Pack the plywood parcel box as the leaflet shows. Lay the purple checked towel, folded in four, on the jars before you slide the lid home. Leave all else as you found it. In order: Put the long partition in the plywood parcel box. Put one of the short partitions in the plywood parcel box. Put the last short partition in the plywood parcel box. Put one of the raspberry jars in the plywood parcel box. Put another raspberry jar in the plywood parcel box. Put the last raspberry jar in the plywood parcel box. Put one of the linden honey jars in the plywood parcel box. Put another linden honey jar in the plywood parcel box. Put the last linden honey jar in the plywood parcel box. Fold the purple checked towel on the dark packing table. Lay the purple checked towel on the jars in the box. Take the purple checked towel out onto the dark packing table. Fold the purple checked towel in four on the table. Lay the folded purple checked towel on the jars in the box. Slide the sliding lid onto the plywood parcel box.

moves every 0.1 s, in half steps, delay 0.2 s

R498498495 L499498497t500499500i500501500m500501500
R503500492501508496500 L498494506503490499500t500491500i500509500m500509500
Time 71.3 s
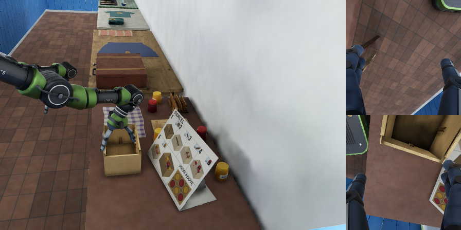C531 R451687501500600500582500558126t500425646i512574647m488574647e406601455 L352704596500600500418500442126t500575645i512426647m488426647e320619539

R511504487503522491500 L495490521503476497500t500488500i500512500m500512500
R523508476508544484500 L491484543506454496500t500489500i500511500m500511500
R535510468512566479500 L485480565509434493500t500489500i500511500m500511500
R537506456513582475500 L480474580510416491500t500489500i500511500m500511500
R534498446514592478500 L474474586510406489500t500489500i500511500m500511500
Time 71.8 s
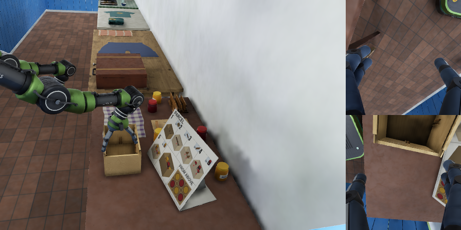C531 R453688500506600502589494545126t500425646i512574647m488574647e405605452 L351703601501600502428502430107t500563646i512439647m488439647e319618541

R524484438516598480500 L467474586508400488500t500489500i500511500m500511500
R516470431516600485500 L460476583507398487500t500489500i500511500m500511500
R505456427516602491500 L455476579505398485500t500489500i500511500m500511500
R495442424515602495500 L450478574505398485500t500489500i500511500m500511500
R489430424511604498500 L446480568503400484500t500489500i500512500m500512500
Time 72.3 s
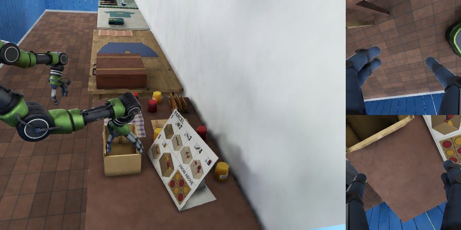C531 R460686489522598502596479479126t500425646i512574647m488574647e395620435 L346699619505599510488511401074t500546646i512455647m488455647e315610555

R484422424508604501500 L442484562503400486500t500488500i500512500m500512500
R484420426504604501500 L438486554501400485500t500488500i500512500m500512500
R481420428500602500500 L435490547499398485500t500487500i500513500m500513500
R479424429497602497500 L431492539499398485500t500487500i500513500m500513500
R476426430493604495500 L427494531496398486500t500495499i500504499m500504499
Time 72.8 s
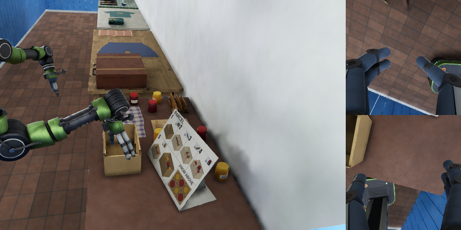C531 R457669472521597490550481416126t500425646i512574647m488574647e381630420 L333695634505599516563509423036t500527646i512474647m488474647e303610559

R474428429496604492500 L424496522496400486500t500485494i500512496m500512496
R471426426498604489500 L423500515494400487500t500495499i500504499m500504499
R469424415502600482500 L421502506494400487500t500486495i500512497m500512497
R467416401506596477500 L422504500491398488500t500503503i500499502m500499502
R469416391509582476500 L422506491491398490500t500495498i500505499m500505499
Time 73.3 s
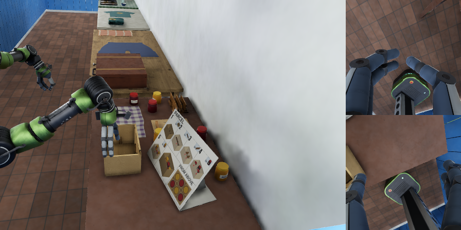C531 R452656459514596476486478403126t500425646i512574647m488574647e374633416 L319695639503599515597500477011t500513643i512485645m488485645e295616553

R470418387508564477500 L421508484491398490500t500507503i500496502m500496502
R476434400504542482500 L421512478490398492500
R482450419500526487500 L423514471489398494500
R489470447 L427514468487402495500
R495484473499506497500 L432514463488408498500
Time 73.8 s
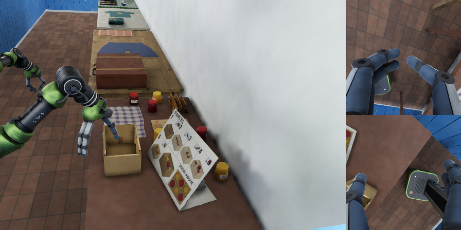C531 R446639437517595474438490422126t500425646i512574647m488574647e363635409 L301697637501600508584495555013t500516645i512485646m488485646e288625538

L444512467490422499500
L458512470492440499500
L473506480494462498500
L486502486496480499500
hold
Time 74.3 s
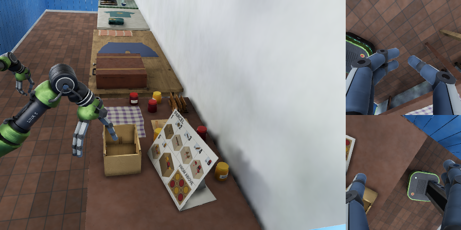C531 R445637433517595473436490424126t500425646i512574647m488574647e362635408 L290700631500600501545499589015t500516645i512485646m488485646e287629530

hold
hold
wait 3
R498500493 L498496495
hold
hold
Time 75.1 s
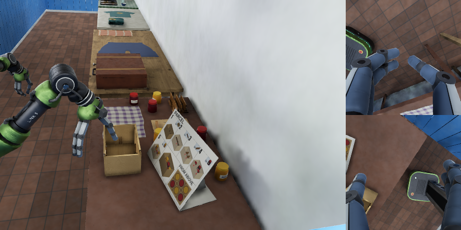C531 R445637433517595473436490424126t500425646i512574647m488574647e362635408 L290700630500600500542500591015t500516645i512485646m488485646e287629530

hold
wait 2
B502503497
B506509491
B511516484
B516522478
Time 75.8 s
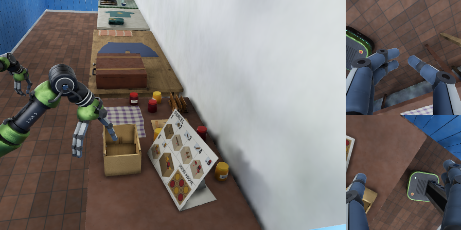C531 R445637433517595473436490424126t500425646i512574647m488574647e361635409 L290700631500600500542500591015t500516645i512485646m488485646e288629531

R499498508 B521527472
B525532466
B528537461
B532542456
B535546451
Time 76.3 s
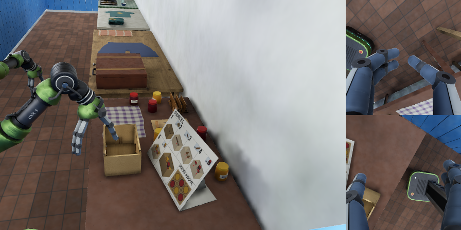C531 R445637436514595471429490431126t500425646i512574647m488574647e359635422 L310700648500600500551500586015t500516645i512485646m488485646e299629550

B539549447
B541552444
B544555441
B545558439
B547559437
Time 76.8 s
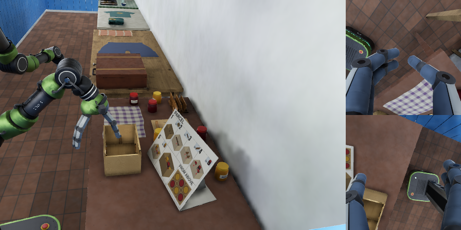C531 R445637441510595470418490443126t500425646i512574647m488574647e358635439 L345700672500600500564500577015t500516645i512485646m488485646e318629575

B547560436
B548560435
B547560436
B547559437
B545557439
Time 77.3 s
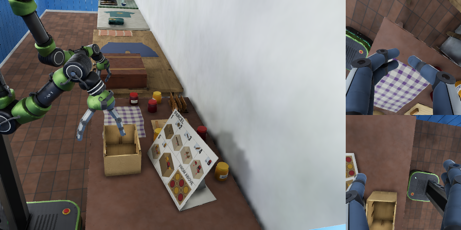C531 R447637449502595468407490465126t500425646i512574647m488574647e363635470 L407700697500600499581500559015t500516645i512485646m488485646e360629613

B544555441
B542552444
B539550447
B535546451
B532542455
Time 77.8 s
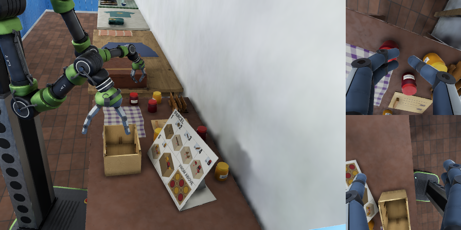C531 R450637455495595468402490485126t500425646i512574647m488574647e372635493 L463701706500600499591500540015t500516645i512485646m488485646e398629633

B528537460
B524532466
B520527472
B516521478
B511516484
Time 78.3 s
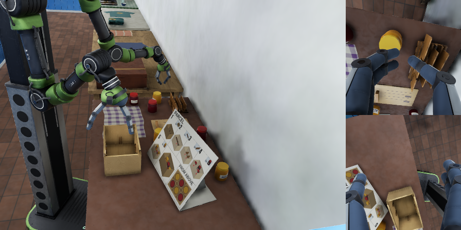C531 R452637458490595469401490500126t500425646i512574647m488574647e380635507 L502701705500600499596500527015t500516645i512485646m488485646e425629641

B507509490
hold
hold
hold
hold
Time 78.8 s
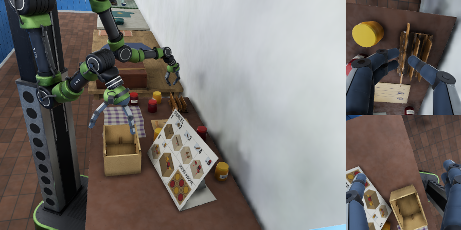C531 R453637459489595470401490504126t500425646i512574647m488574647e382635510 L513701703500600499597500523015t500516645i512485646m488485646e432629643

hold
hold
L504516489499500502500
L509530474499502504500
L516552455499502508500
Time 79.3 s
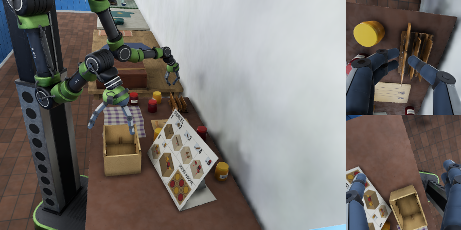C531 R453637459489595470401490504126t500425646i512574647m488574647e382635510 L513700703500600499597500523015t500516645i512485646m488485646e432629643

L522566444499502510500
L524576438498502512500
L525576441498502512500
L521566452499502508500
L514554467500502506500
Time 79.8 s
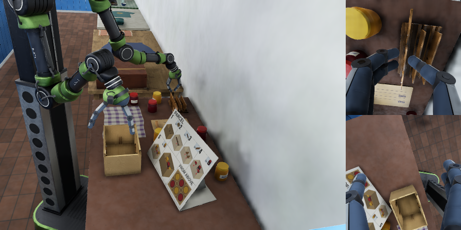C531 R453637459489595470401490504126t500425646i512574647m488574647e382635510 L517712693493600498597507521015t500517645i512485646m488485646e438627643

L507542481
L502536488t500496500i500504500m500504500
L498534493i500505500m500505500
L499530497t500495500
L498520499t500495500i500505500m500505500
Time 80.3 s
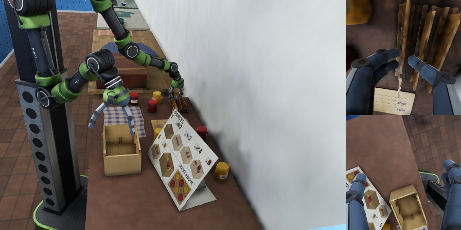C531 R453637459489595470401490504126t500425646i512574647m488574647e382635510 L520723688489599498597511520014t500516645i512485647m488485647e444624644

Lt500495500i500505500m500505500
Lt500495500i500505500m500505500
Lt500499500i500501500m500501500
Lt500496498i500504498m500504498
Lt500492495i500507496m500507496
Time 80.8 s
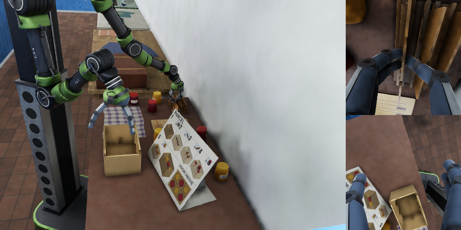C531 R453637459489595470401490504126t500425646i512574647m488574647e382635510 L520727688490599498597511520001t500509646i512491647m488491647e447622646

Lt500490495i500508496m500508496
hold
L498488499t500490496i500508497m500508497
L499470497
L499448497
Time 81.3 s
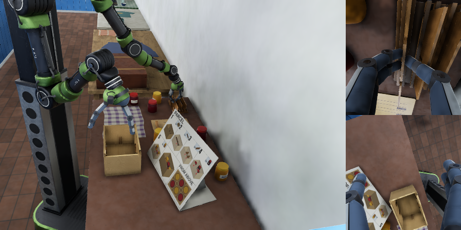C531 R453637459489595470401490504126t500425646i512574647m488574647e382635510 L520727688489599498597511520000t500509645i512492646m488492646e447622646

L498426499
L494414487502510501500
L491404467508526503500
L485408435514550507500
L480418406522572510500
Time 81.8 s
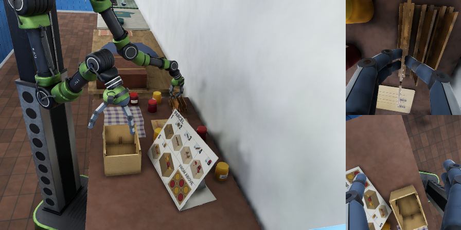C531 R453637459489595470401490504126t500425646i512574647m488574647e382635510 L520717687490599498598510520000t500508645i512492646m488492646e441626642

L473428386528590512500
L467434378529598513500
L461436378529602513500
L456438380530602511500
L450442384530604511500
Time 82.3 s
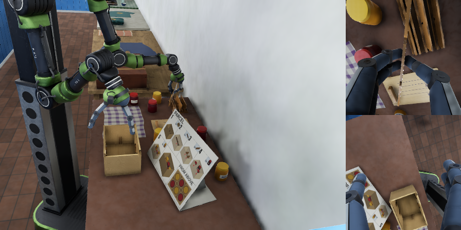C531 R453637459489595470401490504126t500425646i512574647m488574647e382635510 L516700670488597520595517474000t500508645i512492646m488492646e427633629

L447446388529604508500
L443452391528604510500
L443456393527602508500
L441462396527602508500
L443466399527604508500
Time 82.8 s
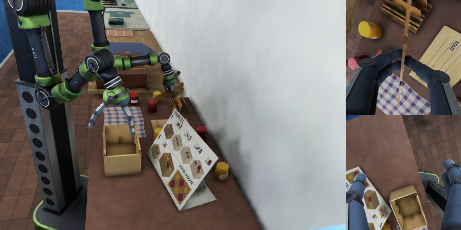C531 R453637459489595470401490504126t500425646i512574647m488574647e382635510 L505687645508589545547536420000t500508645i512492646m488492646e405636620

L443470403527604508500
L444474408528604506500
L445476410526604505500
L446478413527604503500
L450478414525602502500
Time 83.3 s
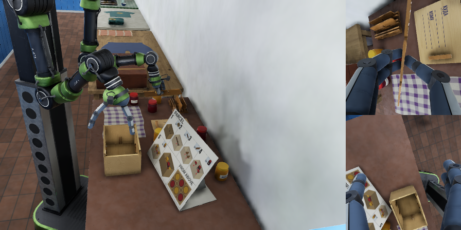C531 R453637459489595470401490504126t500425646i512574647m488574647e382635510 L495681627536581546489553416000t500508645i512492646m488492646e391634621

L451478417525602501500
L461482431521584501500
L475488457513554500500
L490494481
hold
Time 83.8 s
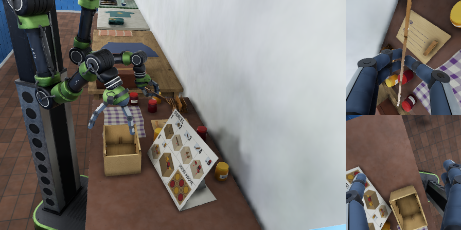C531 R453637459489595470401490504126t500425646i512574647m488574647e382635510 L485676608563574522437566458000t500508645i512492646m488492646e379631629

hold
L497500501500500500500
L495498496502506501500
L483492475509534499500
L471484449516564497500
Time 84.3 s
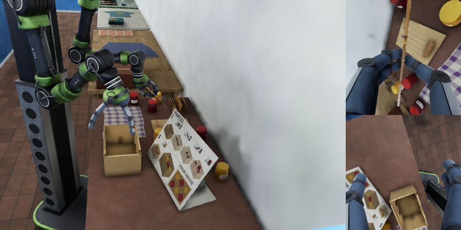C531 R453637459489595470401490504126t500425646i512574647m488574647e382635510 L485676606564574519434566463000t500508645i512492646m488492646e379631629

L463478432521590495500
L458474421525600494500
L456474421525602494500
L458474421528602493500
L458476421528602493500
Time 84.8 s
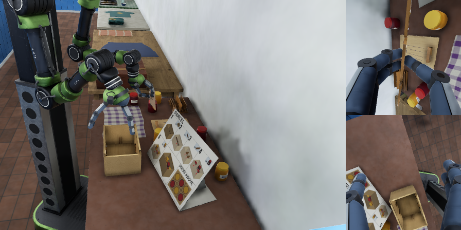C531 R453637459489595470401490504126t500425646i512574647m488574647e382635510 L480673596569572498428569500000t500508645i512492646m488492646e376630634

L457480423528604493500
L458484421528602493500
L457488423530602494500
L457496423532602494500
L457504423536602496500
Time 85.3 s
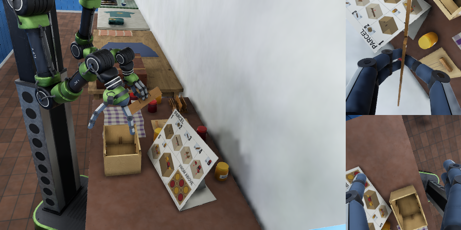C531 R453637459489595470401490504126t500425646i512574647m488574647e382635510 L471668579559573464455566560000t500508645i512492646m488492646e379629641

L457514423537600498500
L459524424539598499500
L460534422542598500500
L460542420544598501500
L461550418547596504500
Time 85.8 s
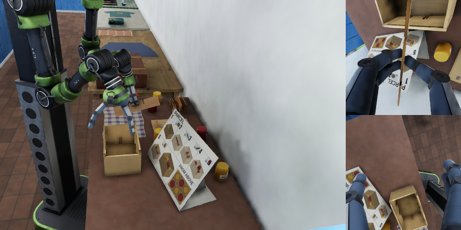C531 R453637459489595470401490504126t500425646i512574647m488574647e382635510 L461670561525584452518545587000t500508645i512492646m488492646e393633638

L460554420549594507500
L462552423549588507500
L462548429547580506500
L467538444538564505500
L474528459528548504500
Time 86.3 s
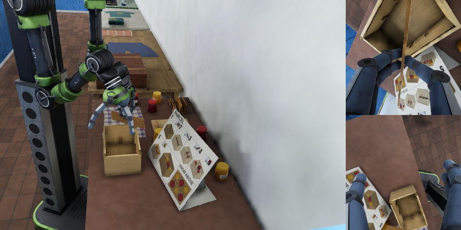C531 R453637459489595470401490504126t500425646i512574647m488574647e382635510 L453681545497597476571519567000t500508645i512492646m488492646e406636621

L485514478516528502500
L493506491508514501500
Lt500492496i500509496m500509496
hold
hold
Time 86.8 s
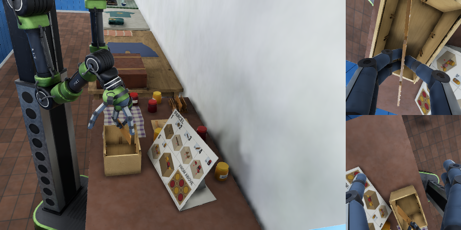C531 R453637458489595470401490504126t500425646i512574647m488574647e382635510 L449686538491599495587510548000t500508645i512492646m488492646e409635613

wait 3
L499500504
hold
hold
L499500504
hold
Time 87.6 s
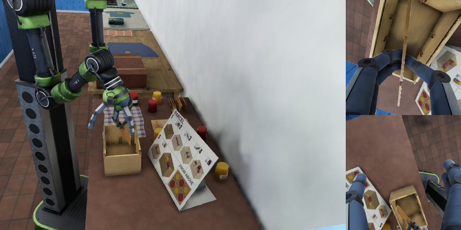C531 R453637459489595470401490504126t500425646i512574647m488574647e382635510 L449686539491599495587511548000t500509645i512493646m488492646e409635614

hold
L497522501503500499500
L496548501
L496570501
L496578501503504499500
L496576501503518499500
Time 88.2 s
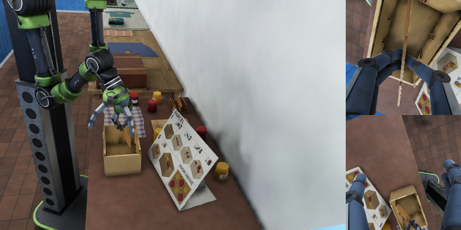C531 R453637459489595470401490504126t500425646i512574647m488574647e382635510 L448693539491600496587510548000t500509645i512493646m488493646e409635613

L497570503501532498500
L497564503500542500500
L499560504498542499500
L499552502498532499500
L499542502498520499500
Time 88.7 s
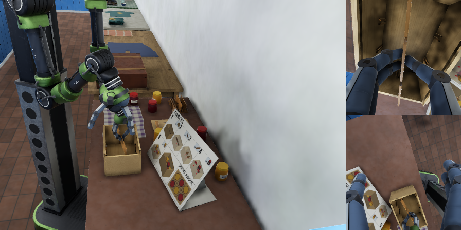C531 R453637458489595470401490504126t500425646i512574647m488574647e382635510 L448706539491600499594509532000t500509645i512493646m488493646e408635614

L497526501
hold
hold
hold
hold
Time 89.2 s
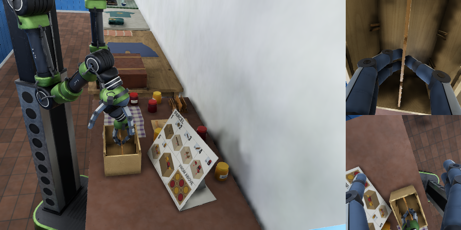C531 R453637459489595470401490504126t500425646i512574647m488574647e382635510 L448713539491600500597509521000t500509645i512493646m488493646e408635614

L500502500
L501506498501502498500
L501510498501504498500
L501512498
L500514500
L500514500
L497514501
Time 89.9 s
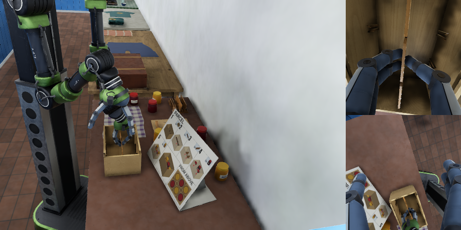C531 R453637459489595470401490504126t500425646i512574647m488574647e382635510 L448715539492600500598508519000t500509645i512493646m488493646e408635614

L497512501
L497514501
L499514502
L499514502
L499512502
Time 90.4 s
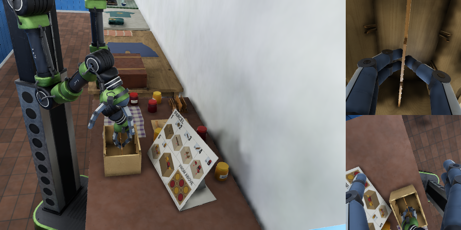C531 R453637459489595470401490504126t500425646i512574647m488574647e382635510 L448718538492600500598508519000t500509645i512493646m488493646e409635613

L499512502
L499512502
L499514502
L497514501
L497514501
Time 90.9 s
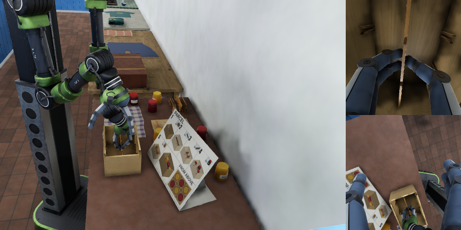C531 R453637459489595470401490504126t500425646i512574647m488574647e382635510 L448721538492600500598508519000t500509645i512493646m488493646e409635612

L497514501
L499512502
L499512502
L499512502
L499514502
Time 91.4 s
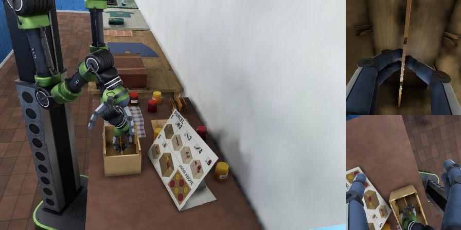C531 R453637459489595470401490504126t500425646i512574647m488574647e382635510 L448724538492600500598508519000t500509645i512493646m488493646e409635611

L499514502
L499514502
L499514502
L499512502
L499510502
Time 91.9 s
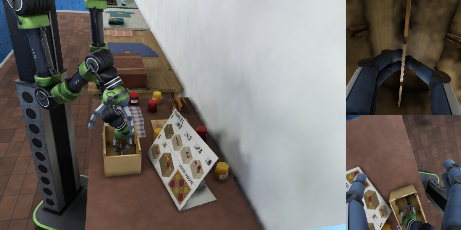C531 R453637459489595470401490504126t500425646i512574647m488574647e382635510 L448727538492600500598508519000t500509645i512493646m488493646e410635610

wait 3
Lt500496498i500504498m500504498
L497500501t500500501i500501500m500501500
L497498501t500502500i500499500m500499500
L497494501t500503500i500497500m500497500
L499476502t500503500i500496500m500496500
L499454502t500505500i500494500m500494500
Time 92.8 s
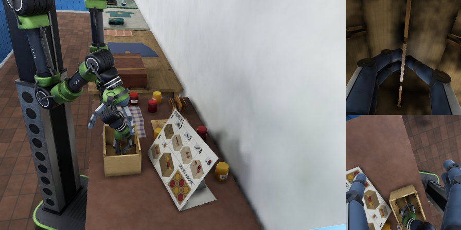C531 R453637459489595470401490504126t500425646i512574647m488574647e382635510 L448728538492600500598508519002t500510645i512492646m488492646e410635609

L499424502
L499404504
L499390504500498500500
L501386509498492499500m500499500
L513398528493472502500
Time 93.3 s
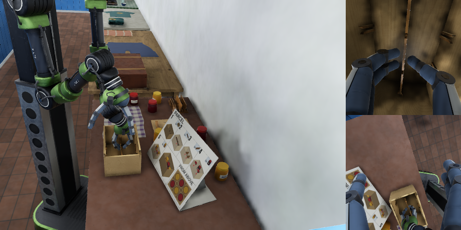C531 R453637459489595470401490504126t500425646i512574647m488574647e382635510 L448716538492600500598508519013t500516645i512485646m488486646e408635614

L529416551487448502500
L542438572480424503500
L549454583476408502500
L550464586474400501500
L550470586475398499500
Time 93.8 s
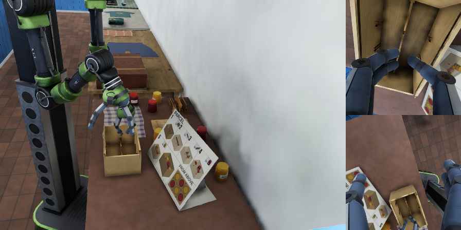C531 R453637458489595470401490504126t500425646i512574647m488574647e382635510 L453697546492599489588512547014t500516645i512485646m488485646e405636623

L549472583475398499500
L548474579475398499500
L550476575475398498500
L550480573475398498500
L551482571477398498500
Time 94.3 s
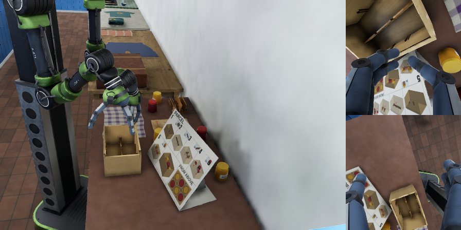C531 R453637459489595470401490504126t500425646i512574647m488574647e382635510 L463692561505595471542525588014t500516645i512485646m488485646e399635629

L554484570475398498500
L554488570475398498500
L554490570475398498500
L553494572477398500500
L555494573477398500500
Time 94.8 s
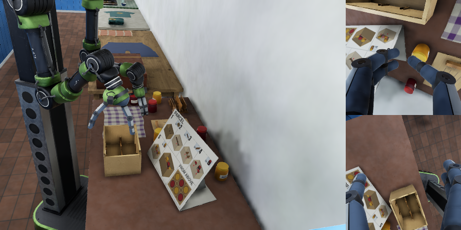C531 R453637459489595470401490504126t500425646i512574647m488574647e382635510 L475688575530589467475541588014t500516645i512485646m488485646e393634629

L554498574477398498500
L551498571477402498500
L534500553485430499500
L519498530492462499500
hold
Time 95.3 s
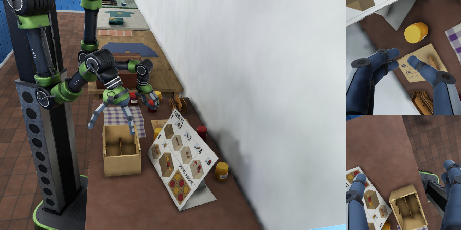C531 R453637459489595470401490504126t500425646i512574647m488574647e382635510 L488687592551584484423553536014t500516645i512485646m488485646e393635625

hold
hold
L498500499500500500500
hold
L506500513496482501500
L523500538487450500500
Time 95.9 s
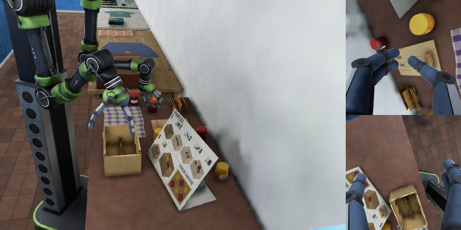C531 R453637459489595470401490504126t500425646i512574647m488574647e382635510 L490687594553584488420554526014t500516645i512485646m488485646e393635624

L537502562481422500500
L545504577479404499500
L545506582477400500500
L544506584477398500500
L542506585475398499500
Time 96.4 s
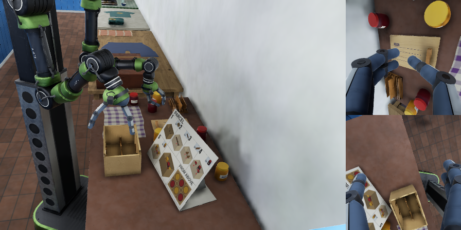C531 R453637459489595470401490504126t500425646i512574647m488574647e382635510 L496688604555584502417555486014t500516645i512485646m488485646e395635622

L542506585475396499500
L538506586475398499500
L538506586475398499500
L537506587475398499500
L539506588473398499500
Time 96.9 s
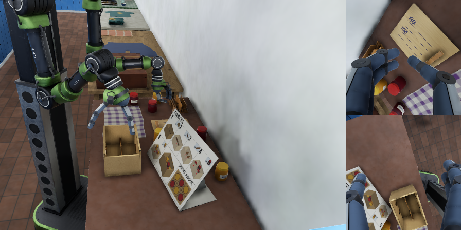C531 R453637459489595470401490504126t500425646i512574647m488574647e382635510 L506690623542587526457545422014t500516645i512485646m488485646e403636620

L539506588473398499500
L538504590473398499500
L539504593473398499500
L540502597473398499500
L542500602473398497500
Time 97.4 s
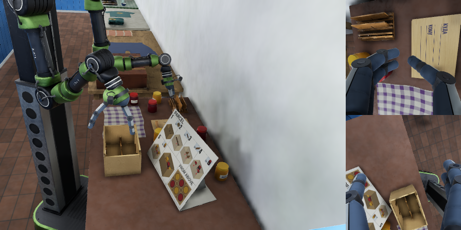C531 R453637459489595470401490504126t500425646i512574647m488574647e382635510 L514691642520593532523527406014t500516645i512485646m488485646e414635622

L545498607473400497500
L545496613474398495500
L546494622474398495500
L545492631475398493500
L543486641477398492500
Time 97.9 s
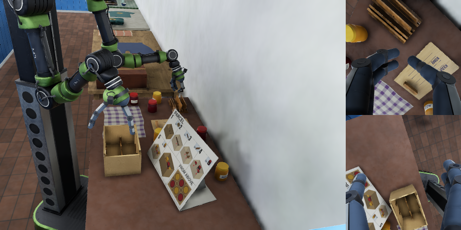C531 R453637459489595470401490504126t500425646i512574647m488574647e382635510 L523691664501598520581511443014t500516645i512485646m488485646e428633629

L540482644477402492500
L535478640480410491500
L529478623484424492500
L520482594489442494500
L510486561493462495500
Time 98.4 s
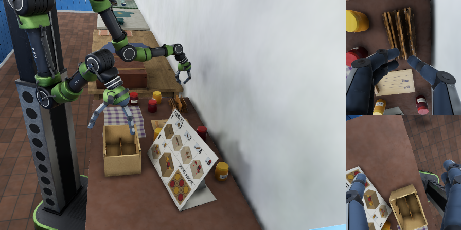C531 R453637459489595470401490504126t500425646i512574647m488574647e382635510 L532689692498600503600502505014t500516645i512485646m488485646e442625643

L504492531
hold
hold
hold
hold
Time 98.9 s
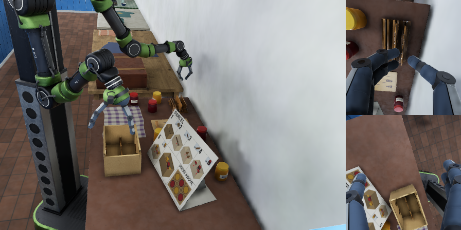C531 R453637459489595470401490504126t500425646i512574647m488574647e382635510 L534687700500600499598500522014t500516645i512485646m488485646e446623647

hold
hold
L497496497
hold
hold
L497496497
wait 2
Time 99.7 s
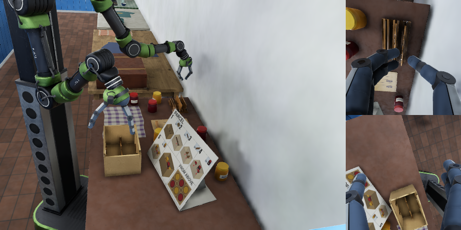C531 R453637459489595470401490504126t500425646i512574647m488574647e382635510 L534687699500600500598500522014t500516645i512485646m488485646e445623647

hold
B496498499
B487493497
B478488494
B477487494
B485492496
hold
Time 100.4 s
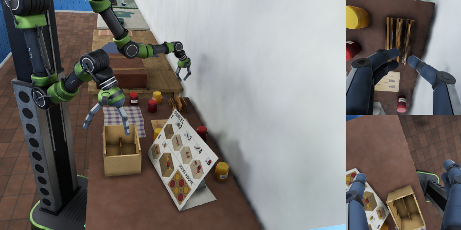C531 R444637456488595470401489505126t500425646i512574647m488574647e373635508 L528687696500600500598500520014t500516645i512485646m488485646e438623644

hold
hold
hold
hold
hold
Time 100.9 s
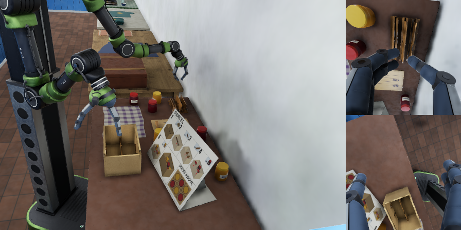C531 R444637456488595470401489505126t500425646i512574647m488574647e372635508 L528688695499600500598501520014t500516645i512485646m488485646e438623644

hold
hold
hold
hold
hold
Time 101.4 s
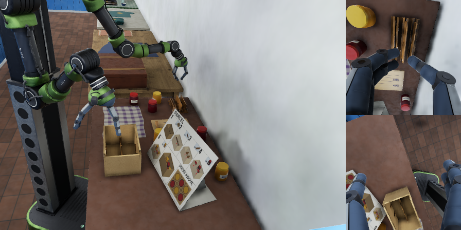C531 R441637456489595470401490506126t500425646i512574647m488574647e372635508 L525686695500600500598500520014t500516645i512485646m488485646e437623644

hold
hold
R492508497e501508498 L494504498e502508501
R494524498e503524499 L496520499e502524501
R498544499e500542500 L498542499e504540501
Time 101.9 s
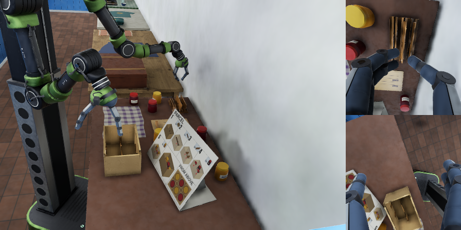C531 R443637456488595470401490505126t500425646i512574647m488574647e372635508 L527687695500600500598500520014t500516645i512485646m488485646e437623644

R500558500e497552501 L501558498e502550501
R501564498e495554502 L501564498e502554501
R498562499e497554501 L498560499e502554501
R496548499e505554498 L496546499e500554500
R496528499e508542494 Le500542500
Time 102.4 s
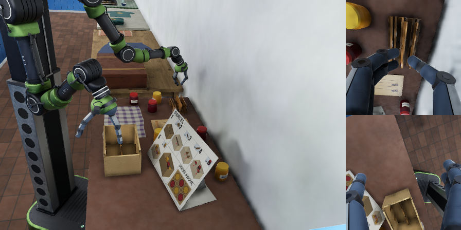C531 R443648456488595470401489505126t500425646i512574647m488574647e371645508 L527699695500600500598500520014t500516645i512485646m488485646e438632644

L496508499
hold
hold
hold
L501518485499500502500
L505538468498500506500
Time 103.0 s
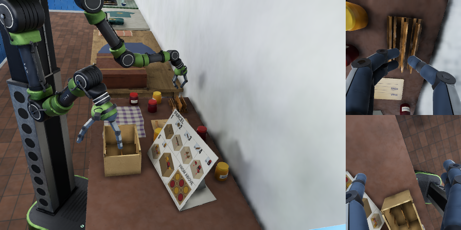C531 R443652456489595470401490505126t500425646i512574647m488574647e372650508 L526702695500600500598500520014t500516645i512485646m488485646e437638644

L509566446499500510500
L513580434497500514500
L511582438498500512500
L507572450499500510500
R496500499 L503558467
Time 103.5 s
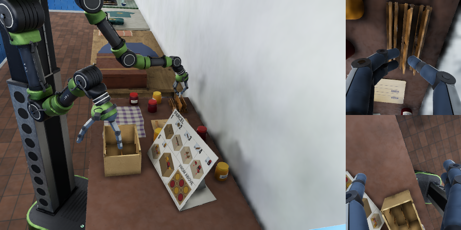C531 R443652456489595470401490505126t500425646i512574647m488574647e372650508 L528714686493600498598507520014t500516645i512485646m488485646e442636642

L501548479t500497500i500504500m500504500
L500540489499498502500t500496500i500505500
L499534496m500504500
L497522497t500496500i500505500m500505500
L498510499t500496500i500505500
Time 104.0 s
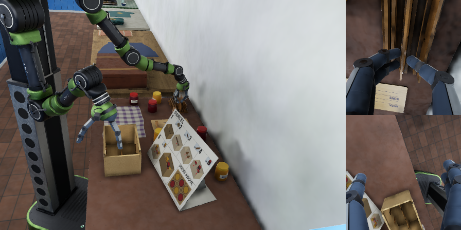C531 R442652456489595470401490505126t500425646i512574647m488574647e372650508 L529725681490599498597510521008t500513645i512488647m488488646e446633642

Li500505500m500505500
Lt500501500i500505500m500505500
L496498499t500499499i500502499m500501499
Lt500494497i500504497m500503498
Lt500489495i500506496m500505497
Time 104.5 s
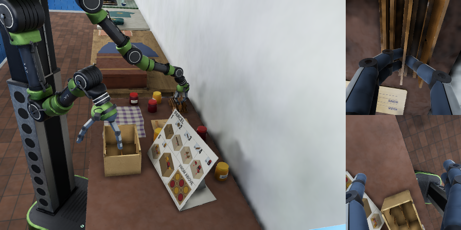C531 R442652456489595470401490505126t500425646i512574647m488574647e372650508 L529727681490599498597511521002t500512645i512493647m488493647e448632643

Lt500489496i500507497m500506497
hold
L498488499m500507497
L498470499i500508497
L496448499t500492496
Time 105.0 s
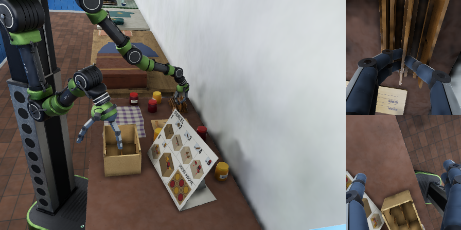C531 R442652456489595470401490505126t500425646i512574647m488574647e372650508 L529727681490599498597511521000t500509644i512493646m488492646e448632643

L496428499
L492412487501504498500
L480404467501512496500
L462408433503524492500
L440416400503534491500
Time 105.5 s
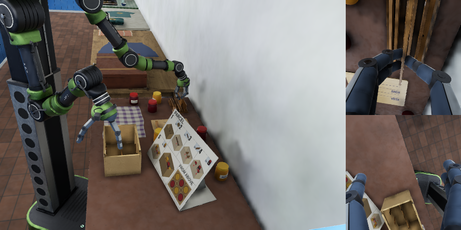C531 R442652456488595470401490505126t500425646i512574647m488574647e372650508 L528713680491600498598510519000t500509644i512493646m488492646e441637639

L425428376504544489500
L418434360504548489500
L415440357504550489500
L416442355502550488500
L416448353501552490500
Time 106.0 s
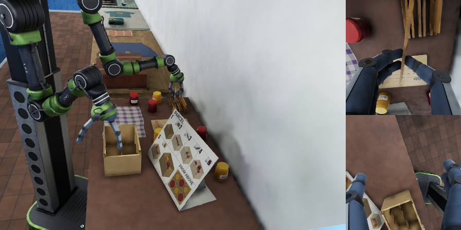C531 R442652456488595470401490505126t500425646i512574647m488574647e372650508 L515698656499600503600502491000t500509644i512493646m488492646e418648625

L416450353501552492500
L414456353500552494500
L414460353498552495500
L414464353498552495500
L415468351499554497500
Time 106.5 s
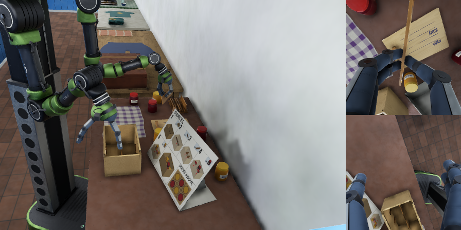C531 R442652456488595470401490505126t500425646i512574647m488574647e372650508 L498688627506600504590496456000t500509644i512493646m488492646e395651617

L413474350501554498500
L414480348500554500500
L414486348499554502500
L414490348501554504500
L414494348501554504500
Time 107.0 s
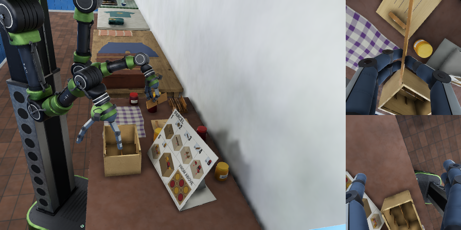C531 R442652456489595470401490505126t500425646i512574647m488574647e372650508 L482682599509600502570495429000t500509644i512493646m488492646e383649618

L414498348502554507500
L414504348504554508500
L412510348506554508500
L413514346506554508500
L413516346507552509500
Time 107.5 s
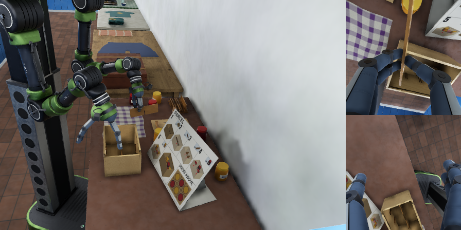C531 R442652456489595470401490505126t500425646i512574647m488574647e372650508 L465682569506600502539500408000t500509644i512493646m488492646e382649626

L417518352509550510500
L420522361509548510500
L432520382507542509500
L446518408506532506500
L465512439504522506500
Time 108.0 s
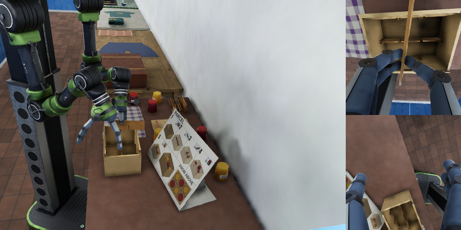C531 R442652456489595470401490505126t500425646i512574647m488574647e372650508 L447686537502600509501509400000t500509644i512493646m488492646e397651618

L480508467
hold
L496500499
L499498502498500499500
L499498502
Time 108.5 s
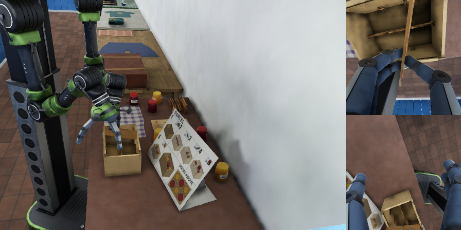C531 R442652455489595470401490505126t500425646i512574647m488574647e372650508 L442687529501599511491511401000t500509644i512493646m488492646e401650613

L499504502
L498524499501498498500
L499546497503496499500
L499566497503494497500
L499574497503490499500
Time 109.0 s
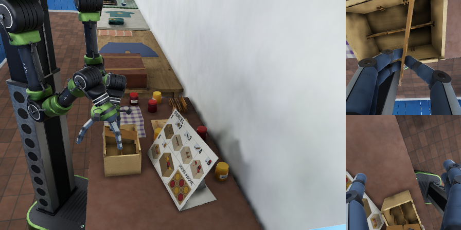C531 R442652456489595470401490505126t500425646i512574647m488574647e372650508 L442689529501599511492511401000t500509644i512493646m488492646e400650613

L498572495501478498500
L499568491500466500500
L498562489500460500500
L500558489500458500500
L498552493498468499500
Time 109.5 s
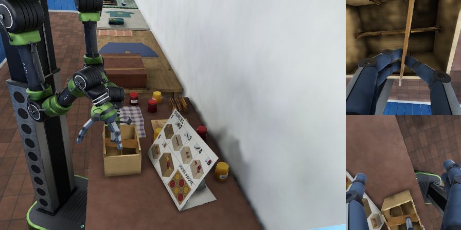C531 R442652456489595470401490505126t500425646i512574647m488574647e372650508 L442705527500599513509513401000t500509644i512493646m488492646e400651614

L497542497498480499500
L496526499
L497512501
hold
hold
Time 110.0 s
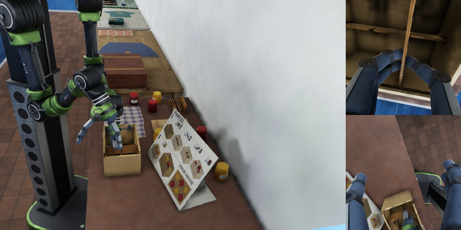C531 R442652456489595470401490505126t500425646i512574647m488574647e372650508 L442713526498599512523512403000t500509644i512493646m488492646e400651613

Lt500493497i500508496
hold
hold
hold
L501500504
hold
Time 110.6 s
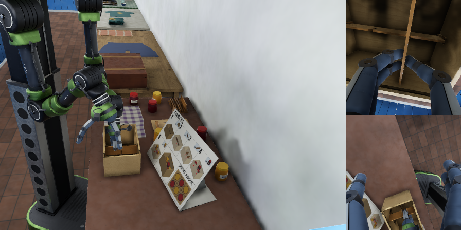C531 R442652456489595470401490505126t500425646i512574647m488574647e372650508 L442713526498599512523512403000t500509644i512494646m488492646e400651613

hold
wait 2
L497500501498498499500
L497504501496496499500
L496508501494496498500
L497512501
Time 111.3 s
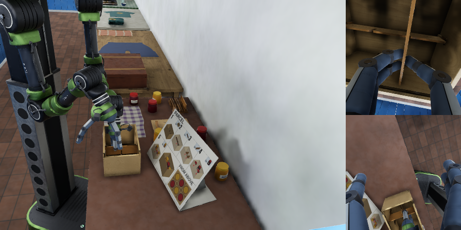C531 R442652456489595470401490505126t500425646i512574647m488574647e372650508 L442713526498599511524511404000t500509644i512494646m488492646e400651614

L497514501
L497514501
L497514501
L497512501
L499512502
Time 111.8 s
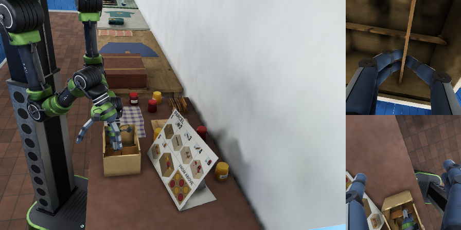C531 R442652456489595470401490505126t500425646i512574647m488574647e372650508 L442716526498600509525509404000t500509644i512494646m488492646e399651615

L499512502
L499514502
L499514502
L499514502
L498512499
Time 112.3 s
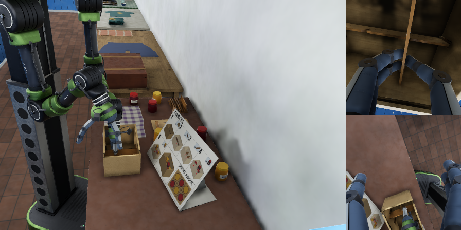C531 R442652456489595470401490505126t500425646i512574647m488574647e372650508 L442719526498600509525510404000t500509644i512494646m488492646e400651614

L498512499
L497514501
L499514502
L499514502
L499512502
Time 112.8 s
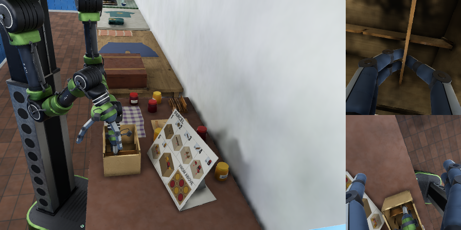C531 R442652456489595470401490505126t500425646i512574647m488574647e372650508 L442722526498600509525510404000t500509644i512494646m488492646e400651614

L497514501
L497514501
L498514499
L500512500
L500512500
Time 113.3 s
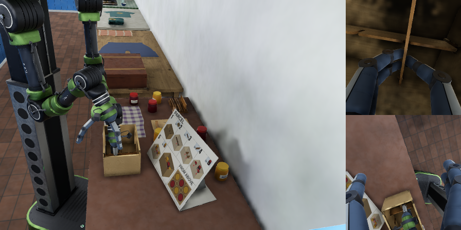C531 R442652456489595470401490505126t500425646i512574647m488574647e372650508 L442725526498600509525510404000t500509644i512494646m488492646e400651613

L499512502
L499512502i500507497m500508496
L497512501
hold
hold
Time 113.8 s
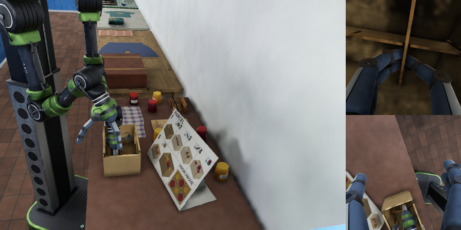C531 R442652456489595470401490505126t500425646i512574647m488574647e372650508 L442728526498600509525509404000t500509644i512494646m488493646e400650613

hold
L497500501t500494498i500506498m500506498
L498498499t500498499i500502499m500502499
Lt500501500i500499500m500499500
L497494501t500502500i500498500m500498500
L499476502t500503500i500497500m500497500
L499452502t500504500i500496500m500496500
L499422502t500503500m500497500
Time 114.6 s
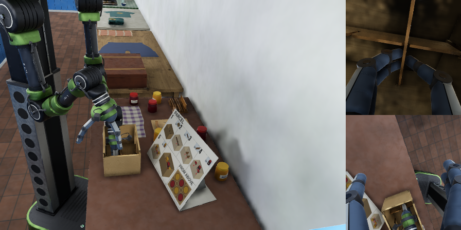C531 R442652456489595470401490505126t500425646i512574647m488574647e372650508 L442728526498600509525509404003t500511644i512491646m488490646e400651613

L499400502i500495500m500497500
L501388504500498500500t500502501m500498500
L507386511498496499500t500502501m500498500
L530396530491488495500
L557410554484480490500
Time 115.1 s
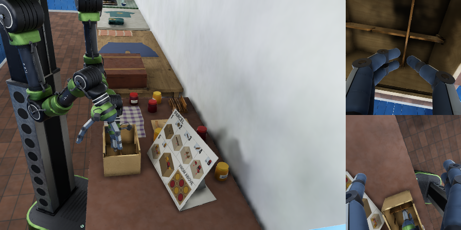C531 R442652456489595470401490505126t500425646i512574647m488574647e372650508 L442708527499600509526509404012t500515645i512485646m488486646e399651615

L585430583478470486500t500501500
L603444605474464482500
L611456618475460481500
L613462623478458479500
L610468626482458479500
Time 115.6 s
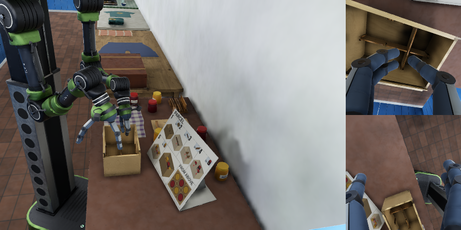C531 R442652456489595470401490505126t500425646i512574647m488574647e372650508 L459693542507600494544492411014t500516645i512485646m488485646e391650625

L609472630484458479500
L603478634488460481500
L602482638492460482500
L596486642495460485500
L593488645496460486500
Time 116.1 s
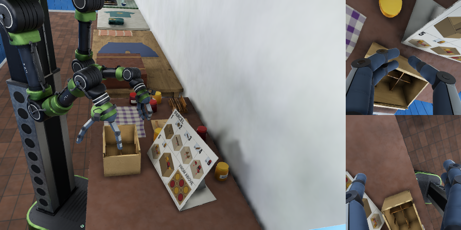C531 R442652456489595470401490505126t500425646i512574647m488574647e372650508 L482687568523596486566475429014t500517645i512485646m488485646e381649626

L589492649498460489500
L584496651501462492500
L579502653501462496500
L574506656503462499500
L571510659503462503500
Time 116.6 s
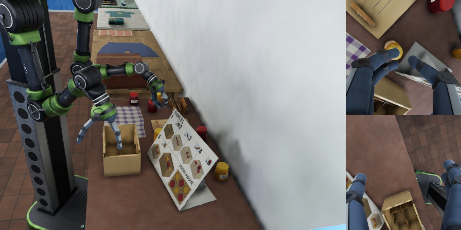C531 R442652456489595470401490505126t500425646i512574647m488574647e372650508 L501686598532594492580468450014t500517645i512485646m488485646e384650619

L566512659502462505500
L561516662502462507500
L554518664503462510500
L550522664502464513500
L543524666501464515500
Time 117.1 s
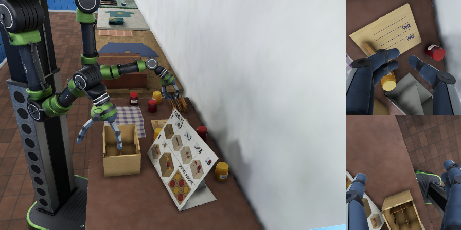C531 R442652456489595470401490505126t500425646i512574647m488574647e372650508 L515688630529596500592472473014t500517645i512485646m488485646e398651618

L538528667498464518500
L532530666497462520500
L528532667495464521500
L521534667495464521500
L514534658493466521500
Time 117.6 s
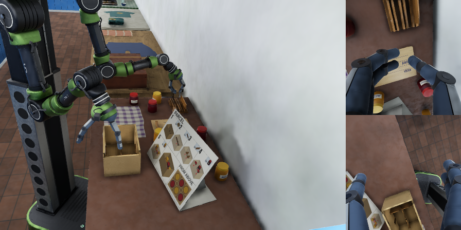C531 R442652456489595470401490505126t500425646i512574647m488574647e372650508 L523695664516599504599484498014t500517645i512485646m488485646e418648627

L509532643493468521500
L504524614492476516500
L500518583495482513500
L498508546497490508500
L497502520
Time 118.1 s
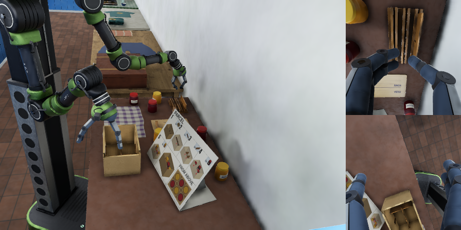C531 R442652456489595470401490505126t500425646i512574647m488574647e372650508 L525701692502600500598498518014t500517645i512485646m488485646e434640642

hold
hold
hold
hold
hold
hold
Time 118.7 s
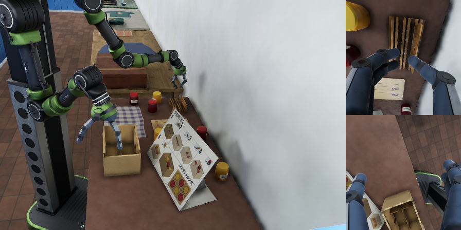C531 R442652456489595470401490505126t500425646i512574647m488574647e372650508 L525702695500600500598500520014t500517645i512485646m488485646e436639643

L497498497
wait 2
L499498497 B503502500
B512507500
B522513501
B525514501
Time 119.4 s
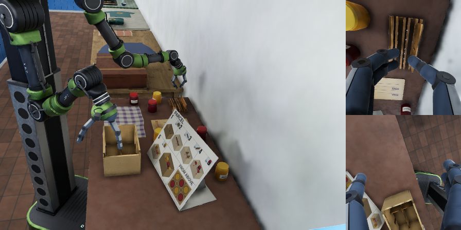C531 R443652456489595470401490505126t500425646i512574647m488574647e372650508 L525702695500600500598500520014t500517645i512485646m488485646e436639643

B518510501
hold
hold
hold
hold
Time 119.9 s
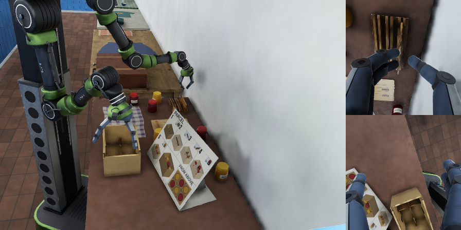C531 R455652459488595470401489505126t500425646i512574647m488574647e382650510 L537703697499600500598501521014t500517645i512485646m488485646e446639645

hold
hold
hold
hold
hold
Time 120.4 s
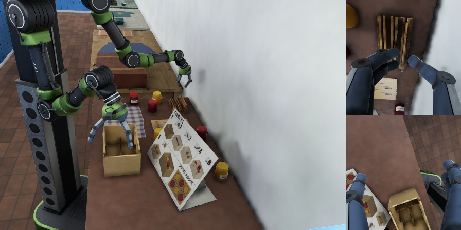C531 R453652458489595470401490505126t500425646i512574647m488574647e382650510 L535702697500600500598500521014t500517645i512485646m488485646e446639645

hold
hold
hold
L501502496
L505518485499500504500
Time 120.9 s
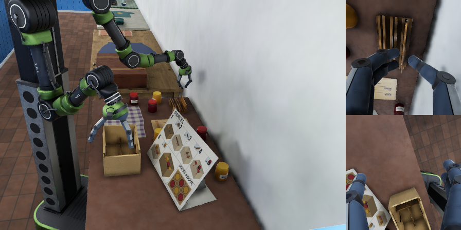C531 R452652458489595470401490505126t500425646i512574647m488574647e382650510 L534702697500600500598500521014t500517645i512485646m488485646e446639645

L507538469498500506500
L512562447499500510500
L515578433498500512500
L516580436498500512500
L514572448499500510500
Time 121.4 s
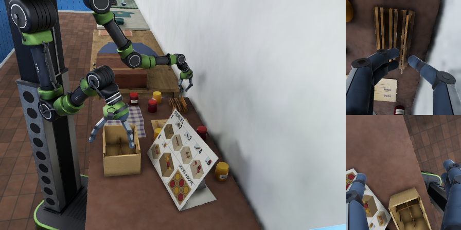C531 R453652458489595470401490505126t500425646i512574647m488574647e382650510 L536711690495600499598505521014t500517645i512485646m488485646e449638644

L508558465
L503548480499500504500t500496500i500504500m500503500
L500540489i500505500m500504500
L499534496t500495500
L499522497t500495500i500505500m500504500
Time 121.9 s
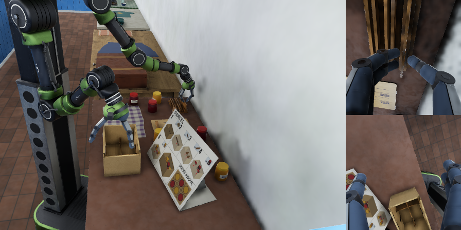C531 R453652458489595470401490505126t500425646i512574647m488574647e382650510 L538724683490599498597511521010t500514645i512487647m488487646e455634644

Lt500495500i500505500m500504500
Lt500495500i500505500m500504500
Lt500501500i500500499m500504500
Lt500498499i500503499m500501500
L496500499t500494497i500506497m500504498
Lt500489495i500508497m500506497
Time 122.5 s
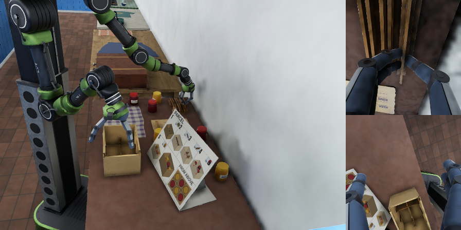C531 R453652458489595470401490505126t500425646i512574647m488574647e382650510 L539727683490599498597511521001t500510646i512491647m488491647e457632645

Lt500489495i500508497m500507497
L496488499i500508497
L496472499
L498450499
L498430499
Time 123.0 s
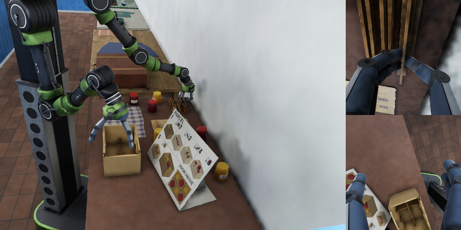C531 R453652458489595470401490505126t500425646i512574647m488574647e382650510 L538726682490599498597511521000t500508645i512492647m488492646e456633644

L491416490500502500500
L481406476500510500500
L461408448500520500500
L438416417500532500500
L417426392499542502500
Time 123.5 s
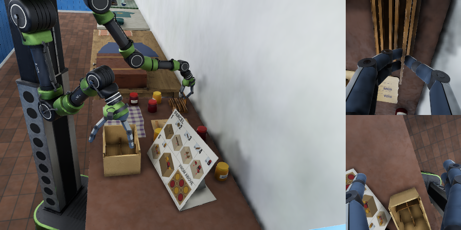C531 R453652458489595470401490505126t500425646i512574647m488574647e382650510 L537712681490599498598510518000t500508645i512492647m488492646e448639640

L408434378499548502500
L405438373499550502500
L404442370499552502500
L404446370499552502500
L402450370499552502500
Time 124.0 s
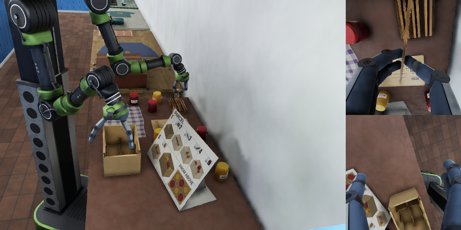C531 R452652458489595470401490505126t500425646i512574647m488574647e382650510 L523698661490599501599510492000t500508645i512492647m488492646e431647629

L403454368497552501500
L401458367497552501500
L401464367497552501500
L399468366499554502500
L400474365499554502500
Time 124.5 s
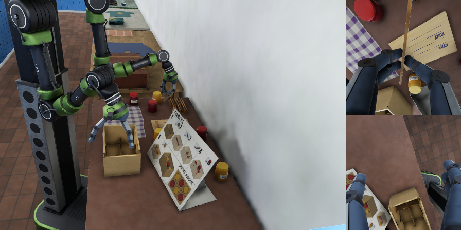C531 R452652458489595470401490505126t500425646i512574647m488574647e382650510 L501687632491599505588510454000t500508645i512492647m488492646e407651619

L400478365497554501500
L400484365497554501500
L400490365497554501500
L398496364497554501500
L398500364497554501500
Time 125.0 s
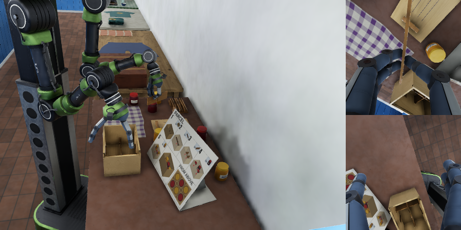C531 R452652458489595470401490505126t500425646i512574647m488574647e382650510 L481682605494599509565511424000t500508645i512492647m488492646e389649622

L398506364497554501500
L398510364497554501500
L398514364497554501500
L398518364497554501500
L402520370497552501500
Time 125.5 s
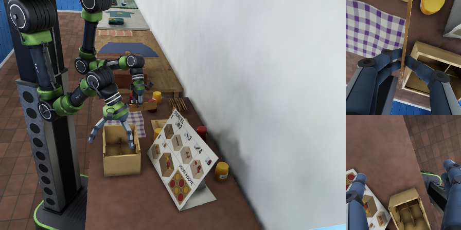C531 R452652458489595470401490505126t500425646i512574647m488574647e382650510 L462682580497599511535511407000t500508645i512492647m488492646e386647632

L408522378497548501500
L422522398497540501500
L437518420497532501500t500491496m500508496
L457514447497520501500
hold
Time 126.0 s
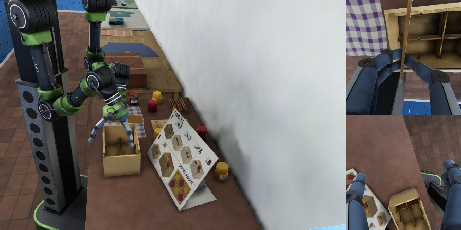C531 R453652458489595470401490505126t500425646i512574647m488574647e382650510 L442686553501599511499511401000t500508645i512492647m488492646e398649636

L491502488499504502500
L496500499
hold
hold
hold
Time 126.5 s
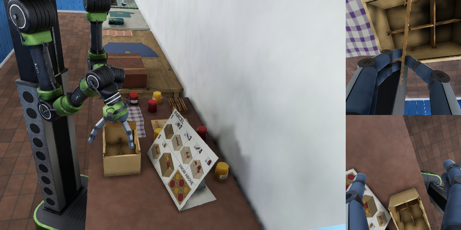C531 R452652458489595470401490505126t500425646i512574647m488574647e382650510 L438687548501599511492511401000t500508645i512492647m488492646e400649634

hold
L499502502
hold
hold
L499498504
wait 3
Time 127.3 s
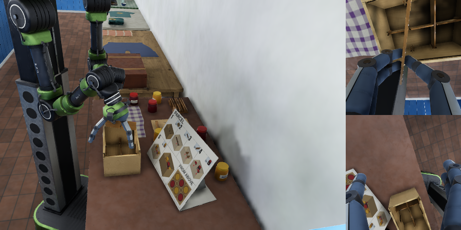C531 R452652458489595470401490505126t500425646i512574647m488574647e382650510 L438687548501599511492511401000t500508645i512492647m488492646e400649634

L497524501496502499500
L496548501495502496500
L494570500495500496500
L494574498495496496500
L498572495496482499500
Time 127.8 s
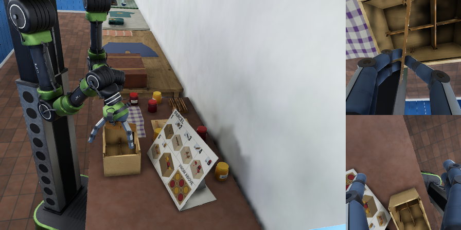C531 R452652458489595470401490505126t500425646i512574647m488574647e382650510 L438693548502600509491509401000t500508645i512492647m488492646e399649637

L499568491498470499500
L500564489498460499500
L500558487498458499500
L499552491498468499500
L499542496498480499500
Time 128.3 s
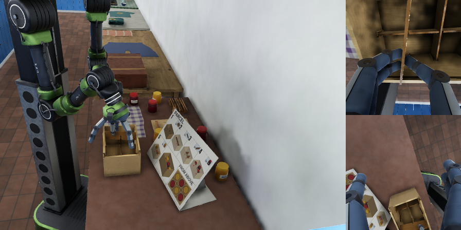C531 R453652458489595470401490505126t500425646i512574647m488574647e382650510 L438708547501600508511508401000t500508645i512492647m488492646e399648638

L498526499
L499512502
hold
hold
hold
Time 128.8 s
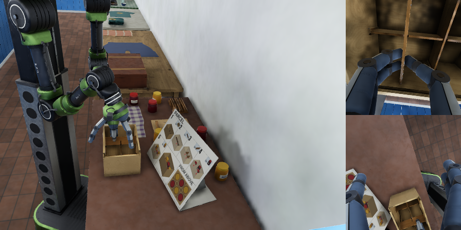C531 R452652458489595470401490505126t500425646i512574647m488574647e382650510 L438713546500600508519507402000t500508645i512492647m488492646e400649638

L497502501i500509496m500507497
L497506501502498501500
L497510501
L497512501
L497512501
L499514502
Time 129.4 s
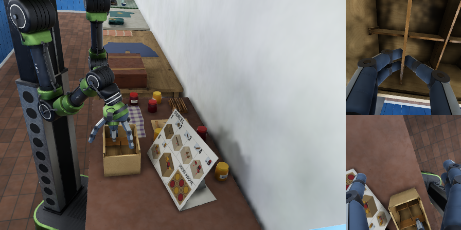C531 R453652458489595470401490505126t500425646i512574647m488574647e382650510 L438715546500600508520508402000t500508645i512492646m488492646e400649637

L499514502
L500514500
L498512499
L498512499
L497514501
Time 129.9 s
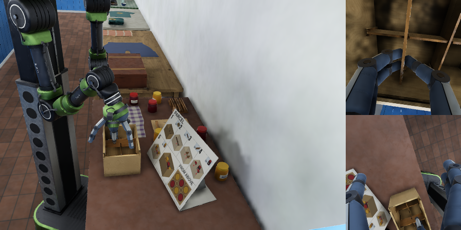C531 R452652458489595470401490505126t500425646i512574647m488574647e382650510 L438718546500600508520508402000t500508645i512492646m488492646e400649637

L499514502
L499514502
L499512502
L497514501
L497512501
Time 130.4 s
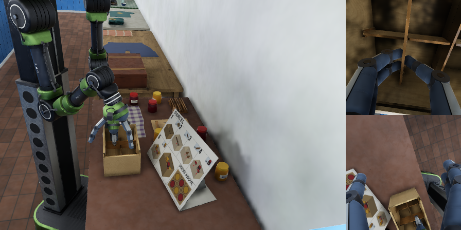C531 R452652458489595470401490505126t500425646i512574647m488574647e382650510 L438721546500600508520508402000t500508645i512492646m488492646e400649636

L498514499
L500512500
L499514502
L499514502
L497514501
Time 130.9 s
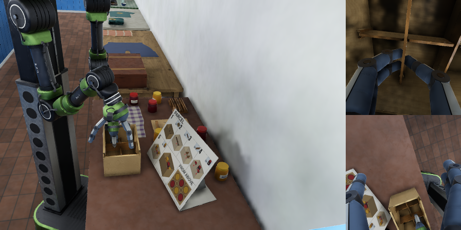C531 R452652458489595470401490505126t500425646i512574647m488574647e382650510 L438724546500600508520508402000t500508645i512492646m488492646e401649636

L497514501
L497514501
L499512502
L499512502
L499514502
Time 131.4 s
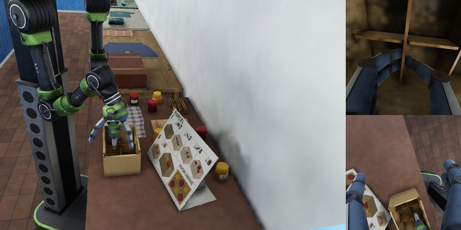C531 R452652458489595470401490505126t500425646i512574647m488574647e382650510 L438727546500600508520508402000t500508645i512492646m488492646e401649635

hold
hold
L497504501
hold
L499500502t500492497
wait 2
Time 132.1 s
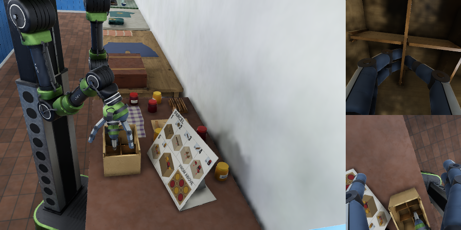C531 R452652458489595470401490505126t500425646i512574647m488574647e382650510 L438728546500600508520508402000t500508645i512492646m488492646e401649635

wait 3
L499498502t500495498i500506498m500505498
Lt500499500i500501500m500501500
L497496501t500501500i500499500m500499500
L497492501t500502500i500498500m500498500
L497476501t500503500i500497500m500496500
L499452502t500505500i500494500m500495500
L499424502t500505500
L499402502
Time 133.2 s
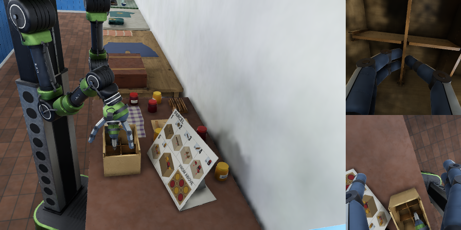C531 R453652458489595470401490505126t500425646i512574647m488574647e382650510 L438726546500600508520508402005t500512645i512489647m488489646e401649636

L499388502501500498500t500502500
L504386508503504497500t500504500i500496500m500496500
L520392526507520486500t500512500i500488499m500487500
L542402549516538474500t500520500i500480499m500480500
L566414572523558459500t500525500i500475500m500474500
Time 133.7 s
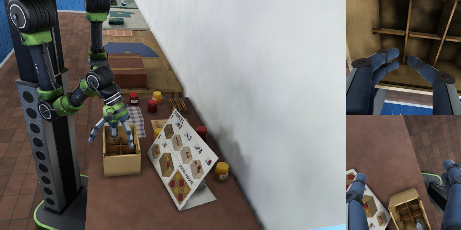C531 R452652458489595470401490505126t500425646i512574647m488574647e382650510 L438705546501600509519508402017t500518645i512483647m488484646e400648638

L582424586530570451500t500519500
L594436593536580447500
L600446595542582449500i500495500
L611466595550582456500
L620486593556580463500
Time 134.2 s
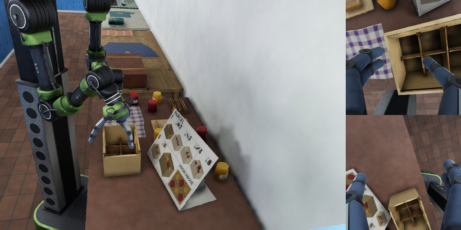C531 R452652458489595470401490505126t500425646i512574647m488574647e382650510 L454689562536592517481525405070t500544646i512458647m488457646e393647643

L628510592561576471500
L634524588566574477500
L638528583567574484500
L638526577570576489500
L633522568571578498500
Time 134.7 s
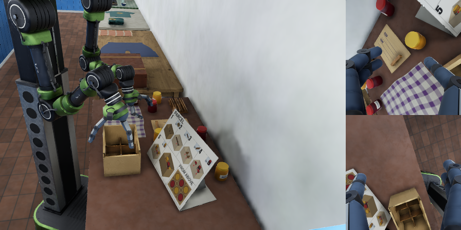C531 R452652458489595470401490505126t500425646i512574647m488574647e382650510 L481687581567571520448565445072t500545645i512456647m488456646e390648635

L626520558571580504500
L620518549568582511500
L617520540566582517500
L616522533562582522500
L615524524561584526500
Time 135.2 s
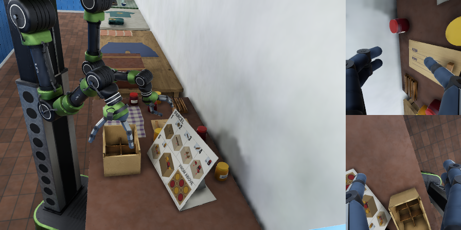C531 R452652458489595470401490505126t500425646i512574647m488574647e382650510 L508692593577563510436575515072t500545645i512456647m488456646e402650623

L617528516557584531500
L620530509556586535500
L625534502553586536500
L627534496549586536500
L622530492545584535500
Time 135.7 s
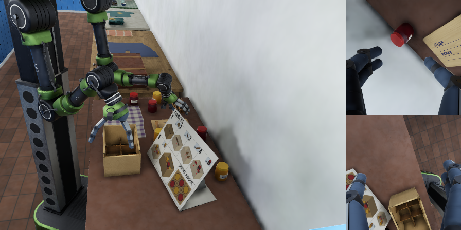C531 R452652458489595470401490505126t500425646i512574647m488574647e382650510 L532698596564577496453544576072t500545645i512456647m488456646e426649613

L612524489539578533500
L591516490531566526500
L565510491521550518500
L536506496511530510500
hold
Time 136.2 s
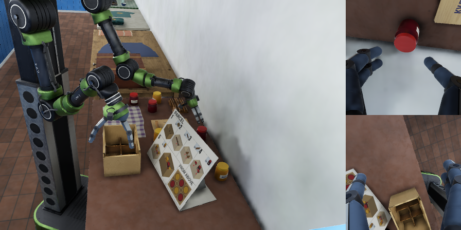C531 R453652458489595470401490505126t500425646i512574647m488574647e382650510 L554704594542590491493513599072t500545645i512456647m488456646e449640607

hold
hold
hold
hold
L502520501
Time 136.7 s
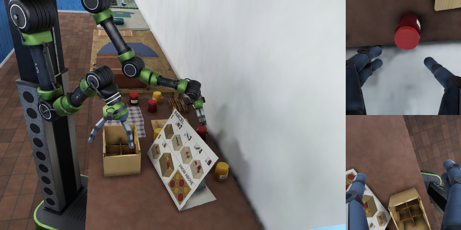C531 R452652458489595470401490505126t500425646i512574647m488574647e382650510 L558705594537593490505508600072t500545645i512456647m488456646e455637606

L501540503
L502556505
L502560505
L501556503
L499548502t500496500i500504500m500505500
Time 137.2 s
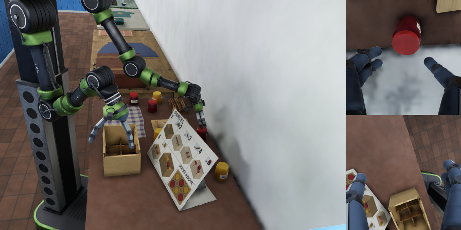C531 R452652458489595470401490505126t500425646i512574647m488574647e382650510 L559713594537593490505508600072t500545645i512456647m488456646e458635605

L497542501t500495500i500505500
L497536501t500495500m500505500
L497524501t500495500i500505500m500505500
Lt500495500i500505500m500505500
Lt500495500i500505500m500505500
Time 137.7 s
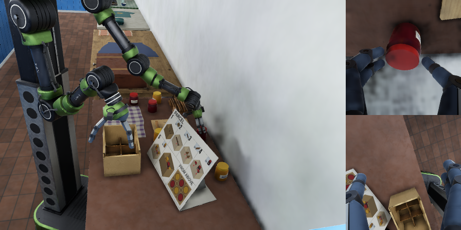C531 R452652458489595470401490505126t500425646i512574647m488574647e382650510 L559722594537593490505508600061t500540646i512461647m488461646e463631604

Lt500495500i500505500m500505500
Lt500495500i500501500m500505500
Lt500497499i500503499m500502500
Lt500491498i500508499m500506499
Lt500485496i500513498m500511498
Lt500484496i500513497m500513497
Lt500483496i500514497m500514497
Lm500514498
hold
L496496501
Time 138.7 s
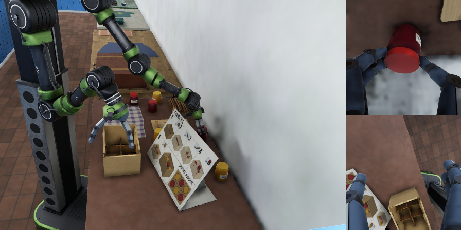C531 R453652458489595470401490505126t500425646i512574647m488574647e382650510 L559723594537593490505508600050t500533645i512466646m488467646e463631604

hold
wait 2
L497474501
L496450501
L484424498501502496500
L462414495500508494500
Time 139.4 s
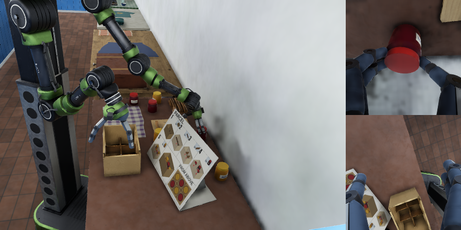C531 R453652458489595470401490505126t500425646i512574647m488574647e382650510 L559721594536593490505508600050t500533645i512466646m488467647e461633604

L424418488498516489500
L389428484497526484500
L362436481495532479500
L350440481495538477500
L345440483496540475500
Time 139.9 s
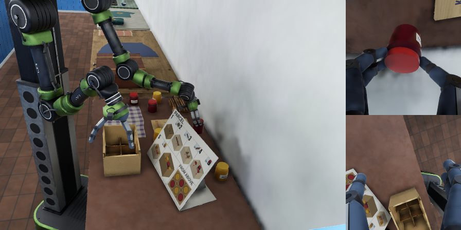C531 R453652458489595470401490505126t500425646i512574647m488574647e382650510 L547706592541590486515508598050t500533645i512466646m488467647e435646611

L345442483496542475500
L346442486495544477500
L347442488495546477500
L346440490495550477500
L347440488495552477500
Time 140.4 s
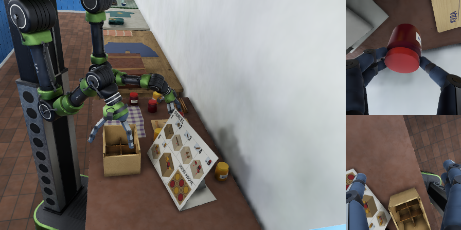C531 R452652458489595470401490505126t500425646i512574647m488574647e382650510 L518696589548583472541507591049t500533645i512466646m488467647e404651621

L348440486497558480500
L349440482498562480500
L353442471500572483500
L359442456503578486500
L374448432508586490500
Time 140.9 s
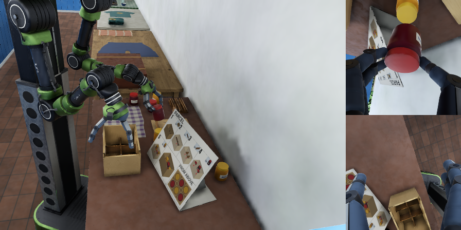C531 R452652458489595470401490505126t500425646i512574647m488574647e382650510 L487684586545575452573500569049t500533645i512466646m488467647e371641637

L389454405513590494500
L412466377519590500500
L429478358521586505500
L445488345524578509500
L451496338526572511500
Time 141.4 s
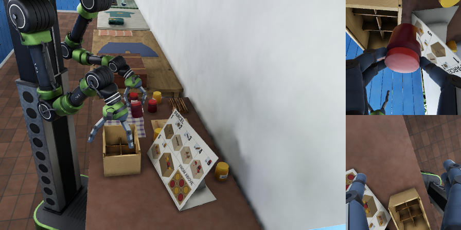C531 R452652458489595470401490505126t500425646i512574647m488574647e382650510 L459673569513578439599492510049t500533645i512466646m488467647e367636650

L455500335528564512500
L457502334527558514500
L460504344526550511500
L465504360524542511500
L471504390518532509500
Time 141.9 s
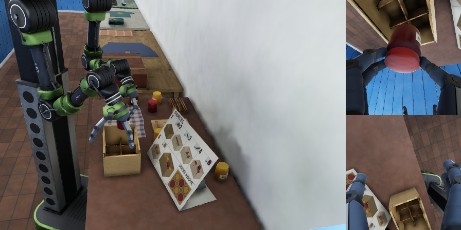C531 R453652458489595470401490505126t500425646i512574647m488574647e382650510 L449674537481588456593501463049t500533645i512466646m488467647e399649633

L479502421513524507500
L486500455507514505500
hold
hold
hold
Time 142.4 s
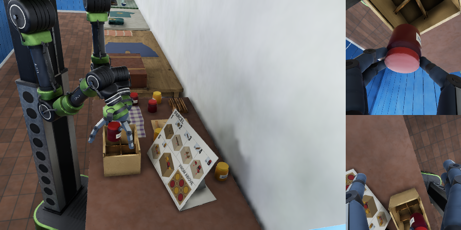C531 R452652458489595470401490505126t500425646i512574647m488574647e382650510 L444675518469591471583511446049t500533645i512466646m488467647e409651616

hold
hold
Lt500485497i500513498m500514496
hold
L501498503
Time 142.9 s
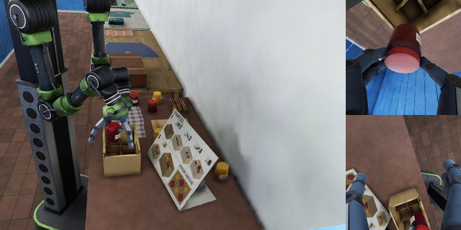C531 R452652458489595470401490505126t500425646i512574647m488574647e382650510 L444675517469591471583511446049t500533645i512467646m488467647e410651616

hold
hold
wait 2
R497494501 L499494502
R497480501e500482500 L499480502e500482500
R497462501e500464500 L499460504e500464500
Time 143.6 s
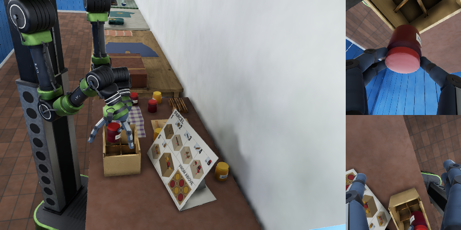C531 R452652458489595470401490505126t500425646i512574647m488574647e382650510 L444675517469591471583511446049t500534645i512467646m488467646e410651616

R499444504e503448499 L497442501e501448498
R499438504e505444498 L497436503e501444498
R499442504e503444499 L497440503e501444498
R499454502e497450501 L499454502e499450502
L499474502
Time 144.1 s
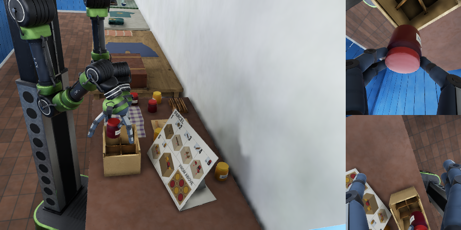C531 R452643458489595470401490505126t500425646i512574647m488574647e383641509 L444667517469591471583511446049t500534645i512467646m488467646e410642616

hold
hold
hold
L497518503
L497544503
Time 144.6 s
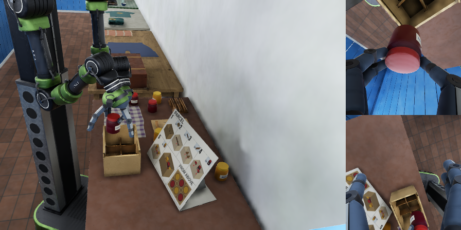C531 R453639458489595470401490505126t500425646i512574647m488574647e382637510 L444663517469591471583511446049t500534645i512467646m488467646e410638616

L496576505
R497498503 L497592503
L499588504498500499500
L499572504
L499542504
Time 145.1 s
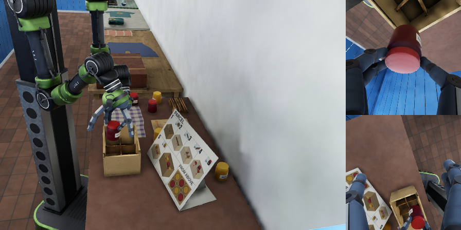C531 R452639458489595470401490505126t500425646i512574647m488574647e382637510 L444675518469591472583511446049t500534645i512467646m488467646e408638619

hold
L497502501
hold
hold
hold
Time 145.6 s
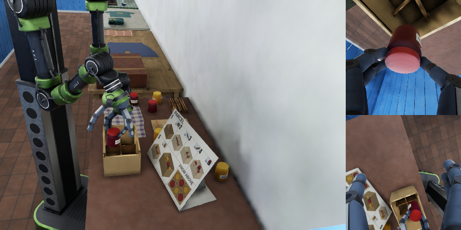C531 R452639458489595470401490505126t500425646i512574647m488574647e382637510 L444683518469591471583511445049t500534645i512467646m488467646e407638620

L499522502
L499548502
L497576503500502500500
L497588501
L497596501
L499598502
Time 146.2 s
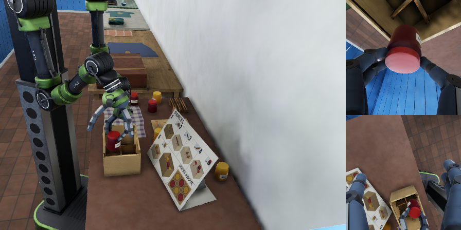C531 R452639458489595470401490505126t500425646i512574647m488574647e382637510 L444691518469591471583511445049t500534645i512467646m488468646e407638620

L499596502
L499592504
L499576504
L499558504
L499540502
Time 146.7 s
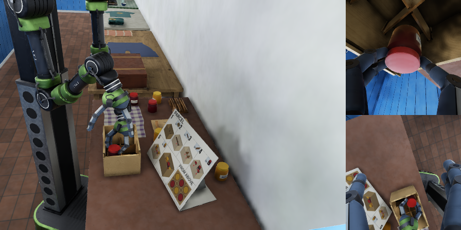C531 R452639458489595470401490505126t500425646i512574647m488574647e382637510 L444712518469591471583511445049t500534645i512467646m488468646e409638618

L499530502
L497518501
hold
hold
hold
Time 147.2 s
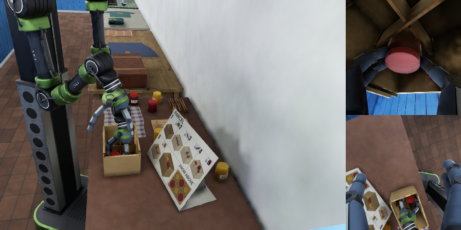C531 R452639458489595470401490505126t500425646i512574647m488574647e382637510 L444720518469591471583511445049t500534645i512467646m488468646e410638616

Lt500488498i500509499m500510498
L499496502t500496500i500503500m500503500
Lt500501500i500499500m500499500
L499492502t500502500i500498500m500498500
L499474502t500503500i500497500m500497500
L499452504
L499424504i500498500
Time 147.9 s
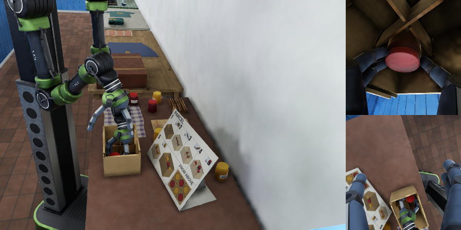C531 R452639458489595470401490505126t500425646i512574647m488574647e382637510 L444719518469591471583511445054t500536645i512465647m488464646e409638616

L502402505500498500500t500503500i500496500m500496500
L515390512500496500500t500507500i500493500m500492500
L532388522503492499500t500507500
L562392541505484498500
L585394558508478496500
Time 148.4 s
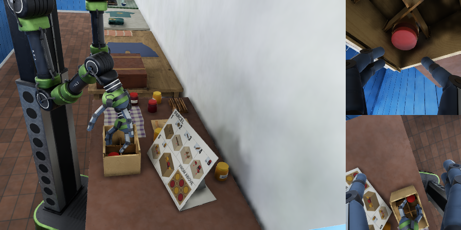C531 R452639458489595470401490505126t500425646i512574647m488574647e382637510 L445702519470591471584511446065t500541645i512459647m488459646e408638620

L603400575508474496500
L608404585508472494500
L607408593510470495500
L602410600510468495500
L598414607512468496500
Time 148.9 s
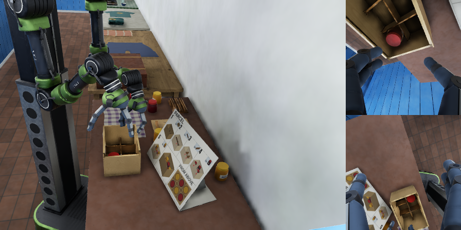C531 R453639458489595470401490505126t500425646i512574647m488574647e382637510 L466679533478593470592510463071t500545645i512457647m488456646e406638621

L593418614512468496500
L589422621512466496500
L584426628511466498500
L574432637511464498500
L568438643513464498500
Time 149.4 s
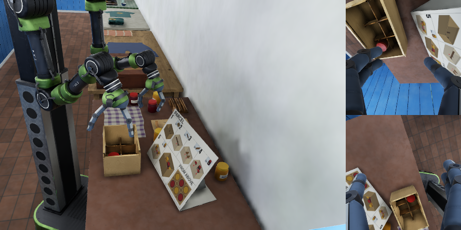C531 R452639458489595470401490505126t500425646i512574647m488574647e382637510 L486662556487595473599510486071t500545645i512457647m488456646e409638619

L559444650513464498500
L551452656513464498500
L539462660515462501500
L528470665515462501500
L517480667515460501500
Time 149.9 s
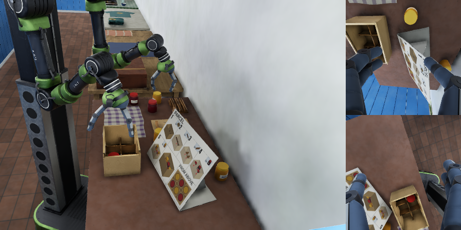C531 R452639458489595470401490505126t500425646i512574647m488574647e382637510 L498651586494597478599509513071t500545645i512457647m488456646e412638618

L505490670514460503500
L491504669516460503500
L478514668515460505500
L467528664515460505500
L458538661515458505500
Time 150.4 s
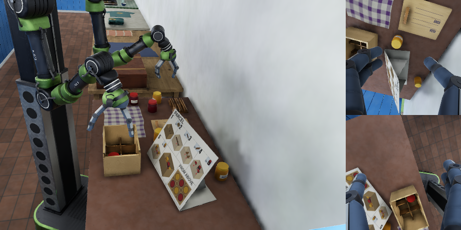C531 R452639458489595470401490505126t500425646i512574647m488574647e382637510 L500650621497599486591509540071t500545645i512457647m488456646e412638620

L446550653514460507500
L435558647514460507500
L426568637513460507500
L420576631513460507500
L413586620512462508500
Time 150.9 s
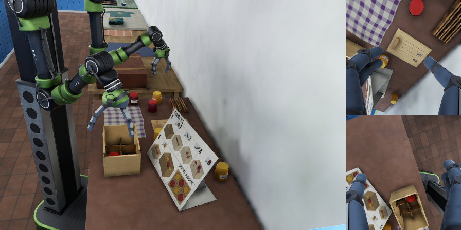C531 R452639458489595470401490505126t500425646i512574647m488574647e382637510 L489659652495600493575508565071t500545645i512457647m488456646e405638619

L405592613511464510500
L400598602511464510500
L397604593509464510500
L395610581509464510500
L394614573509466510500
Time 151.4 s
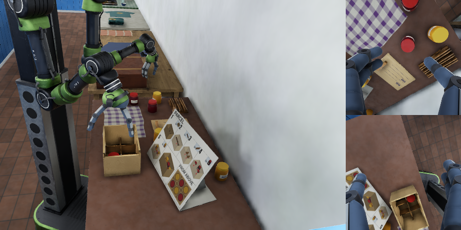C531 R452639458489595470401490505126t500425646i512574647m488574647e382637510 L471677675490599497555508583071t500545645i512457647m488456646e398637613

L398610561507468509500
L407604552506472508500
L426584540506478506500
L444564527504484506500
L467538516
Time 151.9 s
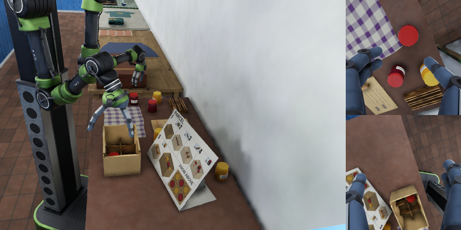C531 R452639458489595470401490505126t500425646i512574647m488574647e382637510 L451699688485599498535507594071t500545645i512457647m488456646e397636608

L483518507
hold
hold
hold
L499520502
L500542506
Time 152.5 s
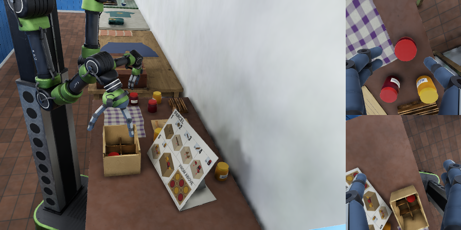C531 R453639458489595470401490505126t500425646i512574647m488574647e382637510 L447704690483599499531506595071t500545645i512457647m488456646e398636607

L500558506
L500562506
L501556504
L499550504t500496500i500504500m500504500
L499544502t500495500i500505500m500505500
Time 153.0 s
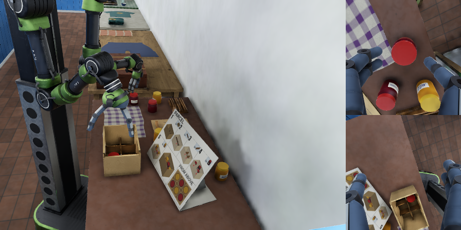C531 R453639458489595470401490505126t500425646i512574647m488574647e382637510 L448711691483599499531506595071t500545645i512457647m488456646e399637609

L497538501t500495500m500505500
L498526499t500495500i500505500m500505500
Lt500495500i500505500m500505500
Lt500495500i500505500m500505500
Lt500495500i500505500m500505500
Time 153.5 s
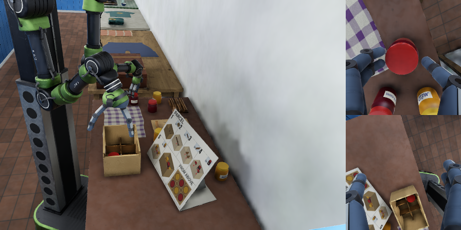C531 R453639458489595470401490505126t500425646i512574647m488574647e382637510 L448721691483599499531506595059t500539645i512462647m488462646e401637611

Lt500495500i500501500m500500501
Lt500495500m500499500
Lt500497499i500503499m500503499
Lt500491498i500509498m500508498
Lt500485496i500514497m500513498
Lt500484496i500514497m500513498
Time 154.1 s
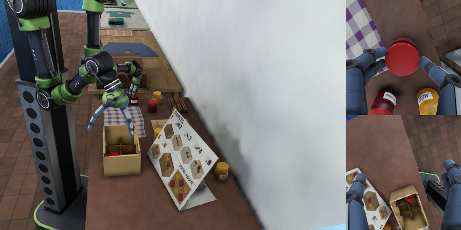C531 R453639458489595470401490505126t500425646i512574647m488574647e382637510 L448721691483599499531506595049t500532645i512466646m488466646e401637611

Lt500484496i500515497m500513498
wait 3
L498474499
L499448496
L506422483497498503500
L514412460491498507500
L529418425484496515500
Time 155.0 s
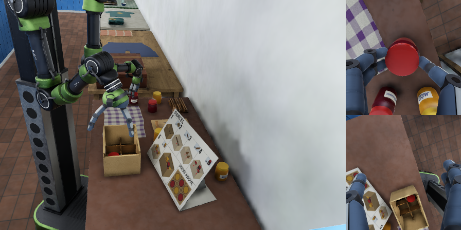C531 R453639458489595470401490505126t500425646i512574647m488574647e382637510 L448718691483599499531506595048t500532645i512467646m488466646e400637610

L540430389479494522500
L545438363477496528500
L543440350477500530500
L537440343479508529500
L532442339481516525500
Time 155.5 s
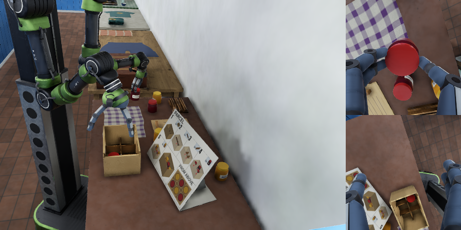C531 R453639458489595470401490505126t500425646i512574647m488574647e382637510 L454702672471595488527520594048t500532645i512467646m488466646e396637612

L526444337482528521500
L520448335479540516500
L515450333480554510500
L512452330478566503500
L508454329477574494500
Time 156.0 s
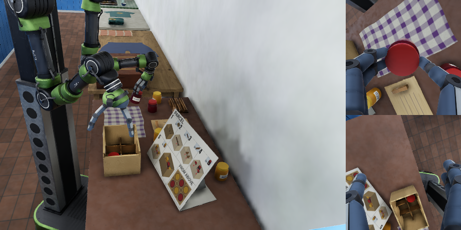C531 R453639458489595470401490505126t500425646i512574647m488574647e382637510 L460691642455588484535534587048t500532645i512467646m488466646e395637617

L503454329478576486500
L501454330478576477500
L499454330480576472500
L497456329482576468500
L496462327482578466500
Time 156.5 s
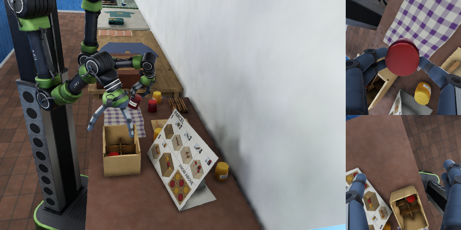C531 R453639458489595470401490505126t500425646i512574647m488574647e382637510 L462682608453588496573541554048t500532645i512467646m488467646e392636624

L493474328482586466500
L491488329486594467500
L486504336491600471500
L483516345497602473500
L481524357498600476500
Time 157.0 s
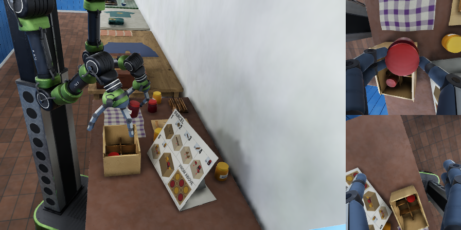C531 R452639458489595470401490505126t500425646i512574647m488574647e382637510 L461676573476597507597524499048t500532645i512467646m488467646e398637629

L480526372500592477500
L482524396500576481500
L485518423501556485500
L488510455499534491500
hold
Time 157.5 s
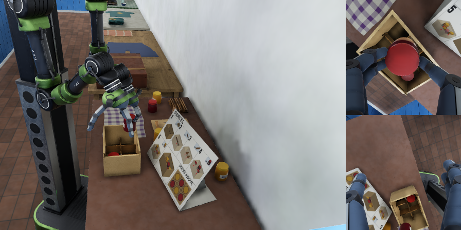C531 R452639458489595470401490505126t500425646i512574647m488574647e382637510 L458681544503599516575508434048t500532645i512467646m488466646e406638623

hold
L498498499
hold
hold
L500522500
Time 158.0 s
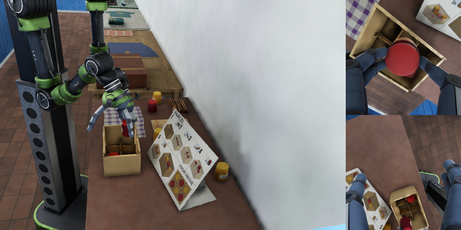C531 R452639458489595470401490505126t500425646i512574647m488574647e382637510 L457682539507599515568506426048t500532645i512467646m488466646e406638622

L500548500
L499576502
L499588502
L499596504500502500500
L499598502
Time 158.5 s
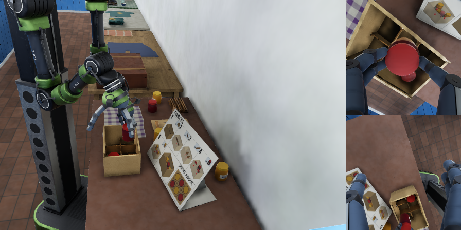C531 R452639458489595470401490505126t500425646i512574647m488574647e382637510 L458692539507599515568506427048t500532645i512467646m488466646e406638623

L497598501
L497592501
L497576501
L497558501
L497540501
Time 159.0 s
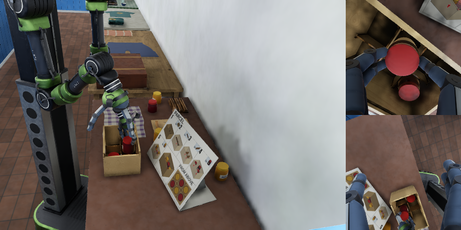C531 R452639458489595470401490505126t500425646i512574647m488574647e382637510 L458712539507599515567506426048t500532645i512467646m488466646e407638621

L499530502
L497518501
hold
hold
hold
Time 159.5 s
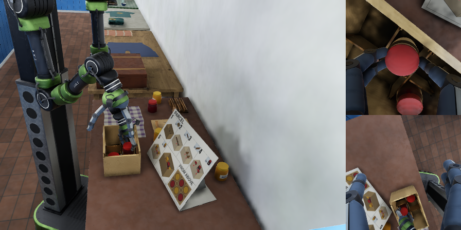C531 R452639458489595470401490505126t500425646i512574647m488574647e382637510 L457719539507599515567506426048t500532645i512467646m488466646e408638620

Lt500488497i500510498m500510498
L499496502t500496500i500504500m500503500
Lt500501500i500499500m500499500
L499490502t500502500i500498500m500498500
L499474502t500503500i500497500m500497500
L497452501i500497500m500497500
L499424502t500503500i500498500m500498500
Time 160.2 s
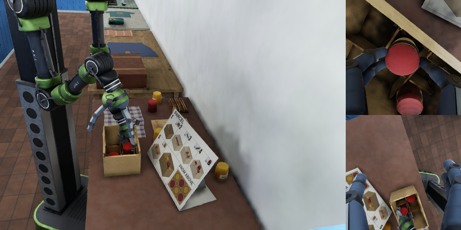C531 R452639458489595470401490505126t500425646i512574647m488574647e382637510 L458719539507599515567506426052t500534645i512465647m488465647e408638620

L501404504500496500500t500504500i500497500m500497500
L515392516499484502500t500509500i500493500m500493500
L535394532497468503500
L565402557494444506500
L588414582491422507500
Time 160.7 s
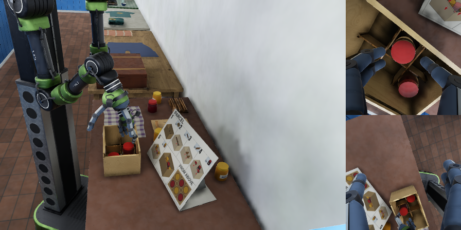C531 R452639458489595470401490505126t500425646i512574647m488574647e382637510 L458704540507599514569506428062t500540645i512461647m488461647e406638623

L601424604489406507500
L603432617487398506500
L596440625486396504500
L588448633485396501500
L578456638486396497500
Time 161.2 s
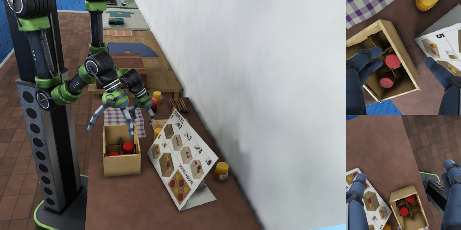C531 R453639458489595470401490505126t500425646i512574647m488574647e382637510 L477685558494600506597507478072t500545645i512456647m488456647e405638622

L567464645487394495500
L556474647487394493500
L546484650488394492500
L535496653489394490500
L524504653491394488500
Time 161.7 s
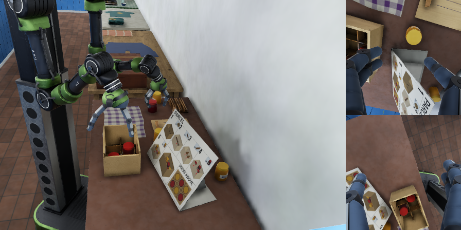C531 R452639458489595470401490505126t500425646i512574647m488574647e382637510 L491677583496600492590507543072t500545645i512456647m488456647e404638622

L511514653493394485500
L503524652495394483500
L493536652497394484500
L482544651499394485500
L470554649502394484500
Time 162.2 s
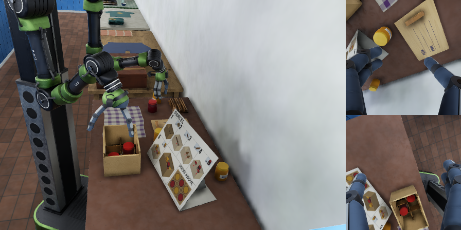C531 R452639458489595470401490505126t500425646i512574647m488574647e382637510 L497678616515598487531508595072t500545645i512456647m488456647e399637621

L461562645506394483500
L452572642508394484500
L444576635509396486500
L439580623510402489500
L440576608510412491500
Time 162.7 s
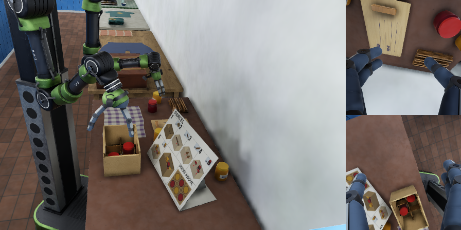C531 R452639458489595470401490505126t500425646i512574647m488574647e382637510 L491690647530595505459508591072t500545645i512456647m488456647e396637618

L449564584509430493500
L461548561508450494500
L475528534505470498500
hold
hold
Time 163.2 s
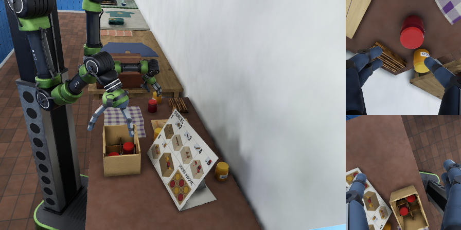C531 R453639458489595470401490505126t500425646i512574647m488574647e382637510 L481703666527593526419508558072t500545645i512456647m488456647e399637617

hold
hold
L499520502
L501542504
L502558505
L502562505
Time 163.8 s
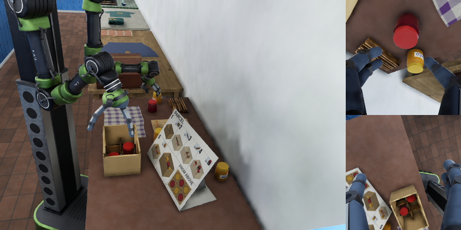C531 R452639458489595470401490505126t500425646i512574647m488574647e382637510 L481706667526592528416507554072t500545645i512456647m488456647e400637617

L501556504
L499550504t500496500i500504500m500504500
L497542501t500495500i500505500m500505500
L497538501t500495500i500505500m500505500
L498524499t500495500i500505500m500505500
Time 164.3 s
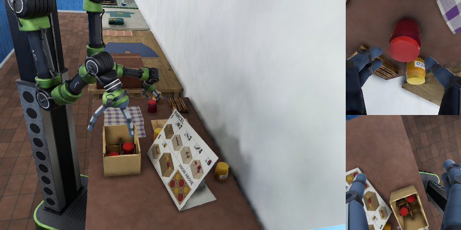C531 R453639458489595470401490505126t500425646i512574647m488574647e382637510 L481717668526593528416507554071t500545645i512457647m488457647e403638618

Lt500495500i500505500m500505500
Lt500495500i500505500m500505500
Lt500495500i500505500m500505500
Lt500495500i500505500m500505500
L497500501t500495500i500500499m500505500
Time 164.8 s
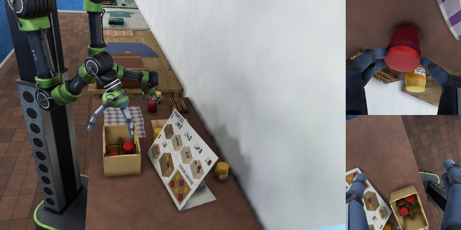C531 R453639458489595470401490505126t500425646i512574647m488574647e382637510 L481722668526592528416507554055t500537645i512464647m488464647e405638619

Lt500497499i500503499m500503499
Lt500490498i500508499m500507499
Lt500485496i500514498m500512497
Lt500484496m500513497
L498486499t500484496i500515497m500514497
L498464499
L501440492499494496500
L502422477498484489500
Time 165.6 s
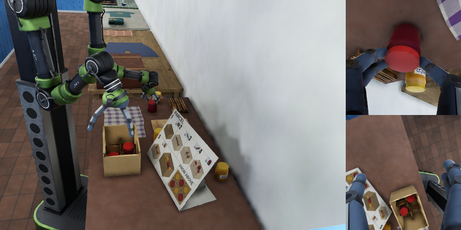C531 R453639458489595470401490505126t500425646i512574647m488574647e382637510 L481720668526593527416507554049t500532645i512466646m488467646e404638619

L501422449495466479500
L502436418492444468500
L499450389491426459500
L491460371488414455500
L479460361486410457500
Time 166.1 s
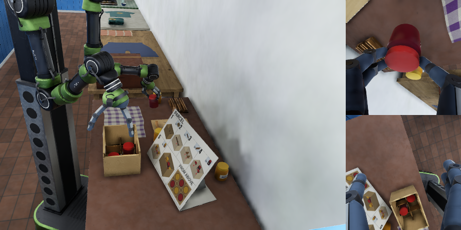C531 R452639458489595470401490505126t500425646i512574647m488574647e382637510 L482708660532590531409520535049t500533645i512467646m488467646e399637617

L469458353483408458500
L458454349480410461500
L452452347475412462500
L450448348470416466500
L447448350465416473500
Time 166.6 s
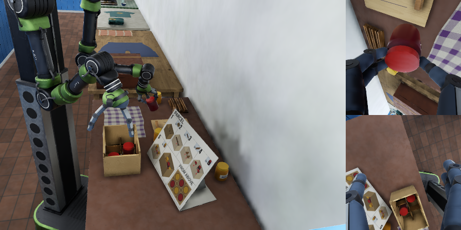C531 R453639458489595470401490505126t500425646i512574647m488574647e382637510 L477699631534583545416548474049t500533645i512467646m488467646e389636621

L444444353460418481500
L440440358457418489500
L436434363456420499500
L433430366454424511500
L429426371456432523500
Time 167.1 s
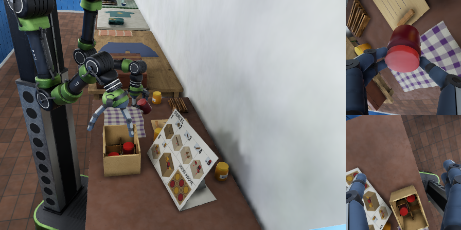C531 R453639458489595470401490505126t500425646i512574647m488574647e382637510 L465687598520590539460544420049t500533645i512467646m488467646e386634632

L426426374462440535500
L422440374473462546500
L418464371485494554500
L420498378496528554500
L424530390503554546500
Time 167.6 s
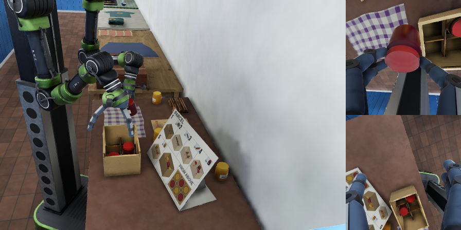C531 R452639458489595470401490505126t500425646i512574647m488574647e382637510 L449674572486597520485517403049t500533645i512467646m488467646e394636631

L435548413505562534500
L448548437503556522500
L465534462501540515500
L481518481
hold
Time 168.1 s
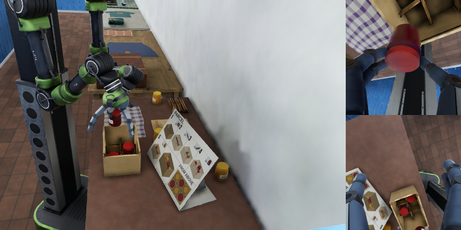C531 R453639458489595470401490505126t500425646i512574647m488574647e382637510 L436681555472591531448513415049t500533645i512467646m488467646e407638620

hold
hold
hold
hold
L497522501
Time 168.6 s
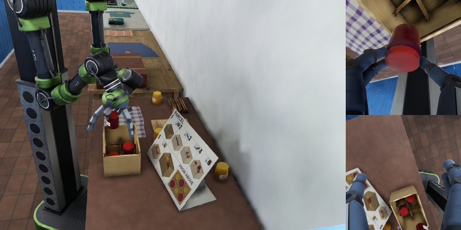C531 R452639458489595470401490505126t500425646i512574647m488574647e382637510 L435683554472591531445512417049t500533645i512467646m488467646e408638619

L497548501
L497576503
L497590501
L497596501
L497598501
L499598502
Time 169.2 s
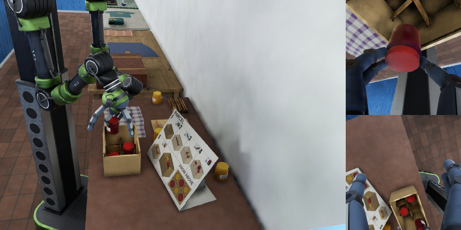C531 R452639458489595470401490505126t500425646i512574647m488574647e382637510 L435695554472590532445512417049t500533645i512467646m488467646e408638619

L499594502
L500576500
L500558500
L499540502
L497530501
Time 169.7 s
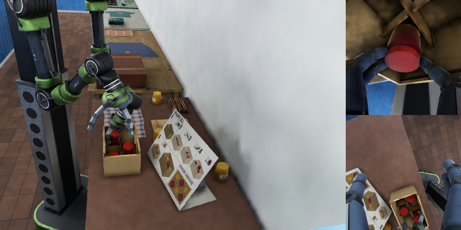C531 R452639458489595470401490505126t500425646i512574647m488574647e382637510 L435714554472590532445512417049t500533645i512467646m488467646e410638616

L499518502
hold
hold
hold
Lt500488497i500511498m500510498
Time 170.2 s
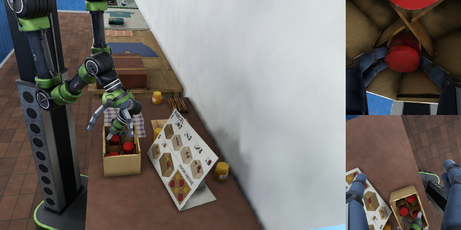C531 R452639458489595470401490505126t500425646i512574647m488574647e382637510 L435719554472591531445512417049t500533645i512467646m488467646e411637615

L498498499t500496500i500504500m500503500
L498496499t500501500i500499500m500499500
L498492499t500502500i500498500m500498500
L497474501t500503500i500497500m500497500
L497450501
L499420502t500502500i500498500m500498500
L505402504498500499500t500504500i500497500m500497500
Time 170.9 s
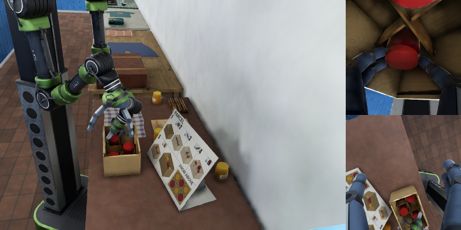C531 R452639458489595470401490505126t500425646i512574647m488574647e382637510 L435717554472591531445512417055t500535645i512463647m488464647e411637616

L530400511494496494500t500508500i500493500m500493500
L564412518488490487500t500508500i500494500
L604436535482484479500
L632458551478480471500
L647474569480478467500
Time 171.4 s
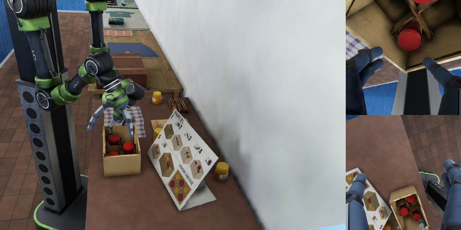C531 R452639458489595470401490505126t500425646i512574647m488574647e382637510 L444698556476594524450509414070t500544645i512457647m488457647e407638620

L649482583480478465500
L641488599485478465500
L633490611487478464500
L622494622493478466500
L614496632495478466500
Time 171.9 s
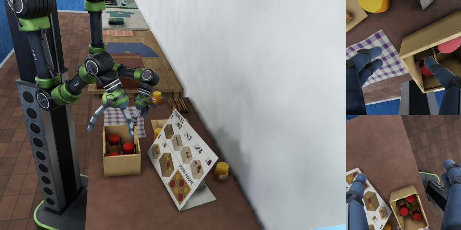C531 R453639458489595470401490505126t500425646i512574647m488574647e382637510 L471694569493599509464506407071t500545645i512456647m488457647e405638621

L602498642498478470500
L591500649500480470500
L578504657501480473500
L566506661502480475500
L551510667503480480500
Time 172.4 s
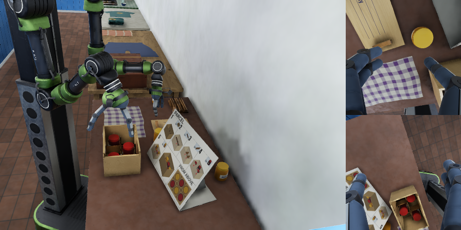C531 R452639458489595470401490505126t500425646i512574647m488574647e382637510 L496694600515599506482509402071t500545645i512456647m488457647e404638620

L539512671504480482500
L523514674503482484500
L512514674503482484500
L499516676503482486500
L487518674504482489500
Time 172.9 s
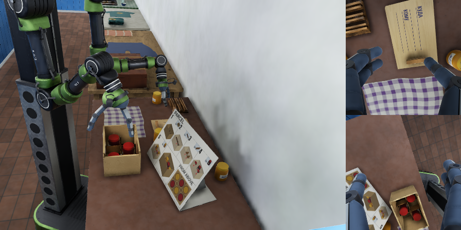C531 R453639458489595470401490505126t500425646i512574647m488574647e382637510 L505696635527596510497511401071t500545645i512456647m488457647e408638620

L474520673503482491500
L462520671501482492500
L450522669499482491500
L440522663498484493500
L434522650498484493500
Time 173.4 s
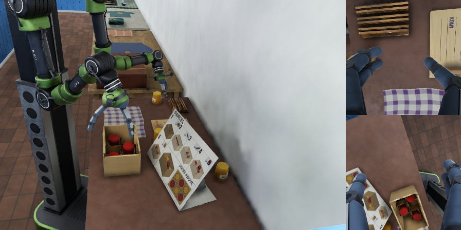C531 R452639458489595470401490505126t500425646i512574647m488574647e382637510 L501699667532594513509511401071t500545645i512456647m488457647e413637624

L433522635498486495500
L441518606497488497500
L455512578499492497500
L472506543
L484502520
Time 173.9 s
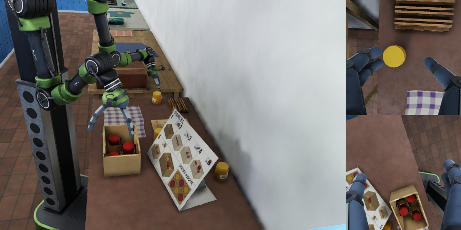C531 R452639458489595470401490505126t500425646i512574647m488574647e382637510 L489704695535593514519508402071t500545645i512456647m488457647e418636634

hold
hold
hold
hold
L501520503
L503540503
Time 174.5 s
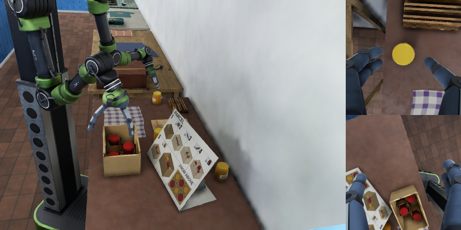C531 R453639458489595470401490505126t500425646i512574647m488574647e382637510 L487704699535593515520508402071t500545645i512456647m488457647e418635637

L504558506
L502562505
L501556504
L499548502t500495501i500504500m500504500
L497542501i500505500m500505500
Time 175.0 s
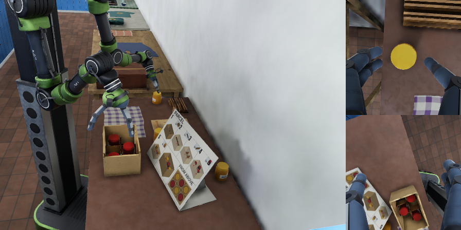C531 R453639458489595470401490505126t500425646i512574647m488574647e382637510 L488714700535593515520508402071t500545645i512456647m488457647e421634640

L498536499t500495500m500505500
L498524499t500495500i500505500m500505500
Lt500495500i500505500m500505500
Lt500495500i500505500m500505500
Lt500495500i500505500m500505500
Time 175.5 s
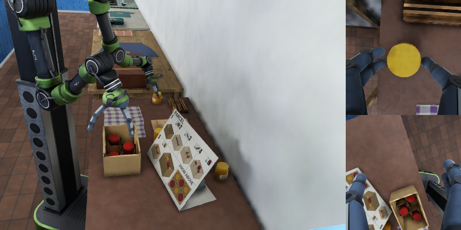C531 R453639458489595470401490505126t500425646i512574647m488574647e382637510 L488721700535593515520508402061t500539645i512461647m488462647e422634643

Lt500501500i500505500m500505500
Lt500501500i500505500m500501500
Lt500499500i500501500
Lt500491498i500504499m500504499
Lt500485497i500508498m500509498
Lt500481495i500512497m500513497
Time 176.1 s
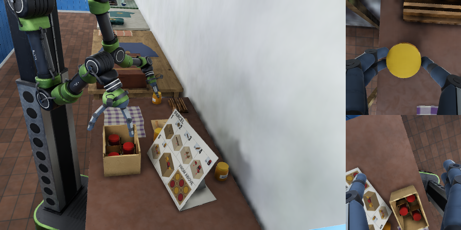C531 R453639458489595470401490505126t500425646i512574647m488574647e382637510 L488722700535593515520508402051t500536645i512468647m488467646e423633643

L498486499t500483496i500512497
L498464499t500483496i500513497m500514497
L499438496504506499500
L503422484512520502500
L507424469526540505500
L513444452539560510500
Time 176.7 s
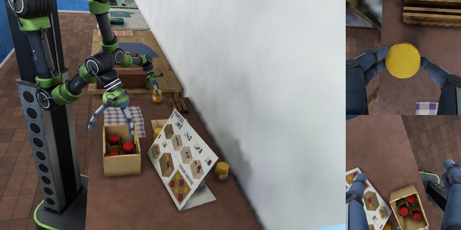C531 R453639459489595470401490505126t500425646i512574647m488574647e382637510 L488715700535592515517510402049t500534645i512468646m488467646e421635640

L515462440549576511500
L517472434551586512500
L514472431550590514500
L514468431550592516500
L511464427548592515500
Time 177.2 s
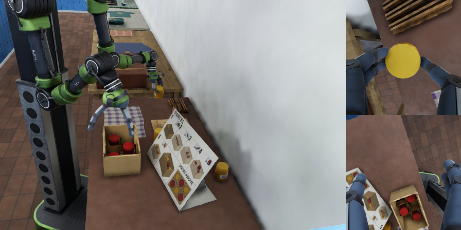C531 R453639458489595470401490505126t500425646i512574647m488574647e382637510 L491707690539589525472537411049t500534645i512468646m488467646e417636631

L509460427545594516500
L506456424541594517500
L502456422540596519500
L498454421535596521500
L497454418534596523500
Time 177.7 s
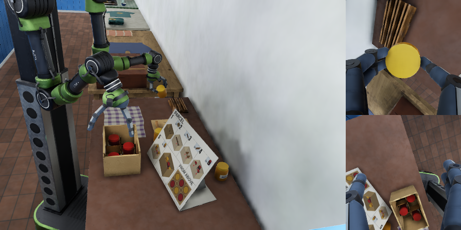C531 R453639458489595470401490505126t500425646i512574647m488574647e382637510 L494699675546585525423552463049t500534645i512468646m488467646e410638622

L493454417530596523500
L490456414529598525500
L487456411524598528500
L484456407522598529500
L482458402519598530500
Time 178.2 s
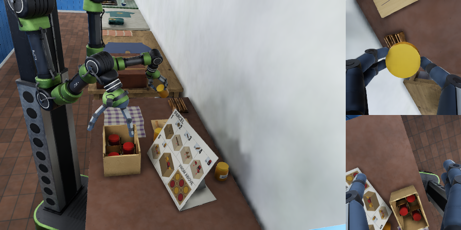C531 R453639458489595470401490505126t500425646i512574647m488574647e382637510 L493690658545589513414539534049t500534645i512469646m488467646e402637618

L478460401517600529500
L479466416513584524500
L485476448507552515500
hold
hold
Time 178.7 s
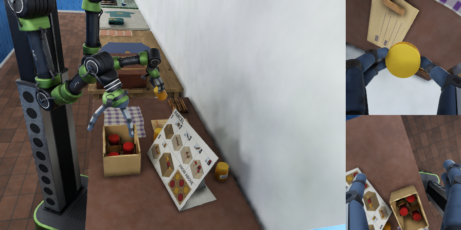C531 R453639458489595470401490505126t500425646i512574647m488574647e382637510 L489683638529596499453516587049t500534645i512469646m488467646e396637619

hold
hold
L498498499
L496496494500506500500
L489486464504534508500
L481474429505564515500
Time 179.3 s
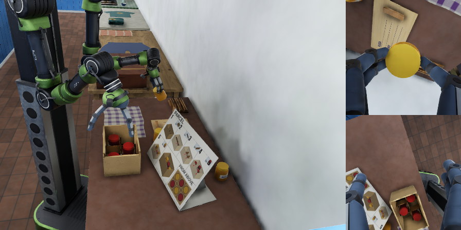C531 R453639458489595470401490505126t500425646i512574647m488574647e382637510 L489682637527596498454515588049t500534645i512469646m488467646e396637619

L474466401508588520500
L467464389507598522500
L464464385507602522500
L461466384508604520500
L459470383507604517500
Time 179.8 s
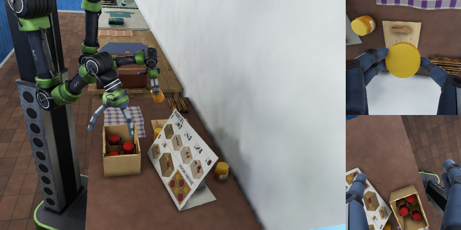C531 R452639458489595470401490505126t500425646i512574647m488574647e382637510 L485678621513599492500508600049t500534645i512469646m488467646e393636623

L457474383505606515500
L454480384506604513500
L452486385509606512500
L447496388511604510500
L444502389514604509500
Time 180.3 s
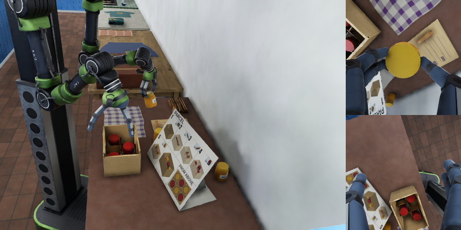C531 R453639458489595470401490505126t500425646i512574647m488574647e382637510 L477673599497600494562506578049t500534645i512469646m488467646e393636627

L443512393518602509500
L443520399523602506500
L441528403528600504500
L442532407533600503500
L444536414534594499500
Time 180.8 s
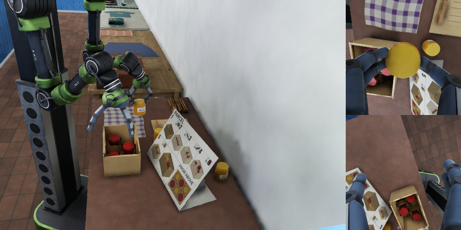C531 R452639458489595470401490505126t500425646i512574647m488574647e382637510 L466674577492599512598506517049t500534645i512469646m488467646e398636631

L446534424534586499500
L456528438527568497500
L467520454520550498500
L482512474511530500500
hold
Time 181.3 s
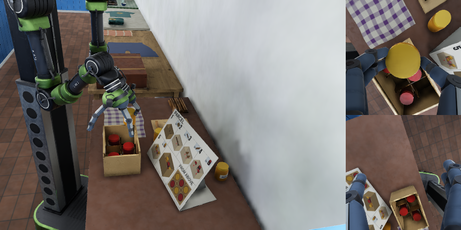C531 R452639458489595470401490505126t500425646i512574647m488574647e382637510 L454681560510592538588510453049t500534645i512469646m488467646e405637628

hold
L497498501
hold
hold
hold
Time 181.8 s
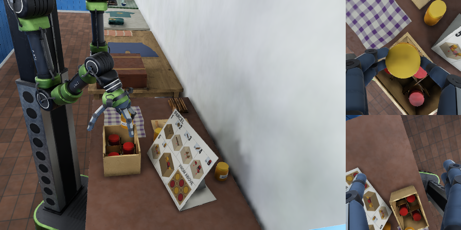C531 R452639458489595470401490505126t500425646i512574647m488574647e382637510 L453683557513591539583512445049t500534645i512469646m488467646e405637627

L497522501
L497548501
L497576501
L499590502
L499596502
L499598502
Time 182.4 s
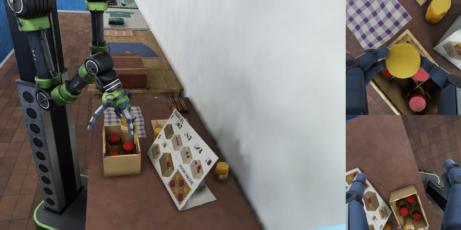C531 R452639458489595470401490505126t500425646i512574647m488574647e382637510 L453693557513591540583512445049t500534645i512469646m488467646e405637627

L497596501
L497592501
L497576501
L497558501
L497542501
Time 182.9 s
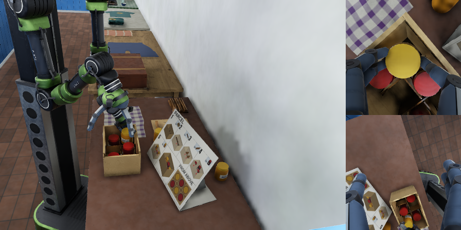C531 R452639458489595470401490505126t500425646i512574647m488574647e382637510 L453713558513591540583512445049t500534645i512469646m488467646e406637625

L497530501
L497518501
hold
L498500499
Lt500484497
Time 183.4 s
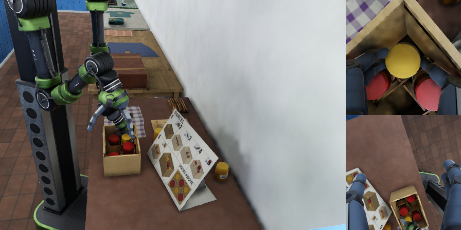C531 R452639458489595470401490505126t500425646i512574647m488574647e382637510 L453719558513591540583512445049t500534645i512469646m488467646e407638623

hold
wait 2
Rt500504500i500496500m500496500 Lt500488498i500510498m500511498
Rt500512500i500488500m500488500 L499498502t500496500i500503500m500504500
L499496502t500501500i500499500m500499500
Rt500511499i500489499m500490499 L499492502t500502500i500498500m500498500
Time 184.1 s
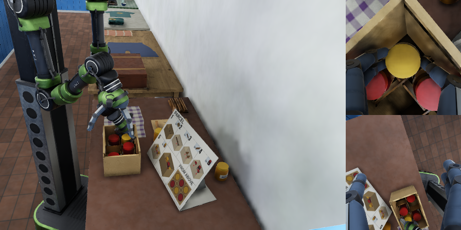C531 R452639458489595470401490505126t500427646i512571647m488571647e382637510 L453719558513591539583512445050t500534645i512468646m488467646e407638623

Rt500511499i500489499m500489499 L497474501t500503500i500497500m500497500
Rt500511500i500489500m500489500 L498452499
Rt500512500i500488500m500488500 L497422501t500501500m500498500
Rt500504500i500497500m500497500 L501402504500498500500i500497500
Rt500515500i500489500m500489500 L512392519497490501500
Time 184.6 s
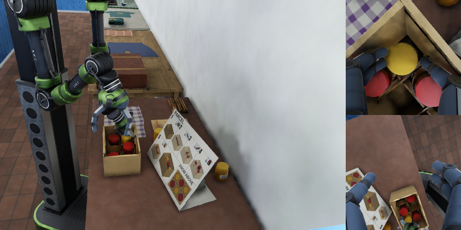C531 R452639458489595470401490505089t500446645i512553646m488553646e382637510 L453715557513591539583511445056t500538645i512465647m488464647e406637625

Rt500505500i500495500m500495500 L527390537493478502500t500501500
Rt500513499i500489500m500489500 L549392566485462501500
Rt500498500i500499500m500499500 L566396589479446499500
Ri500501500m500501500 L579398607473436497500
L582400614474432495500
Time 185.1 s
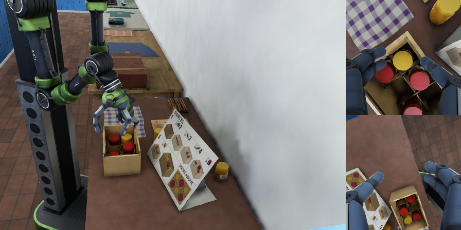C531 R452639458489595470401490505068t500458645i512543647m488543647e382637510 L457695562509593537588510453058t500538645i512463647m488463647e404637630

L584400617473432492500
L584400615474432489500
Ri500501500 L584400615476430485500
L584400615478430484500
L582400614481430483500
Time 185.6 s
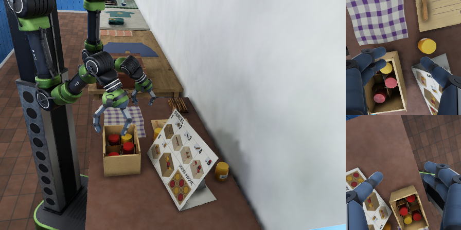C531 R452639458489595470401490505071t500455646i512543647m488543647e382637510 L473675584498598519600503496058t500538645i512463647m488463647e395636632

L582400614482432479500
L582400614483432477500
L582402614485432476500
L576406608487434476500
L570414597491440478500
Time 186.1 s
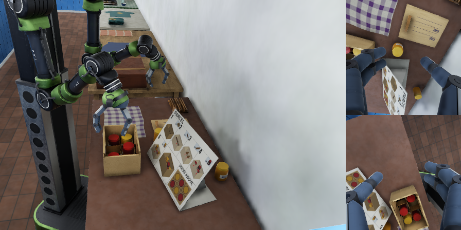C531 R453639458489595470401490505071t500455646i512544647m488543647e382637510 L493652608507600502587493549058t500538645i512463647m488463647e402637621

L555432577494452481500
L542450555499464485500
L523470531
L509484516501490496500
hold
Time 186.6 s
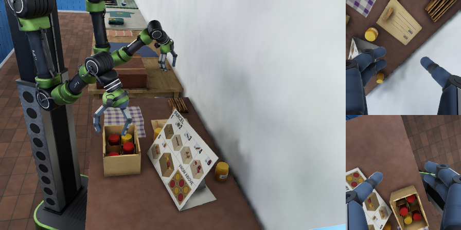C531 R453639458489595470401490505071t500455646i512544647m488543647e382637510 L506637625520598501563487577059t500539645i512463647m488463647e416637619

hold
hold
hold
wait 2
R499498502
hold
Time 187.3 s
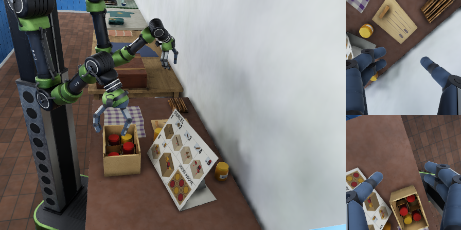C531 R453639458489595470401490505071t500455646i512544647m488543647e382637510 L507636626520598502561486578059t500539645i512463647m488463647e417637619

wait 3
B502499506
B504496518
B508493531
L501500498 B511491543
B514489554
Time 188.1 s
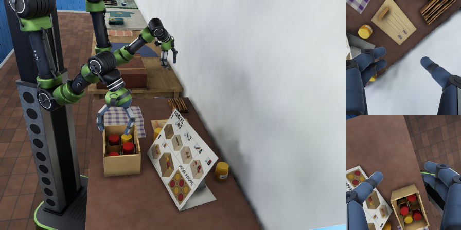C531 R459639461490595470401490501071t500455646i512544647m488544647e386637508 L505636631520598502557486581059t500539645i512463647m488463647e416637619

B517487564
B519486572
B520485577
B521485580
B521484581
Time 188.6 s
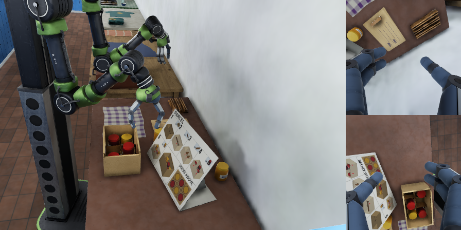C531 R489639474497595468403490478071t500455646i512544647m488544647e408637505 L495636651519598507537486592059t500539645i512463647m488463647e411637619

B521484581
B520485577
B519486571
B517488563
B514489554
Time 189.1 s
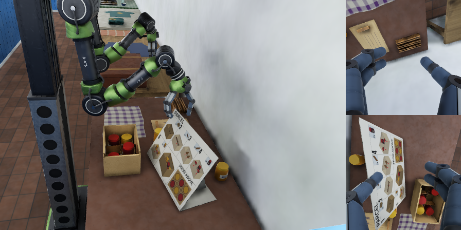C531 R520639500506595469413490452071t500455646i512544647m488544647e433637507 L478636672517598512510486598059t500539645i512463647m488463647e405637618

B511491543
B507494531
B504497518
hold
hold
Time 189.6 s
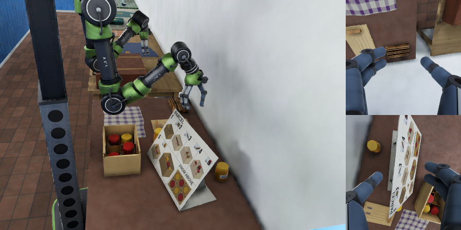C531 R533639517510595470420490440071t500455646i512544647m488544647e445637511 L467636680515598514496486599059t500539645i512463647m488463647e402637617

hold
hold
hold
R511498500490488499500
R519496500478474496500
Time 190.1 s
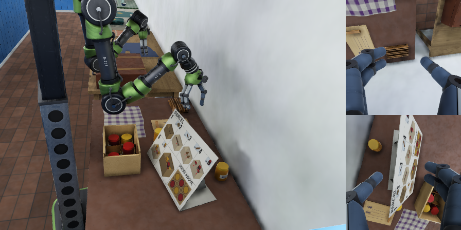C531 R532639517510595470420490440071t500455646i512544647m488544647e445637511 L466636680515598514496486599059t500539645i512463647m488463647e402637617

R531496503463452495500
R537498505455434495500
R538504505453418496500
R537510505453410496500
R533516503455406497500
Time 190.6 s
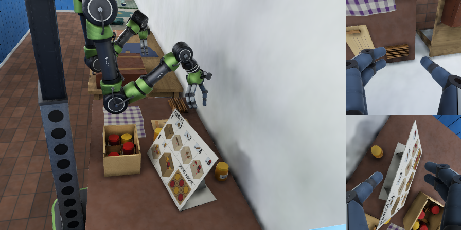C531 R539639517526585454444475421071t500455646i512544647m488544647e447637512 L466636680515598514496486599059t500539645i512463647m488463647e402637617

R533518503455404497500
R533518503453404494500
R537516505452406491500
R538514507450408491500
R540510508446410489500
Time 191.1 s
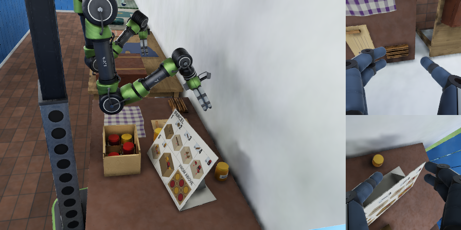C531 R546641518556570456495450414071t500455646i512544647m488544647e442637511 L466636680515598514496486599059t500539645i512463647m488463647e402637617

R540508508443410488500
R540506508439412487500
R537508509434416487500
R537508509431420490500
R536510506428422493500
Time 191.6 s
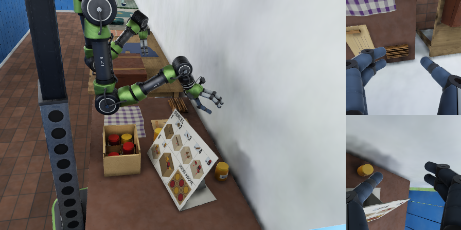C531 R556643520585549479537418457071t500455646i512544647m488544647e438638510 L466636680515598514496486599059t500539645i512463647m488463647e402637617

R537512505425424497500
R534518501422428500500
R532522501421430502500
R530524498420432505500
R529528496418434511500
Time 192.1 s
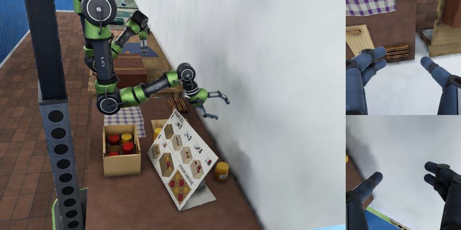C531 R564646521591542503540412526071t500455646i512544647m488544647e441637511 L466636680515598514496486599059t500539645i512463647m488463647e402637617

R529532491416436515500
R529534489416438517500
R529536485414440520500
R528540482415442525500
R526544480415442529500
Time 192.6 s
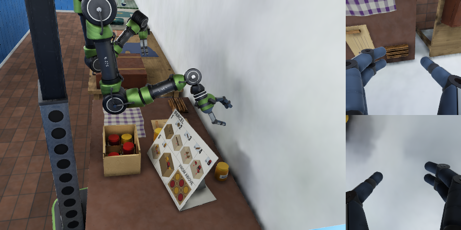C531 R571654520581557514521450584071t500455646i512544647m488544647e448637512 L466636680515598514496486599059t500539645i512463647m488463647e402637617

R525548477416442532500
R526554475420442535500
R526560475422440540500
R525572477427438544500
R524586479434436549500
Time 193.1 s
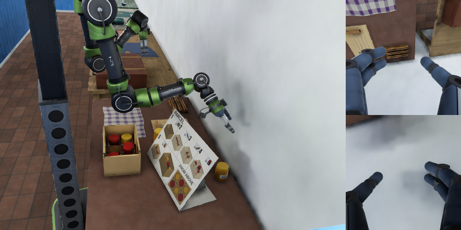C531 R576663516562578505490502599071t500455646i512544647m488544647e455636513 L466636680515598514496486599059t500539645i512463647m488463647e402637617

R519608483445432553500
R511628487456430557500
R500636494472434554500
R492632497485440548500
R487608500495454537500
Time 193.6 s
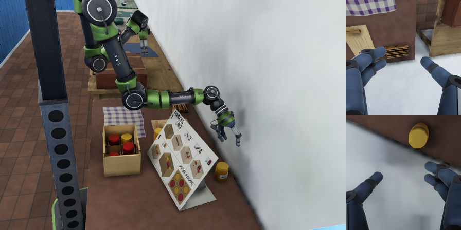C531 R580688512527596491435525572071t500455646i512544647m488544647e468632515 L466636680515598514496486599059t500539645i512463647m488463647e402637617

R487580502499468527500
R489544500501482515500
R496518501
hold
hold
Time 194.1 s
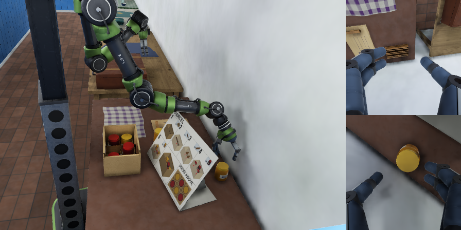C531 R578704512510599493417512554071t500455646i512544647m488544647e474630515 L466636680515598514496486599059t500539645i512463647m488463647e402637617

hold
R498520499
R498542499
R497558501
R499560502
R499554502
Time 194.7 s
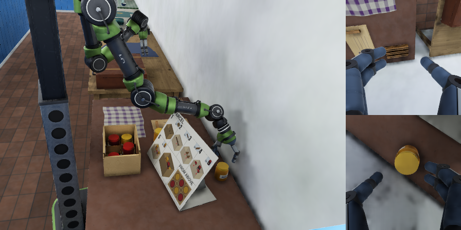C531 R578710512510599493417512554071t500455646i512544647m488544647e476629515 L466636680515598514496486599059t500539645i512463647m488463647e402637617

R498548499t500504500i500496500m500496500
R498542499t500505500i500495500m500495500
R496536499t500505500i500495500m500495500
R498524499t500505500i500495500m500495500
Rt500505500i500495500m500495500
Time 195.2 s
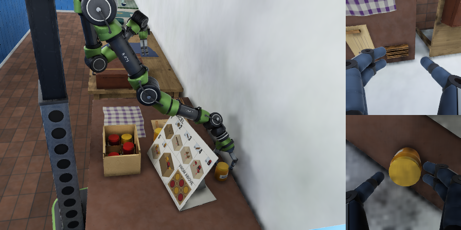C531 R578720512510599493417512554063t500459646i512540647m488540647e482626516 L466636680515598514496486599059t500539645i512463647m488463647e402637617

Rt500505500i500495500m500495500
Rt500505500i500495500m500495500
Rt500505500i500499500m500501500
Rt500503500i500498500m500498500
Rt500509498i500494499m500493499
Rt500515496i500488498m500487498
Rt500517495i500487497m500487497
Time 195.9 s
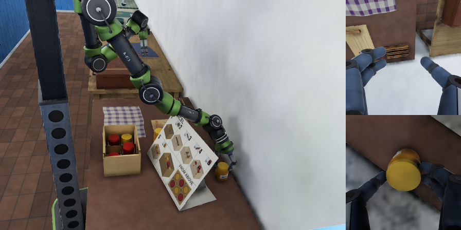C531 R578722512510599494417512554053t500465646i512535647m488536647e483625516 L466636680515598514496486599059t500539645i512463647m488463647e402637617

Rt500517496i500486498m500485498
Ri500486497m500485497
R496496501
R498476499
R497452501
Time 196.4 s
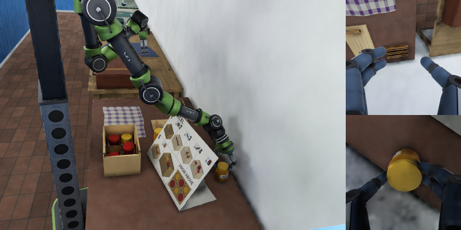C531 R578722512510599494417512554050t500467645i512534646m488535647e483625516 L466636680515598514496486599059t500539645i512463647m488463647e402637617

R497422501
R490400505
R479380512
R468364518498498499500
R459352526498496499500
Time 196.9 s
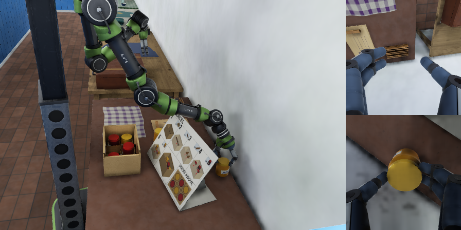C531 R578712513510599494417512554049t500468645i512534646m488535647e476628515 L466636680515598514496486599059t500539645i512463647m488463647e402637617

R453346530
R448344532500496500500
R444344533500496500500
R440344532500496500500
R437346533500496500500
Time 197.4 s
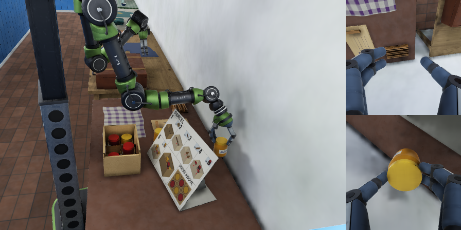C531 R570683518511599493416513553049t500468645i512534646m488535647e464633515 L466636680515598514496486599059t500539645i512463647m488463647e402637617

R433348533500496500500
R428352536498496499500
R417358536498494499500
R406368537499494497500
R389392539499492497500
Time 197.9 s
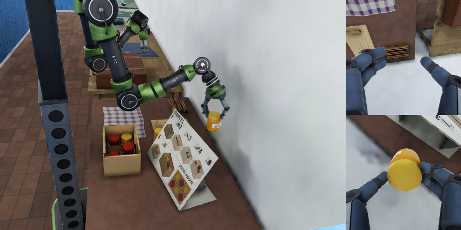C531 R556649525512599493414514549049t500468645i512534646m488535647e459635517 L466636680515598514496486599059t500539645i512463647m488463647e402637617

R371422539499492497500
R361476538498492499500
R359530533500492500500
R370578524500492500500
R386606515500492500500
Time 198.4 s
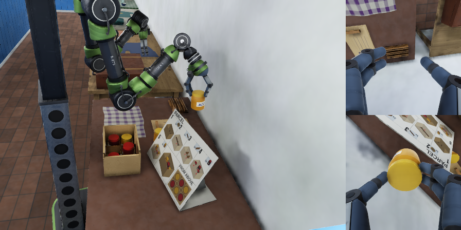C531 R535632533515599493412516545049t500468645i512534646m488535647e451636517 L466636680515598514496486599059t500539645i512463647m488463647e402637617

R406618507500494500500
R423614502500496500500
R442594501501496498500
R460568500
R477538500
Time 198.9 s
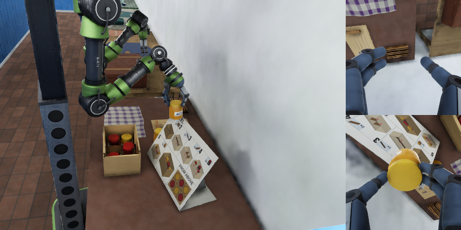C531 R511655537515599493410517540049t500468645i512534646m488535647e422636498 L466636680515598514496486599059t500539645i512463647m488463647e402637617

hold
hold
hold
hold
B497501498
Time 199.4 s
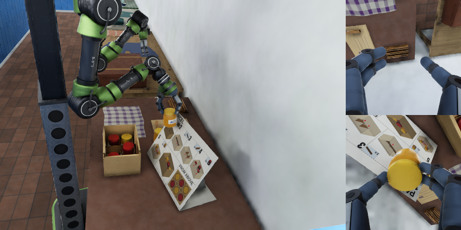C531 R507662537516598493410517539049t500468645i512534646m488535647e418635495 L466636681515598514496486599059t500539645i512463647m488463647e402637617

B487506491
B472512482
B458518473
B449522467
B445524463
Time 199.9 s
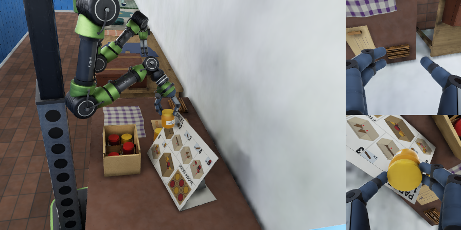C531 R501662533515599493411517542049t500468645i512534646m488535647e405635494 L465637678514598514500486599059t500539645i512463647m488463647e394637617

B445524463
B450522467
B460518473
B474512481
R511502500499500502500 B488505491
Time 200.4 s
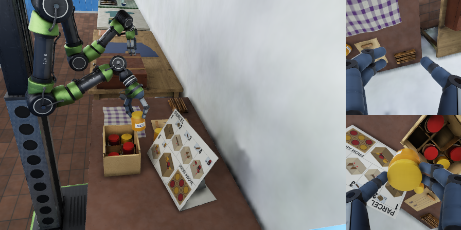C531 R465661523515598491417518553049t500468645i512534646m488535647e370635496 L447636671517598512512486598059t500539645i512463647m488463647e374637619

hold
hold
hold
hold
hold
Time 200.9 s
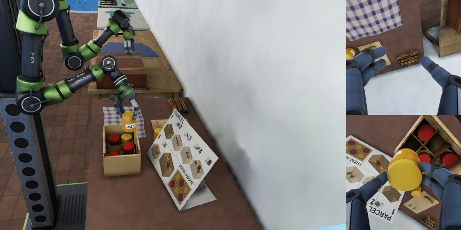C531 R461662521514599490418517555049t500468645i512534646m488535647e366635496 L447636670517598511514486598059t500539645i512463647m488463647e372637619

hold
hold
hold
hold
hold
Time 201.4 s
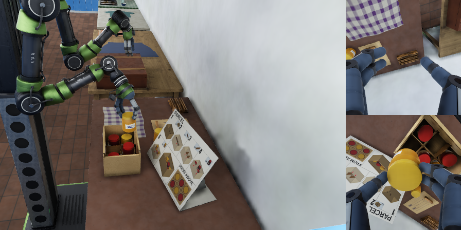C531 R460661521514598490418517555049t500468645i512534646m488535647e366635496 L445636670517598511514486598059t500539645i512463647m488463647e372637619

hold
hold
R496520501t500515497
R496546501
R496578501
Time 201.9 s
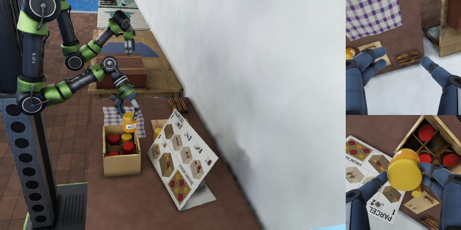C531 R460662521514599490418517555049t500468645i512534646m488535647e365635496 L446636670517598511514486598059t500539645i512463647m488463647e371637619

R496594501
R497590501
R496572499
R496542499
hold
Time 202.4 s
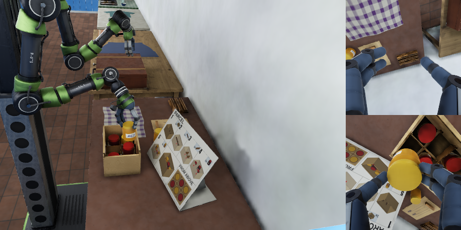C531 R460678521514599490418517555049t500468645i512534646m488534647e363634494 L446636670517598511514486598059t500539645i512463647m488463647e372637619

hold
hold
hold
R498522499
R498548499
R498576499
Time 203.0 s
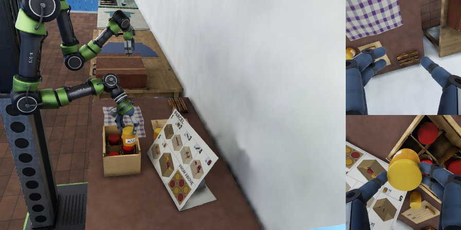C531 R460682521514599490418517555049t500468645i512534646m488534647e362634494 L446636670517598511514486598059t500539645i512463647m488463647e372637619

R498588499
R498596499
R496598499
R496598501
R496592501
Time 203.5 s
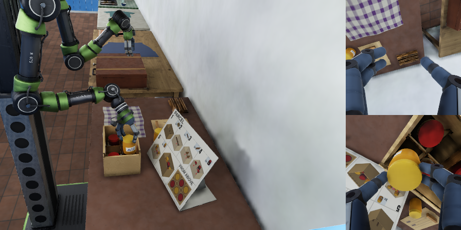C531 R460699521514599490418517555049t500468645i512534646m488534647e363634495 L446636670517598511514486598059t500539645i512463647m488463647e372637619

R497576501
R498556499
R498540499
R498530499
R498518499
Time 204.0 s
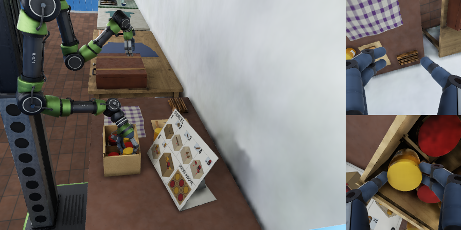C531 R460715521514599490418517555049t500468645i512533646m488534647e366635496 L446636670517598511514486598059t500539645i512463647m488463647e372637619

hold
hold
hold
Rt500511498i500490498m500489498
R498496499t500504500i500497500m500496500
Rt500499500i500501500m500501500
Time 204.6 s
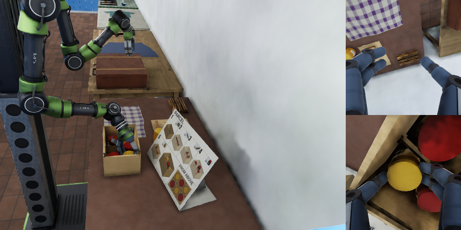C531 R460719521514599490418517555049t500468645i512533646m488534647e367635497 L446636670517598511514486598059t500539645i512463647m488463647e372637619

R498492499t500498500i500502500m500502500
R498476499t500497500i500503500m500503500
R498454499i500503500m500503500
R498426499i500502500m500501500
R497406503500498500500t500496500i500503500m500503500
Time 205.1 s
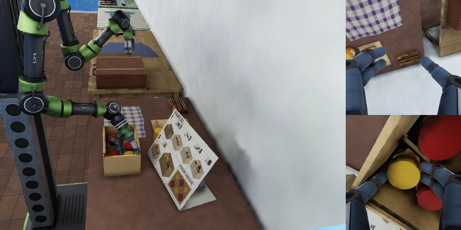C531 R460716521514599491418517555056t500464645i512536647m488537647e366635496 L446636670517598511514486598059t500539645i512463647m488463647e372637619

R498398518501492498500t500492500i500507500m500506500
R499398540503482497500t500492500
R500410577506468496500
R499422610508458494500
R503436635509460499500
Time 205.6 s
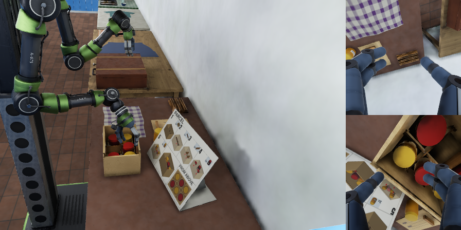C531 R460696527516598493414518548070t500456645i512543647m488543647e364634493 L446636670517598511514486598059t500539645i512463647m488463647e372637619

R511446648508470507500
R528466654500490523500
R544486656492504540500
R565506652483506549500
R581518641480502550500
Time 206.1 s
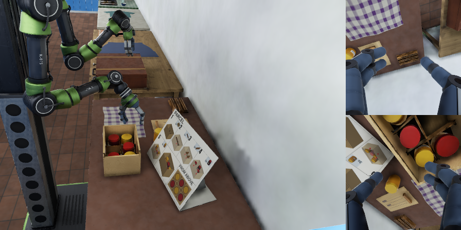C531 R464687556509600498406509533071t500455645i512544647m488543647e381637503 L446636669517598512514486598059t500539645i512463647m488463647e372637619

R600534614486496540500
R613548583496492524500
R614562549508494507500
R606566525516498497500
R585558507520502492500
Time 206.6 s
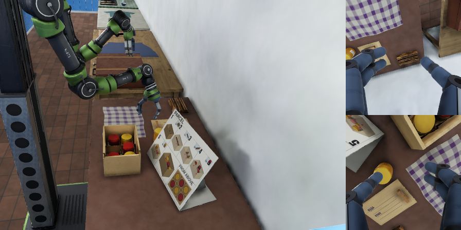C531 R484695579483598489406487531071t500455645i512544647m488543647e413630532 L446637670517598511514486598059t500539645i512463647m488463647e371637619

R562544499516502491500
R535526498
R516512497506500496500
hold
hold
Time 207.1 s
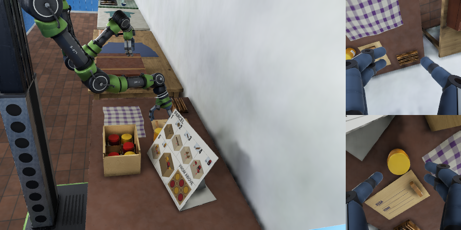C531 R497704581487599498406488531071t500455645i512544647m488543647e421626535 L446636670517598511514486598059t500539645i512463647m488463647e371637619

hold
L499498497
hold
hold
R499500497
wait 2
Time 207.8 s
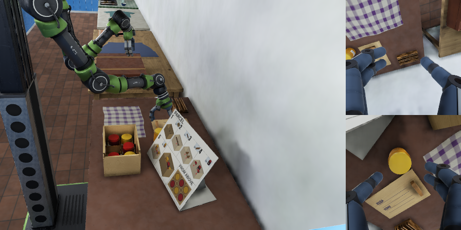C531 R497704581487599499406488531071t500455645i512544647m488543647e421626535 L446636670517598511514486598059t500539645i512463647m488463647e371637619

R499498497
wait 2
R498518499
R498540499
R496558499
R498562499
R498556499
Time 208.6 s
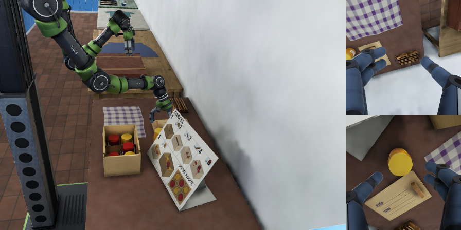C531 R497709581487599499406488531071t500455645i512544647m488543647e422625536 L446636670517598511514486598059t500539645i512463647m488463647e371637619

R498548499t500504500i500496500m500496500
R496542499t500505500i500495500m500495500
R496536499t500505500i500495500
R496524499t500505500i500495500m500495500
Rt500505500i500495500m500495500
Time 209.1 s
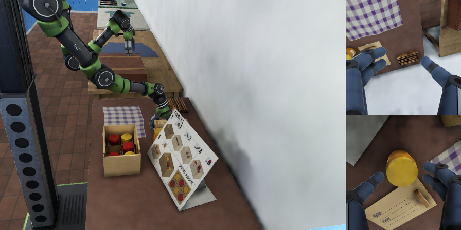C531 R497719581487599499406488531064t500459645i512540647m488540647e426622539 L446636670517598511514486598059t500539645i512463647m488463647e371637619

R499502497t500505500i500495500m500495500
Rt500499500i500495500m500495500
Rt500499500i500495500m500495500
Ri500495500m500495500
Ri500495500m500499500
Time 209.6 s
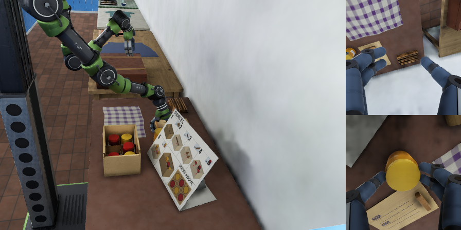C531 R497721581487599499406488531054t500462646i512533647m488533647e428621540 L446636670517598511514486598059t500539645i512463647m488463647e371637619

Ri500495500
Rt500504499i500498499m500497499
Rt500511498i500494498m500491498
R499486497t500517497i500489497m500487497
R501464498t500517497i500488497m500487497
R496436501499498497500t500517497i500487497m500486497
R487412502495494496500
R463394504486484491500
R435382502474470484500i500487497
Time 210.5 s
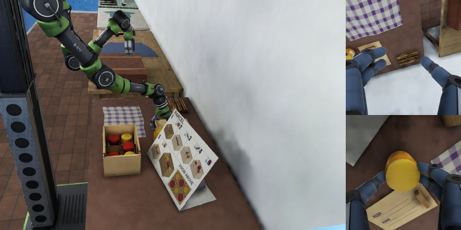C531 R497716581488599498405489530049t500464645i512530646m488531646e423624537 L446636670517598511514486598059t500539645i512463647m488463647e371637619

R415374493466466488500
R408370478461472497500
R409370457467490509500
R412376437480512520500
R417398422500536517500
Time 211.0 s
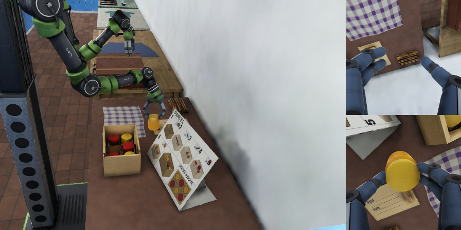C531 R483691579496597478401499514049t500464645i512530646m488531646e407632531 L446636670517598511514486598059t500539645i512463647m488463647e371637619

R425430412522558504500
R427464400536574487500
R429490390545584476500
R418506384538580475500
R404518381528568482500
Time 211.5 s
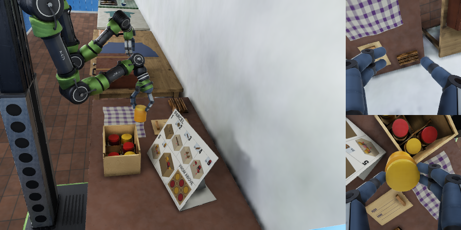C531 R467676563487599489410493543049t500464645i512530646m488531646e394637515 L446636670517598511514486598059t500539645i512463647m488463647e371637619

R395524388514552496500
R395526401504536508500
R407524422497524514500
R427518442495514515500
R451512464494508511500
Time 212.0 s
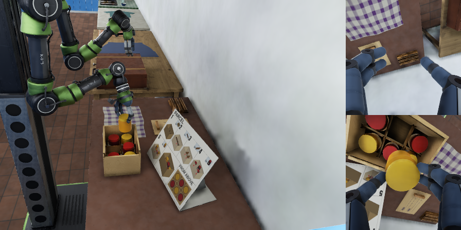C531 R447680541494599509435490575049t500464645i512530646m488531646e371636495 L446636669517598511514486598059t500539645i512463647m488463647e372637619

R473504482
R487500493
hold
hold
hold
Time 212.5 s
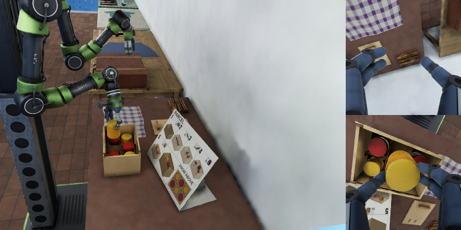C531 R439682535489599506440488579049t500464645i512530646m488531646e367635493 L446636670517598511514486598059t500539645i512463647m488463647e372637619

hold
hold
hold
R497498501
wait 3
R498522499
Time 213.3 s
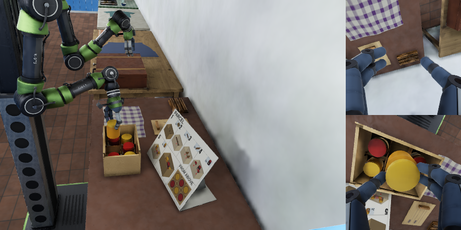C531 R439682535489599506439488579049t500464645i512530646m488531646e367635493 L446636670517598511514486598059t500539645i512463647m488463647e372637619

R498548499
R497576497
R497588497
R498596499
R498598499
R498598499
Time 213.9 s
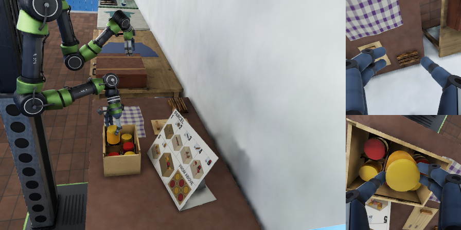C531 R439695535488599506439488579049t500464645i512530646m488531646e367635492 L446636670517598511514486598059t500539645i512463647m488463647e372637619

R498592499
R498576499
R498558499
R498540499
R498530499
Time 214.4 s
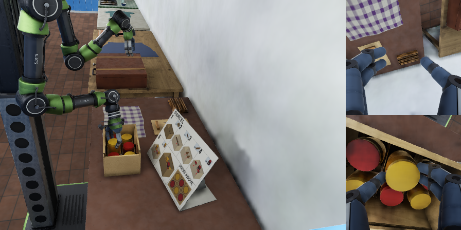C531 R439713535488599506440488579049t500464645i512530646m488531646e369635494 L446636670517598511514486598059t500539645i512463647m488463647e372637619

R498518499
hold
hold
hold
Rt500508499i500493499m500493499 L498514499494486494500t500495500i500505500m500505500
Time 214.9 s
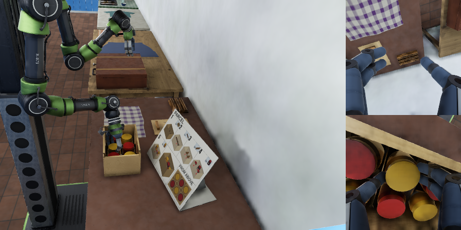C531 R439719535489599506440488579049t500464645i512530646m488531646e370636495 L446636670517598511514486598059t500539645i512463647m488463647e372637619

R498498499t500499500i500499500m500499500 L496532501486470486500
R498496499t500498500i500501500m500501500 L493558502475448476500t500495500i500505500m500505500
R498492499t500498500i500503500m500503500 L492574504469432468500t500495500i500505500m500505500
R498474499t500497500i500504500m500504500 L492586506464420464500t500495500i500505500m500505500
R499452497t500498500m500503500 L490590503461412461500t500498500i500502500m500502500
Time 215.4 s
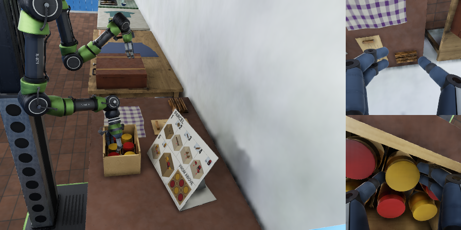C531 R439719535489599506439488579053t500462645i512532646m488533647e370636495 L446644670526597505490497599048t500533645i512468647m488468647e368637618

R498424499t500499500i500504500m500503500 L493592502460408463500t500492499i500506499m500506499
R499402502t500505500i500496500m500495500 L494590500460406464500t500497499i500503499m500503499
R500388513500492500500t500511500m500495500 L494590498461406467500t500492498i500507498m500507498
R501382528500482500500t500506500m500495500 L495586496460404469500t500502501i500499501m500499501
R503380558499464497500t500505500i500496500m500495500 L496584494461404471500t500503501i500498501
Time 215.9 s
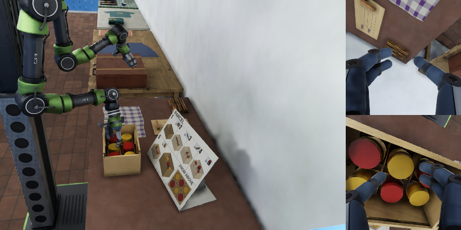C531 R439706536489599506439488579054t500463645i512533646m488534647e368635493 L445661670546589502441529575036t500526645i512474646m488474646e362638614

R506382591498448495500t500501500i500499500m500498500 L496580492460402475500
R510402622498428493500t500507499i500495499m500495499 L494576492461402478500m500498500
R511432642499418491500t500502500i500498500m500498500 L493572491460400481500
R511484648500412489500t500508499i500493499m500493499 L491568490461400484500
R509534648501414490500t500499501i500501501m500501501 L488564492460400486500
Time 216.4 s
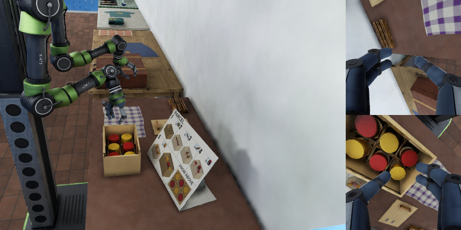C531 R440683551491600502417492555039t500471645i512528646m488528646e374636494 L445678669557581515418556511039t500528645i512473647m488473647e358637612

R509582635503420491500m500502500 L486560491464400489500
R507610617505430493500 L484554492465398492500
R506622598505442493500 L484548492466398494500
R503620580506452496500 L481544493466398494500
R503600558506464496500 L483538494468396495500
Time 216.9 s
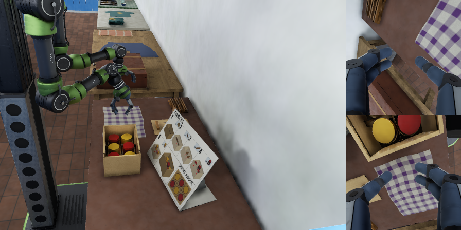C531 R443696581498600498400498497039t500471646i512528647m488528646e385638507 L442692668545583533445555437039t500529645i512473647m488472647e357637611

R501576539505474498500 L482534496467396497500
R500546519 L482530498469396497500
L481526500469396497500
L479524499472396496500
L478520501472396496500
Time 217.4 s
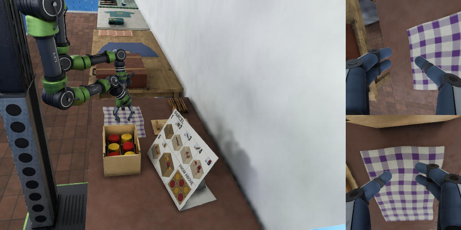C531 R444711590500600500402500479039t500471646i512528647m488528646e388637512 L438700668519591537507537407039t500529645i512473647m488472647e358637611

L478520503474396495500
L477520505474396495500
L476520506475396493500
L475522506476394491500
L474522508477394488500
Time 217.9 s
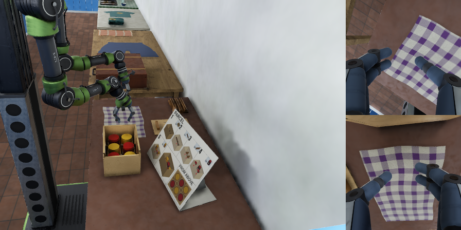C531 R444711590500600500402500479039t500471646i512528647m488528646e388637511 L434705668498597525571519432039t500529645i512473647m488472647e357637610

L474524508478396486500
L474522508480402484500
L476522508482408485500
L480518508486426486500
L485514505489444488500
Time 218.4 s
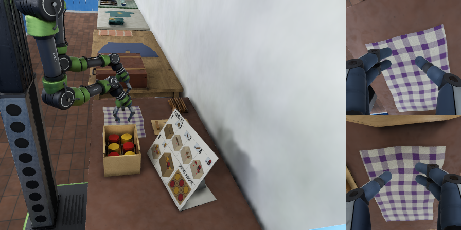C531 R444711590500600500402500479039t500471646i512528647m488528646e388637511 L429710670496600505600505496039t500529645i512473647m488472647e355637607

L492506504494468492500
hold
hold
hold
hold
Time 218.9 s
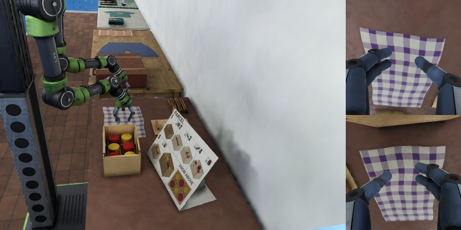C531 R444711590500600500402500479039t500471646i512528647m488528646e388637511 L427711671500600500598500521039t500529645i512473647m488472647e354637605

hold
hold
L497498497
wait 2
R498520499 L499520497
R497544501 L499544497
R497574501 L498574499
R499590502 L500590500
R497590501 L499588502
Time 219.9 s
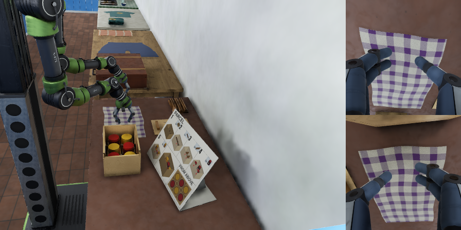C531 R444715590500600500402500479039t500471646i512528647m488528646e389637513 L427716671500600500598500521039t500529645i512473647m488472647e354637606

R497576501 L498576499
R496558499 L498556499
R498542499 L496542499
R499534497 L499534497
R498528499 L498528499
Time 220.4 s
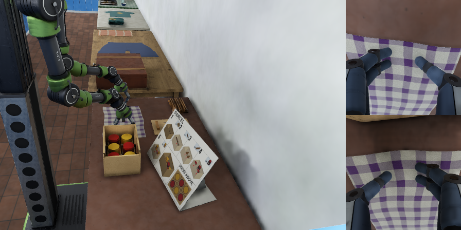C531 R444732591500600500402500479039t500471646i512528647m488528646e392637519 L427732671500600500598500521039t500529645i512473647m488472647e358637610

R499520497 L499518497
L499510497
L499502497
hold
hold
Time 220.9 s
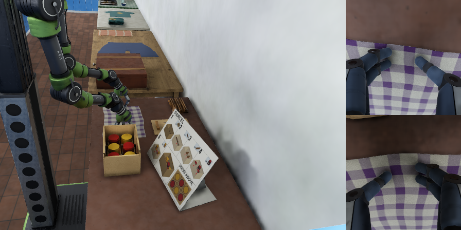C531 R444736591500600500402500479039t500471646i512528647m488528646e393636521 L427736671500600500598500521039t500529645i512472647m488472647e360637612

L499500497i500499500
R499502497 L499502497
R499504497 L499504497
Ri500501499
Rt500505500i500495500m500495500 L499504497t500496500i500504500m500505500
R499504497
Rt500505500 Lt500496500
R499506497t500505500i500495500m500495500 Lt500496500i500504500m500504500
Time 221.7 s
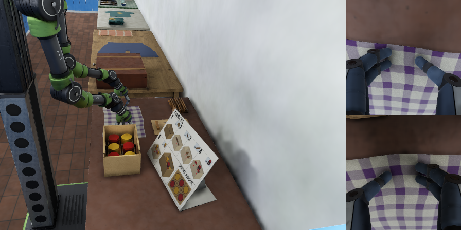C531 R444736591500600500402500479036t500473646i512526646m488526646e393636522 L427737671500600500598500521037t500527645i512473646m488473646e360637612

Rt500505500i500495500m500495500 Lt500496500i500504500m500504500
Rt500505500i500495500 Lt500496500m500504500
R497504497t500505500i500496500m500495500 L498506499t500496501i500504501m500504501
Rt500505500i500496500m500496500 Lt500496501m500504501
Rt500505500i500496500m500496500 Lt500496500i500504500m500504500
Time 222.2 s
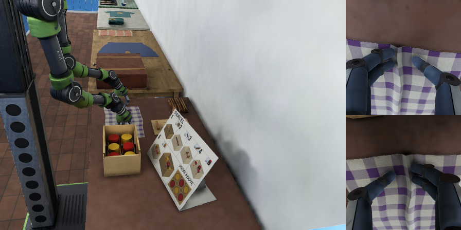C531 R444736591500600500402501479023t500479645i512519646m488520646e393636522 L427737671500600500598500520026t500522645i512479646m488479646e360638612

Rt500505500i500496500m500495500 L497504497t500495500i500505500m500505500
Rt500505500i500496500 Lt500495500i500505500m500505500
R499506497t500505500i500496500m500496500 Lt500495500m500505500
Rt500504500i500496500m500495500 Lt500495500i500504500m500505500
Rt500504500i500496500 Lt500495500i500504500m500505500
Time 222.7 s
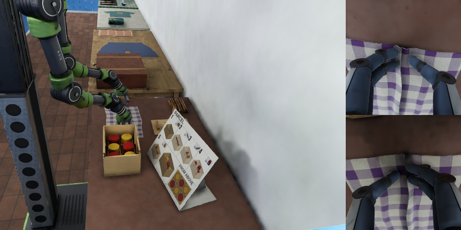C531 R444736591500600500402500479011t500486645i512514646m488514646e393636522 L427737671500600500598499521014t500516645i512485646m488485647e360638612

R498504495t500504500i500496500m500496500 Lt500496500i500504500m500505500
Rt500504500i500496500m500495500 Lt500496500i500504500m500505500
Rt500504500i500496500 L498506499t500496500i500504500m500505500
Rt500504500i500496500m500495500 Lt500496500i500504500m500505500
Rt500499500i500495500m500494500 L499504497t500500501i500504500m500505500
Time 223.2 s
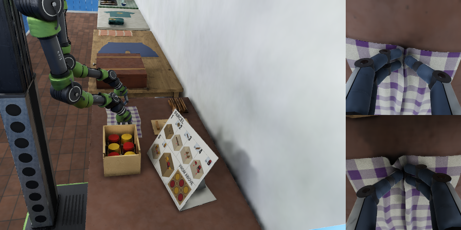C531 R444736591500600500402500479000t500492645i512509646m488509647e393636522 L427737671500600500598500521002t500510645i512490646m488491647e360638612

Lt500501500i500505500m500506500
Ri500494499m500498499 Li500505500m500506500
Ri500494499m500500499 Li500506499m500504499
Ri500494499 Li500506499m500501499
Rt500506498i500496498m500494498 L500504500i500506499
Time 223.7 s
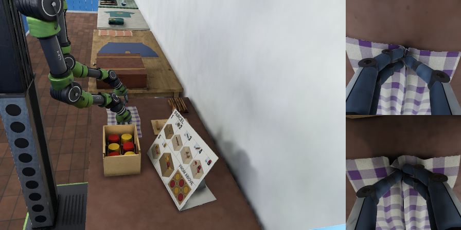C531 R444736591500600500402500479000t500490646i512506647m488507647e393636522 L427736671500600500598500521000t500511646i512493647m488496648e360638612

Rt500515492i500489494m500486494 Lt500494498i500505498m500506498
Rt500523487i500482490m500480490 Lt500484492i500512494m500514494
Rt500525485i500480489m500479489 Lt500475486i500518490m500521489
Lt500474485i500520489m500521488
hold
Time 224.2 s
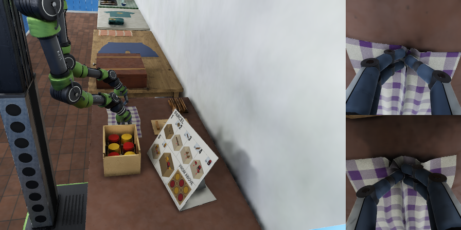C531 R444736591500600500402500479000t500491645i512505646m488506646e393636522 L427736671500600500598500521000t500510645i512496646m488497647e360638612

hold
R501492496 L500490500
R501480496 L500478500
R504470495 L502466501
R504462495 L502460501
R504458495 L504454501
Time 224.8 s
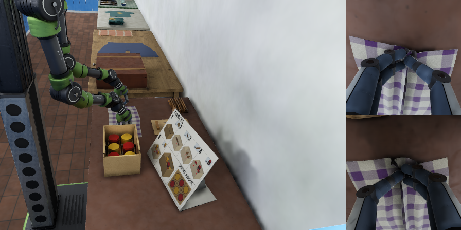C531 R444734591500600500402500479000t500491645i512505646m488505646e392637520 L427734671500600500598500520000t500510645i512496646m488498646e359638611

R507450498 L508448503
R515442501 L516438503
R522432504 L524430504
R526426505 L528424504
R527422508 L528420504
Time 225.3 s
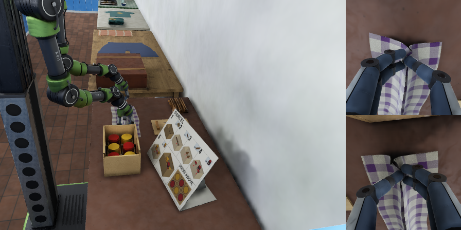C531 R447724591500600500402500479000t500491645i512505646m488505646e391637517 L430724671500600500598500520000t500510645i512496646m488498646e357637609

R527422508 L528420504
R527422508 L528418504
R527422508 L528420504
R527424508 L528420504
R523432508 L525430502
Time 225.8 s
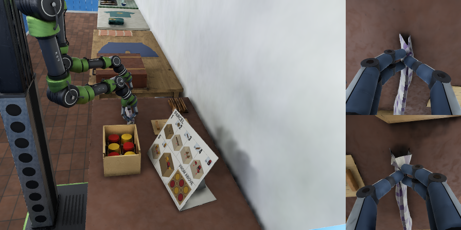C531 R452710593500600500402500479000t500492644i512505646m488503646e391637516 L435710672500600500598500520000t500509645i512496646m488498646e357637609

R519444507 L521442501
R511464504 L513462498
hold
R501492498
hold
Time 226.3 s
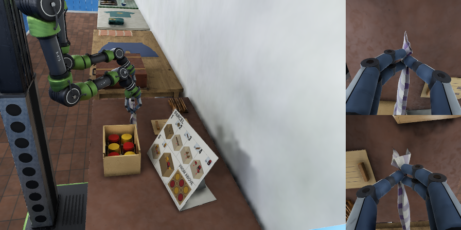C531 R456698595500600500402500479000t500492644i512505646m488503646e393637518 L440697672500600500598500521000t500509645i512496646m488498646e358637611

R499498497 L498498499
hold
hold
hold
hold
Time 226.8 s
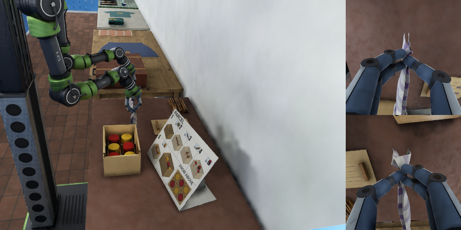C531 R457697595500600500402500479000t500492644i512505646m488503646e393637518 L440697672500600500598500521000t500509645i512496646m488498646e358637611

hold
hold
hold
R489514496501498490500 L489514496503500492500
R477528494504498482500 L477528494504500482500
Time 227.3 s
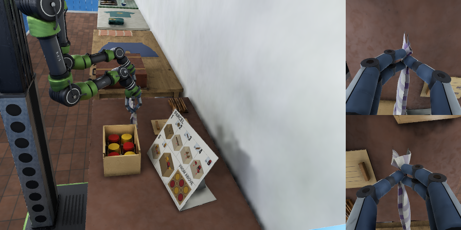C531 R457697595500600500402500479000t500492644i512505646m488503646e393637518 L440697672500600500598500521000t500509645i512496646m488498646e358637611

R465540490505500474500 L465540490505500474500
R459544490506500472500 L460544488506500472500
R453548488506500472500 L453546488508498473500
R449552488507500475500 L449550488506498477500
R443554486505500479500 L443552486505498479500
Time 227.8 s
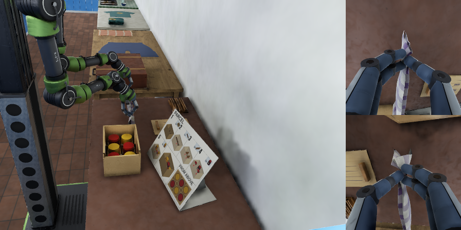C531 R451705593516599503403516479000t500492644i512505646m488503646e388637512 L435705671515599503597484520000t500509645i512496646m488498646e352636603

R441554486505500480500 L441554487505500479500
R440554485505500480500 L438554484505500480500
R438554484504500482500 L437554486505500480500
R438554484504500482500 L437554486505500480500
R437554486504500482500 L437556486505500480500
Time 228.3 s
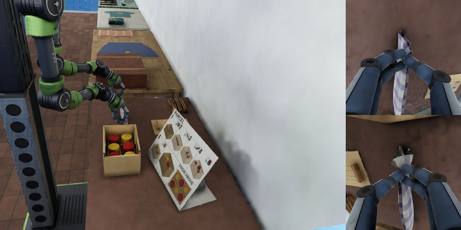C531 R439716591530595506407531480000t500492644i512505646m488503646e385638506 L423716669530595506593470520000t500509645i512496646m488498646e350634593

R440554485505500480500 L439556487506500483500
R439554487505500480500 L439554487506500483500
R439554487504500482500 L439552487506500483500
R441552487503500484500t500523487 L441550487504500482500
R447544488503500486500 L449542488503500484500
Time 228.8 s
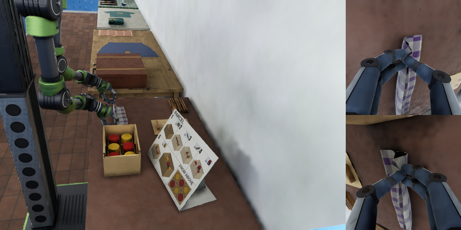C531 R427727588543590509412544481000t500492644i512505646m488503645e385638508 L410727666542590509588457519000t500509645i512496646m488498646e358634589

R457534489504500489500 L457534489502500488500
R464526489503500492500 L465526492503500492500
R469522493502500494500 L469522493
R471520492 L471518492501500496500
R472516494499500497500 L473516492
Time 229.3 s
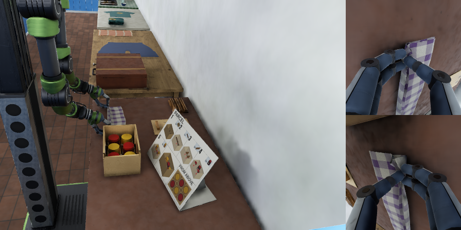C531 R418735586550586511416552482000t500492644i512505646m488503645e384637515 L402734664550586511584449518000t500509645i512496646m488498646e365635594

R480510495 L480510495
R489506496 L488506498501500498500
R497504497500500500500
hold
hold
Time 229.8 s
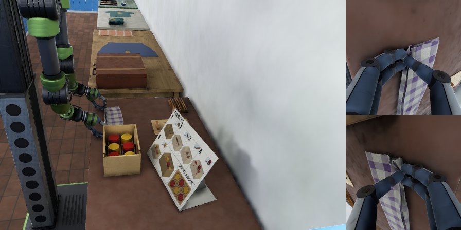C531 R415737586552585511417553482000t500492644i512505646m488502645e383637518 L398737663552585511583447518000t500509645i512496646m488498646e367636596

R499502497
hold
hold
L500500500
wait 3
L500494500t500479488i500516491m500516491
R501502498500500500500i500481490m500483491 L500488500t500491495i500503497m500502497
R501496498t500515492i500489494m500491495 L501482498t500507500i500488500m500487500
R501490498t500499498i500504498m500507499 L499480497t500513501i500483501m500481501
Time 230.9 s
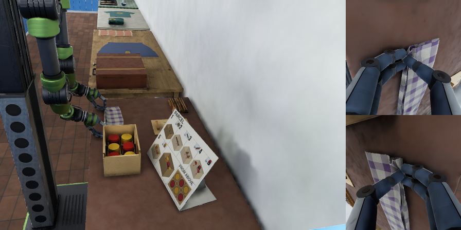C531 R415737586552585511417553482000t500492644i512505646m488502645e383637518 L398737664552585511583447518000t500509645i512496646m488498646e367636596

R499486497t500487501i500515500m500517501 L495472496t500515502i500482501m500481501
R499480497t500484502i500516501m500519502 L489462496t500509501i500490501m500489501
R493470495i500514502m500515502 L482444496500502500500t500503500i500497500m500496500
R487454495t500494501i500506501m500506501 L484430498499506502500t500504500i500497500m500496500
R483436494t500499500 L513430511497520508500t500509500i500491500m500491500
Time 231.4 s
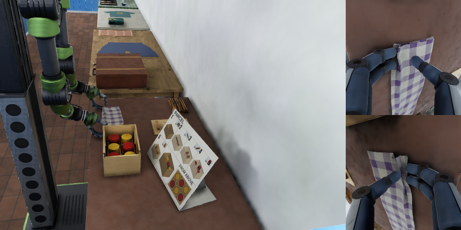C531 R415734586552585511417553482020t500481645i512518646m488518646e384637514 L397731663552585511583447518027t500523645i512478646m488479647e369634591

R486420491500504500500 L553438523497538514500
R507410487501508503500 L596448530500556519500
R533404486501514504500 L623456525500568523500
R564394480502522507500 L638458505503580527500
R590386475503528510500 L647458480507588528500
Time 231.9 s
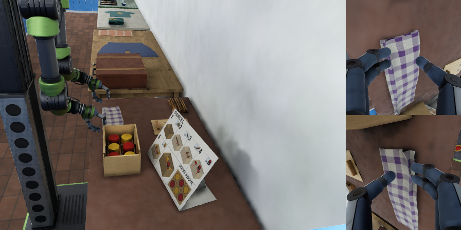C531 R413720584551585510416552485026t500478645i512521647m488521647e386638502 L405718666545589500589455499044t500531645i512470647m488470647e361635593

R606378464502532511500 L636456445513594530500
R614376454504534512500 L617454414517598529500
R614376443505534510500 L581454385520598526500
R612378436506534508500 L548454366524598523500
R609382426506536508500 L507458360525594519500
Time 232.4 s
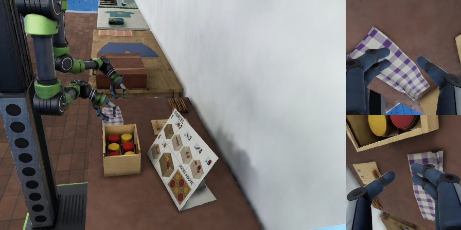C531 R432696578545589502411545503026t500478645i512521647m488521647e384636492 L432710658519597486578476442045t500532645i512469647m488470647e358637609

R607384419506536508500 L478460365524588515500
R604390410507538509500 L461468389519572511500
R603394403507538509500 L461476418514554507500
R597400394507540509500 L471486451509532503500
R593404387507540509500 L481494476504516501500
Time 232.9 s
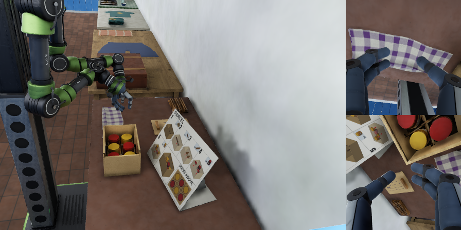C531 R452675564538592496411538525026t500478645i512521647m488521647e379636492 L432702634502600497535496406045t500532645i512469647m488470647e352637608

R587412376507540509500 L493498491
R581416368510540508500
R572424358510540508500
R563428353513540507500
R551436344513542507500
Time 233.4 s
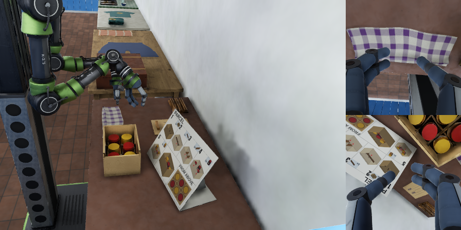C531 R472654537529596493420528553026t500478645i512521647m488521647e379637503 L429701628500600500521500402045t500532645i512469647m488470647e348636608

R542440339513542507500
R531448341511540506500
R520456348511538504500
R509466374508532503500
R503476401506524502500
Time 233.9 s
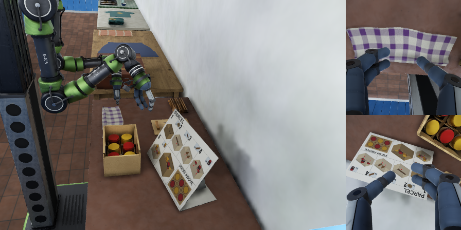C531 R482641505522597496437518576026t500478645i512521647m488521647e389638508 L429701628500600500521500402045t500532645i512469647m488470647e348636608

R501486439504516501500
hold
hold
hold
hold
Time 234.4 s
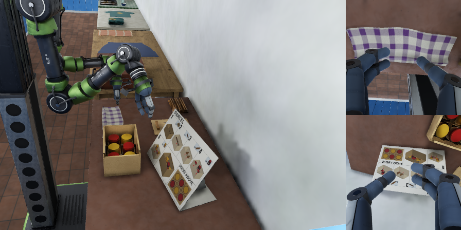C531 R483637489520598497448513585026t500478645i512521647m488521647e394637507 L429701628500600500521500402045t500532645i512469647m488470647e348636608

R498498499
hold
L494514498
L489536496
L482568491
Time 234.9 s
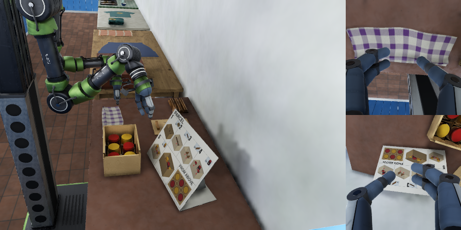C531 R483637489520598497448514585026t500478645i512521647m488521647e394637507 L429701628500600500521500402045t500532645i512469647m488470647e348636608

L476592489
L472608488
L471612487
L474604489
L480586491
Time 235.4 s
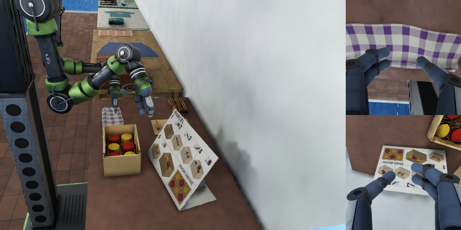C531 R483637489520598496448514585026t500478645i512521647m488521647e394637507 L425717626500600500521500402045t500532645i512469647m488470647e347636607

L485566495
L491548497
L494538498
L496532499
L496524499500502500500
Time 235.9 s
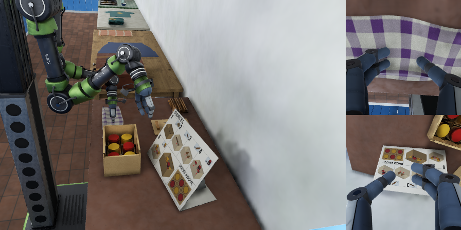C531 R483637489520598497448514585026t500478645i512521647m488521647e394637507 L422734625500600500521500402045t500532645i512469647m488470647e350637609

hold
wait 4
L498502499
L498504499
Lt500499500i500502500m500501500
Lt500495500i500505500m500505500
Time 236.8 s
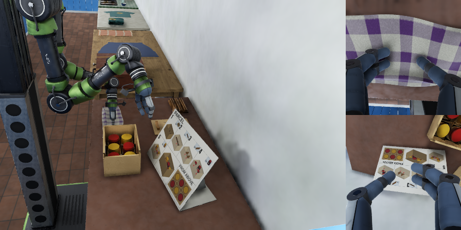C531 R483637489520598497448514585026t500478645i512521647m488521647e394637507 L422736625500600500520500402045t500531645i512469646m488470646e351637609

hold
Li500505500
Lt500495500i500505500m500505500
L497504501
Lt500495500i500504500m500504500
Lt500496500i500504500m500504500
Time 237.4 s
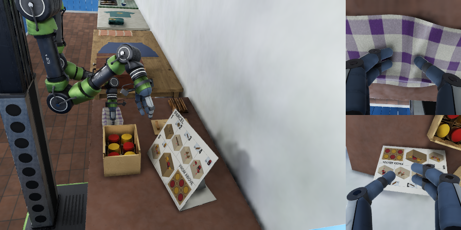C531 R483637489520598497448514585026t500478645i512521647m488521647e394637507 L422736625500600500520500402033t500526645i512475646m488475646e351637609

Lt500496500i500504500m500504500
Lt500496500i500504500m500504500
Lt500496500i500504500m500504500
Lt500496500i500504500m500504500
Lt500496500i500504500m500504500
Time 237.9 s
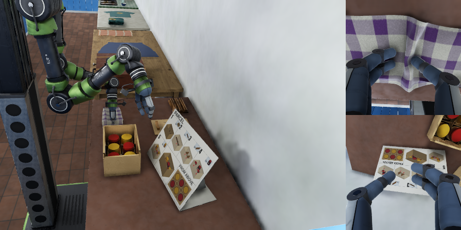C531 R483637489520598497448514585026t500478645i512521647m488521647e394637507 L422736625500600500520500402024t500521645i512480646m488480646e351637609

Lt500496501i500504501m500504501
Lt500496501i500504501m500504501
Lt500496500i500504500m500504500
L498506499t500495500i500505500m500505500
Lt500495500i500505500m500505500
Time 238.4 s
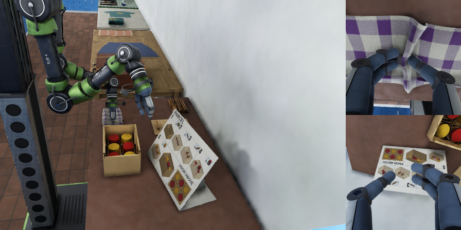C531 R483637489520598497448514585026t500478645i512521647m488521647e394637507 L422736625500600500520500402013t500515646i512485647m488485647e351637609

L498504499t500495500i500505500m500505500
Lt500500499i500505500m500505500
Lt500501500i500506500m500505500
Li500506500m500505500
Li500506500m500505500
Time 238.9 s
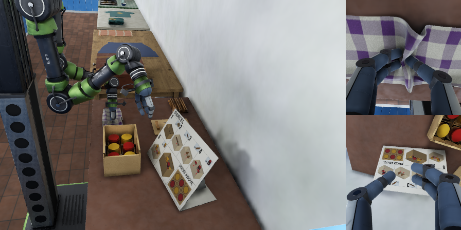C531 R483637489520598497448514585026t500478645i512521647m488521647e394637507 L422736625500600500520500402005t500512645i512490647m488490647e351637609

L496504499i500506500m500506500
Li500506500m500506500
Lm500506499
Lt500492497i500506497m500505497
Lt500482492i500513493m500512494
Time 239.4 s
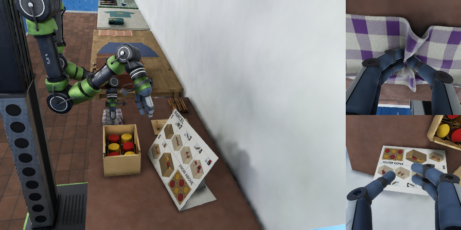C531 R483637489520598497448514585026t500478645i512521647m488521647e394637507 L422736625500600500520500402001t500514646i512497648m488496647e351637609

Lt500474486i500519489m500518490
Lt500473485i500520488m500519489
Lt500474486m500519490
Li500519489
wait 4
L497490501
L497478501
L497466501
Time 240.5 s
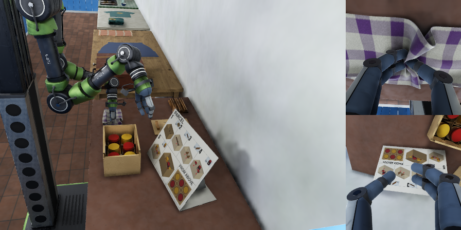C531 R483637489520598497448514585026t500478645i512521647m488521647e394637507 L422736625500600500520500402000t500512645i512499646m488498646e351637609

L498460499
L496456499
L498450499
L498436499
L498422499
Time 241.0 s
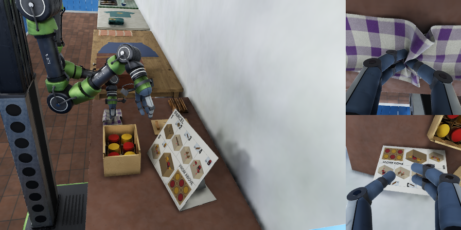C531 R483637489520598496448514585026t500478645i512521647m488521647e394637507 L422729625500600500520500402000t500511645i512499646m488498646e348636608

L498412499
L498408499
L496408501
L496406501
L496406501
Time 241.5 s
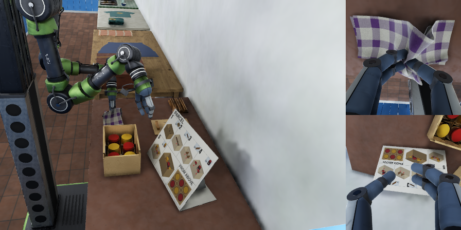C531 R483637489520598496448514585026t500478645i512521647m488521647e394637507 L421715625500600500520500402000t500511645i512499646m488498646e343635606

L498406499
L498408499
L498410499
L496422499
L498436499
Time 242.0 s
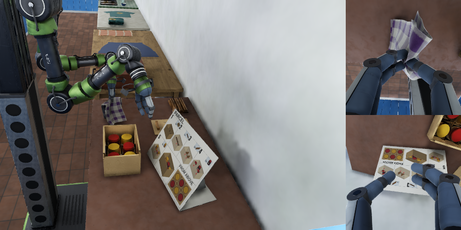C531 R483637489520598496448514585026t500478645i512521647m488521647e394637507 L421694625500600500520500402000t500511645i512499646m488498646e340634604

L498460499
L497480501
hold
hold
hold
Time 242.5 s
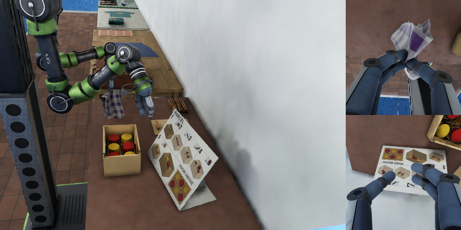C531 R483637489520598496448514585026t500478645i512521647m488521647e394637507 L421684625500600500520500402000t500511645i512499646m488498646e340634604

hold
hold
hold
hold
L496500501
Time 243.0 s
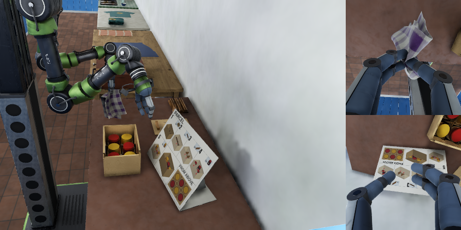C531 R483637489520598496448514585026t500478645i512521647m488521647e394637507 L421684625500600500520500402000t500511645i512499646m488498646e341634604

hold
hold
hold
hold
hold
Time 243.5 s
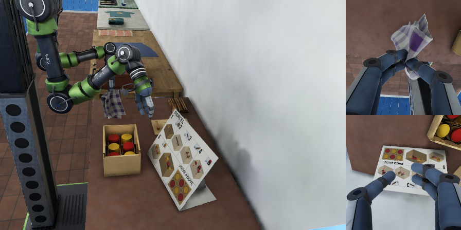C531 R483637489520598496448514585026t500478645i512521647m488521647e394637507 L421684625500600500520500402000t500511645i512499646m488498646e340634604

hold
hold
hold
hold
hold
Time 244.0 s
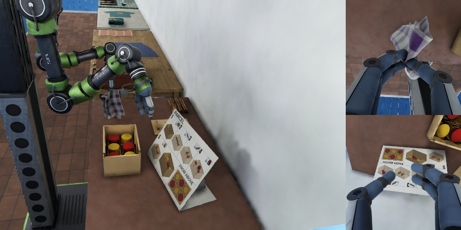C531 R483637489520598496448514585026t500478645i512521647m488521647e394637507 L421684625500600500520500402000t500511645i512499646m488498646e340634604

L501496496
L512488485
L526474469
L542460447
L553448428
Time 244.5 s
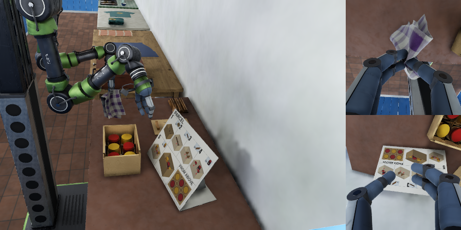C531 R483637489520598496448514585026t500478645i512521647m488521647e394637507 L422683624500600500520500402000t500511645i512499646m488498646e341634605

L556442414
L553440404
L548440400
L541442396
L534442393
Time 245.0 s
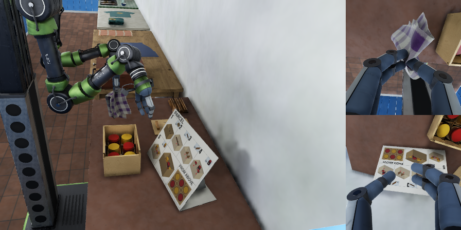C531 R483637489520598496448514585026t500478645i512521647m488521647e394637507 L433673608500600501520501402000t500511645i512499646m488498646e347636613

L526444390
L519446392
L512450394
L506456411
L501466430
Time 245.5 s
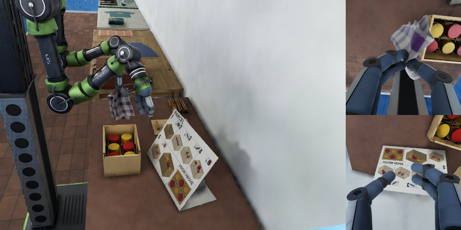C531 R483637489520598496448514585026t500478645i512521647m488521647e394637507 L439662588500600501520501402000t500511645i512499646m488498646e356637616

L500480460
hold
L498496495
hold
hold
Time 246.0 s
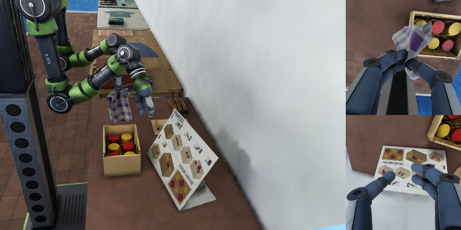C531 R483637489520598497448514585026t500478645i512521647m488521647e394637507 L440656575500600501520501402000t500511645i512499646m488498646e362638615

hold
hold
hold
hold
hold
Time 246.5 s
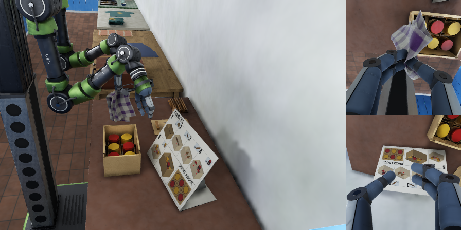C531 R483637489520598497448514585026t500478645i512521647m488521647e394637507 L440656575500600500520500402000t500511645i512499646m488498646e362638615

hold
hold
hold
hold
hold
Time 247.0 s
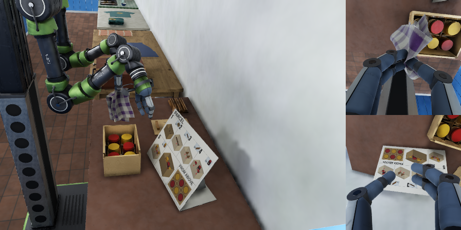C531 R483637489520598497448514585026t500478645i512521647m488521647e394637507 L440656575500600500520500402000t500511645i512499646m488498646e362638615

hold
hold
hold
hold
hold
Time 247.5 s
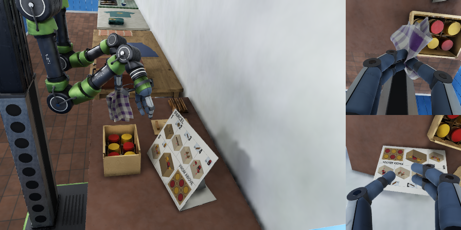C531 R483637489520598497448514585026t500478645i512521647m488521647e394637507 L440656575500600500520500402000t500511645i512499646m488498646e362638615

hold
hold
hold
hold
hold
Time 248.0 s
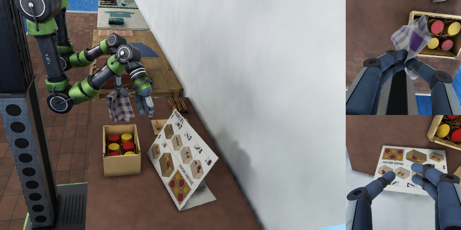C531 R483637489520598497448514585026t500478645i512521647m488521647e394637507 L440656575500600500520500402000t500511645i512499646m488498646e362638615

hold
hold
L498520499
L499542496
L501562485
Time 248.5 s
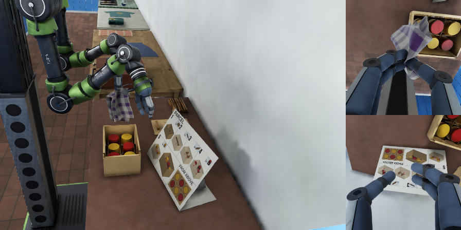C531 R483637489520598497448514585026t500478645i512521647m488521647e394637507 L440656575500600500520500402000t500511645i512499646m488498646e362638615

L502568475
L507566458
L510558442
L513550428
L513546422
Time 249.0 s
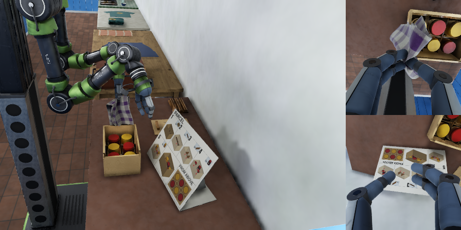C531 R483637489520598496448514585026t500478645i512521647m488521647e394637507 L441668570500600501520501402000t500511645i512499646m488498646e361638616

L513546422
L515548422500500500500
L514552426502500501500
L512556430504500501500
L511560432504500499500
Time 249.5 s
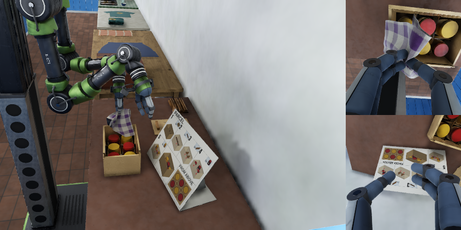C531 R483637489520598497448514585026t500478645i512521647m488521647e394637507 L444679554499600501520501402000t500511645i512499646m488498646e368637612

L512562436506500500500
L512564436506500500500
L512564436506500500500
L510564436506500500500
L509564438
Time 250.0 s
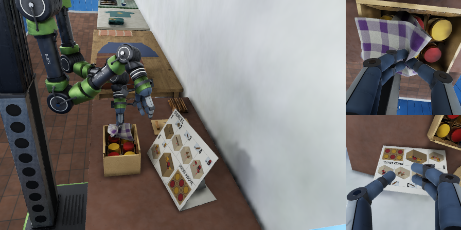C531 R483637489520598497448514585026t500478645i512521647m488521647e394637507 L447692540498600506520506402000t500511645i512499646m488498646e376636605

L510560442504500501500
L508556448504500501500
L507546456
L506540466
L503534473
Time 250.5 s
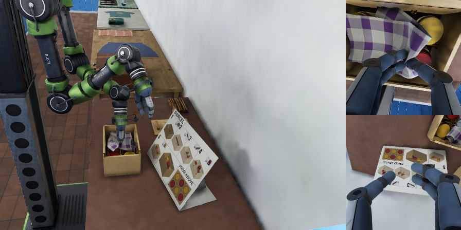C531 R483637489520598497448514585026t500478645i512521647m488521647e394637507 L450704528497599510520510403000t500511645i512499646m488498646e384633596

L504532478
L503528480
L502526482
L500518487
L498510493
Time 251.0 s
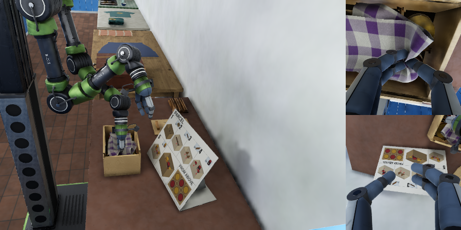C531 R483637489520598497448514585026t500478645i512521647m488521647e394637507 L451712522497599510520511403000t500511645i512499646m488498646e389631590

hold
hold
hold
hold
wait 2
L497494501t500478488i500516491m500515491
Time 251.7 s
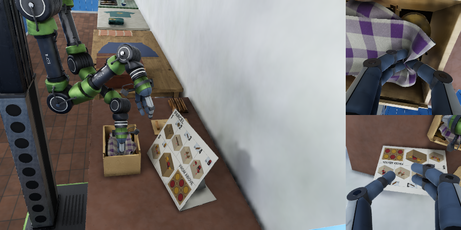C531 R483637489520598497448514585026t500478645i512521647m488521647e394637507 L451714521497599510520510403000t500511645i512499646m488498646e389630590

L497490501t500489494i500503496m500503496
L497484501t500503500i500488500m500489500
L498480499498500499500t500509501i500483501m500484501
L498468499491500497500t500511502i500483501m500484502
L498456499482500496500t500502501i500495501m500496501
L497454501482500496500t500497500i500502500m500503500
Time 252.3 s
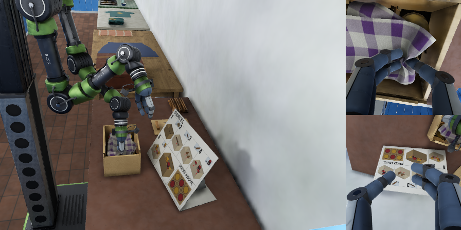C531 R483637489520598497448514585026t500478645i512521647m488521647e394637507 L451711520498600509520509402016t500518645i512485646m488484646e388631591

L497462501486500497500t500495500i500505500m500505500
L497484501
L500504500
L500522500
L500530500
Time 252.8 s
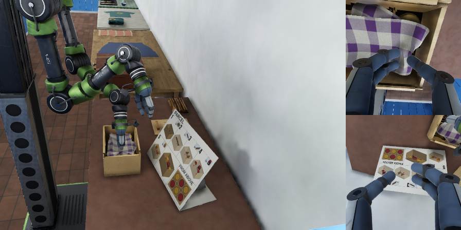C531 R483637489520598497448514585026t500478645i512521647m488521647e394637507 L451705520500600500520500402011t500514645i512487646m488487647e385633595

L497536501
L497536503
L497536503
L497534501
L497524501
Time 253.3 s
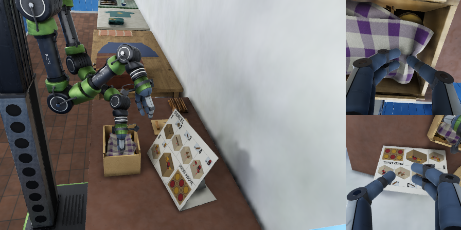C531 R483637489520598497448514585026t500478645i512521647m488521647e394637507 L451711520499600500520500402010t500514645i512487646m488487647e386632594

hold
hold
hold
L497478501
L497454501
L499426504
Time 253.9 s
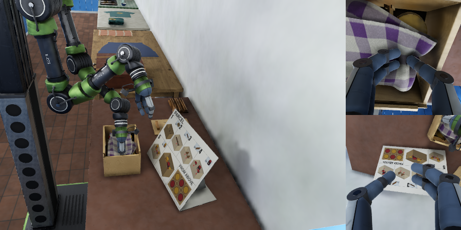C531 R483637489520598497448514585026t500478645i512521647m488521647e394637507 L451715520500600500520500402010t500514645i512487646m488487646e387632593

L497412508
R497498503 L500404517
L504402529
L507400545
L511402553
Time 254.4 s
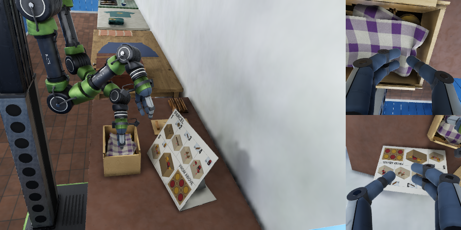C531 R483637489520598497448514585026t500478645i512521647m488521647e394637507 L451700521500600500520500402010t500514645i512487646m488487646e384633597

L508418554
L508436543
L503460529
hold
hold
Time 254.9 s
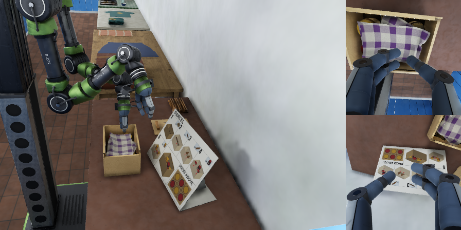C531 R483637489520598497448514585026t500478645i512521647m488521647e394637507 L454683530500600500520500402010t500514645i512487646m488487647e382635600

hold
hold
L497500508505514498500t500509500i500491500m500491500
L495500515508532494500t500511500i500489500m500489500
L491500524512558491500
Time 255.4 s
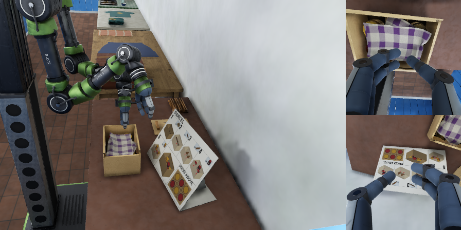C531 R483637489520598497448514585026t500478645i512521647m488521647e394637507 L454681532500600500519500402013t500516645i512486646m488486647e382635601

L491500531513578488500
L492504533511594481500
L494510534504600476500
L497516531500602470500
L501520528495600466500
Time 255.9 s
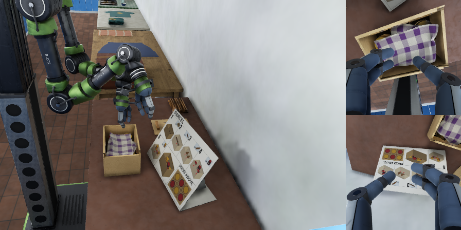C531 R483637489520598497448514585026t500478645i512521647m488521647e394637507 L453682538513599505467509406032t500525645i512476646m488476647e382635601

L500522523493600461500
L501524522492598457500
L502520518493596455500
L503518516496596452500
L504514514500596451500
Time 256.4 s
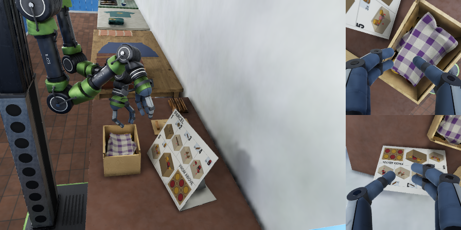C531 R483637489520598497448514585026t500478645i512521647m488521647e394637507 L454686542536592483417523448032t500525645i512476646m488476647e376636607

L504514512506596453500
L502512511512596455500
L502510511519596458500
L502508511525596460500
L504508514532596465500
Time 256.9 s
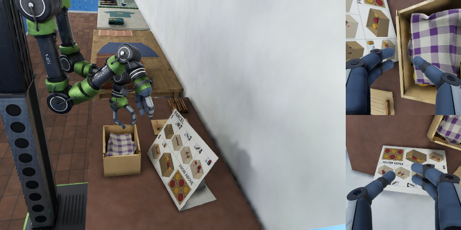C531 R483637489520598497448514585026t500478645i512521647m488521647e394637507 L456689544544580458415552510032t500525645i512476646m488476647e372637610

L504508514537596468500
L503508516542596472500
L500506517547594476500
L499506521549594481500
L495506521552594486500
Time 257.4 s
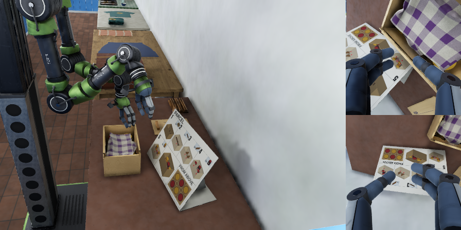C531 R483637489520598497448514585026t500478645i512521647m488521647e394637507 L457691547532582452452558566032t500525645i512476646m488476647e374637608

L491508524554592492500
L486510527554592496500
L484510528556590499500
L480508531552588504500
L480508533549580505500
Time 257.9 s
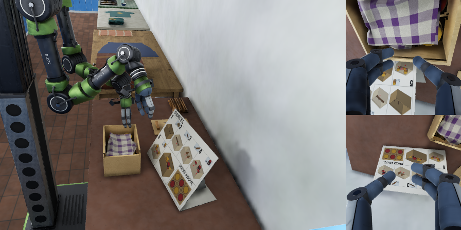C531 R483637489520598497448514585026t500478645i512521647m488521647e394637507 L455693552510596473518525595032t500525645i512476646m488476647e378636603

L484506528540564506500
L486504522532548505500
L491502514520528503500
hold
hold
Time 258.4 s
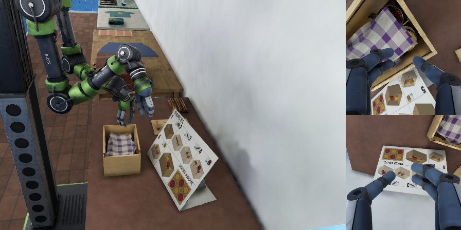C531 R483637489520598497448514585026t500478645i512521647m488521647e394637507 L452695558500600499558501582032t500525645i512476646m488476647e377636602

hold
hold
L497518501m500501500
L497538501
L497556501
L497564501
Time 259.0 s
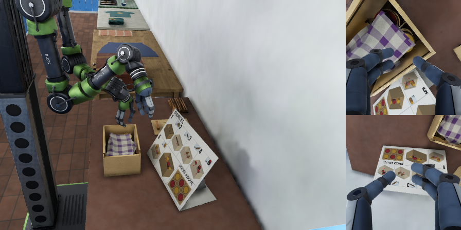C531 R483637489520598497448514585026t500478645i512521647m488521647e394637507 L452697558500600500559500581032t500525645i512476646m488476647e378636602

L497562501
L497556501
L497546501
L497538501
L497532501
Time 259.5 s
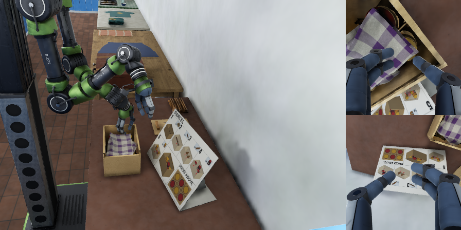C531 R483637489520598497448514585026t500478645i512521647m488521647e394637507 L452708558500600500559500581031t500525645i512476646m488477647e379635601

L497528501
L497518501
hold
hold
Lm500499500
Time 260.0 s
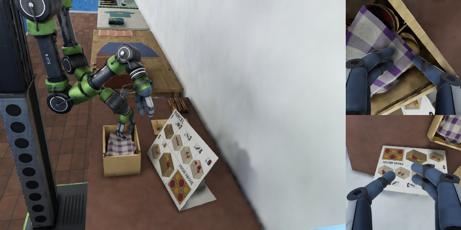C531 R483637489520598497448514585026t500478645i512521647m488521647e394637507 L452715558500600500559500581031t500525645i512476646m488477646e380635600

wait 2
L497502501t500499500
Lm500499501
L497504501
hold
Lt500495500i500505500m500504500
hold
Lm500504500
Lt500495500i500505500m500504500
Li500505500m500504500
Lt500496500
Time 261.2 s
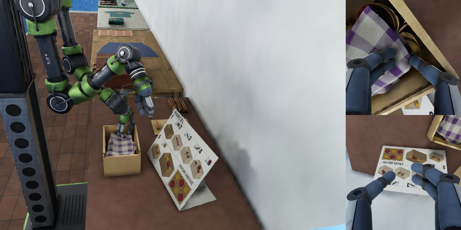C531 R483637489520598497448514585026t500478645i512521647m488521647e394637507 L452715558500600500559500581022t500520645i512481646m488481646e380635600

Lt500496500i500505500m500503501
Lt500496500i500504500m500503501
Lt500496501i500504501m500503501
Lt500496500i500505500m500504500
L497506503t500496500i500505500m500504500
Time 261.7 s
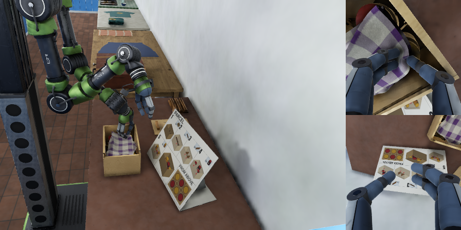C531 R483637489520598497448514585026t500478645i512521647m488521647e394637507 L452715558500600500559500581010t500513645i512487646m488486646e380635600

Lt500495500i500506500m500504500
L497504501i500505500m500503501
Lt500496500i500505500m500503501
Li500506500m500504501
L497504503t500500499i500506499m500505500
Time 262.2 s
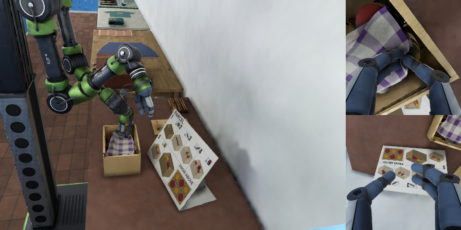C531 R483637489520598497448514585026t500478645i512521647m488521647e394637507 L452714558500600500559500581000t500508646i512493647m488491647e380635600

Li500502499m500506500
Lm500506500
L497504503t500499500m500506500
Lt500490496i500509497m500506497
Lt500480490i500517492m500513492
Lt500473484i500523488m500519488
Lm500519489
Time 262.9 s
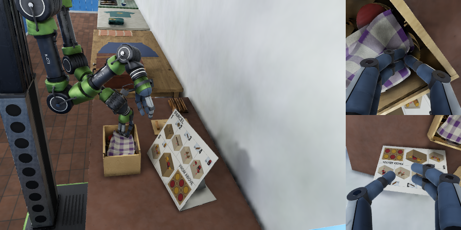C531 R483637489520598497448514585026t500478645i512521647m488521647e394637507 L452714558500600500559500581000t500510646i512495647m488496647e380635600

hold
hold
L497490501
L497478501
L499466502
L499460502
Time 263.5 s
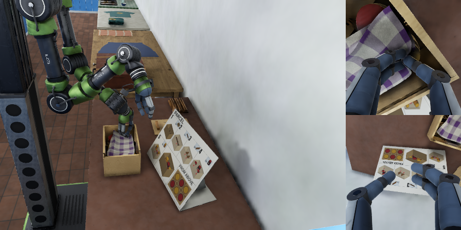C531 R483637489520598497448514585026t500478645i512521647m488521647e394637507 L452714558500600500559500581000t500508644i512497646m488497646e380635600

L499458504
L497454503
L497446503
L497434503
L499428504
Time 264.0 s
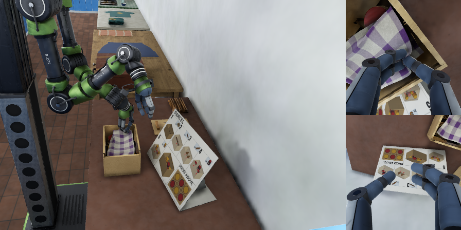C531 R483637489520598497448514585026t500478645i512521647m488521647e394637507 L452706558500600500559500581000t500508644i512497646m488496646e378635601

L498424506
L498432506
L496442505
L497462503
hold
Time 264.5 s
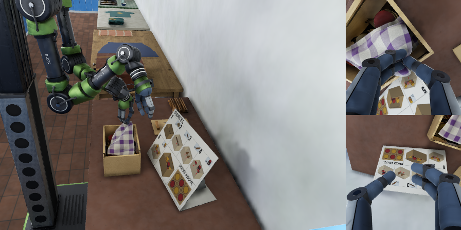C531 R483637489520598497448514585026t500478645i512521647m488521647e394637507 L452692559500600500559500581000t500508644i512497646m488496646e377636603

hold
hold
hold
hold
L497482516
L496464530
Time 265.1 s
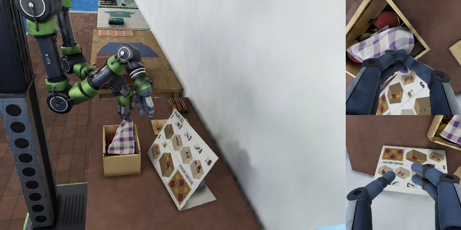C531 R483637489520598497448514585026t500478645i512521647m488521647e394637507 L452688559500600500559500581000t500508644i512497646m488496646e377636602

L494450547
L493444557
L492448565
L490454571
L489468579
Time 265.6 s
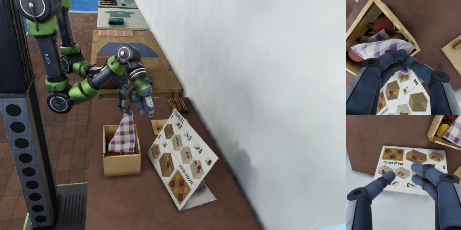C531 R483637489520598497448514585026t500478645i512521647m488521647e394637507 L451679568500600500559500581000t500508644i512497646m488496646e374637607

L486480586
L484492592
L484502594
L484510594
L484514594
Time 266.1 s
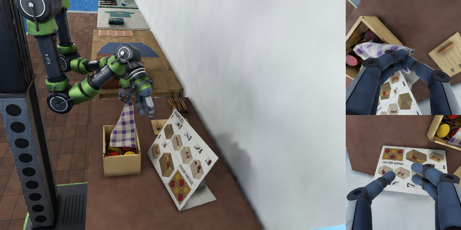C531 R483637489520598497448514585026t500478645i512521647m488521647e394637507 L449675585500600500559500581000t500508644i512497646m488496646e366638613

L484516594
L482516593
L482518591
L482520591
L482526591
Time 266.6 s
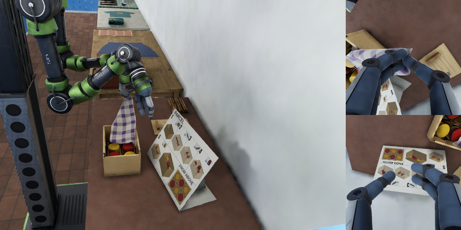C531 R483637489520598497448514585026t500478645i512521647m488521647e394637507 L447678603500600500559501581000t500508644i512497646m488496646e357637617

L483528589
L481534589
L482536585
L481540584
L481544582
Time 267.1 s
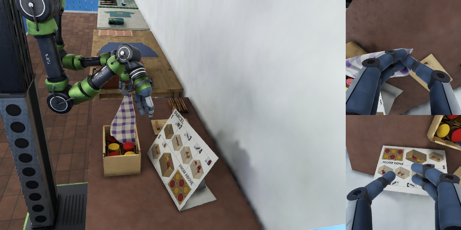C531 R483637489520598497448514585026t500478645i512521647m488521647e394637507 L443685623500600499559501581000t500508644i512497646m488496646e347636616

L480548580
L481550578
L481550578
L481550578
L481550578
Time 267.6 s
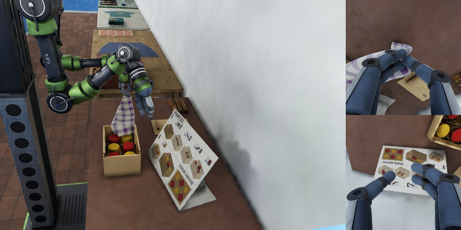C531 R483637489520598497448514585026t500478645i512521647m488521647e394637507 L440695639500600499559501581000t500508644i512497646m488496646e344636612

L483552579
L483552579
L483550579
L481548576
L480544575
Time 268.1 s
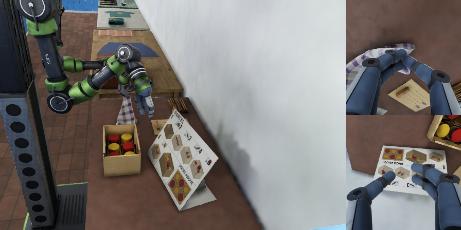C531 R483637489520598497448514585026t500478645i512521647m488521647e394637507 L437706656500600499559501581000t500508644i512497646m488496646e348636609

L482542574
L482540574
L483540572
L483538572
L483536572
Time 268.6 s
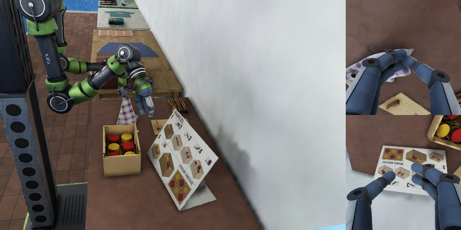C531 R483637489520598497448514585026t500478645i512521647m488521647e394637507 L433715671500600499559501581000t500508644i512497646m488496646e355637609

L483534572
L483530566
L485526554
L491516537
hold
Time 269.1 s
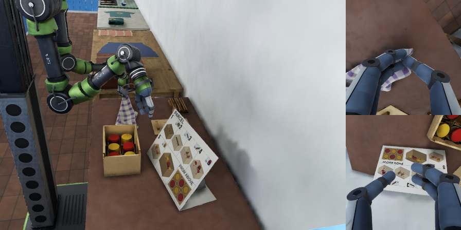C531 R483637489520598496448514585026t500478645i512521647m488521647e394637507 L430722685500600499559500581000t500508644i512497646m488496646e362638614

hold
hold
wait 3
L499500497500502500500
hold
hold
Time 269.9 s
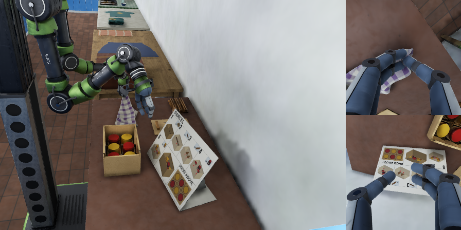C531 R483637489520598496448514585026t500478645i512521647m488521647e394637507 L430723688500600500559500581000t500508644i512497646m488496646e363638615

L498498499500500500500
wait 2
R490510518500494500500t500497500i500503500m500503500
R481522540499486502500
R468542573501476504500
R458556600500468506500
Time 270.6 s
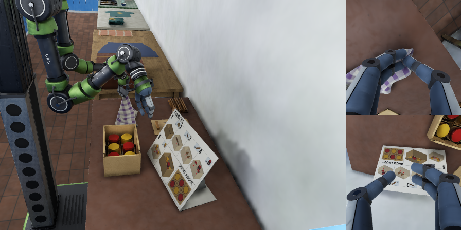C531 R483638490520598497448514584027t500477645i512522647m488522647e393637507 L430723688500600500560500580000t500508644i512497646m488496646e363638615

R451566619500462506500
R447572630500458506500
R444576635502456507500
R443578637501454509500
R443580637501454509500
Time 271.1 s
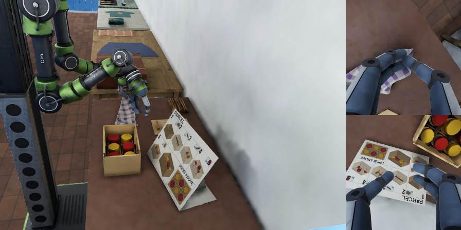C531 R474650512516599500428512569032t500475645i512524647m488524647e377637504 L430723688500600500560500580000t500508644i512497646m488496646e363638615

R445578637499454508500
R443578637500454506500
R443578637500454506500
R443578637499454508500
R444578639499456508500
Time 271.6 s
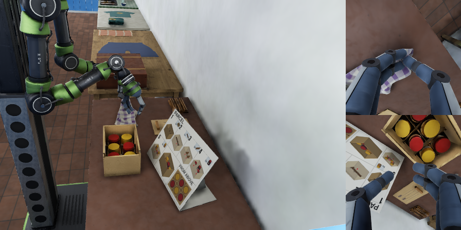C531 R463666541510599503410508542032t500475645i512524647m488524647e374637498 L430723688500600500560500580000t500508644i512497646m488496646e363638615

R444578639497456508500
R444578639498456506500
R444578639498454506500
R444576639498454506500
R447572632496458505500
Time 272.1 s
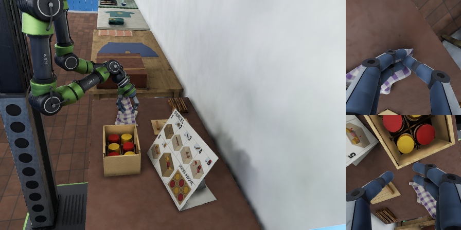C531 R452683569505600502401504512032t500475645i512524647m488524647e382637502 L430723688500600500560500580000t500508644i512497646m488496646e363638615

R451566619496462505500
R462552595499470504500
R471536568499478504500
R484520539499486502500 L499498497
hold
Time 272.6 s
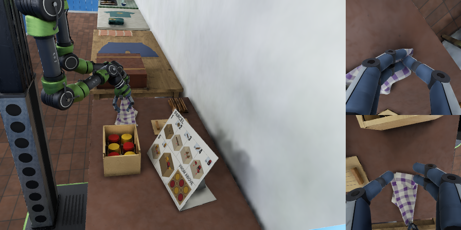C531 R443696592501600500401501486032t500475645i512524647m488524647e388637512 L430723688500600500560500580000t500508644i512497646m488496646e363638615

R497502503502498501500
hold
hold
hold
hold
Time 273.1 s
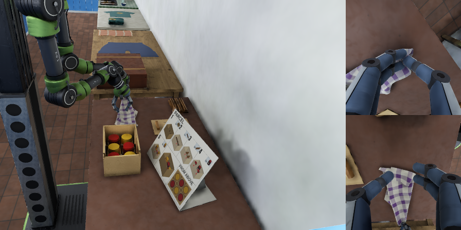C531 R441699597500600500402500480032t500475645i512524647m488524647e389637515 L430723688500600500560500580000t500508644i512497646m488496646e363638615

hold
R501498498
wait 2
L499498496
L501498492 B501502502
L502498484500502500500 B503504504
L504498476 B504507505
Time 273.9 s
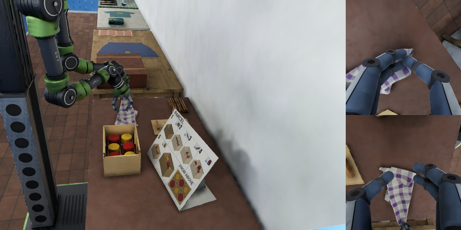C531 R441699598500600500402500480032t500475645i512524647m488524647e389637515 L430723688500600500560500580000t500508644i512497646m488496646e363638615

L506500470500504500500 B505509506
L506500464500504500500 B506511508
L507500458500504500500 B507512510
L509500452500504500500 B508513511
L510498448500506500500 B508513511
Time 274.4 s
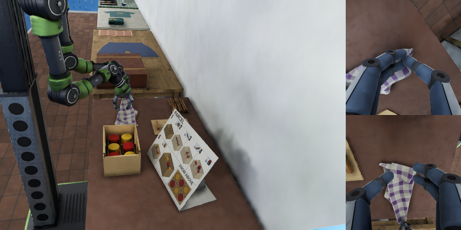C531 R442699604500600500403500478032t500475645i512524647m488524647e392637521 L430723689500600500559500580000t500508644i512497646m488496646e361638618

L511498446 B509513511
L511498446500506500500 B508513511
L510498448 B508513511
L509498452501506498500 B507513510
R497498497 L507498456 B507511509
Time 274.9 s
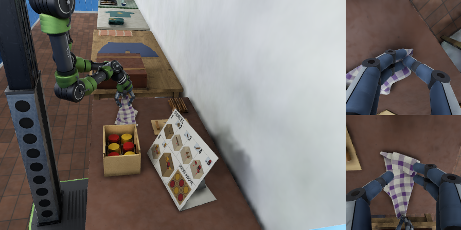C531 R442699615500600500403500474032t500475645i512524647m488524647e396637530 L430723689499600500559500581000t500508644i512497646m488496646e357637623

L505498462498504499500 B506510508
L505498468498504499500 B505507506
L503498473 B503506505
L502498482
hold
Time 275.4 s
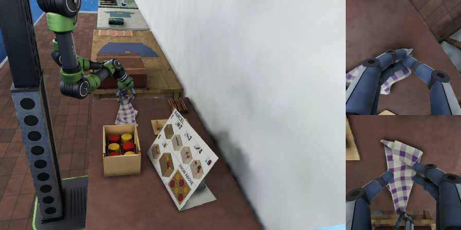C531 R443699623500600500404500471032t500475645i512524647m488524647e398637536 L430723689500600499559501581000t500508644i512497646m488496646e354637627

hold
hold
hold
hold
hold
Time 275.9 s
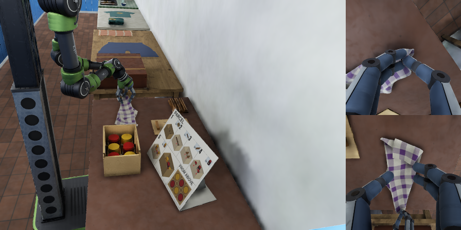C531 R442698623500600500404500471032t500475645i512524647m488524647e398637537 L430723688500600499559500580000t500508644i512497646m488496646e353637627

hold
hold
R505506493500514500500
R512514489500532500500
R522526485500556500500
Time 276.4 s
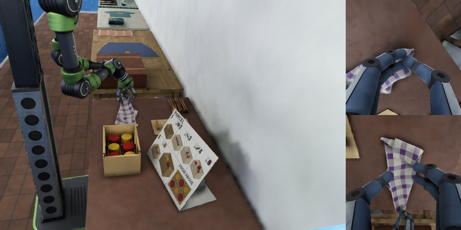C531 R442699624500600500404500471032t500475645i512524647m488524647e398637537 L430723688500600499559501580000t500508644i512497646m488496646e353637627

R531534479500576500500
R536542477500590500500
R538544475501596498500
R541546474499600497500
R542546472498600499500
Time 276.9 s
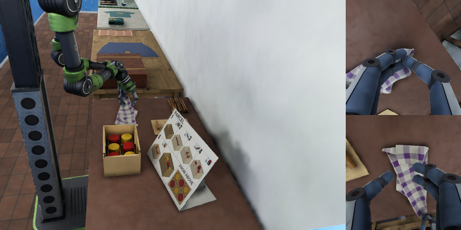C531 R448705620499600500401499516032t500475645i512524647m488524647e401636544 L430723688500600499559501581000t500508644i512497646m488496646e353637627

R539544474498596499500
R536538477500588500500
R528530480501570498500
R521522484500552500500
R510512489498530499500
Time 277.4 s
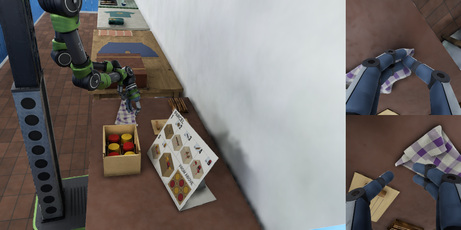C531 R455714616500600500429500571032t500475645i512524647m488524647e407634553 L430723688500600499559501581000t500508644i512497646m488496646e353637627

hold
R501500498
hold
hold
hold
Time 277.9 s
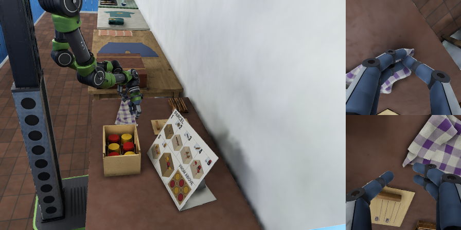C531 R458717614500600499448501585032t500475645i512524647m488524647e411632558 L430723688500600499559501581000t500508644i512497646m488496646e353637627

R499516502504502495500
R499534508507504492500
R498552512508506488500
R498560516509506486500
R499558515509506486500
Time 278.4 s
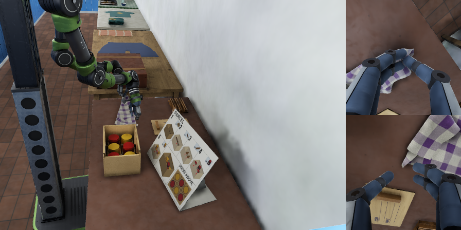C531 R458720615503600501449500586032t500475645i512524647m488524647e411632558 L430723688500600499559501581000t500508644i512497646m488496646e353637627

R499554510508504488500
R500544506
R499536502
R499530502501502498500
R498526499
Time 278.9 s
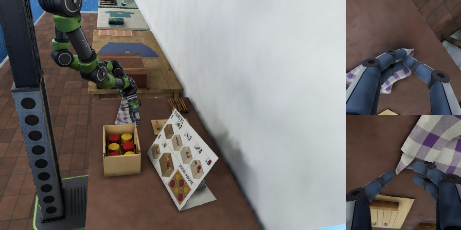C531 R459732618511599506452500588032t500475645i512524647m488524647e413628565 L430723688500600499559501581000t500508644i512497646m488496646e353637627

R498518499
hold
hold
hold
hold
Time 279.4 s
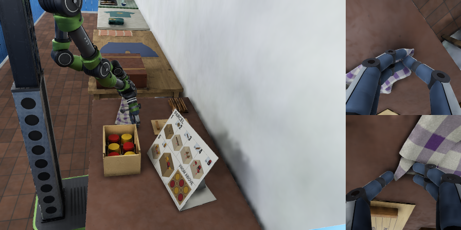C531 R459736618511599506453500588032t500475645i512524647m488524647e415626570 L430723688500600499559501581000t500508644i512497646m488496646e353637627

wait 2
R499500497
R501502498
R501504498
R501504498t500504500i500495500m500495500
R499504497t500505500m500494499
Ri500495500m500494499
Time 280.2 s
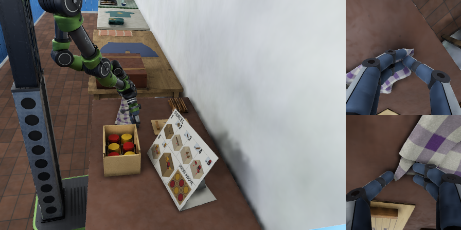C531 R459736618511599506452500588031t500475645i512524647m488523647e416625571 L430723688500600499559501581000t500508644i512497646m488496646e353637627

Rt500505500i500495500m500494500
R500502494t500505500i500495500
Rm500495500
Rt500505500i500495500m500494500
Rt500505500i500495500
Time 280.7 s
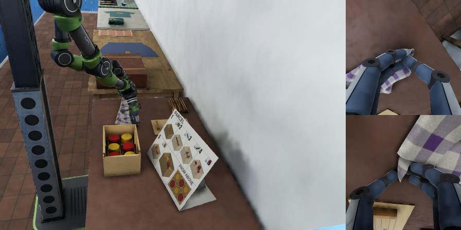C531 R459736619511599506453500588017t500483645i512520646m488515647e416625571 L430723688500600499559501581000t500508644i512497646m488496646e353637627

Rt500505500i500495500m500495500
Rt500505500i500495500m500494500
Rt500505500i500495500
Rt500505500i500495500m500494500
Rt500505500i500495500m500494500
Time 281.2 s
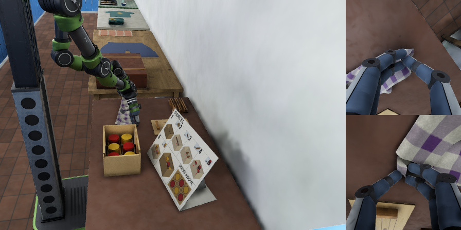C531 R459736618511599506453500588004t500490645i512516647m488507647e416625571 L430723688500600499559501581000t500508644i512497646m488496646e353637627

Rt500505500i500495500m500494500
R499504496t500505500i500495500
Rt500505500i500495500
R499502496i500495500
Ri500495500
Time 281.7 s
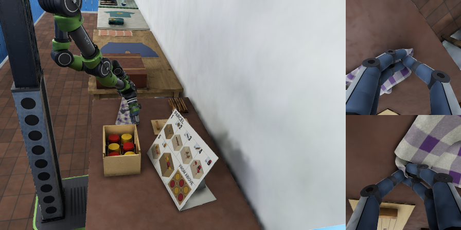C531 R459736619511599506453500588000t500495646i512512647m488503648e416625571 L430723688500600499559501581000t500508644i512497646m488496646e353637627

Ri500495500
Ri500494500
hold
R498502493i500493499
Ri500493499
Ri500492499
Rt500509496i500493497m500492496
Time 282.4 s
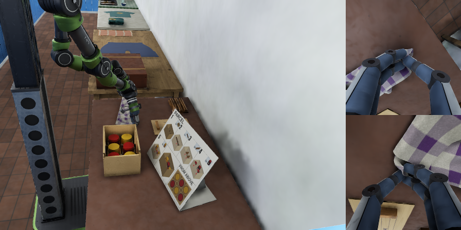C531 R459736619511599506453500588000t500495647i512508648m488504648e416625571 L430723688500600499559501581000t500508644i512497646m488496646e353637627

Rt500518490i500486493m500485492
Rt500527483i500479489m500478488
Rt500527482i500477488m500477487
hold
hold
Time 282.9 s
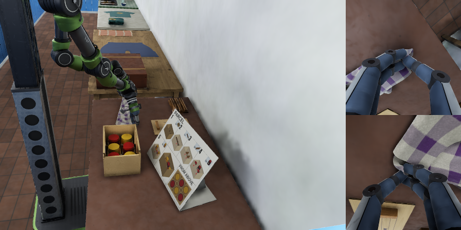C531 R459736619511599506453500588000t500499645i512506647m488500647e416625571 L430723688500600499559501580000t500508644i512497646m488496646e353637627

Rm500480488
R498494493500498500500
R496480492500494500500 L499494497500498500500
R493464489498492499500 L500486494500496500500
R491454488499490497500t500522486i500481490m500482490 L500476489500492500500
R489452488499490497500t500516491i500485493m500487493 L499468485502488501500
R488454487500488500500 L497460484502486501500
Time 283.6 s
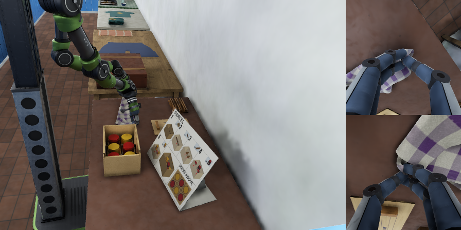C531 R458733618511599506450500587000t500500644i512506647m488500646e412629564 L430722688500600499558501581000t500508644i512497646m488496646e353637627

R485452484500486500500t500515492i500486494m500488494 L492454480502484501500
R478446477498482499500t500511494i500489495m500490495 L487444476500482500500
R468438472499476497500 L482442474500480500500
R457430466499472496500t500513493m500489494 L477446475500482500500
R451426459499468496500t500515492i500487494m500487493 L475454476500486500500
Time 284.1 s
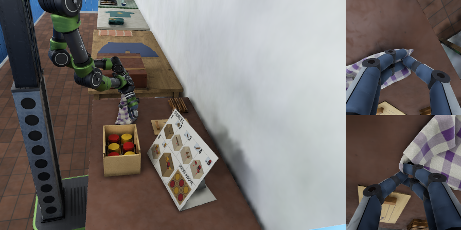C531 R456723615511599506442501581000t500499645i512506647m488501647e405634551 L429713684500600500549500587000t500508644i512497646m488496646e348636625

R448424456499466496500t500517490i500485492m500485492 L476460479500488500500
R448424456498466495500t500519488i500483491m500483490 L474456478500488500500i500520489
R447424458498466495500t500522486i500481490m500481489 L469446474501484498500
R445426459498468495500t500523485i500479489m500479488 L459434471501482498500
R442426460499468496500 L452428468501480496500
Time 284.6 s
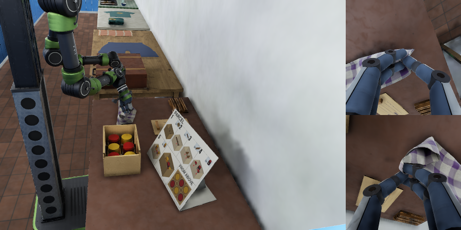C531 R447709608512599508426504568000t500500644i512506647m488501647e398637535 L424705680500600500541500591000t500508644i512497646m488497646e343635623

R439426461499470496500 L446426468502482494500
R439426463499470496500m500481489 L441424468503484492500
R438428465500472494500 L441426470503486492500
R436430466500472494500t500523485 L442428473503488491500
R435430468500474494500 L443432475503490491500
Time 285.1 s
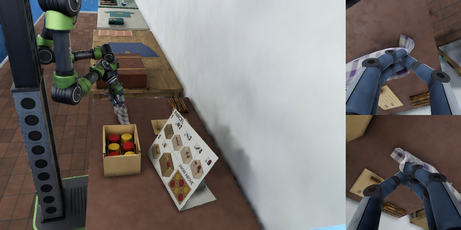C531 R434692599514598510412507548000t500500644i512505647m488499646e393637516 L414689674504600501528497596000t500508644i512497646m488497646e328629617

R434430470500474494500 L447436477504492489500
R434430470500474494500 L448440479504492489500
R434432470500474494500 L450442480504494489500
R438436472500476494500 L454446481503494491500
R447446475500480494500 L459454483503494492500
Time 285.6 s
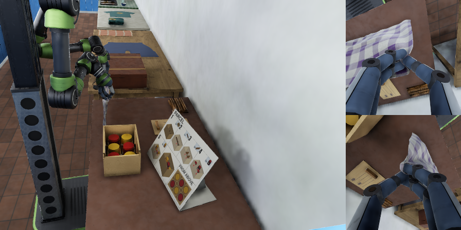C531 R422679594517598513406512532000t500501644i512505647m488499646e395635506 L404677669511599504522494597000t500508644i512497646m488496646e317622611

R462460482501486496500 L472468490502496494500
L483482494
Rt500517490i500484492m500485492
R500498500t500512494i500488495m500489495
Rt500510495i500490495m500491496
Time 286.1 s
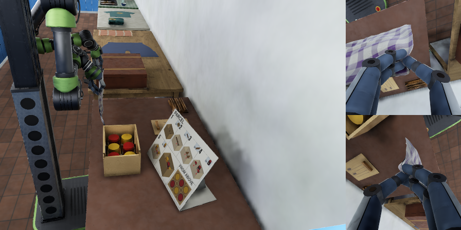C531 R411668589519597517403515519000t500501644i512505647m488499646e401633501 L396668666516599506518491598000t500507644i512497646m488496646e308614604

Rt500510495
Ri500490495
hold
L501500503
hold
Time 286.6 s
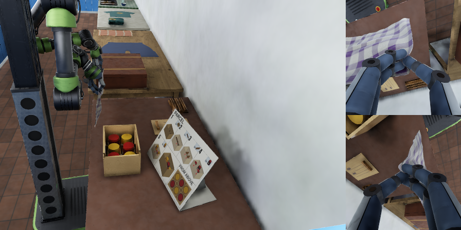C531 R411668589518597517403515519000t500501644i512505647m488501647e401633501 L396668666516599506518491598000t500507644i512497646m488496646e308614604

hold
hold
R500500500
hold
hold
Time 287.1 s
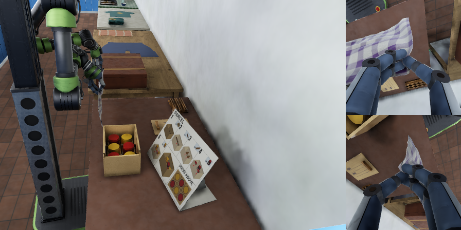C531 R411668589518597517403515519000t500501644i512505647m488501647e401633501 L396668666516599506518491598000t500507644i512497646m488496646e309614604

hold
L500500500
R500500500
hold
hold
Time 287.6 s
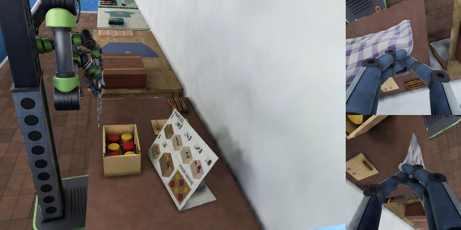C531 R411668589518597517403515519000t500501644i512505647m488501647e401633501 L396668666516599506518491598000t500507644i512497646m488496646e309614604

hold
hold
hold
hold
hold
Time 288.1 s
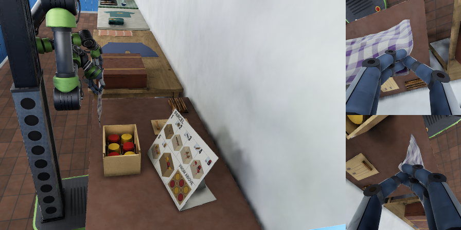C531 R411668590518597517403515519000t500501644i512505647m488501647e401633501 L396668666516599506518491598000t500507644i512497646m488496646e309614604

hold
hold
hold
hold
hold
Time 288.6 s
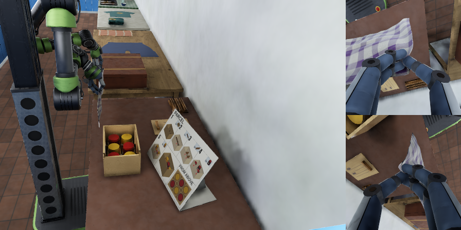C531 R411668590518597517403515519000t500501644i512505647m488501647e401633501 L396668666516599506518491598000t500507644i512497646m488496646e309614604

hold
hold
hold
hold
hold
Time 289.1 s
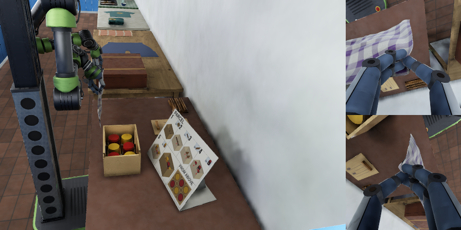C531 R411668590518597517403515519000t500501644i512505647m488501647e401633501 L396668666516599506518491598000t500507644i512497646m488496646e309614604

hold
hold
R500520500497502501500 L500520500499498502500
R502542501497504503500 L502542501499498504500
R508560501496506505500 L508560503498500506500
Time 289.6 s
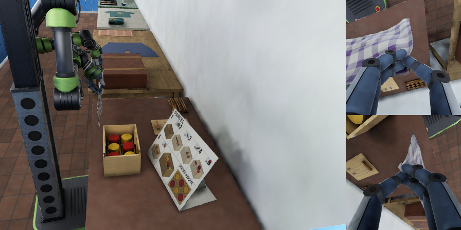C531 R411668590518597517403515519000t500501644i512505647m488501647e401633501 L396668666516599506518491598000t500507644i512497646m488496646e309614604

R518566502497508508500t500511494i500489495 L518566504498502506500
R534566506498508506500t500514492i500487493m500487493 L533566508498504506500
R547564510498510506500t500516490i500485492m500485492 L547566510498506506500
R557562512499510504500t500519488i500483491m500483490 L559562514499506504500
R561562513499510504500t500521487i500481490m500482490 L563562514499506504500
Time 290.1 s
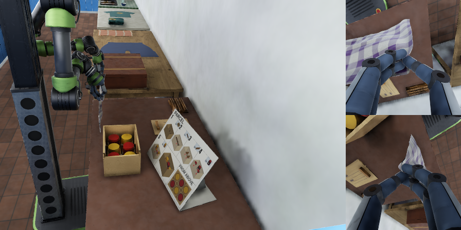C531 R414679590516598514403512523000t500501644i512505647m488500647e399634501 L398679667513599505519493598000t500508644i512497646m488496646e312618608

R564562512497510503500t500523484i500479488m500480488 L563560514499506504500
R564562512497510503500 L563560514499508504500
R564560512497510503500 L563560514499508504500
R564560512499510504500i500479489 L563560514499508504500
R564560512499510504500t500522485 L561560513499508504500
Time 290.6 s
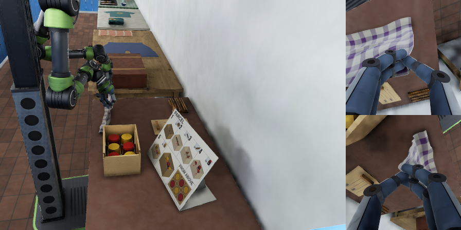C531 R427693593513599511405509530000t500501644i512506647m488499646e393635508 L412693670509600503524495597000t500508644i512497646m488496646e325628618

R562562511499510504500 L561560513499506504500
R562560511499510504500 L561560513499506504500
R562560511499510504500 L563560514499506504500
R562560511497510503500 L563560514499508504500
R561560513497510503500 L561560513499508504500
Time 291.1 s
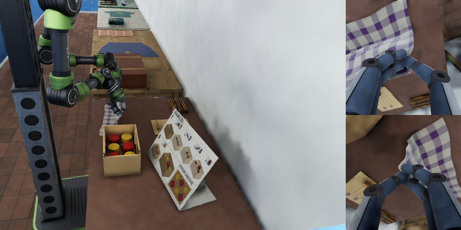C531 R440706595510599509407506537000t500501644i512506647m488499646e392637517 L425706673506600502529496596000t500508644i512497646m488496646e339634625

R561560513497510503500 L561560513499508504500
R562560511499510502500 L562560511501508504500
R562560511499512502500 L562560511501508504500
R562560511499512502500 L562560511
R562560511499510504500 L561558513499506504500
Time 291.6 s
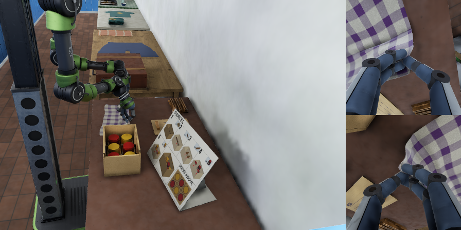C531 R453719598508599506410505543000t500501644i512506647m488499646e396638530 L438719675503600501535498594000t500508644i512497646m488496646e355637631

R560556511499510504500 L559556513499506504500
R552548508 L551548512499506502500
R542536507497506501500 L543538509
R535526504 L534526506500502500500
R530520504t500520487i500481490m500483490 L530518506
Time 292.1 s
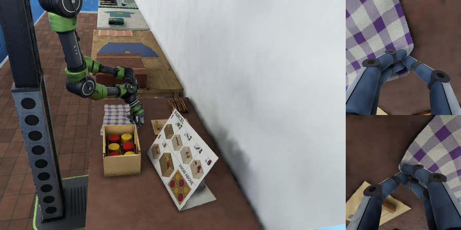C531 R466731600506600505413503549000t500501644i512506647m488499646e405636543 L450731678500600500539500592000t500508644i512497646m488496646e371637637

R528518504t500515491i500485493m500488493 L526516505
R527514503t500510495i500490495m500492496 L526514505
R518510502 L518510504
hold
L502500501
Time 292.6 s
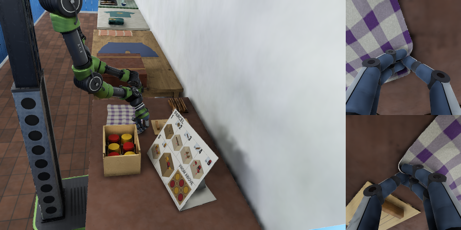C531 R472735602506600504414503550000t500500644i512506647m488500646e411634549 L457735679500600500540500592000t500508644i512497646m488496646e379636639

Rt500513493i500487494m500488494
Rt500515491i500485493m500486493
Rt500517489i500484492m500484491
R497500497t500514491i500486493m500488493 L500496500t500480489i500516491m500515492
R497496497t500499497i500498497m500502497 L500492500t500494495i500502496m500502497
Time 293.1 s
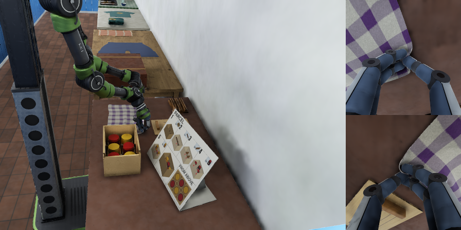C531 R473735602506600504414503550000t500501644i512506647m488500646e411634550 L457735679500600500540500592000t500508644i512497646m488496646e380636639

R497492497t500482501i500512500m500516500 L498488499t500510501i500486500m500486501
R499488497t500479502i500517501m500522501 L498486499t500516502i500482501m500481501
R499478497t500474503i500518501m500521502 L496480499t500518502i500479501m500480501
R498466499t500486501i500510500 L499470497t500511501i500488501m500489501
R498450499t500495500i500504500 L499452497t500504500i500495500m500497500
R498432499 L499434497
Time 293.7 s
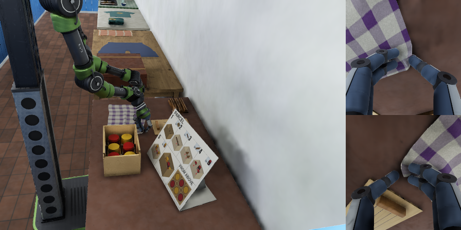C531 R473733602506600504414503550026t500477646i512522647m488520646e410635548 L457733680500600500540500592027t500523645i512479646m488478646e378636639

R492424506500492500500t500496500i500504500m500506500 L496426501501488496500t500504500i500496500m500496500
R475426517499476502500i500504500m500505500 L491430501503470492500
R452438534497452503500 L484446503503444486500i500496500
R426452554496428505500i500502500 L481466506502422482500
R410464568494410504500 L478484509502408477500
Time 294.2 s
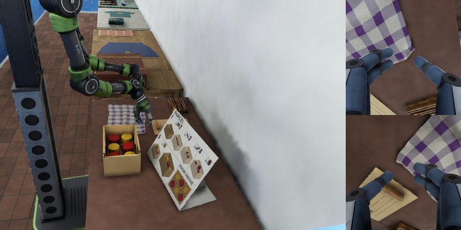C531 R471720603505600504410503544038t500472646i512527647m488527647e404636541 L457720680502600501531498595038t500528645i512473647m488473647e372637637

R404470574494404504500 L477492511502400475500
R413476565495414502500 L476494513500396477500
R431480552495432502500 L477494511496396475500
R454486533497454501500 L477494511492396474500
L477496511490396475500
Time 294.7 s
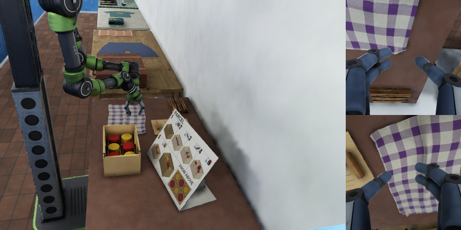C531 R455713616501600502400501491040t500471646i512528647m488528647e400637538 L453717682515599507472497596040t500529645i512472647m488472647e371637636

R490498505 L477496511486396474500
L477494511483398475500
L475494510482398474500
L474494512480398474500
L476494513479398476500
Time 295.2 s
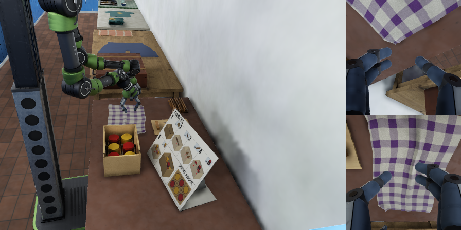C531 R450712620500600500404500471040t500471646i512528647m488528647e399637537 L449716685525596514416514552040t500529645i512472647m488472647e372637637

L476494513477400475500
L477494511475400476500
L477494511473400475500
L480494510477416481500
L487496506485448488500
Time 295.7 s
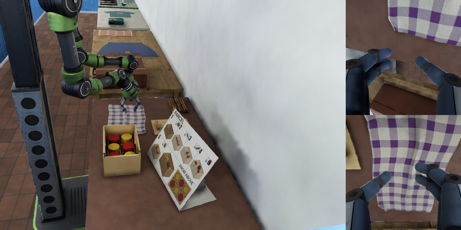C531 R450712620500600501404500471040t500471646i512528647m488528647e399637537 L444715688530593520410535473040t500529645i512472647m488472647e370637638

hold
hold
hold
hold
hold
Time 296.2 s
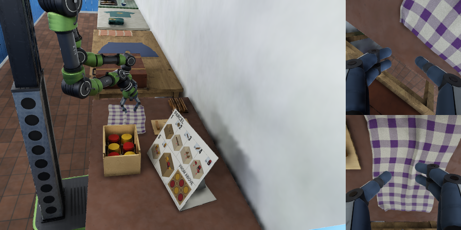C531 R450712620500600501404500471040t500471646i512528647m488528647e399637537 L442715689530593521425537445040t500529645i512472647m488472647e369637638

hold
R497496497 L497496497
hold
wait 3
L493498502490468492500
L485496507482436485500
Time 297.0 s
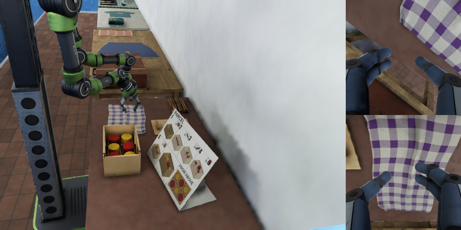C531 R449712620500600501404500471040t500471646i512528647m488528647e399637537 L442715689530593521425537445040t500529645i512472647m488472647e369637638

L479494512473408482500
L477494511469400480500
L477494511468400482500
L477494511468400482500
L479492512469400485500
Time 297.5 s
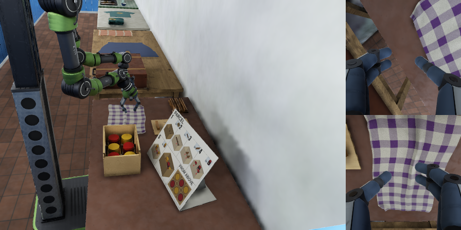C531 R449712620500600501404500471040t500471646i512528647m488528647e399637537 L439714691528593522465532412040t500529645i512472647m488472647e367637638

L477494511469398487500
L479494512468398489500
L477494511469398491500
L477494511470398494500
L479492512472398494500
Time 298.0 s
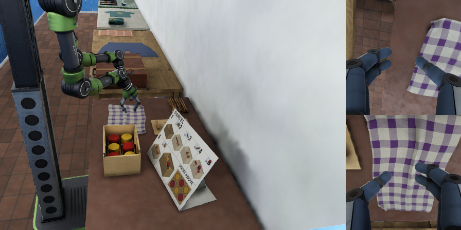C531 R449712620500600501404500471040t500471646i512528647m488528647e399637537 L434713694521596518542508410040t500529645i512472647m488472647e363638633

L479494512473396497500
L479494512473396499500
L479494512473396503500
L479494512476398506500
L481492512478402507500
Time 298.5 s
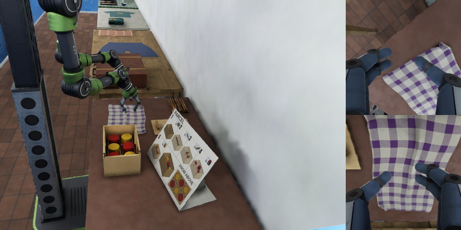C531 R449712620500600501404500471040t500471646i512528647m488528647e399637537 L430712696511599511592494462040t500529645i512472647m488472647e359637628

L481494510482408508500
L485494507485424507500
L490496505489444507500
L495496502494468504500
L498498499
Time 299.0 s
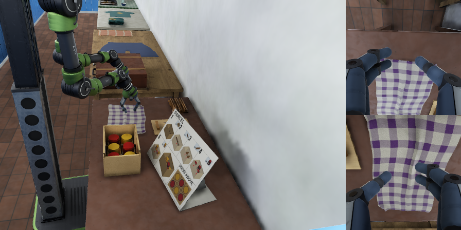C531 R449712620500600501404500471040t500471646i512528647m488528647e399637537 L426711699501600501597498522040t500529645i512472647m488472647e358637627

hold
hold
L497498497500500500500
hold
B498496497
B492485489
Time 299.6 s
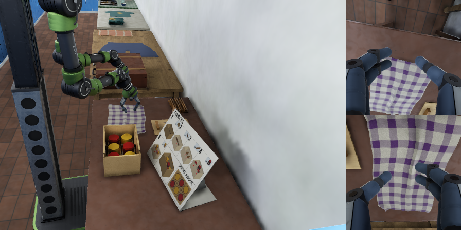C531 R449712620500600501404500471040t500471646i512528647m488528647e399637537 L426711699500600500596500529040t500529645i512472647m488472647e357637627

L499498497 B484472479
B478462471
B478462471
B483470477
B492485489
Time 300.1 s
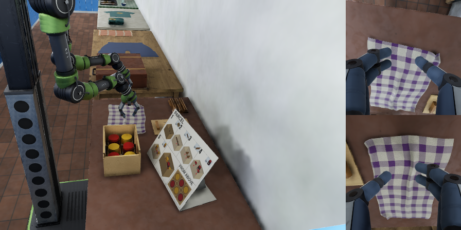C531 R449712597500600500402500478040t500471646i512528647m488528647e392637518 L431711678500600500598500522040t500529645i512472647m488472647e357637611

hold
hold
hold
hold
hold
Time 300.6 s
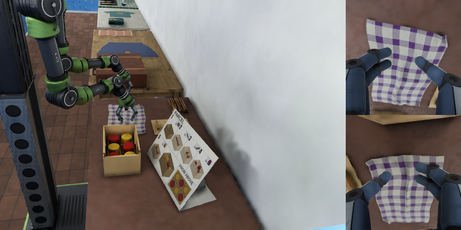C531 R449712594500600500402500480040t500471646i512528647m488528647e391637515 L433712675500600499598500520040t500529645i512472647m488472647e358637608

hold
hold
hold
hold
hold
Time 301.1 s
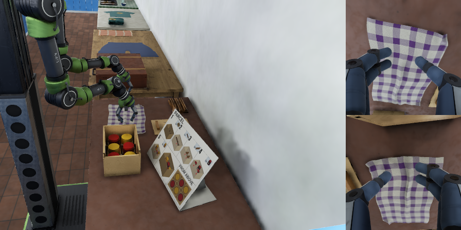C531 R448711591500600501402500480040t500471646i512528647m488528647e391637514 L432711672500600500598500520040t500529645i512472647m488472647e358637607

hold
hold
R494518500500502500500 L500518500500502500500
R492542506500504500500 L504542506500504500500
R490572516500506500500 L509572516500506500500
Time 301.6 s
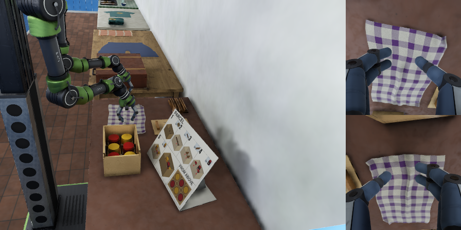C531 R448712592500600500402500480040t500471646i512528647m488528647e391637514 L432712673500600500598500519040t500529645i512472647m488472647e358637608

R490588522500508500500 L512588521500508500500
R488586521500508500500 L510586520500508500500
R490576516500508500500 L507576515
R491558507 L504556508503504499500
R493544502 L501542503
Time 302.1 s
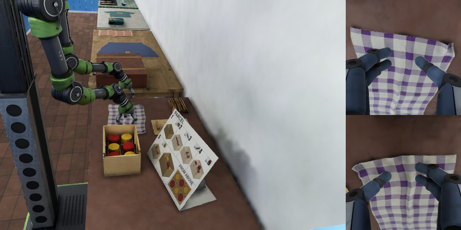C531 R447728596500600500401500485040t500471646i512528647m488528647e395636523 L435728677500600499599500515040t500529645i512472647m488472647e365638615

R496534499 L500532500
R498528499 L499528497
R500518500 L499520497
R500510500
hold
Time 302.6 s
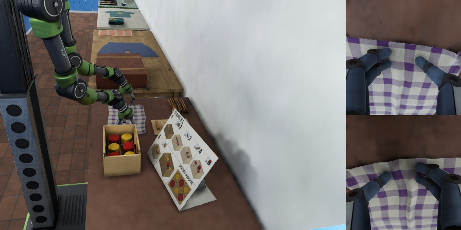C531 R446735597500600500401500486040t500471646i512528647m488528647e397635527 L435735677500600500599500514040t500529645i512472647m488472647e367637618

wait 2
L499500497
R499502497 L498502499
R499504497 L498504499
R499506497 L498506499
Rt500505500i500495500m500495500 Lt500495500i500505500m500505500
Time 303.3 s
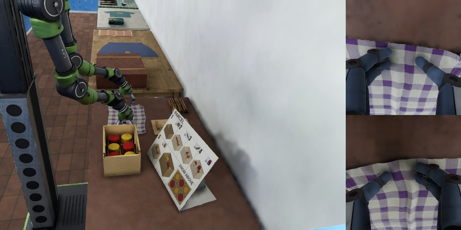C531 R446736597500600500401500486040t500471646i512528646m488528647e397634529 L435736678500600501599500514040t500529645i512472646m488472647e368637619

L499506497
R499504497t500505500
Rt500505500i500496500m500495500 L499504497t500495500i500504500m500504500
Rt500505500i500496500m500495500 Li500504500m500504500
Rt500505500i500496500 Lt500496500i500504500m500504500
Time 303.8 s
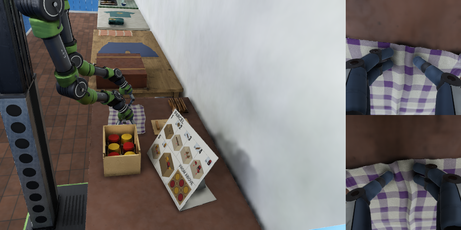C531 R446736597500600500401500486031t500475645i512524646m488524646e397634529 L435737678500600501599500514031t500525645i512476646m488476646e368637619

R499506497t500505500i500496500m500496500 Lt500496500i500504500m500504500
Rt500504500i500496500m500496500 L497506497t500496500i500504500m500504500
R497504497t500504500m500496500 Lt500496500
Rt500504501i500497501m500496501 Lt500496501i500503501m500504501
Rt500504501i500497501m500496501 L497504497t500496501i500503501
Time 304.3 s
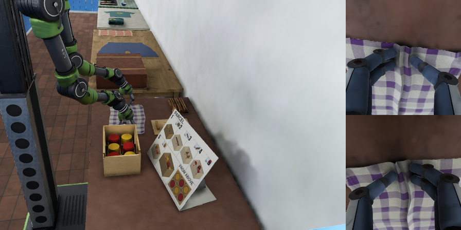C531 R446737597500600500401500486019t500482645i512518646m488518646e397634529 L435737678501600501599499514020t500519645i512482646m488482646e368637619

Rt500504500i500496500m500496500 Lt500496500i500504500m500504500
Rt500505500i500495500m500494500 Lt500495500i500505500m500505500
Rt500505500i500495500m500494500 Lt500495500i500505500m500505500
R499506497t500505500m500495500 Lt500495500i500504500m500504500
Rt500505500i500496500m500495500 L496506494t500495500i500504500m500505500
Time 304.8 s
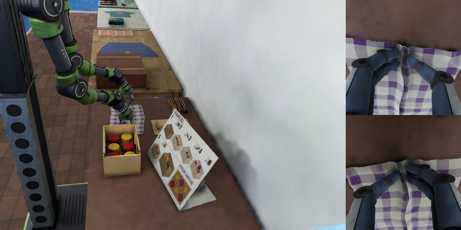C531 R446736597500600500401500486007t500488645i512513646m488512647e397634529 L435737678501600501599499514008t500513645i512487646m488487646e368637619

Rt500505500i500496500m500495500 Lt500495500i500504500m500505500
R498504495t500504500i500496500m500495500 Lt500495500i500504500
Rt500499500i500496500m500494500 Lt500499500i500505500m500505500
Ri500495500m500499499 Lm500505500
Rt500500499i500495500 Li500501500m500506500
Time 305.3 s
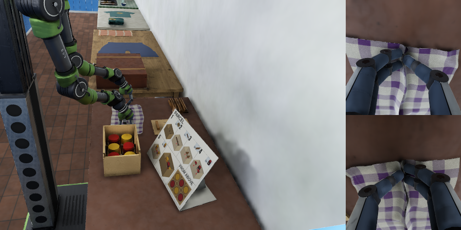C531 R446736597500600501401500486000t500492646i512508647m488507647e397634529 L435736678501600501599499514000t500507646i512490647m488492647e368637619

Ri500494500 L497506497t500500499m500506499
Ri500499500m500499500 Lt500489495i500508496m500507496
Rt500510496i500493497m500492497 Lt500480489i500516492m500514492
R501506498t500520490i500486493m500484493 Lt500472484i500521490m500519489
Rt500526485i500480489m500480489
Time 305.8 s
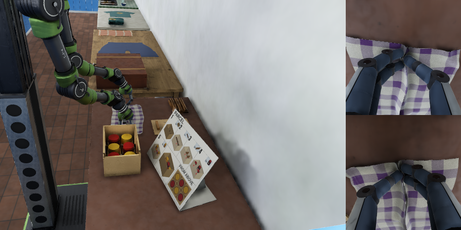C531 R446736597500600500401500486000t500491646i512505647m488506647e397634529 L435737678501600501599499514000t500508645i512494646m488495646e368637619

Lt500475485
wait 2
R499492497 L499492497
R499480497i500481490 L499480497
R501468498 L499468497497502501500
R501462498 L501460498
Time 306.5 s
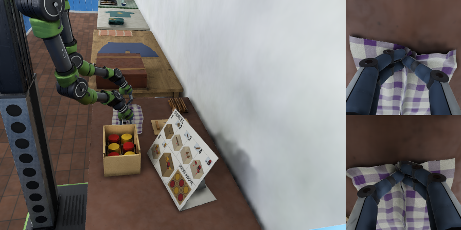C531 R446736597500600500401500486000t500493645i512504646m488504646e397635528 L435736678500600500599500514000t500507645i512495646m488495646e368638619

R503456499 L503454499
R508452501 L507450498
R516442503 L515442499
R522434504 L522432497
R525426507 L528426499
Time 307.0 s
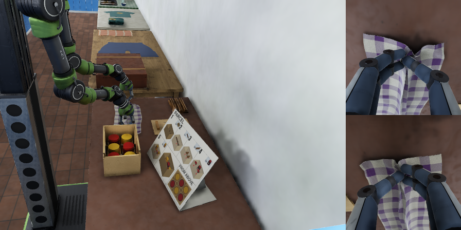C531 R447727597500600500401500486000t500493645i512504646m488504646e395636524 L436727678500600499599500513000t500507645i512495646m488495646e366638616

R528422506 L528422499
R528422506 L528422499
R528422506 L528422499
R528422506 L529422497
R528424506 L528422499
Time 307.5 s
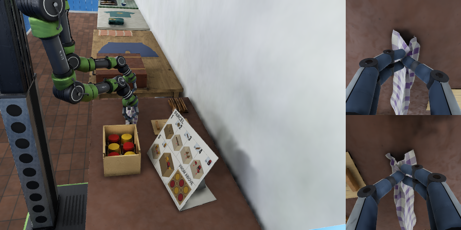C531 R453711599500600500401500486000t500493645i512504646m488504646e395636522 L442711678500600500599500513000t500507645i512495646m488495646e365638616

R524432504 L526430499
R520444503 L522442499
R512464502 L513462498
R506480500
hold
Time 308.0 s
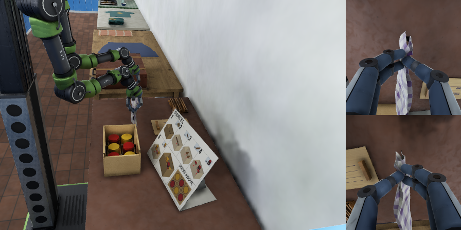C531 R458698600500600500401500486000t500493645i512504646m488504646e397635523 L447698678500600500599500513000t500507645i512495646m488495646e367638617

hold
hold
hold
hold
hold
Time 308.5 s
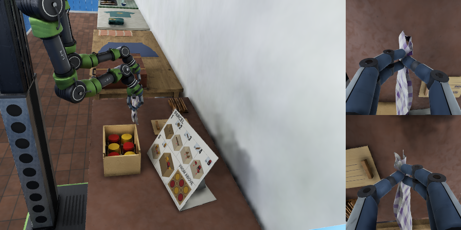C531 R458697600500600500401500486000t500493645i512504646m488504646e397635524 L448697678500600499599500513000t500507645i512495646m488495646e367638617

hold
hold
R487514495501500490500 L487512495501500490500
R477528494503500480500 L477528494504500482500
R465540492503500473500 L465540492505498474500
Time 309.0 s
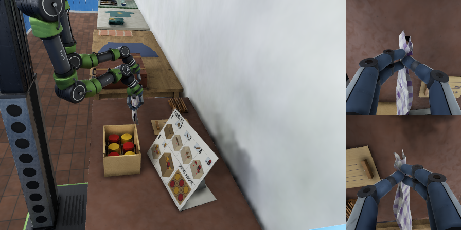C531 R459697600500600500401500486000t500493645i512504646m488504646e397635524 L448698678500600499599500513000t500507645i512495646m488495646e367638617

R460544492504500472500 L460544492506498472500
R454548492505500474500 L452546491504500472500
R448552490504500476500 L448550492504500476500
R442554490504498478500 L444552491504500478500
R440554489503498480500 L440554489503500480500
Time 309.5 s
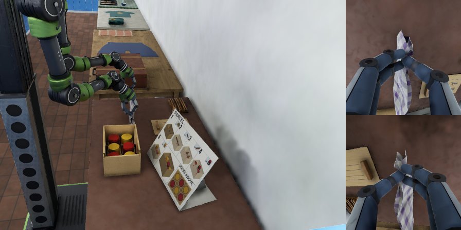C531 R451707599519598502403519487000t500493645i512504646m488504646e391637517 L440707677519598502597481513000t500507645i512495646m488495646e359637608

R438554491505500480500 L438554489503500480500
R438552491505500480500 L436554488503500480500
R436554488505500480500 L438554491505500480500
R436554488502500482500 L438554491505500480500
R438554489502500482500 L438554491504500482500
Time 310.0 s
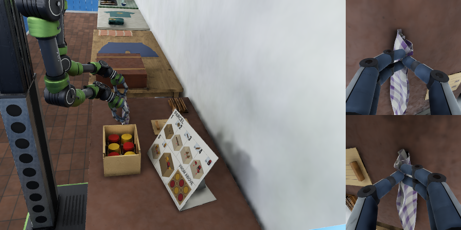C531 R439718597533594505407534487000t500493645i512504646m488504646e388637515 L428718675533594504593467513000t500507645i512495646m488495646e357636601

R438554491502500482500 L438554491504500482500
R438554491502500482500 L438552491504500482500
R439550491504500482500 L439550491502500482500
R448542490503500486500 L448542492503500486500
R456534493501500490500 L456534493501500490500
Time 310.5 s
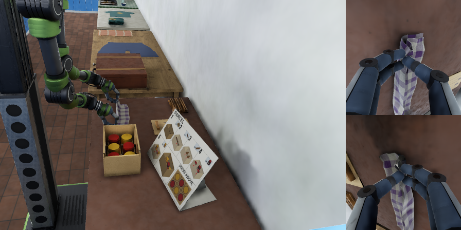C531 R427728596545589506412545488000t500493645i512504646m488504646e387637519 L417728674544590506589455512000t500507645i512495646m488495646e360636600

R464526494500500494500 L465526492501500492500
R468522495500500494500 L469520493500500494500
R470518494 L470518494
R472516494501500496500 L472516494501500496500
R479510495 L480510497
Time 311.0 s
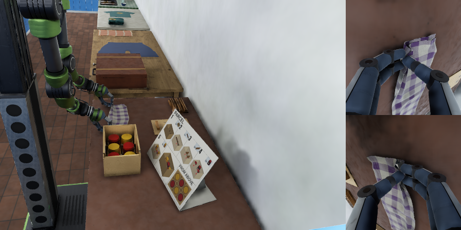C531 R419735595551586507415552488000t500493645i512504646m488504646e384635528 L408735673551586507585449512000t500507645i512495646m488495646e363637604

R489506496
L495502496
hold
hold
hold
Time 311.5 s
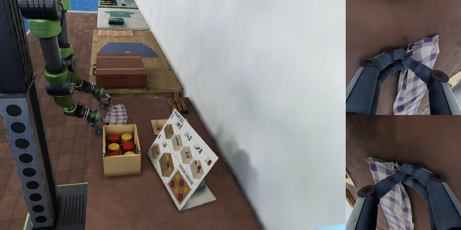C531 R416737594552585508416553489000t500493645i512504646m488504646e382634532 L405737672552585507584447511000t500507645i512495646m488495646e364637606

hold
hold
R501500498
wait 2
L501494498t500478487i500515492m500517491
L501488498t500492495i500503497m500504496
L499482497t500509500i500489500m500489500
L497478497t500515501i500485501m500484500
L492468497t500518502i500484501m500483501
L487456495t500506501i500495501m500494501
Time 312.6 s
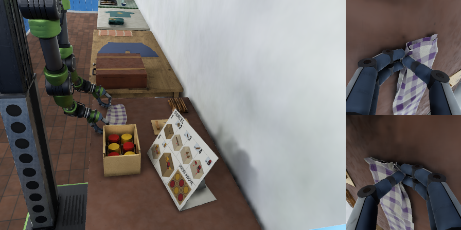C531 R416737594552585507416553488000t500493645i512504646m488504646e382634532 L405735672552585507584447511001t500509644i512490645m488491645e364637604

L481438493502506501500t500508500i500492500m500492500
L479430493507514505500t500510500i500490500m500490500
L493442491519532513500
L510464489529552519500
L527484489540570525500
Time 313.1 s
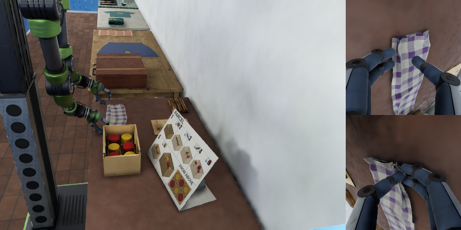C531 R416737594552585508416553488000t500493645i512504646m488504646e382634532 L402725672551586507585448506037t500528645i512474646m488474646e365636596

L536494489546582527500
L542498489550590526500
L544498490551594523500
L544496490550596520500
L544494490547596517500
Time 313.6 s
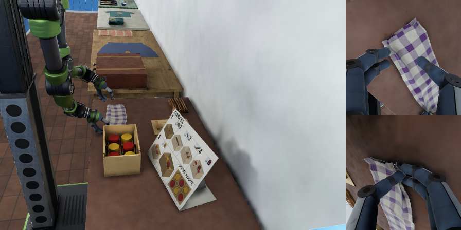C531 R416737594552585507416553488000t500493645i512504646m488504646e382634532 L408722670539591510581471449045t500532645i512470646m488470646e361636598

L544494490546596514500
R501500498t500523486i500482490m500482490 L542492489545598512500
R501494498t500515491i500490494m500490494 L539492486543600511500
R501488498t500498498i500505499m500505499 L537490486539600510500
R499484497t500487501i500515501m500515501 L534490482537602509500
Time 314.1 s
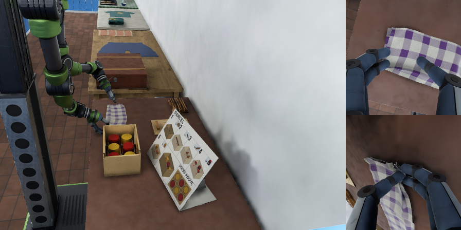C531 R416737594552585508416553488000t500493644i512504646m488504646e382634532 L417721668538591515529504404045t500532645i512470646m488470646e359637603

R496480499t500484502i500517501m500517501 L531488479535602508500
R492470497t500486502i500514501 L525486477533604508500
R487456495t500494501i500506501m500506501 L521484476531604509500
R482436491i500502500 L516482472528604510500
R483420488500504500500 L511480470528604510500
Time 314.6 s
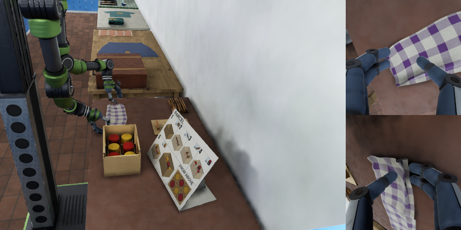C531 R416734594552585507416553488023t500479645i512519646m488519646e383635527 L423719665542590511464527411045t500532645i512470646m488470646e359637607

R504406476499510502500 L506478466526604509500
R530396464501516504500 L501478462526606511500
R562386446502522507500 L497476461525606513500
R581378433503526510500 L492474457524606515500
R593376423505530510500 L490472456522606514500
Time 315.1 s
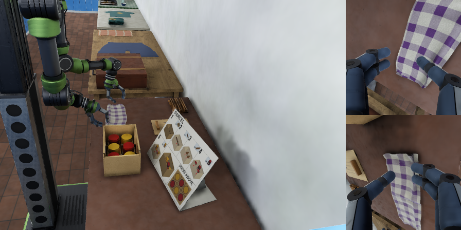C531 R415718591551586505415552492027t500477646i512521646m488521647e385637513 L425716659539592498413536466045t500532645i512470646m488470646e358637609

R595376417505532510500 L487470453522606516500
R597380413505532510500 L484470450522606516500
R596382409506534508500 L483468447522604516500
R594386404506534508500 L481468446522604516500
R594388398506534508500 L481466446522604516500
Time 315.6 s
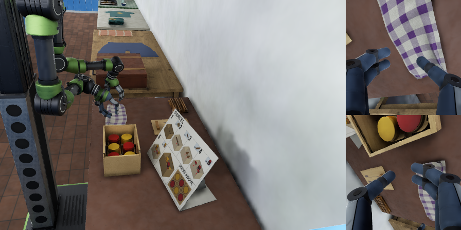C531 R435691575543590498411543513027t500477646i512521646m488521647e384637492 L423710648521597489416524548045t500532645i512470646m488470646e349636607

R591392392507534509500 L481466446522600516500
R591398388507536509500 L481468451520594516500
R588402383508536507500 L484474460517576512500
R589406377508536507500 L489480473512556508500
R584412371510538508500 L493488485507532505500
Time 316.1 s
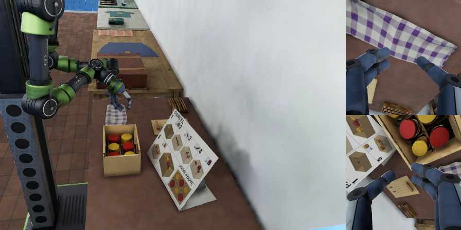C531 R453668553535593494414535536027t500477646i512521646m488521647e376636490 L419703638503600496468505594045t500532645i512470646m488470646e337634611

R582416366510538508500
R577422360510540508500
R575428355511540506500
R571434349511540506500
R563440346513540505500
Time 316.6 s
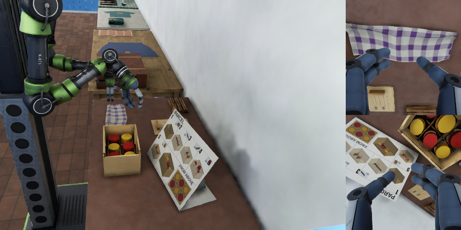C531 R470651527527596493424525560027t500477646i512521646m488521647e376637500 L417701635500600500487500599045t500532645i512470646m488470646e335633612

R556446350511538504500
R546454359511536504500
R535466383509530503500
R525476413508524503500
R512488447
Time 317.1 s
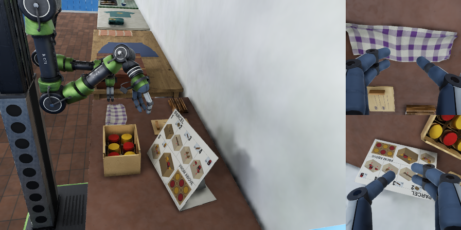C531 R481640497521598496442516580027t500477646i512521646m488521647e390638506 L418701635500600500486500599045t500532645i512470646m488470646e335633612

L498500499
hold
hold
hold
R500498500
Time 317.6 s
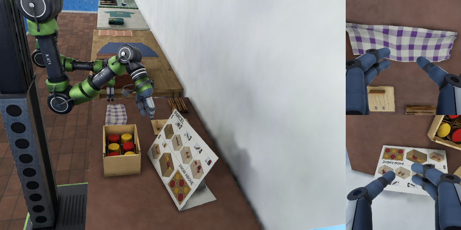C531 R483637488520598497448513584027t500477646i512521646m488521647e394637506 L418701635500600500486500599045t500532645i512470646m488470646e335633612

hold
L500502500
L505520498
L510544497
L517574493
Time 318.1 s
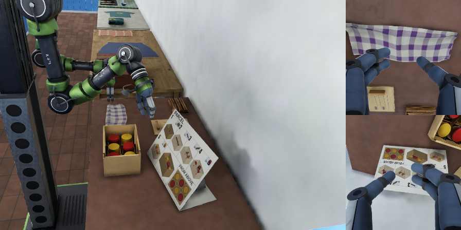C531 R484637488520598497448514584027t500477646i512521646m488521647e395637506 L418701635500600500486500599045t500532645i512470646m488470646e335633612

L522596493
L526610492501498498500
L526612492
L522598493
L517580493500498500500
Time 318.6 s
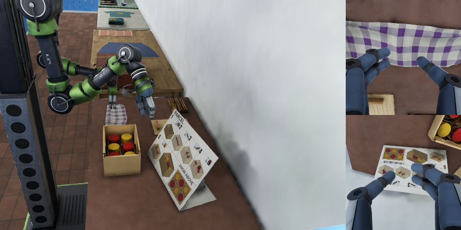C531 R484637488520598497448514584027t500477646i512521646m488521647e395637506 L422718634500600500486500599045t500532645i512470646m488470646e344636614

L510560495
L505544498
L501536498
L500530500
L498520499
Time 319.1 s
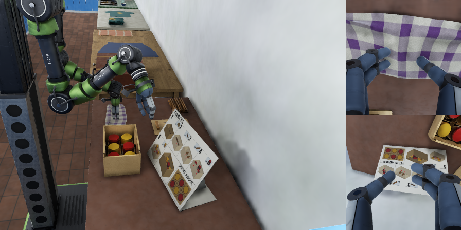C531 R484637488520598497448514584027t500477646i512521646m488521647e395637506 L425733633500600500485500599045t500532645i512470646m488470646e352637614

hold
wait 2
L497502501
L497504501i500499501
Lm500499501
hold
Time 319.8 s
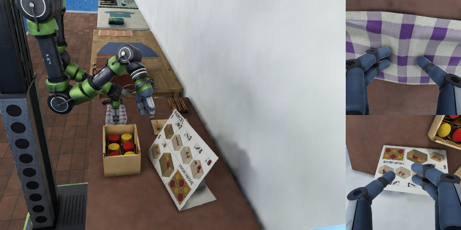C531 R484637488520598497448514584027t500477646i512521646m488521647e395637506 L425736633500600500485500599045t500531645i512470646m488470646e354637614

Lt500495500i500505500m500504500
Lm500505500
Li500505500
Lt500495500i500505500m500505500
Lt500495500i500505500m500505500
Li500505500
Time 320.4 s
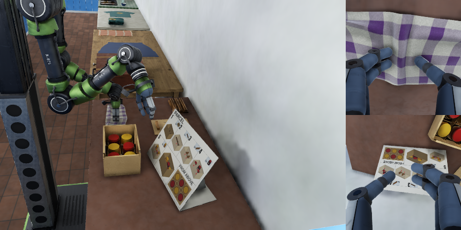C531 R484637488520598497448514584027t500477646i512521646m488521647e395637506 L425736633500600500485500599037t500528645i512474646m488473646e354637614

Lt500495500i500505500m500504500
Li500504500m500504500
Lt500496500i500504500m500504500
Lt500496500i500504500m500504500
Lt500496500i500504500m500504500
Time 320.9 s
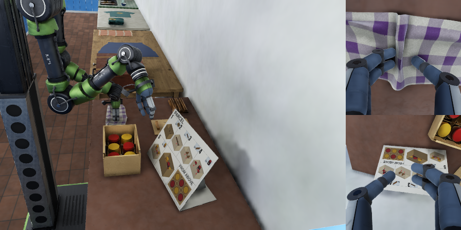C531 R484637488520598497448514584027t500477646i512521646m488521647e395637506 L425736633500600500485500599024t500521645i512480646m488479646e354637614

L498506499t500496500i500504500m500504500
Lt500496500i500504500m500504500
L496504499t500496500i500504500m500504500
Lt500496501i500504501
Lt500496501i500504501m500504501
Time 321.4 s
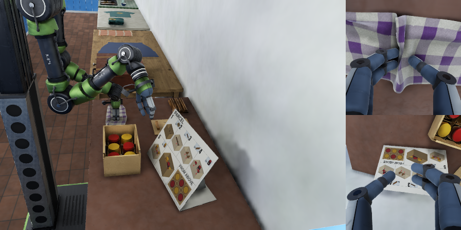C531 R484637488520598497448514584027t500477646i512521646m488521647e395637506 L426737633500600500485500599015t500516645i512485646m488484646e354637614

Lt500496500i500504500
Lt500495500i500505500m500504500
Lt500495500i500505500m500505500
Lt500495500i500505500m500505500
Lt500499500i500505500m500505500
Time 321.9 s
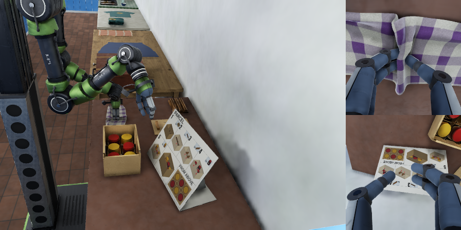C531 R484637488520598497448514584027t500477646i512521646m488521647e395637506 L425736633500600500485500599004t500511645i512490647m488489646e354637614

Li500506500m500506500
Lt500500499i500506499m500506499
L497504501t500498499i500502499m500502499
Lt500488495i500508496m500508496
Lt500479489i500515492m500515492
Lt500472484i500521489m500521489
L496504501t500473485
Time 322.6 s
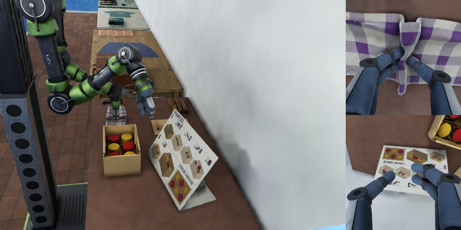C531 R484637488520598497448514584027t500477646i512521646m488521647e395637506 L426736633500600500485500599000t500510645i512494647m488493646e354637614

L496504499
L496506499
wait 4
L496492499498500499500
L496480499
L497468501
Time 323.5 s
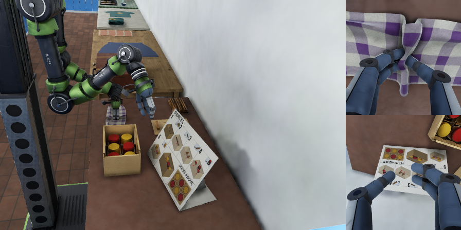C531 R484637488520598497448514584027t500477646i512521646m488521647e395637506 L425736633500600500485500599000t500509645i512494646m488494646e354637614

L497460501m500519490
L497456501
L498450499
L498436499
L498424499
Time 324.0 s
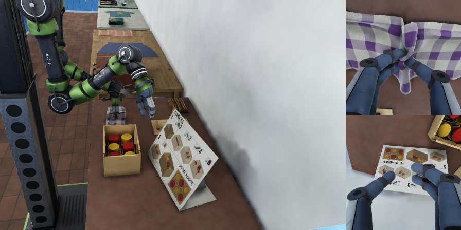C531 R484637488520598497448514584027t500477646i512521646m488521647e395637506 L425729633500600500485500599000t500508645i512494647m488494646e350637614

L499412502
L497408501
L497408501
L498408499
L497408501
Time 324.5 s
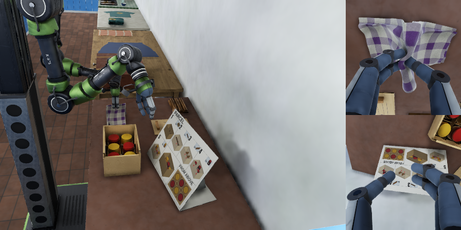C531 R484637488520598497448514584027t500477646i512521646m488521647e395637506 L425711633500600500485500599000t500508645i512494647m488494646e344636614

L497406501
L497408501
L498410499
L498422499
L497436501
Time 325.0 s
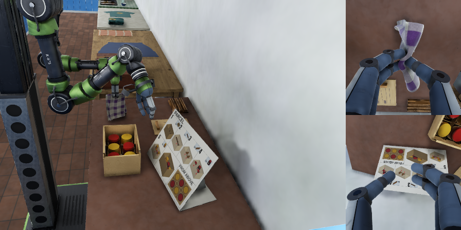C531 R484637488520598497448514584027t500477646i512521646m488521647e395637506 L425694633500600500485500599000t500508645i512494647m488494646e342635614

L497460501
hold
hold
hold
hold
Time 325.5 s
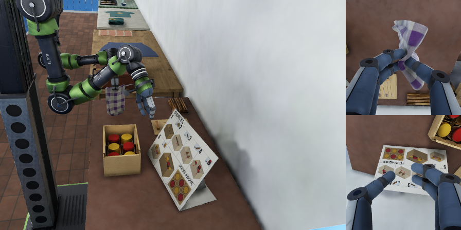C531 R484637488520598497448514584027t500477646i512521646m488521647e395637506 L425684633500600500485500599000t500508645i512494647m488494646e342635614

hold
hold
L497500501
hold
hold
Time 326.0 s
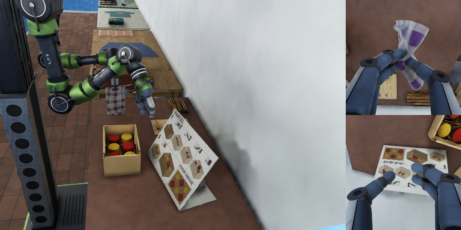C531 R484637488520598497448514584027t500477646i512521646m488521647e395637506 L425684633500600500485500599000t500508645i512494647m488494646e342635614

hold
hold
hold
hold
hold
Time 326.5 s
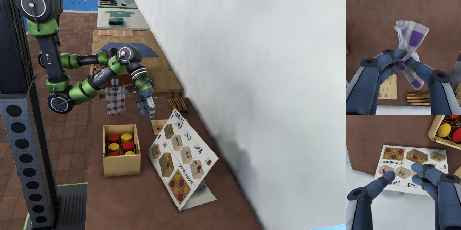C531 R484637488520598497448514584027t500477646i512521646m488521647e395637506 L425684634500600500485500599000t500508645i512494647m488494646e342635613

hold
hold
hold
hold
hold
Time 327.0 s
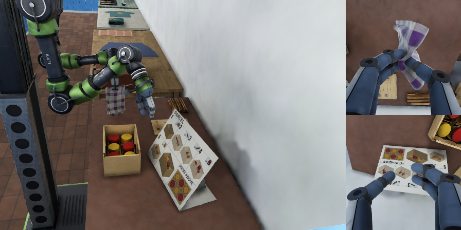C531 R484637488520598497448514584027t500477646i512521646m488521647e395637506 L425684634500600500485500599000t500508645i512494647m488494646e342635613

hold
hold
hold
hold
hold
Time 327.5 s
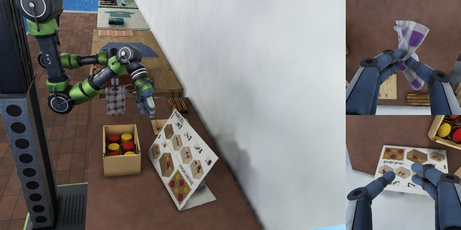C531 R484637488520598497448514584027t500477646i512521646m488521647e395637506 L425684634500600500485500599000t500508645i512494647m488494646e342635613

hold
hold
hold
L503494491500488489500
L507488479500476477500
L513480469498464463500
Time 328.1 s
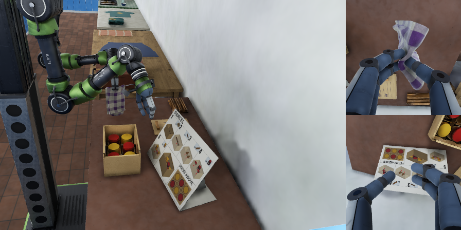C531 R484637488520598497448514584027t500477646i512521646m488521647e395637506 L425684634500600500485500599000t500508645i512494647m488494646e342635614

L517476466497456454500
L519476464493450453500
L520478462489448454500
L522480463482448455500
L521484465477446458500
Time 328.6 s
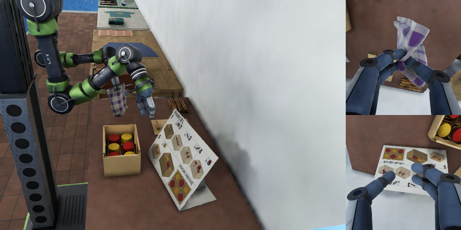C531 R484637488520598497448514584027t500477646i512521646m488521647e395637506 L429680627527596501459510591000t500508645i512494646m488494646e335633616

L523488466474446461500
L524492468470444464500
L524494468467444467500
L524496468464444470500
L521496469463444474500
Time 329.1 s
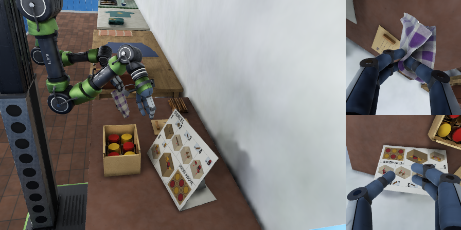C531 R484637488520598497448514584027t500477646i512521646m488521647e395637506 L434678621551586502437535569000t500508645i512494647m488494646e332632618

L521498469463444478500
L521498471462442482500
L523498472460442486500t500476486
L520498473462442488500
L518498474461440490500
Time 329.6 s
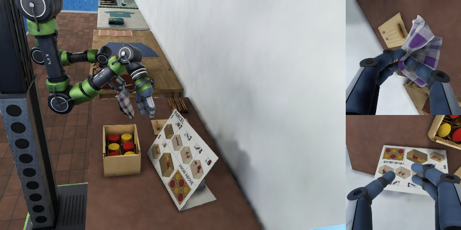C531 R484637488520598497448514584027t500477646i512521646m488521647e395637506 L440677614564577505426561528000t500508645i512494647m488494646e332632619

L516498474462440495500
L516496474463438497500
L514494473464438500500
L511492470464438504500
L507490469466438507500
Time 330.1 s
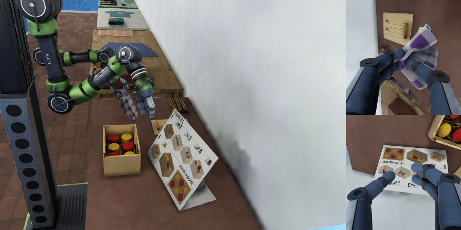C531 R484637488520598497448514584027t500477646i512521646m488521647e395637506 L444677608565575513429565473000t500508645i512494647m488494646e337634618

L506488466468438512500
L500484464469438515500
L498480463471438517500
L493476459471438517500
L489472458472438520500
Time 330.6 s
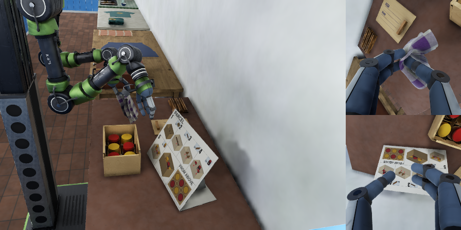C531 R484637488520598497448514584027t500477646i512521646m488521647e395637506 L446675602551583521447550432000t500508645i512495647m488494646e344636618

L486468457473438522500
L484464456472438524500
L484462456470440525500
L482460455468440525500
L482456455467442527500
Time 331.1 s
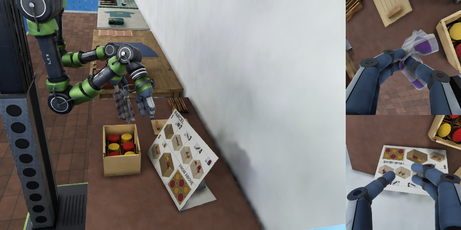C531 R484637488520598497448514584027t500477646i512521646m488521647e395637506 L443669593528594522478528407000t500508645i512495646m488494646e352637617

L481456457467444527500
L484458462468452525500
L485466471474462520500
L490478481483478513500
hold
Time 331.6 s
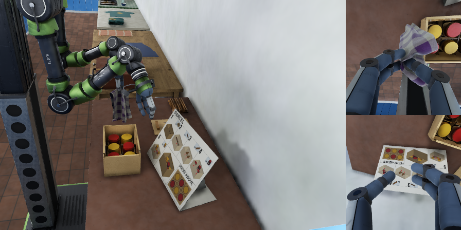C531 R484637488520598497448514584027t500477646i512521646m488521647e395637506 L439661584504600506513505401000t500508645i512495646m488494646e358637616

L497496497497496501500
hold
hold
hold
hold
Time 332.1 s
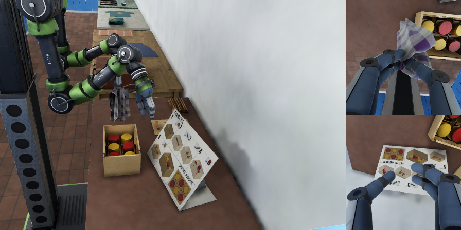C531 R484637488520598497448514584027t500477646i512521646m488521647e395637506 L439659582500600501520501402000t500508645i512495646m488494646e358637615

hold
hold
hold
hold
hold
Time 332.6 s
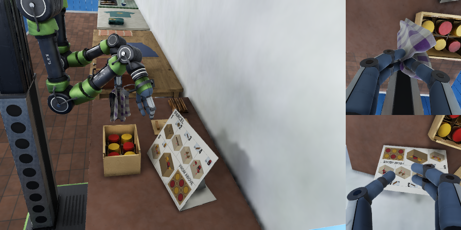C531 R484637488520598497448514584027t500477646i512521646m488521647e395637506 L439659582500600501520501402000t500508645i512495646m488494646e358637615

hold
hold
hold
hold
hold
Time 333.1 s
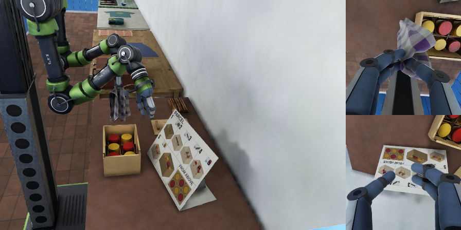C531 R484637488520598497448514584027t500477646i512521646m488521647e395637506 L439659582500600501520501402000t500508645i512495646m488494646e358637615

hold
L497502501
L498520495
L500540489
L500558481
L502566475
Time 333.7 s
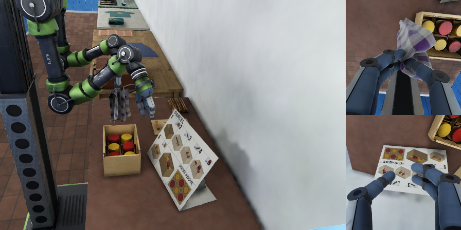C531 R484637488520598497448514584027t500477646i512521646m488521647e395637506 L439660582500600501520501402000t500508645i512495646m488494646e358637615

L505564463
L509560450
L512548436
L514540426
L516534421
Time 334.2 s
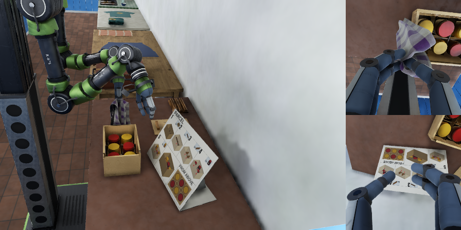C531 R484637488520598497448514584027t500477646i512521646m488521647e395637506 L440674573499600501520501402000t500508645i512495646m488494646e357637616

L514532418
L514534418
L514536420500500500500
L513540422502500501500
L514546426
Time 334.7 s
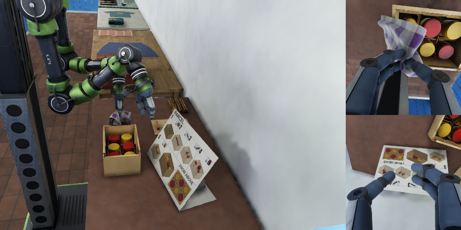C531 R484637488520598497448514584027t500477646i512521646m488521647e395637506 L444682557499600501520502402000t500508645i512495646m488494646e365638613

L513552428504500499500
L513554433504500499500
L511556432506500500500
L511558434506500500500
L511558434506500500500
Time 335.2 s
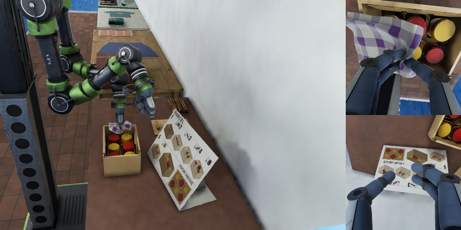C531 R484637488520598497448514584027t500477646i512521646m488521647e395637506 L447692542499600505520505402000t500508645i512495646m488494646e374637607

L512558436506500500500
L511554440506500502500
L509550446504500501500
L507542456
L505534468
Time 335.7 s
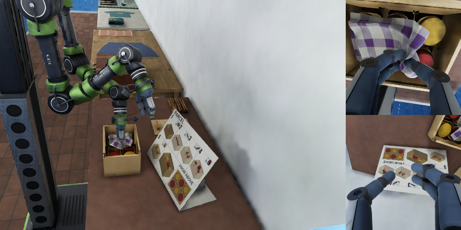C531 R484637488520598497448514584027t500477646i512521646m488521647e395637506 L449704529497599510520511403000t500508644i512495646m488494646e383634597

L502530475
L504528478
L503528480
L503526480
L500518487500500500500
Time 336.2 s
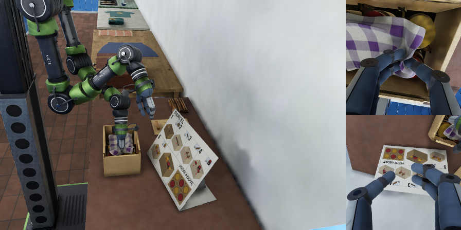C531 R484637488520598497448514584027t500477646i512521646m488521647e395637506 L451711523497599511520511403000t500508644i512495646m488494646e387632592

hold
hold
hold
L497500501
hold
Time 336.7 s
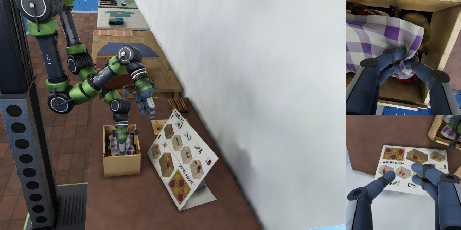C531 R484637488520598497448514584027t500477646i512521646m488521647e395637506 L451714521497599511520511403000t500508644i512495646m488494646e390631589

L497500501
hold
L497498501t500479488i500517491m500516492
L497492501t500492495i500505496m500505497
L497488501t500507500i500491500m500492500
L497484501t500512501i500486500m500487500
L497476501494500498500t500514502i500486501m500485501
L498462499484500497500t500509501m500490501
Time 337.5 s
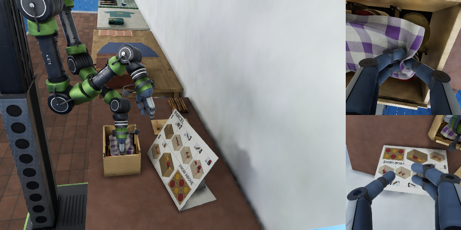C531 R484637488520598497448514584027t500477646i512521646m488521647e395637506 L451713521497599511520511403000t500508644i512493646m488493645e389631589

L498454499480500495500t500497500i500503500m500502500
L498454499484500497500t500486496i500512497m500512497
Lt500495500i500505500m500504500
L499492502t500499500i500501500
L500514500t500492497i500506498m500506498
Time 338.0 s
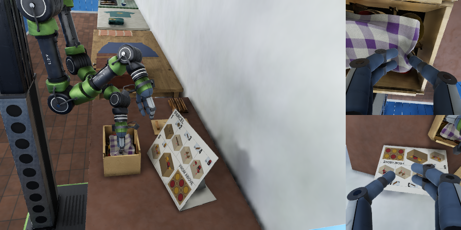C531 R484637488520598497448514584027t500477646i512521646m488521647e395637506 L451705520500600501520502402008t500512644i512488645m488487645e385633594

L500528500t500501501i500499501m500500501
L497534501t500495499i500504499m500504499
L497538501t500505503i500497502m500497502
L497536501
L497536501i500497501m500498501
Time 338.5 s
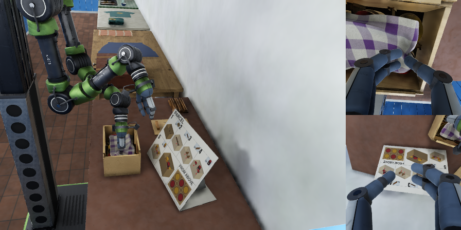C531 R484638488520598497448514584027t500477646i512521646m488521647e395637506 L451709520499600501520501402003t500510644i512490646m488489645e386632593

L497528501
L497518501t500501500
hold
Lt500501500
hold
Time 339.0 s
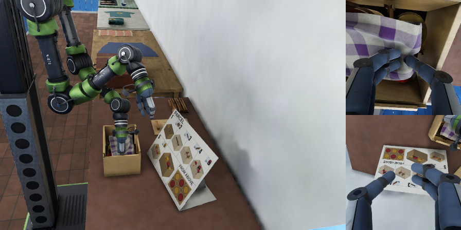C531 R484637488520598497448514584027t500477646i512521646m488521647e395637506 L451715520499600501520501402009t500513645i512487647m488487646e388632592

Lt500502500
L497500503
L497480503
L497456503m500499501
L497430503
L498412506t500499500
L500404517m500501500
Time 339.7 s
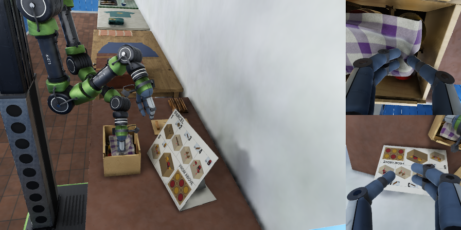C531 R484638488520598497448513584027t500477646i512521646m488521647e395637506 L451711520499600501520501402011t500515645i512487646m488487647e387632593

L504400531
L507400545
L510404555500500500500
L509418552
L508436543
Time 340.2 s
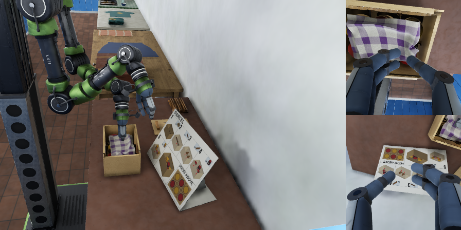C531 R484637488520598497448514584027t500477646i512521646m488521647e395637506 L453690526500600501520501402010t500514645i512487646m488487647e383634598

L503460527
hold
hold
L499498502
hold
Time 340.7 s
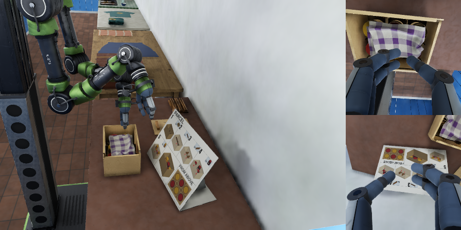C531 R484637488520598497448514584027t500477646i512521646m488521647e395637506 L454681532500600501520501402010t500514645i512487646m488487647e382635600

hold
hold
hold
L497498503
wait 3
L501498515506514494500t500504500i500496500m500496500
L502500530513530488500t500510500i500490500m500490500
L507502551521554478500
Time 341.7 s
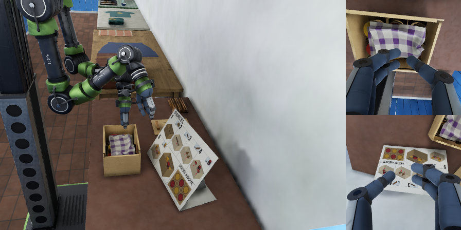C531 R484637488520598497448514584027t500477646i512521646m488521647e395637506 L454681532500600501520501402010t500514645i512487646m488487647e382635600

L511502565527572471500
L517504576530586468500
L522504582533594467500
L529508587530598468500
L535512587528600470500
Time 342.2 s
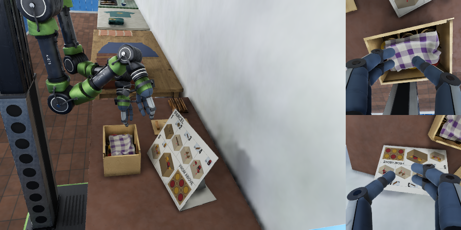C531 R484637488520598497448514584027t500477646i512521646m488521647e395637506 L457682544520597513478517404029t500524645i512477647m488478647e379636603

L537520587523602470500
L541524589521602469500
L540528591517602470500
L542528591517602470500
L538530590516602467500
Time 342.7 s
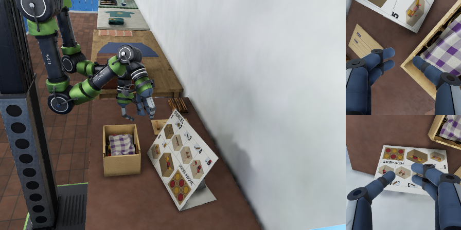C531 R484637488520598497448514584027t500477646i512521646m488521647e395637506 L466685561549587504428542445030t500524645i512477647m488477647e374637609

L538528586518602466500
L533526582519602464500
L530522577524602464500
L526520571528600463500
L523518566532598465500
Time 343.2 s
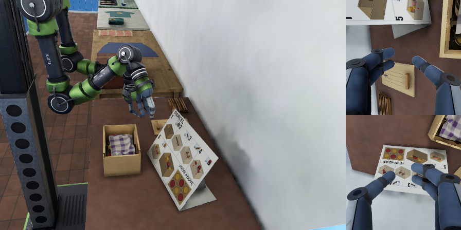C531 R484637488520598497448514584027t500477646i512521646m488521647e395637506 L475691579560575473423564508030t500524645i512477647m488477647e371637613

L520518562535598466500
L521516561539598469500
L518518557542596470500
L518520555545594474500
L517524553549594477500
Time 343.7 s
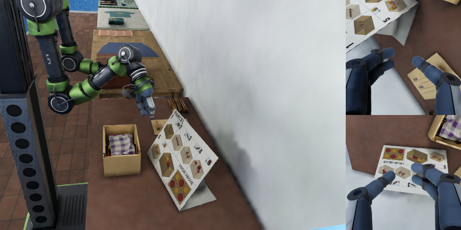C531 R484637488520598497448514584027t500477646i512521646m488521647e395637506 L480695591549571449467569564030t500524645i512477647m488477647e373637614

L517524553552594480500
L518526551553594483500
L519530549554594485500
L519532547555594488500
L522534546555594490500
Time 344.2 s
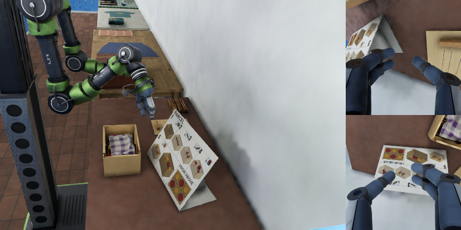C531 R484637488520598497448514584027t500477646i512521646m488521647e394637506 L484700602525583450529543586030t500524645i512477647m488477647e379636614

L522538546555594494500
L525540543554592496500
L526540541554588498500
L525538537549582498500
L523530531540566500500
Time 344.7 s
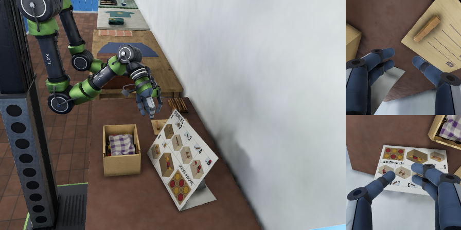C531 R484637488520598497448514584027t500477646i512521646m488521647e394637506 L488708612504597475581511557030t500524645i512477647m488477647e388634614

L517522523530550500500
L508510513519530500500
L502504505
L499500502
L497500501501500498500
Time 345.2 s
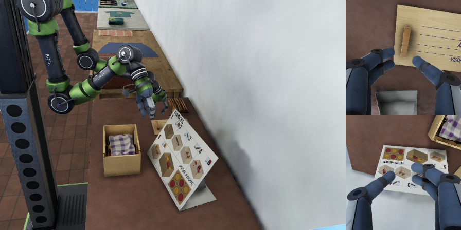C531 R484637488520598497448514584027t500477646i512521646m488521647e394637506 L492714618499600499598501522030t500524645i512477647m488477647e393633614

hold
L497498501
hold
L498510499
L497530501
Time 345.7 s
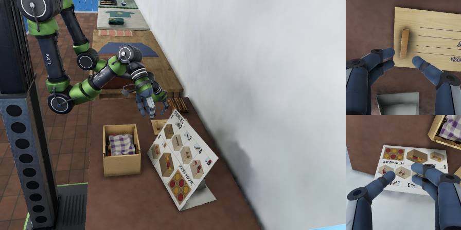C531 R484637488520598497448514584027t500477646i512521646m488521647e394637506 L492714618499600500598501521030t500524645i512477647m488477647e393633614

L499554502
L499572504
L499576504
L499564504500502500500
L497550501
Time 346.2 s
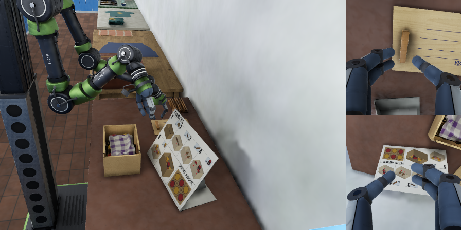C531 R484637488520598497448514584027t500477646i512521646m488521647e394637506 L493723618499600500598501521030t500524645i512477647m488477647e398631614

L497540501
L498536499t500495500i500505500m500506500
L497536501
L500528500t500495500i500505500m500506500
Lt500495500i500505500m500506500
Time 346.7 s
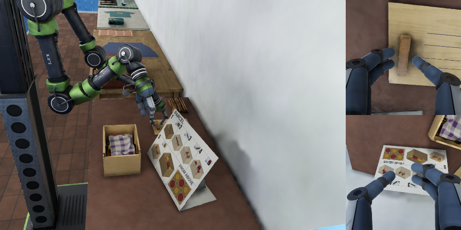C531 R484637488520598497448514584027t500477646i512521646m488521647e394637506 L493733618499600500598501520025t500522645i512479647m488480647e405628615

Lt500496500i500505500m500506500
L494506500t500496500i500505500
Lt500496500i500499500m500501500
Lt500501500i500501500m500501500
Lt500492497i500508497m500508497
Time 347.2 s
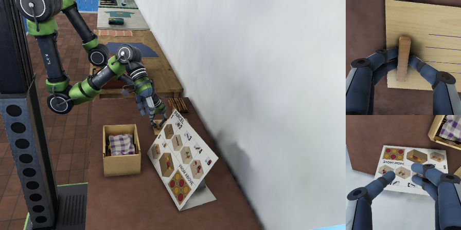C531 R483637488520598497448514584027t500477646i512521646m488521647e394637506 L493735618499600500598501520014t500516645i512485647m488485647e408626615

Lt500484492i500516494m500516494
L495502502t500477488i500521491m500521491
L495482502
L495458502i500519492
L495430502501498498500
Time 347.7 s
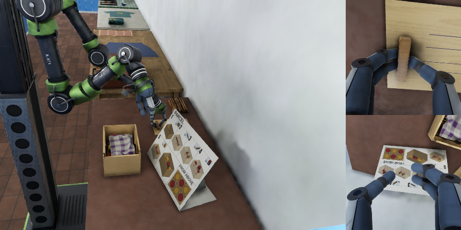C531 R484637488520598497448514584027t500477646i512521646m488521647e395637506 L493736618499600500598501520010t500513644i512486646m488486646e407627615

L492412506501496498500
R494498500 L479400518499488497500
L465392534498476495500
L447384553496464494500
L436376566496454492500
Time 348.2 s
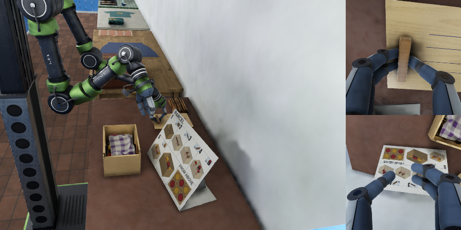C531 R484637488520598497448514584027t500477646i512521646m488521647e394637506 L491721620500600500597500524010t500514644i512486646m488487646e392633615

L429370574496448492500
L426368578499446491500
L425368579499446491500
L425368579499446491500
L425366579501446492500
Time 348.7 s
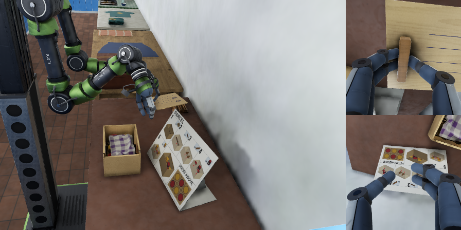C531 R484637488520598497448514584027t500477646i512521646m488521647e394637506 L478696634506600498584497554010t500514644i512486646m488487646e373637615

L424366577501444490500
L424368577503444491500
L423368579503444491500
L425368579503446492500
L426370578503446492500
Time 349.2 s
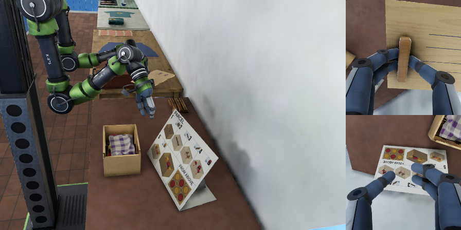C531 R484637488520598497448514584027t500477646i512521646m488521647e394637506 L463669650513599501556492582010t500514644i512486646m488487646e365638615

L431376573505448493500
L438388567505454493500
L451410553504462495500
L463434538503472497500
L479460522
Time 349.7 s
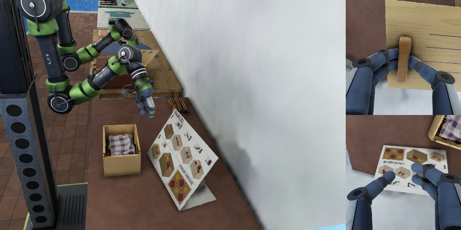C531 R484637488520598497448514584027t500477646i512521646m488521647e394637506 L450646664517598507526489596010t500514644i512486646m488487646e368638616

hold
hold
hold
hold
hold
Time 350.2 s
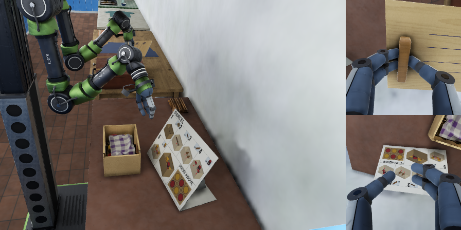C531 R484637488520598497448514584027t500477646i512521646m488521647e394637506 L446637669517598510514488598010t500514644i512486646m488487646e372637618

L498498499503500499500
hold
hold
L496498499
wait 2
L498498499 B499498500
B497493502
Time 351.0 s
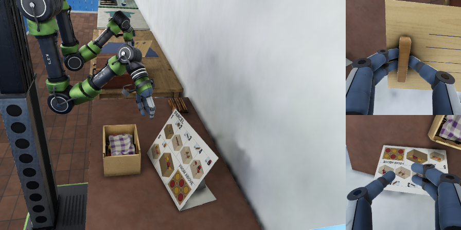C531 R484637488520598497448514584027t500477646i512521646m488521647e394637506 L446637669517598511514487598010t500514644i512486646m488487646e371637618

B494485503
B491477505
B487469506
B484461508
B481454510
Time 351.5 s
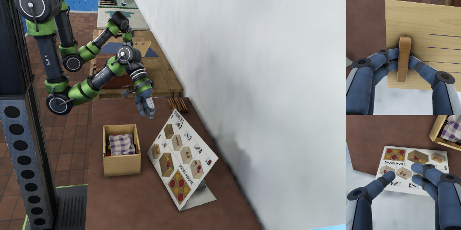C531 R483637484520598496447514584027t500477646i512521646m488521647e393637497 L444638664517598511513487598010t500514644i512486646m488487646e369637609

B479449511
B477444512
B476439513
B474435514
B473433514
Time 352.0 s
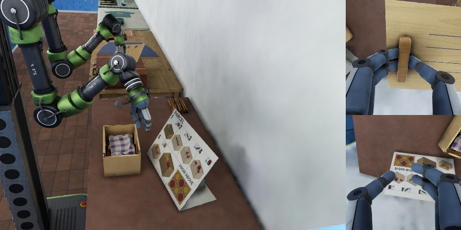C531 R481637461520598497444514582027t500477646i512521646m488521647e391637470 L435637639517598511509487599010t500514644i512486646m488487646e362637581

B472431515
B472430515
B472431515
B472432514
B473434514
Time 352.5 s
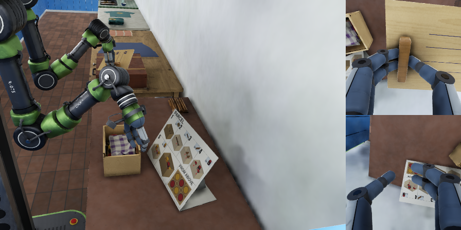C531 R480637430520598499440514579027t500477646i512521646m488521647e389637435 L424637606516598512504487599010t500514644i512486646m488487646e354637544

B475437514
B477442513
B478447511
B480453510
B483459509
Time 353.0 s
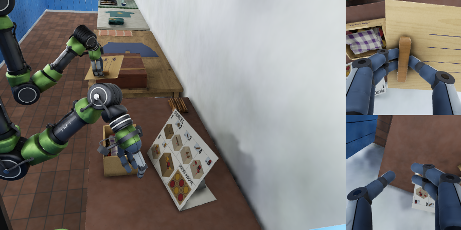C531 R480638401520598500436513576027t500477646i512521646m488521647e389637403 L416637574516598513499487599010t500514644i512486646m488487646e349637510

B486466507
B489473505
B492481504
B496489503
hold
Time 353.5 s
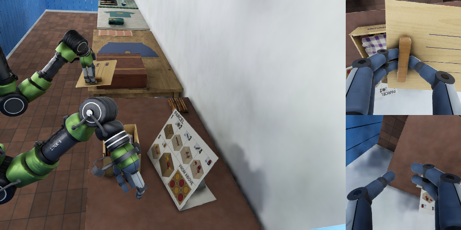C531 R480638386520598500434513574027t500477646i512521646m488521647e390637388 L412637557515598514497486599010t500514644i512486646m488487646e348637494

hold
hold
hold
hold
hold
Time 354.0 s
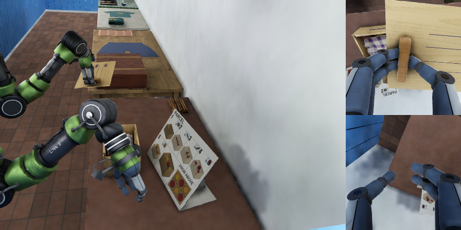C531 R481637385520598500434514574027t500477646i512521646m488521647e390637386 L412638556515598514496487599010t500514644i512486646m488487646e347637492

hold
hold
hold
hold
L518488498504500495500
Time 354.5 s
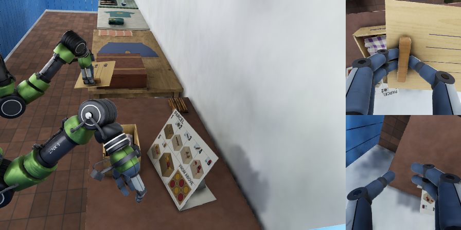C531 R481637384520598500434514574027t500477646i512521646m488521647e390637386 L412637555515598514496487599010t500514644i512486646m488487646e347637491

L543476492507498492500
L581462486512498485500
L610454478516496480500
L634452465515496476500
L643456449511494474500
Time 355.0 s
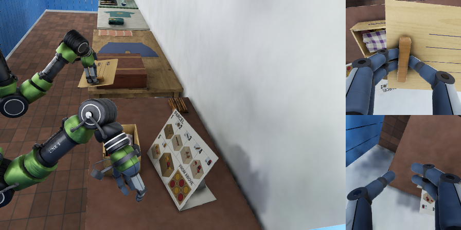C531 R481637384521598500434514574027t500477646i512521646m488521647e390637386 L420634554520596518495483598010t500514644i512486646m488487646e353637494

L645466433507496475500
L641476419502496475500
L632492403497496478500
L622508389494496481500
L609526378490498486500
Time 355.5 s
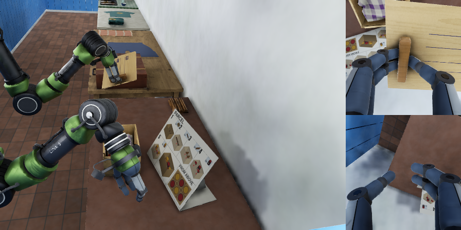C531 R481637384520598500434514574027t500477646i512521646m488521647e390637386 L450627543535590524488479597010t500514644i512486646m488487646e369633494

L595542370486498491500
L577558366484498497500
L563570365483498500500
L546582366483498507500
L533590365484498509500
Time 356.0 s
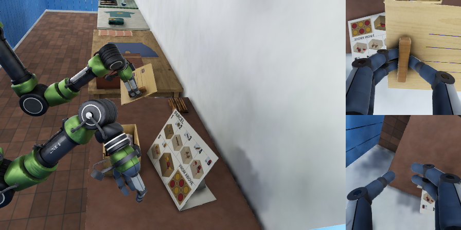C531 R481637384520598500434514574027t500477646i512521646m488521647e390637386 L471634517541589518484488598010t500514644i512486646m488487646e377630487

L519600369485498514500
L508608371486500516500
L497612376488498521500
L490616380489498524500
L483620386491498524500
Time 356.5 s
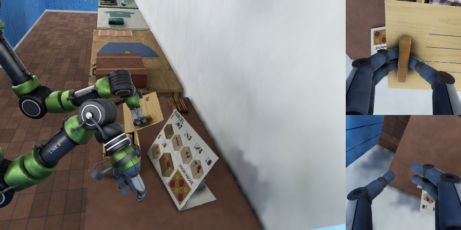C531 R481637384520598500434514574027t500477646i512521646m488521647e390637386 L477655489533594508483497599010t500514644i512486646m488487646e380628479

L475624391491498524500
L469626396495498526500
L463628402497498527500
L461622412499498527500
L462612423499496525500
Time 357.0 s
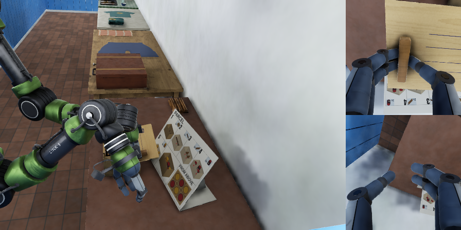C531 R481638384520598500434514574027t500477646i512521646m488521647e390637386 L474678468518598504482499598010t500514644i512486646m488487646e384626473

L466590441499496521500
L473564456499498515500
L483536477
hold
hold
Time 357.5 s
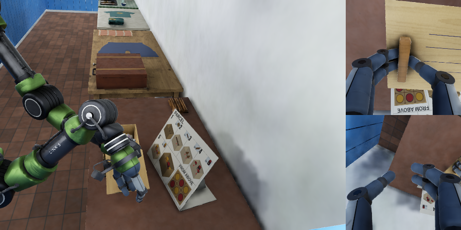C531 R481638384520598500434514574027t500477646i512521646m488521647e390637386 L467700452501600504480497598010t500514644i512486646m488487646e393618465

hold
L497498501502500501500
hold
hold
hold
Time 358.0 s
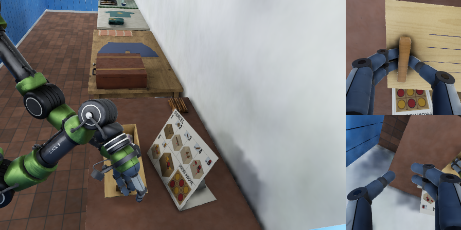C531 R481637384520598500434514574027t500477646i512521646m488521647e390637386 L466702451500600503480497598010t500514644i512486646m488487646e395617464

hold
hold
L495496502
L494496504
hold
hold
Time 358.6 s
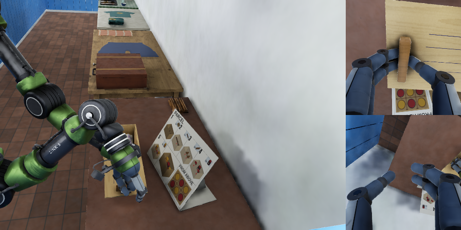C531 R481638384520598500434514574027t500477646i512521646m488521647e390637386 L466702451499600504480496598010t500514644i512486646m488487646e395616463

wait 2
L497498503498500499500
L496502505
L495504509496500499500
L494506511494502500500
L493506513
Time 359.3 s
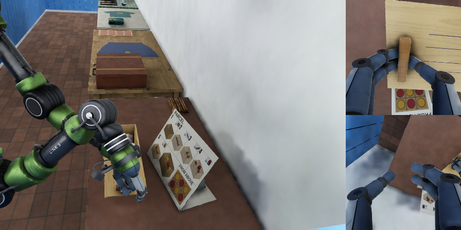C531 R481638384520598500434514574027t500477646i512521646m488521647e390637386 L465702452499600503480497598010t500514644i512486646m488487646e394618464

L493504513
L495500513498500499500
L495500515
L495498515
L493498514
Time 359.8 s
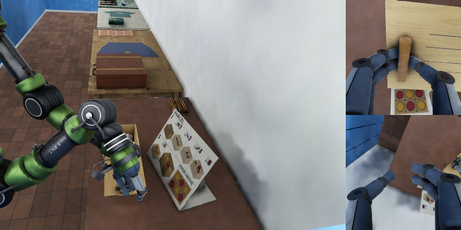C531 R481638384520598500434514574027t500477646i512521646m488521647e390637386 L465704454499600500481500598010t500514644i512486646m488487646e392620467

L493498514
L493502514
L495504513
L495504513503498499500
L495504513
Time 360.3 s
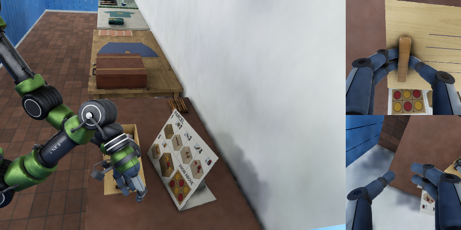C531 R481638384520598500434514574027t500477646i512521646m488521647e390637386 L464704456500600499481501598010t500514644i512486646m488487646e391621468

L495502513
L495500513
L495498515
L495498515
L495498515
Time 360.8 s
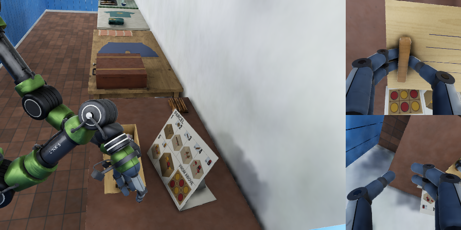C531 R481638384520598500434514574027t500477646i512521646m488521647e390637386 L464705459500600500480500598010t500514644i512486646m488487646e390622469

L494498511
hold
hold
L497498503
hold
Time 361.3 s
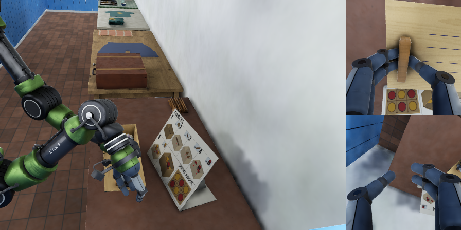C531 R481638384520598500434514574027t500477646i512521646m488521647e390637386 L463705461500600500480500598010t500514644i512486646m488487646e389623470

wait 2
L492496523
L488496547
L482498574
L479498590
L475498599
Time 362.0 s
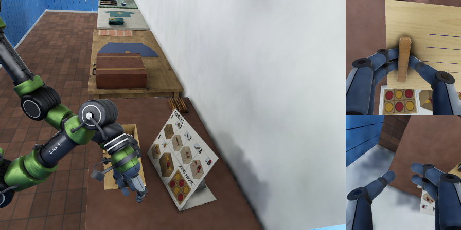C531 R481638384520598500434513574027t500477646i512521646m488521647e390637386 L462705467500600500480500598010t500514644i512486646m488487646e386625473

L475498601
L476498602
L476498602
L477498600
L475498599
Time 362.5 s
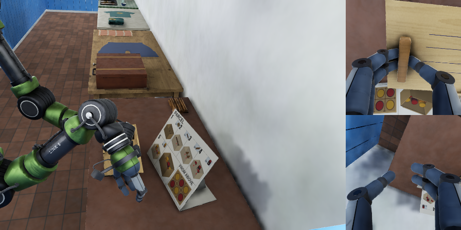C531 R481637384520598500434514574027t500477646i512521646m488521647e390637386 L458705488500600500480500598010t500514644i512486646m488487646e378630482

L477496600
L476498598
L480498586
L482498568
L489498543
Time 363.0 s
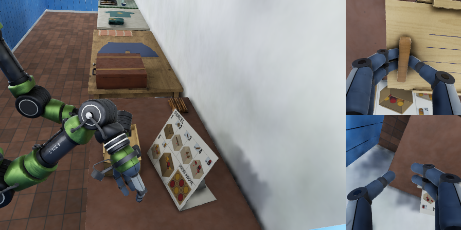C531 R481637384520598500434514574027t500477646i512521646m488521647e390637386 L454705508500600500480500598010t500514644i512486646m488487646e372632488

hold
hold
hold
hold
hold
hold
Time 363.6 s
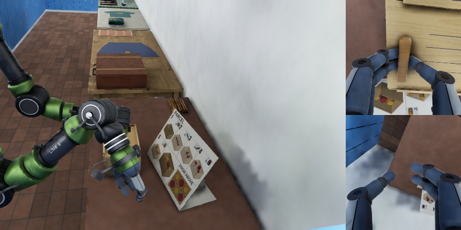C531 R481637384520598500434514574027t500477646i512521646m488521647e390637386 L453705513500600500480500598010t500514644i512486646m488487646e371632489

L499498497
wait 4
L499498502
L498498506
L497498509
L496498511
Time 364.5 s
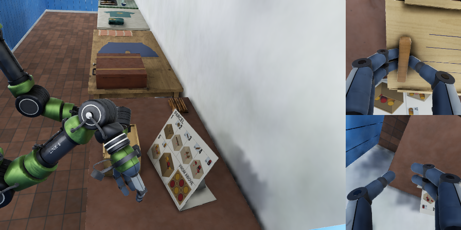C531 R481637384520598500434514574027t500477646i512521646m488521647e390637386 L453705513500600500480500598010t500514644i512487646m488487646e372632489

L495498513
L495498513
L498498499
Lt500480490i500520491m500519492
hold
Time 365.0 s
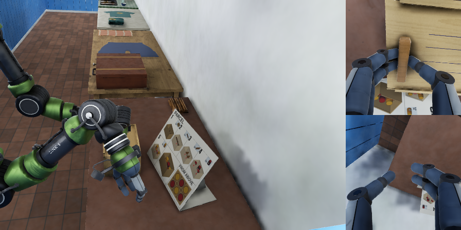C531 R481638383520598500434514574027t500477646i512521646m488521647e390637386 L452705514500600500480500598010t500513644i512486646m488486646e371632490

hold
hold
hold
Li500518492m500517493
L497496501500500500500t500490496i500509497m500508497
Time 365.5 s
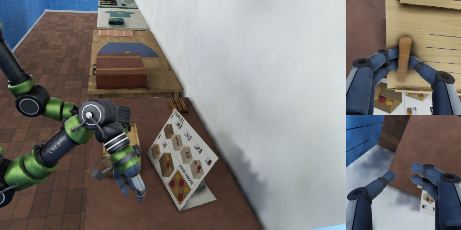C531 R481637384520598500434514574027t500477646i512521646m488521647e390637386 L452705514500600500480500598010t500513644i512486646m488487646e371632489

Lt500501500i500500501m500500501
L497494501t500502500i500498500m500498500
L497492501t500500499i500500499m500500499
L497480501t500500499i500499499m500499499
L498464499t500503500i500497500m500497500
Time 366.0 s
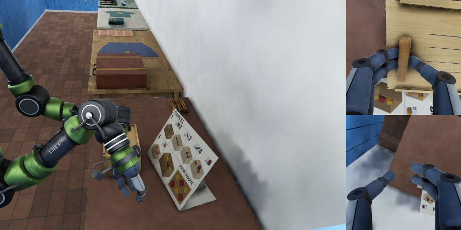C531 R481637384520598500434514574027t500477646i512521646m488521647e390637386 L452705514500600500480500598015t500516644i512484646m488484646e371632489

L498442499t500508501i500493500m500493500
L498426499m500493500
L496416501m500495500
L496412501
L497412501
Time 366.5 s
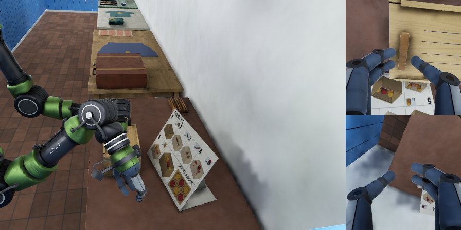C531 R481637384520598500434514574027t500477646i512521646m488521647e390637386 L453693514500600500480500598028t500523645i512478646m488477646e370633489

L498414499
L498426499
L498444499
L498466499
hold
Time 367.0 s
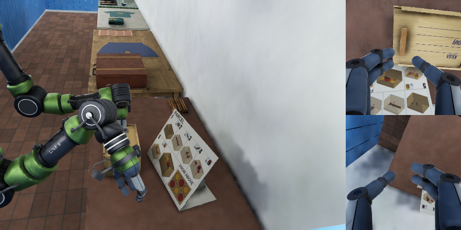C531 R481637384520598500434514574027t500477646i512521646m488521647e390637386 L452677514500600500480500598029t500523645i512477646m488477646e370633489

hold
hold
hold
hold
hold
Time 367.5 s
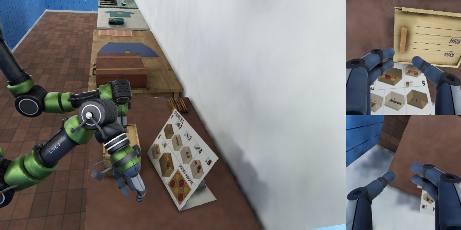C531 R481637384520598500434514574027t500477646i512521646m488521647e390637386 L453675514500600500480500598029t500523645i512477646m488477646e371632489

hold
hold
hold
hold
hold
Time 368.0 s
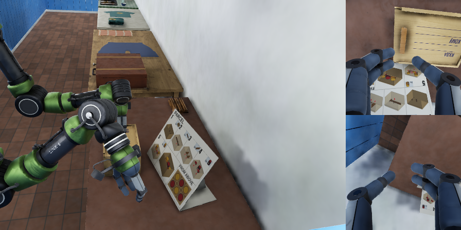C531 R481637384520598500434514574027t500477646i512521646m488521647e390637386 L453675514500600500480500598029t500523645i512477646m488477646e371632489

done
